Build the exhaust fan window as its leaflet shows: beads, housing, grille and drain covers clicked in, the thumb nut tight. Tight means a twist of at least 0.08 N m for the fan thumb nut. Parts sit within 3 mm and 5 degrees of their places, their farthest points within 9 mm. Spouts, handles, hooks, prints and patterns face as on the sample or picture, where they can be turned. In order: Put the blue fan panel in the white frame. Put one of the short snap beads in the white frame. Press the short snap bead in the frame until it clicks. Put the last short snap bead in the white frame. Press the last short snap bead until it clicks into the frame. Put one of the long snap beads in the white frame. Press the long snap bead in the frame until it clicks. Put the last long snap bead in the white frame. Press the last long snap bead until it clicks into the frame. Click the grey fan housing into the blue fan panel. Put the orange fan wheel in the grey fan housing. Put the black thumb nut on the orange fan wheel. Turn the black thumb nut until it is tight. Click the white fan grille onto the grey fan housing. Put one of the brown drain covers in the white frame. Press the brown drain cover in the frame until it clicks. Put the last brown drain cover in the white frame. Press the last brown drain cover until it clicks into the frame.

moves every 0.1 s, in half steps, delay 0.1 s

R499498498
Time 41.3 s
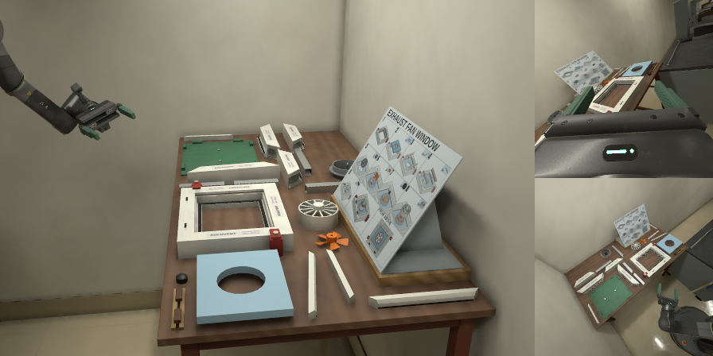C523 R393602593568507427429531436110e314534585

B502501501
B508503504
B517505509
B525508513
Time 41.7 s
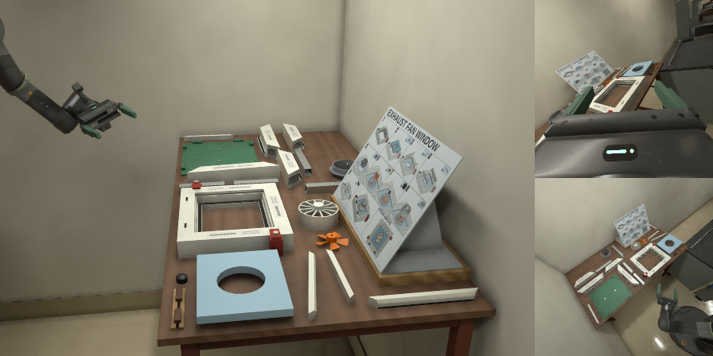C523 R395602595569507428430531436110e315534586

B533511517
B540513521
B546515524
B550517527
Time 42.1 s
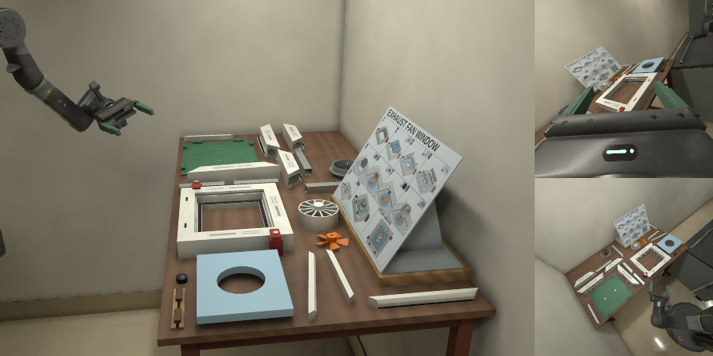C523 R408602603573507432434531432110e327534589

R501500497 B555519529
B559521531
B562522533
B564522534
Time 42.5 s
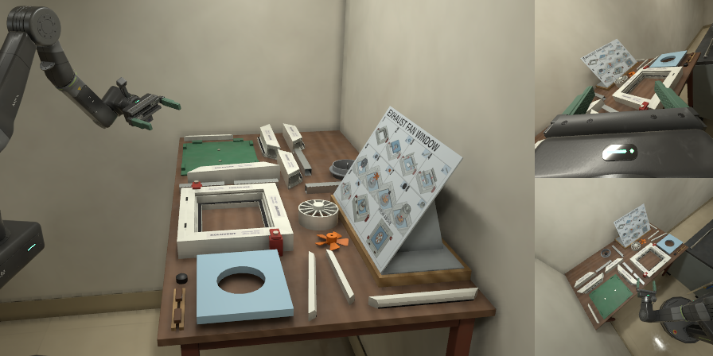C523 R427602618579507439440531426110e347534597

B564522534
B564522534
B563522533
B560521532
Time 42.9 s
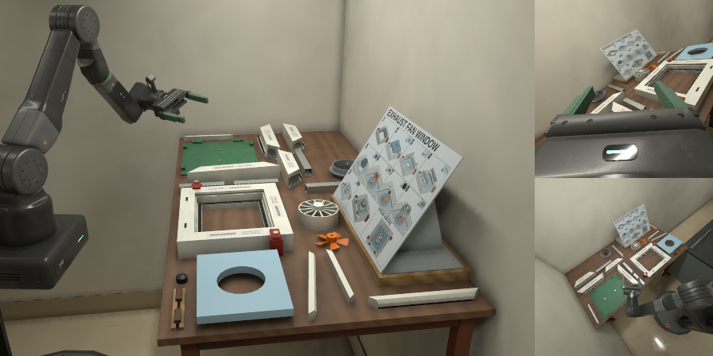C523 R447602638585507448448531420110e370534608

B556519530
B552517528
B547516525
B541514521
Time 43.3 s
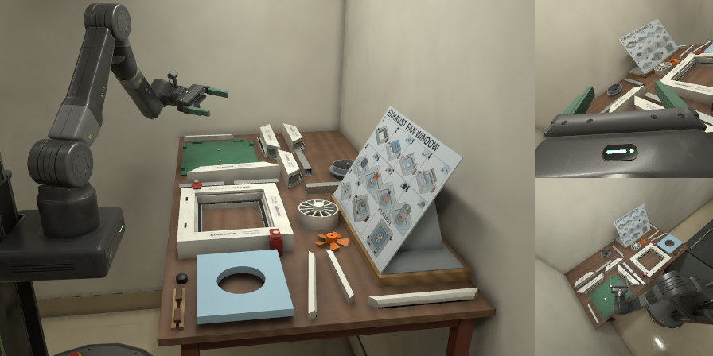C523 R463602656589507456456530416110e389534620

B534512518
B527509515
B520506510
B512503506
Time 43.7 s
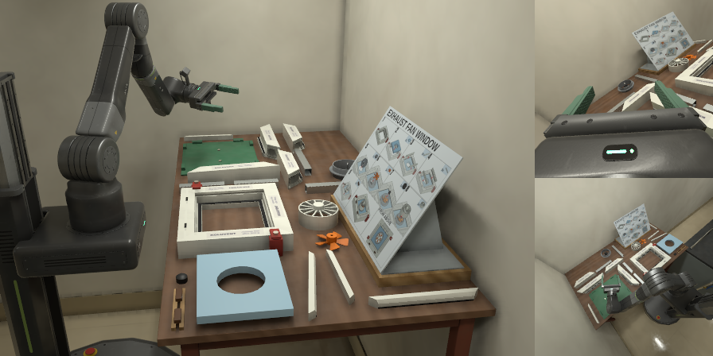C523 R471602668592507461460530413110e400534628

hold
hold
hold
hold
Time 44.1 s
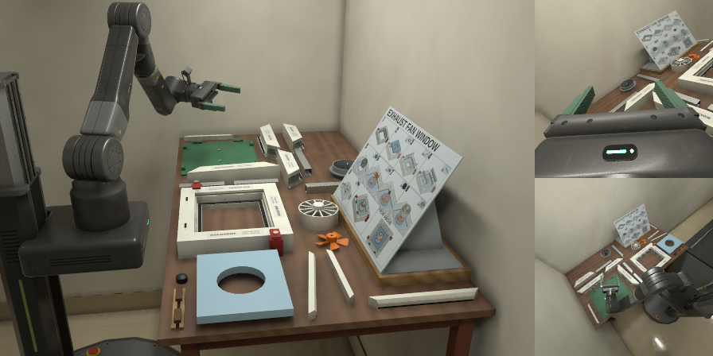C523 R471602669592507461461531413110e402534630

hold
hold
hold
R501500486503502501500
R503502468508506502500
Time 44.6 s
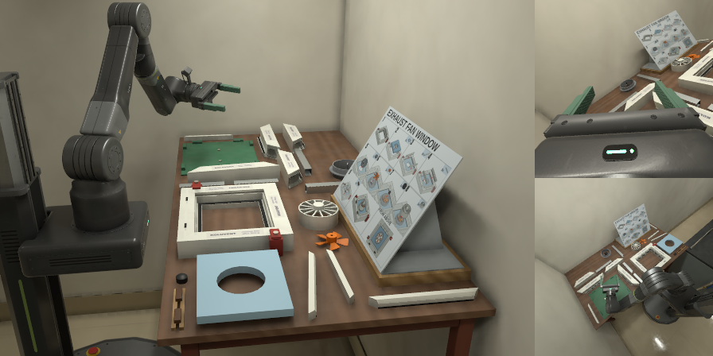C523 R471602669592507461461531413110e402534630

R504504442514510504500
R505506421516516504500
R508508405520520507500
R507510397523520508460
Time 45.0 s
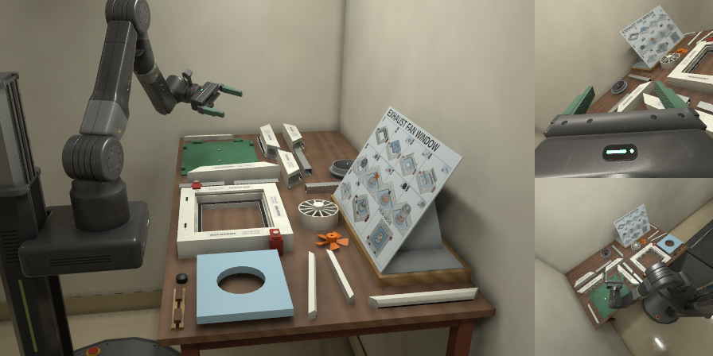C523 R473604655587514454452538421110e403530625

R507512392525522507460
R507512392526522508460
R507514392526522508460
R505514393525522507480
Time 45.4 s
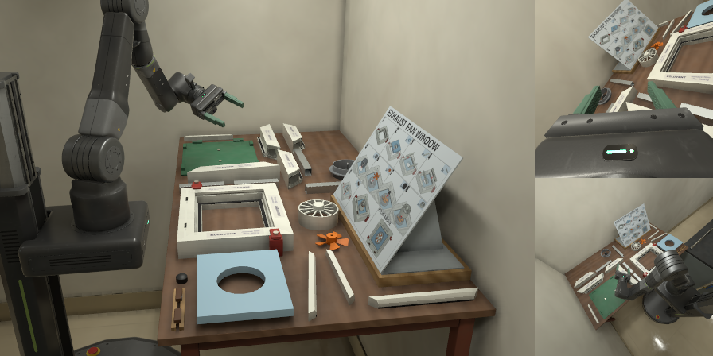C523 R474607631578529444438549438074e404522612

R506514395525522507500
R506516395526522508500
R506516395526522508500
R506516395525522507500
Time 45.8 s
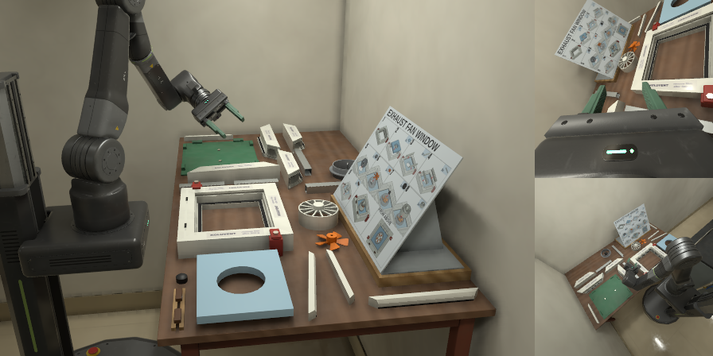C523 R476610608566544439427555460065e406515598

R506518398525522507500
R506518398523522508500
R505518396523522508500
R506520398525522507500
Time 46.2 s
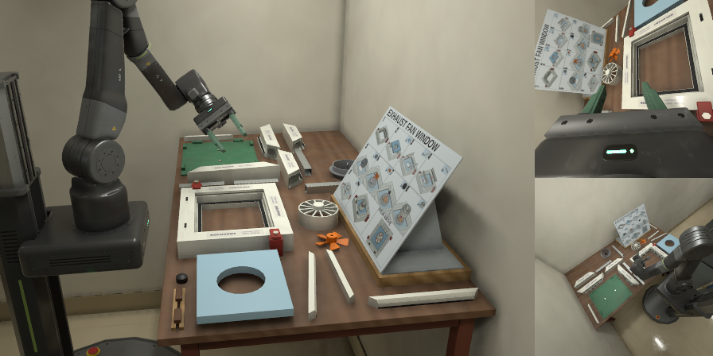C523 R477615585553559439419556484065e405510583

R506520398525522507500
R506520398525522507500
R507520399525520507500
R508520401525520507500
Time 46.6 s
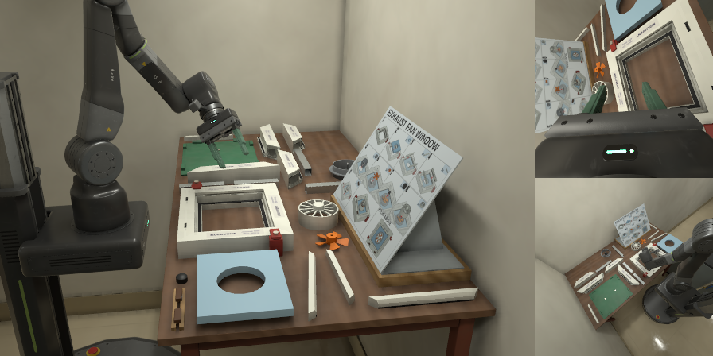C523 R478619562539573444415552509065e404507570

R507522399525522507500
R507522399523522508500
R508524401523522508500
R508524401525522507500
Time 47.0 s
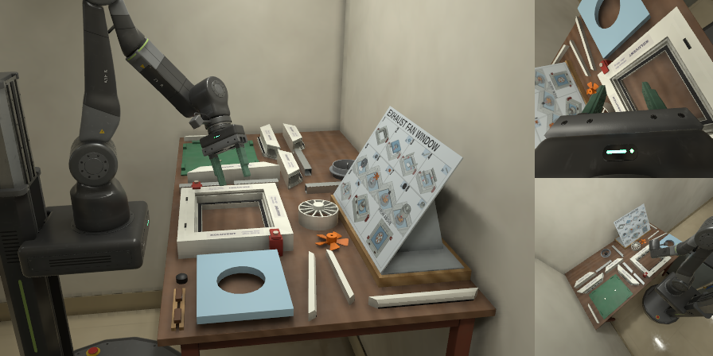C523 R480625539526585454416543533065e404507563

R508524401525520507500
R508524401523520508500
R509526403523522508500
R509526403523522508500
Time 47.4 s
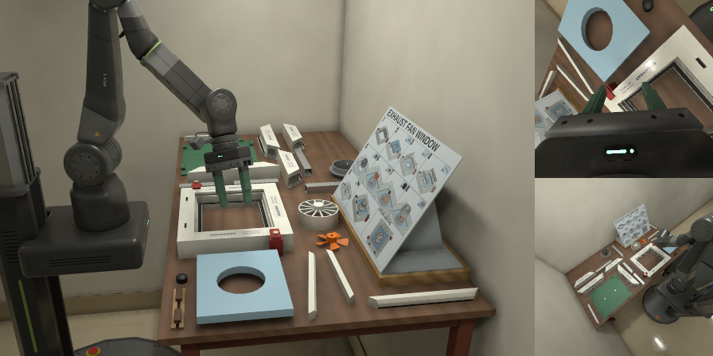C523 R481630517515594468421531553065e412508557

R509526403523520508500
R510526404523520508500
R508526405523520508500
R508526410523520508500
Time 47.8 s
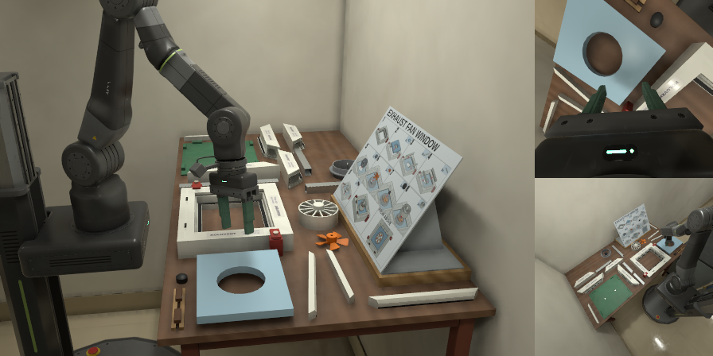C523 R483636496506599485430515570065e424513545

R506526423520518507500
R505524437515514505500
R502520460508510502500
R500518479505506501500
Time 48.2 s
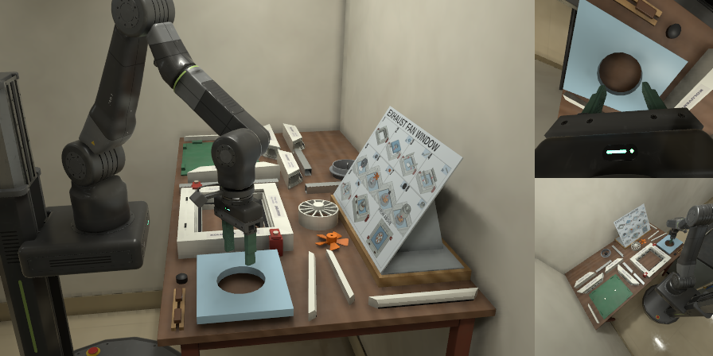C523 R485642479500600499439501579065e435520530

R498510492
R499506498
hold
hold
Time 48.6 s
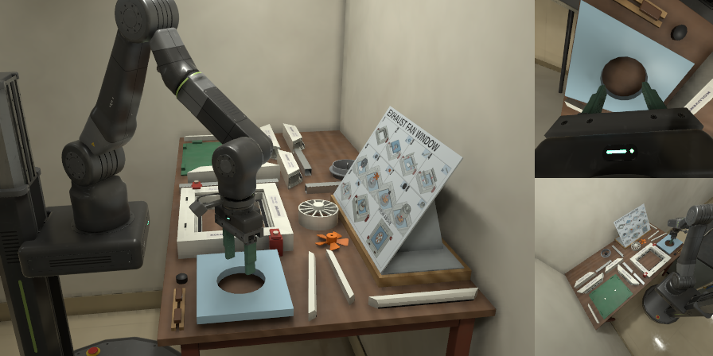C523 R485645477500600500440499580065e437523526

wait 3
R498498504
hold
R497496502
hold
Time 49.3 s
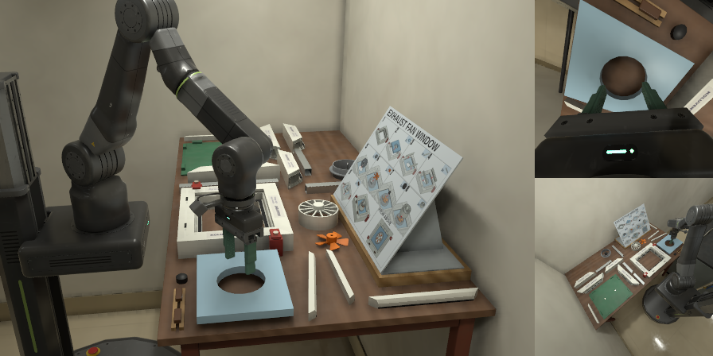C523 R485645478500600500440500580065e437523526

hold
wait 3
R499504503
R499512503
R499522503
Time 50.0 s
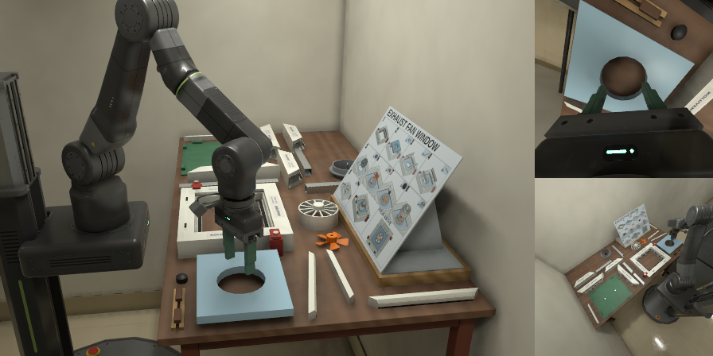C523 R484645478500600500440500580065e438523526

R501530502
R501536502
R499538503
R498532504
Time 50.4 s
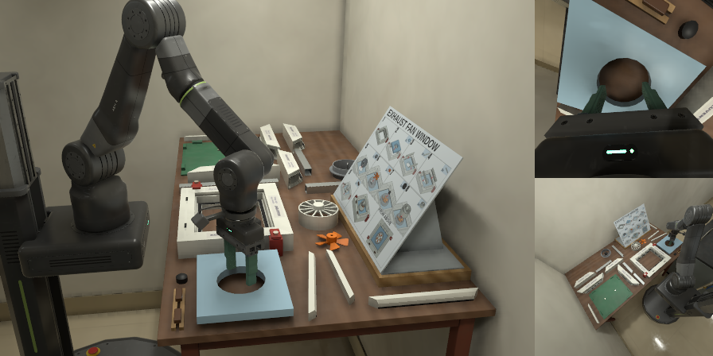C523 R485653478500600500440500580065e441526524

R499522503
R498514501
R498506501
R498500501
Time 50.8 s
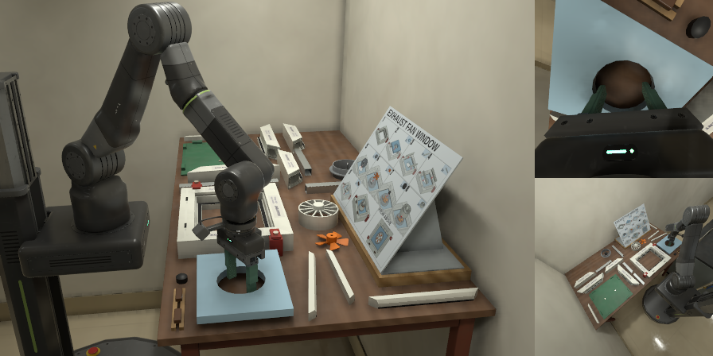C523 R485658478500600500440500580065e444528522

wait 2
R498500501499500498540
R498502501499500498540
R498502501500500500540
R498500501500500500540
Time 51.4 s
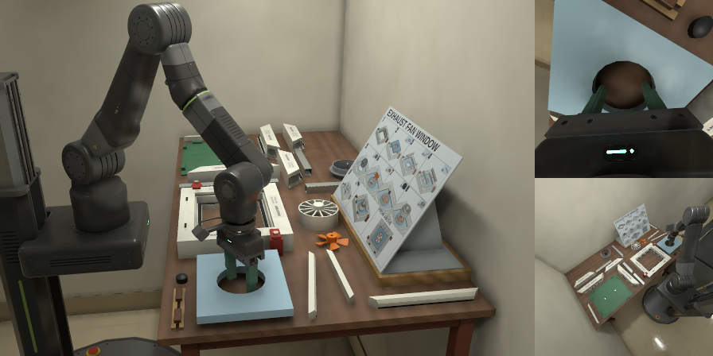C523 R485658478500600500440500580065e444529522

R498498501500500500527
hold
hold
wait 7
R498490504
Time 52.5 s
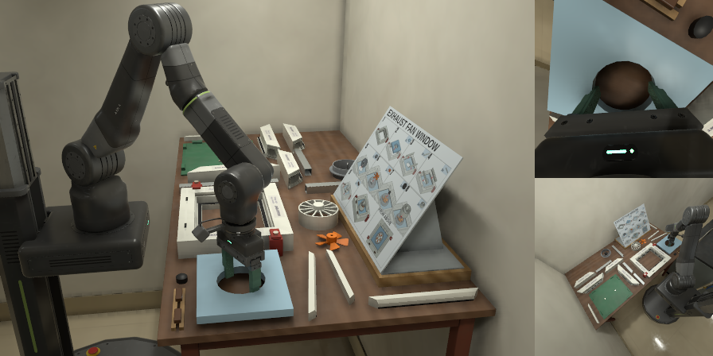C523 R485658478500600500440500580087e445529522

R498480504
R498462501
R498450504
R496446516
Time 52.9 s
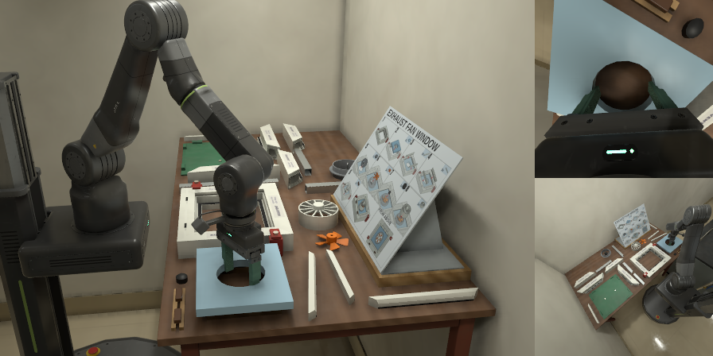C523 R485653478500600500440500580087e442527524

R496448533
R491458553
R489470573
R487478586
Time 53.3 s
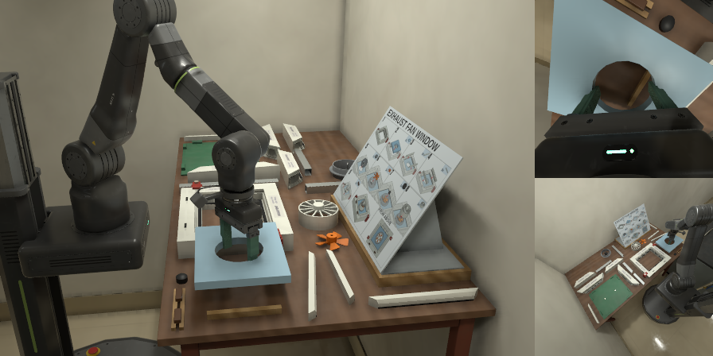C523 R484643487500600500440500580087e436520531

R487484593
R486490596
R486494596500500500500
R486496596
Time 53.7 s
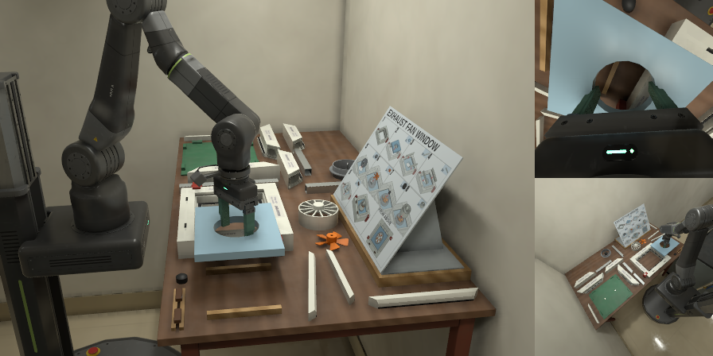C523 R481640507500600499441500580087e429515542

R486496596
R488500595
R488504595
R488506595
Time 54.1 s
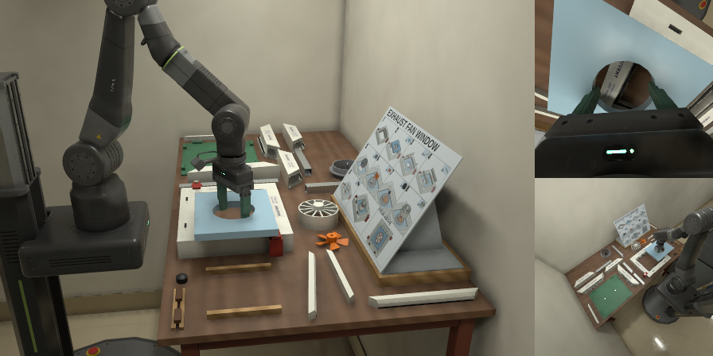C523 R479641529500600499441501580087e424512552

R486508596
R487512590
R490516579
R492520558
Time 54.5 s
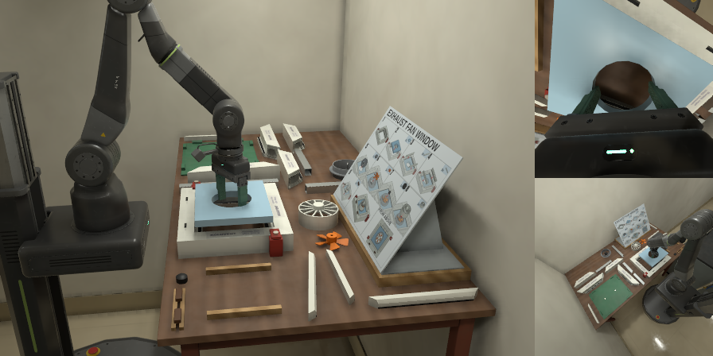C523 R476643549500600499441501580087e421511560

R494522538
R498518520
R500510507
R500504500
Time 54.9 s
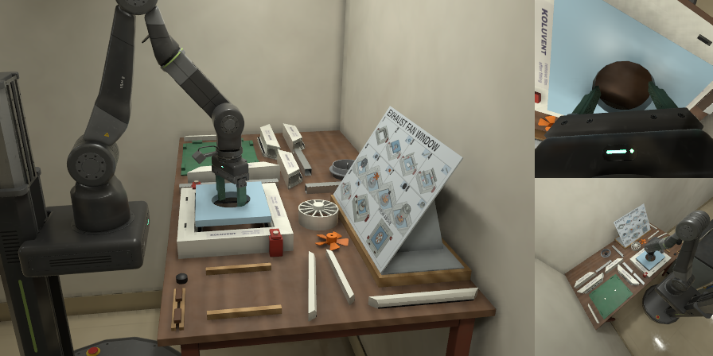C523 R475648556500600499440501580087e424512564

hold
hold
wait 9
R497502499
R499508498
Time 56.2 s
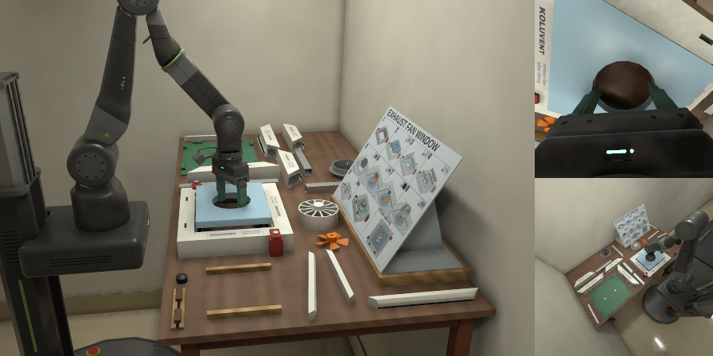C523 R475648556500600500440500580087e426512564

R499512498
R499516498
R499518498
R499518498500498500500
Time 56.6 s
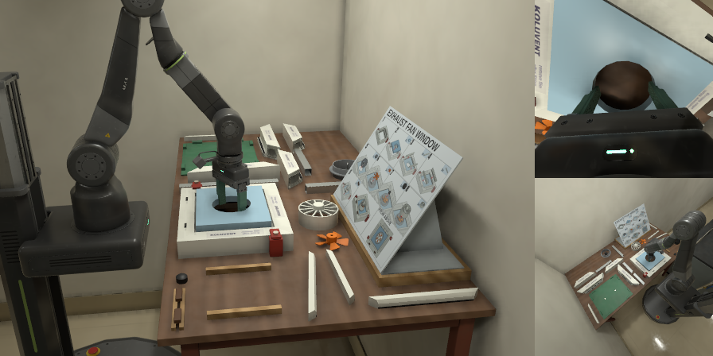C523 R475651556500600500440500580087e428513565

R500516500
R498514501
R497512499
R497510499
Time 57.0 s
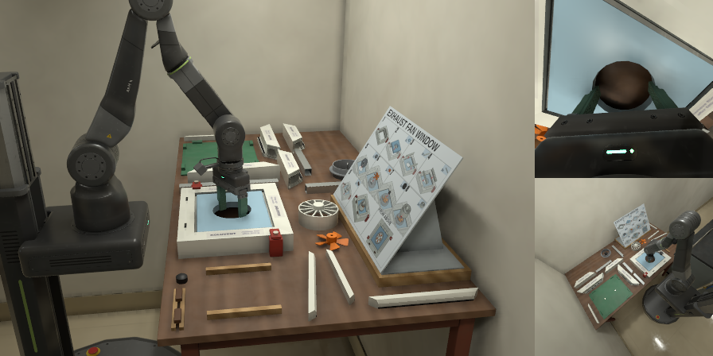C523 R476656556500600500440500580087e433515565

hold
R498500501
hold
hold
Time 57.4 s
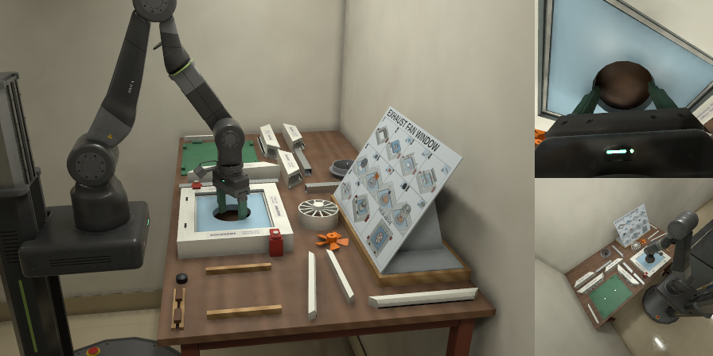C523 R475657556500600500440500580087e434516566

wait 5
R499498498500500500490
R499498498500500500490
R498498501500500500490
R498498501
R498498501500502500493
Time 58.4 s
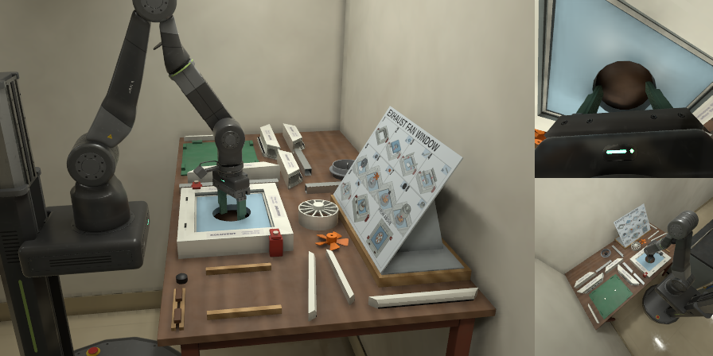C523 R476657556500600500440500580077e434516566

hold
hold
hold
hold
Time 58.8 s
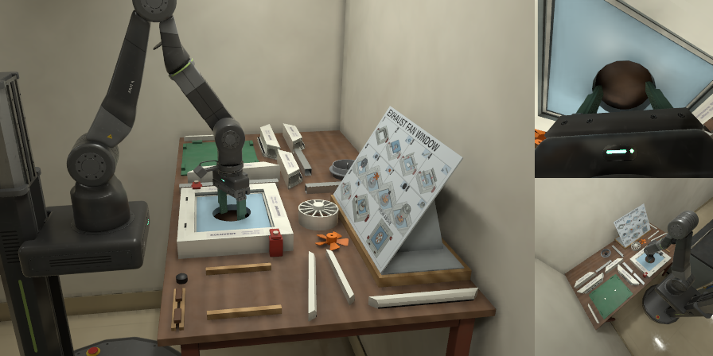C523 R476657556500600500440500580072e434516566

hold
hold
R499490498
R499478498
R499462498
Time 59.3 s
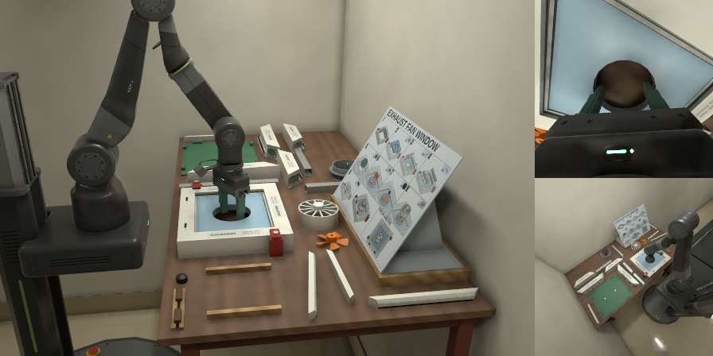C523 R476656556500600500440500580070e433516565

R502446496500498500500
R513442486500492500500
R525446472500488500460
R540458454500480500460
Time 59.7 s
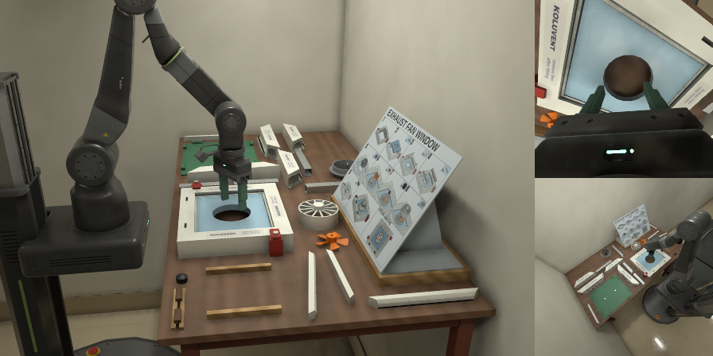C523 R478644554500600500437500578070e424512563

R555472439500474500460
R564484431500470500500
R568488426500468500474
R569490423498466501500
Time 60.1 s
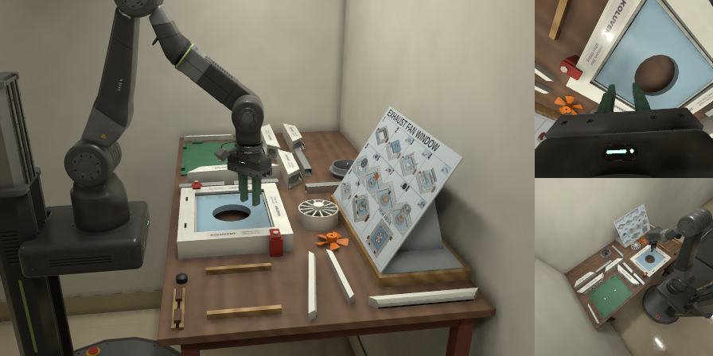C523 R490639540500600501422499563030e427513558

R571492422497466499500
R569494423499466498500
R569496423499466498500
R569500423499466498500
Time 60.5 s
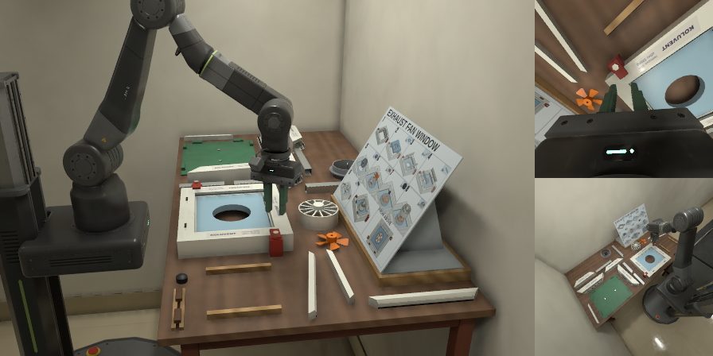C523 R506637522500600500409499541025e439519550

R569504423499466498500
R569506423500466500500
R568508426500466500500
R567510427499468498500
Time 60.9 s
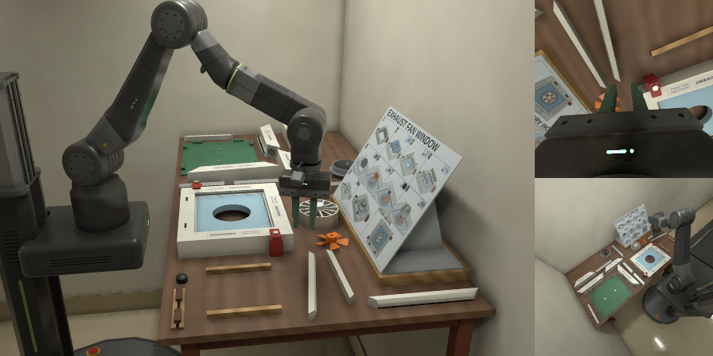C523 R522638505499600501401499515025e452528541

R565512428499470498500
R556514438499472498500
R545516449499478498500
R528514468499486498500
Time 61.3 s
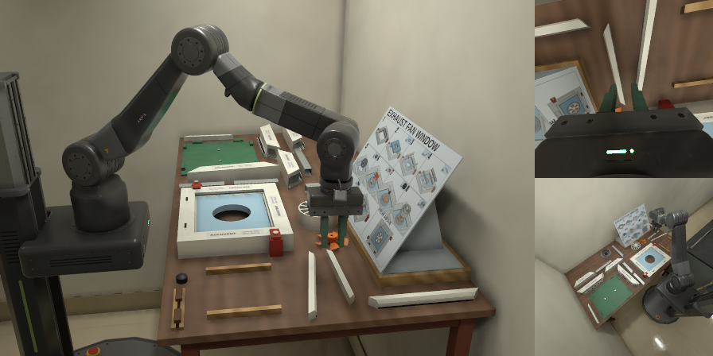C523 R537642488499600501400499491025e465543531

R514514485499492498500
R507510496
R502504499
R498502501
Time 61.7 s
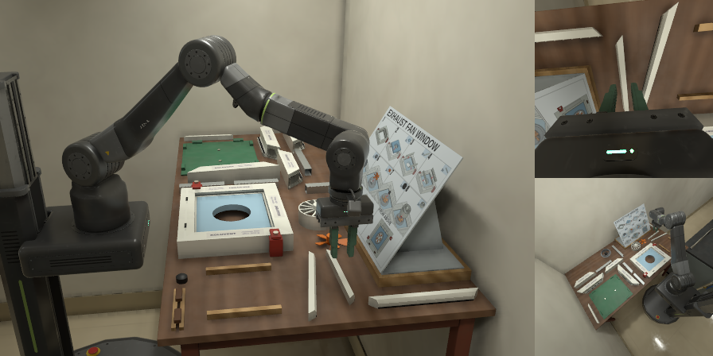C523 R540645486500600500401500487025e467546529

R497500502
hold
hold
R499504503
R499510503
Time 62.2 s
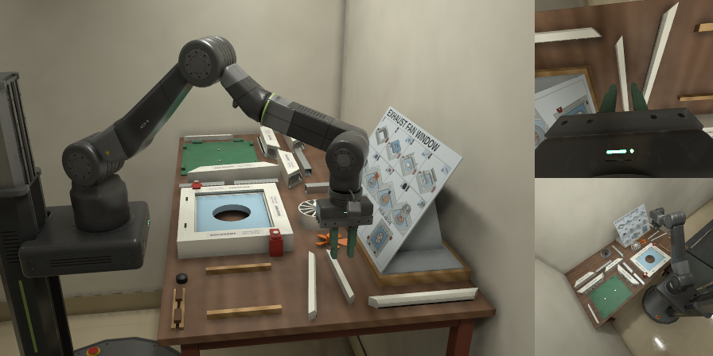C523 R539645486500600500401500487025e467547529

R499520503
R500530500498498501500
R500538500
R501542502
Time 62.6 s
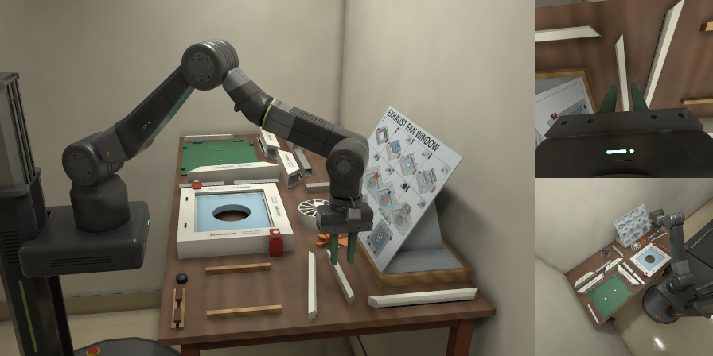C523 R540650486500600500401499487025e469549529

R498536501
R498524501
R497514502
R497506502
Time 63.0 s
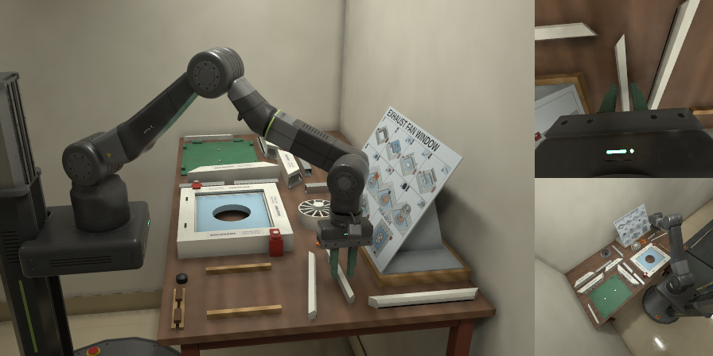C523 R540658486499600500401499486025e472553528

R498500501
hold
hold
R497498502500500500475
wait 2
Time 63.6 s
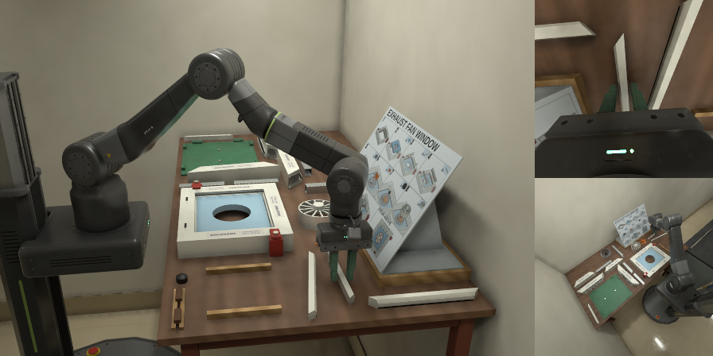C523 R540659486499600500401499486025e472553528

hold
hold
hold
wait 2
R498490501
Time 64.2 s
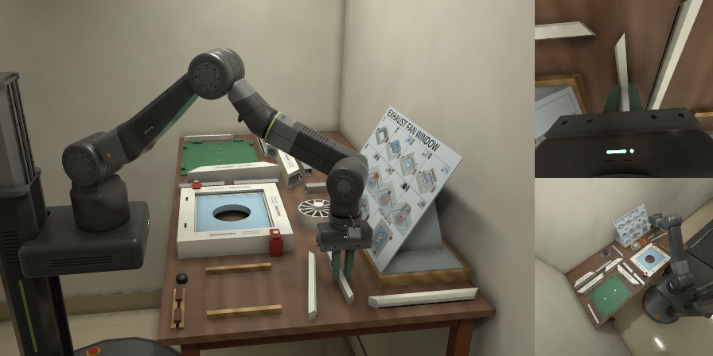C523 R540659486499600500401499486015e472553528

R498480501
R499466503
R499454503
R496442505500502500500
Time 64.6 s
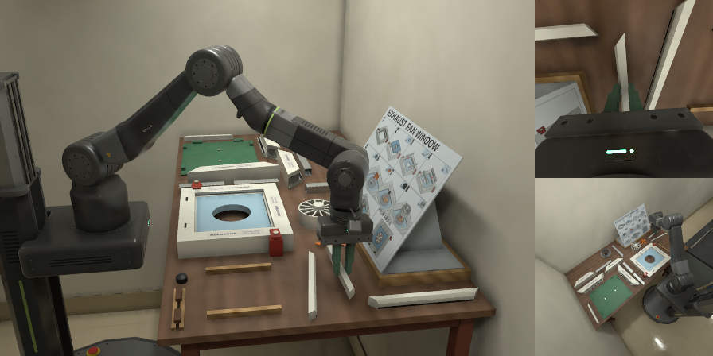C523 R540654486499600500401499486015e471551528

R492438509500504500500
R482446524500510500500
R471458538500518500500
R459468553500524500500
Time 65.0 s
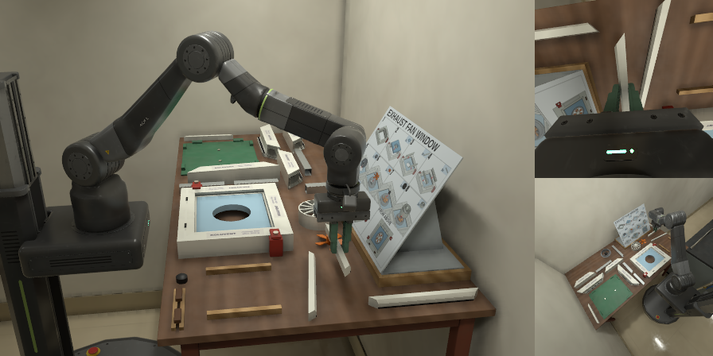C523 R537642489500600500400500492015e466544531

R450478566500530500500
R445484573500534500500
R443486574500534500500
R443488574500534500500
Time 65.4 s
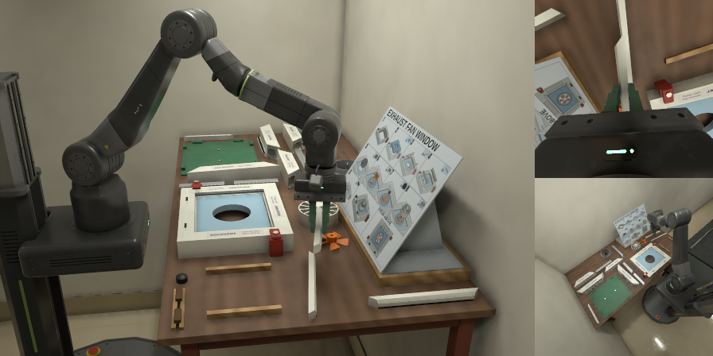C523 R527638504500600499401500516015e457533539

R443490574500534500500
R443492574500534500500
R443492574503534501500
R445494573503534501500
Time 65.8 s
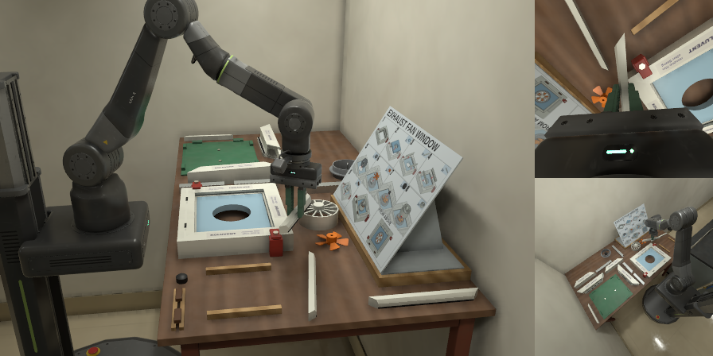C523 R514636520500600499409500542015e446523548

R445494573500534500500
R443496574500534500500
R443498574500534500500
R445500573500534500500
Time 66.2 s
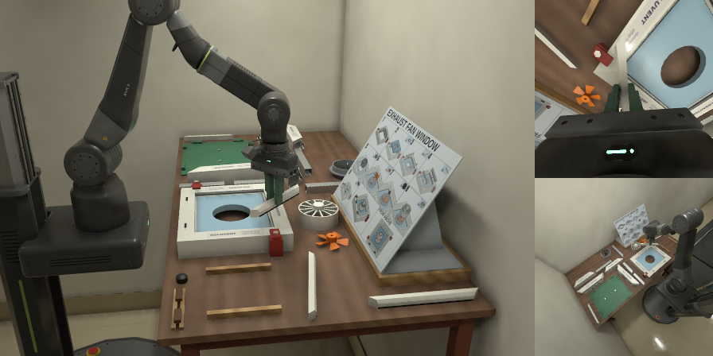C523 R502636537500600499423501564015e436517555

R443502574501534502500
R443504574503534501500
R444504571502534499500
R444506571500536500500
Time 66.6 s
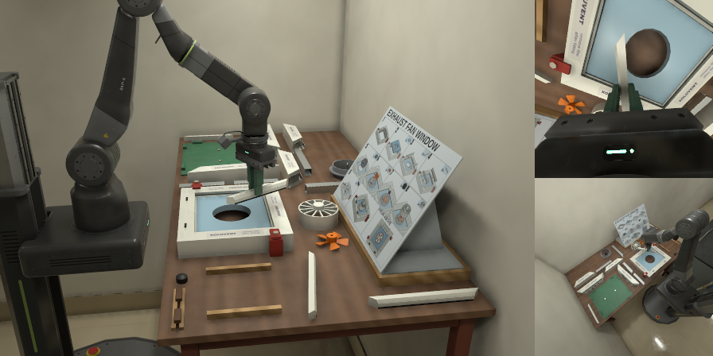C523 R490636553500600499443500582015e427513562

R443508574500536500500
R445510573502534499500
R446510570503534501500
R448514567501532502500
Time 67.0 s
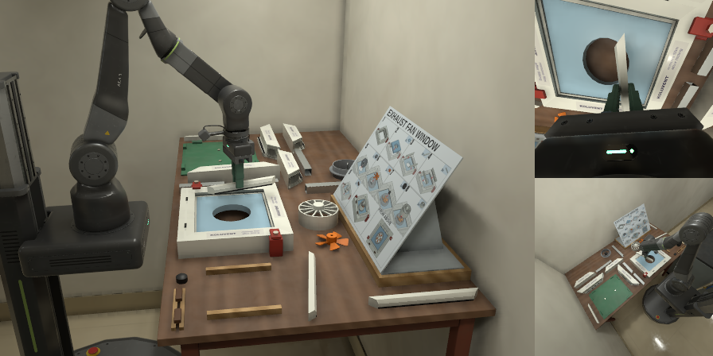C523 R478639570500600499467501594015e418510567

R456516560500528500500
R466518545502520499500
R476518527503514501500
R489516513
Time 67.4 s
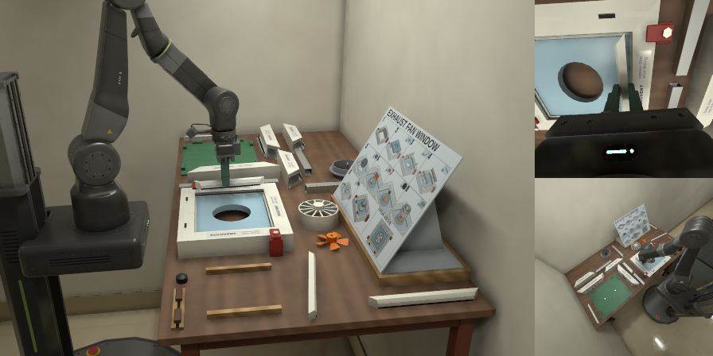C523 R469643581500600499485501599015e415510572

R496510505500502500500
R497506499
R499502498
hold
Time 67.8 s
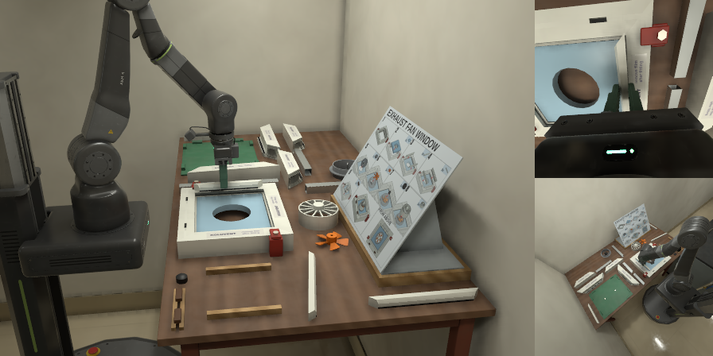C523 R468645583500600499487501599015e416510573

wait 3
R501498497
R500500496
hold
hold
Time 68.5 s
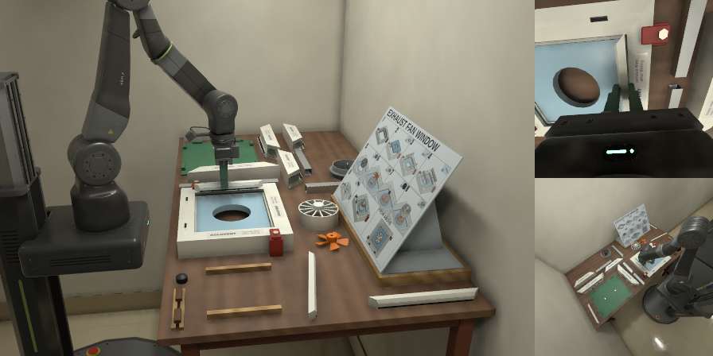C523 R469645582500600499487501599015e417510573

hold
hold
R500498500
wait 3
R500504500
R500508500503502501500
R500512500
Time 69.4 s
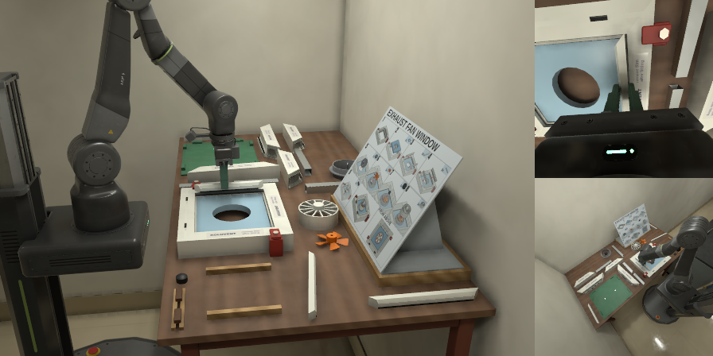C523 R469646582500600500487500599015e417511573

R501514502
R500512504
R498510504
R497508502
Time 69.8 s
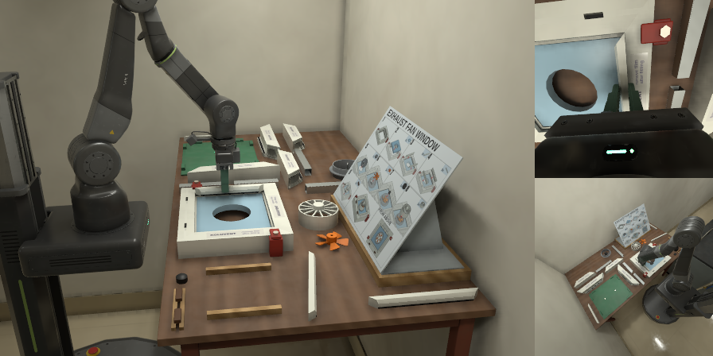C523 R469648583499600501488499599015e420512575

R498506501
hold
hold
R500500500
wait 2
R500500500502500499510
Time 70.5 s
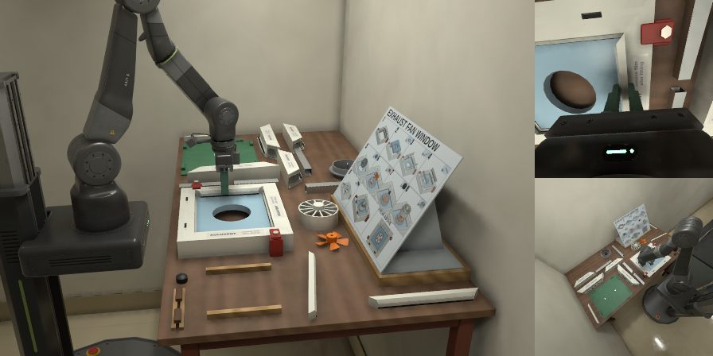C523 R469650583499600500488500599015e421512576

hold
R500500500500500500500
hold
hold
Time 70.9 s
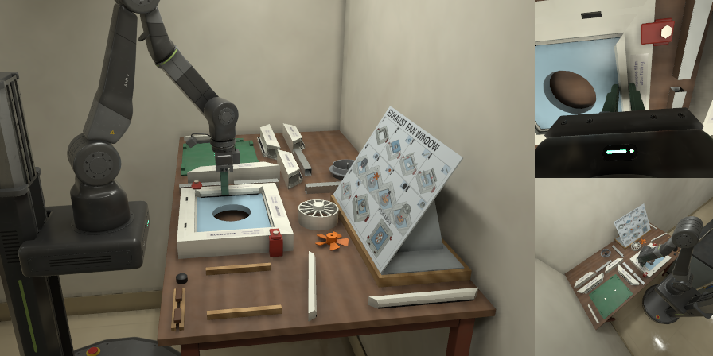C523 R469650583500600501488499599025e421512576

hold
R498494501
R500484500
R505478493
R513482483
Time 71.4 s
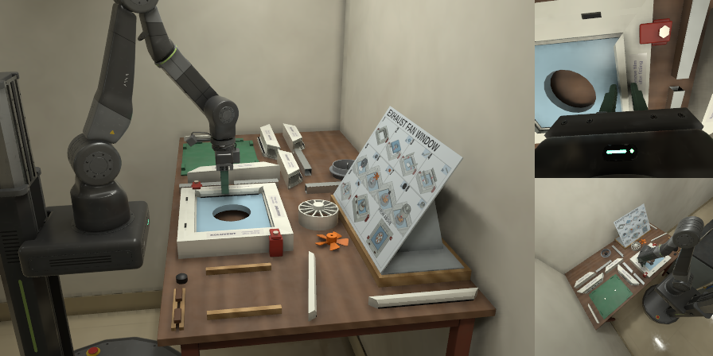C523 R469647583500600501488499599025e419511574

R518494483
R514510488497500499500
R508520493
R501522497
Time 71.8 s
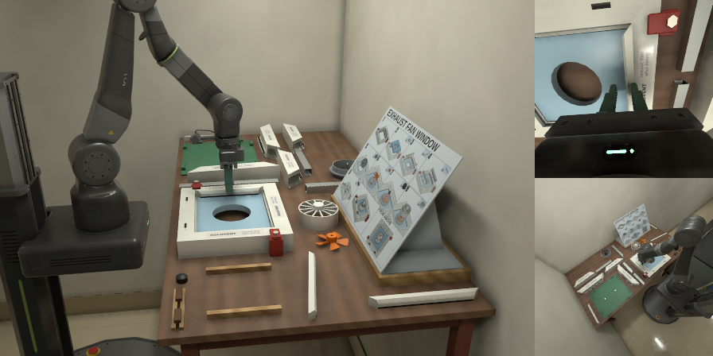C523 R473647580500600500488500599025e422512574

R502526499
R502534499
R502538499
R501540497
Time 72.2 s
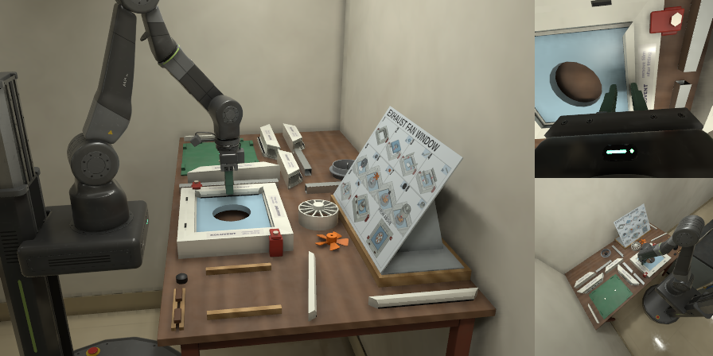C523 R472648580500600501488499599024e423512574

R501540497496500500500
hold
hold
R501534497
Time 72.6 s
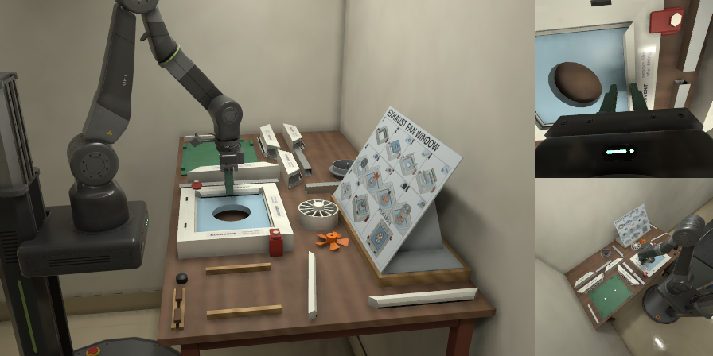C523 R472648580500600503488497599025e423512574

R501528497
R501514497
R500496500
R499476510
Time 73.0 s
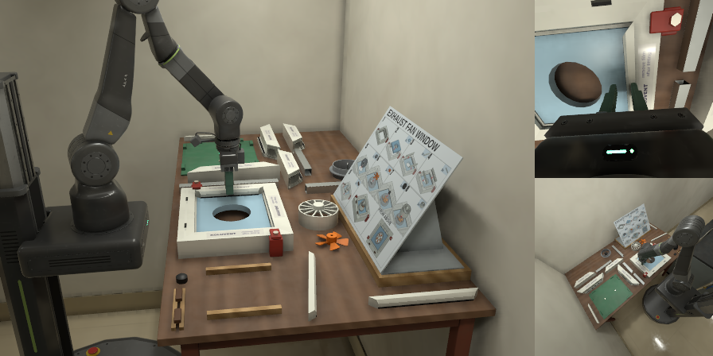C523 R473648580499600502488498599025e422512573

R493460525
R486460547
R482468568502500499500
R481478587503502501500
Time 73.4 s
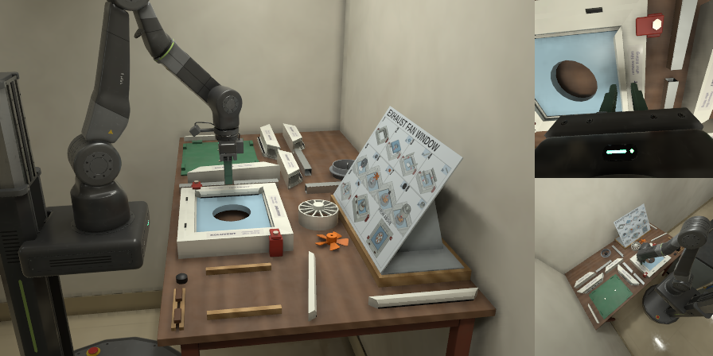C523 R471641586500600500488500599025e415510573

R478486598
R475492602503500501500
R475492602
R475492602503502501500
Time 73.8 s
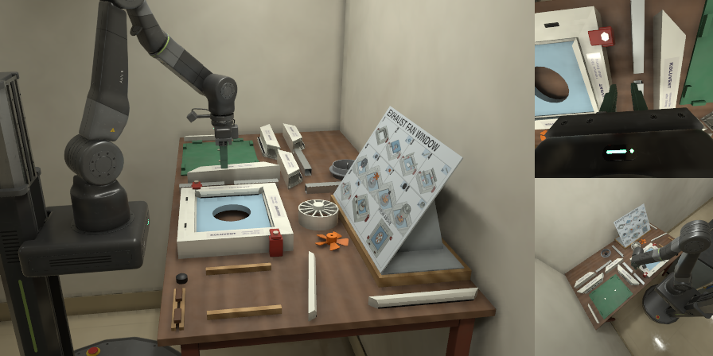C523 R467637607500600501489499599025e411510579

R475494602504502500500
R475496602
R477496601504500502500
R477498601504502502500
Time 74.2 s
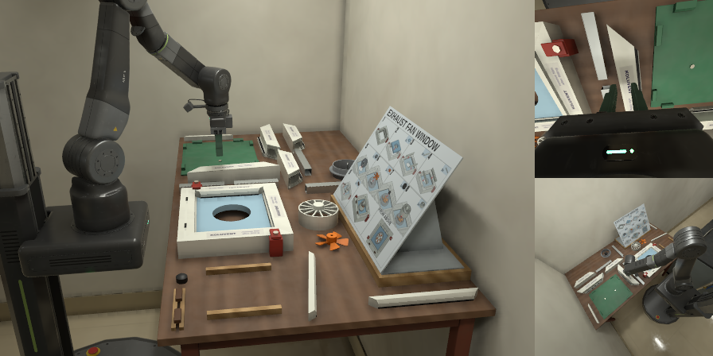C523 R461636630500600502489498599025e410512588

R476498599
R475498602504500500500
R477500601504500500500
R476500599
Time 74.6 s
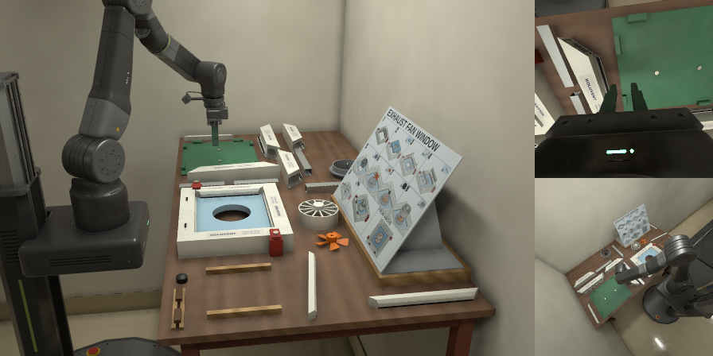C523 R457635653500600504490496599025e410516599

R476502599503502501500
R476502599
R476504599504500500500
R476504599504500500500
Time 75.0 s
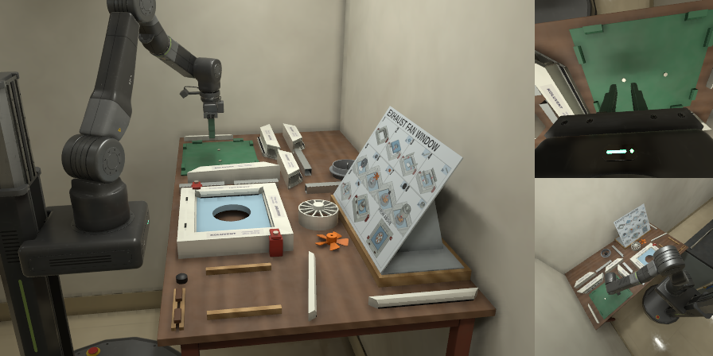C523 R451636676500600505491495599025e409522612

R476506599503502501500
R477506601503502501500
R477508601504500500500
R476508599504500500500
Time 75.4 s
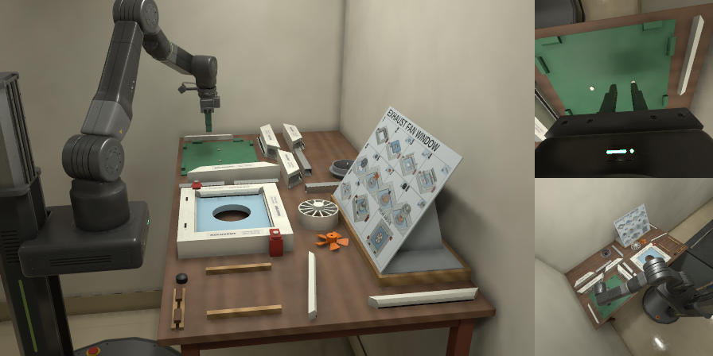C523 R446637699500600507492493599025e408531625

R476508599
R476510599503502501500
R477512596
R481514583504500500500
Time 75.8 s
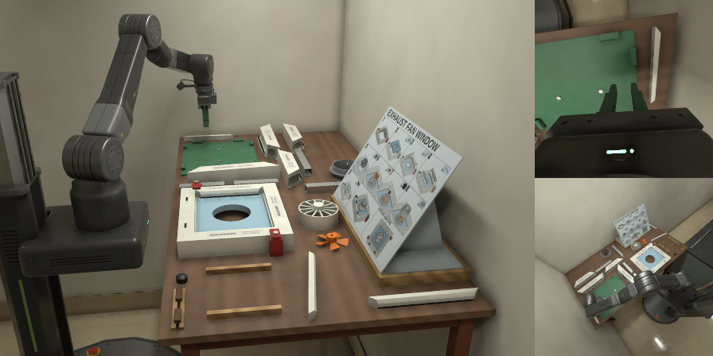C523 R441640722499600508493492599025e406545639

R483516567
R488514544503500501500
R494512522
R498508508
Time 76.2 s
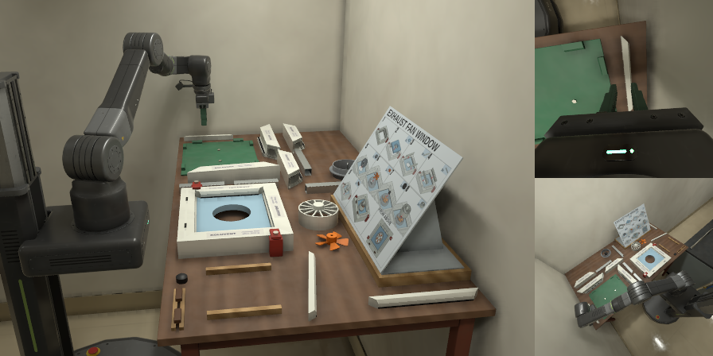C523 R438643737499600510493490599025e405558649

R498506501
hold
hold
hold
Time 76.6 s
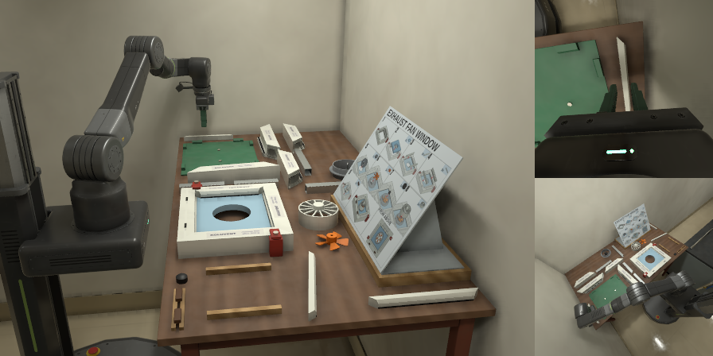C523 R437645739499599510493490599025e405560650

hold
R501498497
hold
R500498496
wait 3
R500504500
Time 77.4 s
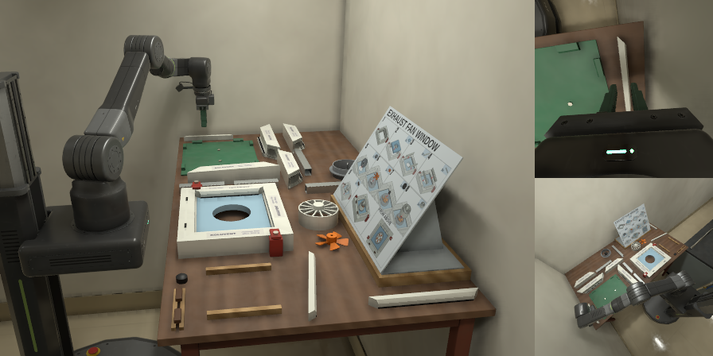C523 R438645738499599510493490599025e405559650

R498510501
R499522503
R500532504
R500540504
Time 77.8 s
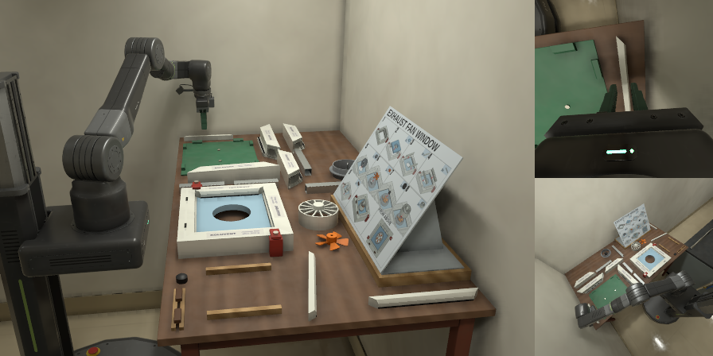C523 R438649739499599510493490599025e405561651

R498542504
R498536504
R499526503
R500514500
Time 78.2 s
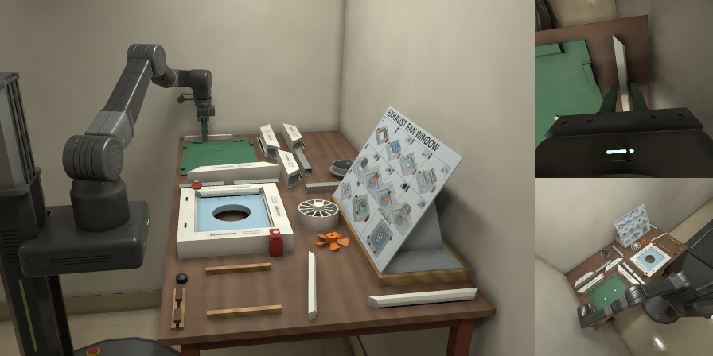C523 R438658741499599510493490599025e406566653

R499508498
hold
hold
hold
R501498497500498500475
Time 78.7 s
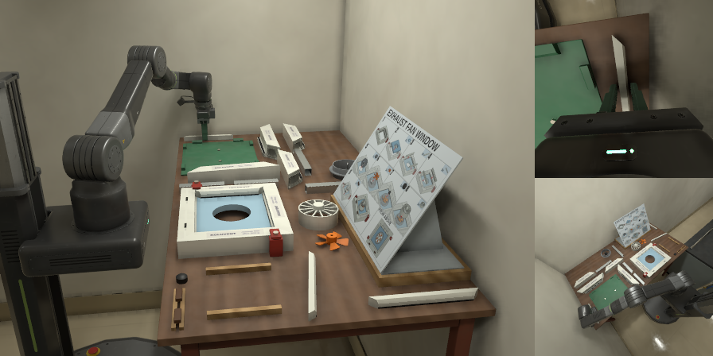C523 R437659741499599510493490599025e406568654

hold
hold
hold
hold
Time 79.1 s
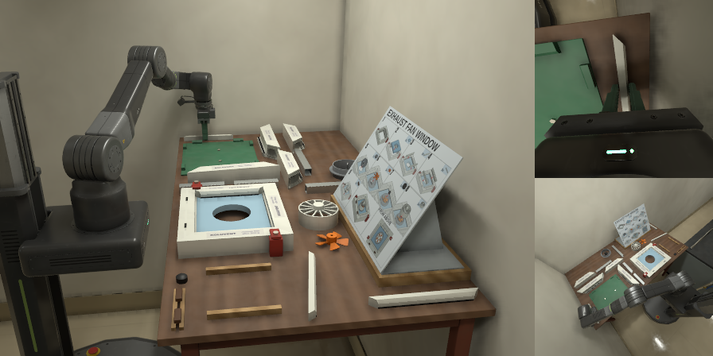C523 R438659741499599510492490599015e406568654

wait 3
R498490497
R498480497
R499464498
R499452498
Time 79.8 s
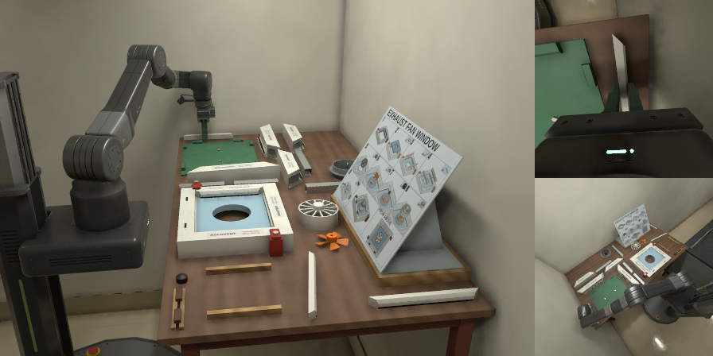C523 R438657741499599510492490599015e406566653

R500442493
R503440485
R505448465
R508460445
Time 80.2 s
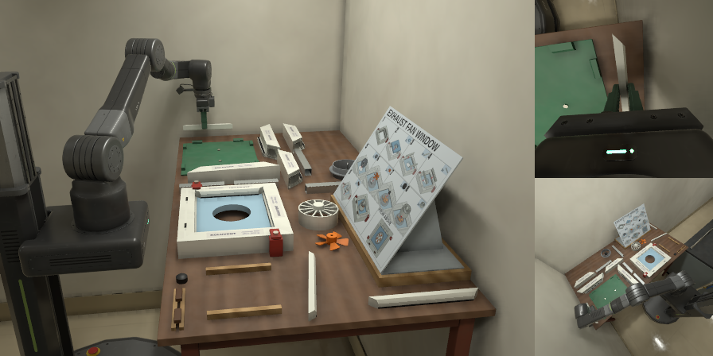C523 R438646739499599510492490599015e406560650

R513474423
R518484407
R518488399497500499500
R517490398
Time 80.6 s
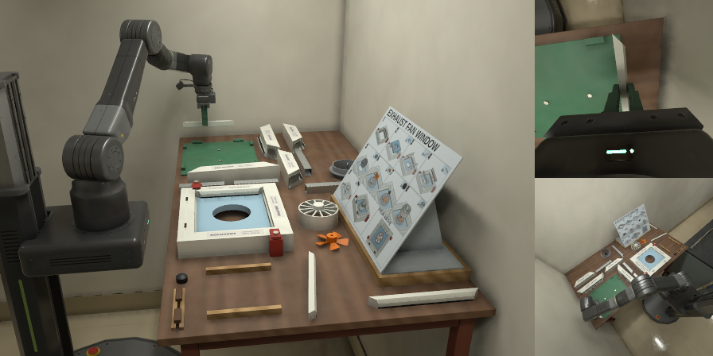C523 R441640721499599511492489599015e407541636

R517490398
R517490398
R517492398
R517492398497500499500
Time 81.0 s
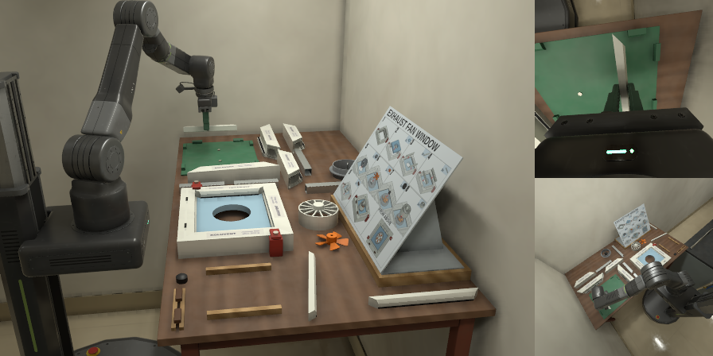C523 R445638698499600510492490599015e407529622

R518492399
R518492399498498501500
R517494398
R517494398497500499500
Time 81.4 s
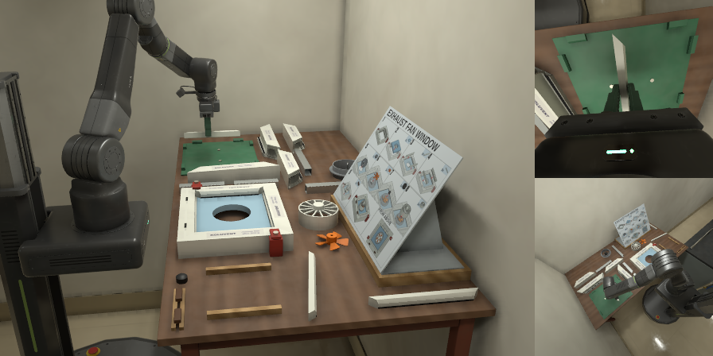C523 R449637676499600509491491599015e408520608

R517496398
R517496398
R518496399
R518496399497500499500
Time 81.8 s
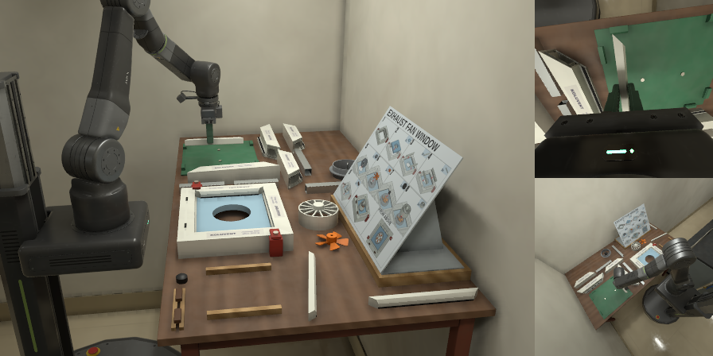C523 R452636656499600508491492599015e408515599

R517498398
R517498398
R517498398498498501500
R517500398
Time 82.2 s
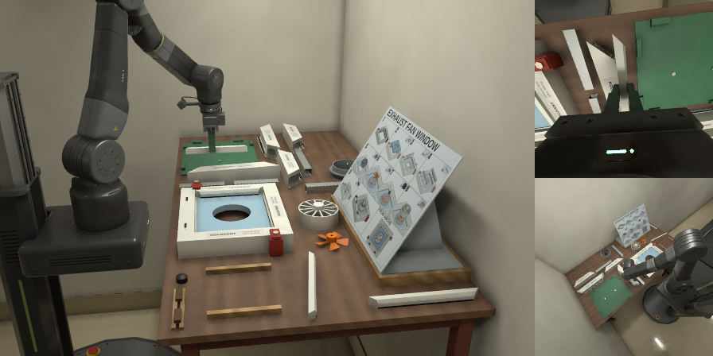C523 R456636633499600507491493599015e407511587

R518500399497500499500
R518500399
R517502398
R519502397
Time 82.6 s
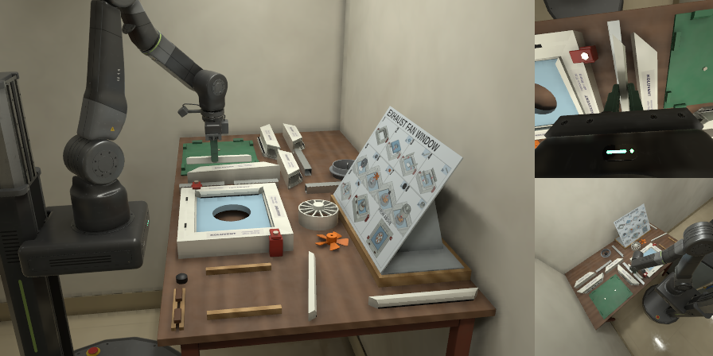C523 R460636611499600507491493599015e407509577

R520502398497498499500
R518502399
R518504399497500499500
R520504398
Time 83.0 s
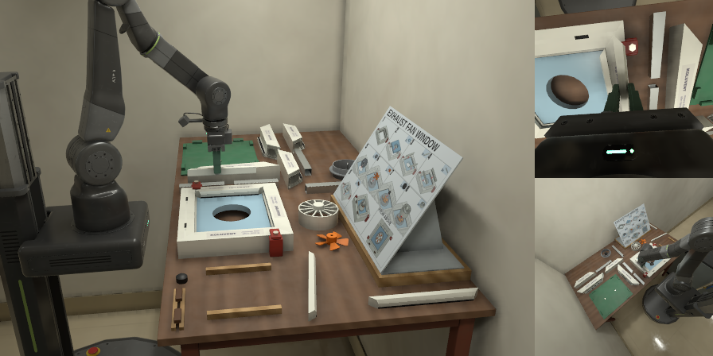C523 R464637588499600506490494599015e407508569

R520504398497500499500
R519506397
R519508397497498499500
R520508398
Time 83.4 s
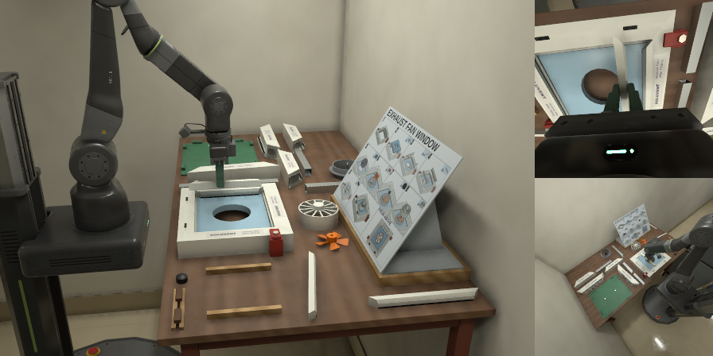C523 R468638566499600506490494599015e410508564

R520506398496500500500
R518508399
R518510407497500499500
R518512416
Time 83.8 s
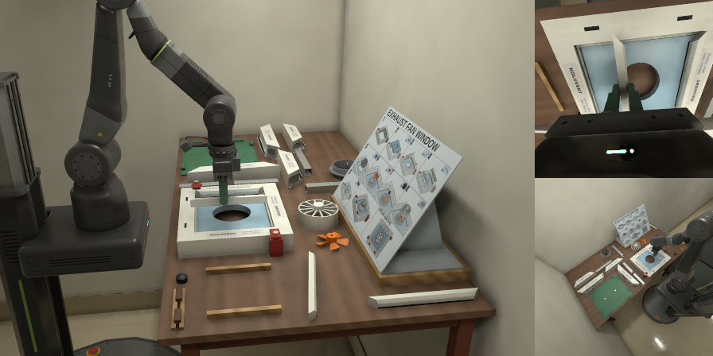C523 R472640543499600505489495599015e416509557

R513516435
R508518458
R504514479
R503510494
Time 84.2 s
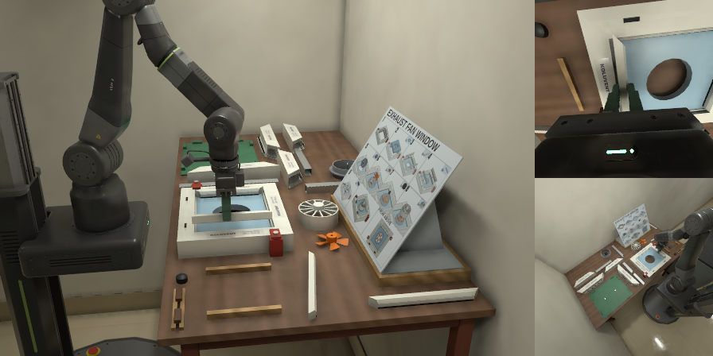C523 R474643529499600504489496599015e424512552

R500506500
hold
hold
hold
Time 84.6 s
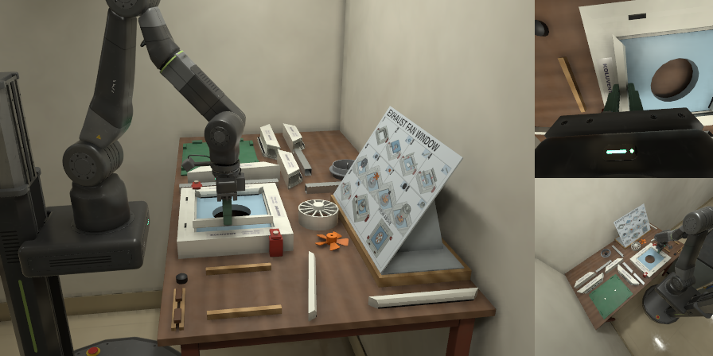C523 R475645528499600504489496599015e425512551

R500498500
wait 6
R498500504
hold
hold
hold
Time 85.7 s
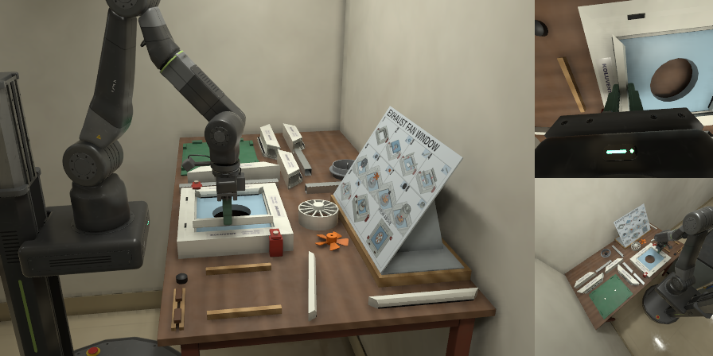C523 R475645528499600504489496599015e425512551

R499504503499498498500
R502510503
R501514502
R502516499
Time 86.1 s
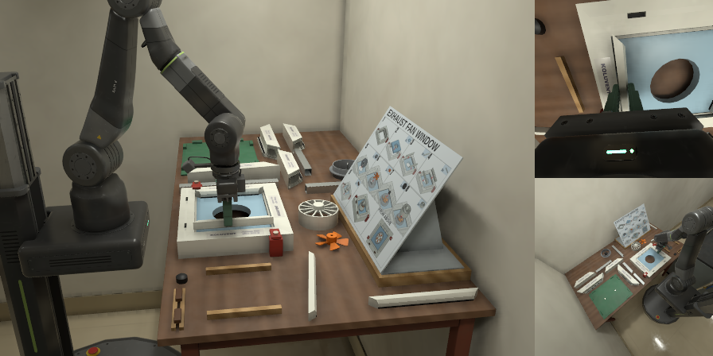C523 R475647529500600503488497599015e426513551

R501512497
R500508496
R498504497
hold
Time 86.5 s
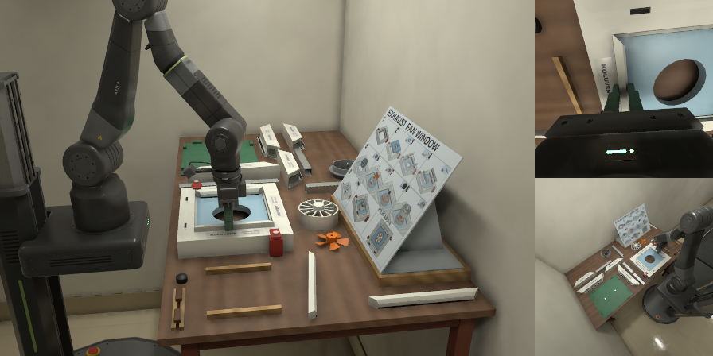C523 R475649528500600504488496599015e429514550

R498500501
hold
hold
R498500501498500501510
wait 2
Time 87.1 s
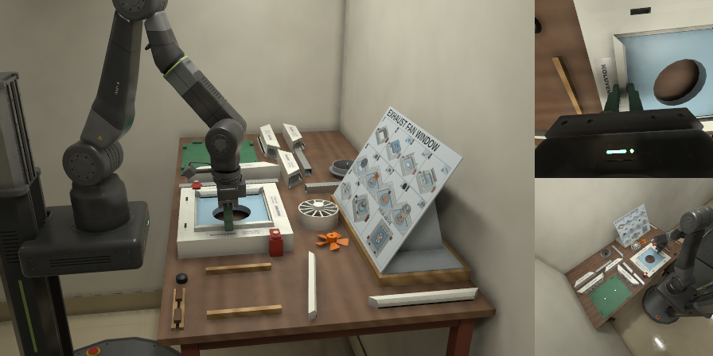C523 R475649528500600504488496599015e430514550

hold
hold
R500500500
R500498500
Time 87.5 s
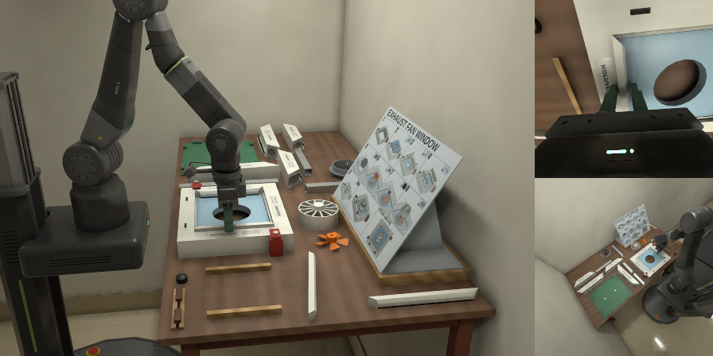C523 R475649528499600503488497599025e430514550

R500490500
R499480503
R506480515497500499500
R513486523495500499500
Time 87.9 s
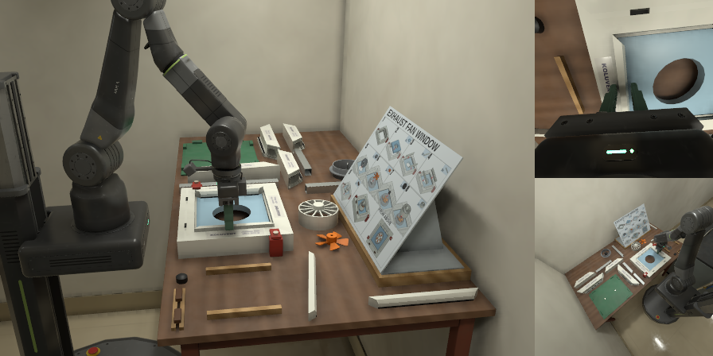C523 R475647528500600503488497599025e428513551

R512502521
R507516512497500499500
R503522505
R499522503
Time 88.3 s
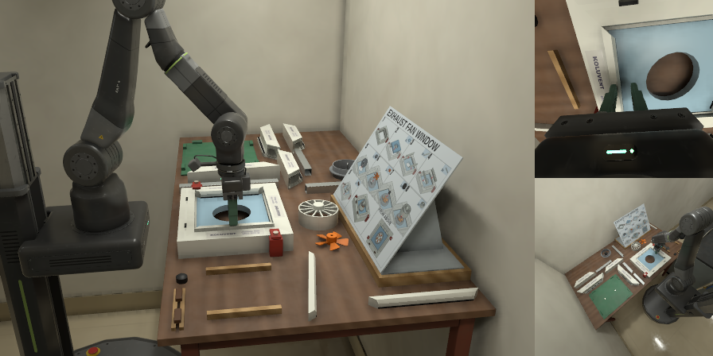C523 R478647532500600500488500599025e429513553

R501528502
R501536502
R501538502
hold
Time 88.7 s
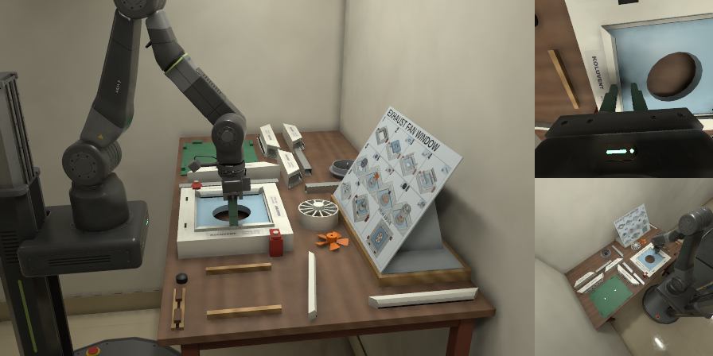C523 R478648532501600498488502599024e430514554

R499540503
hold
R503502498500500500500
hold
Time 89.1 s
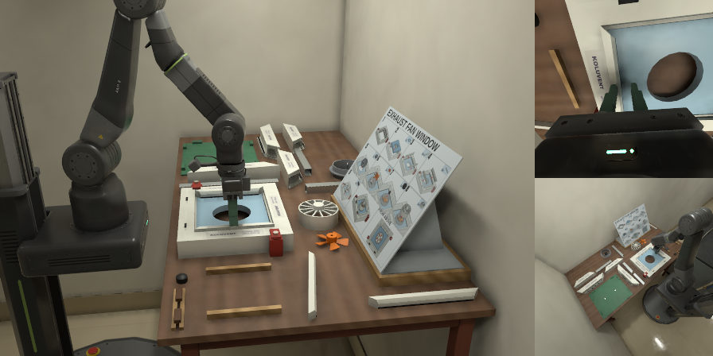C523 R478648532501600497488504599025e430514554

hold
R498502501
hold
hold
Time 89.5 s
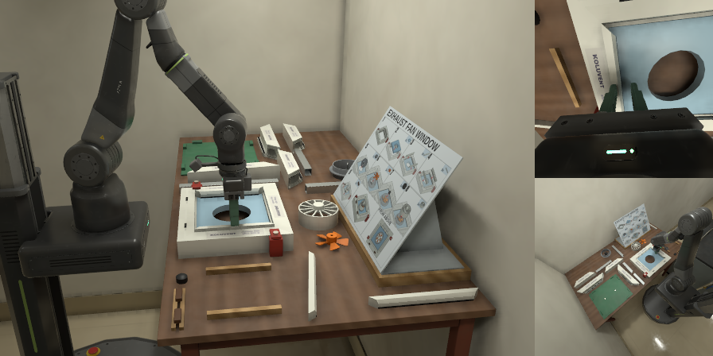C523 R479648532501600496488504599025e429514554

R498500501
R498498501
R498496501
R498490501
R502482499
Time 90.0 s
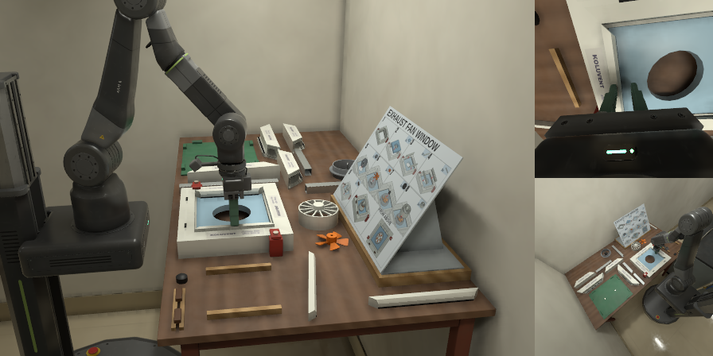C523 R479647532501600497488503599025e429513554

R510472494
R523466484
R539466468
R556472454
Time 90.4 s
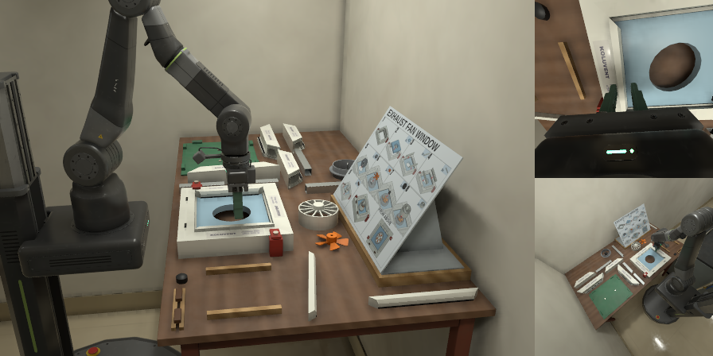C523 R482641529501600497488503599025e426512554

R571480443498500501500
R577486437496500500500
R579492436495500499500
R579494436495500499500
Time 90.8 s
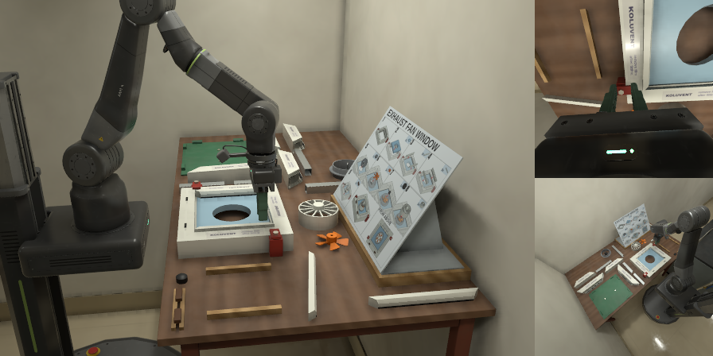C523 R499637516500600495488505599025e434516549

R579494436495500499500
R579496436493500500500
R579498436492500498500
R577502437494500497500
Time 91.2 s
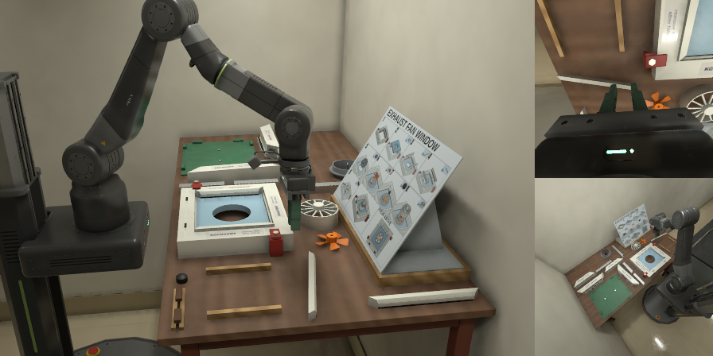C523 R517636501500600491488509599025e447524542

R576504436494500497500
R579506436492500498500
R578508439493500500500
R577510437493500500500
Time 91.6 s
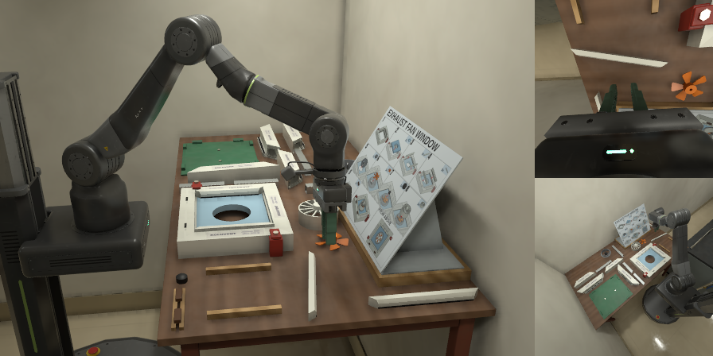C523 R535637487501599486489514598025e459536536

R577512437494500497500
R575516441494500497500
R564518447495500499500
R549518460495500499500
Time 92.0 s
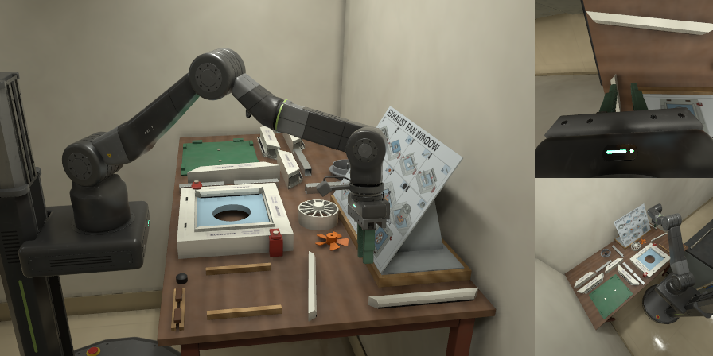C523 R552641473502598482489518598025e472553528

R530514476
R515512489
R505508497
R501504502
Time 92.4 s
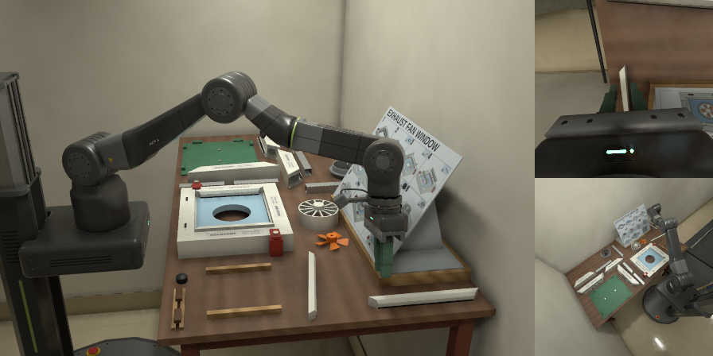C523 R558645467502598480489520597025e479566525

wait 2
R498498501
hold
R498500501
R497504499
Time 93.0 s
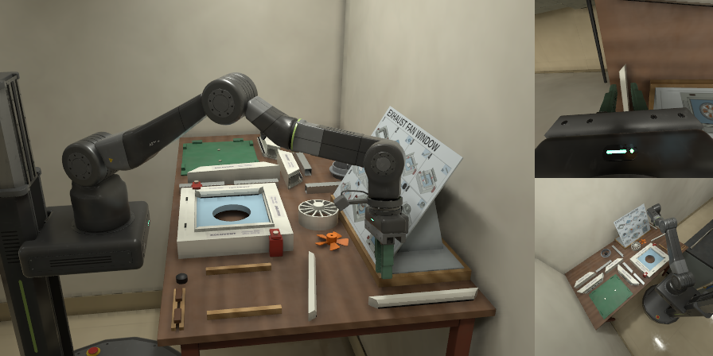C523 R558645467502598480489520597025e479566525

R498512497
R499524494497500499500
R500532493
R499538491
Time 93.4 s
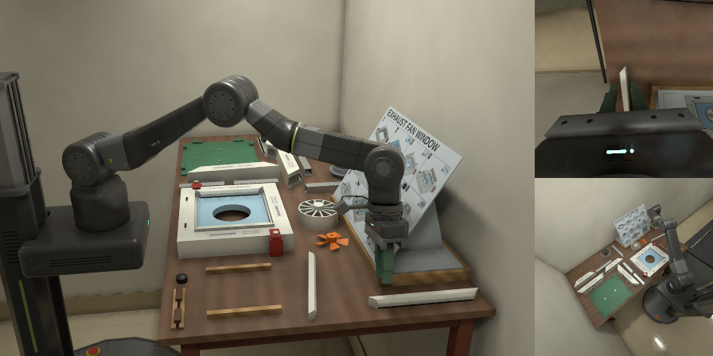C523 R558650466502598479489521597025e480569524

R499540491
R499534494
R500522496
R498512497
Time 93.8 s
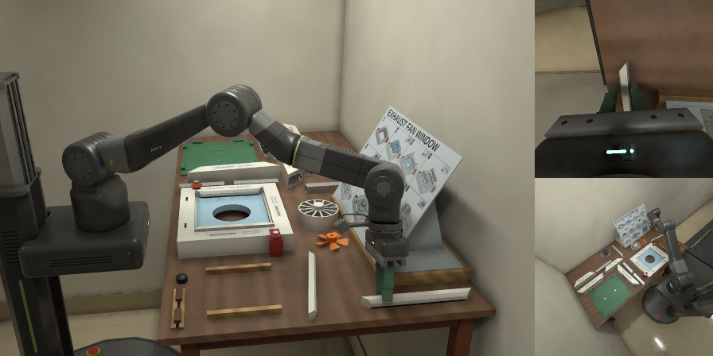C523 R559657464502598479489521597025e481573522

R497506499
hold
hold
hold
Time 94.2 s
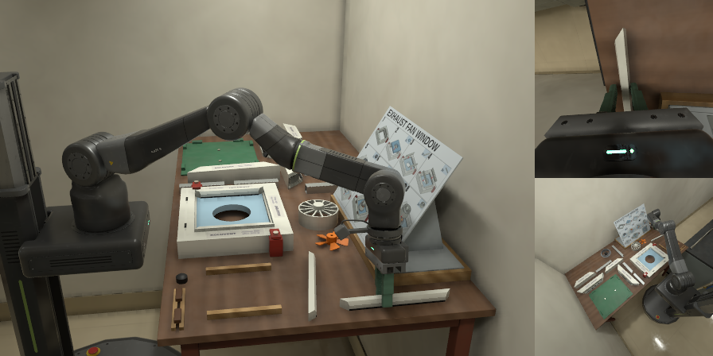C523 R559660464502598479489521597025e482574522

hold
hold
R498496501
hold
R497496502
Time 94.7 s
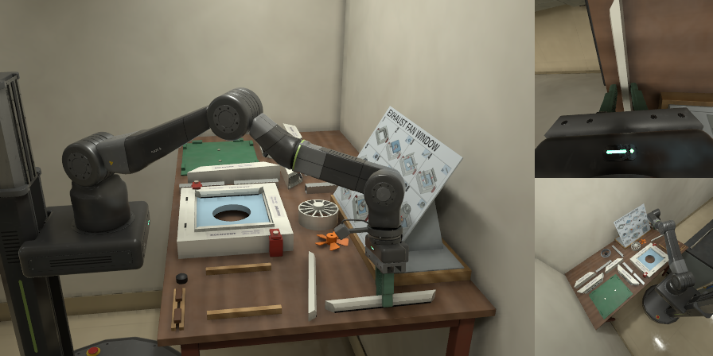C523 R559659464502598479489521597025e482574522

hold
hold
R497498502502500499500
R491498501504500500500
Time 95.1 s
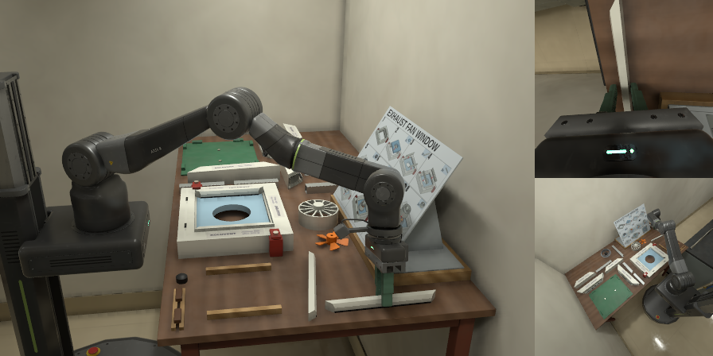C523 R559659464502598479489521597025e482574522

R484496500508498502500
R478498501513498502500
R472498500514498501500
R469496499517498502500
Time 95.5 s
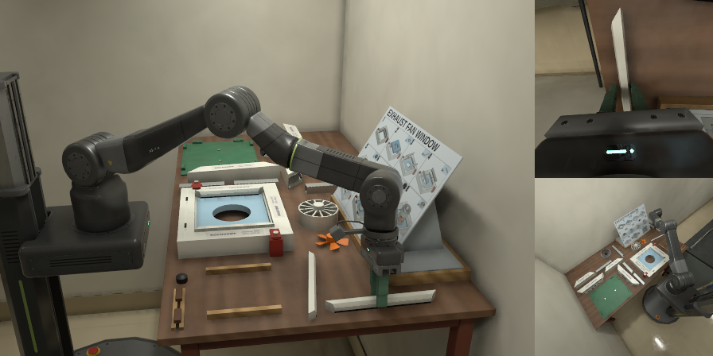C523 R555659464502599487488514598025e480573520

R470496501515498503500
R475496501513498502500
R482498501510498501500
R488498500507500500500
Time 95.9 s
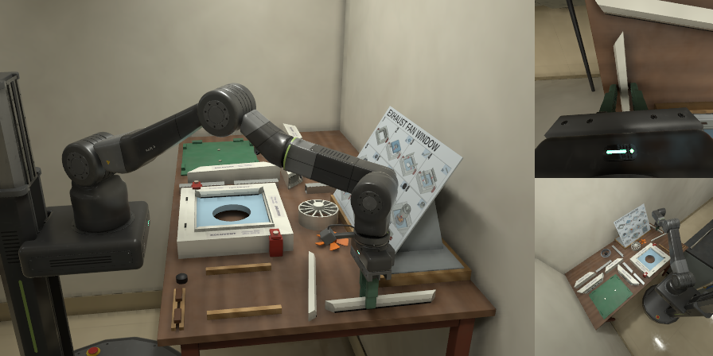C523 R550659463501600497486503599025e478570516

R494498501
hold
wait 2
R498498501500500500475
hold
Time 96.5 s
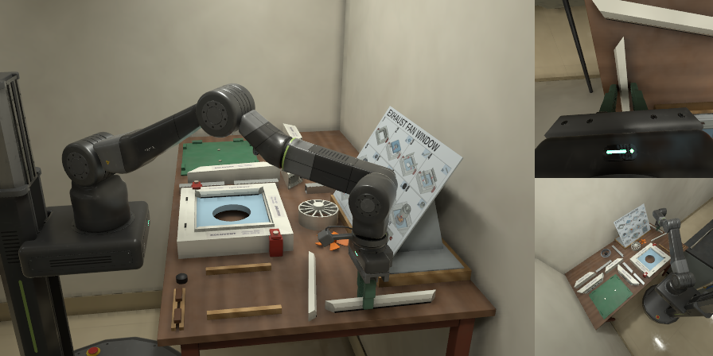C523 R549659463500600500486500599025e477570515

hold
hold
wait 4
R497490502
R497480502
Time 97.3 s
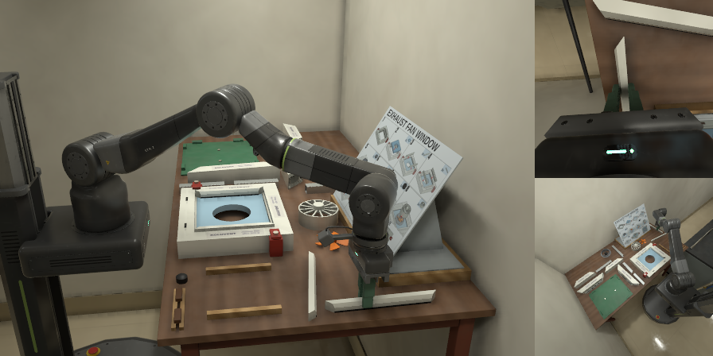C523 R549659463500600500486500599015e477571515

R497464502
R499452503
R497442502
R492438502500504500500
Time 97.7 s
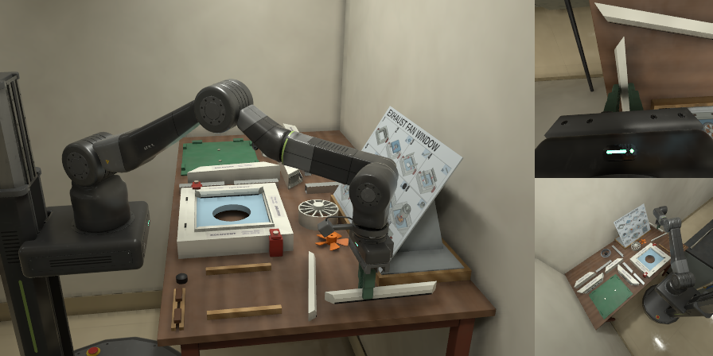C523 R549652463500600500486500599015e476568516

R484444500500510500500
R475456501500516500500
R463470503500524500500
R455476510500530500500
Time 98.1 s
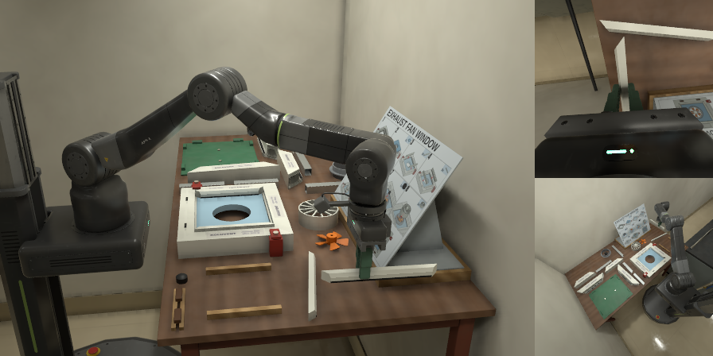C523 R546641463500600500493500600015e472560517

R452482521500534500500
R453486534500536500500
R455488546500534500500
R457488557500534500500
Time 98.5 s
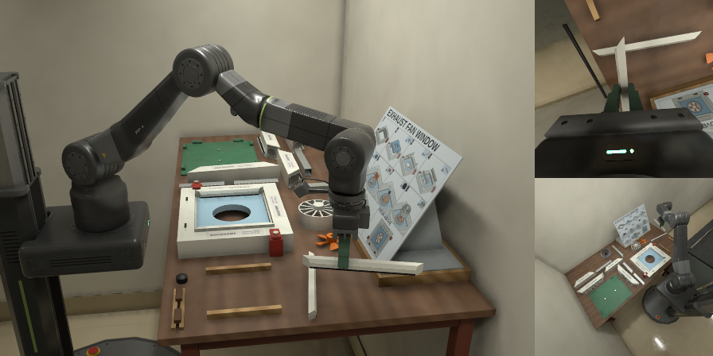C523 R536637468500600500519500598015e465548520

R459488570500534500500
R460490578500534500500
R461492585500532500500
R463494588500532500500
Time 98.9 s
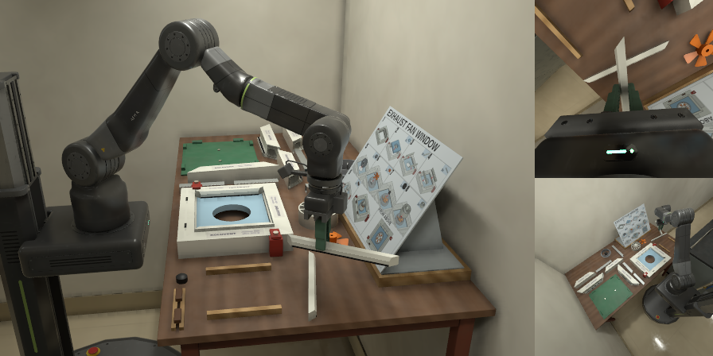C523 R527635482500600499544501590015e457536529

R464496590502532499500
R465496592503530501500
R468498592501530502500
R470500593500528500500
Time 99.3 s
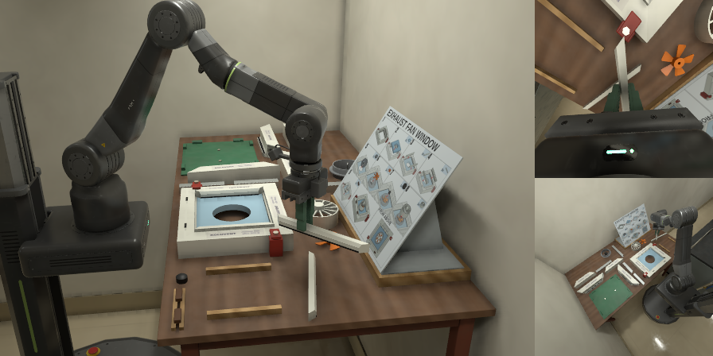C523 R519635502500600500565500576015e450527540

R470500596502528499500
R470500596502528499500
R469500594500528500500
R469502594500530500500
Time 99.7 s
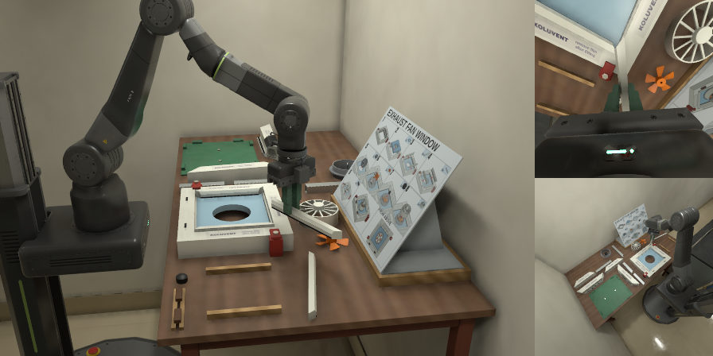C523 R513635523500600500580500560015e443521550

R470504596500530500500
R467506595502530499500
R466508593502530499500
R465508592502532499500
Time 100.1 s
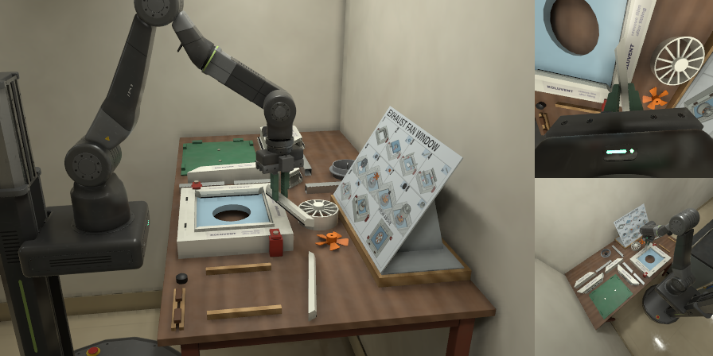C523 R506636544500600499592500540015e437517559

R466512586501530502500
R468516573501526502500
R476518555502520499500
R483516535502514499500
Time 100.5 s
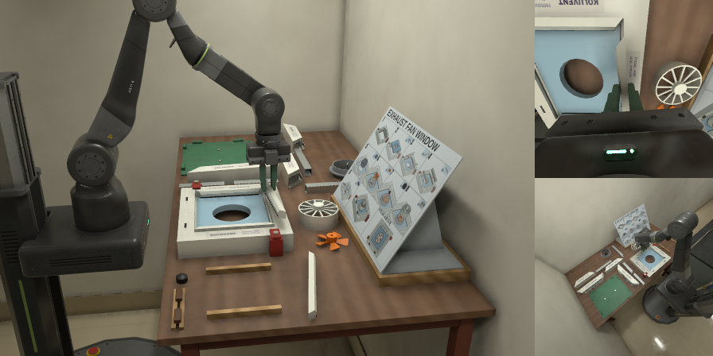C523 R499640563500600499598501519015e434516567

R491514517500508500500
R498510504
hold
R497500499
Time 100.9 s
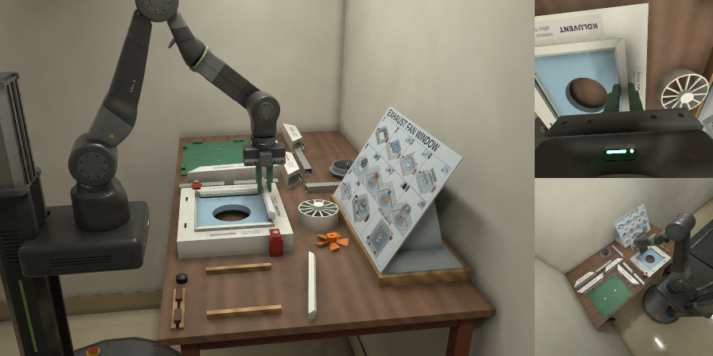C523 R498643568500600499599500512015e434517569

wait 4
R499500498
hold
hold
hold
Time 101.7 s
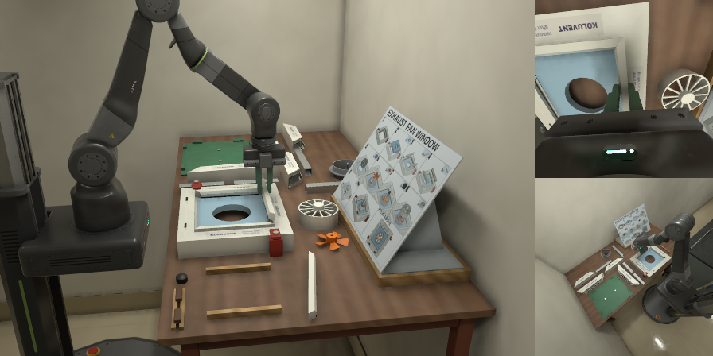C523 R498643568500600499599500512015e435517570

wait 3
R499502498
R500508496
R500510496
R496510498
R493510500
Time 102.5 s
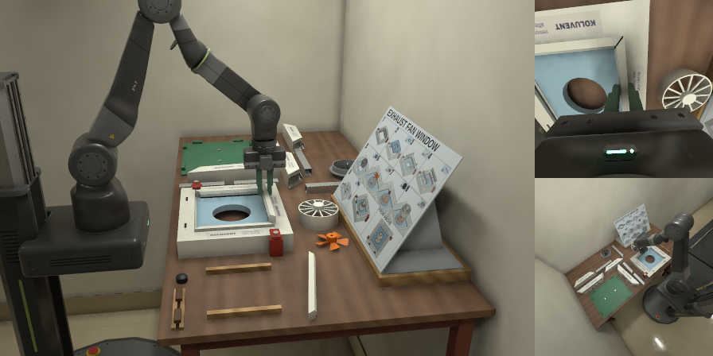C523 R498645568500600499599500512015e436517570

R493510500
R496510498
R499510498
R500510500
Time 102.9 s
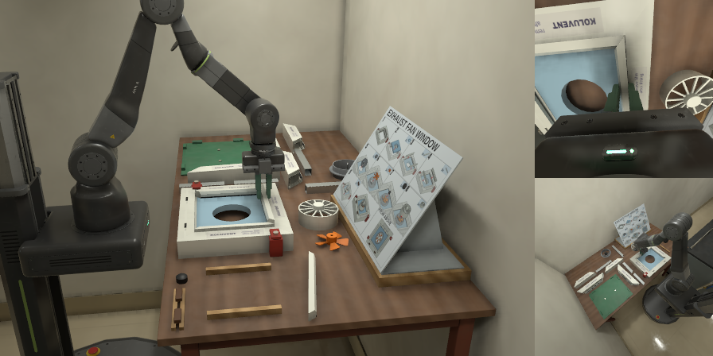C523 R497648567500600499599500512015e437518570

R500510500
hold
R499500498
R499500498
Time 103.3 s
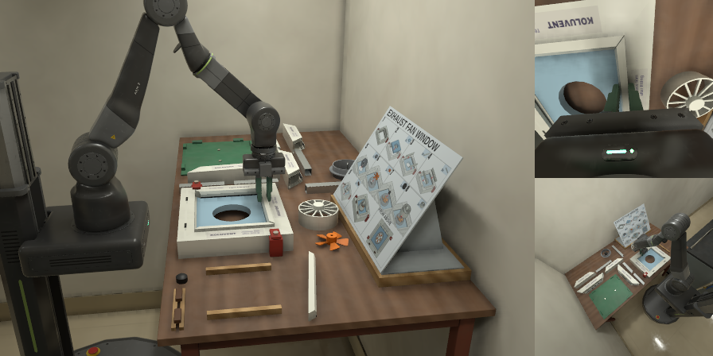C523 R497649568500600499599501512015e439519570

hold
hold
R499500498500500500510
hold
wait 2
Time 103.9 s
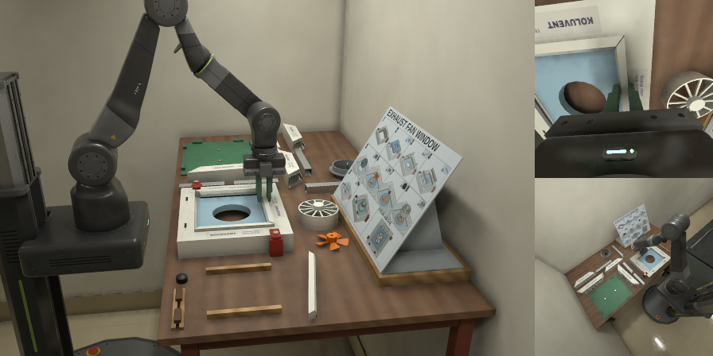C523 R497650568499600500599501512021e439519570

R497494499
R497484499
R497478490
R494480478
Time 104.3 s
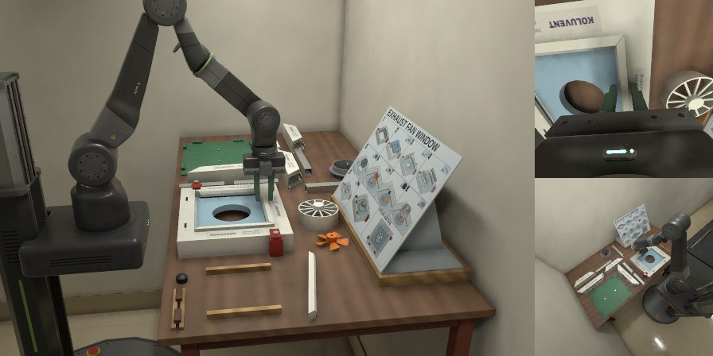C523 R497648567499600499599501512025e438519570

R489488465
R486496460502500499500
R489506465
R494516481
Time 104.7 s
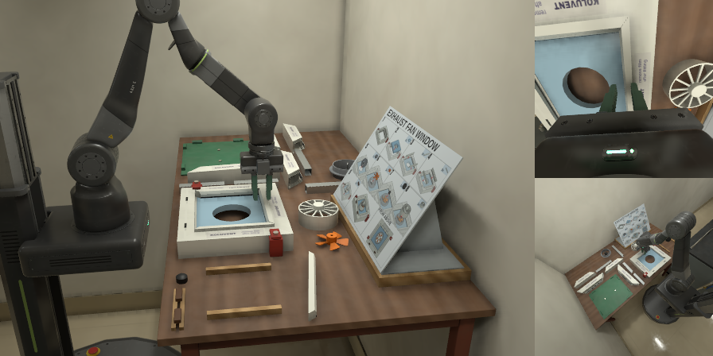C523 R495646561500600500599500512025e435517566

R496520493
R496520498
R497526499
R497534499
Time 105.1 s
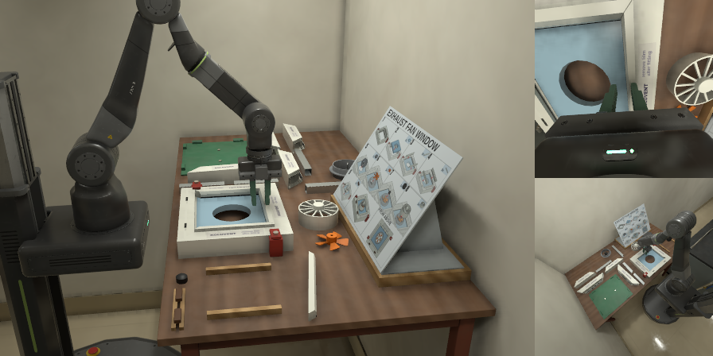C523 R495648558501600500599499512025e437517565

R497538499
hold
hold
hold
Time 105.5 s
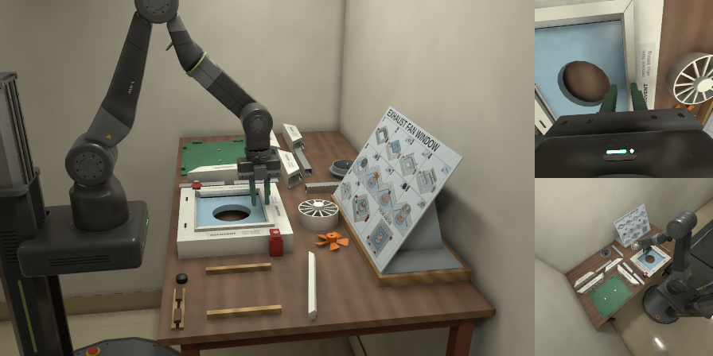C523 R495648558503600500599497512024e437517565

R497534499
R497528499
R497514499
R496498498
R501478490499502505500
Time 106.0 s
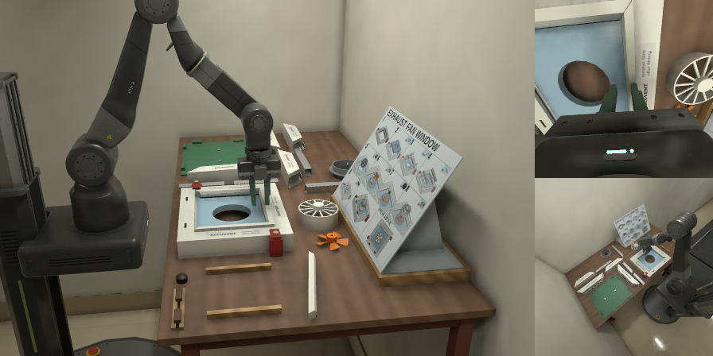C523 R495648558502600500599498512025e436517565

R507460480
R514458460500504500500
R522464441500506500500
R529476426500506500500
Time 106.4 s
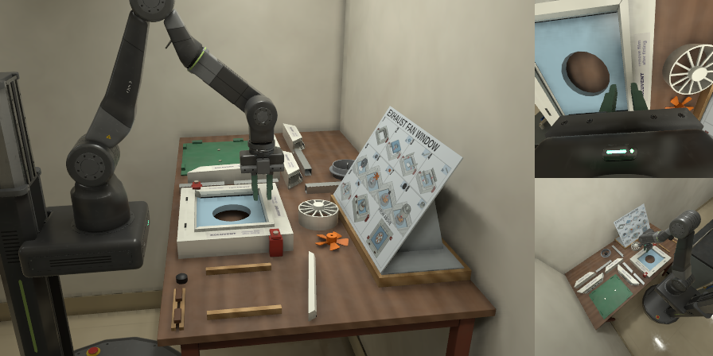C523 R497641553500600500600500510025e433516563

R536488415500506500500
R538494409498508501500
R538496409498508501500
R536498410500508500500
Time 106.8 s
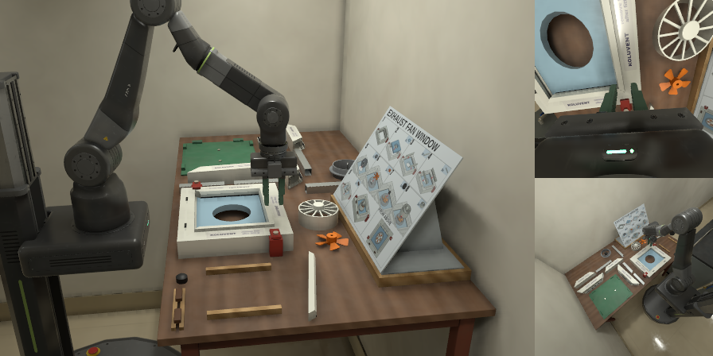C523 R505638535500600500600500505025e438518555

R536502410499508498500
R536506410499508498500
R536508410500508500500
R537510412498508501500
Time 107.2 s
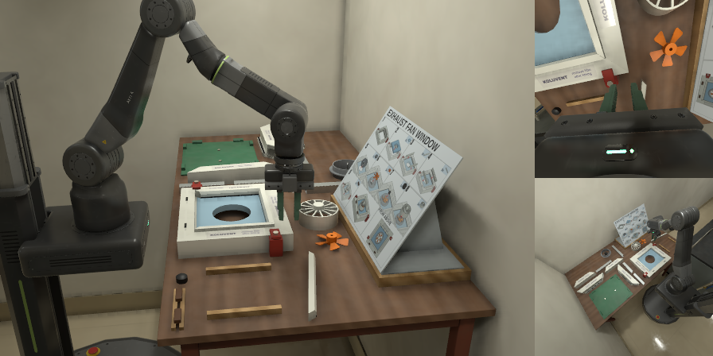C523 R513638514500600501600500498025e446523545

R535514416497508499500
R529516426499506498500
R522516441499504498500
R514516464
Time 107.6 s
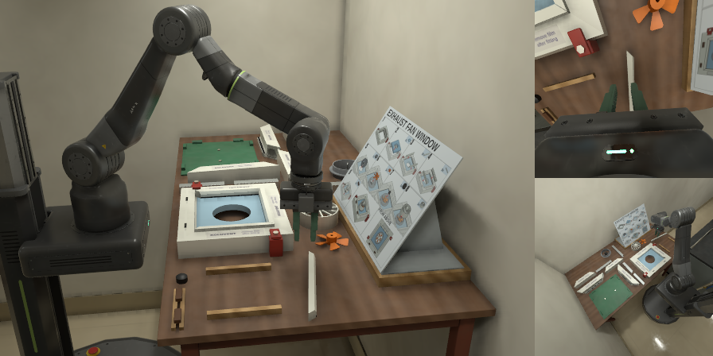C523 R521641495500600500600500493025e454532535

R506514483500502500500
R501510495
R498506501
hold
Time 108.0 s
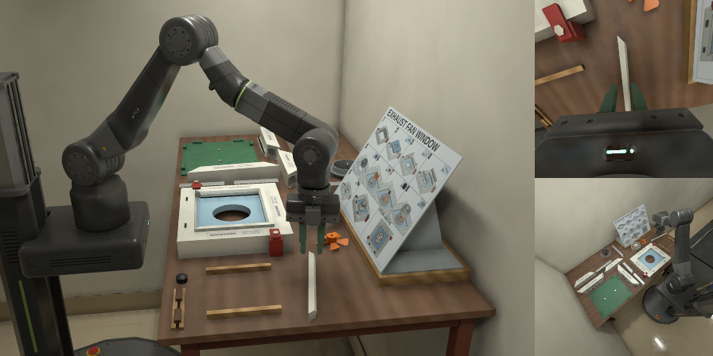C523 R523645490500600501600501491025e458536531

hold
R498498501
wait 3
R498498504
hold
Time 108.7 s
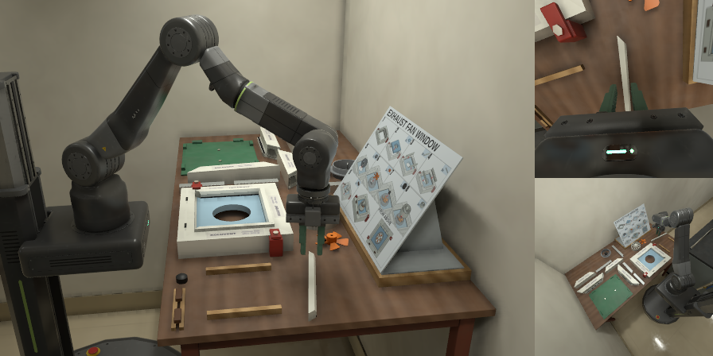C523 R523645490500600500600500491025e458536531

hold
hold
R499504503
R499510503499500498500
R499522503
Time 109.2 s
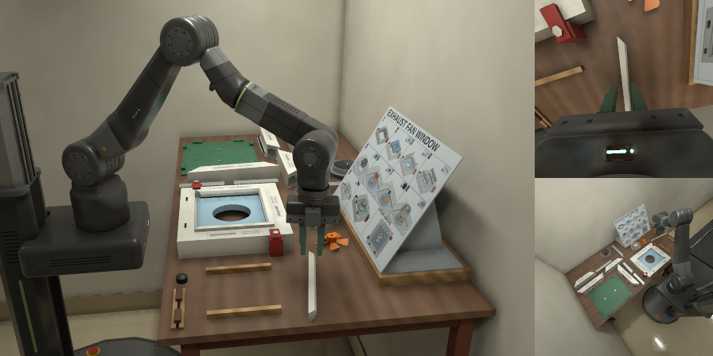C523 R523646490500600500600500491025e458536532

R501532502
R501538502498500501500
R501540502
R499534503
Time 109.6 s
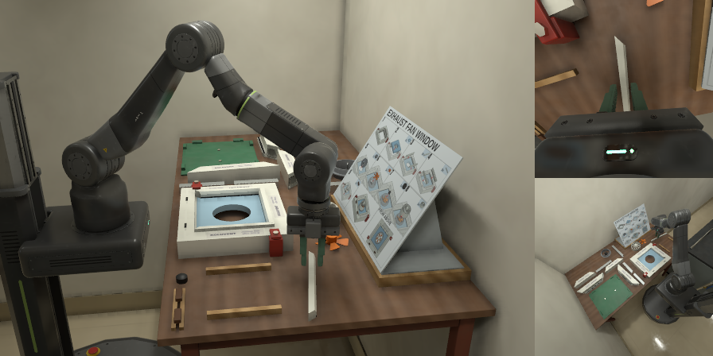C523 R524654490500600500600500491025e461539531

R498526501
R497514502
R498506501
R498502501
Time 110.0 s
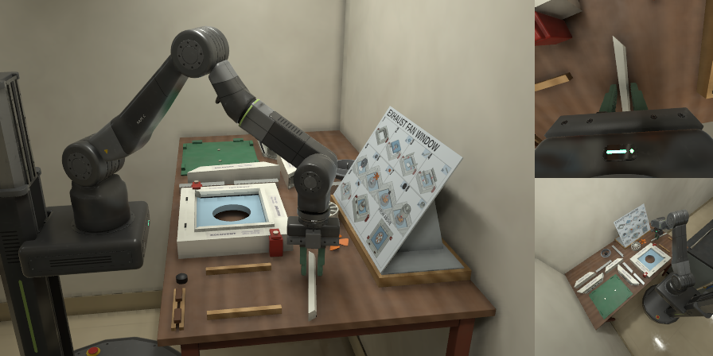C523 R524659490500600499600500491025e463542530

hold
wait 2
R499498503500500500475
hold
hold
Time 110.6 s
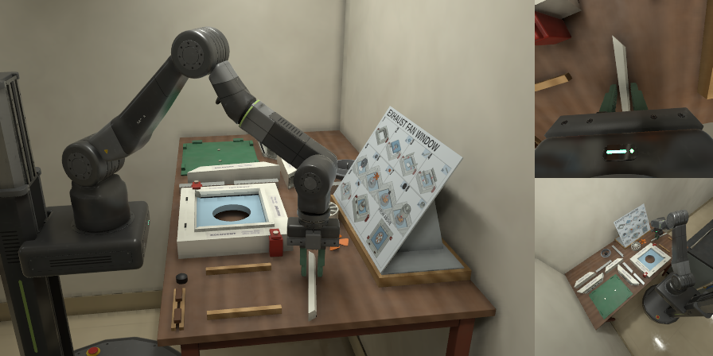C523 R524659490500600499600500491025e464542530

hold
hold
hold
hold
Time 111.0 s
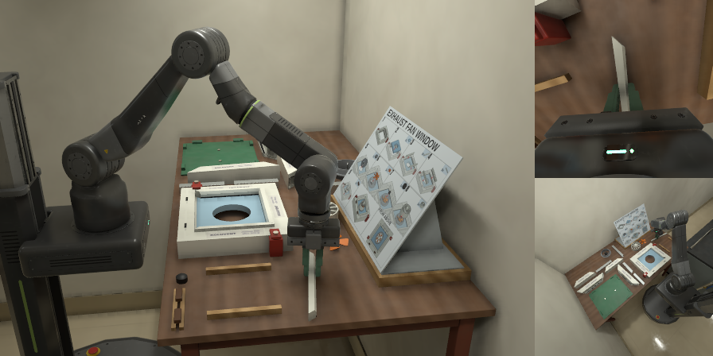C523 R524659490500600500600500491015e464542530

hold
R497488502
R497478502
R498464501
R498450501
R494440506
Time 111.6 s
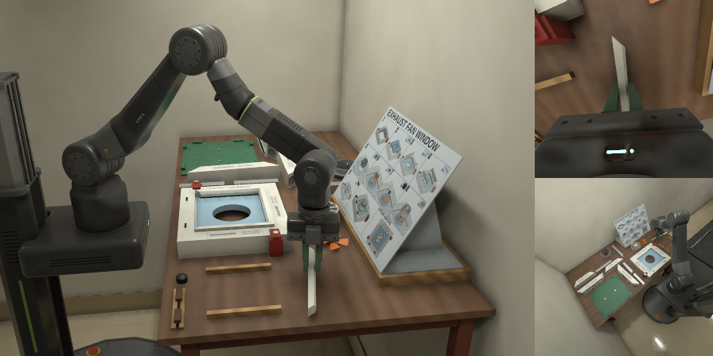C523 R524655490500600500600500491015e462540531

R486438512
R474446527500498500500
R458458543500496500500
R441468557500496500500
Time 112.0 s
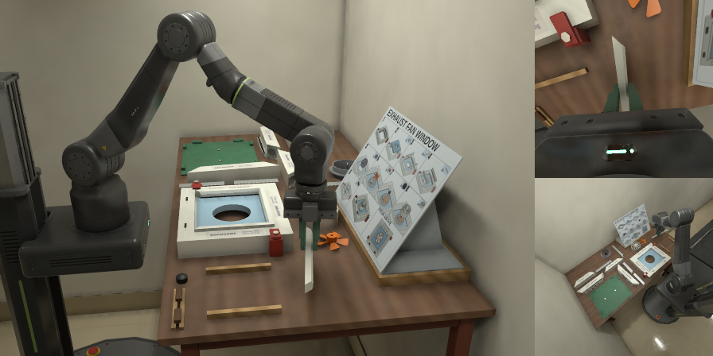C523 R521643493500600500600500492015e455532534

R429476566500494500500
R426482572500494500500
R425486573500494500500
R425488573500494500500
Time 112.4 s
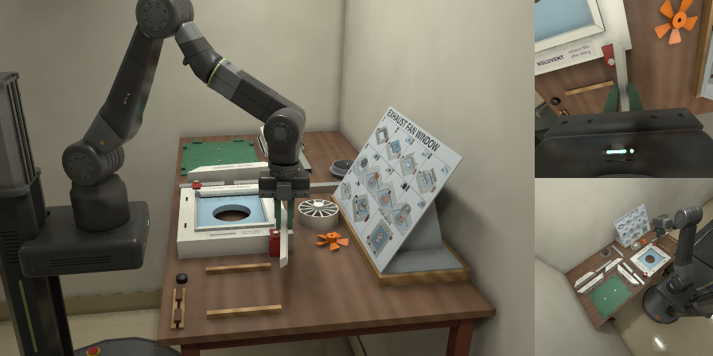C523 R507637507500600499600500496015e442521543

R425490573501494502500
R425494573501494502500
R425496573500494500500
R424498572500496500500
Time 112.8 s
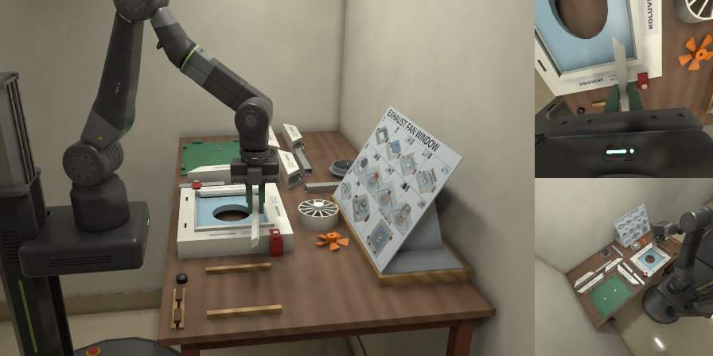C523 R490636524500600499600500501015e428513551

R424500572501494502500
R426504572501494502500
R429506573500494500500
R429508573502494499500
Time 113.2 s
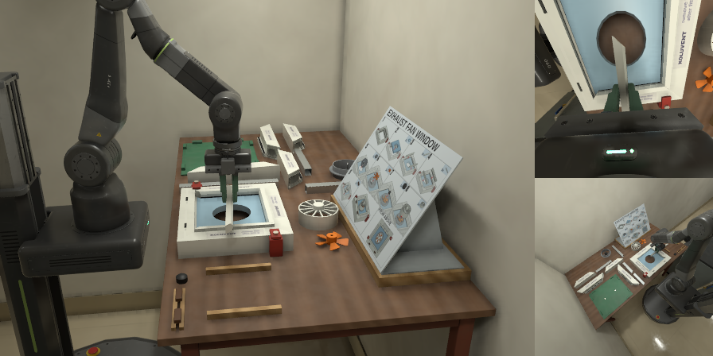C523 R474636540500600499600500505015e414509558

R431512572503494501500
R434514566501494502500
R441516557
R452520541502498499500
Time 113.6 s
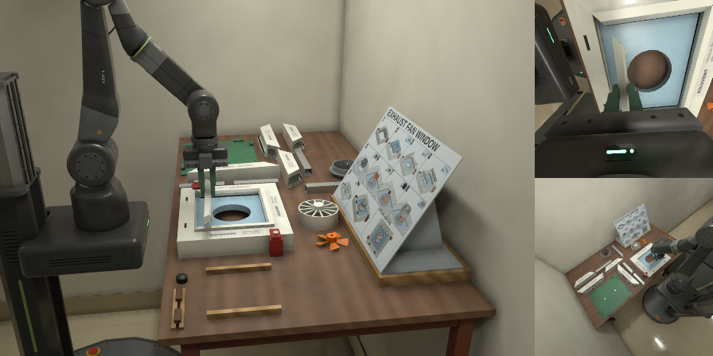C523 R459639556500600499600500510015e403506561

R468520528
R485516513501498502500
R495512503
R500506500500500500500
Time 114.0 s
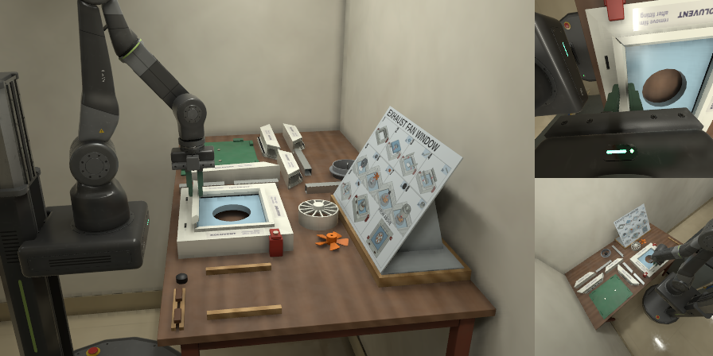C523 R451643562500600499599500511015e401506563

hold
hold
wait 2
R502500499
hold
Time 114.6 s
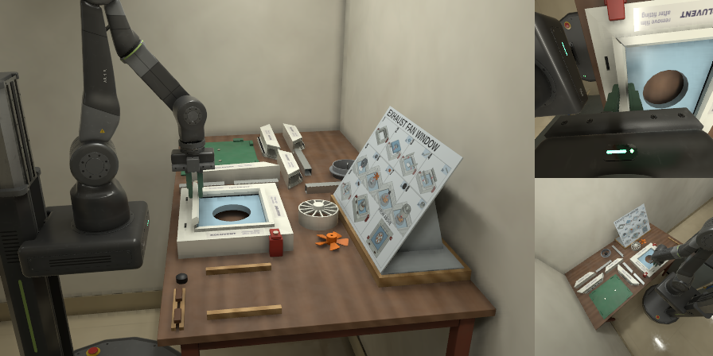C523 R451644562500600499599500511015e402506563

R502500499
hold
R499500498
hold
hold
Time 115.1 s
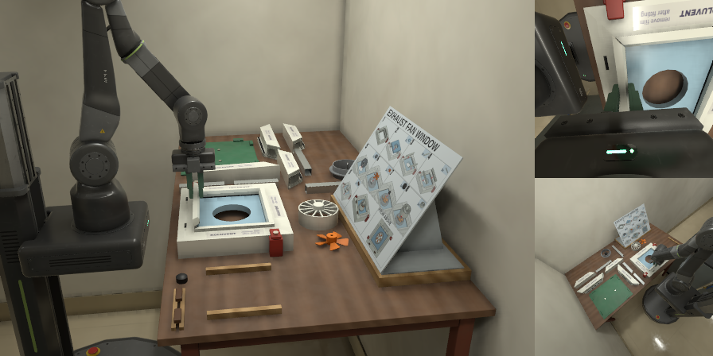C523 R451644562500600499599500511015e403506563

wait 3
R499504498
R498508497
R501510497
R503510498
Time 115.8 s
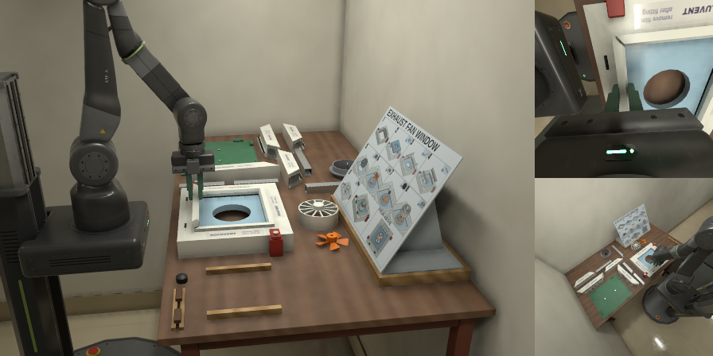C523 R451645562500600499599500511015e404507563

R504510500
R504510500
R503510501
R500510500
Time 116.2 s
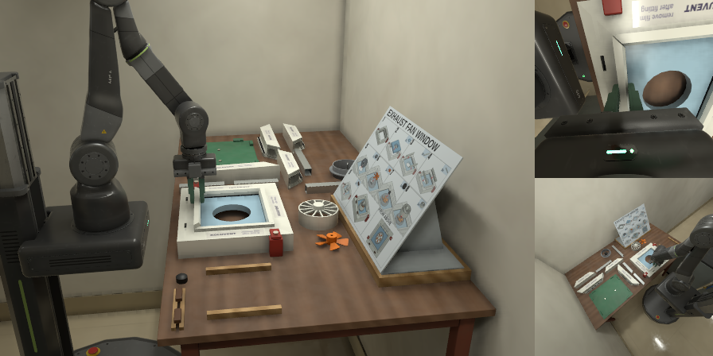C523 R452648562500600499599500511015e408507565

R497510499
R497508499
R497504499
hold
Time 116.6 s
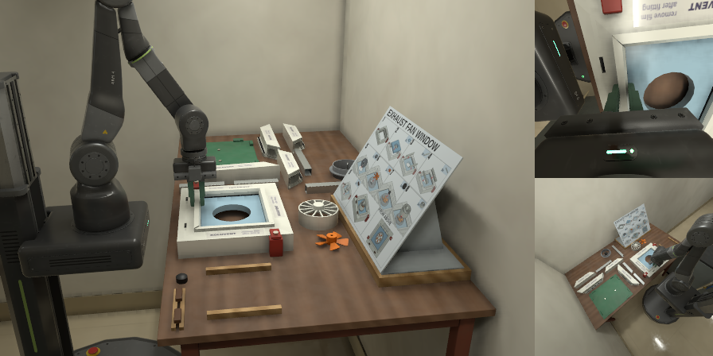C523 R452650562500600499599500511015e411508566

hold
hold
R499500498500500500510
R499500498500500500509
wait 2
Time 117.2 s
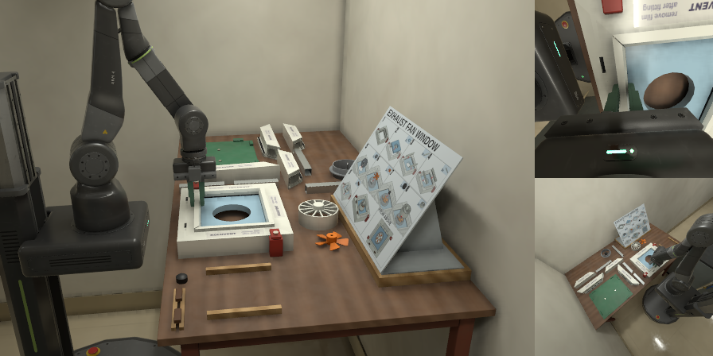C523 R452650562500600500599500512015e411508566

hold
hold
hold
R500490500
R501480497
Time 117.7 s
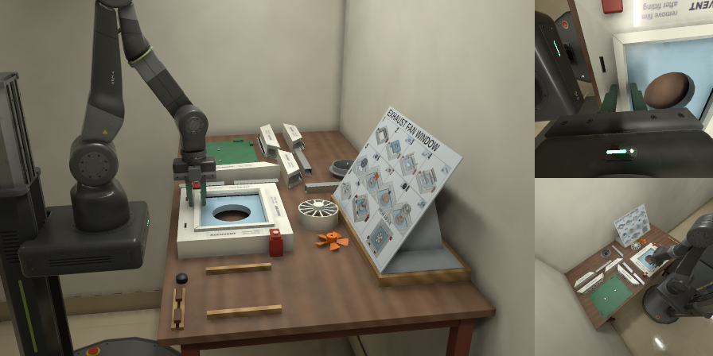C523 R452649562500600499599500512024e410508565

R506478487
R514484476
R521494467
R521504465
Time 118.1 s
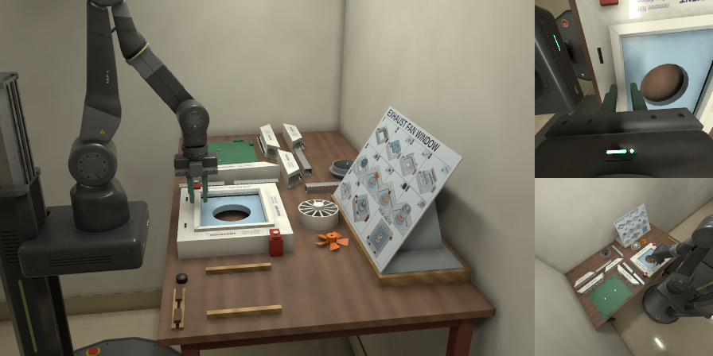C523 R454645558500600500599500512024e407507563

R514512476
R506518490500500500500
R499520498
R499524498
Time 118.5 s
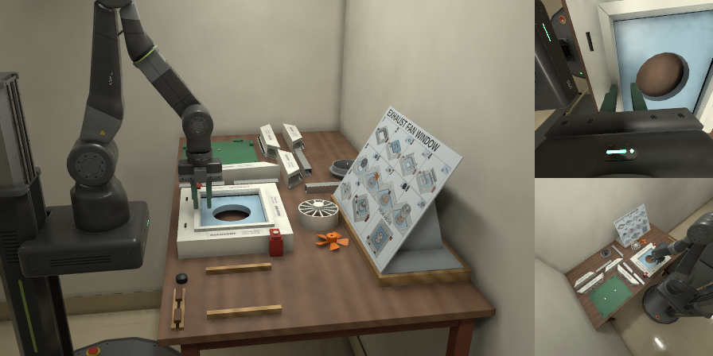C523 R456648554500600500599500512024e412508562

R499530498
R499538498
R499540498
R502502499500500500500
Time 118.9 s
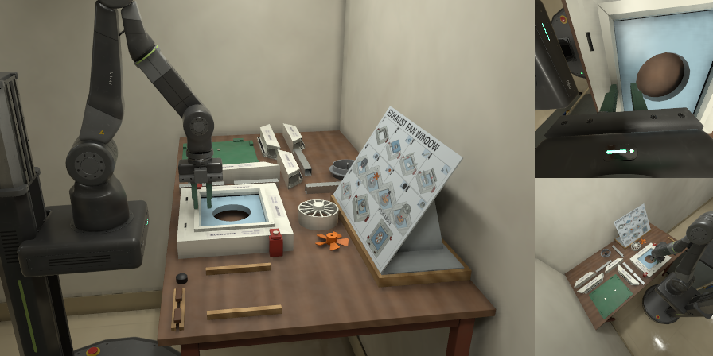C523 R456648554499600500599501512024e414508562

hold
R502502499
hold
hold
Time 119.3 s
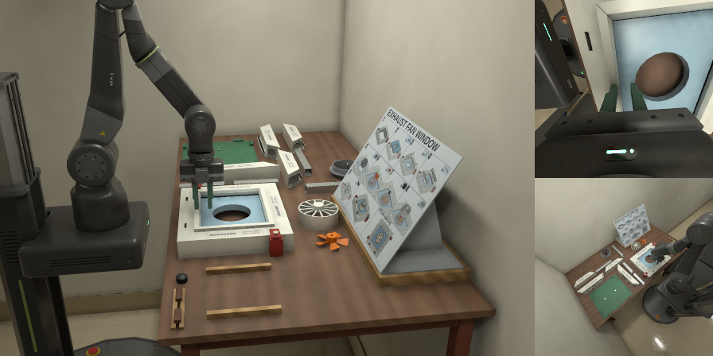C523 R457648553498600500599502512024e413509562

R498496501
R499488503
R505476509502500499500
R516468516504502500500
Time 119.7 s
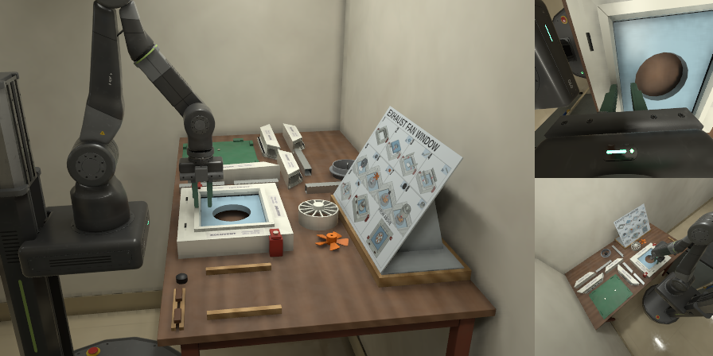C523 R457646554499600500599501511024e412508562

R533468529506504499500
R550470543509506499540
R563478554512508500540
R573486562513510499540
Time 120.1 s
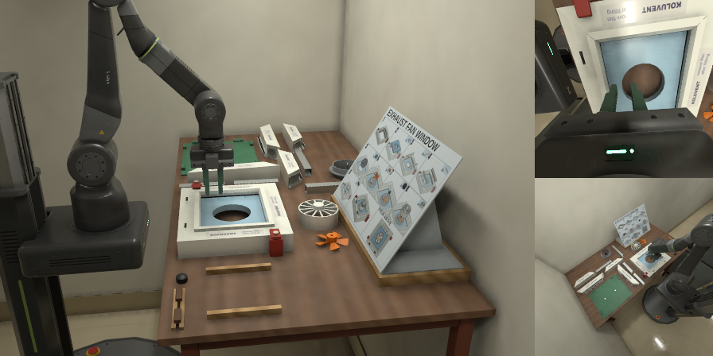C523 R466639561499600506600500508024e409507562

R577490566513510499540
R576490565513508499540
R576492565515508498540
R576492565515510498529
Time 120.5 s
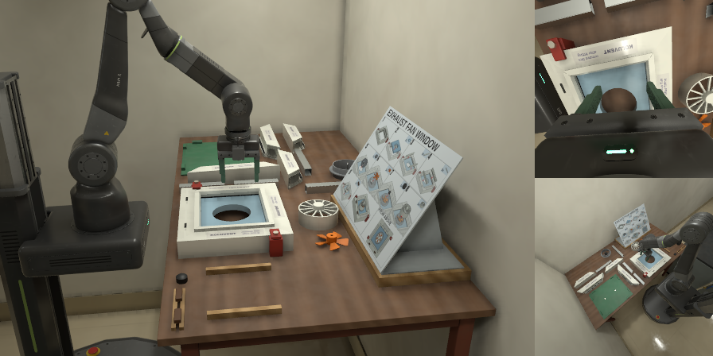C523 R485637578501599517600499500102e421511567

R576492565516510500500
R576494565515508498500
R576496565513508499500
R576496565513510499500
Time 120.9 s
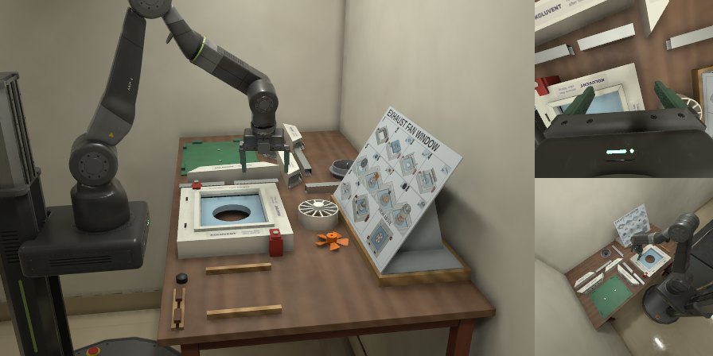C523 R503636592502596527600500493110e433516572

R576498565515510498500
R575500563516510495500
R575500563514510496500
R576500565514508496500
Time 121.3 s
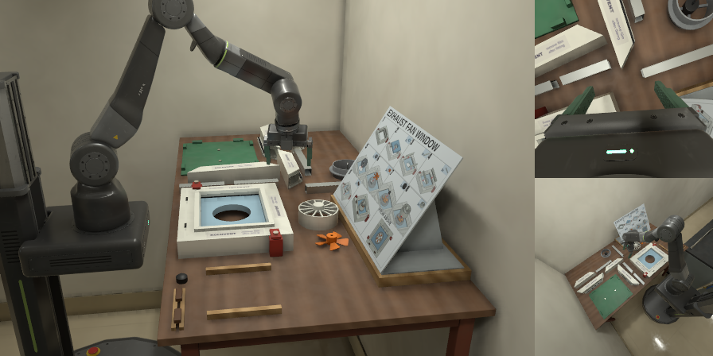C523 R518636605505593536599500486110e441521575

R576502565514508496500
R577502562514510496500
R577504562514510496500
R577504562516510495500
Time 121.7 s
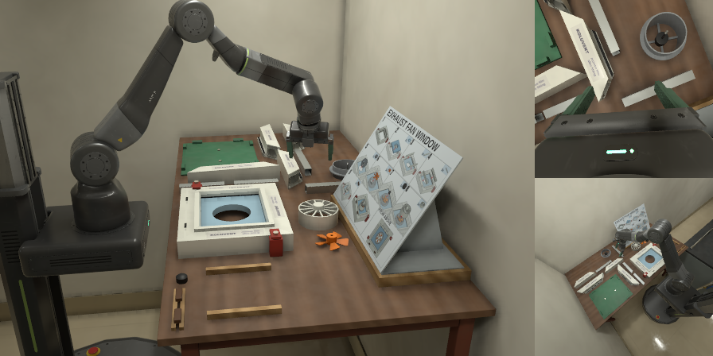C523 R536636619510589545598500479110e452530581

R578506564516510495500
R577508562513510495500
R575510563513510495500
R573508559513508495500
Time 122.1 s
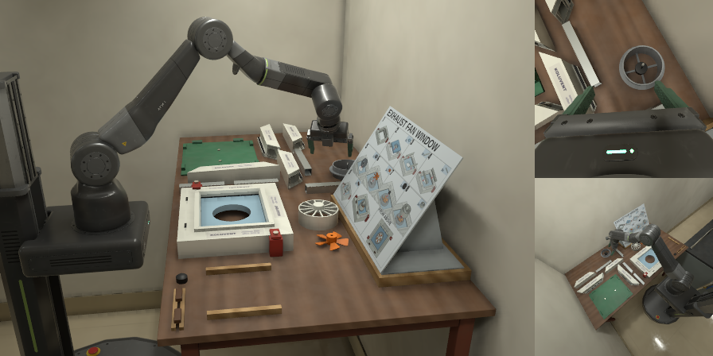C523 R554638634515583553596500472110e463541586

R563510549513508495500
R550514538511508496500
R532512523
R516512512
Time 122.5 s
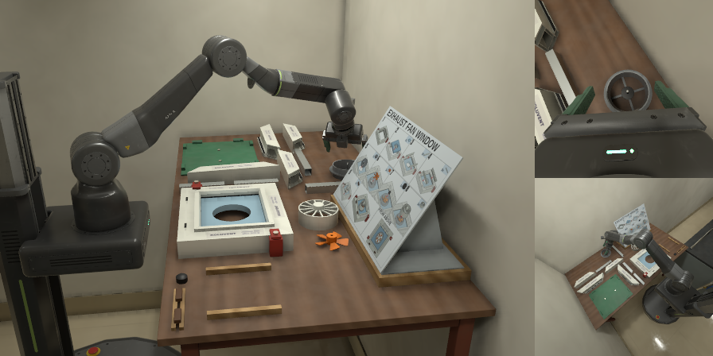C523 R567642645521578559594500467110e472555592

R505508504
R500504500
hold
R498500497502500499500
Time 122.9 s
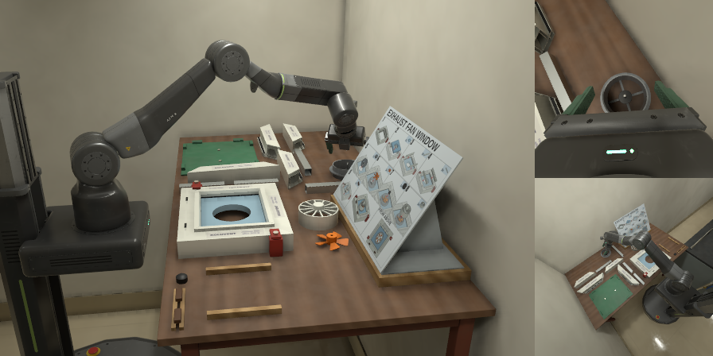C523 R568643645521578559594500467110e473557592

hold
hold
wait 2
R497496499
R496496498
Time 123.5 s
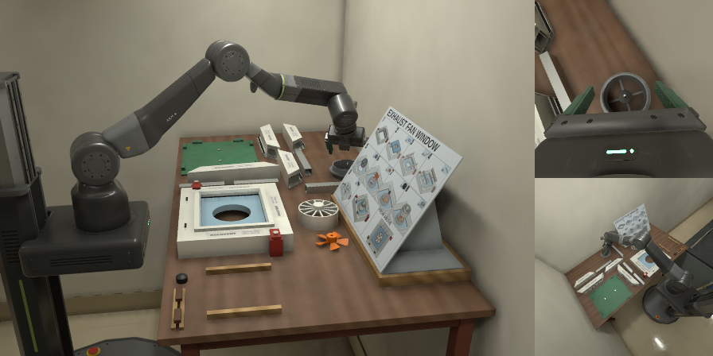C523 R568644645521578559594500467110e473557592

R496496498
hold
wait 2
R497506499
R498514497
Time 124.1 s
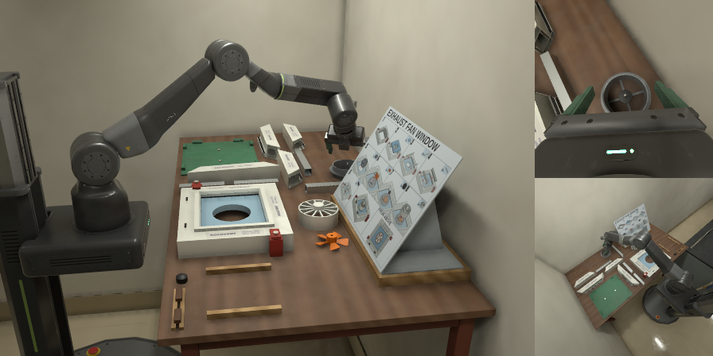C523 R568643645521578559594500467110e473556592

R498524497
R498534497
R498536497
R498532497
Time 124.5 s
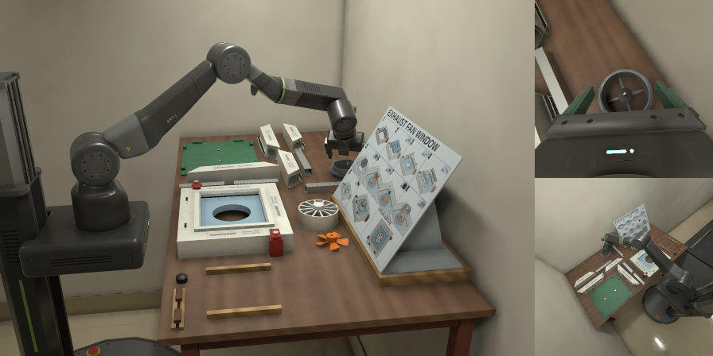C523 R568649645521578559594500467110e474559592

R497520499
R497510499
hold
hold
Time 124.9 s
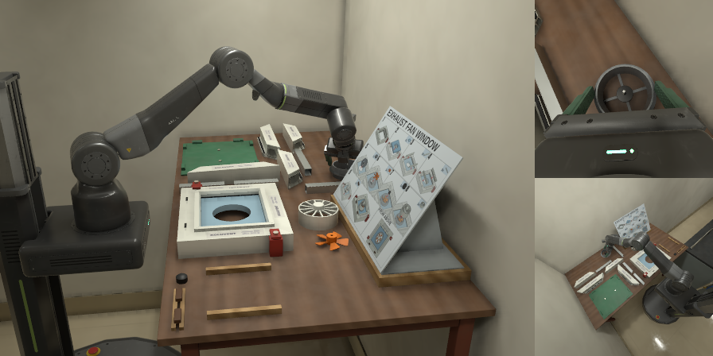C523 R568654645521578559594500467110e476561592

hold
R499498498498502501460
R499498498500500500460
R497498499500500500460
R498498497500500500460
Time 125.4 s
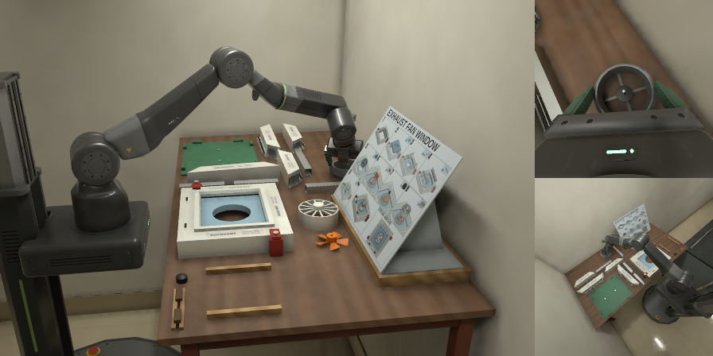C523 R568654645521578559594500466100e476561593

R497498499500500500490
R499498498500500500490
R497498499500500500490
hold
hold
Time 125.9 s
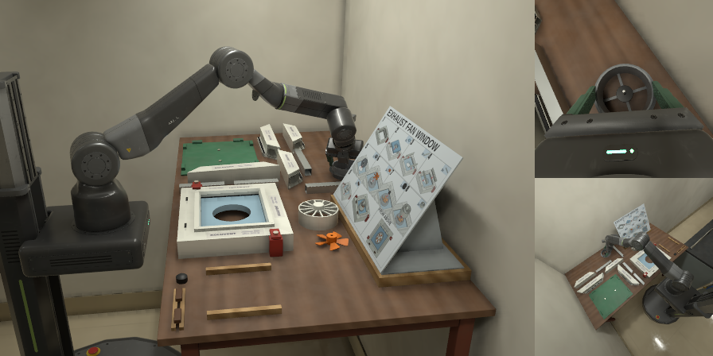C523 R568654645521578559594500466100e476561593

hold
R499498498
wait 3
R499490498
R497480499
R497462499
R497448499
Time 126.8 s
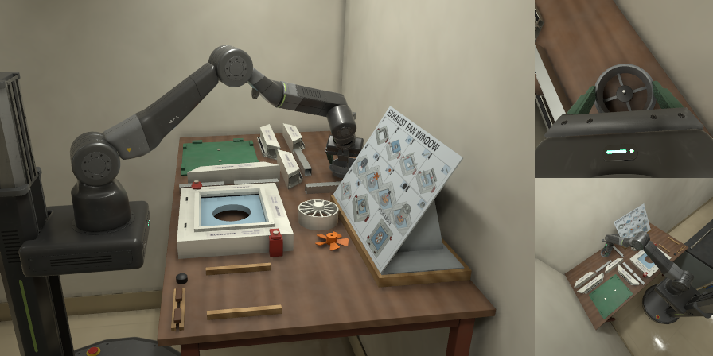C523 R568652645521578559594500466100e475560592

R495438496
R490438490
R476446475500498500500
R460456463500496500500
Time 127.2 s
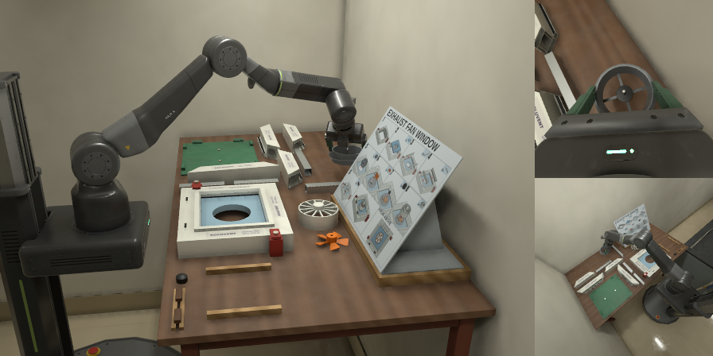C523 R566639643521578559594500466100e471554591

R445468449500496500500
R434478437500496500500
R428484431500496500500
R428486431500494500500
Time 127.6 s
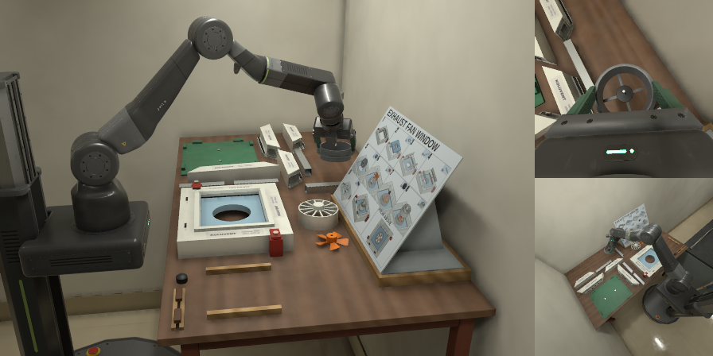C523 R553633631520578559595499469100e463541584

R428488431500494500500
R428490431500494500500
R428492431500494500500
R428494431499494503500
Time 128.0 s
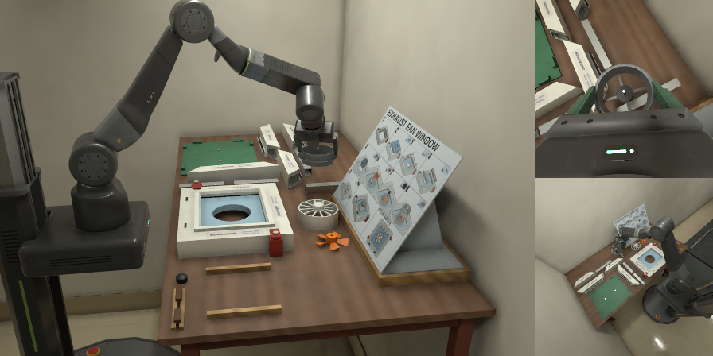C523 R535631614517578560596499474100e451527573

R426494432
R426496432500496500500
R428498431500494500500
R428500431500494500500
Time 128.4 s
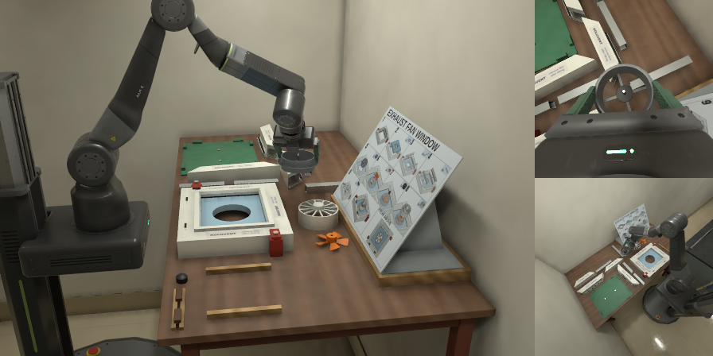C523 R521630601515578561597499476100e444522567

R428502431500494500500
R426502432498494501500
R426504432498494501500
R428506431
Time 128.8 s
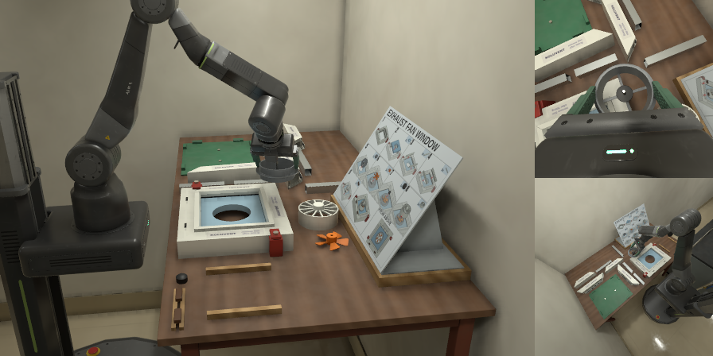C523 R505631586513578561598499481100e435516560

R429508432501496502500
R427508433501494502500
R429510432500494500500
R430514434498494501500
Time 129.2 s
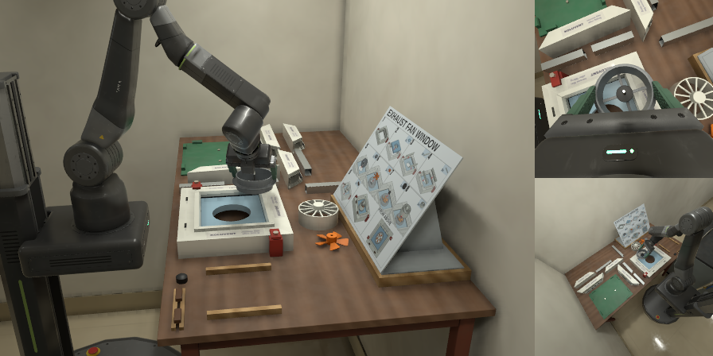C523 R489633571510578562599500484100e429513553

R438518441
R450522453500496500500
R469526470
R484526484
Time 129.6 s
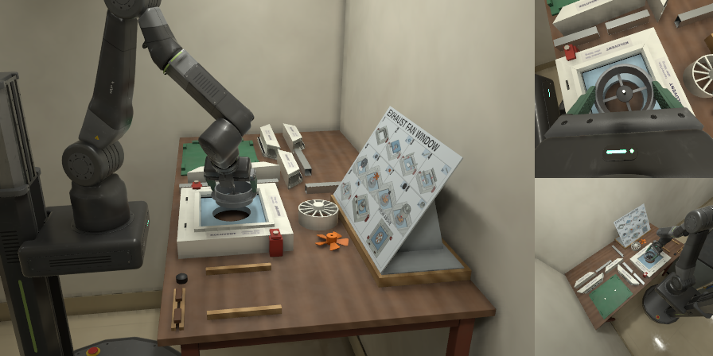C523 R477638559508578562599500487100e426513548

R494518494
R497512499
hold
R498500501
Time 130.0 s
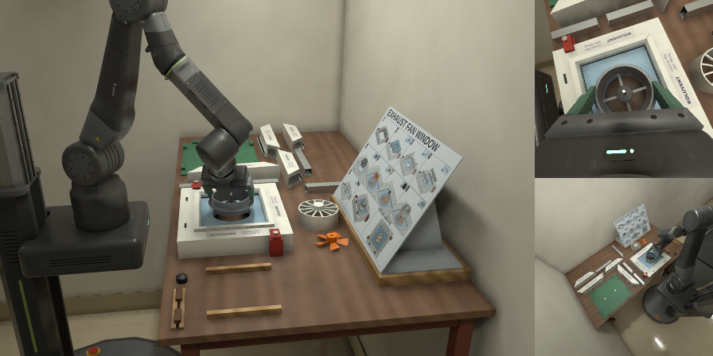C523 R476642558508578562599500487100e430515545

hold
hold
hold
hold
R499498503
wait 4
R498500501
hold
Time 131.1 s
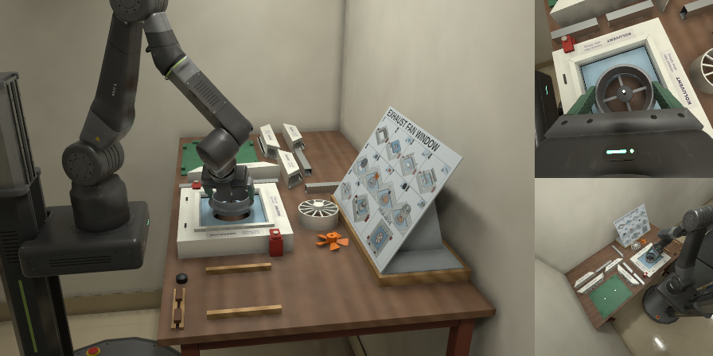C523 R476642558508578562599500487100e430515545

hold
hold
R497502499500498500500
R497508499498498501500
R500514500
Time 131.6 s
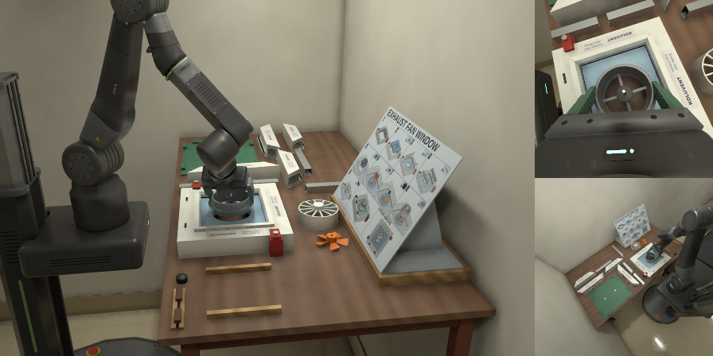C523 R475642558508578562599500488100e430515545

R500516500
R498514501
R498512501
hold
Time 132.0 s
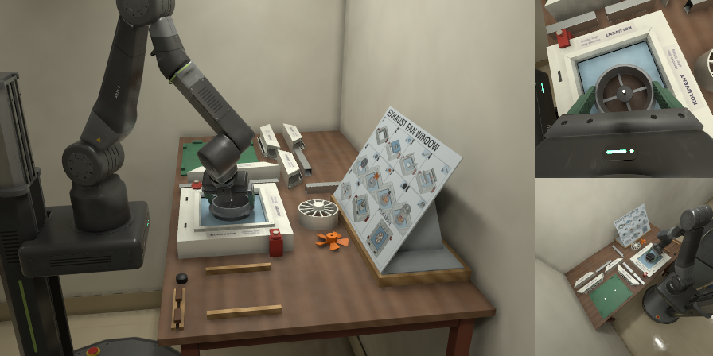C523 R476646558507578562599500488100e434516544

R497502499
hold
hold
hold
R500502500
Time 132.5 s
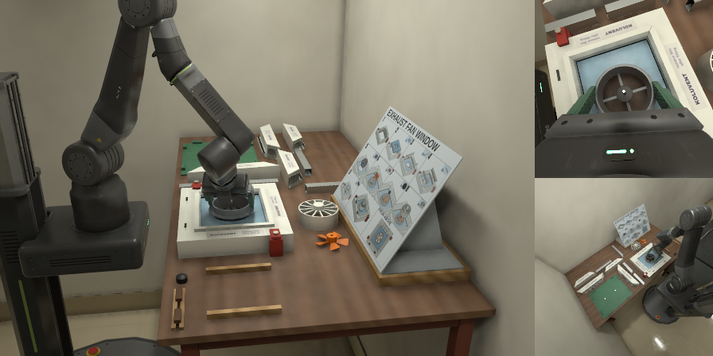C523 R475647558507578562599500488100e435517544

R498508501
R499512503
R499516503
R498516504
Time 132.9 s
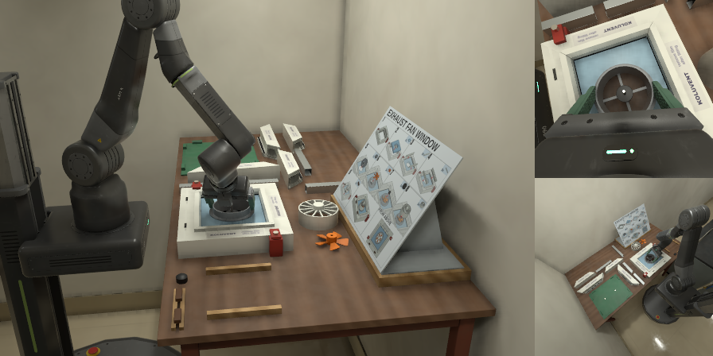C523 R476649558507578562599500488100e436518544

R497522506
R498528508
R497532511
R497532511
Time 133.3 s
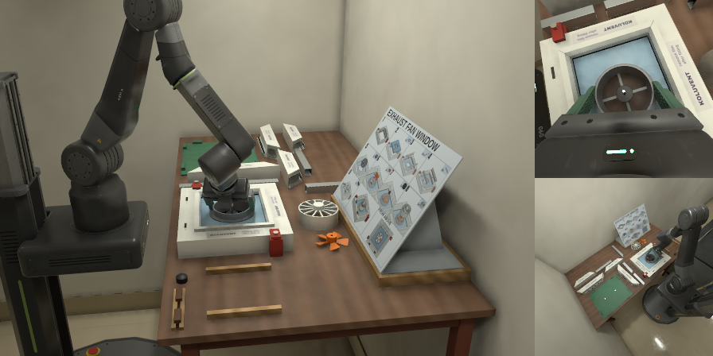C523 R476650558507578563599500489100e438519543

hold
hold
R498522508497502499509
R497514506
R498504504
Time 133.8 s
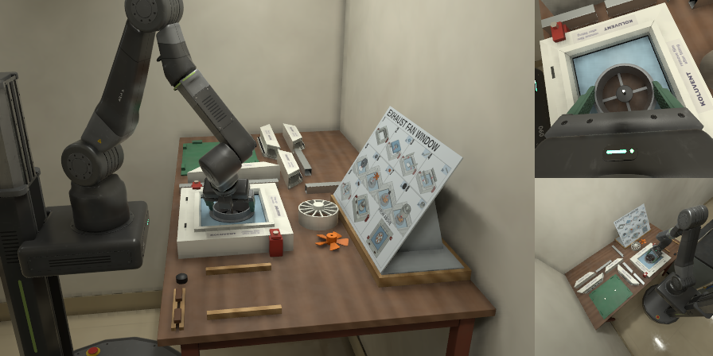C523 R476650558507578563599500489099e439519543

R497494502
R496488500
R496484500500502500509
hold
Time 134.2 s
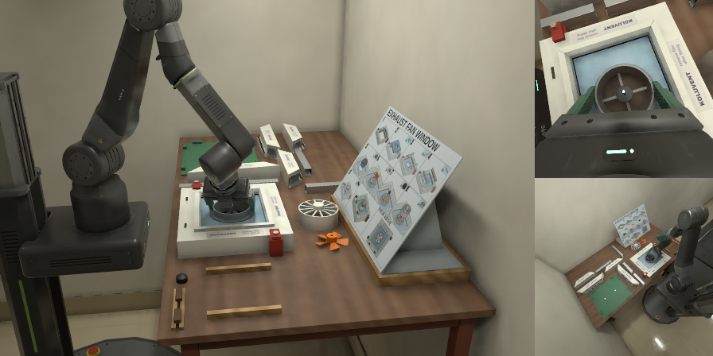C523 R476650558507578562599500489100e437519543

R497490499
hold
hold
hold
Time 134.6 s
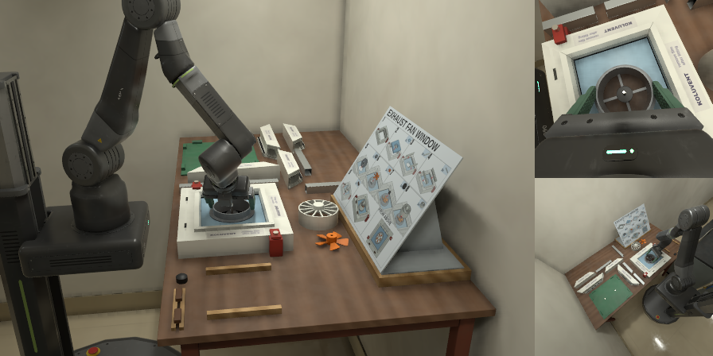C523 R476649558507578562599500489100e437518544

R496496500500500500510
hold
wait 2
R497498499
hold
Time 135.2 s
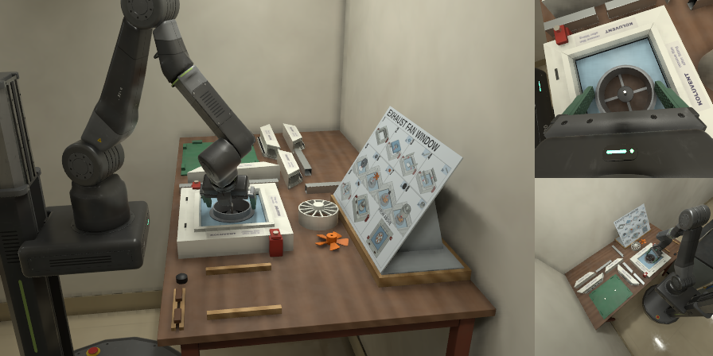C523 R475648558507578562599500489110e436518544

R500498500
R498490501
R500480500500502500500
R511470496500506500500
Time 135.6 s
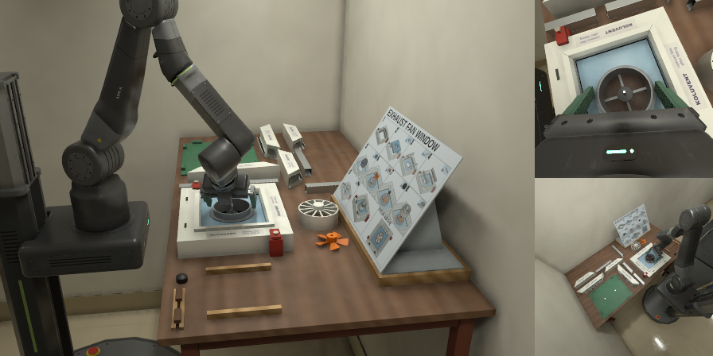C523 R476647558507578562599500488110e435517544

R526466492499510498460
R544466484499516498460
R562470476500522500460
R575480471500528500460
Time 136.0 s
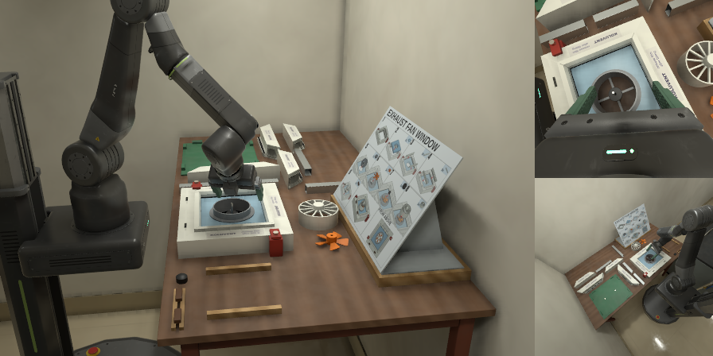C523 R483640555513579560598500479091e431515545

R582488469500532500464
R585492467498532501500
R584494466497532499500
R584498466499532498500
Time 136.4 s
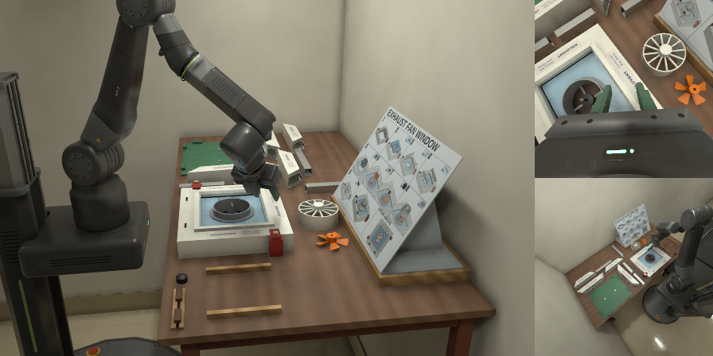C523 R502637547526579555590501456044e434517543

R584500466499532498500
R584502466499532498500
R582504467500532500500
R582508467500532500500
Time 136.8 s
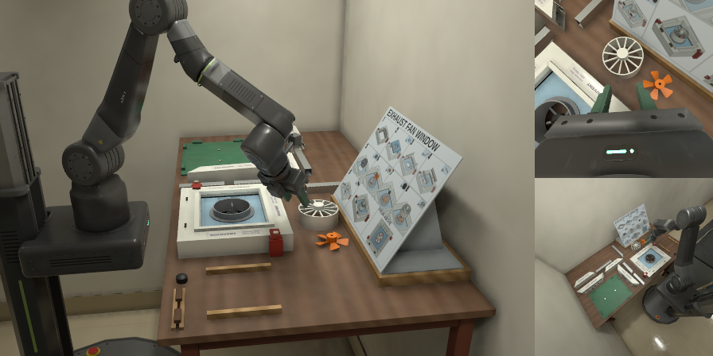C523 R521638539539579547577500436044e441521541

R578510467497532499500
R565512472497528499500
R551514480499520498500
R531514487499512498500
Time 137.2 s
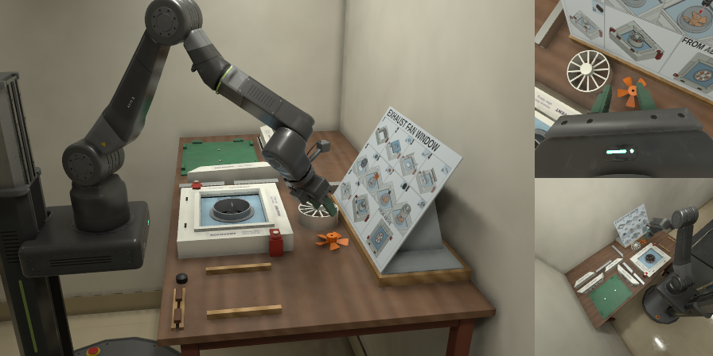C523 R538641532548580537561500420044e449526540

R515512494499508498500
R503508498
R498504501500500500500
R498502501
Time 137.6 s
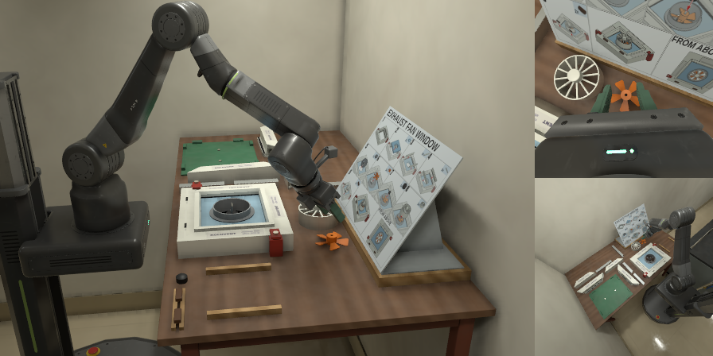C523 R541643531550580534557500418044e452529540

hold
hold
hold
R498502501
R497510499
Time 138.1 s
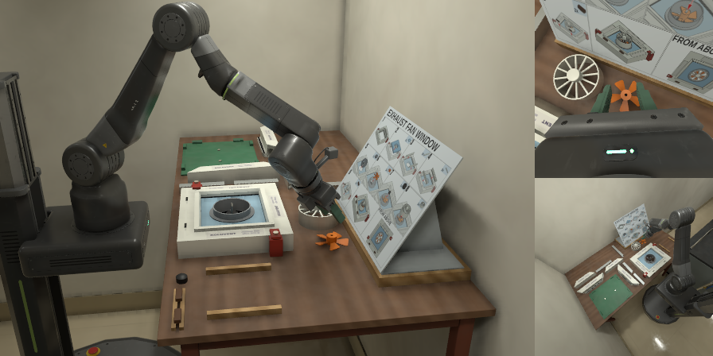C523 R541644531550580534557500418044e453529539

R497520499
R498530501
R500536500
R499538498
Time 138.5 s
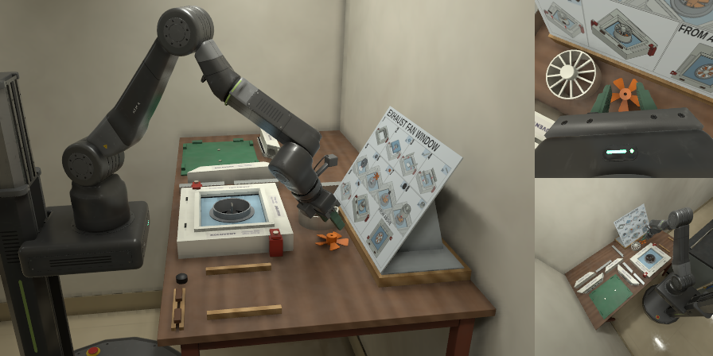C523 R541649531550580534557500418044e455531538

R497532499
R497524502
R497514502
R498506501
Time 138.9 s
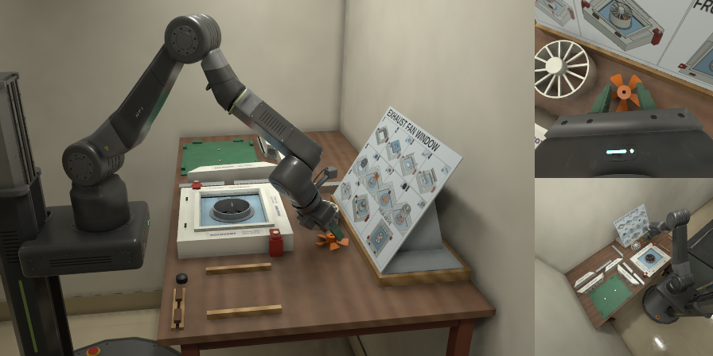C523 R541656530550580534557500418044e459535537

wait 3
R498498501500500500460
R498498501500500500460
R498498501500500500460
hold
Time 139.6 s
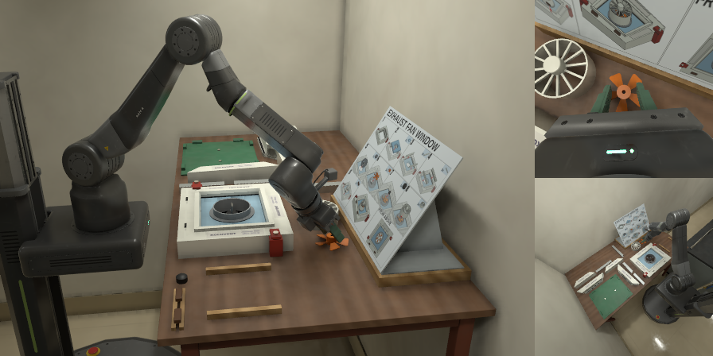C523 R541657530550580534557500418044e460536536

R499498503500500500462
hold
hold
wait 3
R498490501
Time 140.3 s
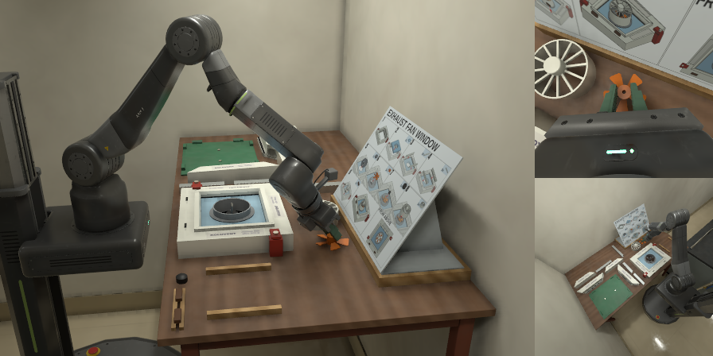C523 R541657530550580535557500418024e460536537

R498480501
R497466502
R497454502
R495444503
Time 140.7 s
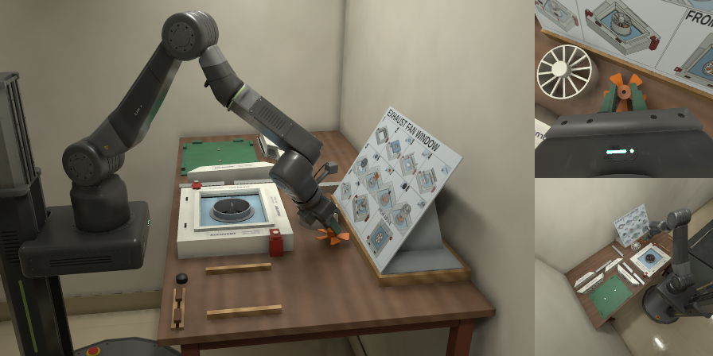C523 R541651530550580534557500418024e458534537

R489438504
R472444511
R455454519
R439466526
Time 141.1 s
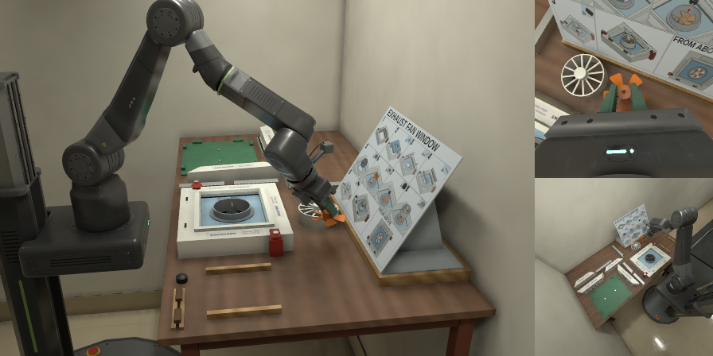C523 R537639532550580534557500418024e450527540

R424474532
R416480534
R414484535
R413488536500498500500
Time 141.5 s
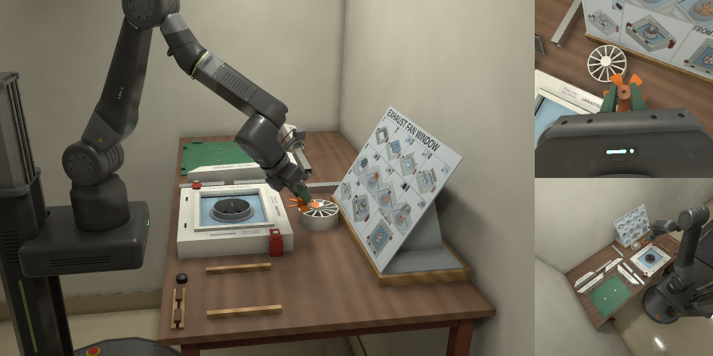C523 R520634539550580534557500418024e436518545

R413492536
R412494535
R414496535
R414500535
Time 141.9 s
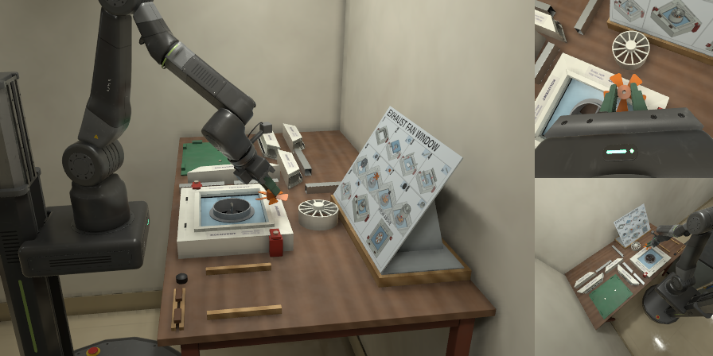C523 R501632547550579534557500418024e422511549

R414504535
R419508532
R429512529
R449516520500498500500
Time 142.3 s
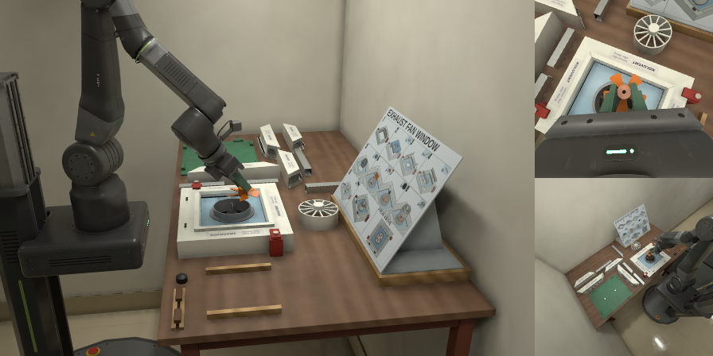C523 R483634554550579534557500418024e409507553

R466518513
R483516507
R495510503
hold
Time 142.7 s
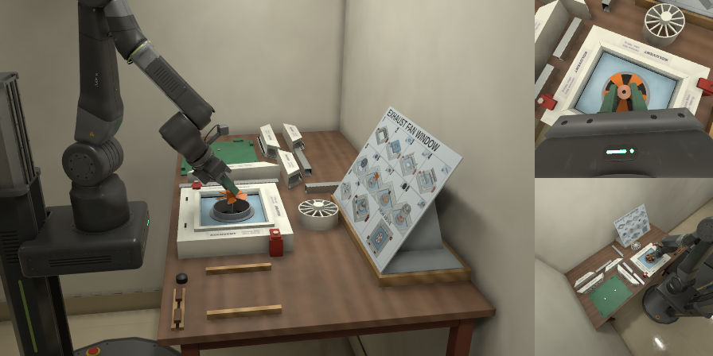C523 R477637557550579535558499419024e407507554

hold
R500500500
hold
hold
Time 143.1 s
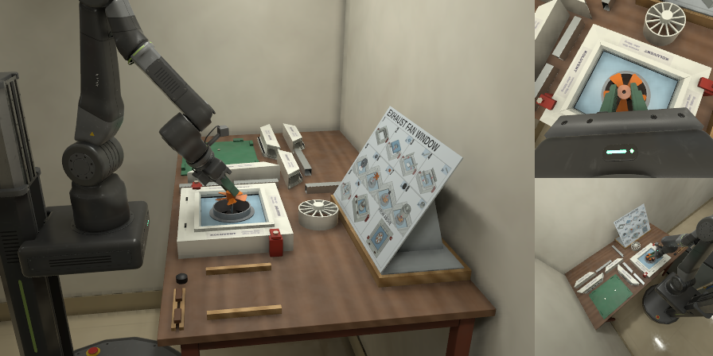C523 R477638557550579535558500419024e408507553

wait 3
R500504500
R500508500501500502500
R500512500
R498516501
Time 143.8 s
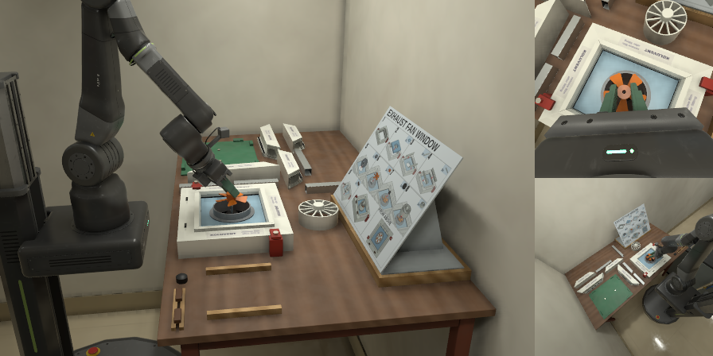C523 R477639557549580535558500419024e409508553

R498516501
R500512500
hold
R498502501
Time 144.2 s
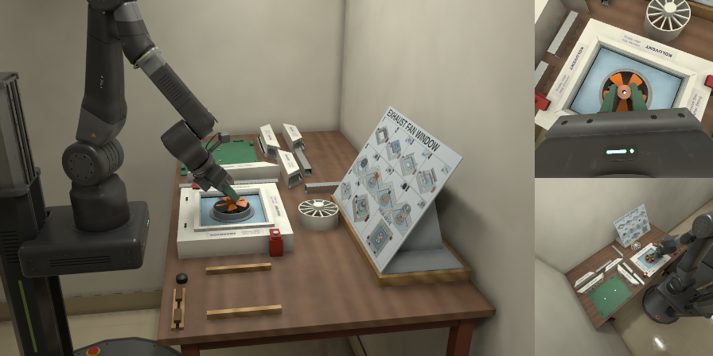C523 R477642557549580535558500419024e414509551

R498500501
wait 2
R500504500
R500512500
R500518500
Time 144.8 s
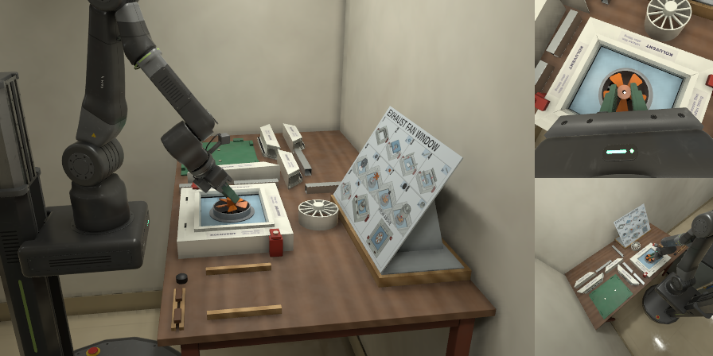C523 R477643557549580535558500419024e415509551

R497522499
R497520499
R498514501
R498508501
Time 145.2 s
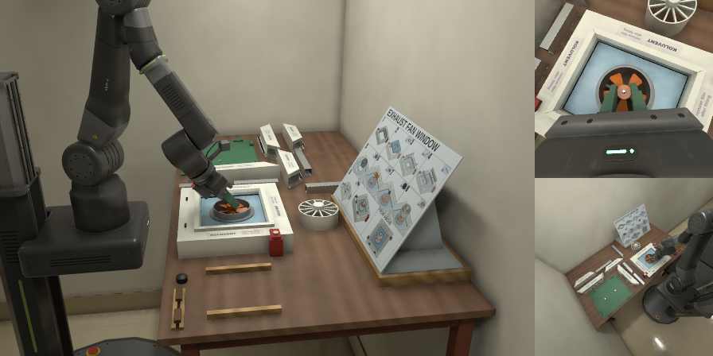C523 R477648557549580535558500419023e421511549

hold
hold
R500502500498500501517
hold
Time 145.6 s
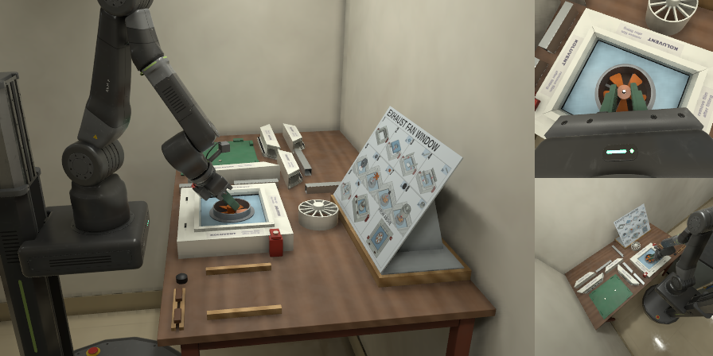C523 R477648557549580535558500418023e422511548

hold
hold
R498496501
R498488501
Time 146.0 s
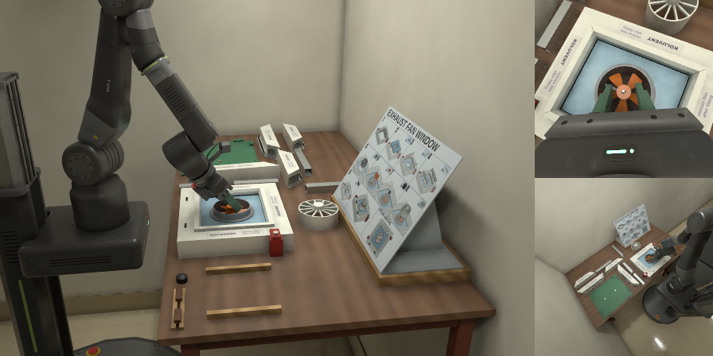C523 R477648557549580535558500418040e422511548

R497480499500498500500
R495470491498494501500
R491466480496490505500
R485470465493484508500
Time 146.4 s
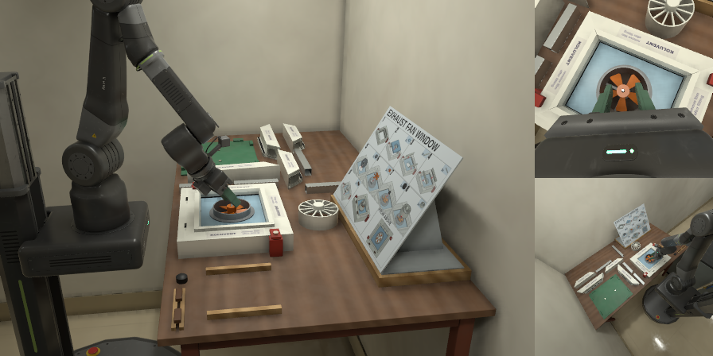C523 R476643555547581536561500420040e416509550

R479476452490478510503
R475484441488474511500
R473490437486470512500
R472496435485470513500
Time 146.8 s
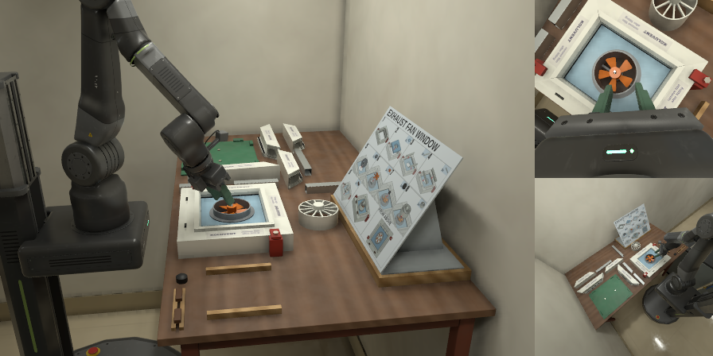C523 R471639544534587537574500432041e410508550

R474498434484470512500
R474498434484470509500
R474500434484470509500
R474500434483470510500
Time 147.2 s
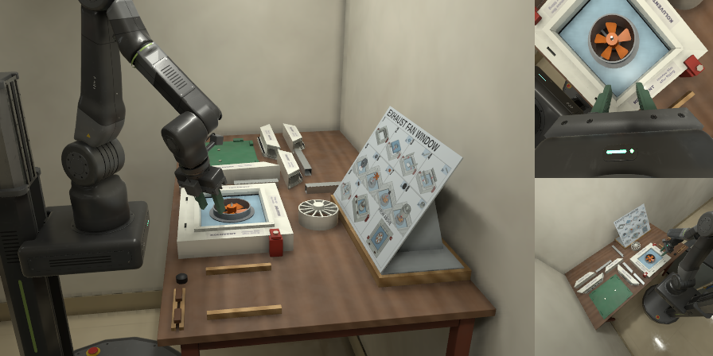C523 R465638529518593532587500451043e411508547

R474502434482470508500
R473504433481470506500
R475506432481470506500
R476506433481470504500
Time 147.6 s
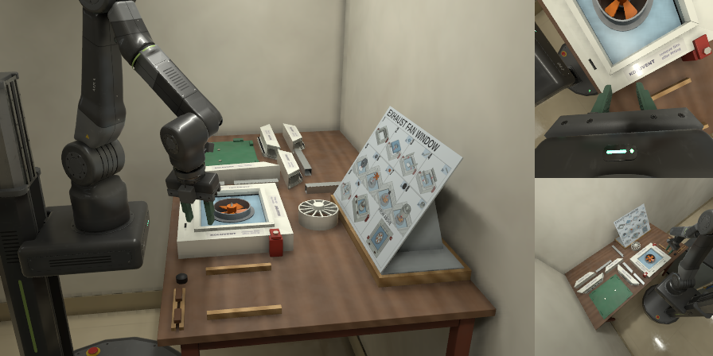C523 R459638514506597522596500473043e413509543

R476506433481470504500
R476508433480470502500
R478512434480470502500
R482514444484474500500
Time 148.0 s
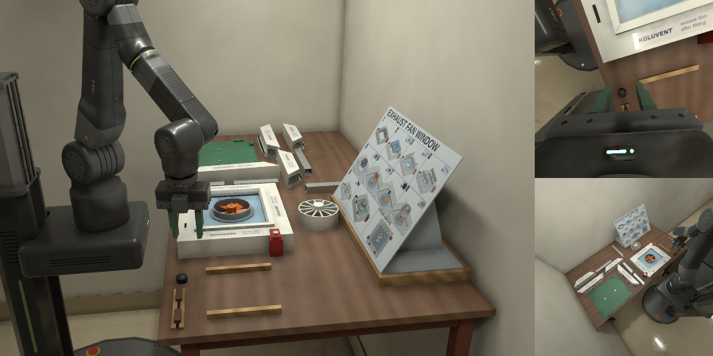C523 R454640499500600509600500496043e415510539

R486514455486480499500
R489514472491488501500
R495514487496494500500
R497510495497496499500
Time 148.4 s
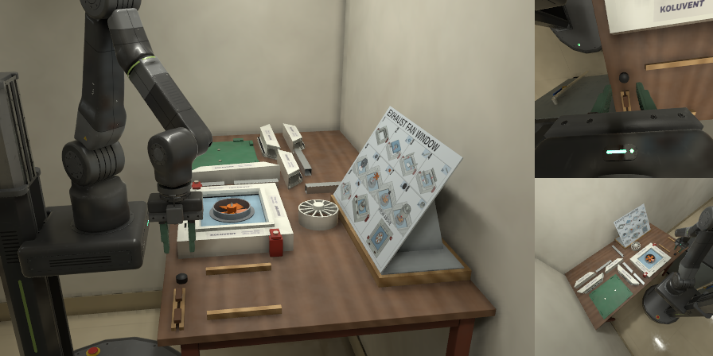C523 R451643490499600501600501509043e417512536

R497506499
hold
hold
hold
R499504503
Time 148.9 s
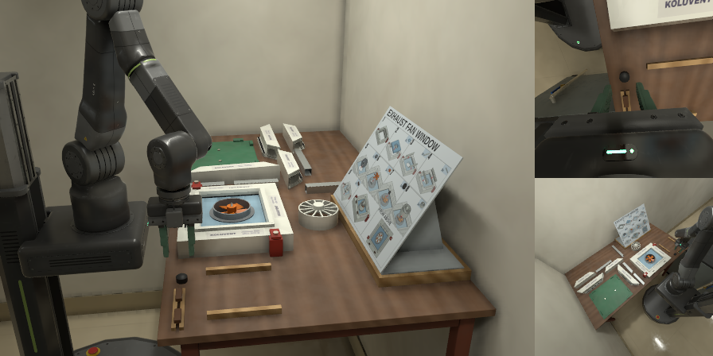C523 R451645489500600500599500510043e418512534

R501512502
R500526500
R500536500
R500542500
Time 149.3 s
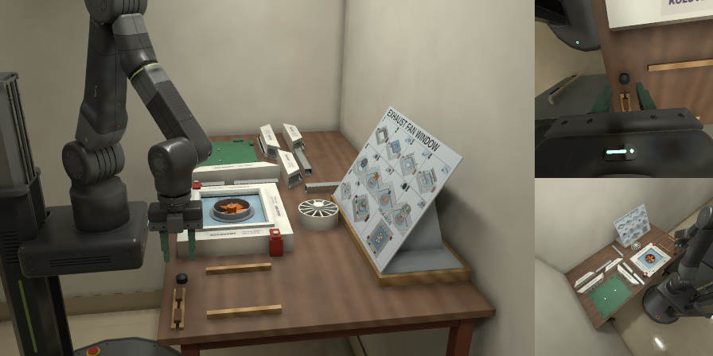C523 R451649489500600500599500510043e421514533

R500546500
R498540501
R498528501
R498516501
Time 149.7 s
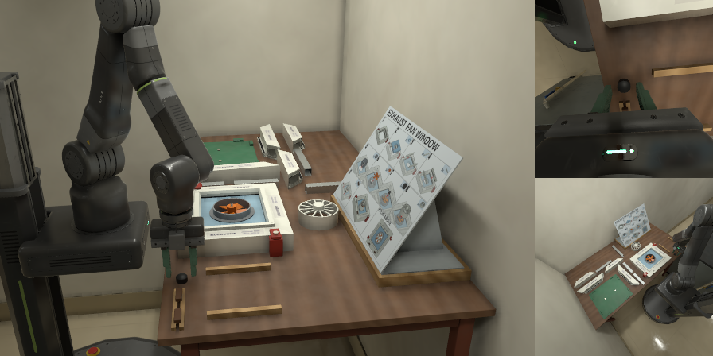C523 R451658489499600500599501510043e428518527

R498508501
R499502503
hold
hold
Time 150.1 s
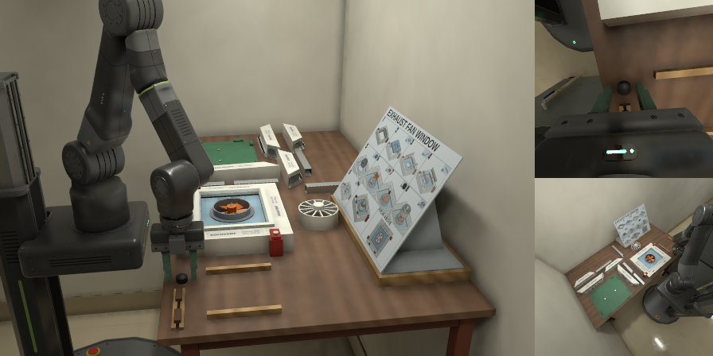C523 R451660489500600500599500510043e430519525

hold
R498498501499500498460
R498498501499500498460
R498500501500500500460
R501500502500500500467
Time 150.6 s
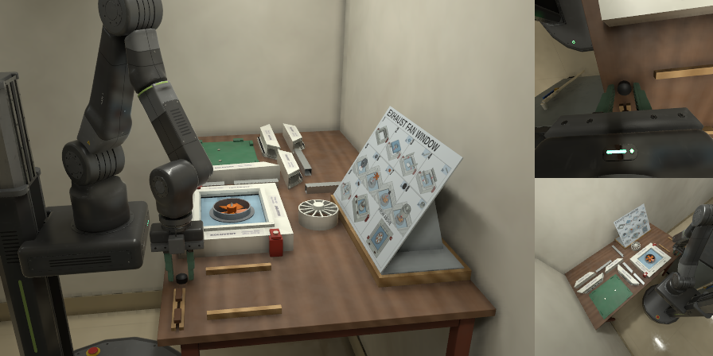C523 R451660489500600500599500510025e430519526

hold
hold
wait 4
R498492501
R498480501
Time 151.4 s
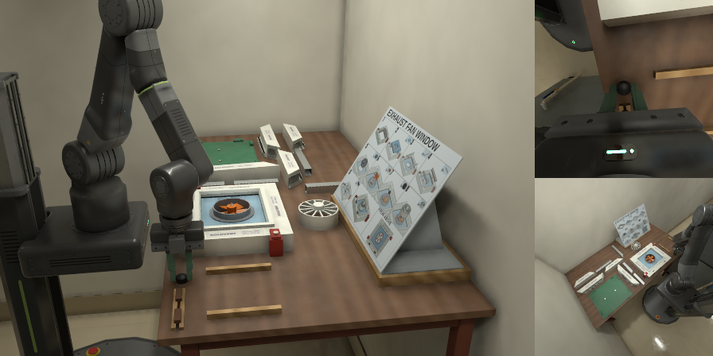C523 R451660489500600500599500510025e430519526

R499464503
R499450503
R500440507
R504440514500496500500
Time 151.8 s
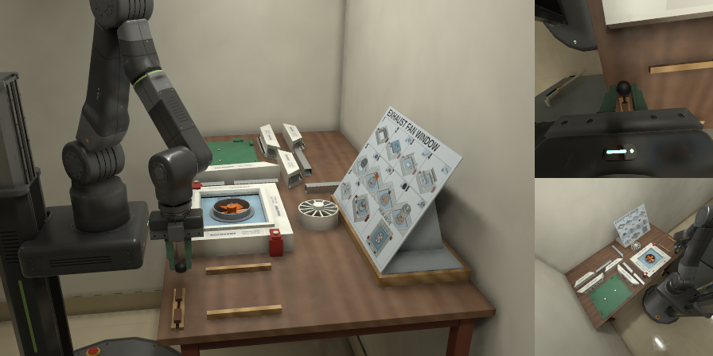C523 R451651489500600500599500510025e424515530

R510448529498488501500
R514458545499480503500
R520470560501474502500
R524480569502470499500
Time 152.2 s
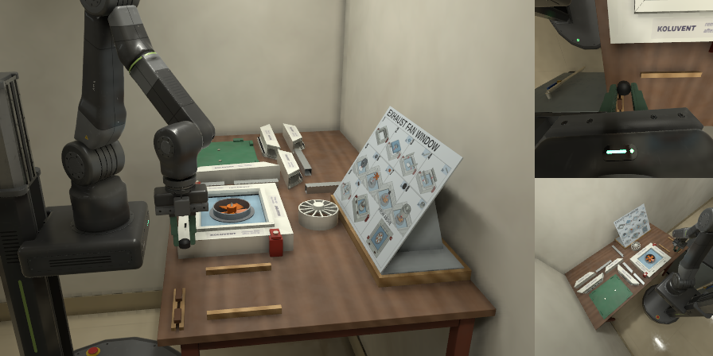C523 R454640496499600499598501521025e416511539

R525484576502466499500
R526486577500466500500
R526490577500466500500
R526492577502466499500
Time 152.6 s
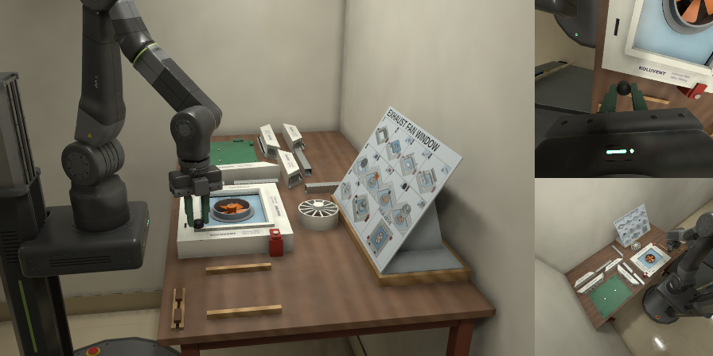C523 R460637513499600499589501545025e412508548

R528492576502468499500
R527494575502468499500
R525498576502466499500
R526500577501466502500
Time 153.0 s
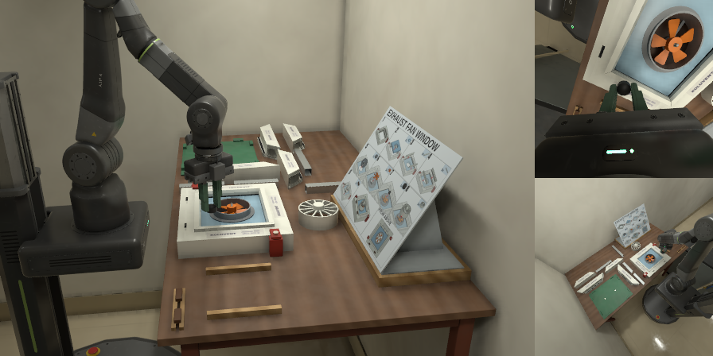C523 R466636530500600499574501567025e410508554

R528502576501466502500
R527504575502466499500
R525508571502468499500
R522512563502472499500
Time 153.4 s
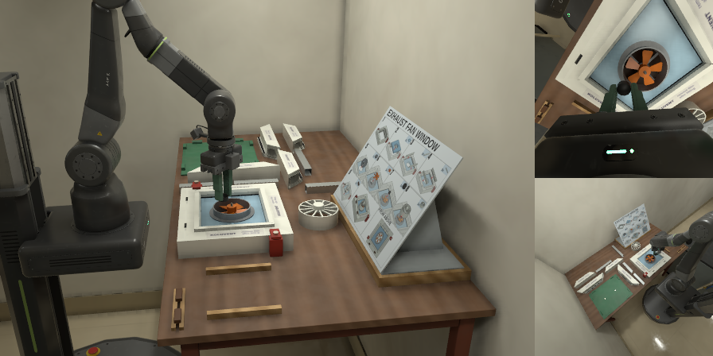C523 R472637546500600499554501584025e412508559

R518516547502480499500
R512518532500486500500
R505516516500492500500
R500510504
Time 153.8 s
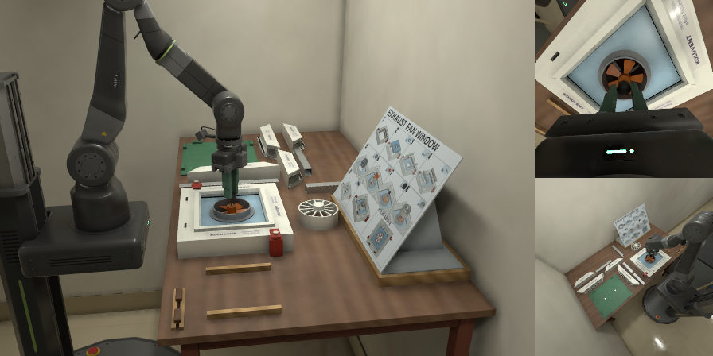C523 R476641556500600499541501591025e418510563

R500504500
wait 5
R497500499
hold
R499500498
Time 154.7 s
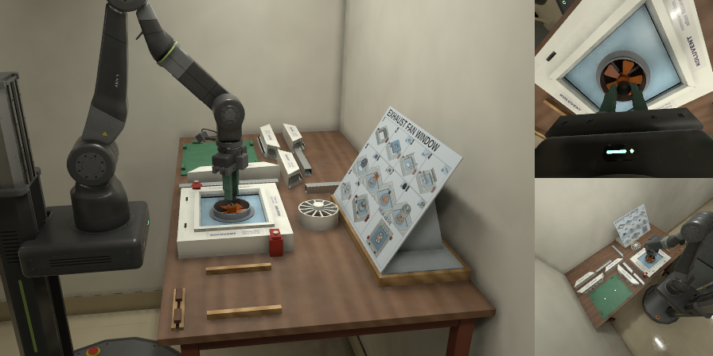C523 R476641556500600499541501591025e419510563

hold
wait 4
R499502498
R499508498501500502500
R499514498
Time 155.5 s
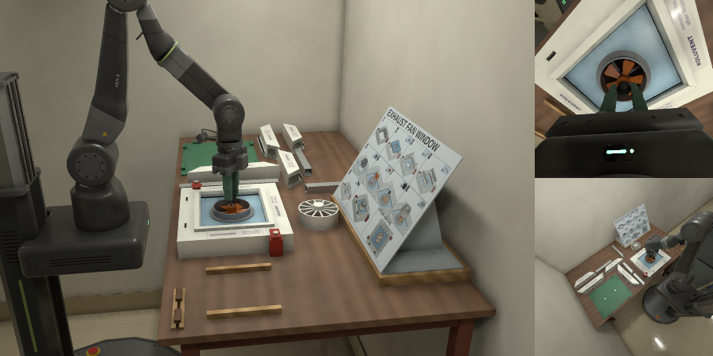C523 R476642556500600499541501591025e419510563

R499516498
R500514500
R500512500
R500508500498500501500
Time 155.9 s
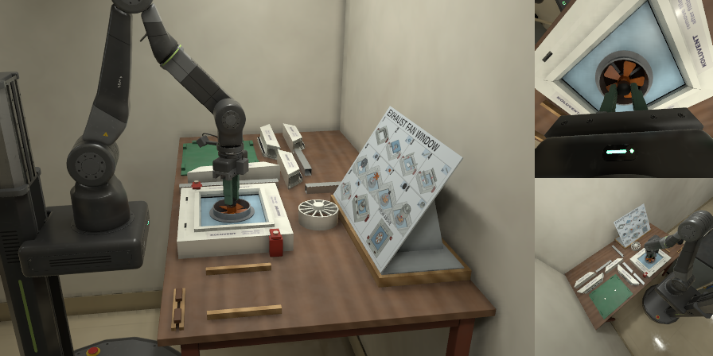C523 R476645556499600500541501591025e423511564

R500506500
hold
hold
R500508500500522500504
R499508498500546500500
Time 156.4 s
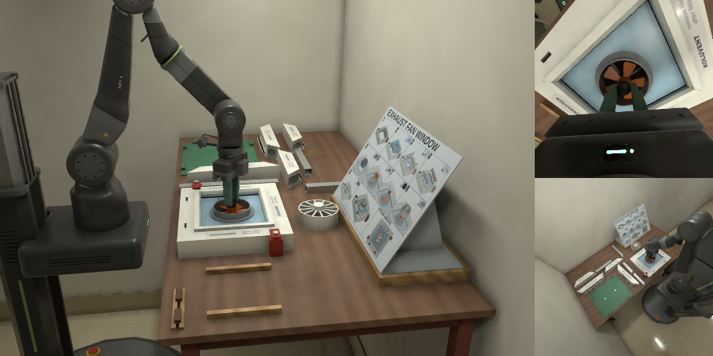C523 R476645556499600500543501590025e423511564

R499508498498572501500
R499508498498592501500
R499506498497600499500
R499506498497602499500
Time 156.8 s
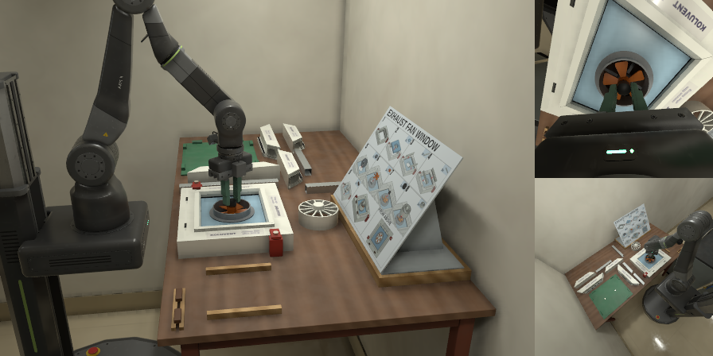C523 R476645556498600500581501559025e423511564

R499506498498602501500
R497506499498602501500
R497506499497602499500
R497506499498602501500
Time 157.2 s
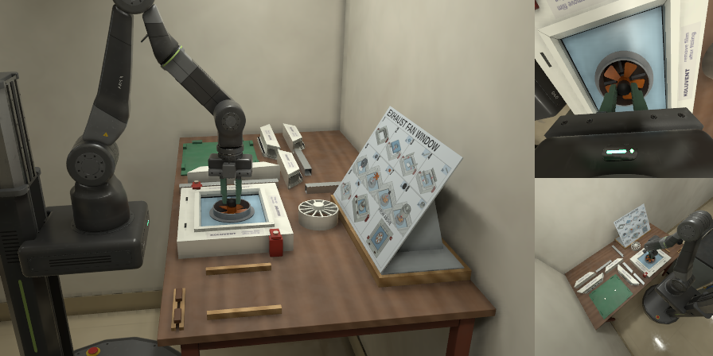C523 R476645556499600500599501485025e423511564

R497506499498604501500
R497506499497600499500
R497506499497580499500
R497506499498558501500
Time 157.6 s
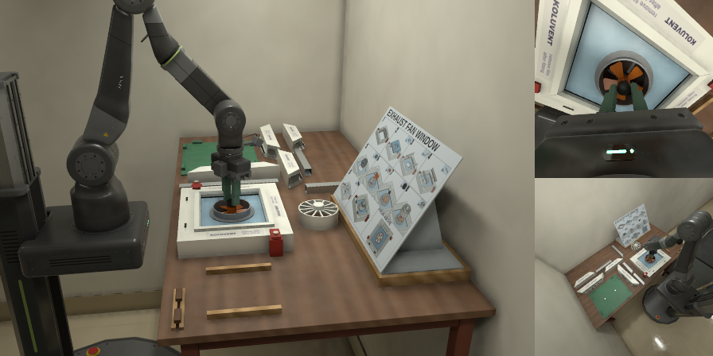C523 R476645556499600500561501421025e423511564

R497506499500532500500
hold
hold
R497504499
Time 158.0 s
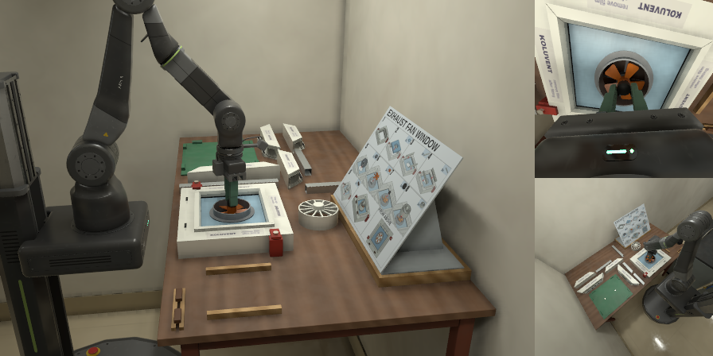C523 R476645556499600500537500407025e423511564

R500504500498500501511
hold
R500502500500500500500
hold
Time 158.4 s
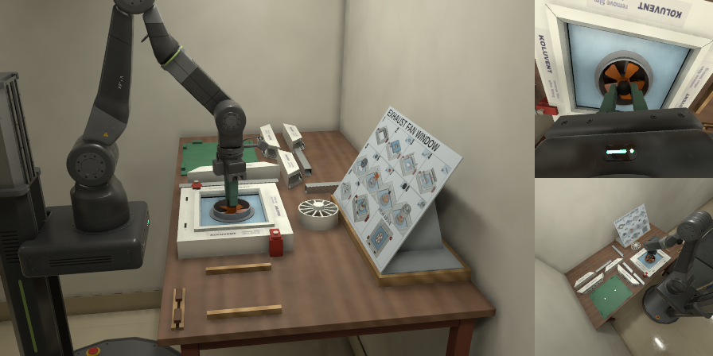C523 R476645556498600499537500407031e423512564

R497502499500496500500
R497500499500480500500
R498498501500458500500
R498498501500430500500
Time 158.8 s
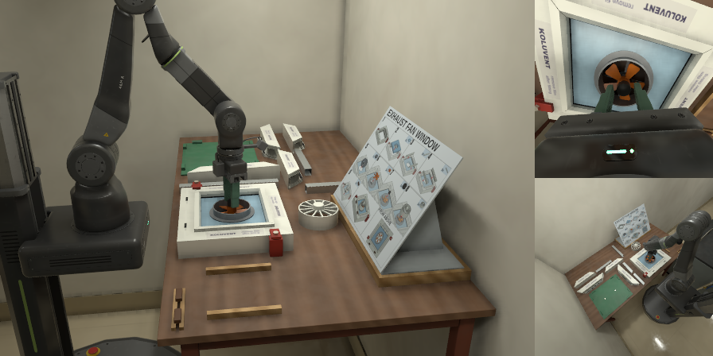C523 R476646556498600499547500412036e424512564

R500500500502410499500
R499500498503402501500
R499500498501400502500
R498500501500400500500
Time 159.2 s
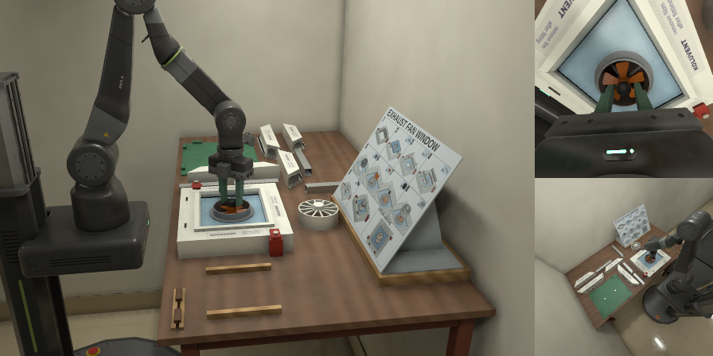C523 R476646556498600499593501462036e424512564

R498498501503400501500
R497498499503400501500
R499500498502400499500
R500500500500400500500
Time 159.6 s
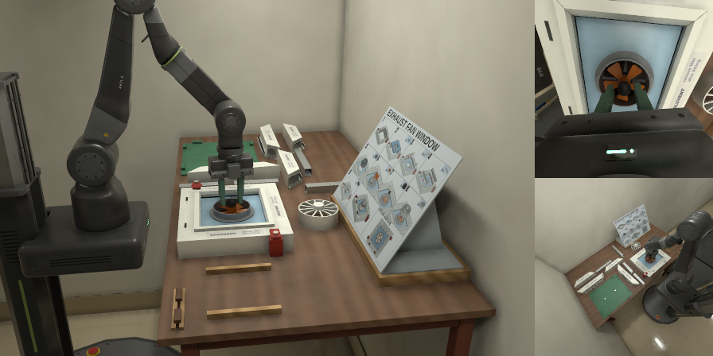C523 R475646556499600500593501537036e423512564

R498500501501400502500
R498500501501400502500
R500498500503400501500
R500498500503400501500
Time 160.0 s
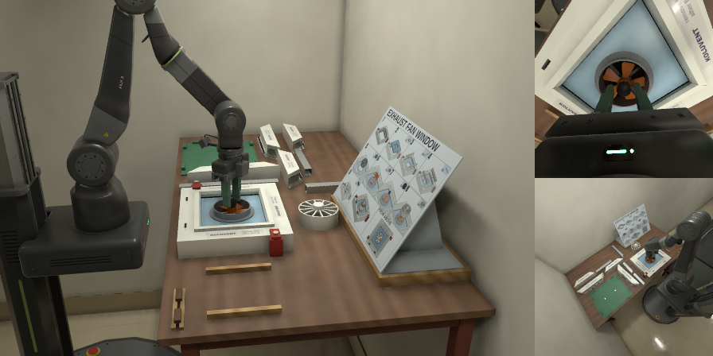C523 R476646556498600499540501592036e424512564

R499500498500400500500
R497500499500400500500
R498500501503402501500
R498500501503402501500
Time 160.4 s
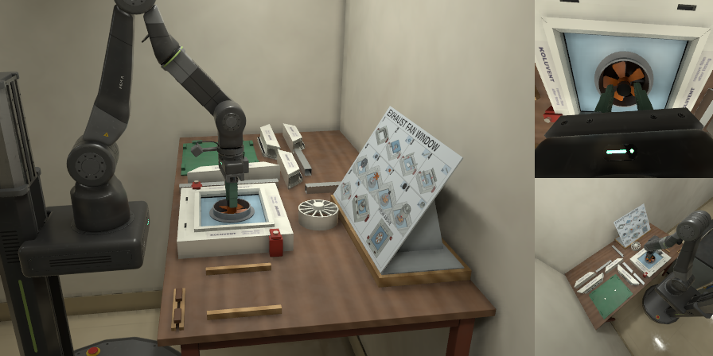C523 R475646556498600499465500594036e424512564

R499500498500400500500
R499498498500400500500
R498498501503400501500
R498498501503400501500
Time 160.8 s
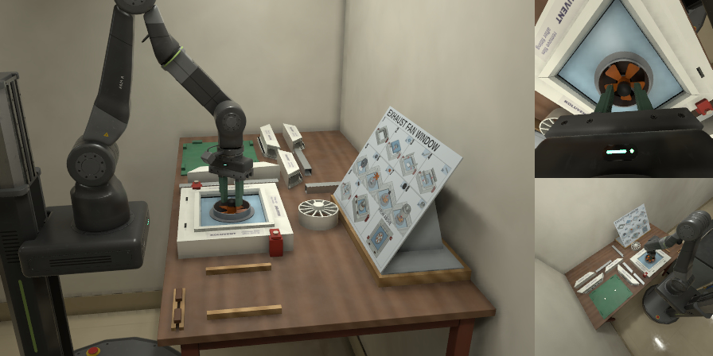C523 R476646556498600499410499543036e424512564

R500500500502400499500
R500500500502400499500
R497500499500400500500
R497498499500400500500
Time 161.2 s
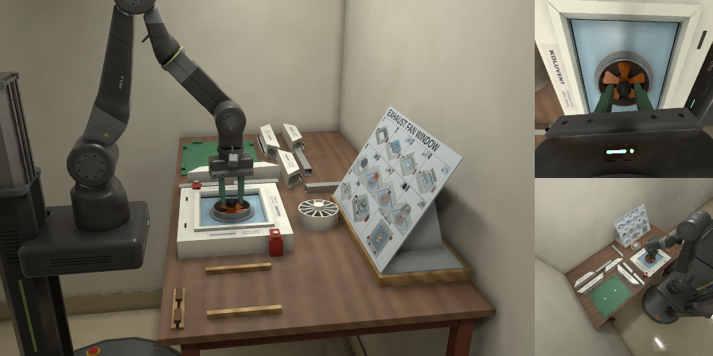C523 R476646556498600500405498468036e424512564

R498498501501400502500
R500500500503400501500
R500500500502404499500
R499500498502422499500
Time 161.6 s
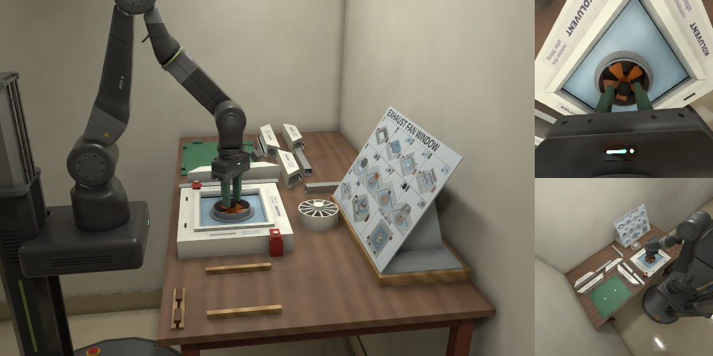C523 R476646556498600500454499411036e424512564

R497500499500444500500
R498500501500470500500
R498498501
hold
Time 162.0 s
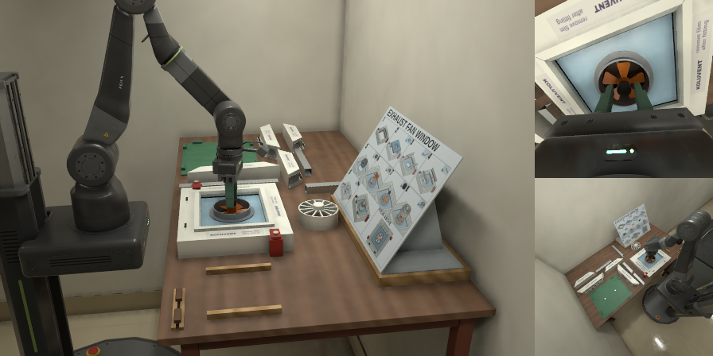C523 R475646556499600499488499401036e424512564

R499500498500500500494
R500500500
hold
hold
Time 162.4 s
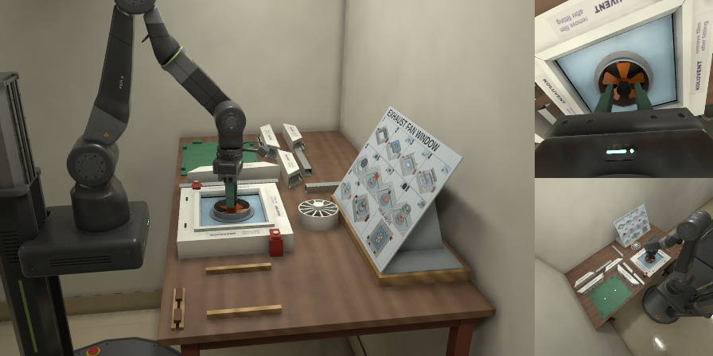C523 R476646556499600499488499401031e424512564

R497498499500502500494
hold
R498498501500500500494
hold
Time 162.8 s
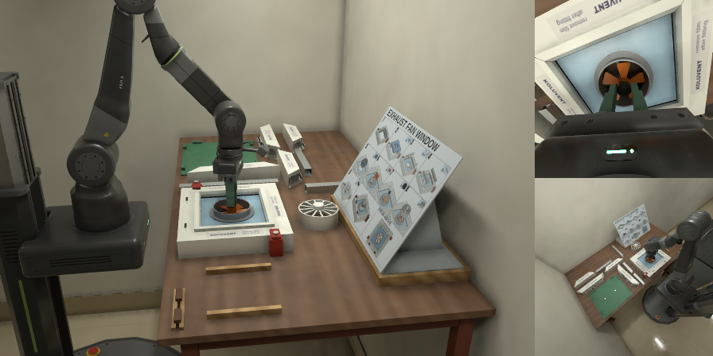C523 R476646556498600499487499401025e424512564

R498498501500504500494
R498498501500522500500
R498498501500544500500
R498498501500568500500
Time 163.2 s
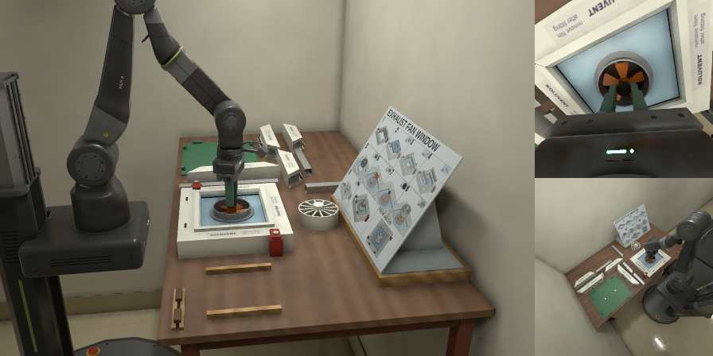C523 R476646556498600500476499403025e424512564

R498498501497590499500
R498498501497598499500
R498498501498600501500
R498498501498600501500
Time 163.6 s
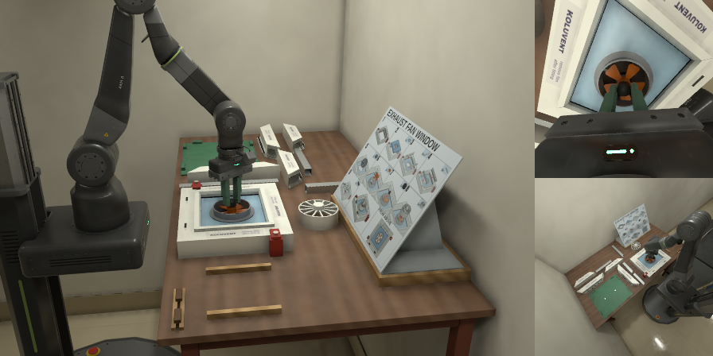C523 R476646556499600499420499440025e424512564

R498498501497600499500
R498498501497600499500
R498498501500600500500
R498498501500600500500
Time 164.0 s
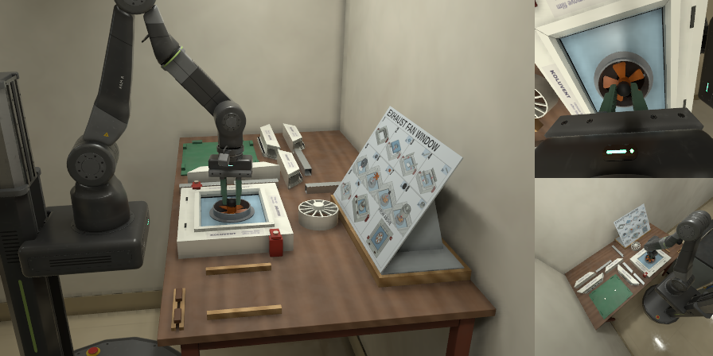C523 R476646556498600499401498513025e424512564

R498498501499600498500
R498498501497600499500
R500498500497600499500
R500498500499598498500
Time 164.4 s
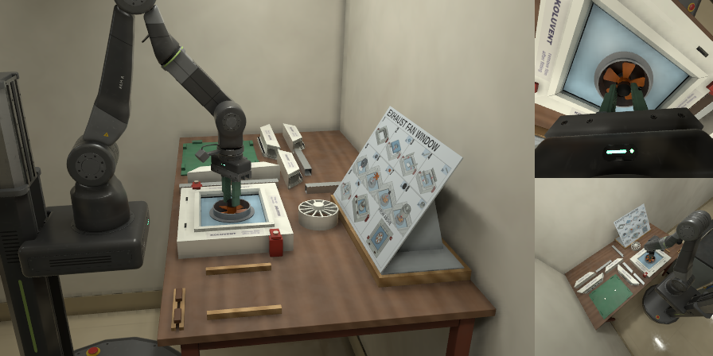C523 R475646556498600499438499578025e424512564

R500498500499600498500
R500498500497600499500
R500498500497600499500
R500498500497600499500
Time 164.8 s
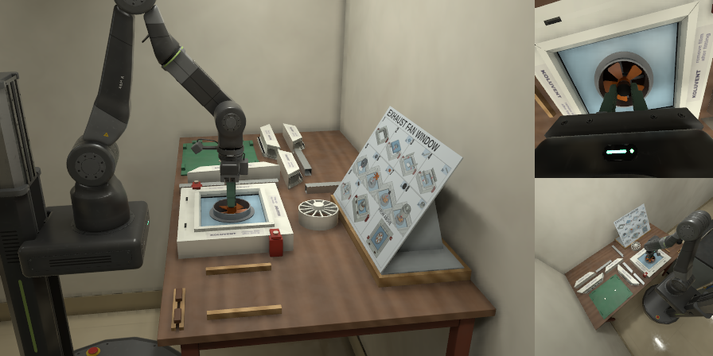C523 R475646556498600500510500600025e424512564

R500498500497600499500
R500498500497600499500
R500498500497600499500
R500498500497600499500
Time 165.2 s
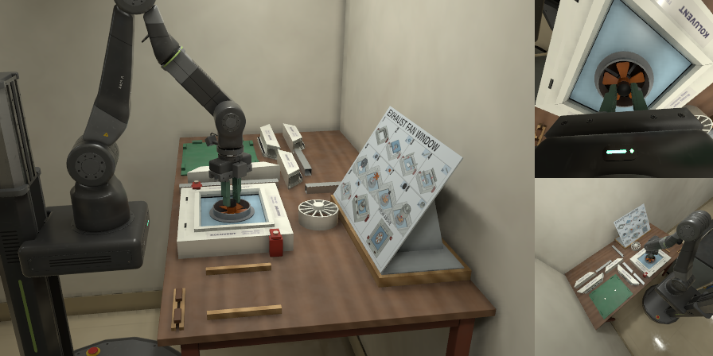C523 R476646556499600500577501564025e424512564

R500498500498600501500
R500498500498600501500
R500498500497600499500
R499498498497600499500
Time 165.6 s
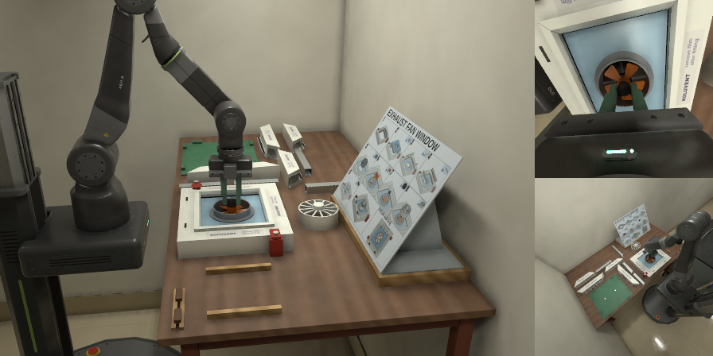C523 R476646556498600499599502483025e424512564

R499498498499600498500
R498498501499600498500
R498498501497596499500
R497498499497578499500
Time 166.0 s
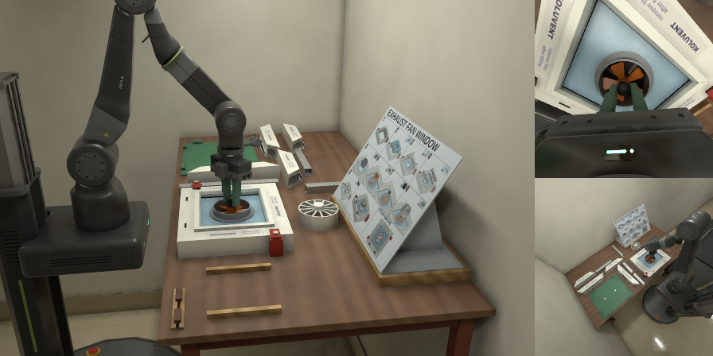C523 R476646556498600500567501426025e424512564

R499498498499556498500
R497498499499530498500
hold
hold
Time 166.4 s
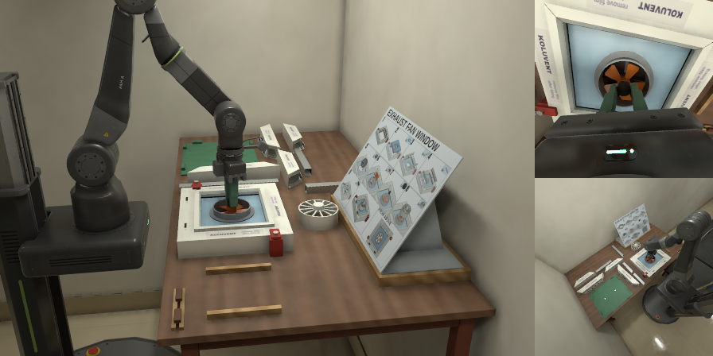C523 R476646556499600500537500407025e424512564

R498498501498500501511
hold
hold
R497500499
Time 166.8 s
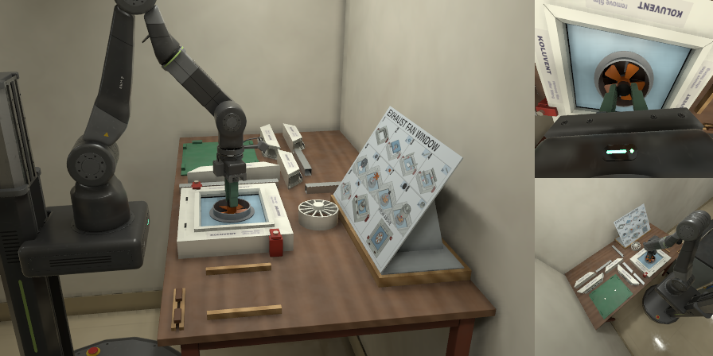C523 R476646556498600500537500407025e424512564

hold
hold
R500498500500496500500
R500498500502478499500
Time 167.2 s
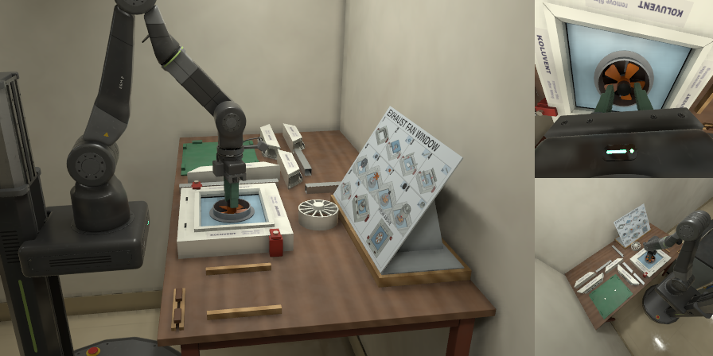C523 R475646556498600499537500407036e424512564

R500500500502456499500
R497500499500430500500
R498500501500410500500
R500498500503402501500
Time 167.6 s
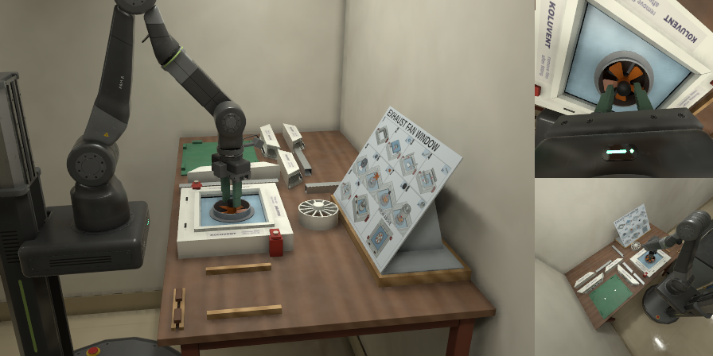C523 R475646556498600499572501431036e424512564

R499498498503400501500
R499500498500400500500
R498500501500400500500
R498500501503400501500
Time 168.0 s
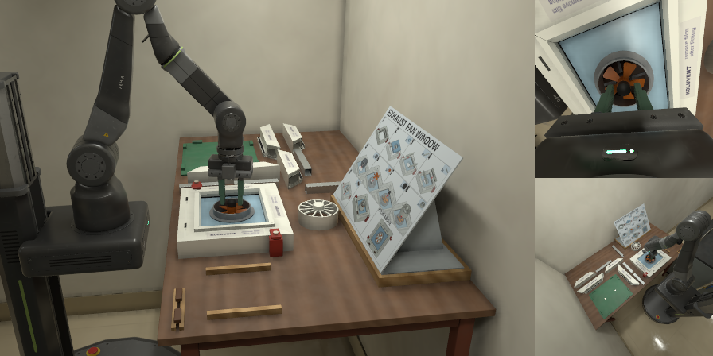C523 R476646556499600499600501500036e424512564

R500498500503400501500
R499498498500402500500
R498498501500402500500
R498500501501400502500
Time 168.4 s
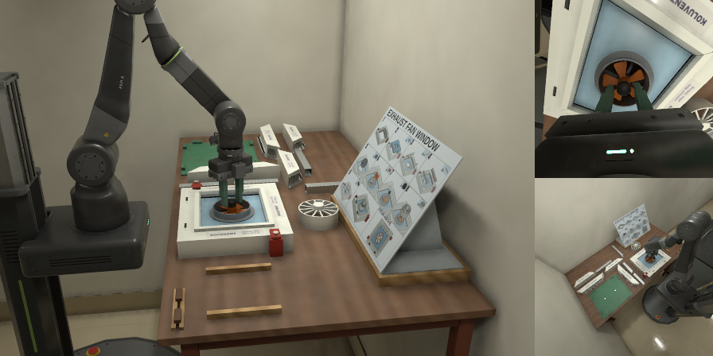C523 R476646556499600499572502569036e424512564

R499500498501400502500
R499500498503400501500
R498498501503400501500
R498498501502400499500
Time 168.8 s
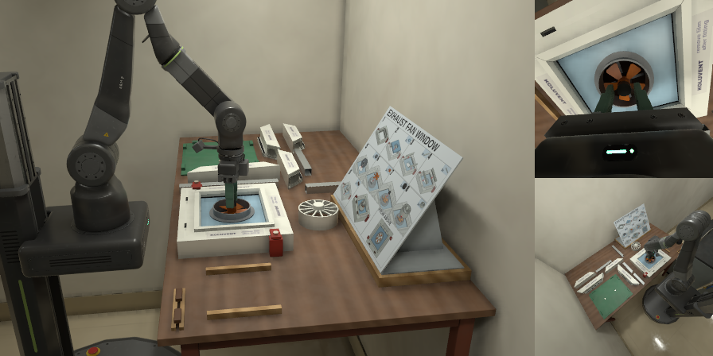C523 R476646556498600500503500600036e424512564

R498500501500400500500
R497500499500400500500
R499500498501400502500
R499498498503400501500
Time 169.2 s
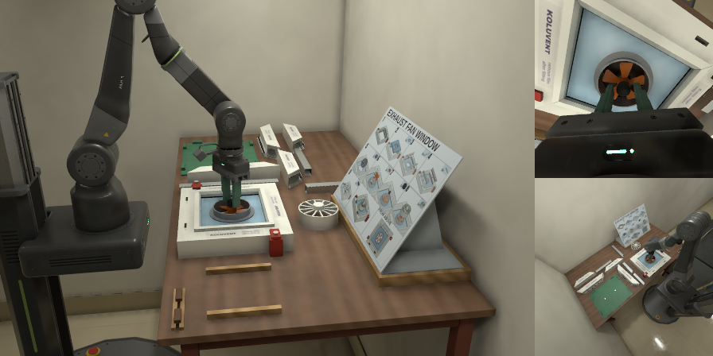C523 R475646556499600499433500574036e424512564

R500498500503400501500
R498498501500400500500
R498500501500400500500
R498500501503400501500
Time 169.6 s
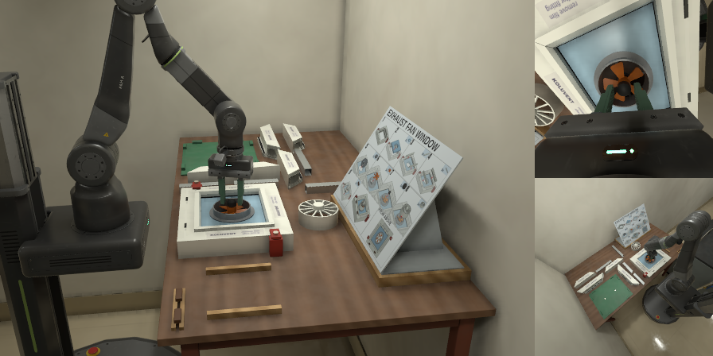C523 R475646556498600499400498506036e424512564

R499500498503402501500
R499500498502402499500
R498498501502400499500
R498498501500400500500
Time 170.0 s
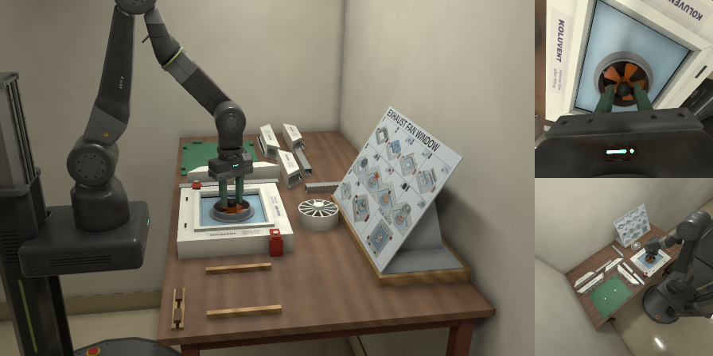C523 R476646556498600500424499435036e424512564

R500500500500404500500
R500500500501422502500
R499498498503444501500
R497498499502470499500
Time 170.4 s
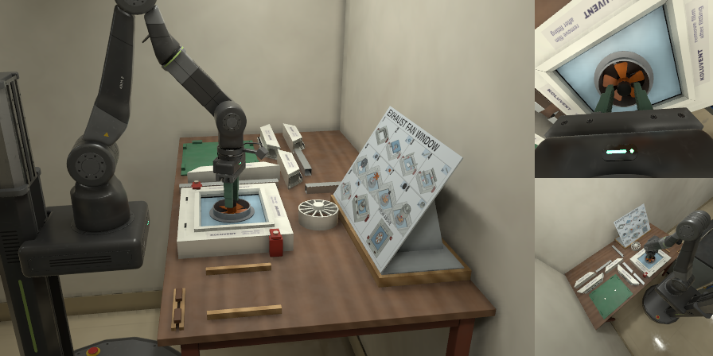C523 R476646556498600499479499402036e424512564

hold
R498500501500498500500
R500500500500500500494
hold
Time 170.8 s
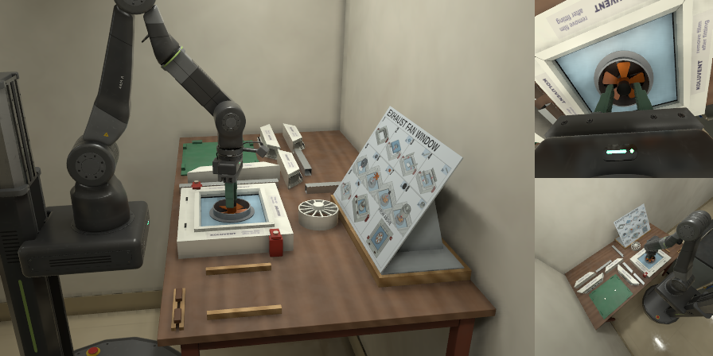C523 R475646556498600500488499401036e424512564

hold
R497500499500500500494
hold
R498500501500500500494
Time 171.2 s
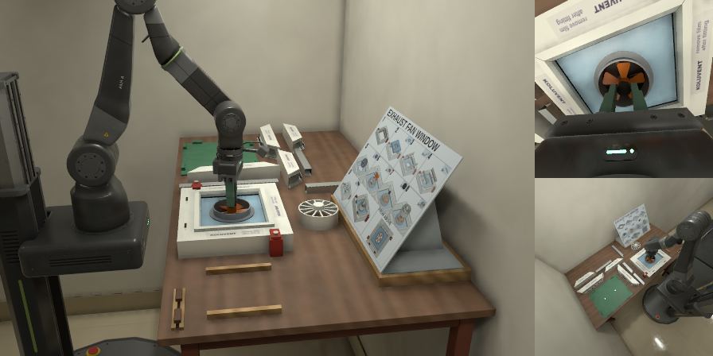C523 R476646556498600500488499401025e424512564

hold
R498500501500500500494
R498500501500504500500
R498500501498522501500
R498500501498544501500
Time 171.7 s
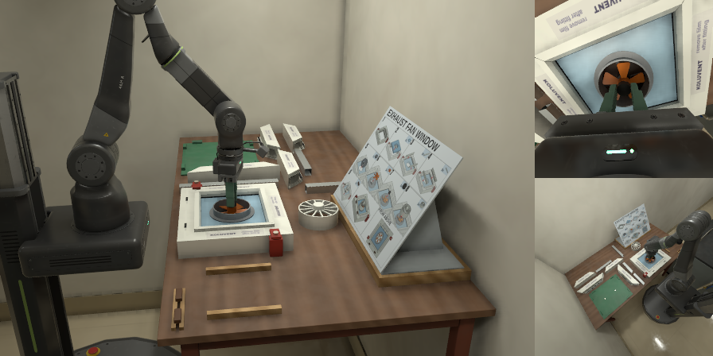C523 R476646556498600500487500401025e424512564

R498500501499570498500
R498500501497590499500
R498500501498598501500
R498500501498600501500
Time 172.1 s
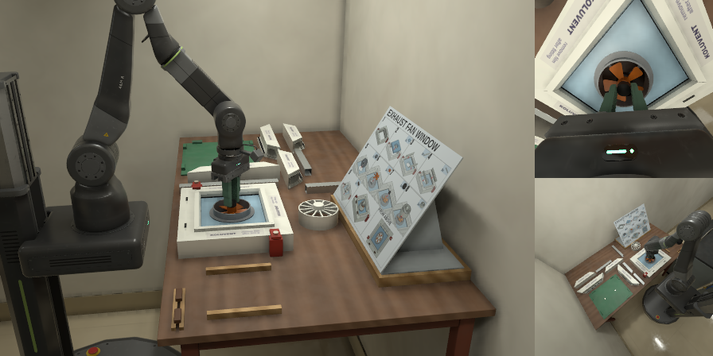C523 R476646556499600500441499420025e424512564

R498500501497600499500
R498500501497600499500
R498498501498600501500
R498498501500600500500
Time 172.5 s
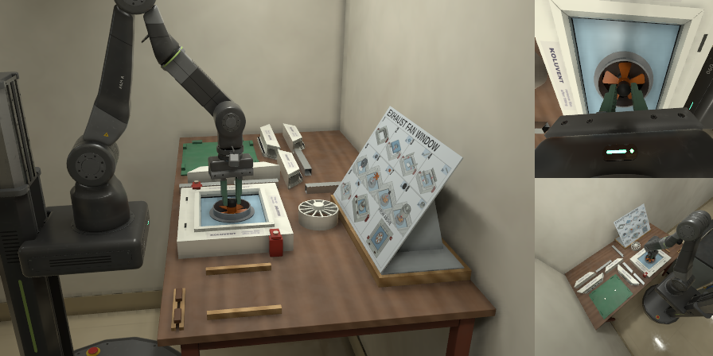C523 R476646556499600499401499484025e424512564

R498498501500600500500
R498498501498600501500
R498498501497600499500
R498498501497600499500
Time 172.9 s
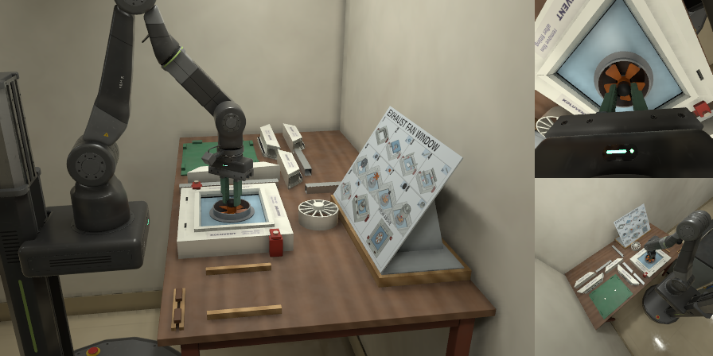C523 R476646556498600500418499557025e424512564

R500498500499600498500
R500498500499600498500
R500498500497600499500
R500498500497600499500
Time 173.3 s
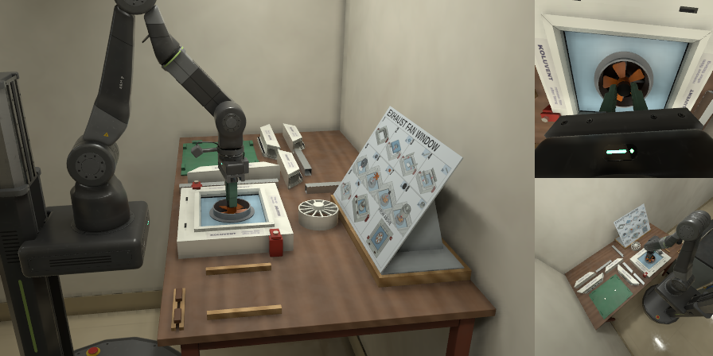C523 R475646556498600500481500598025e424512564

R500498500497600499500
R500498500497600499500
R500498500497600499500
R500498500497600499500
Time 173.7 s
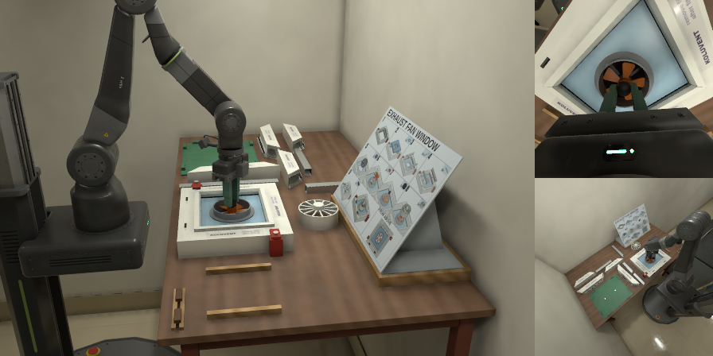C523 R475646556498600500555501584025e424512564

R500498500497600499500
R500498500497600499500
R500498500497600499500
R500498500498600501500
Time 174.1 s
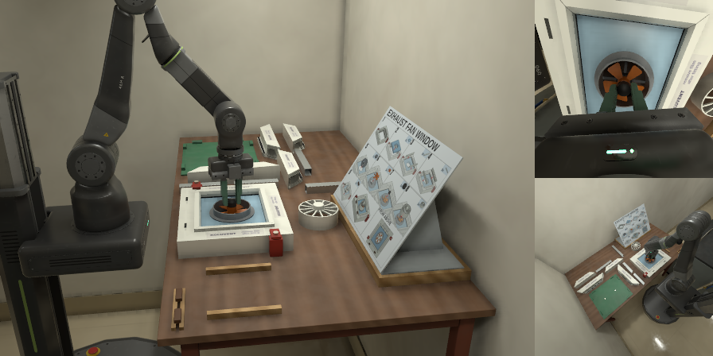C523 R476646556499600500598501522025e424512564

R497498499498600501500
R497498499497600499500
R497498499497600499500
R498498501499596498500
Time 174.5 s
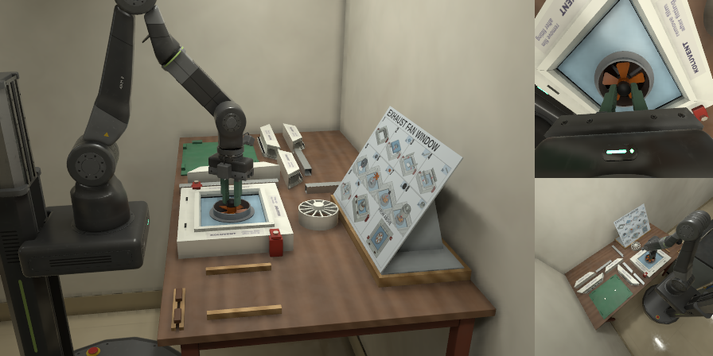C523 R476646556498600499585501448025e424512564

R498498501499578498500
R499498498499556498500
R499498498499530498500
hold
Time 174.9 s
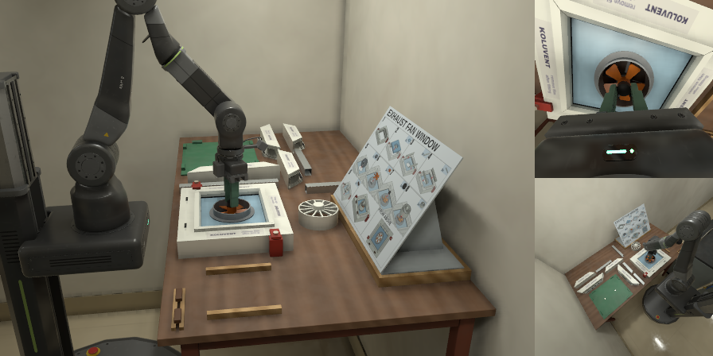C523 R476646556498600500541501409025e424512564

hold
R498498501498500501511
hold
R498500501
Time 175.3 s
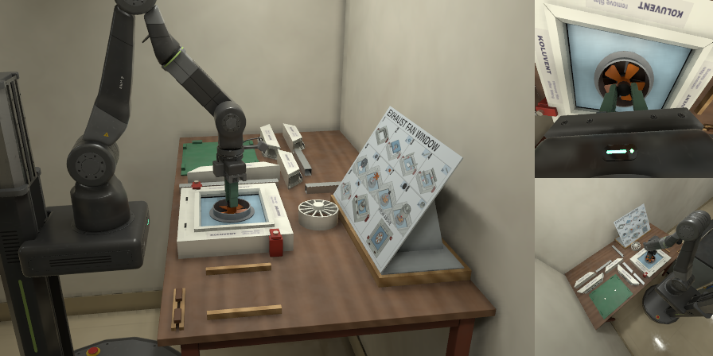C523 R476646556498600500537501407025e424512564

hold
hold
hold
R499498498499496498500
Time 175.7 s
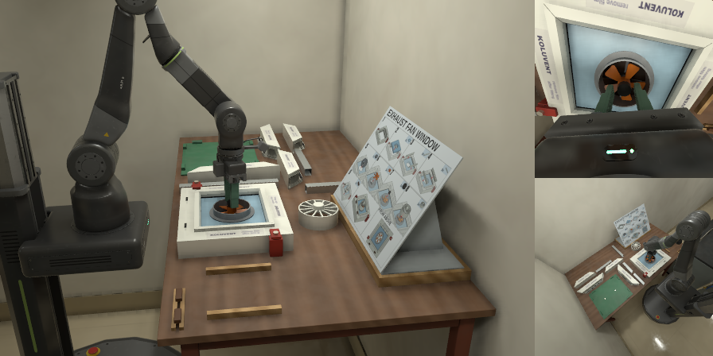C523 R476646556498600499537500407036e424512564

R499498498500478500500
R497500499502456499500
R500500500502430499500
R500498500501410502500
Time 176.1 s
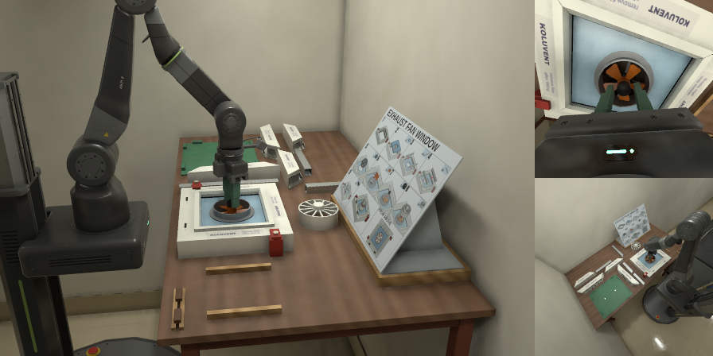C523 R475646556499600500553500415036e424512564

R498500501501402502500
R497500499502400499500
R497498499502400499500
R500498500501402502500
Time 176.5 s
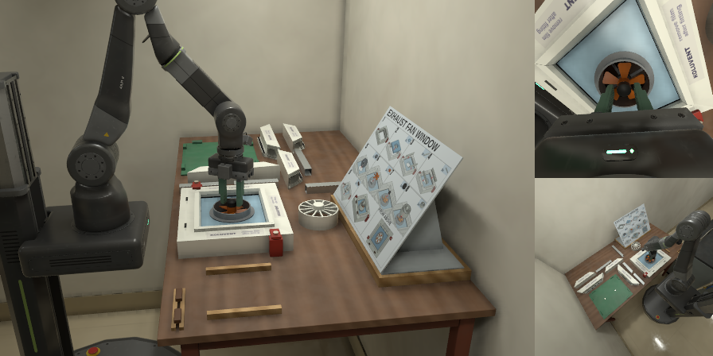C523 R476646556499600499596501472036e424512564

R500500500501402502500
R500500500503400501500
R497500499503400501500
R497500499500400500500
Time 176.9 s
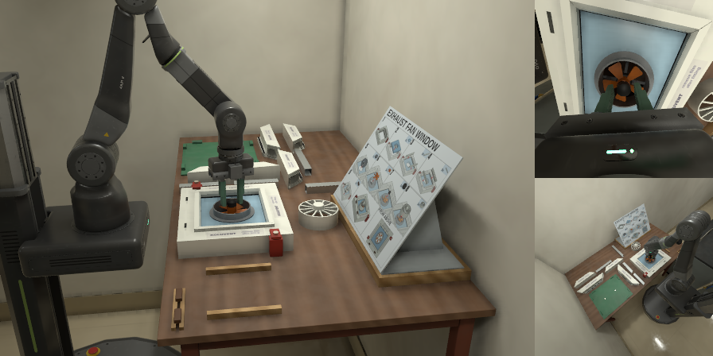C523 R476646556498600500589502546036e424512564

R498498501500400500500
R500498500503400501500
R499500498503400501500
R497500499500400500500
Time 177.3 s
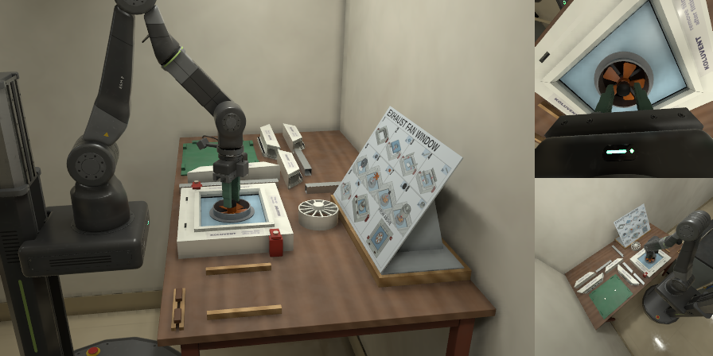C523 R476646556498600500531501595036e424512564

R498498501500400500500
R500498500503400501500
R500500500503400501500
R498500501500400500500
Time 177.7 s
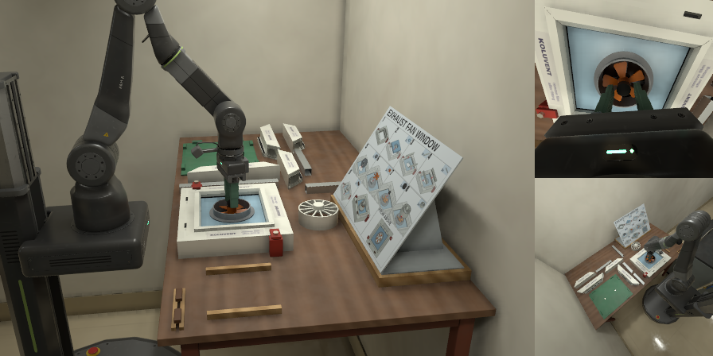C523 R476646556498600500456500590036e424512564

R498500501500400500500
R499498498503400501500
R499498498503402501500
R498500501500402500500
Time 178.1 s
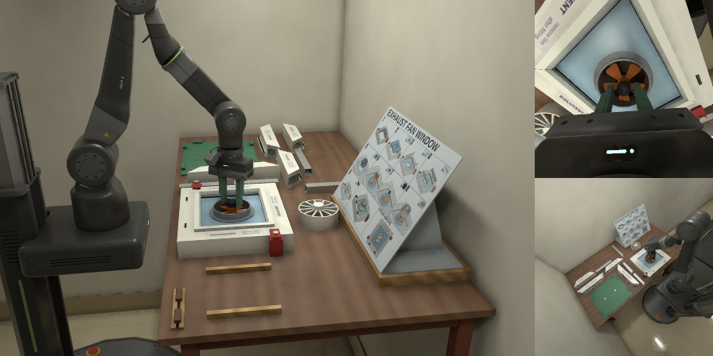C523 R476646556498600500406498534036e424512564

R498500501500400500500
R499498498503400501500
R499498498503400501500
R498500501502400499500
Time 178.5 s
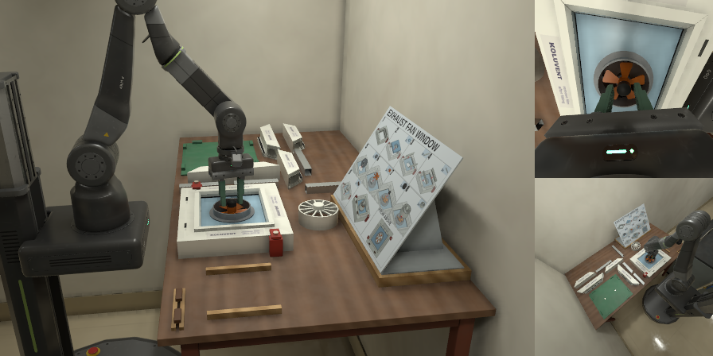C523 R476646556498600500409498459036e424512564

R498500501502400499500
R500498500500404500500
R500498500500422500500
R497500499500444500500
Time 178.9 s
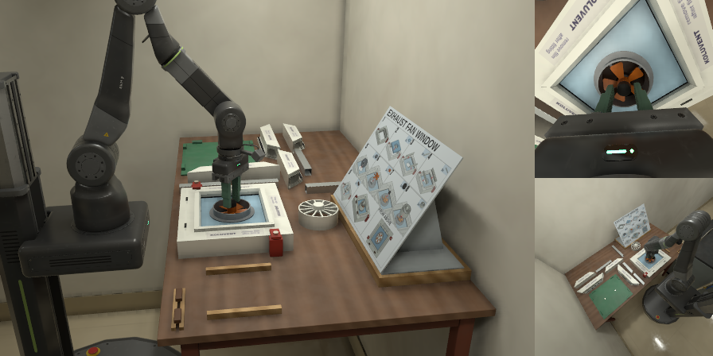C523 R476646556498600499462499408036e424512564

R497500499500470500500
hold
hold
R500500500500500500494
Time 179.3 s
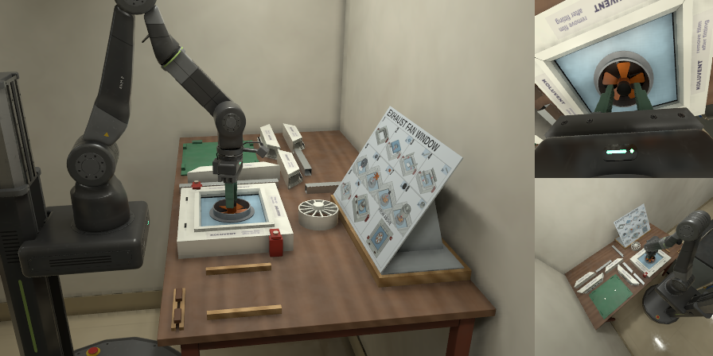C523 R475646556498600499488499401036e424512564

hold
hold
R497498499
R497498499502500499494
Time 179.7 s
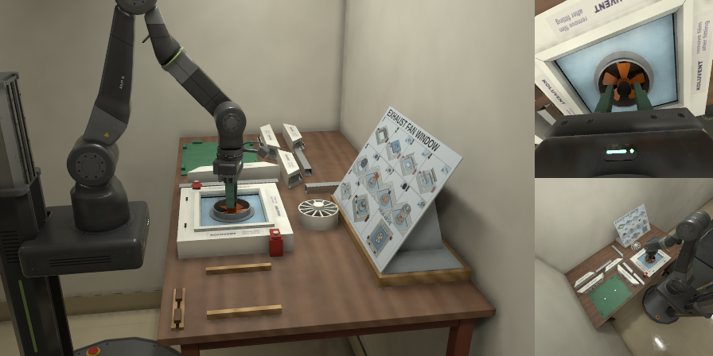C523 R476646556498600499488499401030e424512564

hold
R500500500500500500494
hold
R500500500500504500494
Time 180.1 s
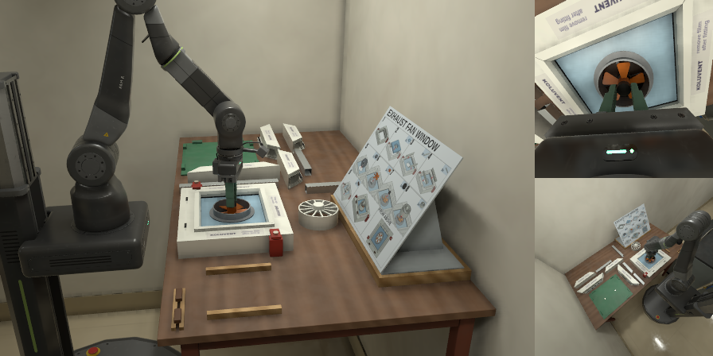C523 R476646556499600499488499401025e424512564

R500500500500522500500
R500500500500546500500
R500500500498574501500
R500500500497594499500
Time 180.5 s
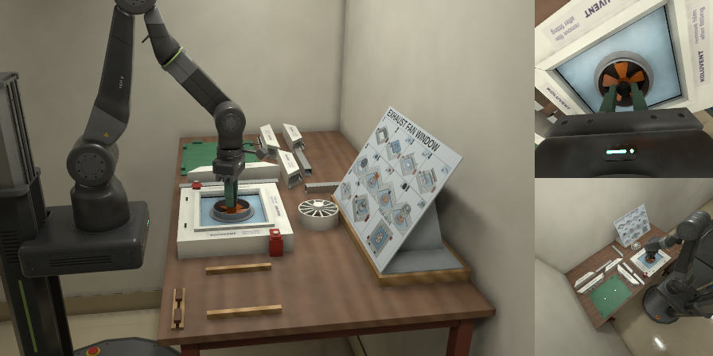C523 R476646556499600500470499405025e424512564

R500500500497602499500
R500500500497604499500
R500498500497606499500
R500498500498606501500
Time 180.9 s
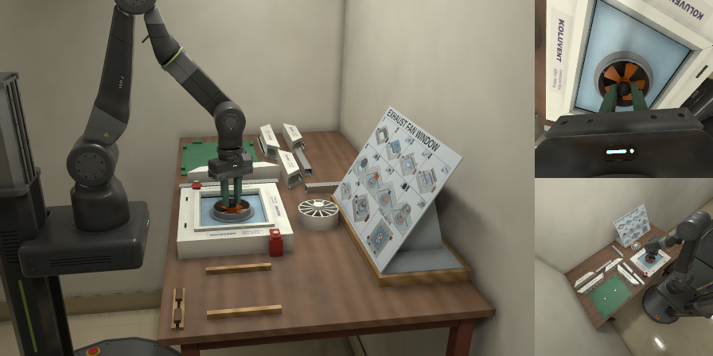C523 R476646556499600500413499451025e424512564

R499498498498604501500
R497498499498604501500
R497498499498604501500
R498498501497604499500
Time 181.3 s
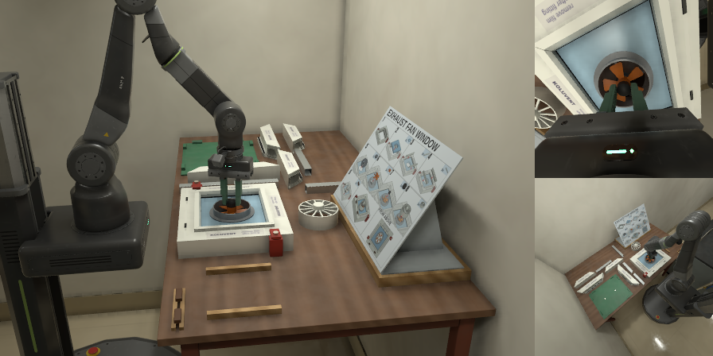C523 R476646556498600500405499530025e424512564

R498498501497606499500
R498498501499606498500
R497498499499604498500
R497498499497604499500
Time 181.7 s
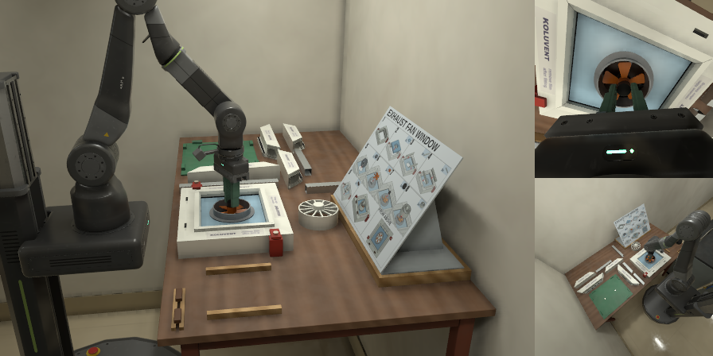C523 R476646556498600500456500590025e424512564

R497498499497604499500
R498498501497604499500
R498498501498606501500
R498498501498606501500
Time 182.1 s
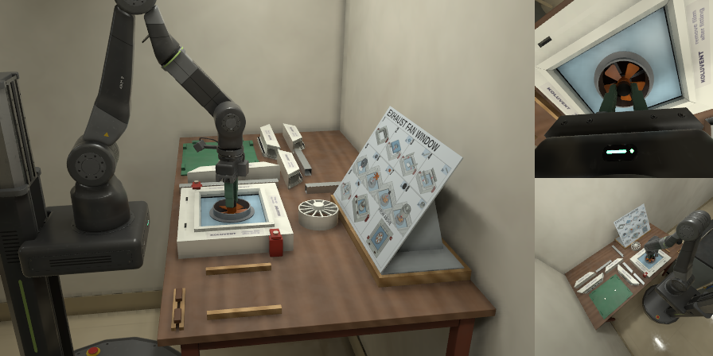C523 R476646556499600500534501594025e424512564

R498498501497604499500
R498498501497604499500
R498498501498604501500
R498498501498604501500
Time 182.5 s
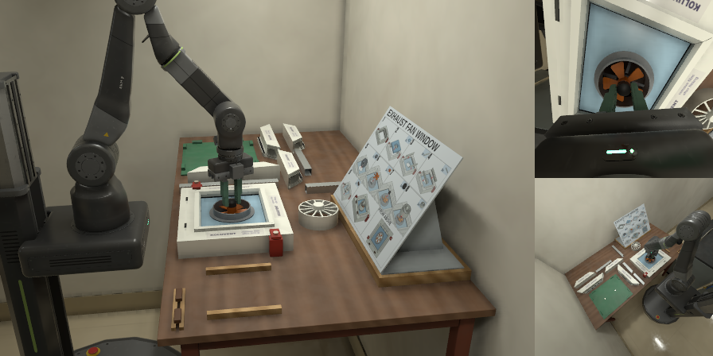C523 R476646556499600499591501541025e424512564

R498498501498606501500
R498498501498606501500
R498498501499606498500
R498498501499602498500
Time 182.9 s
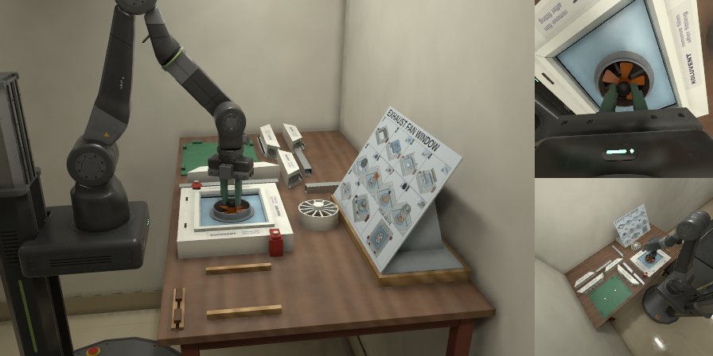C523 R476646556498600499593501462025e424512564

R497498499498584501500
R497498499498560501500
R497498499500534500500
hold
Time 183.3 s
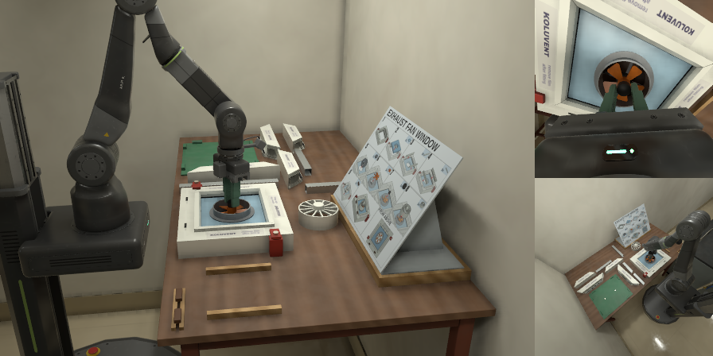C523 R476646556498600499554500416025e424512564

R498498501500504500500
hold
hold
R497498499500508500500
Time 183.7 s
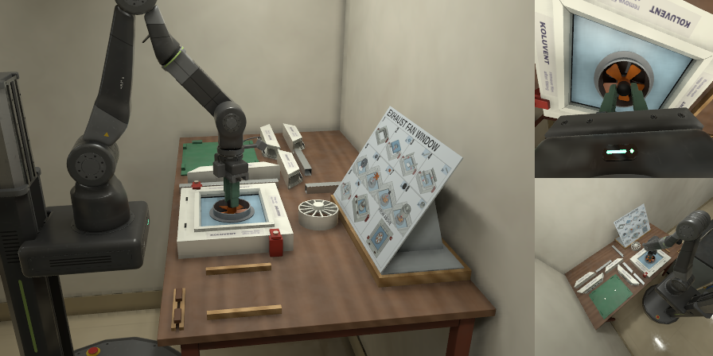C523 R476646556498600499549500413025e424512564

R497498499500516500500
R498498501500520500500
R500498500500518500500
R500498500500512500500
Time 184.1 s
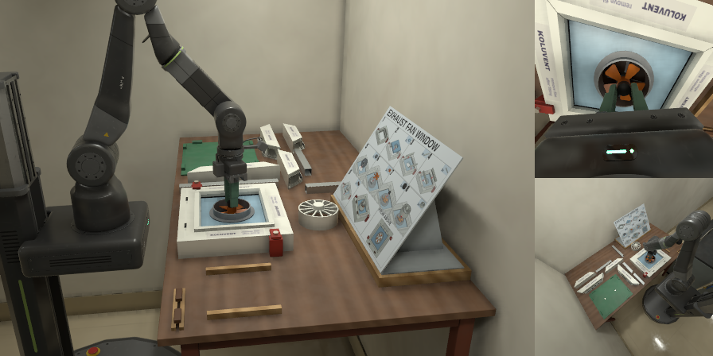C523 R476646556498600500540500408025e424512564

hold
hold
R497498499499502498511
hold
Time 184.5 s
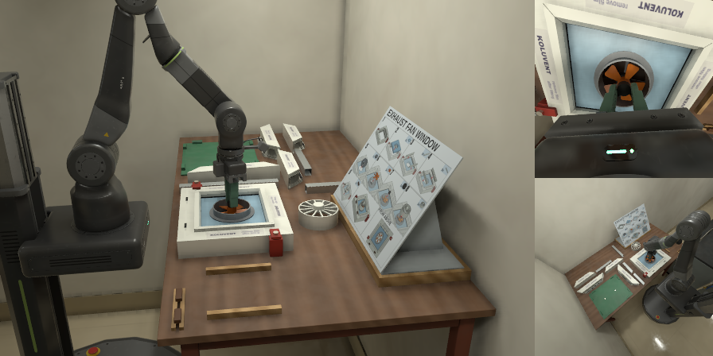C523 R476646556498600500537500407025e424512564

hold
R498498501500500500500
R500498500
R500492500
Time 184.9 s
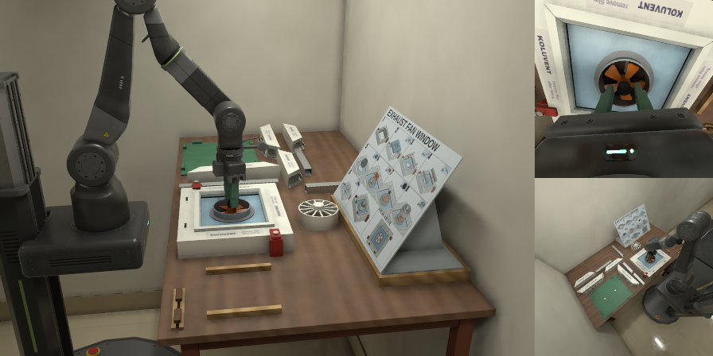C523 R476646556499600499537500407036e424512564

R502482499
R514470501501500495500
R533466502505498488510
R559470506508494482500
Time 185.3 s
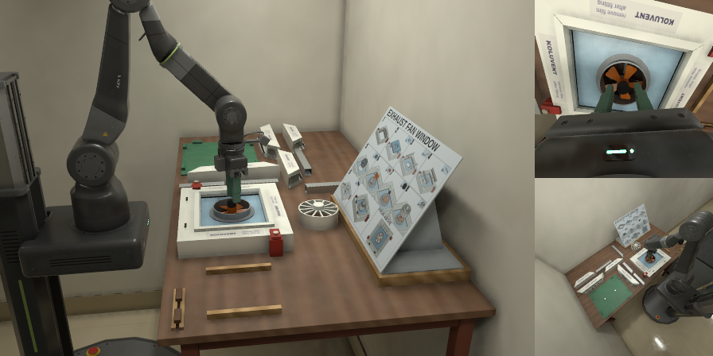C523 R478641556502600500537500407036e421511563

R580478507511494475500
R597488509514492471500
R606494508514492469500
R609498509514492469500
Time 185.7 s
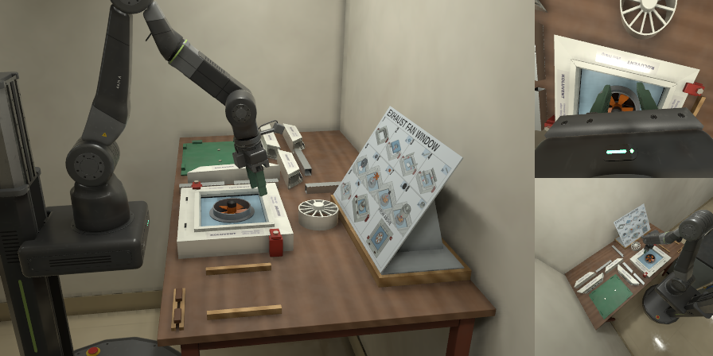C523 R497637558520597510542500409046e423511562

R607502510514492469500
R607508510516492468500
R603510510517492469500
R587512507514492476500
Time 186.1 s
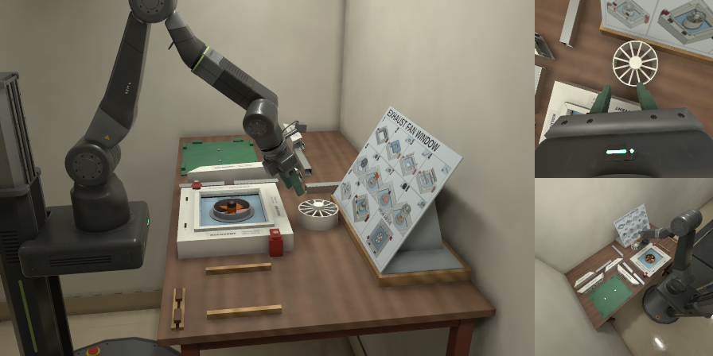C523 R522639560541588523548500412046e435516560

R568514507511494480500
R542516506508496486500
R520514502505498493500
R507510500
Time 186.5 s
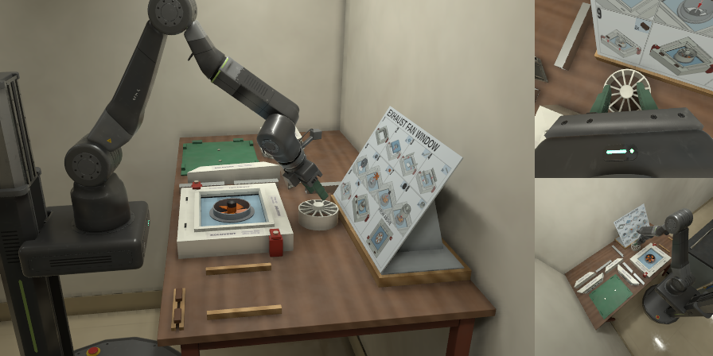C523 R535642561551581531551500414046e446522557

R500506500
hold
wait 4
R497498502
hold
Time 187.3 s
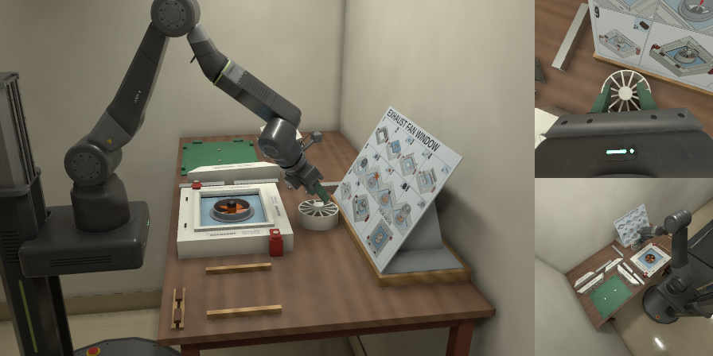C523 R536644561551580531551500414046e448524556

hold
hold
R500502500499500498500
R500508500
R498514501
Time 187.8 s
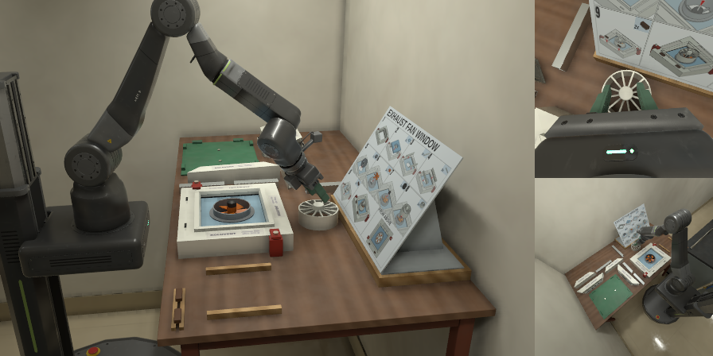C523 R536644561552580531551500414046e448524556

R500518500
R500518500
R500516500
R498512501
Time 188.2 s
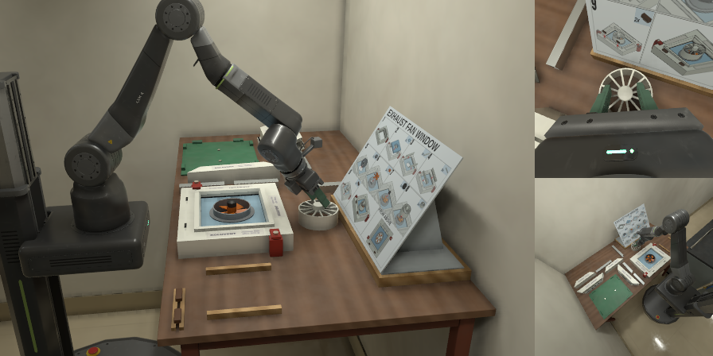C523 R536648561552580531551500414046e450526556

R498506501
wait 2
R498498501500500500460
R498498501500500500460
R497498499500500500460
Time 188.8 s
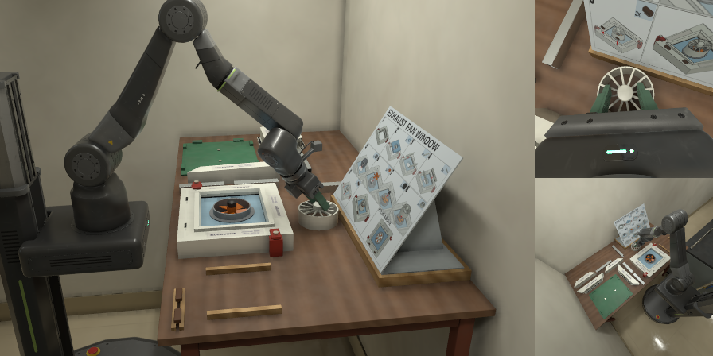C523 R536650561552580531551500414046e452526556

hold
R498498501499500498468
hold
R498498501500500500500
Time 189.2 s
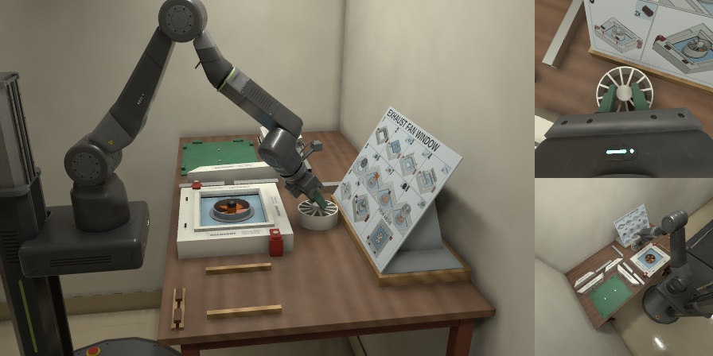C523 R536650561552580531551499414028e452526556

hold
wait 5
R497490499
R497480499
R498466501
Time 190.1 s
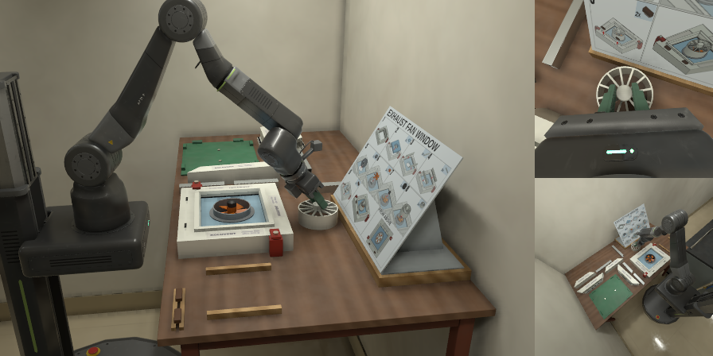C523 R536649561552580531551500414028e451526556

R498454501
R494442501
R486440499
R471446498
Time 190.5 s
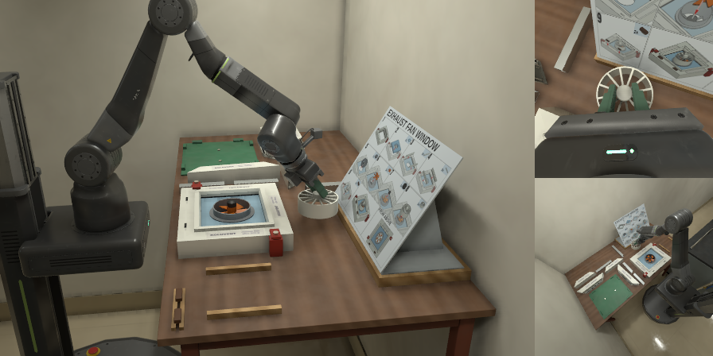C523 R536640561552580531551499414028e445522557

R454456496
R433468495
R418478494
R412484495
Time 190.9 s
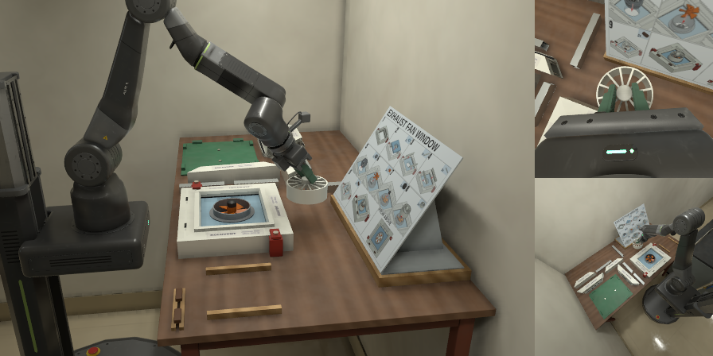C523 R526630560552580530551499414028e432515557

R409488494
R411492493
R410496492
R410500492
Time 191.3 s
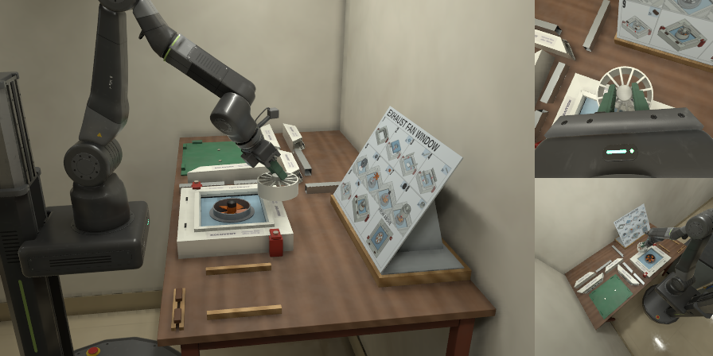C523 R506627559552580530551499414028e416509556

R411502493
R416508495
R426512496
R445516497
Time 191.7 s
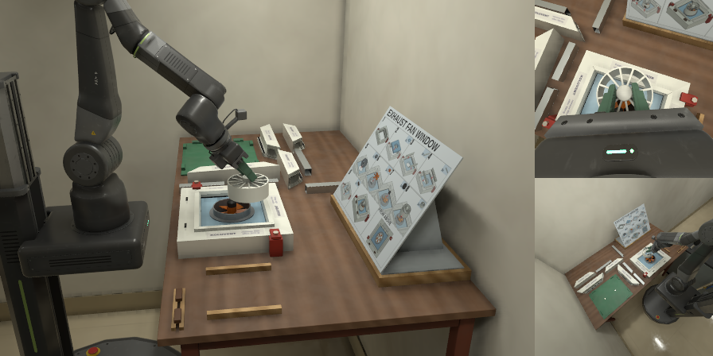C523 R486628558552580530551499414028e402506556

R463518496
R481516499
R496512500
R500506500
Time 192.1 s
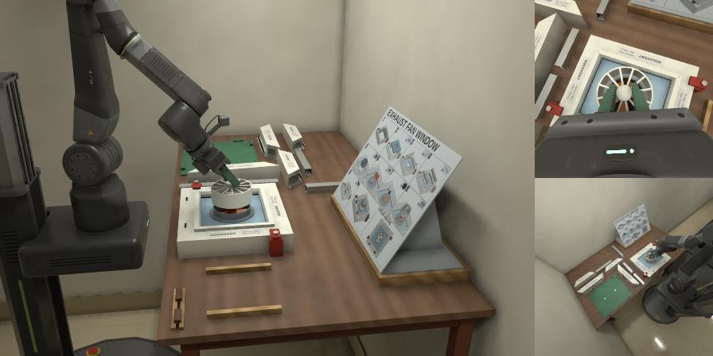C523 R478632557552580531551499414028e399506556

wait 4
R500500500
hold
hold
R500500500
hold
hold
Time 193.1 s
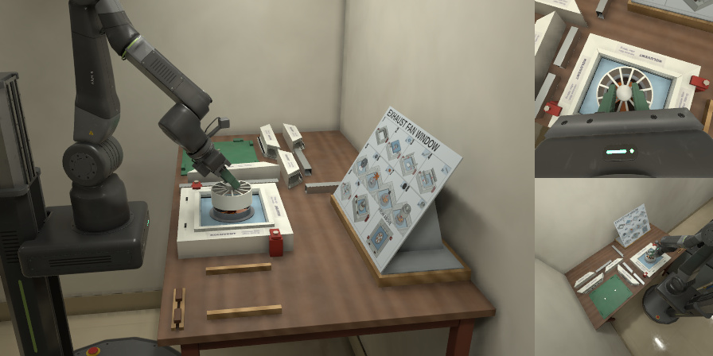C523 R478633557552580531551499414028e400506556

R498504501
R498508501
R498512501
R498516501
R498516501
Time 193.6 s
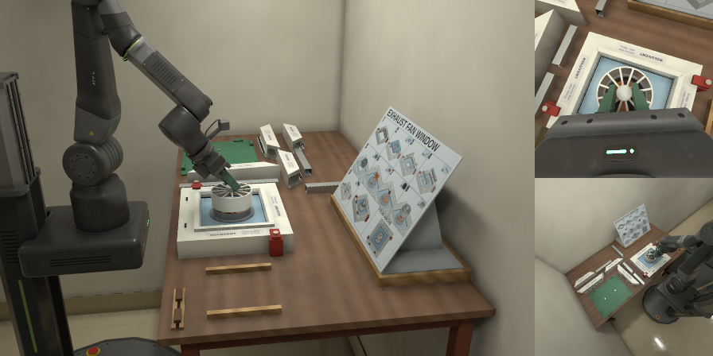C523 R478634557552580531551499414028e402506555

R500512500
R500506500
hold
R497500499
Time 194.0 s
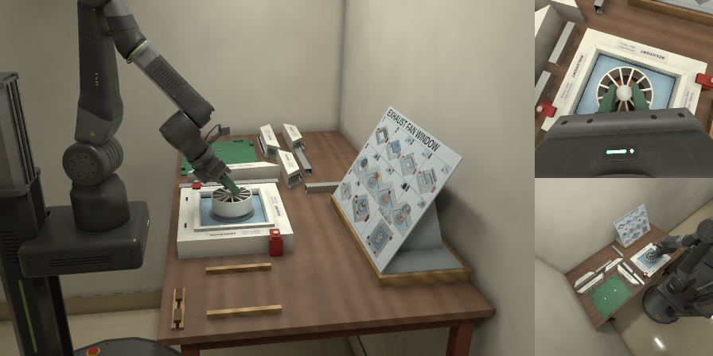C523 R478637557552580531551499414028e406507554

hold
R500500500
hold
hold
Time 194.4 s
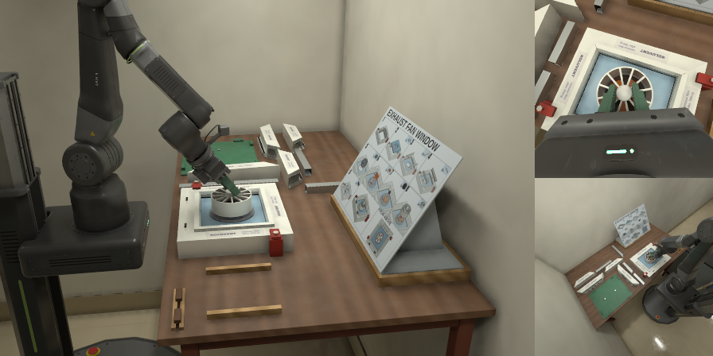C523 R478637557552580531551499414028e406507554

R498504501
R498508501
R500514500
R501516502
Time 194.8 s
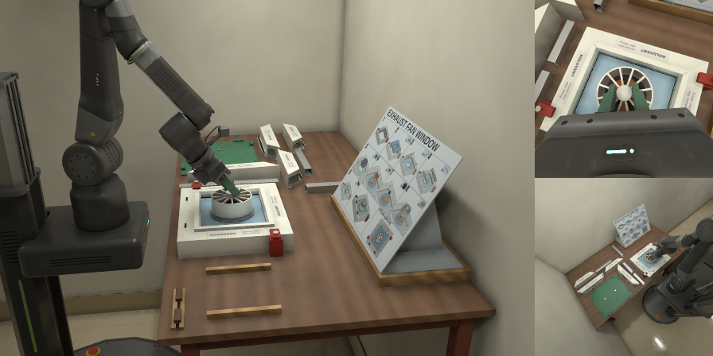C523 R478638557552580531551499414028e408507554

R504516502
R504522502
R505528504
R507532505
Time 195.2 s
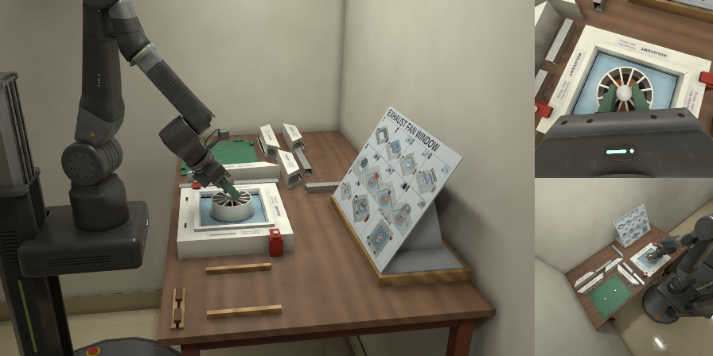C523 R478640557553579531551499414028e411508553

R508534507
R507532505
R507532505499500505500
hold
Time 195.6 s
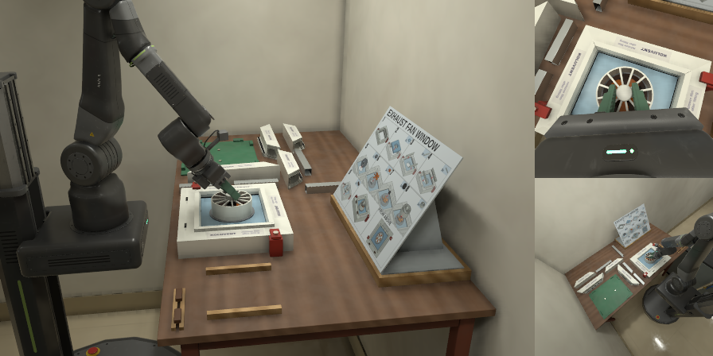C523 R478640557554578531551499414028e412508552

hold
R506524503499500505509
R504518502
R501506502
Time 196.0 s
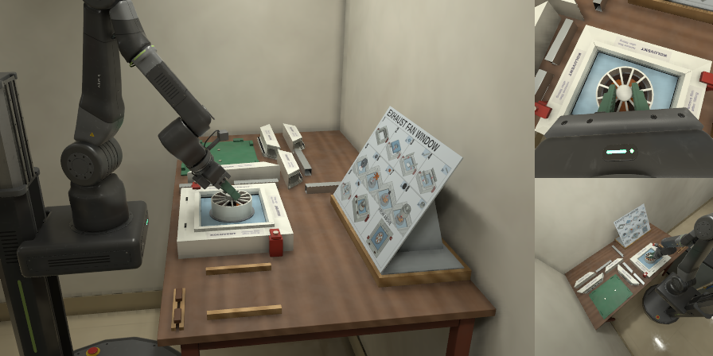C523 R478640557553579531551499414028e412508553

R500496500
R500490500
R500486500500500500509
R500486500501500497509
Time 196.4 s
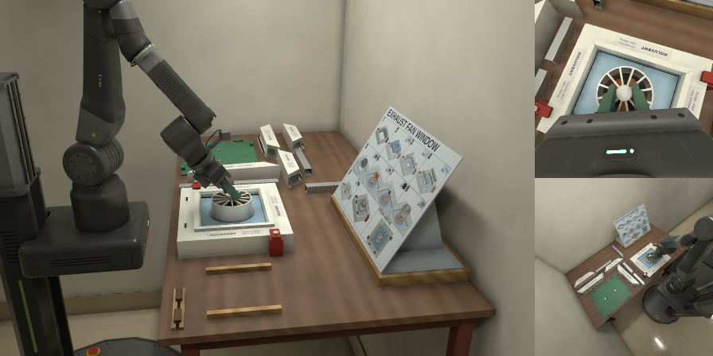C523 R478640557551580531552500414029e410508554

hold
hold
hold
hold
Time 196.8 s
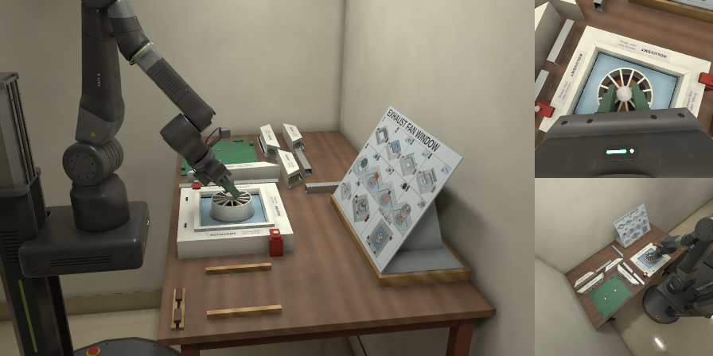C523 R478639557552580531552500414029e409507554

R497498499500500500515
hold
R498498501
R500492500
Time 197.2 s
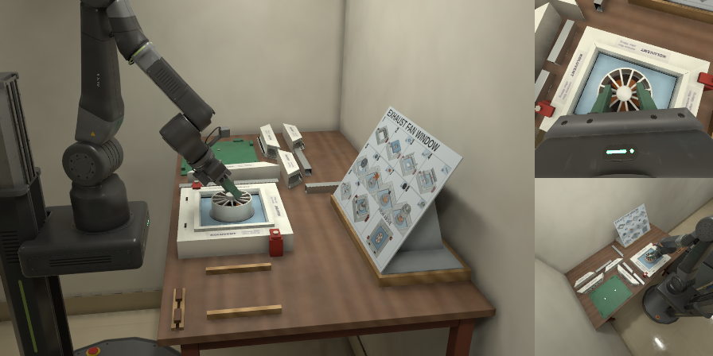C523 R478639557552580531552500414044e408507554

R499482498498500501500
R495474487497496502500
R491470473498490504500
R488472451495484507500
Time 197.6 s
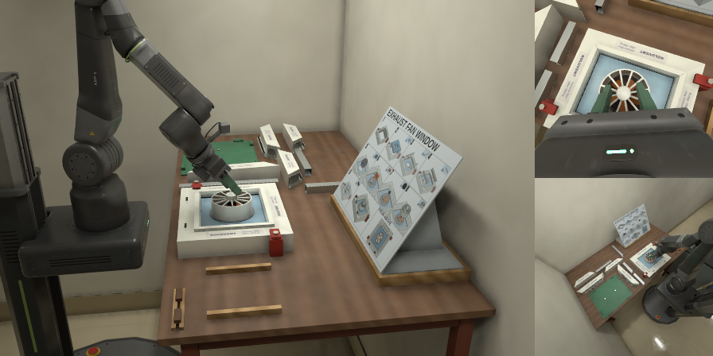C523 R477635556551581531553499415044e403506555

R484480433492478509483
R479490420491474512500
R478496413489472513500
R478500409486470512500
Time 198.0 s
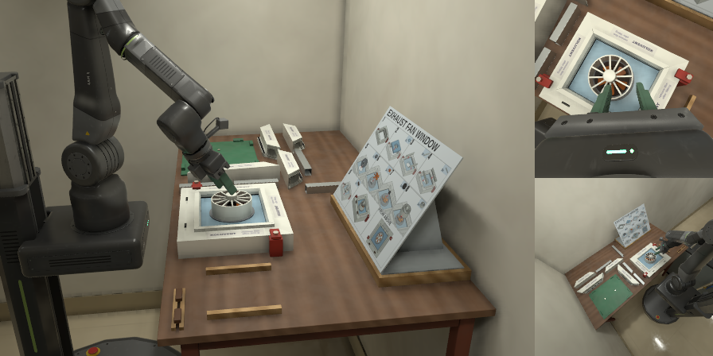C523 R474630542540585534566500425044e401506553

R478504409486470512500
R478506409485470511500
R478506409485470511500
R478508409485470511500
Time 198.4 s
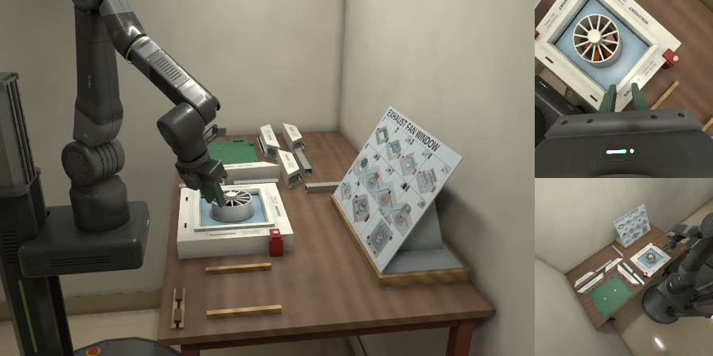C523 R469630521524591533581499442027e408508546

R479510408484470509500
R479512408483470507500
R479512408482470505500
R479514408482470505500
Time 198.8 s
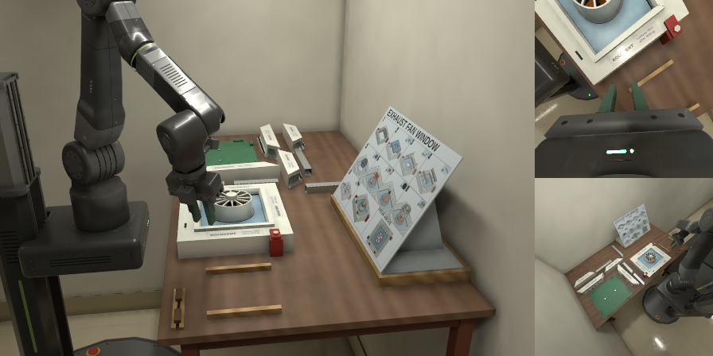C523 R464632501511596526592500462027e415511537

R481518407482470505500
R481520407483470503500
R481520407482470501500
R482522409482470501500
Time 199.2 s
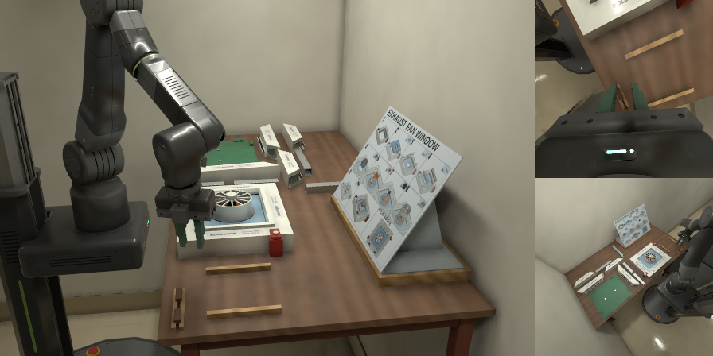C523 R459636480503599516599500483027e420515527

R484524412482470501500
R487524422484474500500
R490524439487480498500
R493520460490488499500
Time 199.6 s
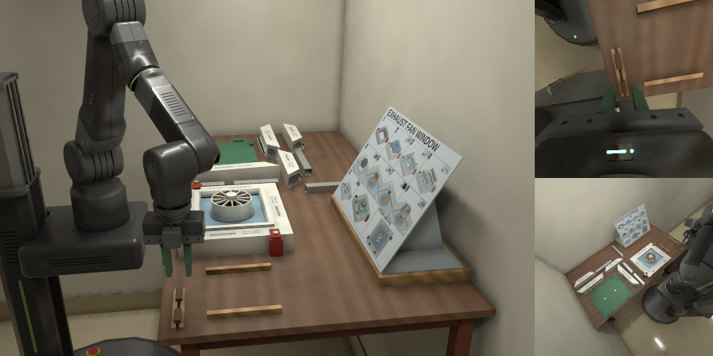C523 R455640460500600504600500505027e423519518

R496516481494492501500
R499512494
R500508500
hold
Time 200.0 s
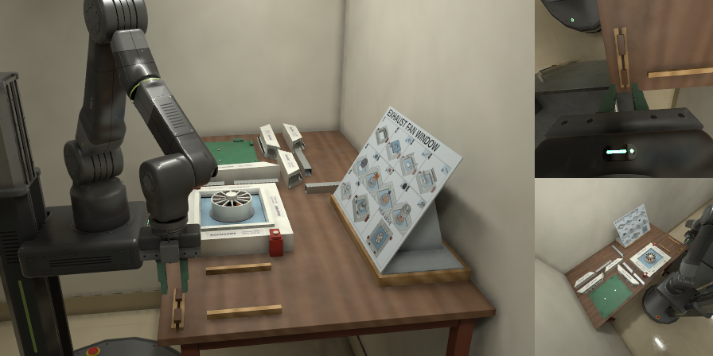C523 R454644454499600500599501512027e425522514

hold
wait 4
R498498504
hold
hold
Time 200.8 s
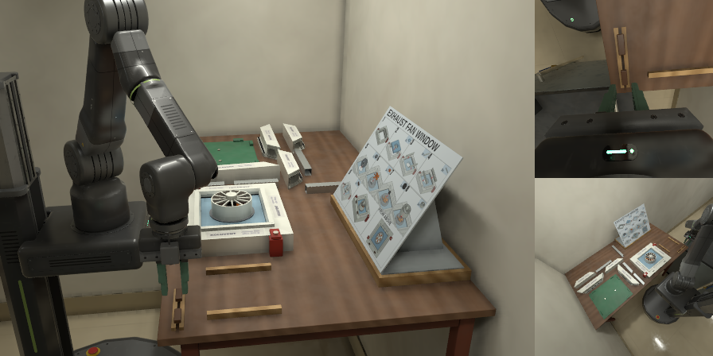C523 R454645454499600500599501512027e425522514

hold
R500504500
R500512500
R500524500
R498532501501500497500
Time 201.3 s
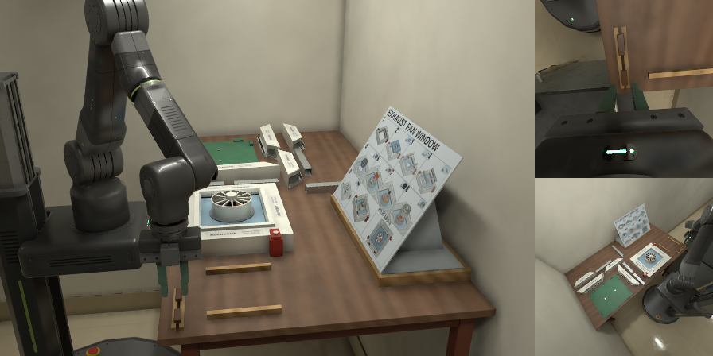C523 R454647454499600500599501512027e426523513

R498540501
R501542502500500500500
R501536502
R499526503
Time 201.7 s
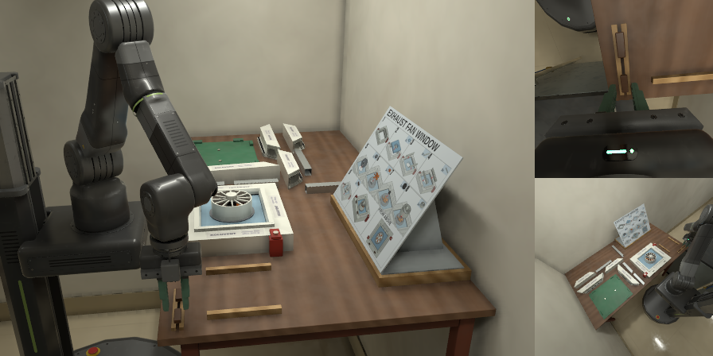C523 R454655454500600500599500512027e429526509

R498516501
R498508501
hold
hold
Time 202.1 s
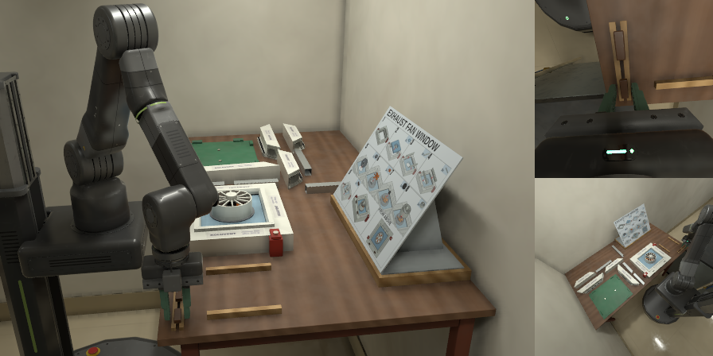C523 R454659454500600500599500512027e431528507

R499498503500500500473
hold
hold
hold
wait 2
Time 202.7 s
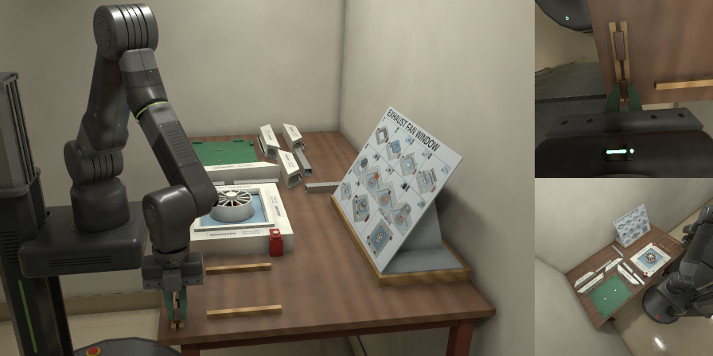C523 R454659454500600500599500512013e431528507

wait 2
R500492500
R500482500
R498468501
R498456504
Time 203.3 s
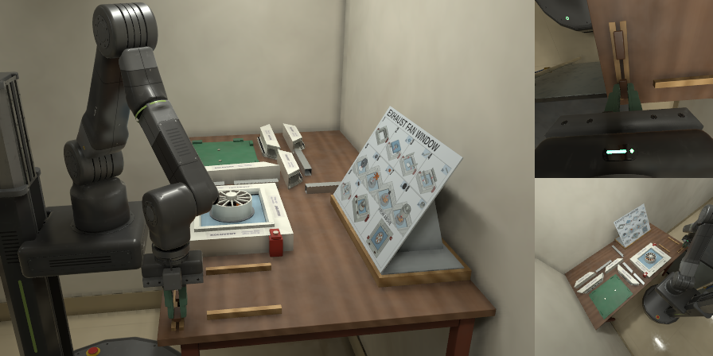C523 R455657454500600500599500512013e430527508

R499446505
R498442513
R496448530
R496458549
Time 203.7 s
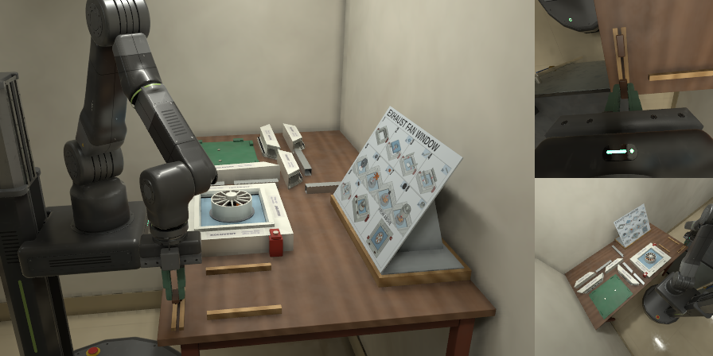C523 R454646455500600500599500512013e425522514

R493470568
R491480581
R491484588
R490488591
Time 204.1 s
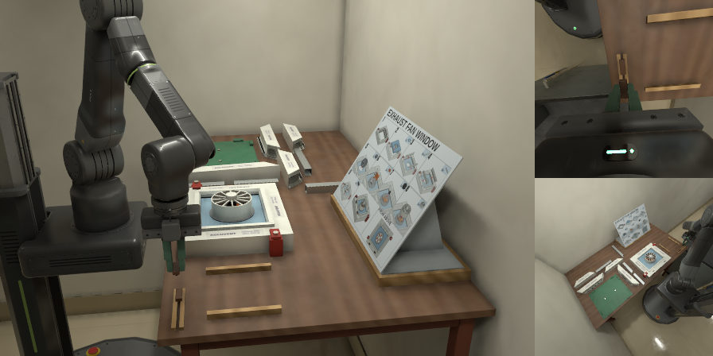C523 R453639469500600500599500512013e420515526

R491492593
R491494593
R493496592
R495500593
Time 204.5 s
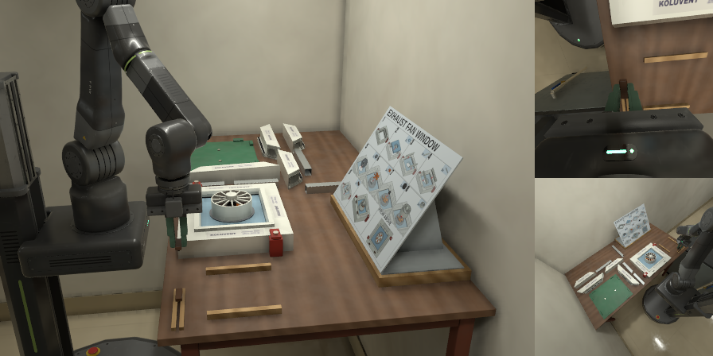C523 R451638489500600500599500512013e413510538

R497504592
R499504591
R495506593
R492510590
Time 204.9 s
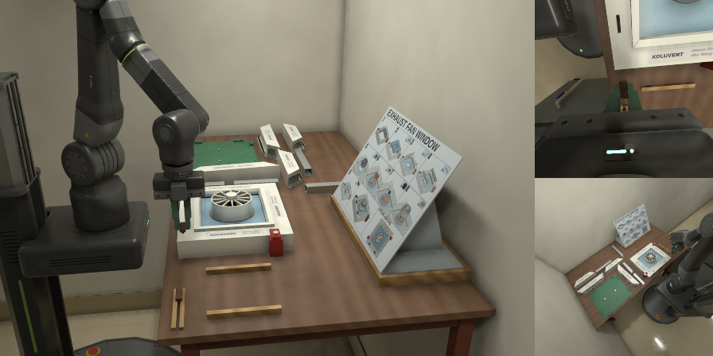C523 R451638510500600500599500512013e407507548

R488514583
R486516572
R489518553
R492520534
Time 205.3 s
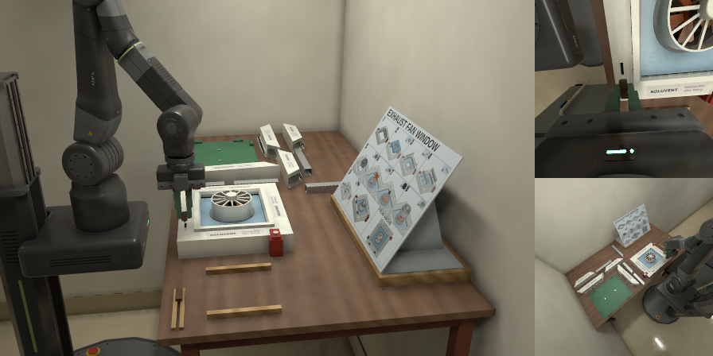C523 R448641528500600499599500512013e403506554

R497516518
R499510505
hold
R500502500
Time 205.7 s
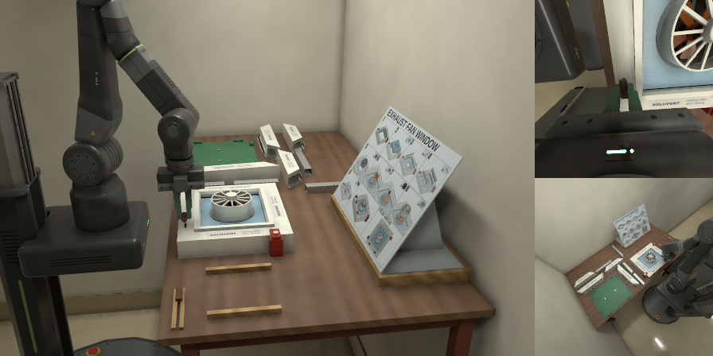C523 R447645533500600500599500512013e405507555

hold
hold
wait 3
R499500498
hold
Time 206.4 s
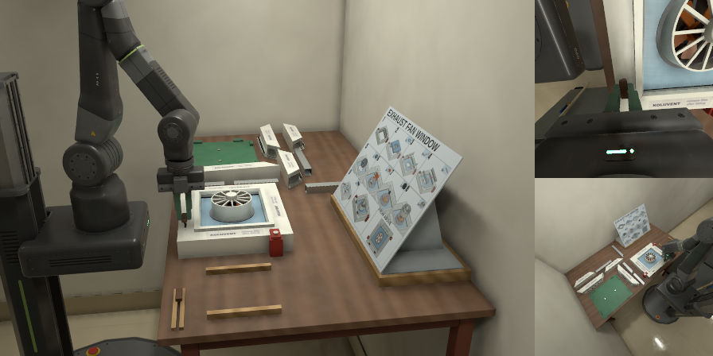C523 R447645533500600500599500512013e406507555

hold
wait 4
R501502502
R501508502
R501512502
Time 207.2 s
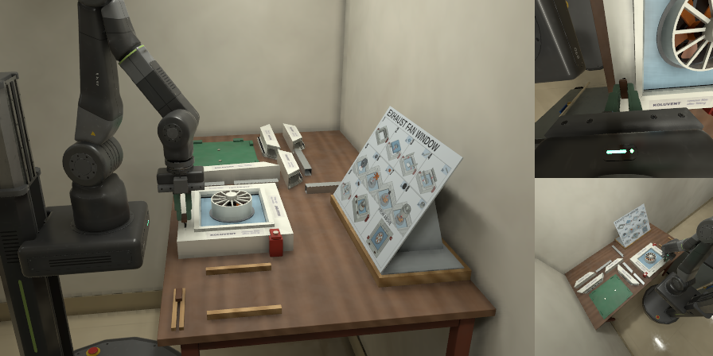C523 R447645532500600500599500512013e406507555

R501514502
R500514500
R500510500
R498506501
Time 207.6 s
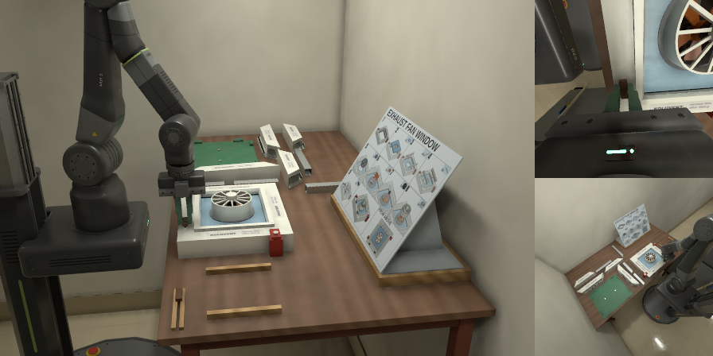C523 R448648533500600500599500512013e411508554

hold
R500502500
hold
hold
R500502500499500498510
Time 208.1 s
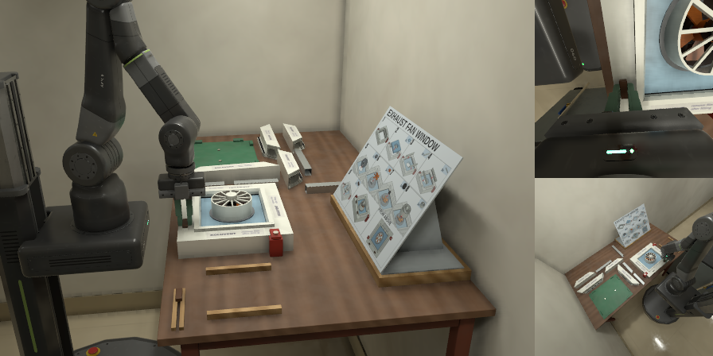C523 R448649533500600500599500512013e412508554

hold
hold
hold
hold
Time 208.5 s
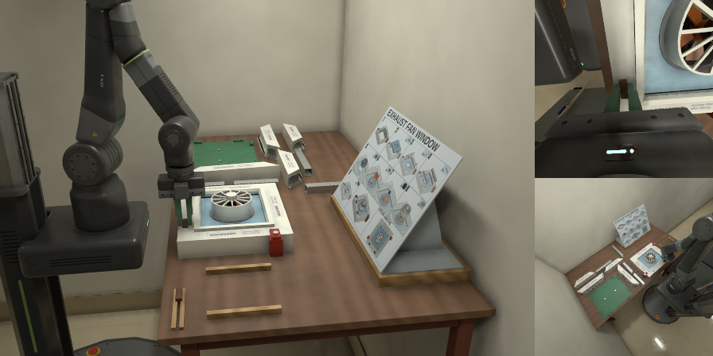C523 R448649533501600500599499512019e411508554

hold
R500494500
R498488501
R494484501
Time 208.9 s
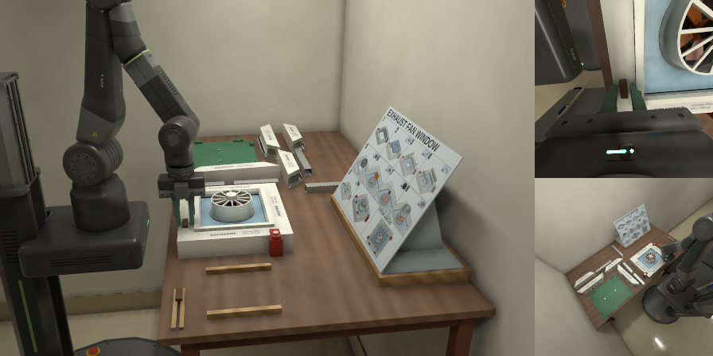C523 R448648533501600500599500512023e411508554

R487484498
R482492497
R483504498
R490514499
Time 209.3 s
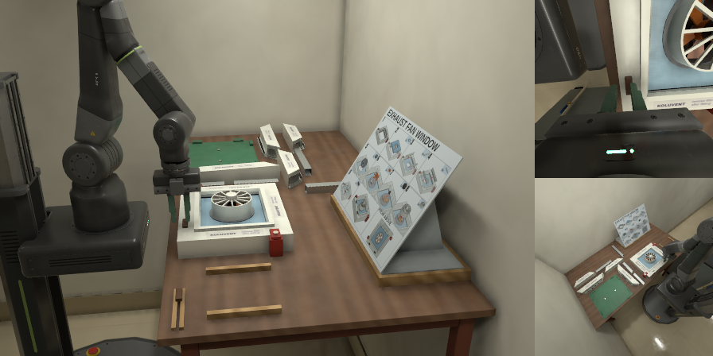C523 R445646532501600500599499512023e406507555

R497518499
R498520501
R498524501
R498528501
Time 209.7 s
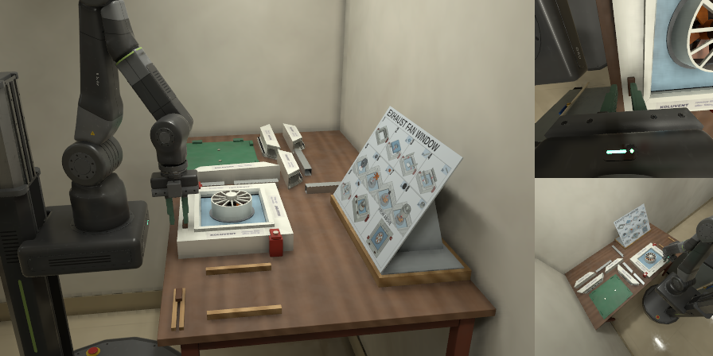C523 R444648532502600500599498512023e407507555

R498530501
hold
hold
R498524501
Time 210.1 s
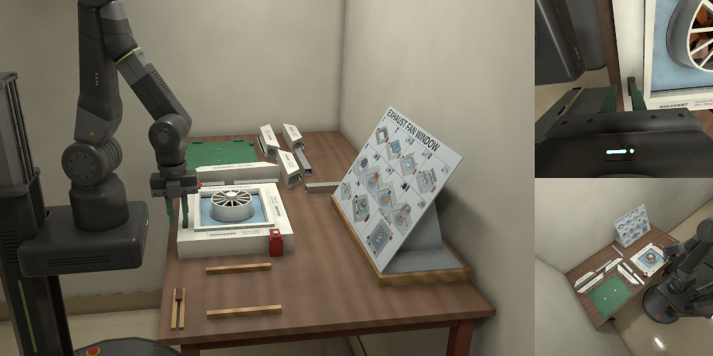C523 R444648532503600500599497512022e407507555

R498518501
R498504501
R499488498
R503470485500500504500
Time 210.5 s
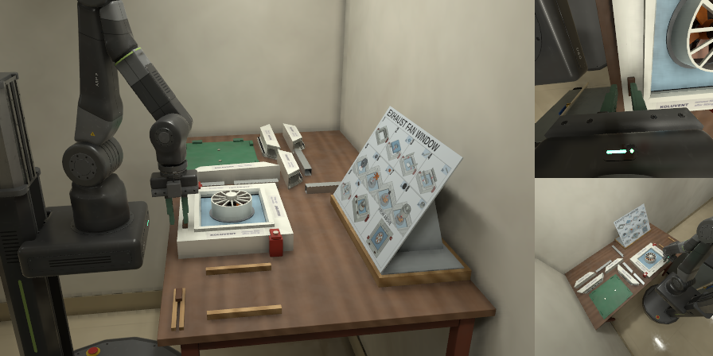C523 R444647532502600500599498512023e406507555

R506458471499500503504
R511464450
R516476431
R517486417
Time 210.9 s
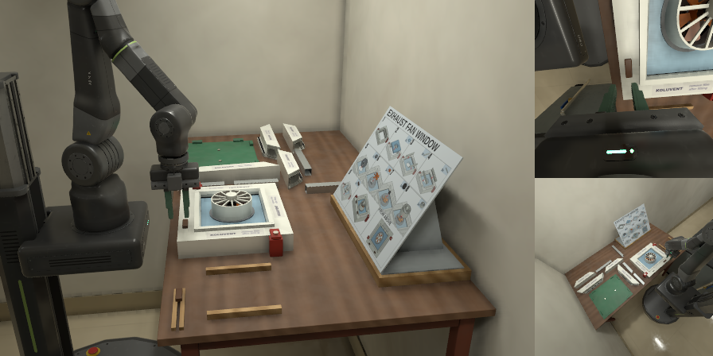C523 R446640523500600500599500512027e400506554

R513492410
R509496407
R507500408
R508504410
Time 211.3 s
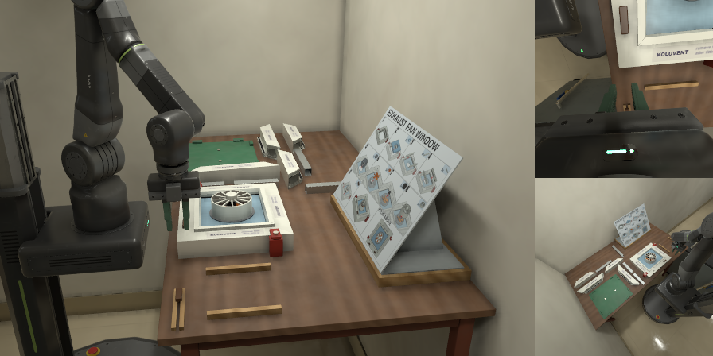C523 R448638503500600500599500512027e407507547

R509506412
R509510412
R510514413
R509516428
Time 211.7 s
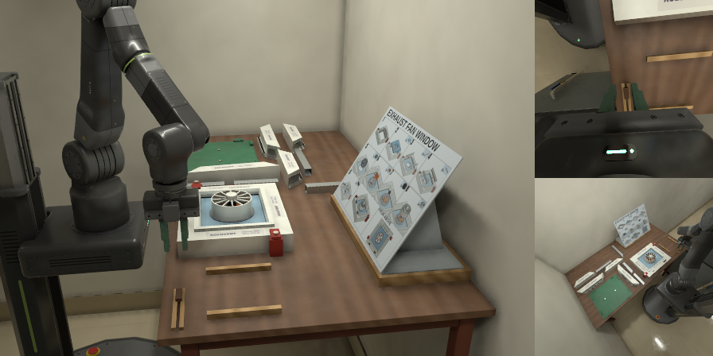C523 R450640483500600500599500512027e415511535

R508516445
R505516465
R503514482
R500510496
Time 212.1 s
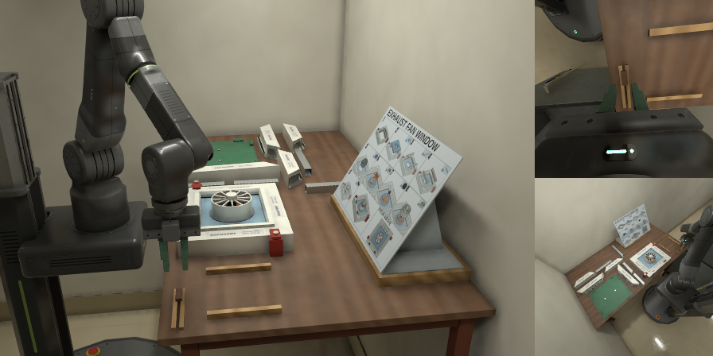C523 R452644472500600500599500512027e420515526

R498506501
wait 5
R499498503
hold
hold
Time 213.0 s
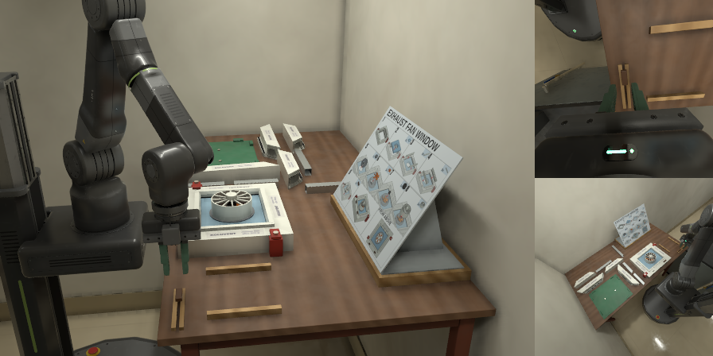C523 R452645472500600500599500512027e421516524

hold
R501504502
R501512502
R500524500
R498534501
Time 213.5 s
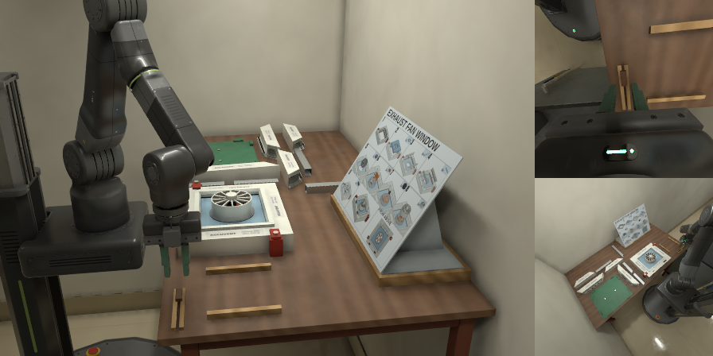C523 R452647472500600500599500512027e422517524

R499540503
R499542503
R500534500
R500526500
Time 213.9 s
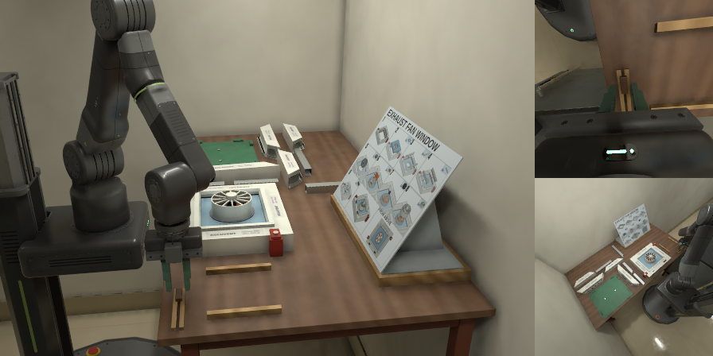C523 R452656472500600500599500512027e427521519

R499516503
R499508503
hold
hold
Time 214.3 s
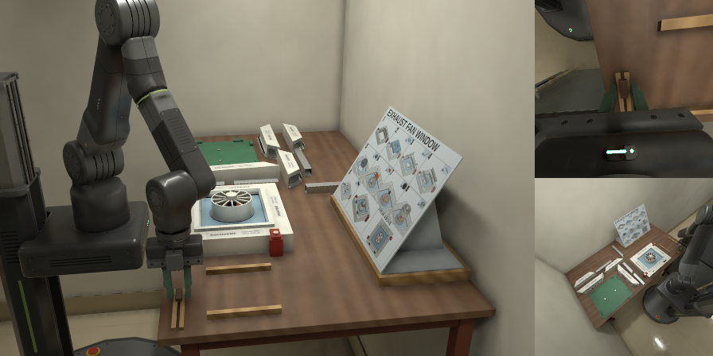C523 R453659472500600500599500512027e430523517

hold
R498500501500500500473
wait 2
R499498503
hold
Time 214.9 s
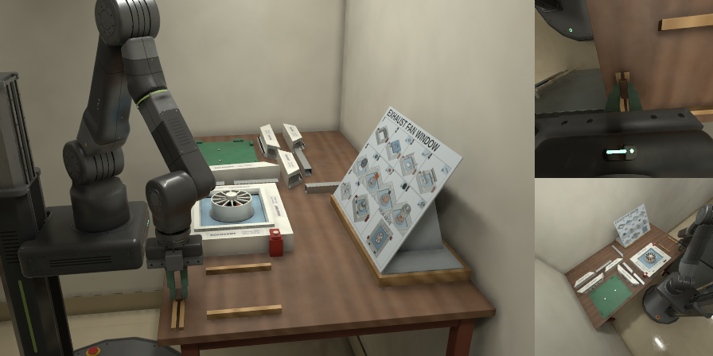C523 R452659471500600500599500512013e430523516

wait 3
R498490501
R498482501
R498468501
R499456503
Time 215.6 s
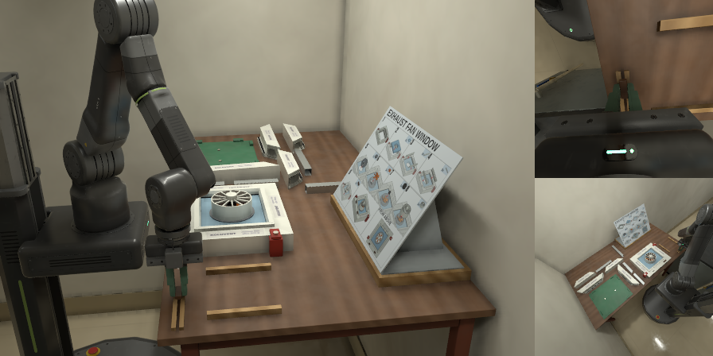C523 R452657471500600500599500512013e429522518

R500444507
R499442514
R496448533
R495458551
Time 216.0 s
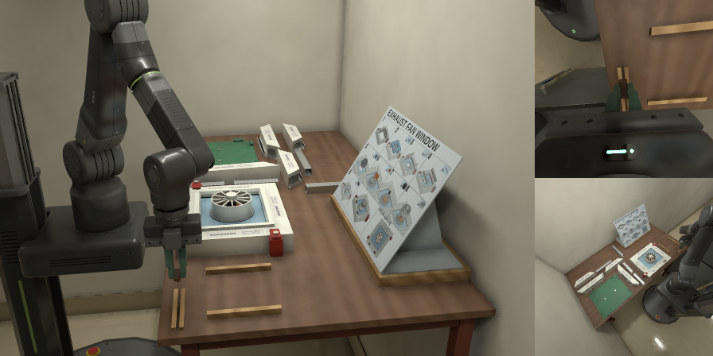C523 R452646473500600500599500512013e422516525

R493470573
R491480588
R492484595
R496486597
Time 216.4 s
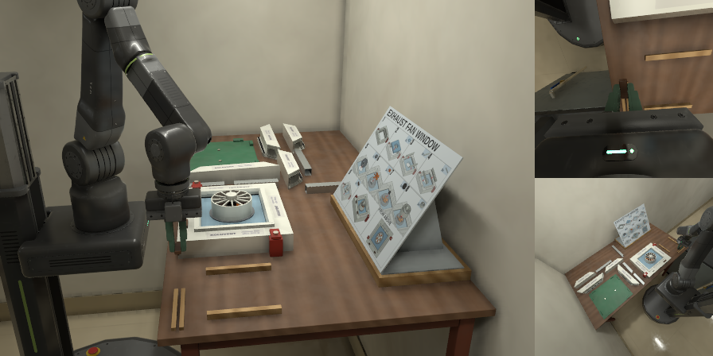C523 R451639488500600499599500512013e414511537

R505490596
R514492596
R523494593
R528496592
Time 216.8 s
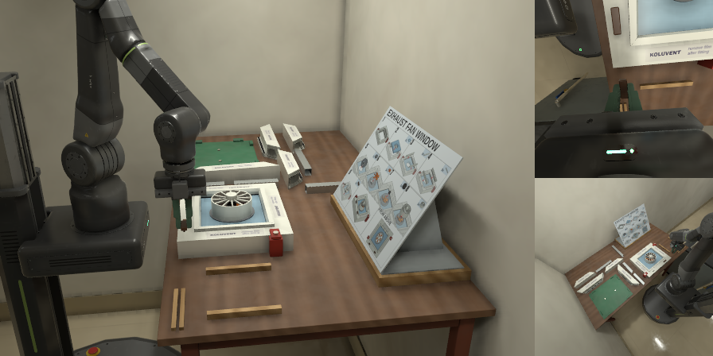C523 R452637509500600499599500512013e407507549

R524500594
R515502595
R505504596
R494504598
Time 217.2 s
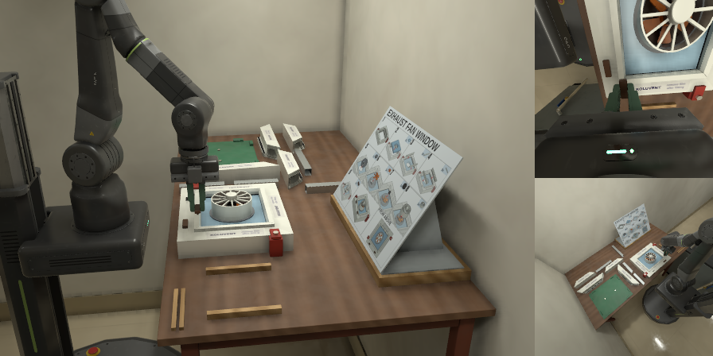C523 R457637530500600499599500512013e404506555

R484506597
R476508595
R469510591
R465512587503500501500
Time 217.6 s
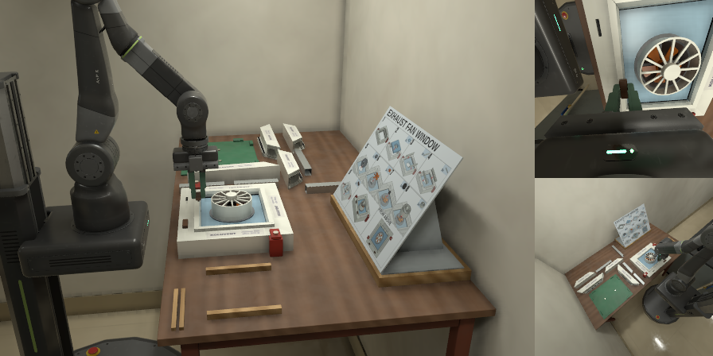C523 R454638551500600499599500512013e398506559

R461514577
R463518568
R471520549
R479520533
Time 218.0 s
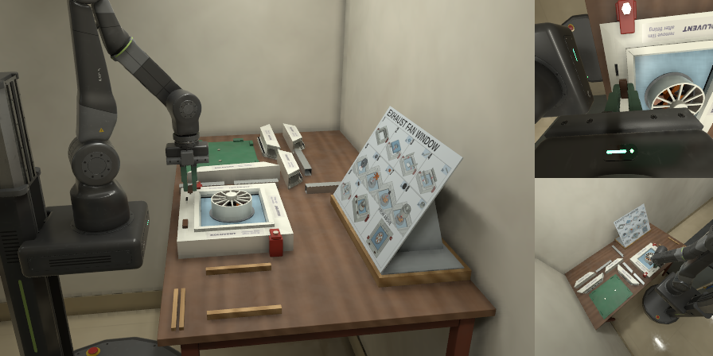C523 R446641568500600499599500512013e395506562

R491516517
R499510505
R500506500
R500502500
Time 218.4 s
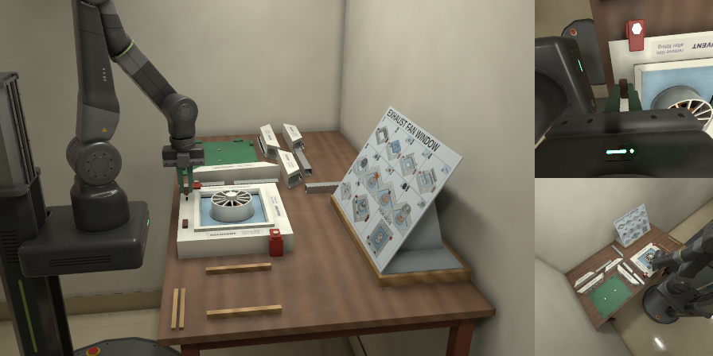C523 R443645573500600500599500512013e398506564

hold
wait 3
R499500498
R501500497
hold
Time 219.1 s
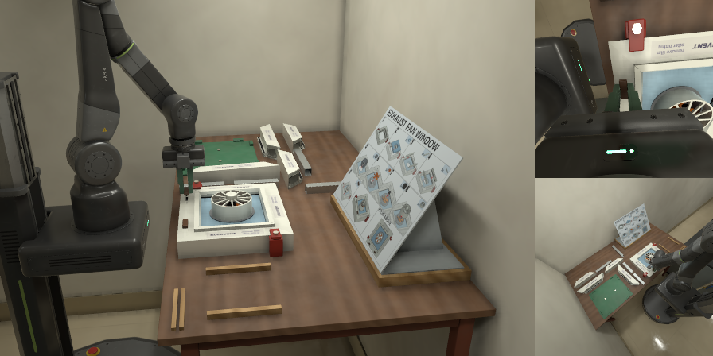C523 R443645572500600500599500512013e398506564

hold
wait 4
R499504498
R499508498
R499512498
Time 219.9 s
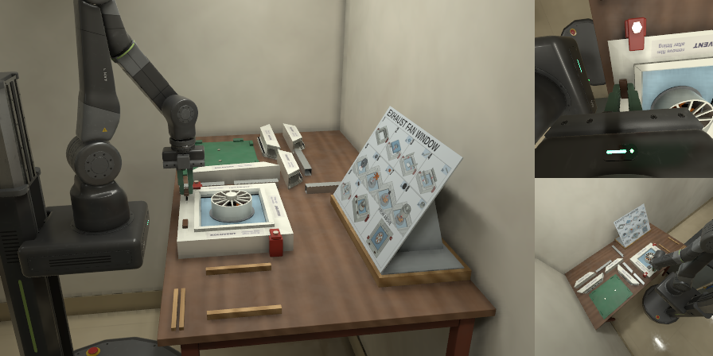C523 R443646572500600500599500512013e399506565

R497514499
R497514499
R499512498
hold
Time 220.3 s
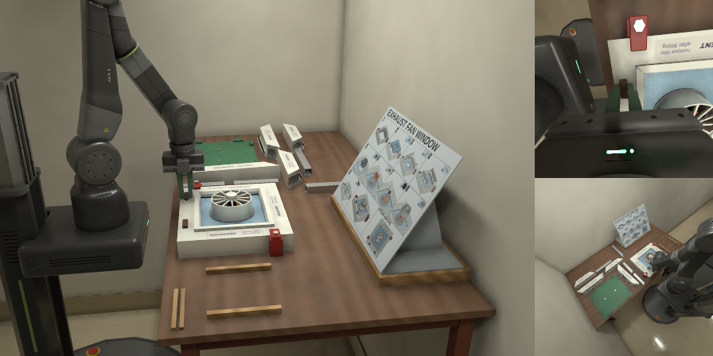C523 R443649572500600500599500512013e403507567

R500502500
R500502500
hold
hold
R500502500500500500510
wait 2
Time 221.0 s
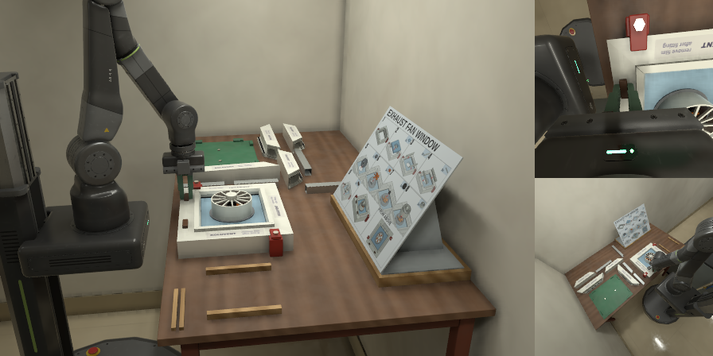C523 R443649572500600500599500512013e404507568

hold
R500496500
R500488500
R495484499
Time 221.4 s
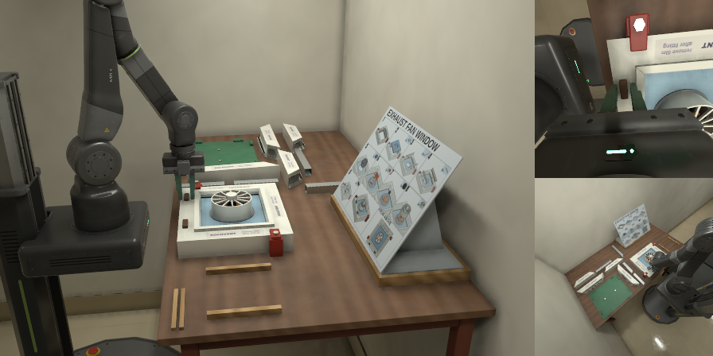C523 R443649572500600500599500512023e404507568

R485484497
R482492497
R485504497
R490514499
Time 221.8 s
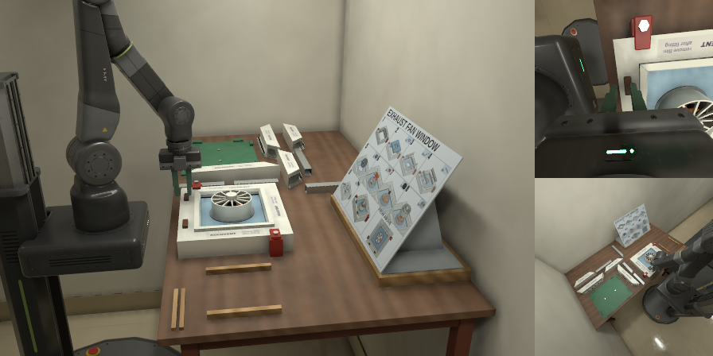C523 R440646572500600500599500512023e398506564

R496518500
R497520499
R497526499
R497530499
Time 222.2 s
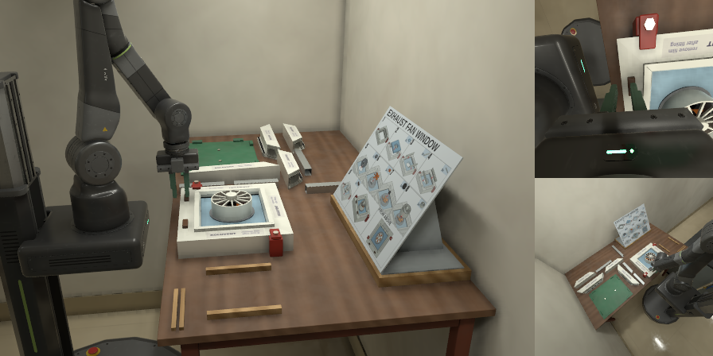C523 R439647572501600500599499512023e399506565

hold
R497532499
hold
hold
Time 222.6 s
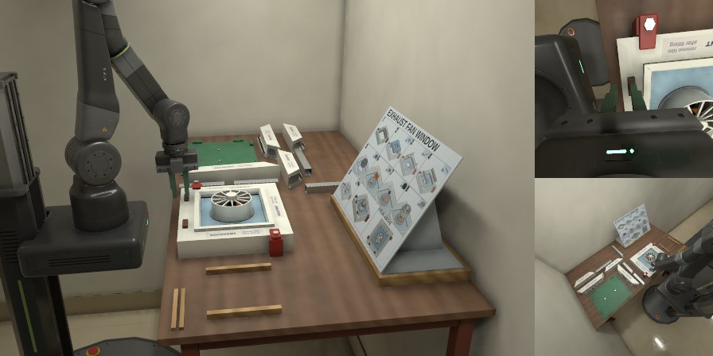C523 R439648572503600500599497512023e399506565

R497526499
R497520499
R497506499
R497490499
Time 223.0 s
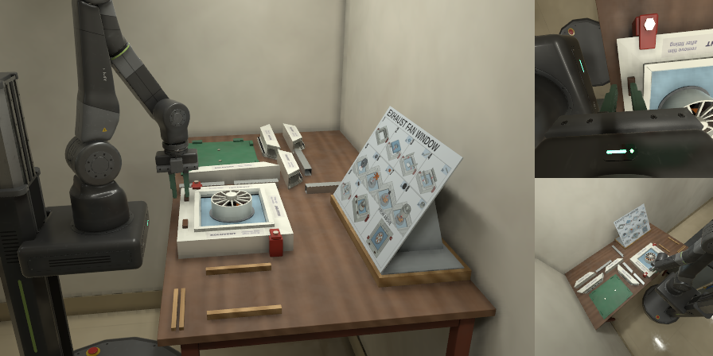C523 R439648572502600500599498512023e398506565

R497466499
R500444500501500502540
R499434498500500500540
R500430500500500500540
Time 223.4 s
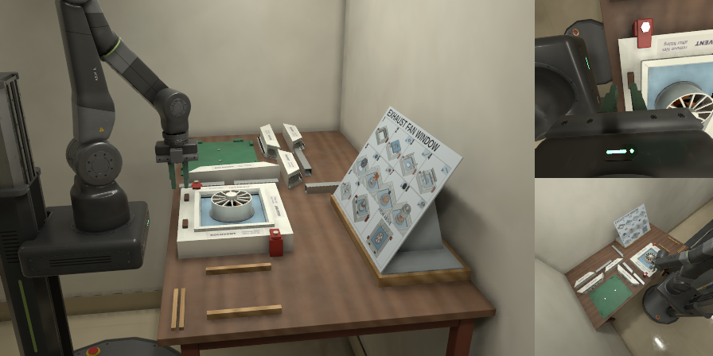C523 R439639571500600500599500512023e389505559

R501430502500500500540
R500428500498500501536
R500428500
R500430500
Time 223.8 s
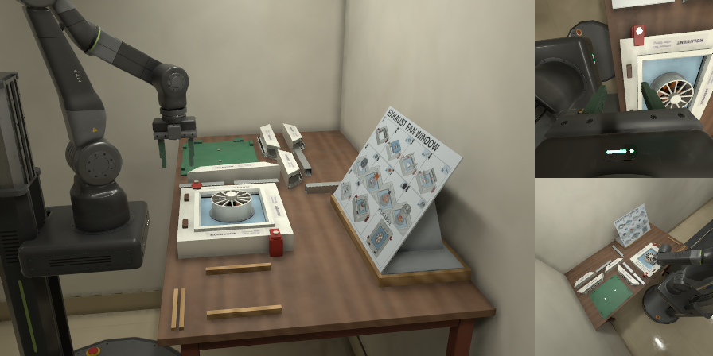C523 R439622572501600500599500512063e372507548

R502438499
R502450499
R501466502
R501480502
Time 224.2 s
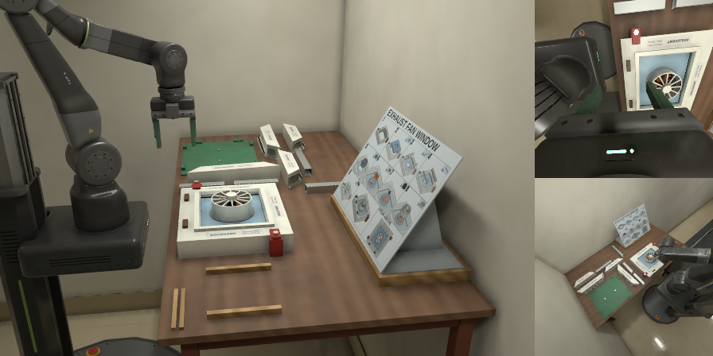C523 R439610571501600500599500512080e363509542

hold
hold
hold
R500500500
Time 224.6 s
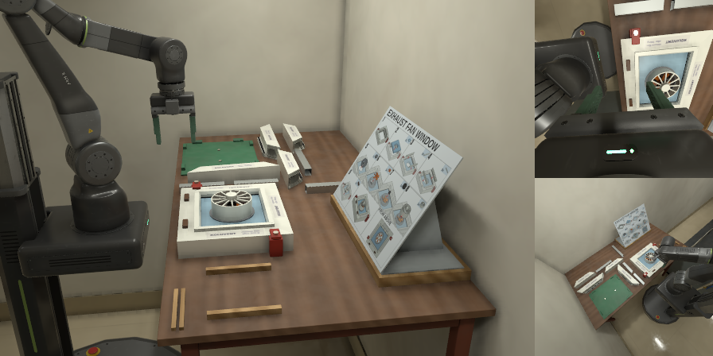C523 R439608572500600499599500512080e362510541

hold
hold
hold
hold
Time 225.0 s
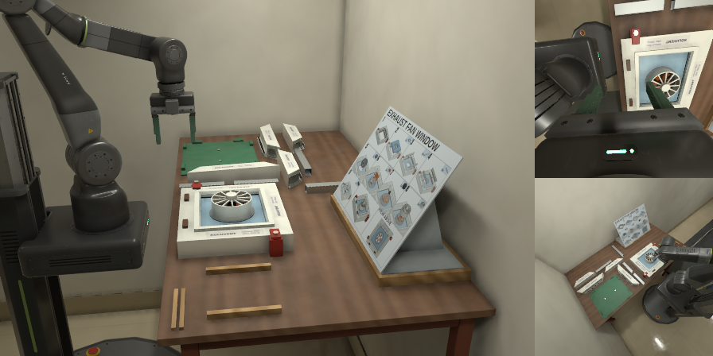C523 R439608572500600499599500512080e361510541

hold
hold
hold
hold
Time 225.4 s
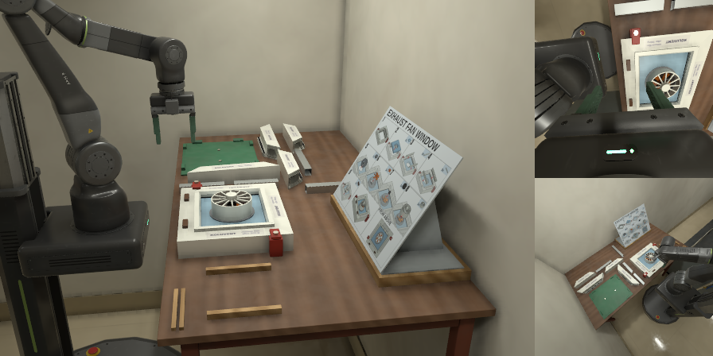C523 R439608572500600499599500512080e361510541

done
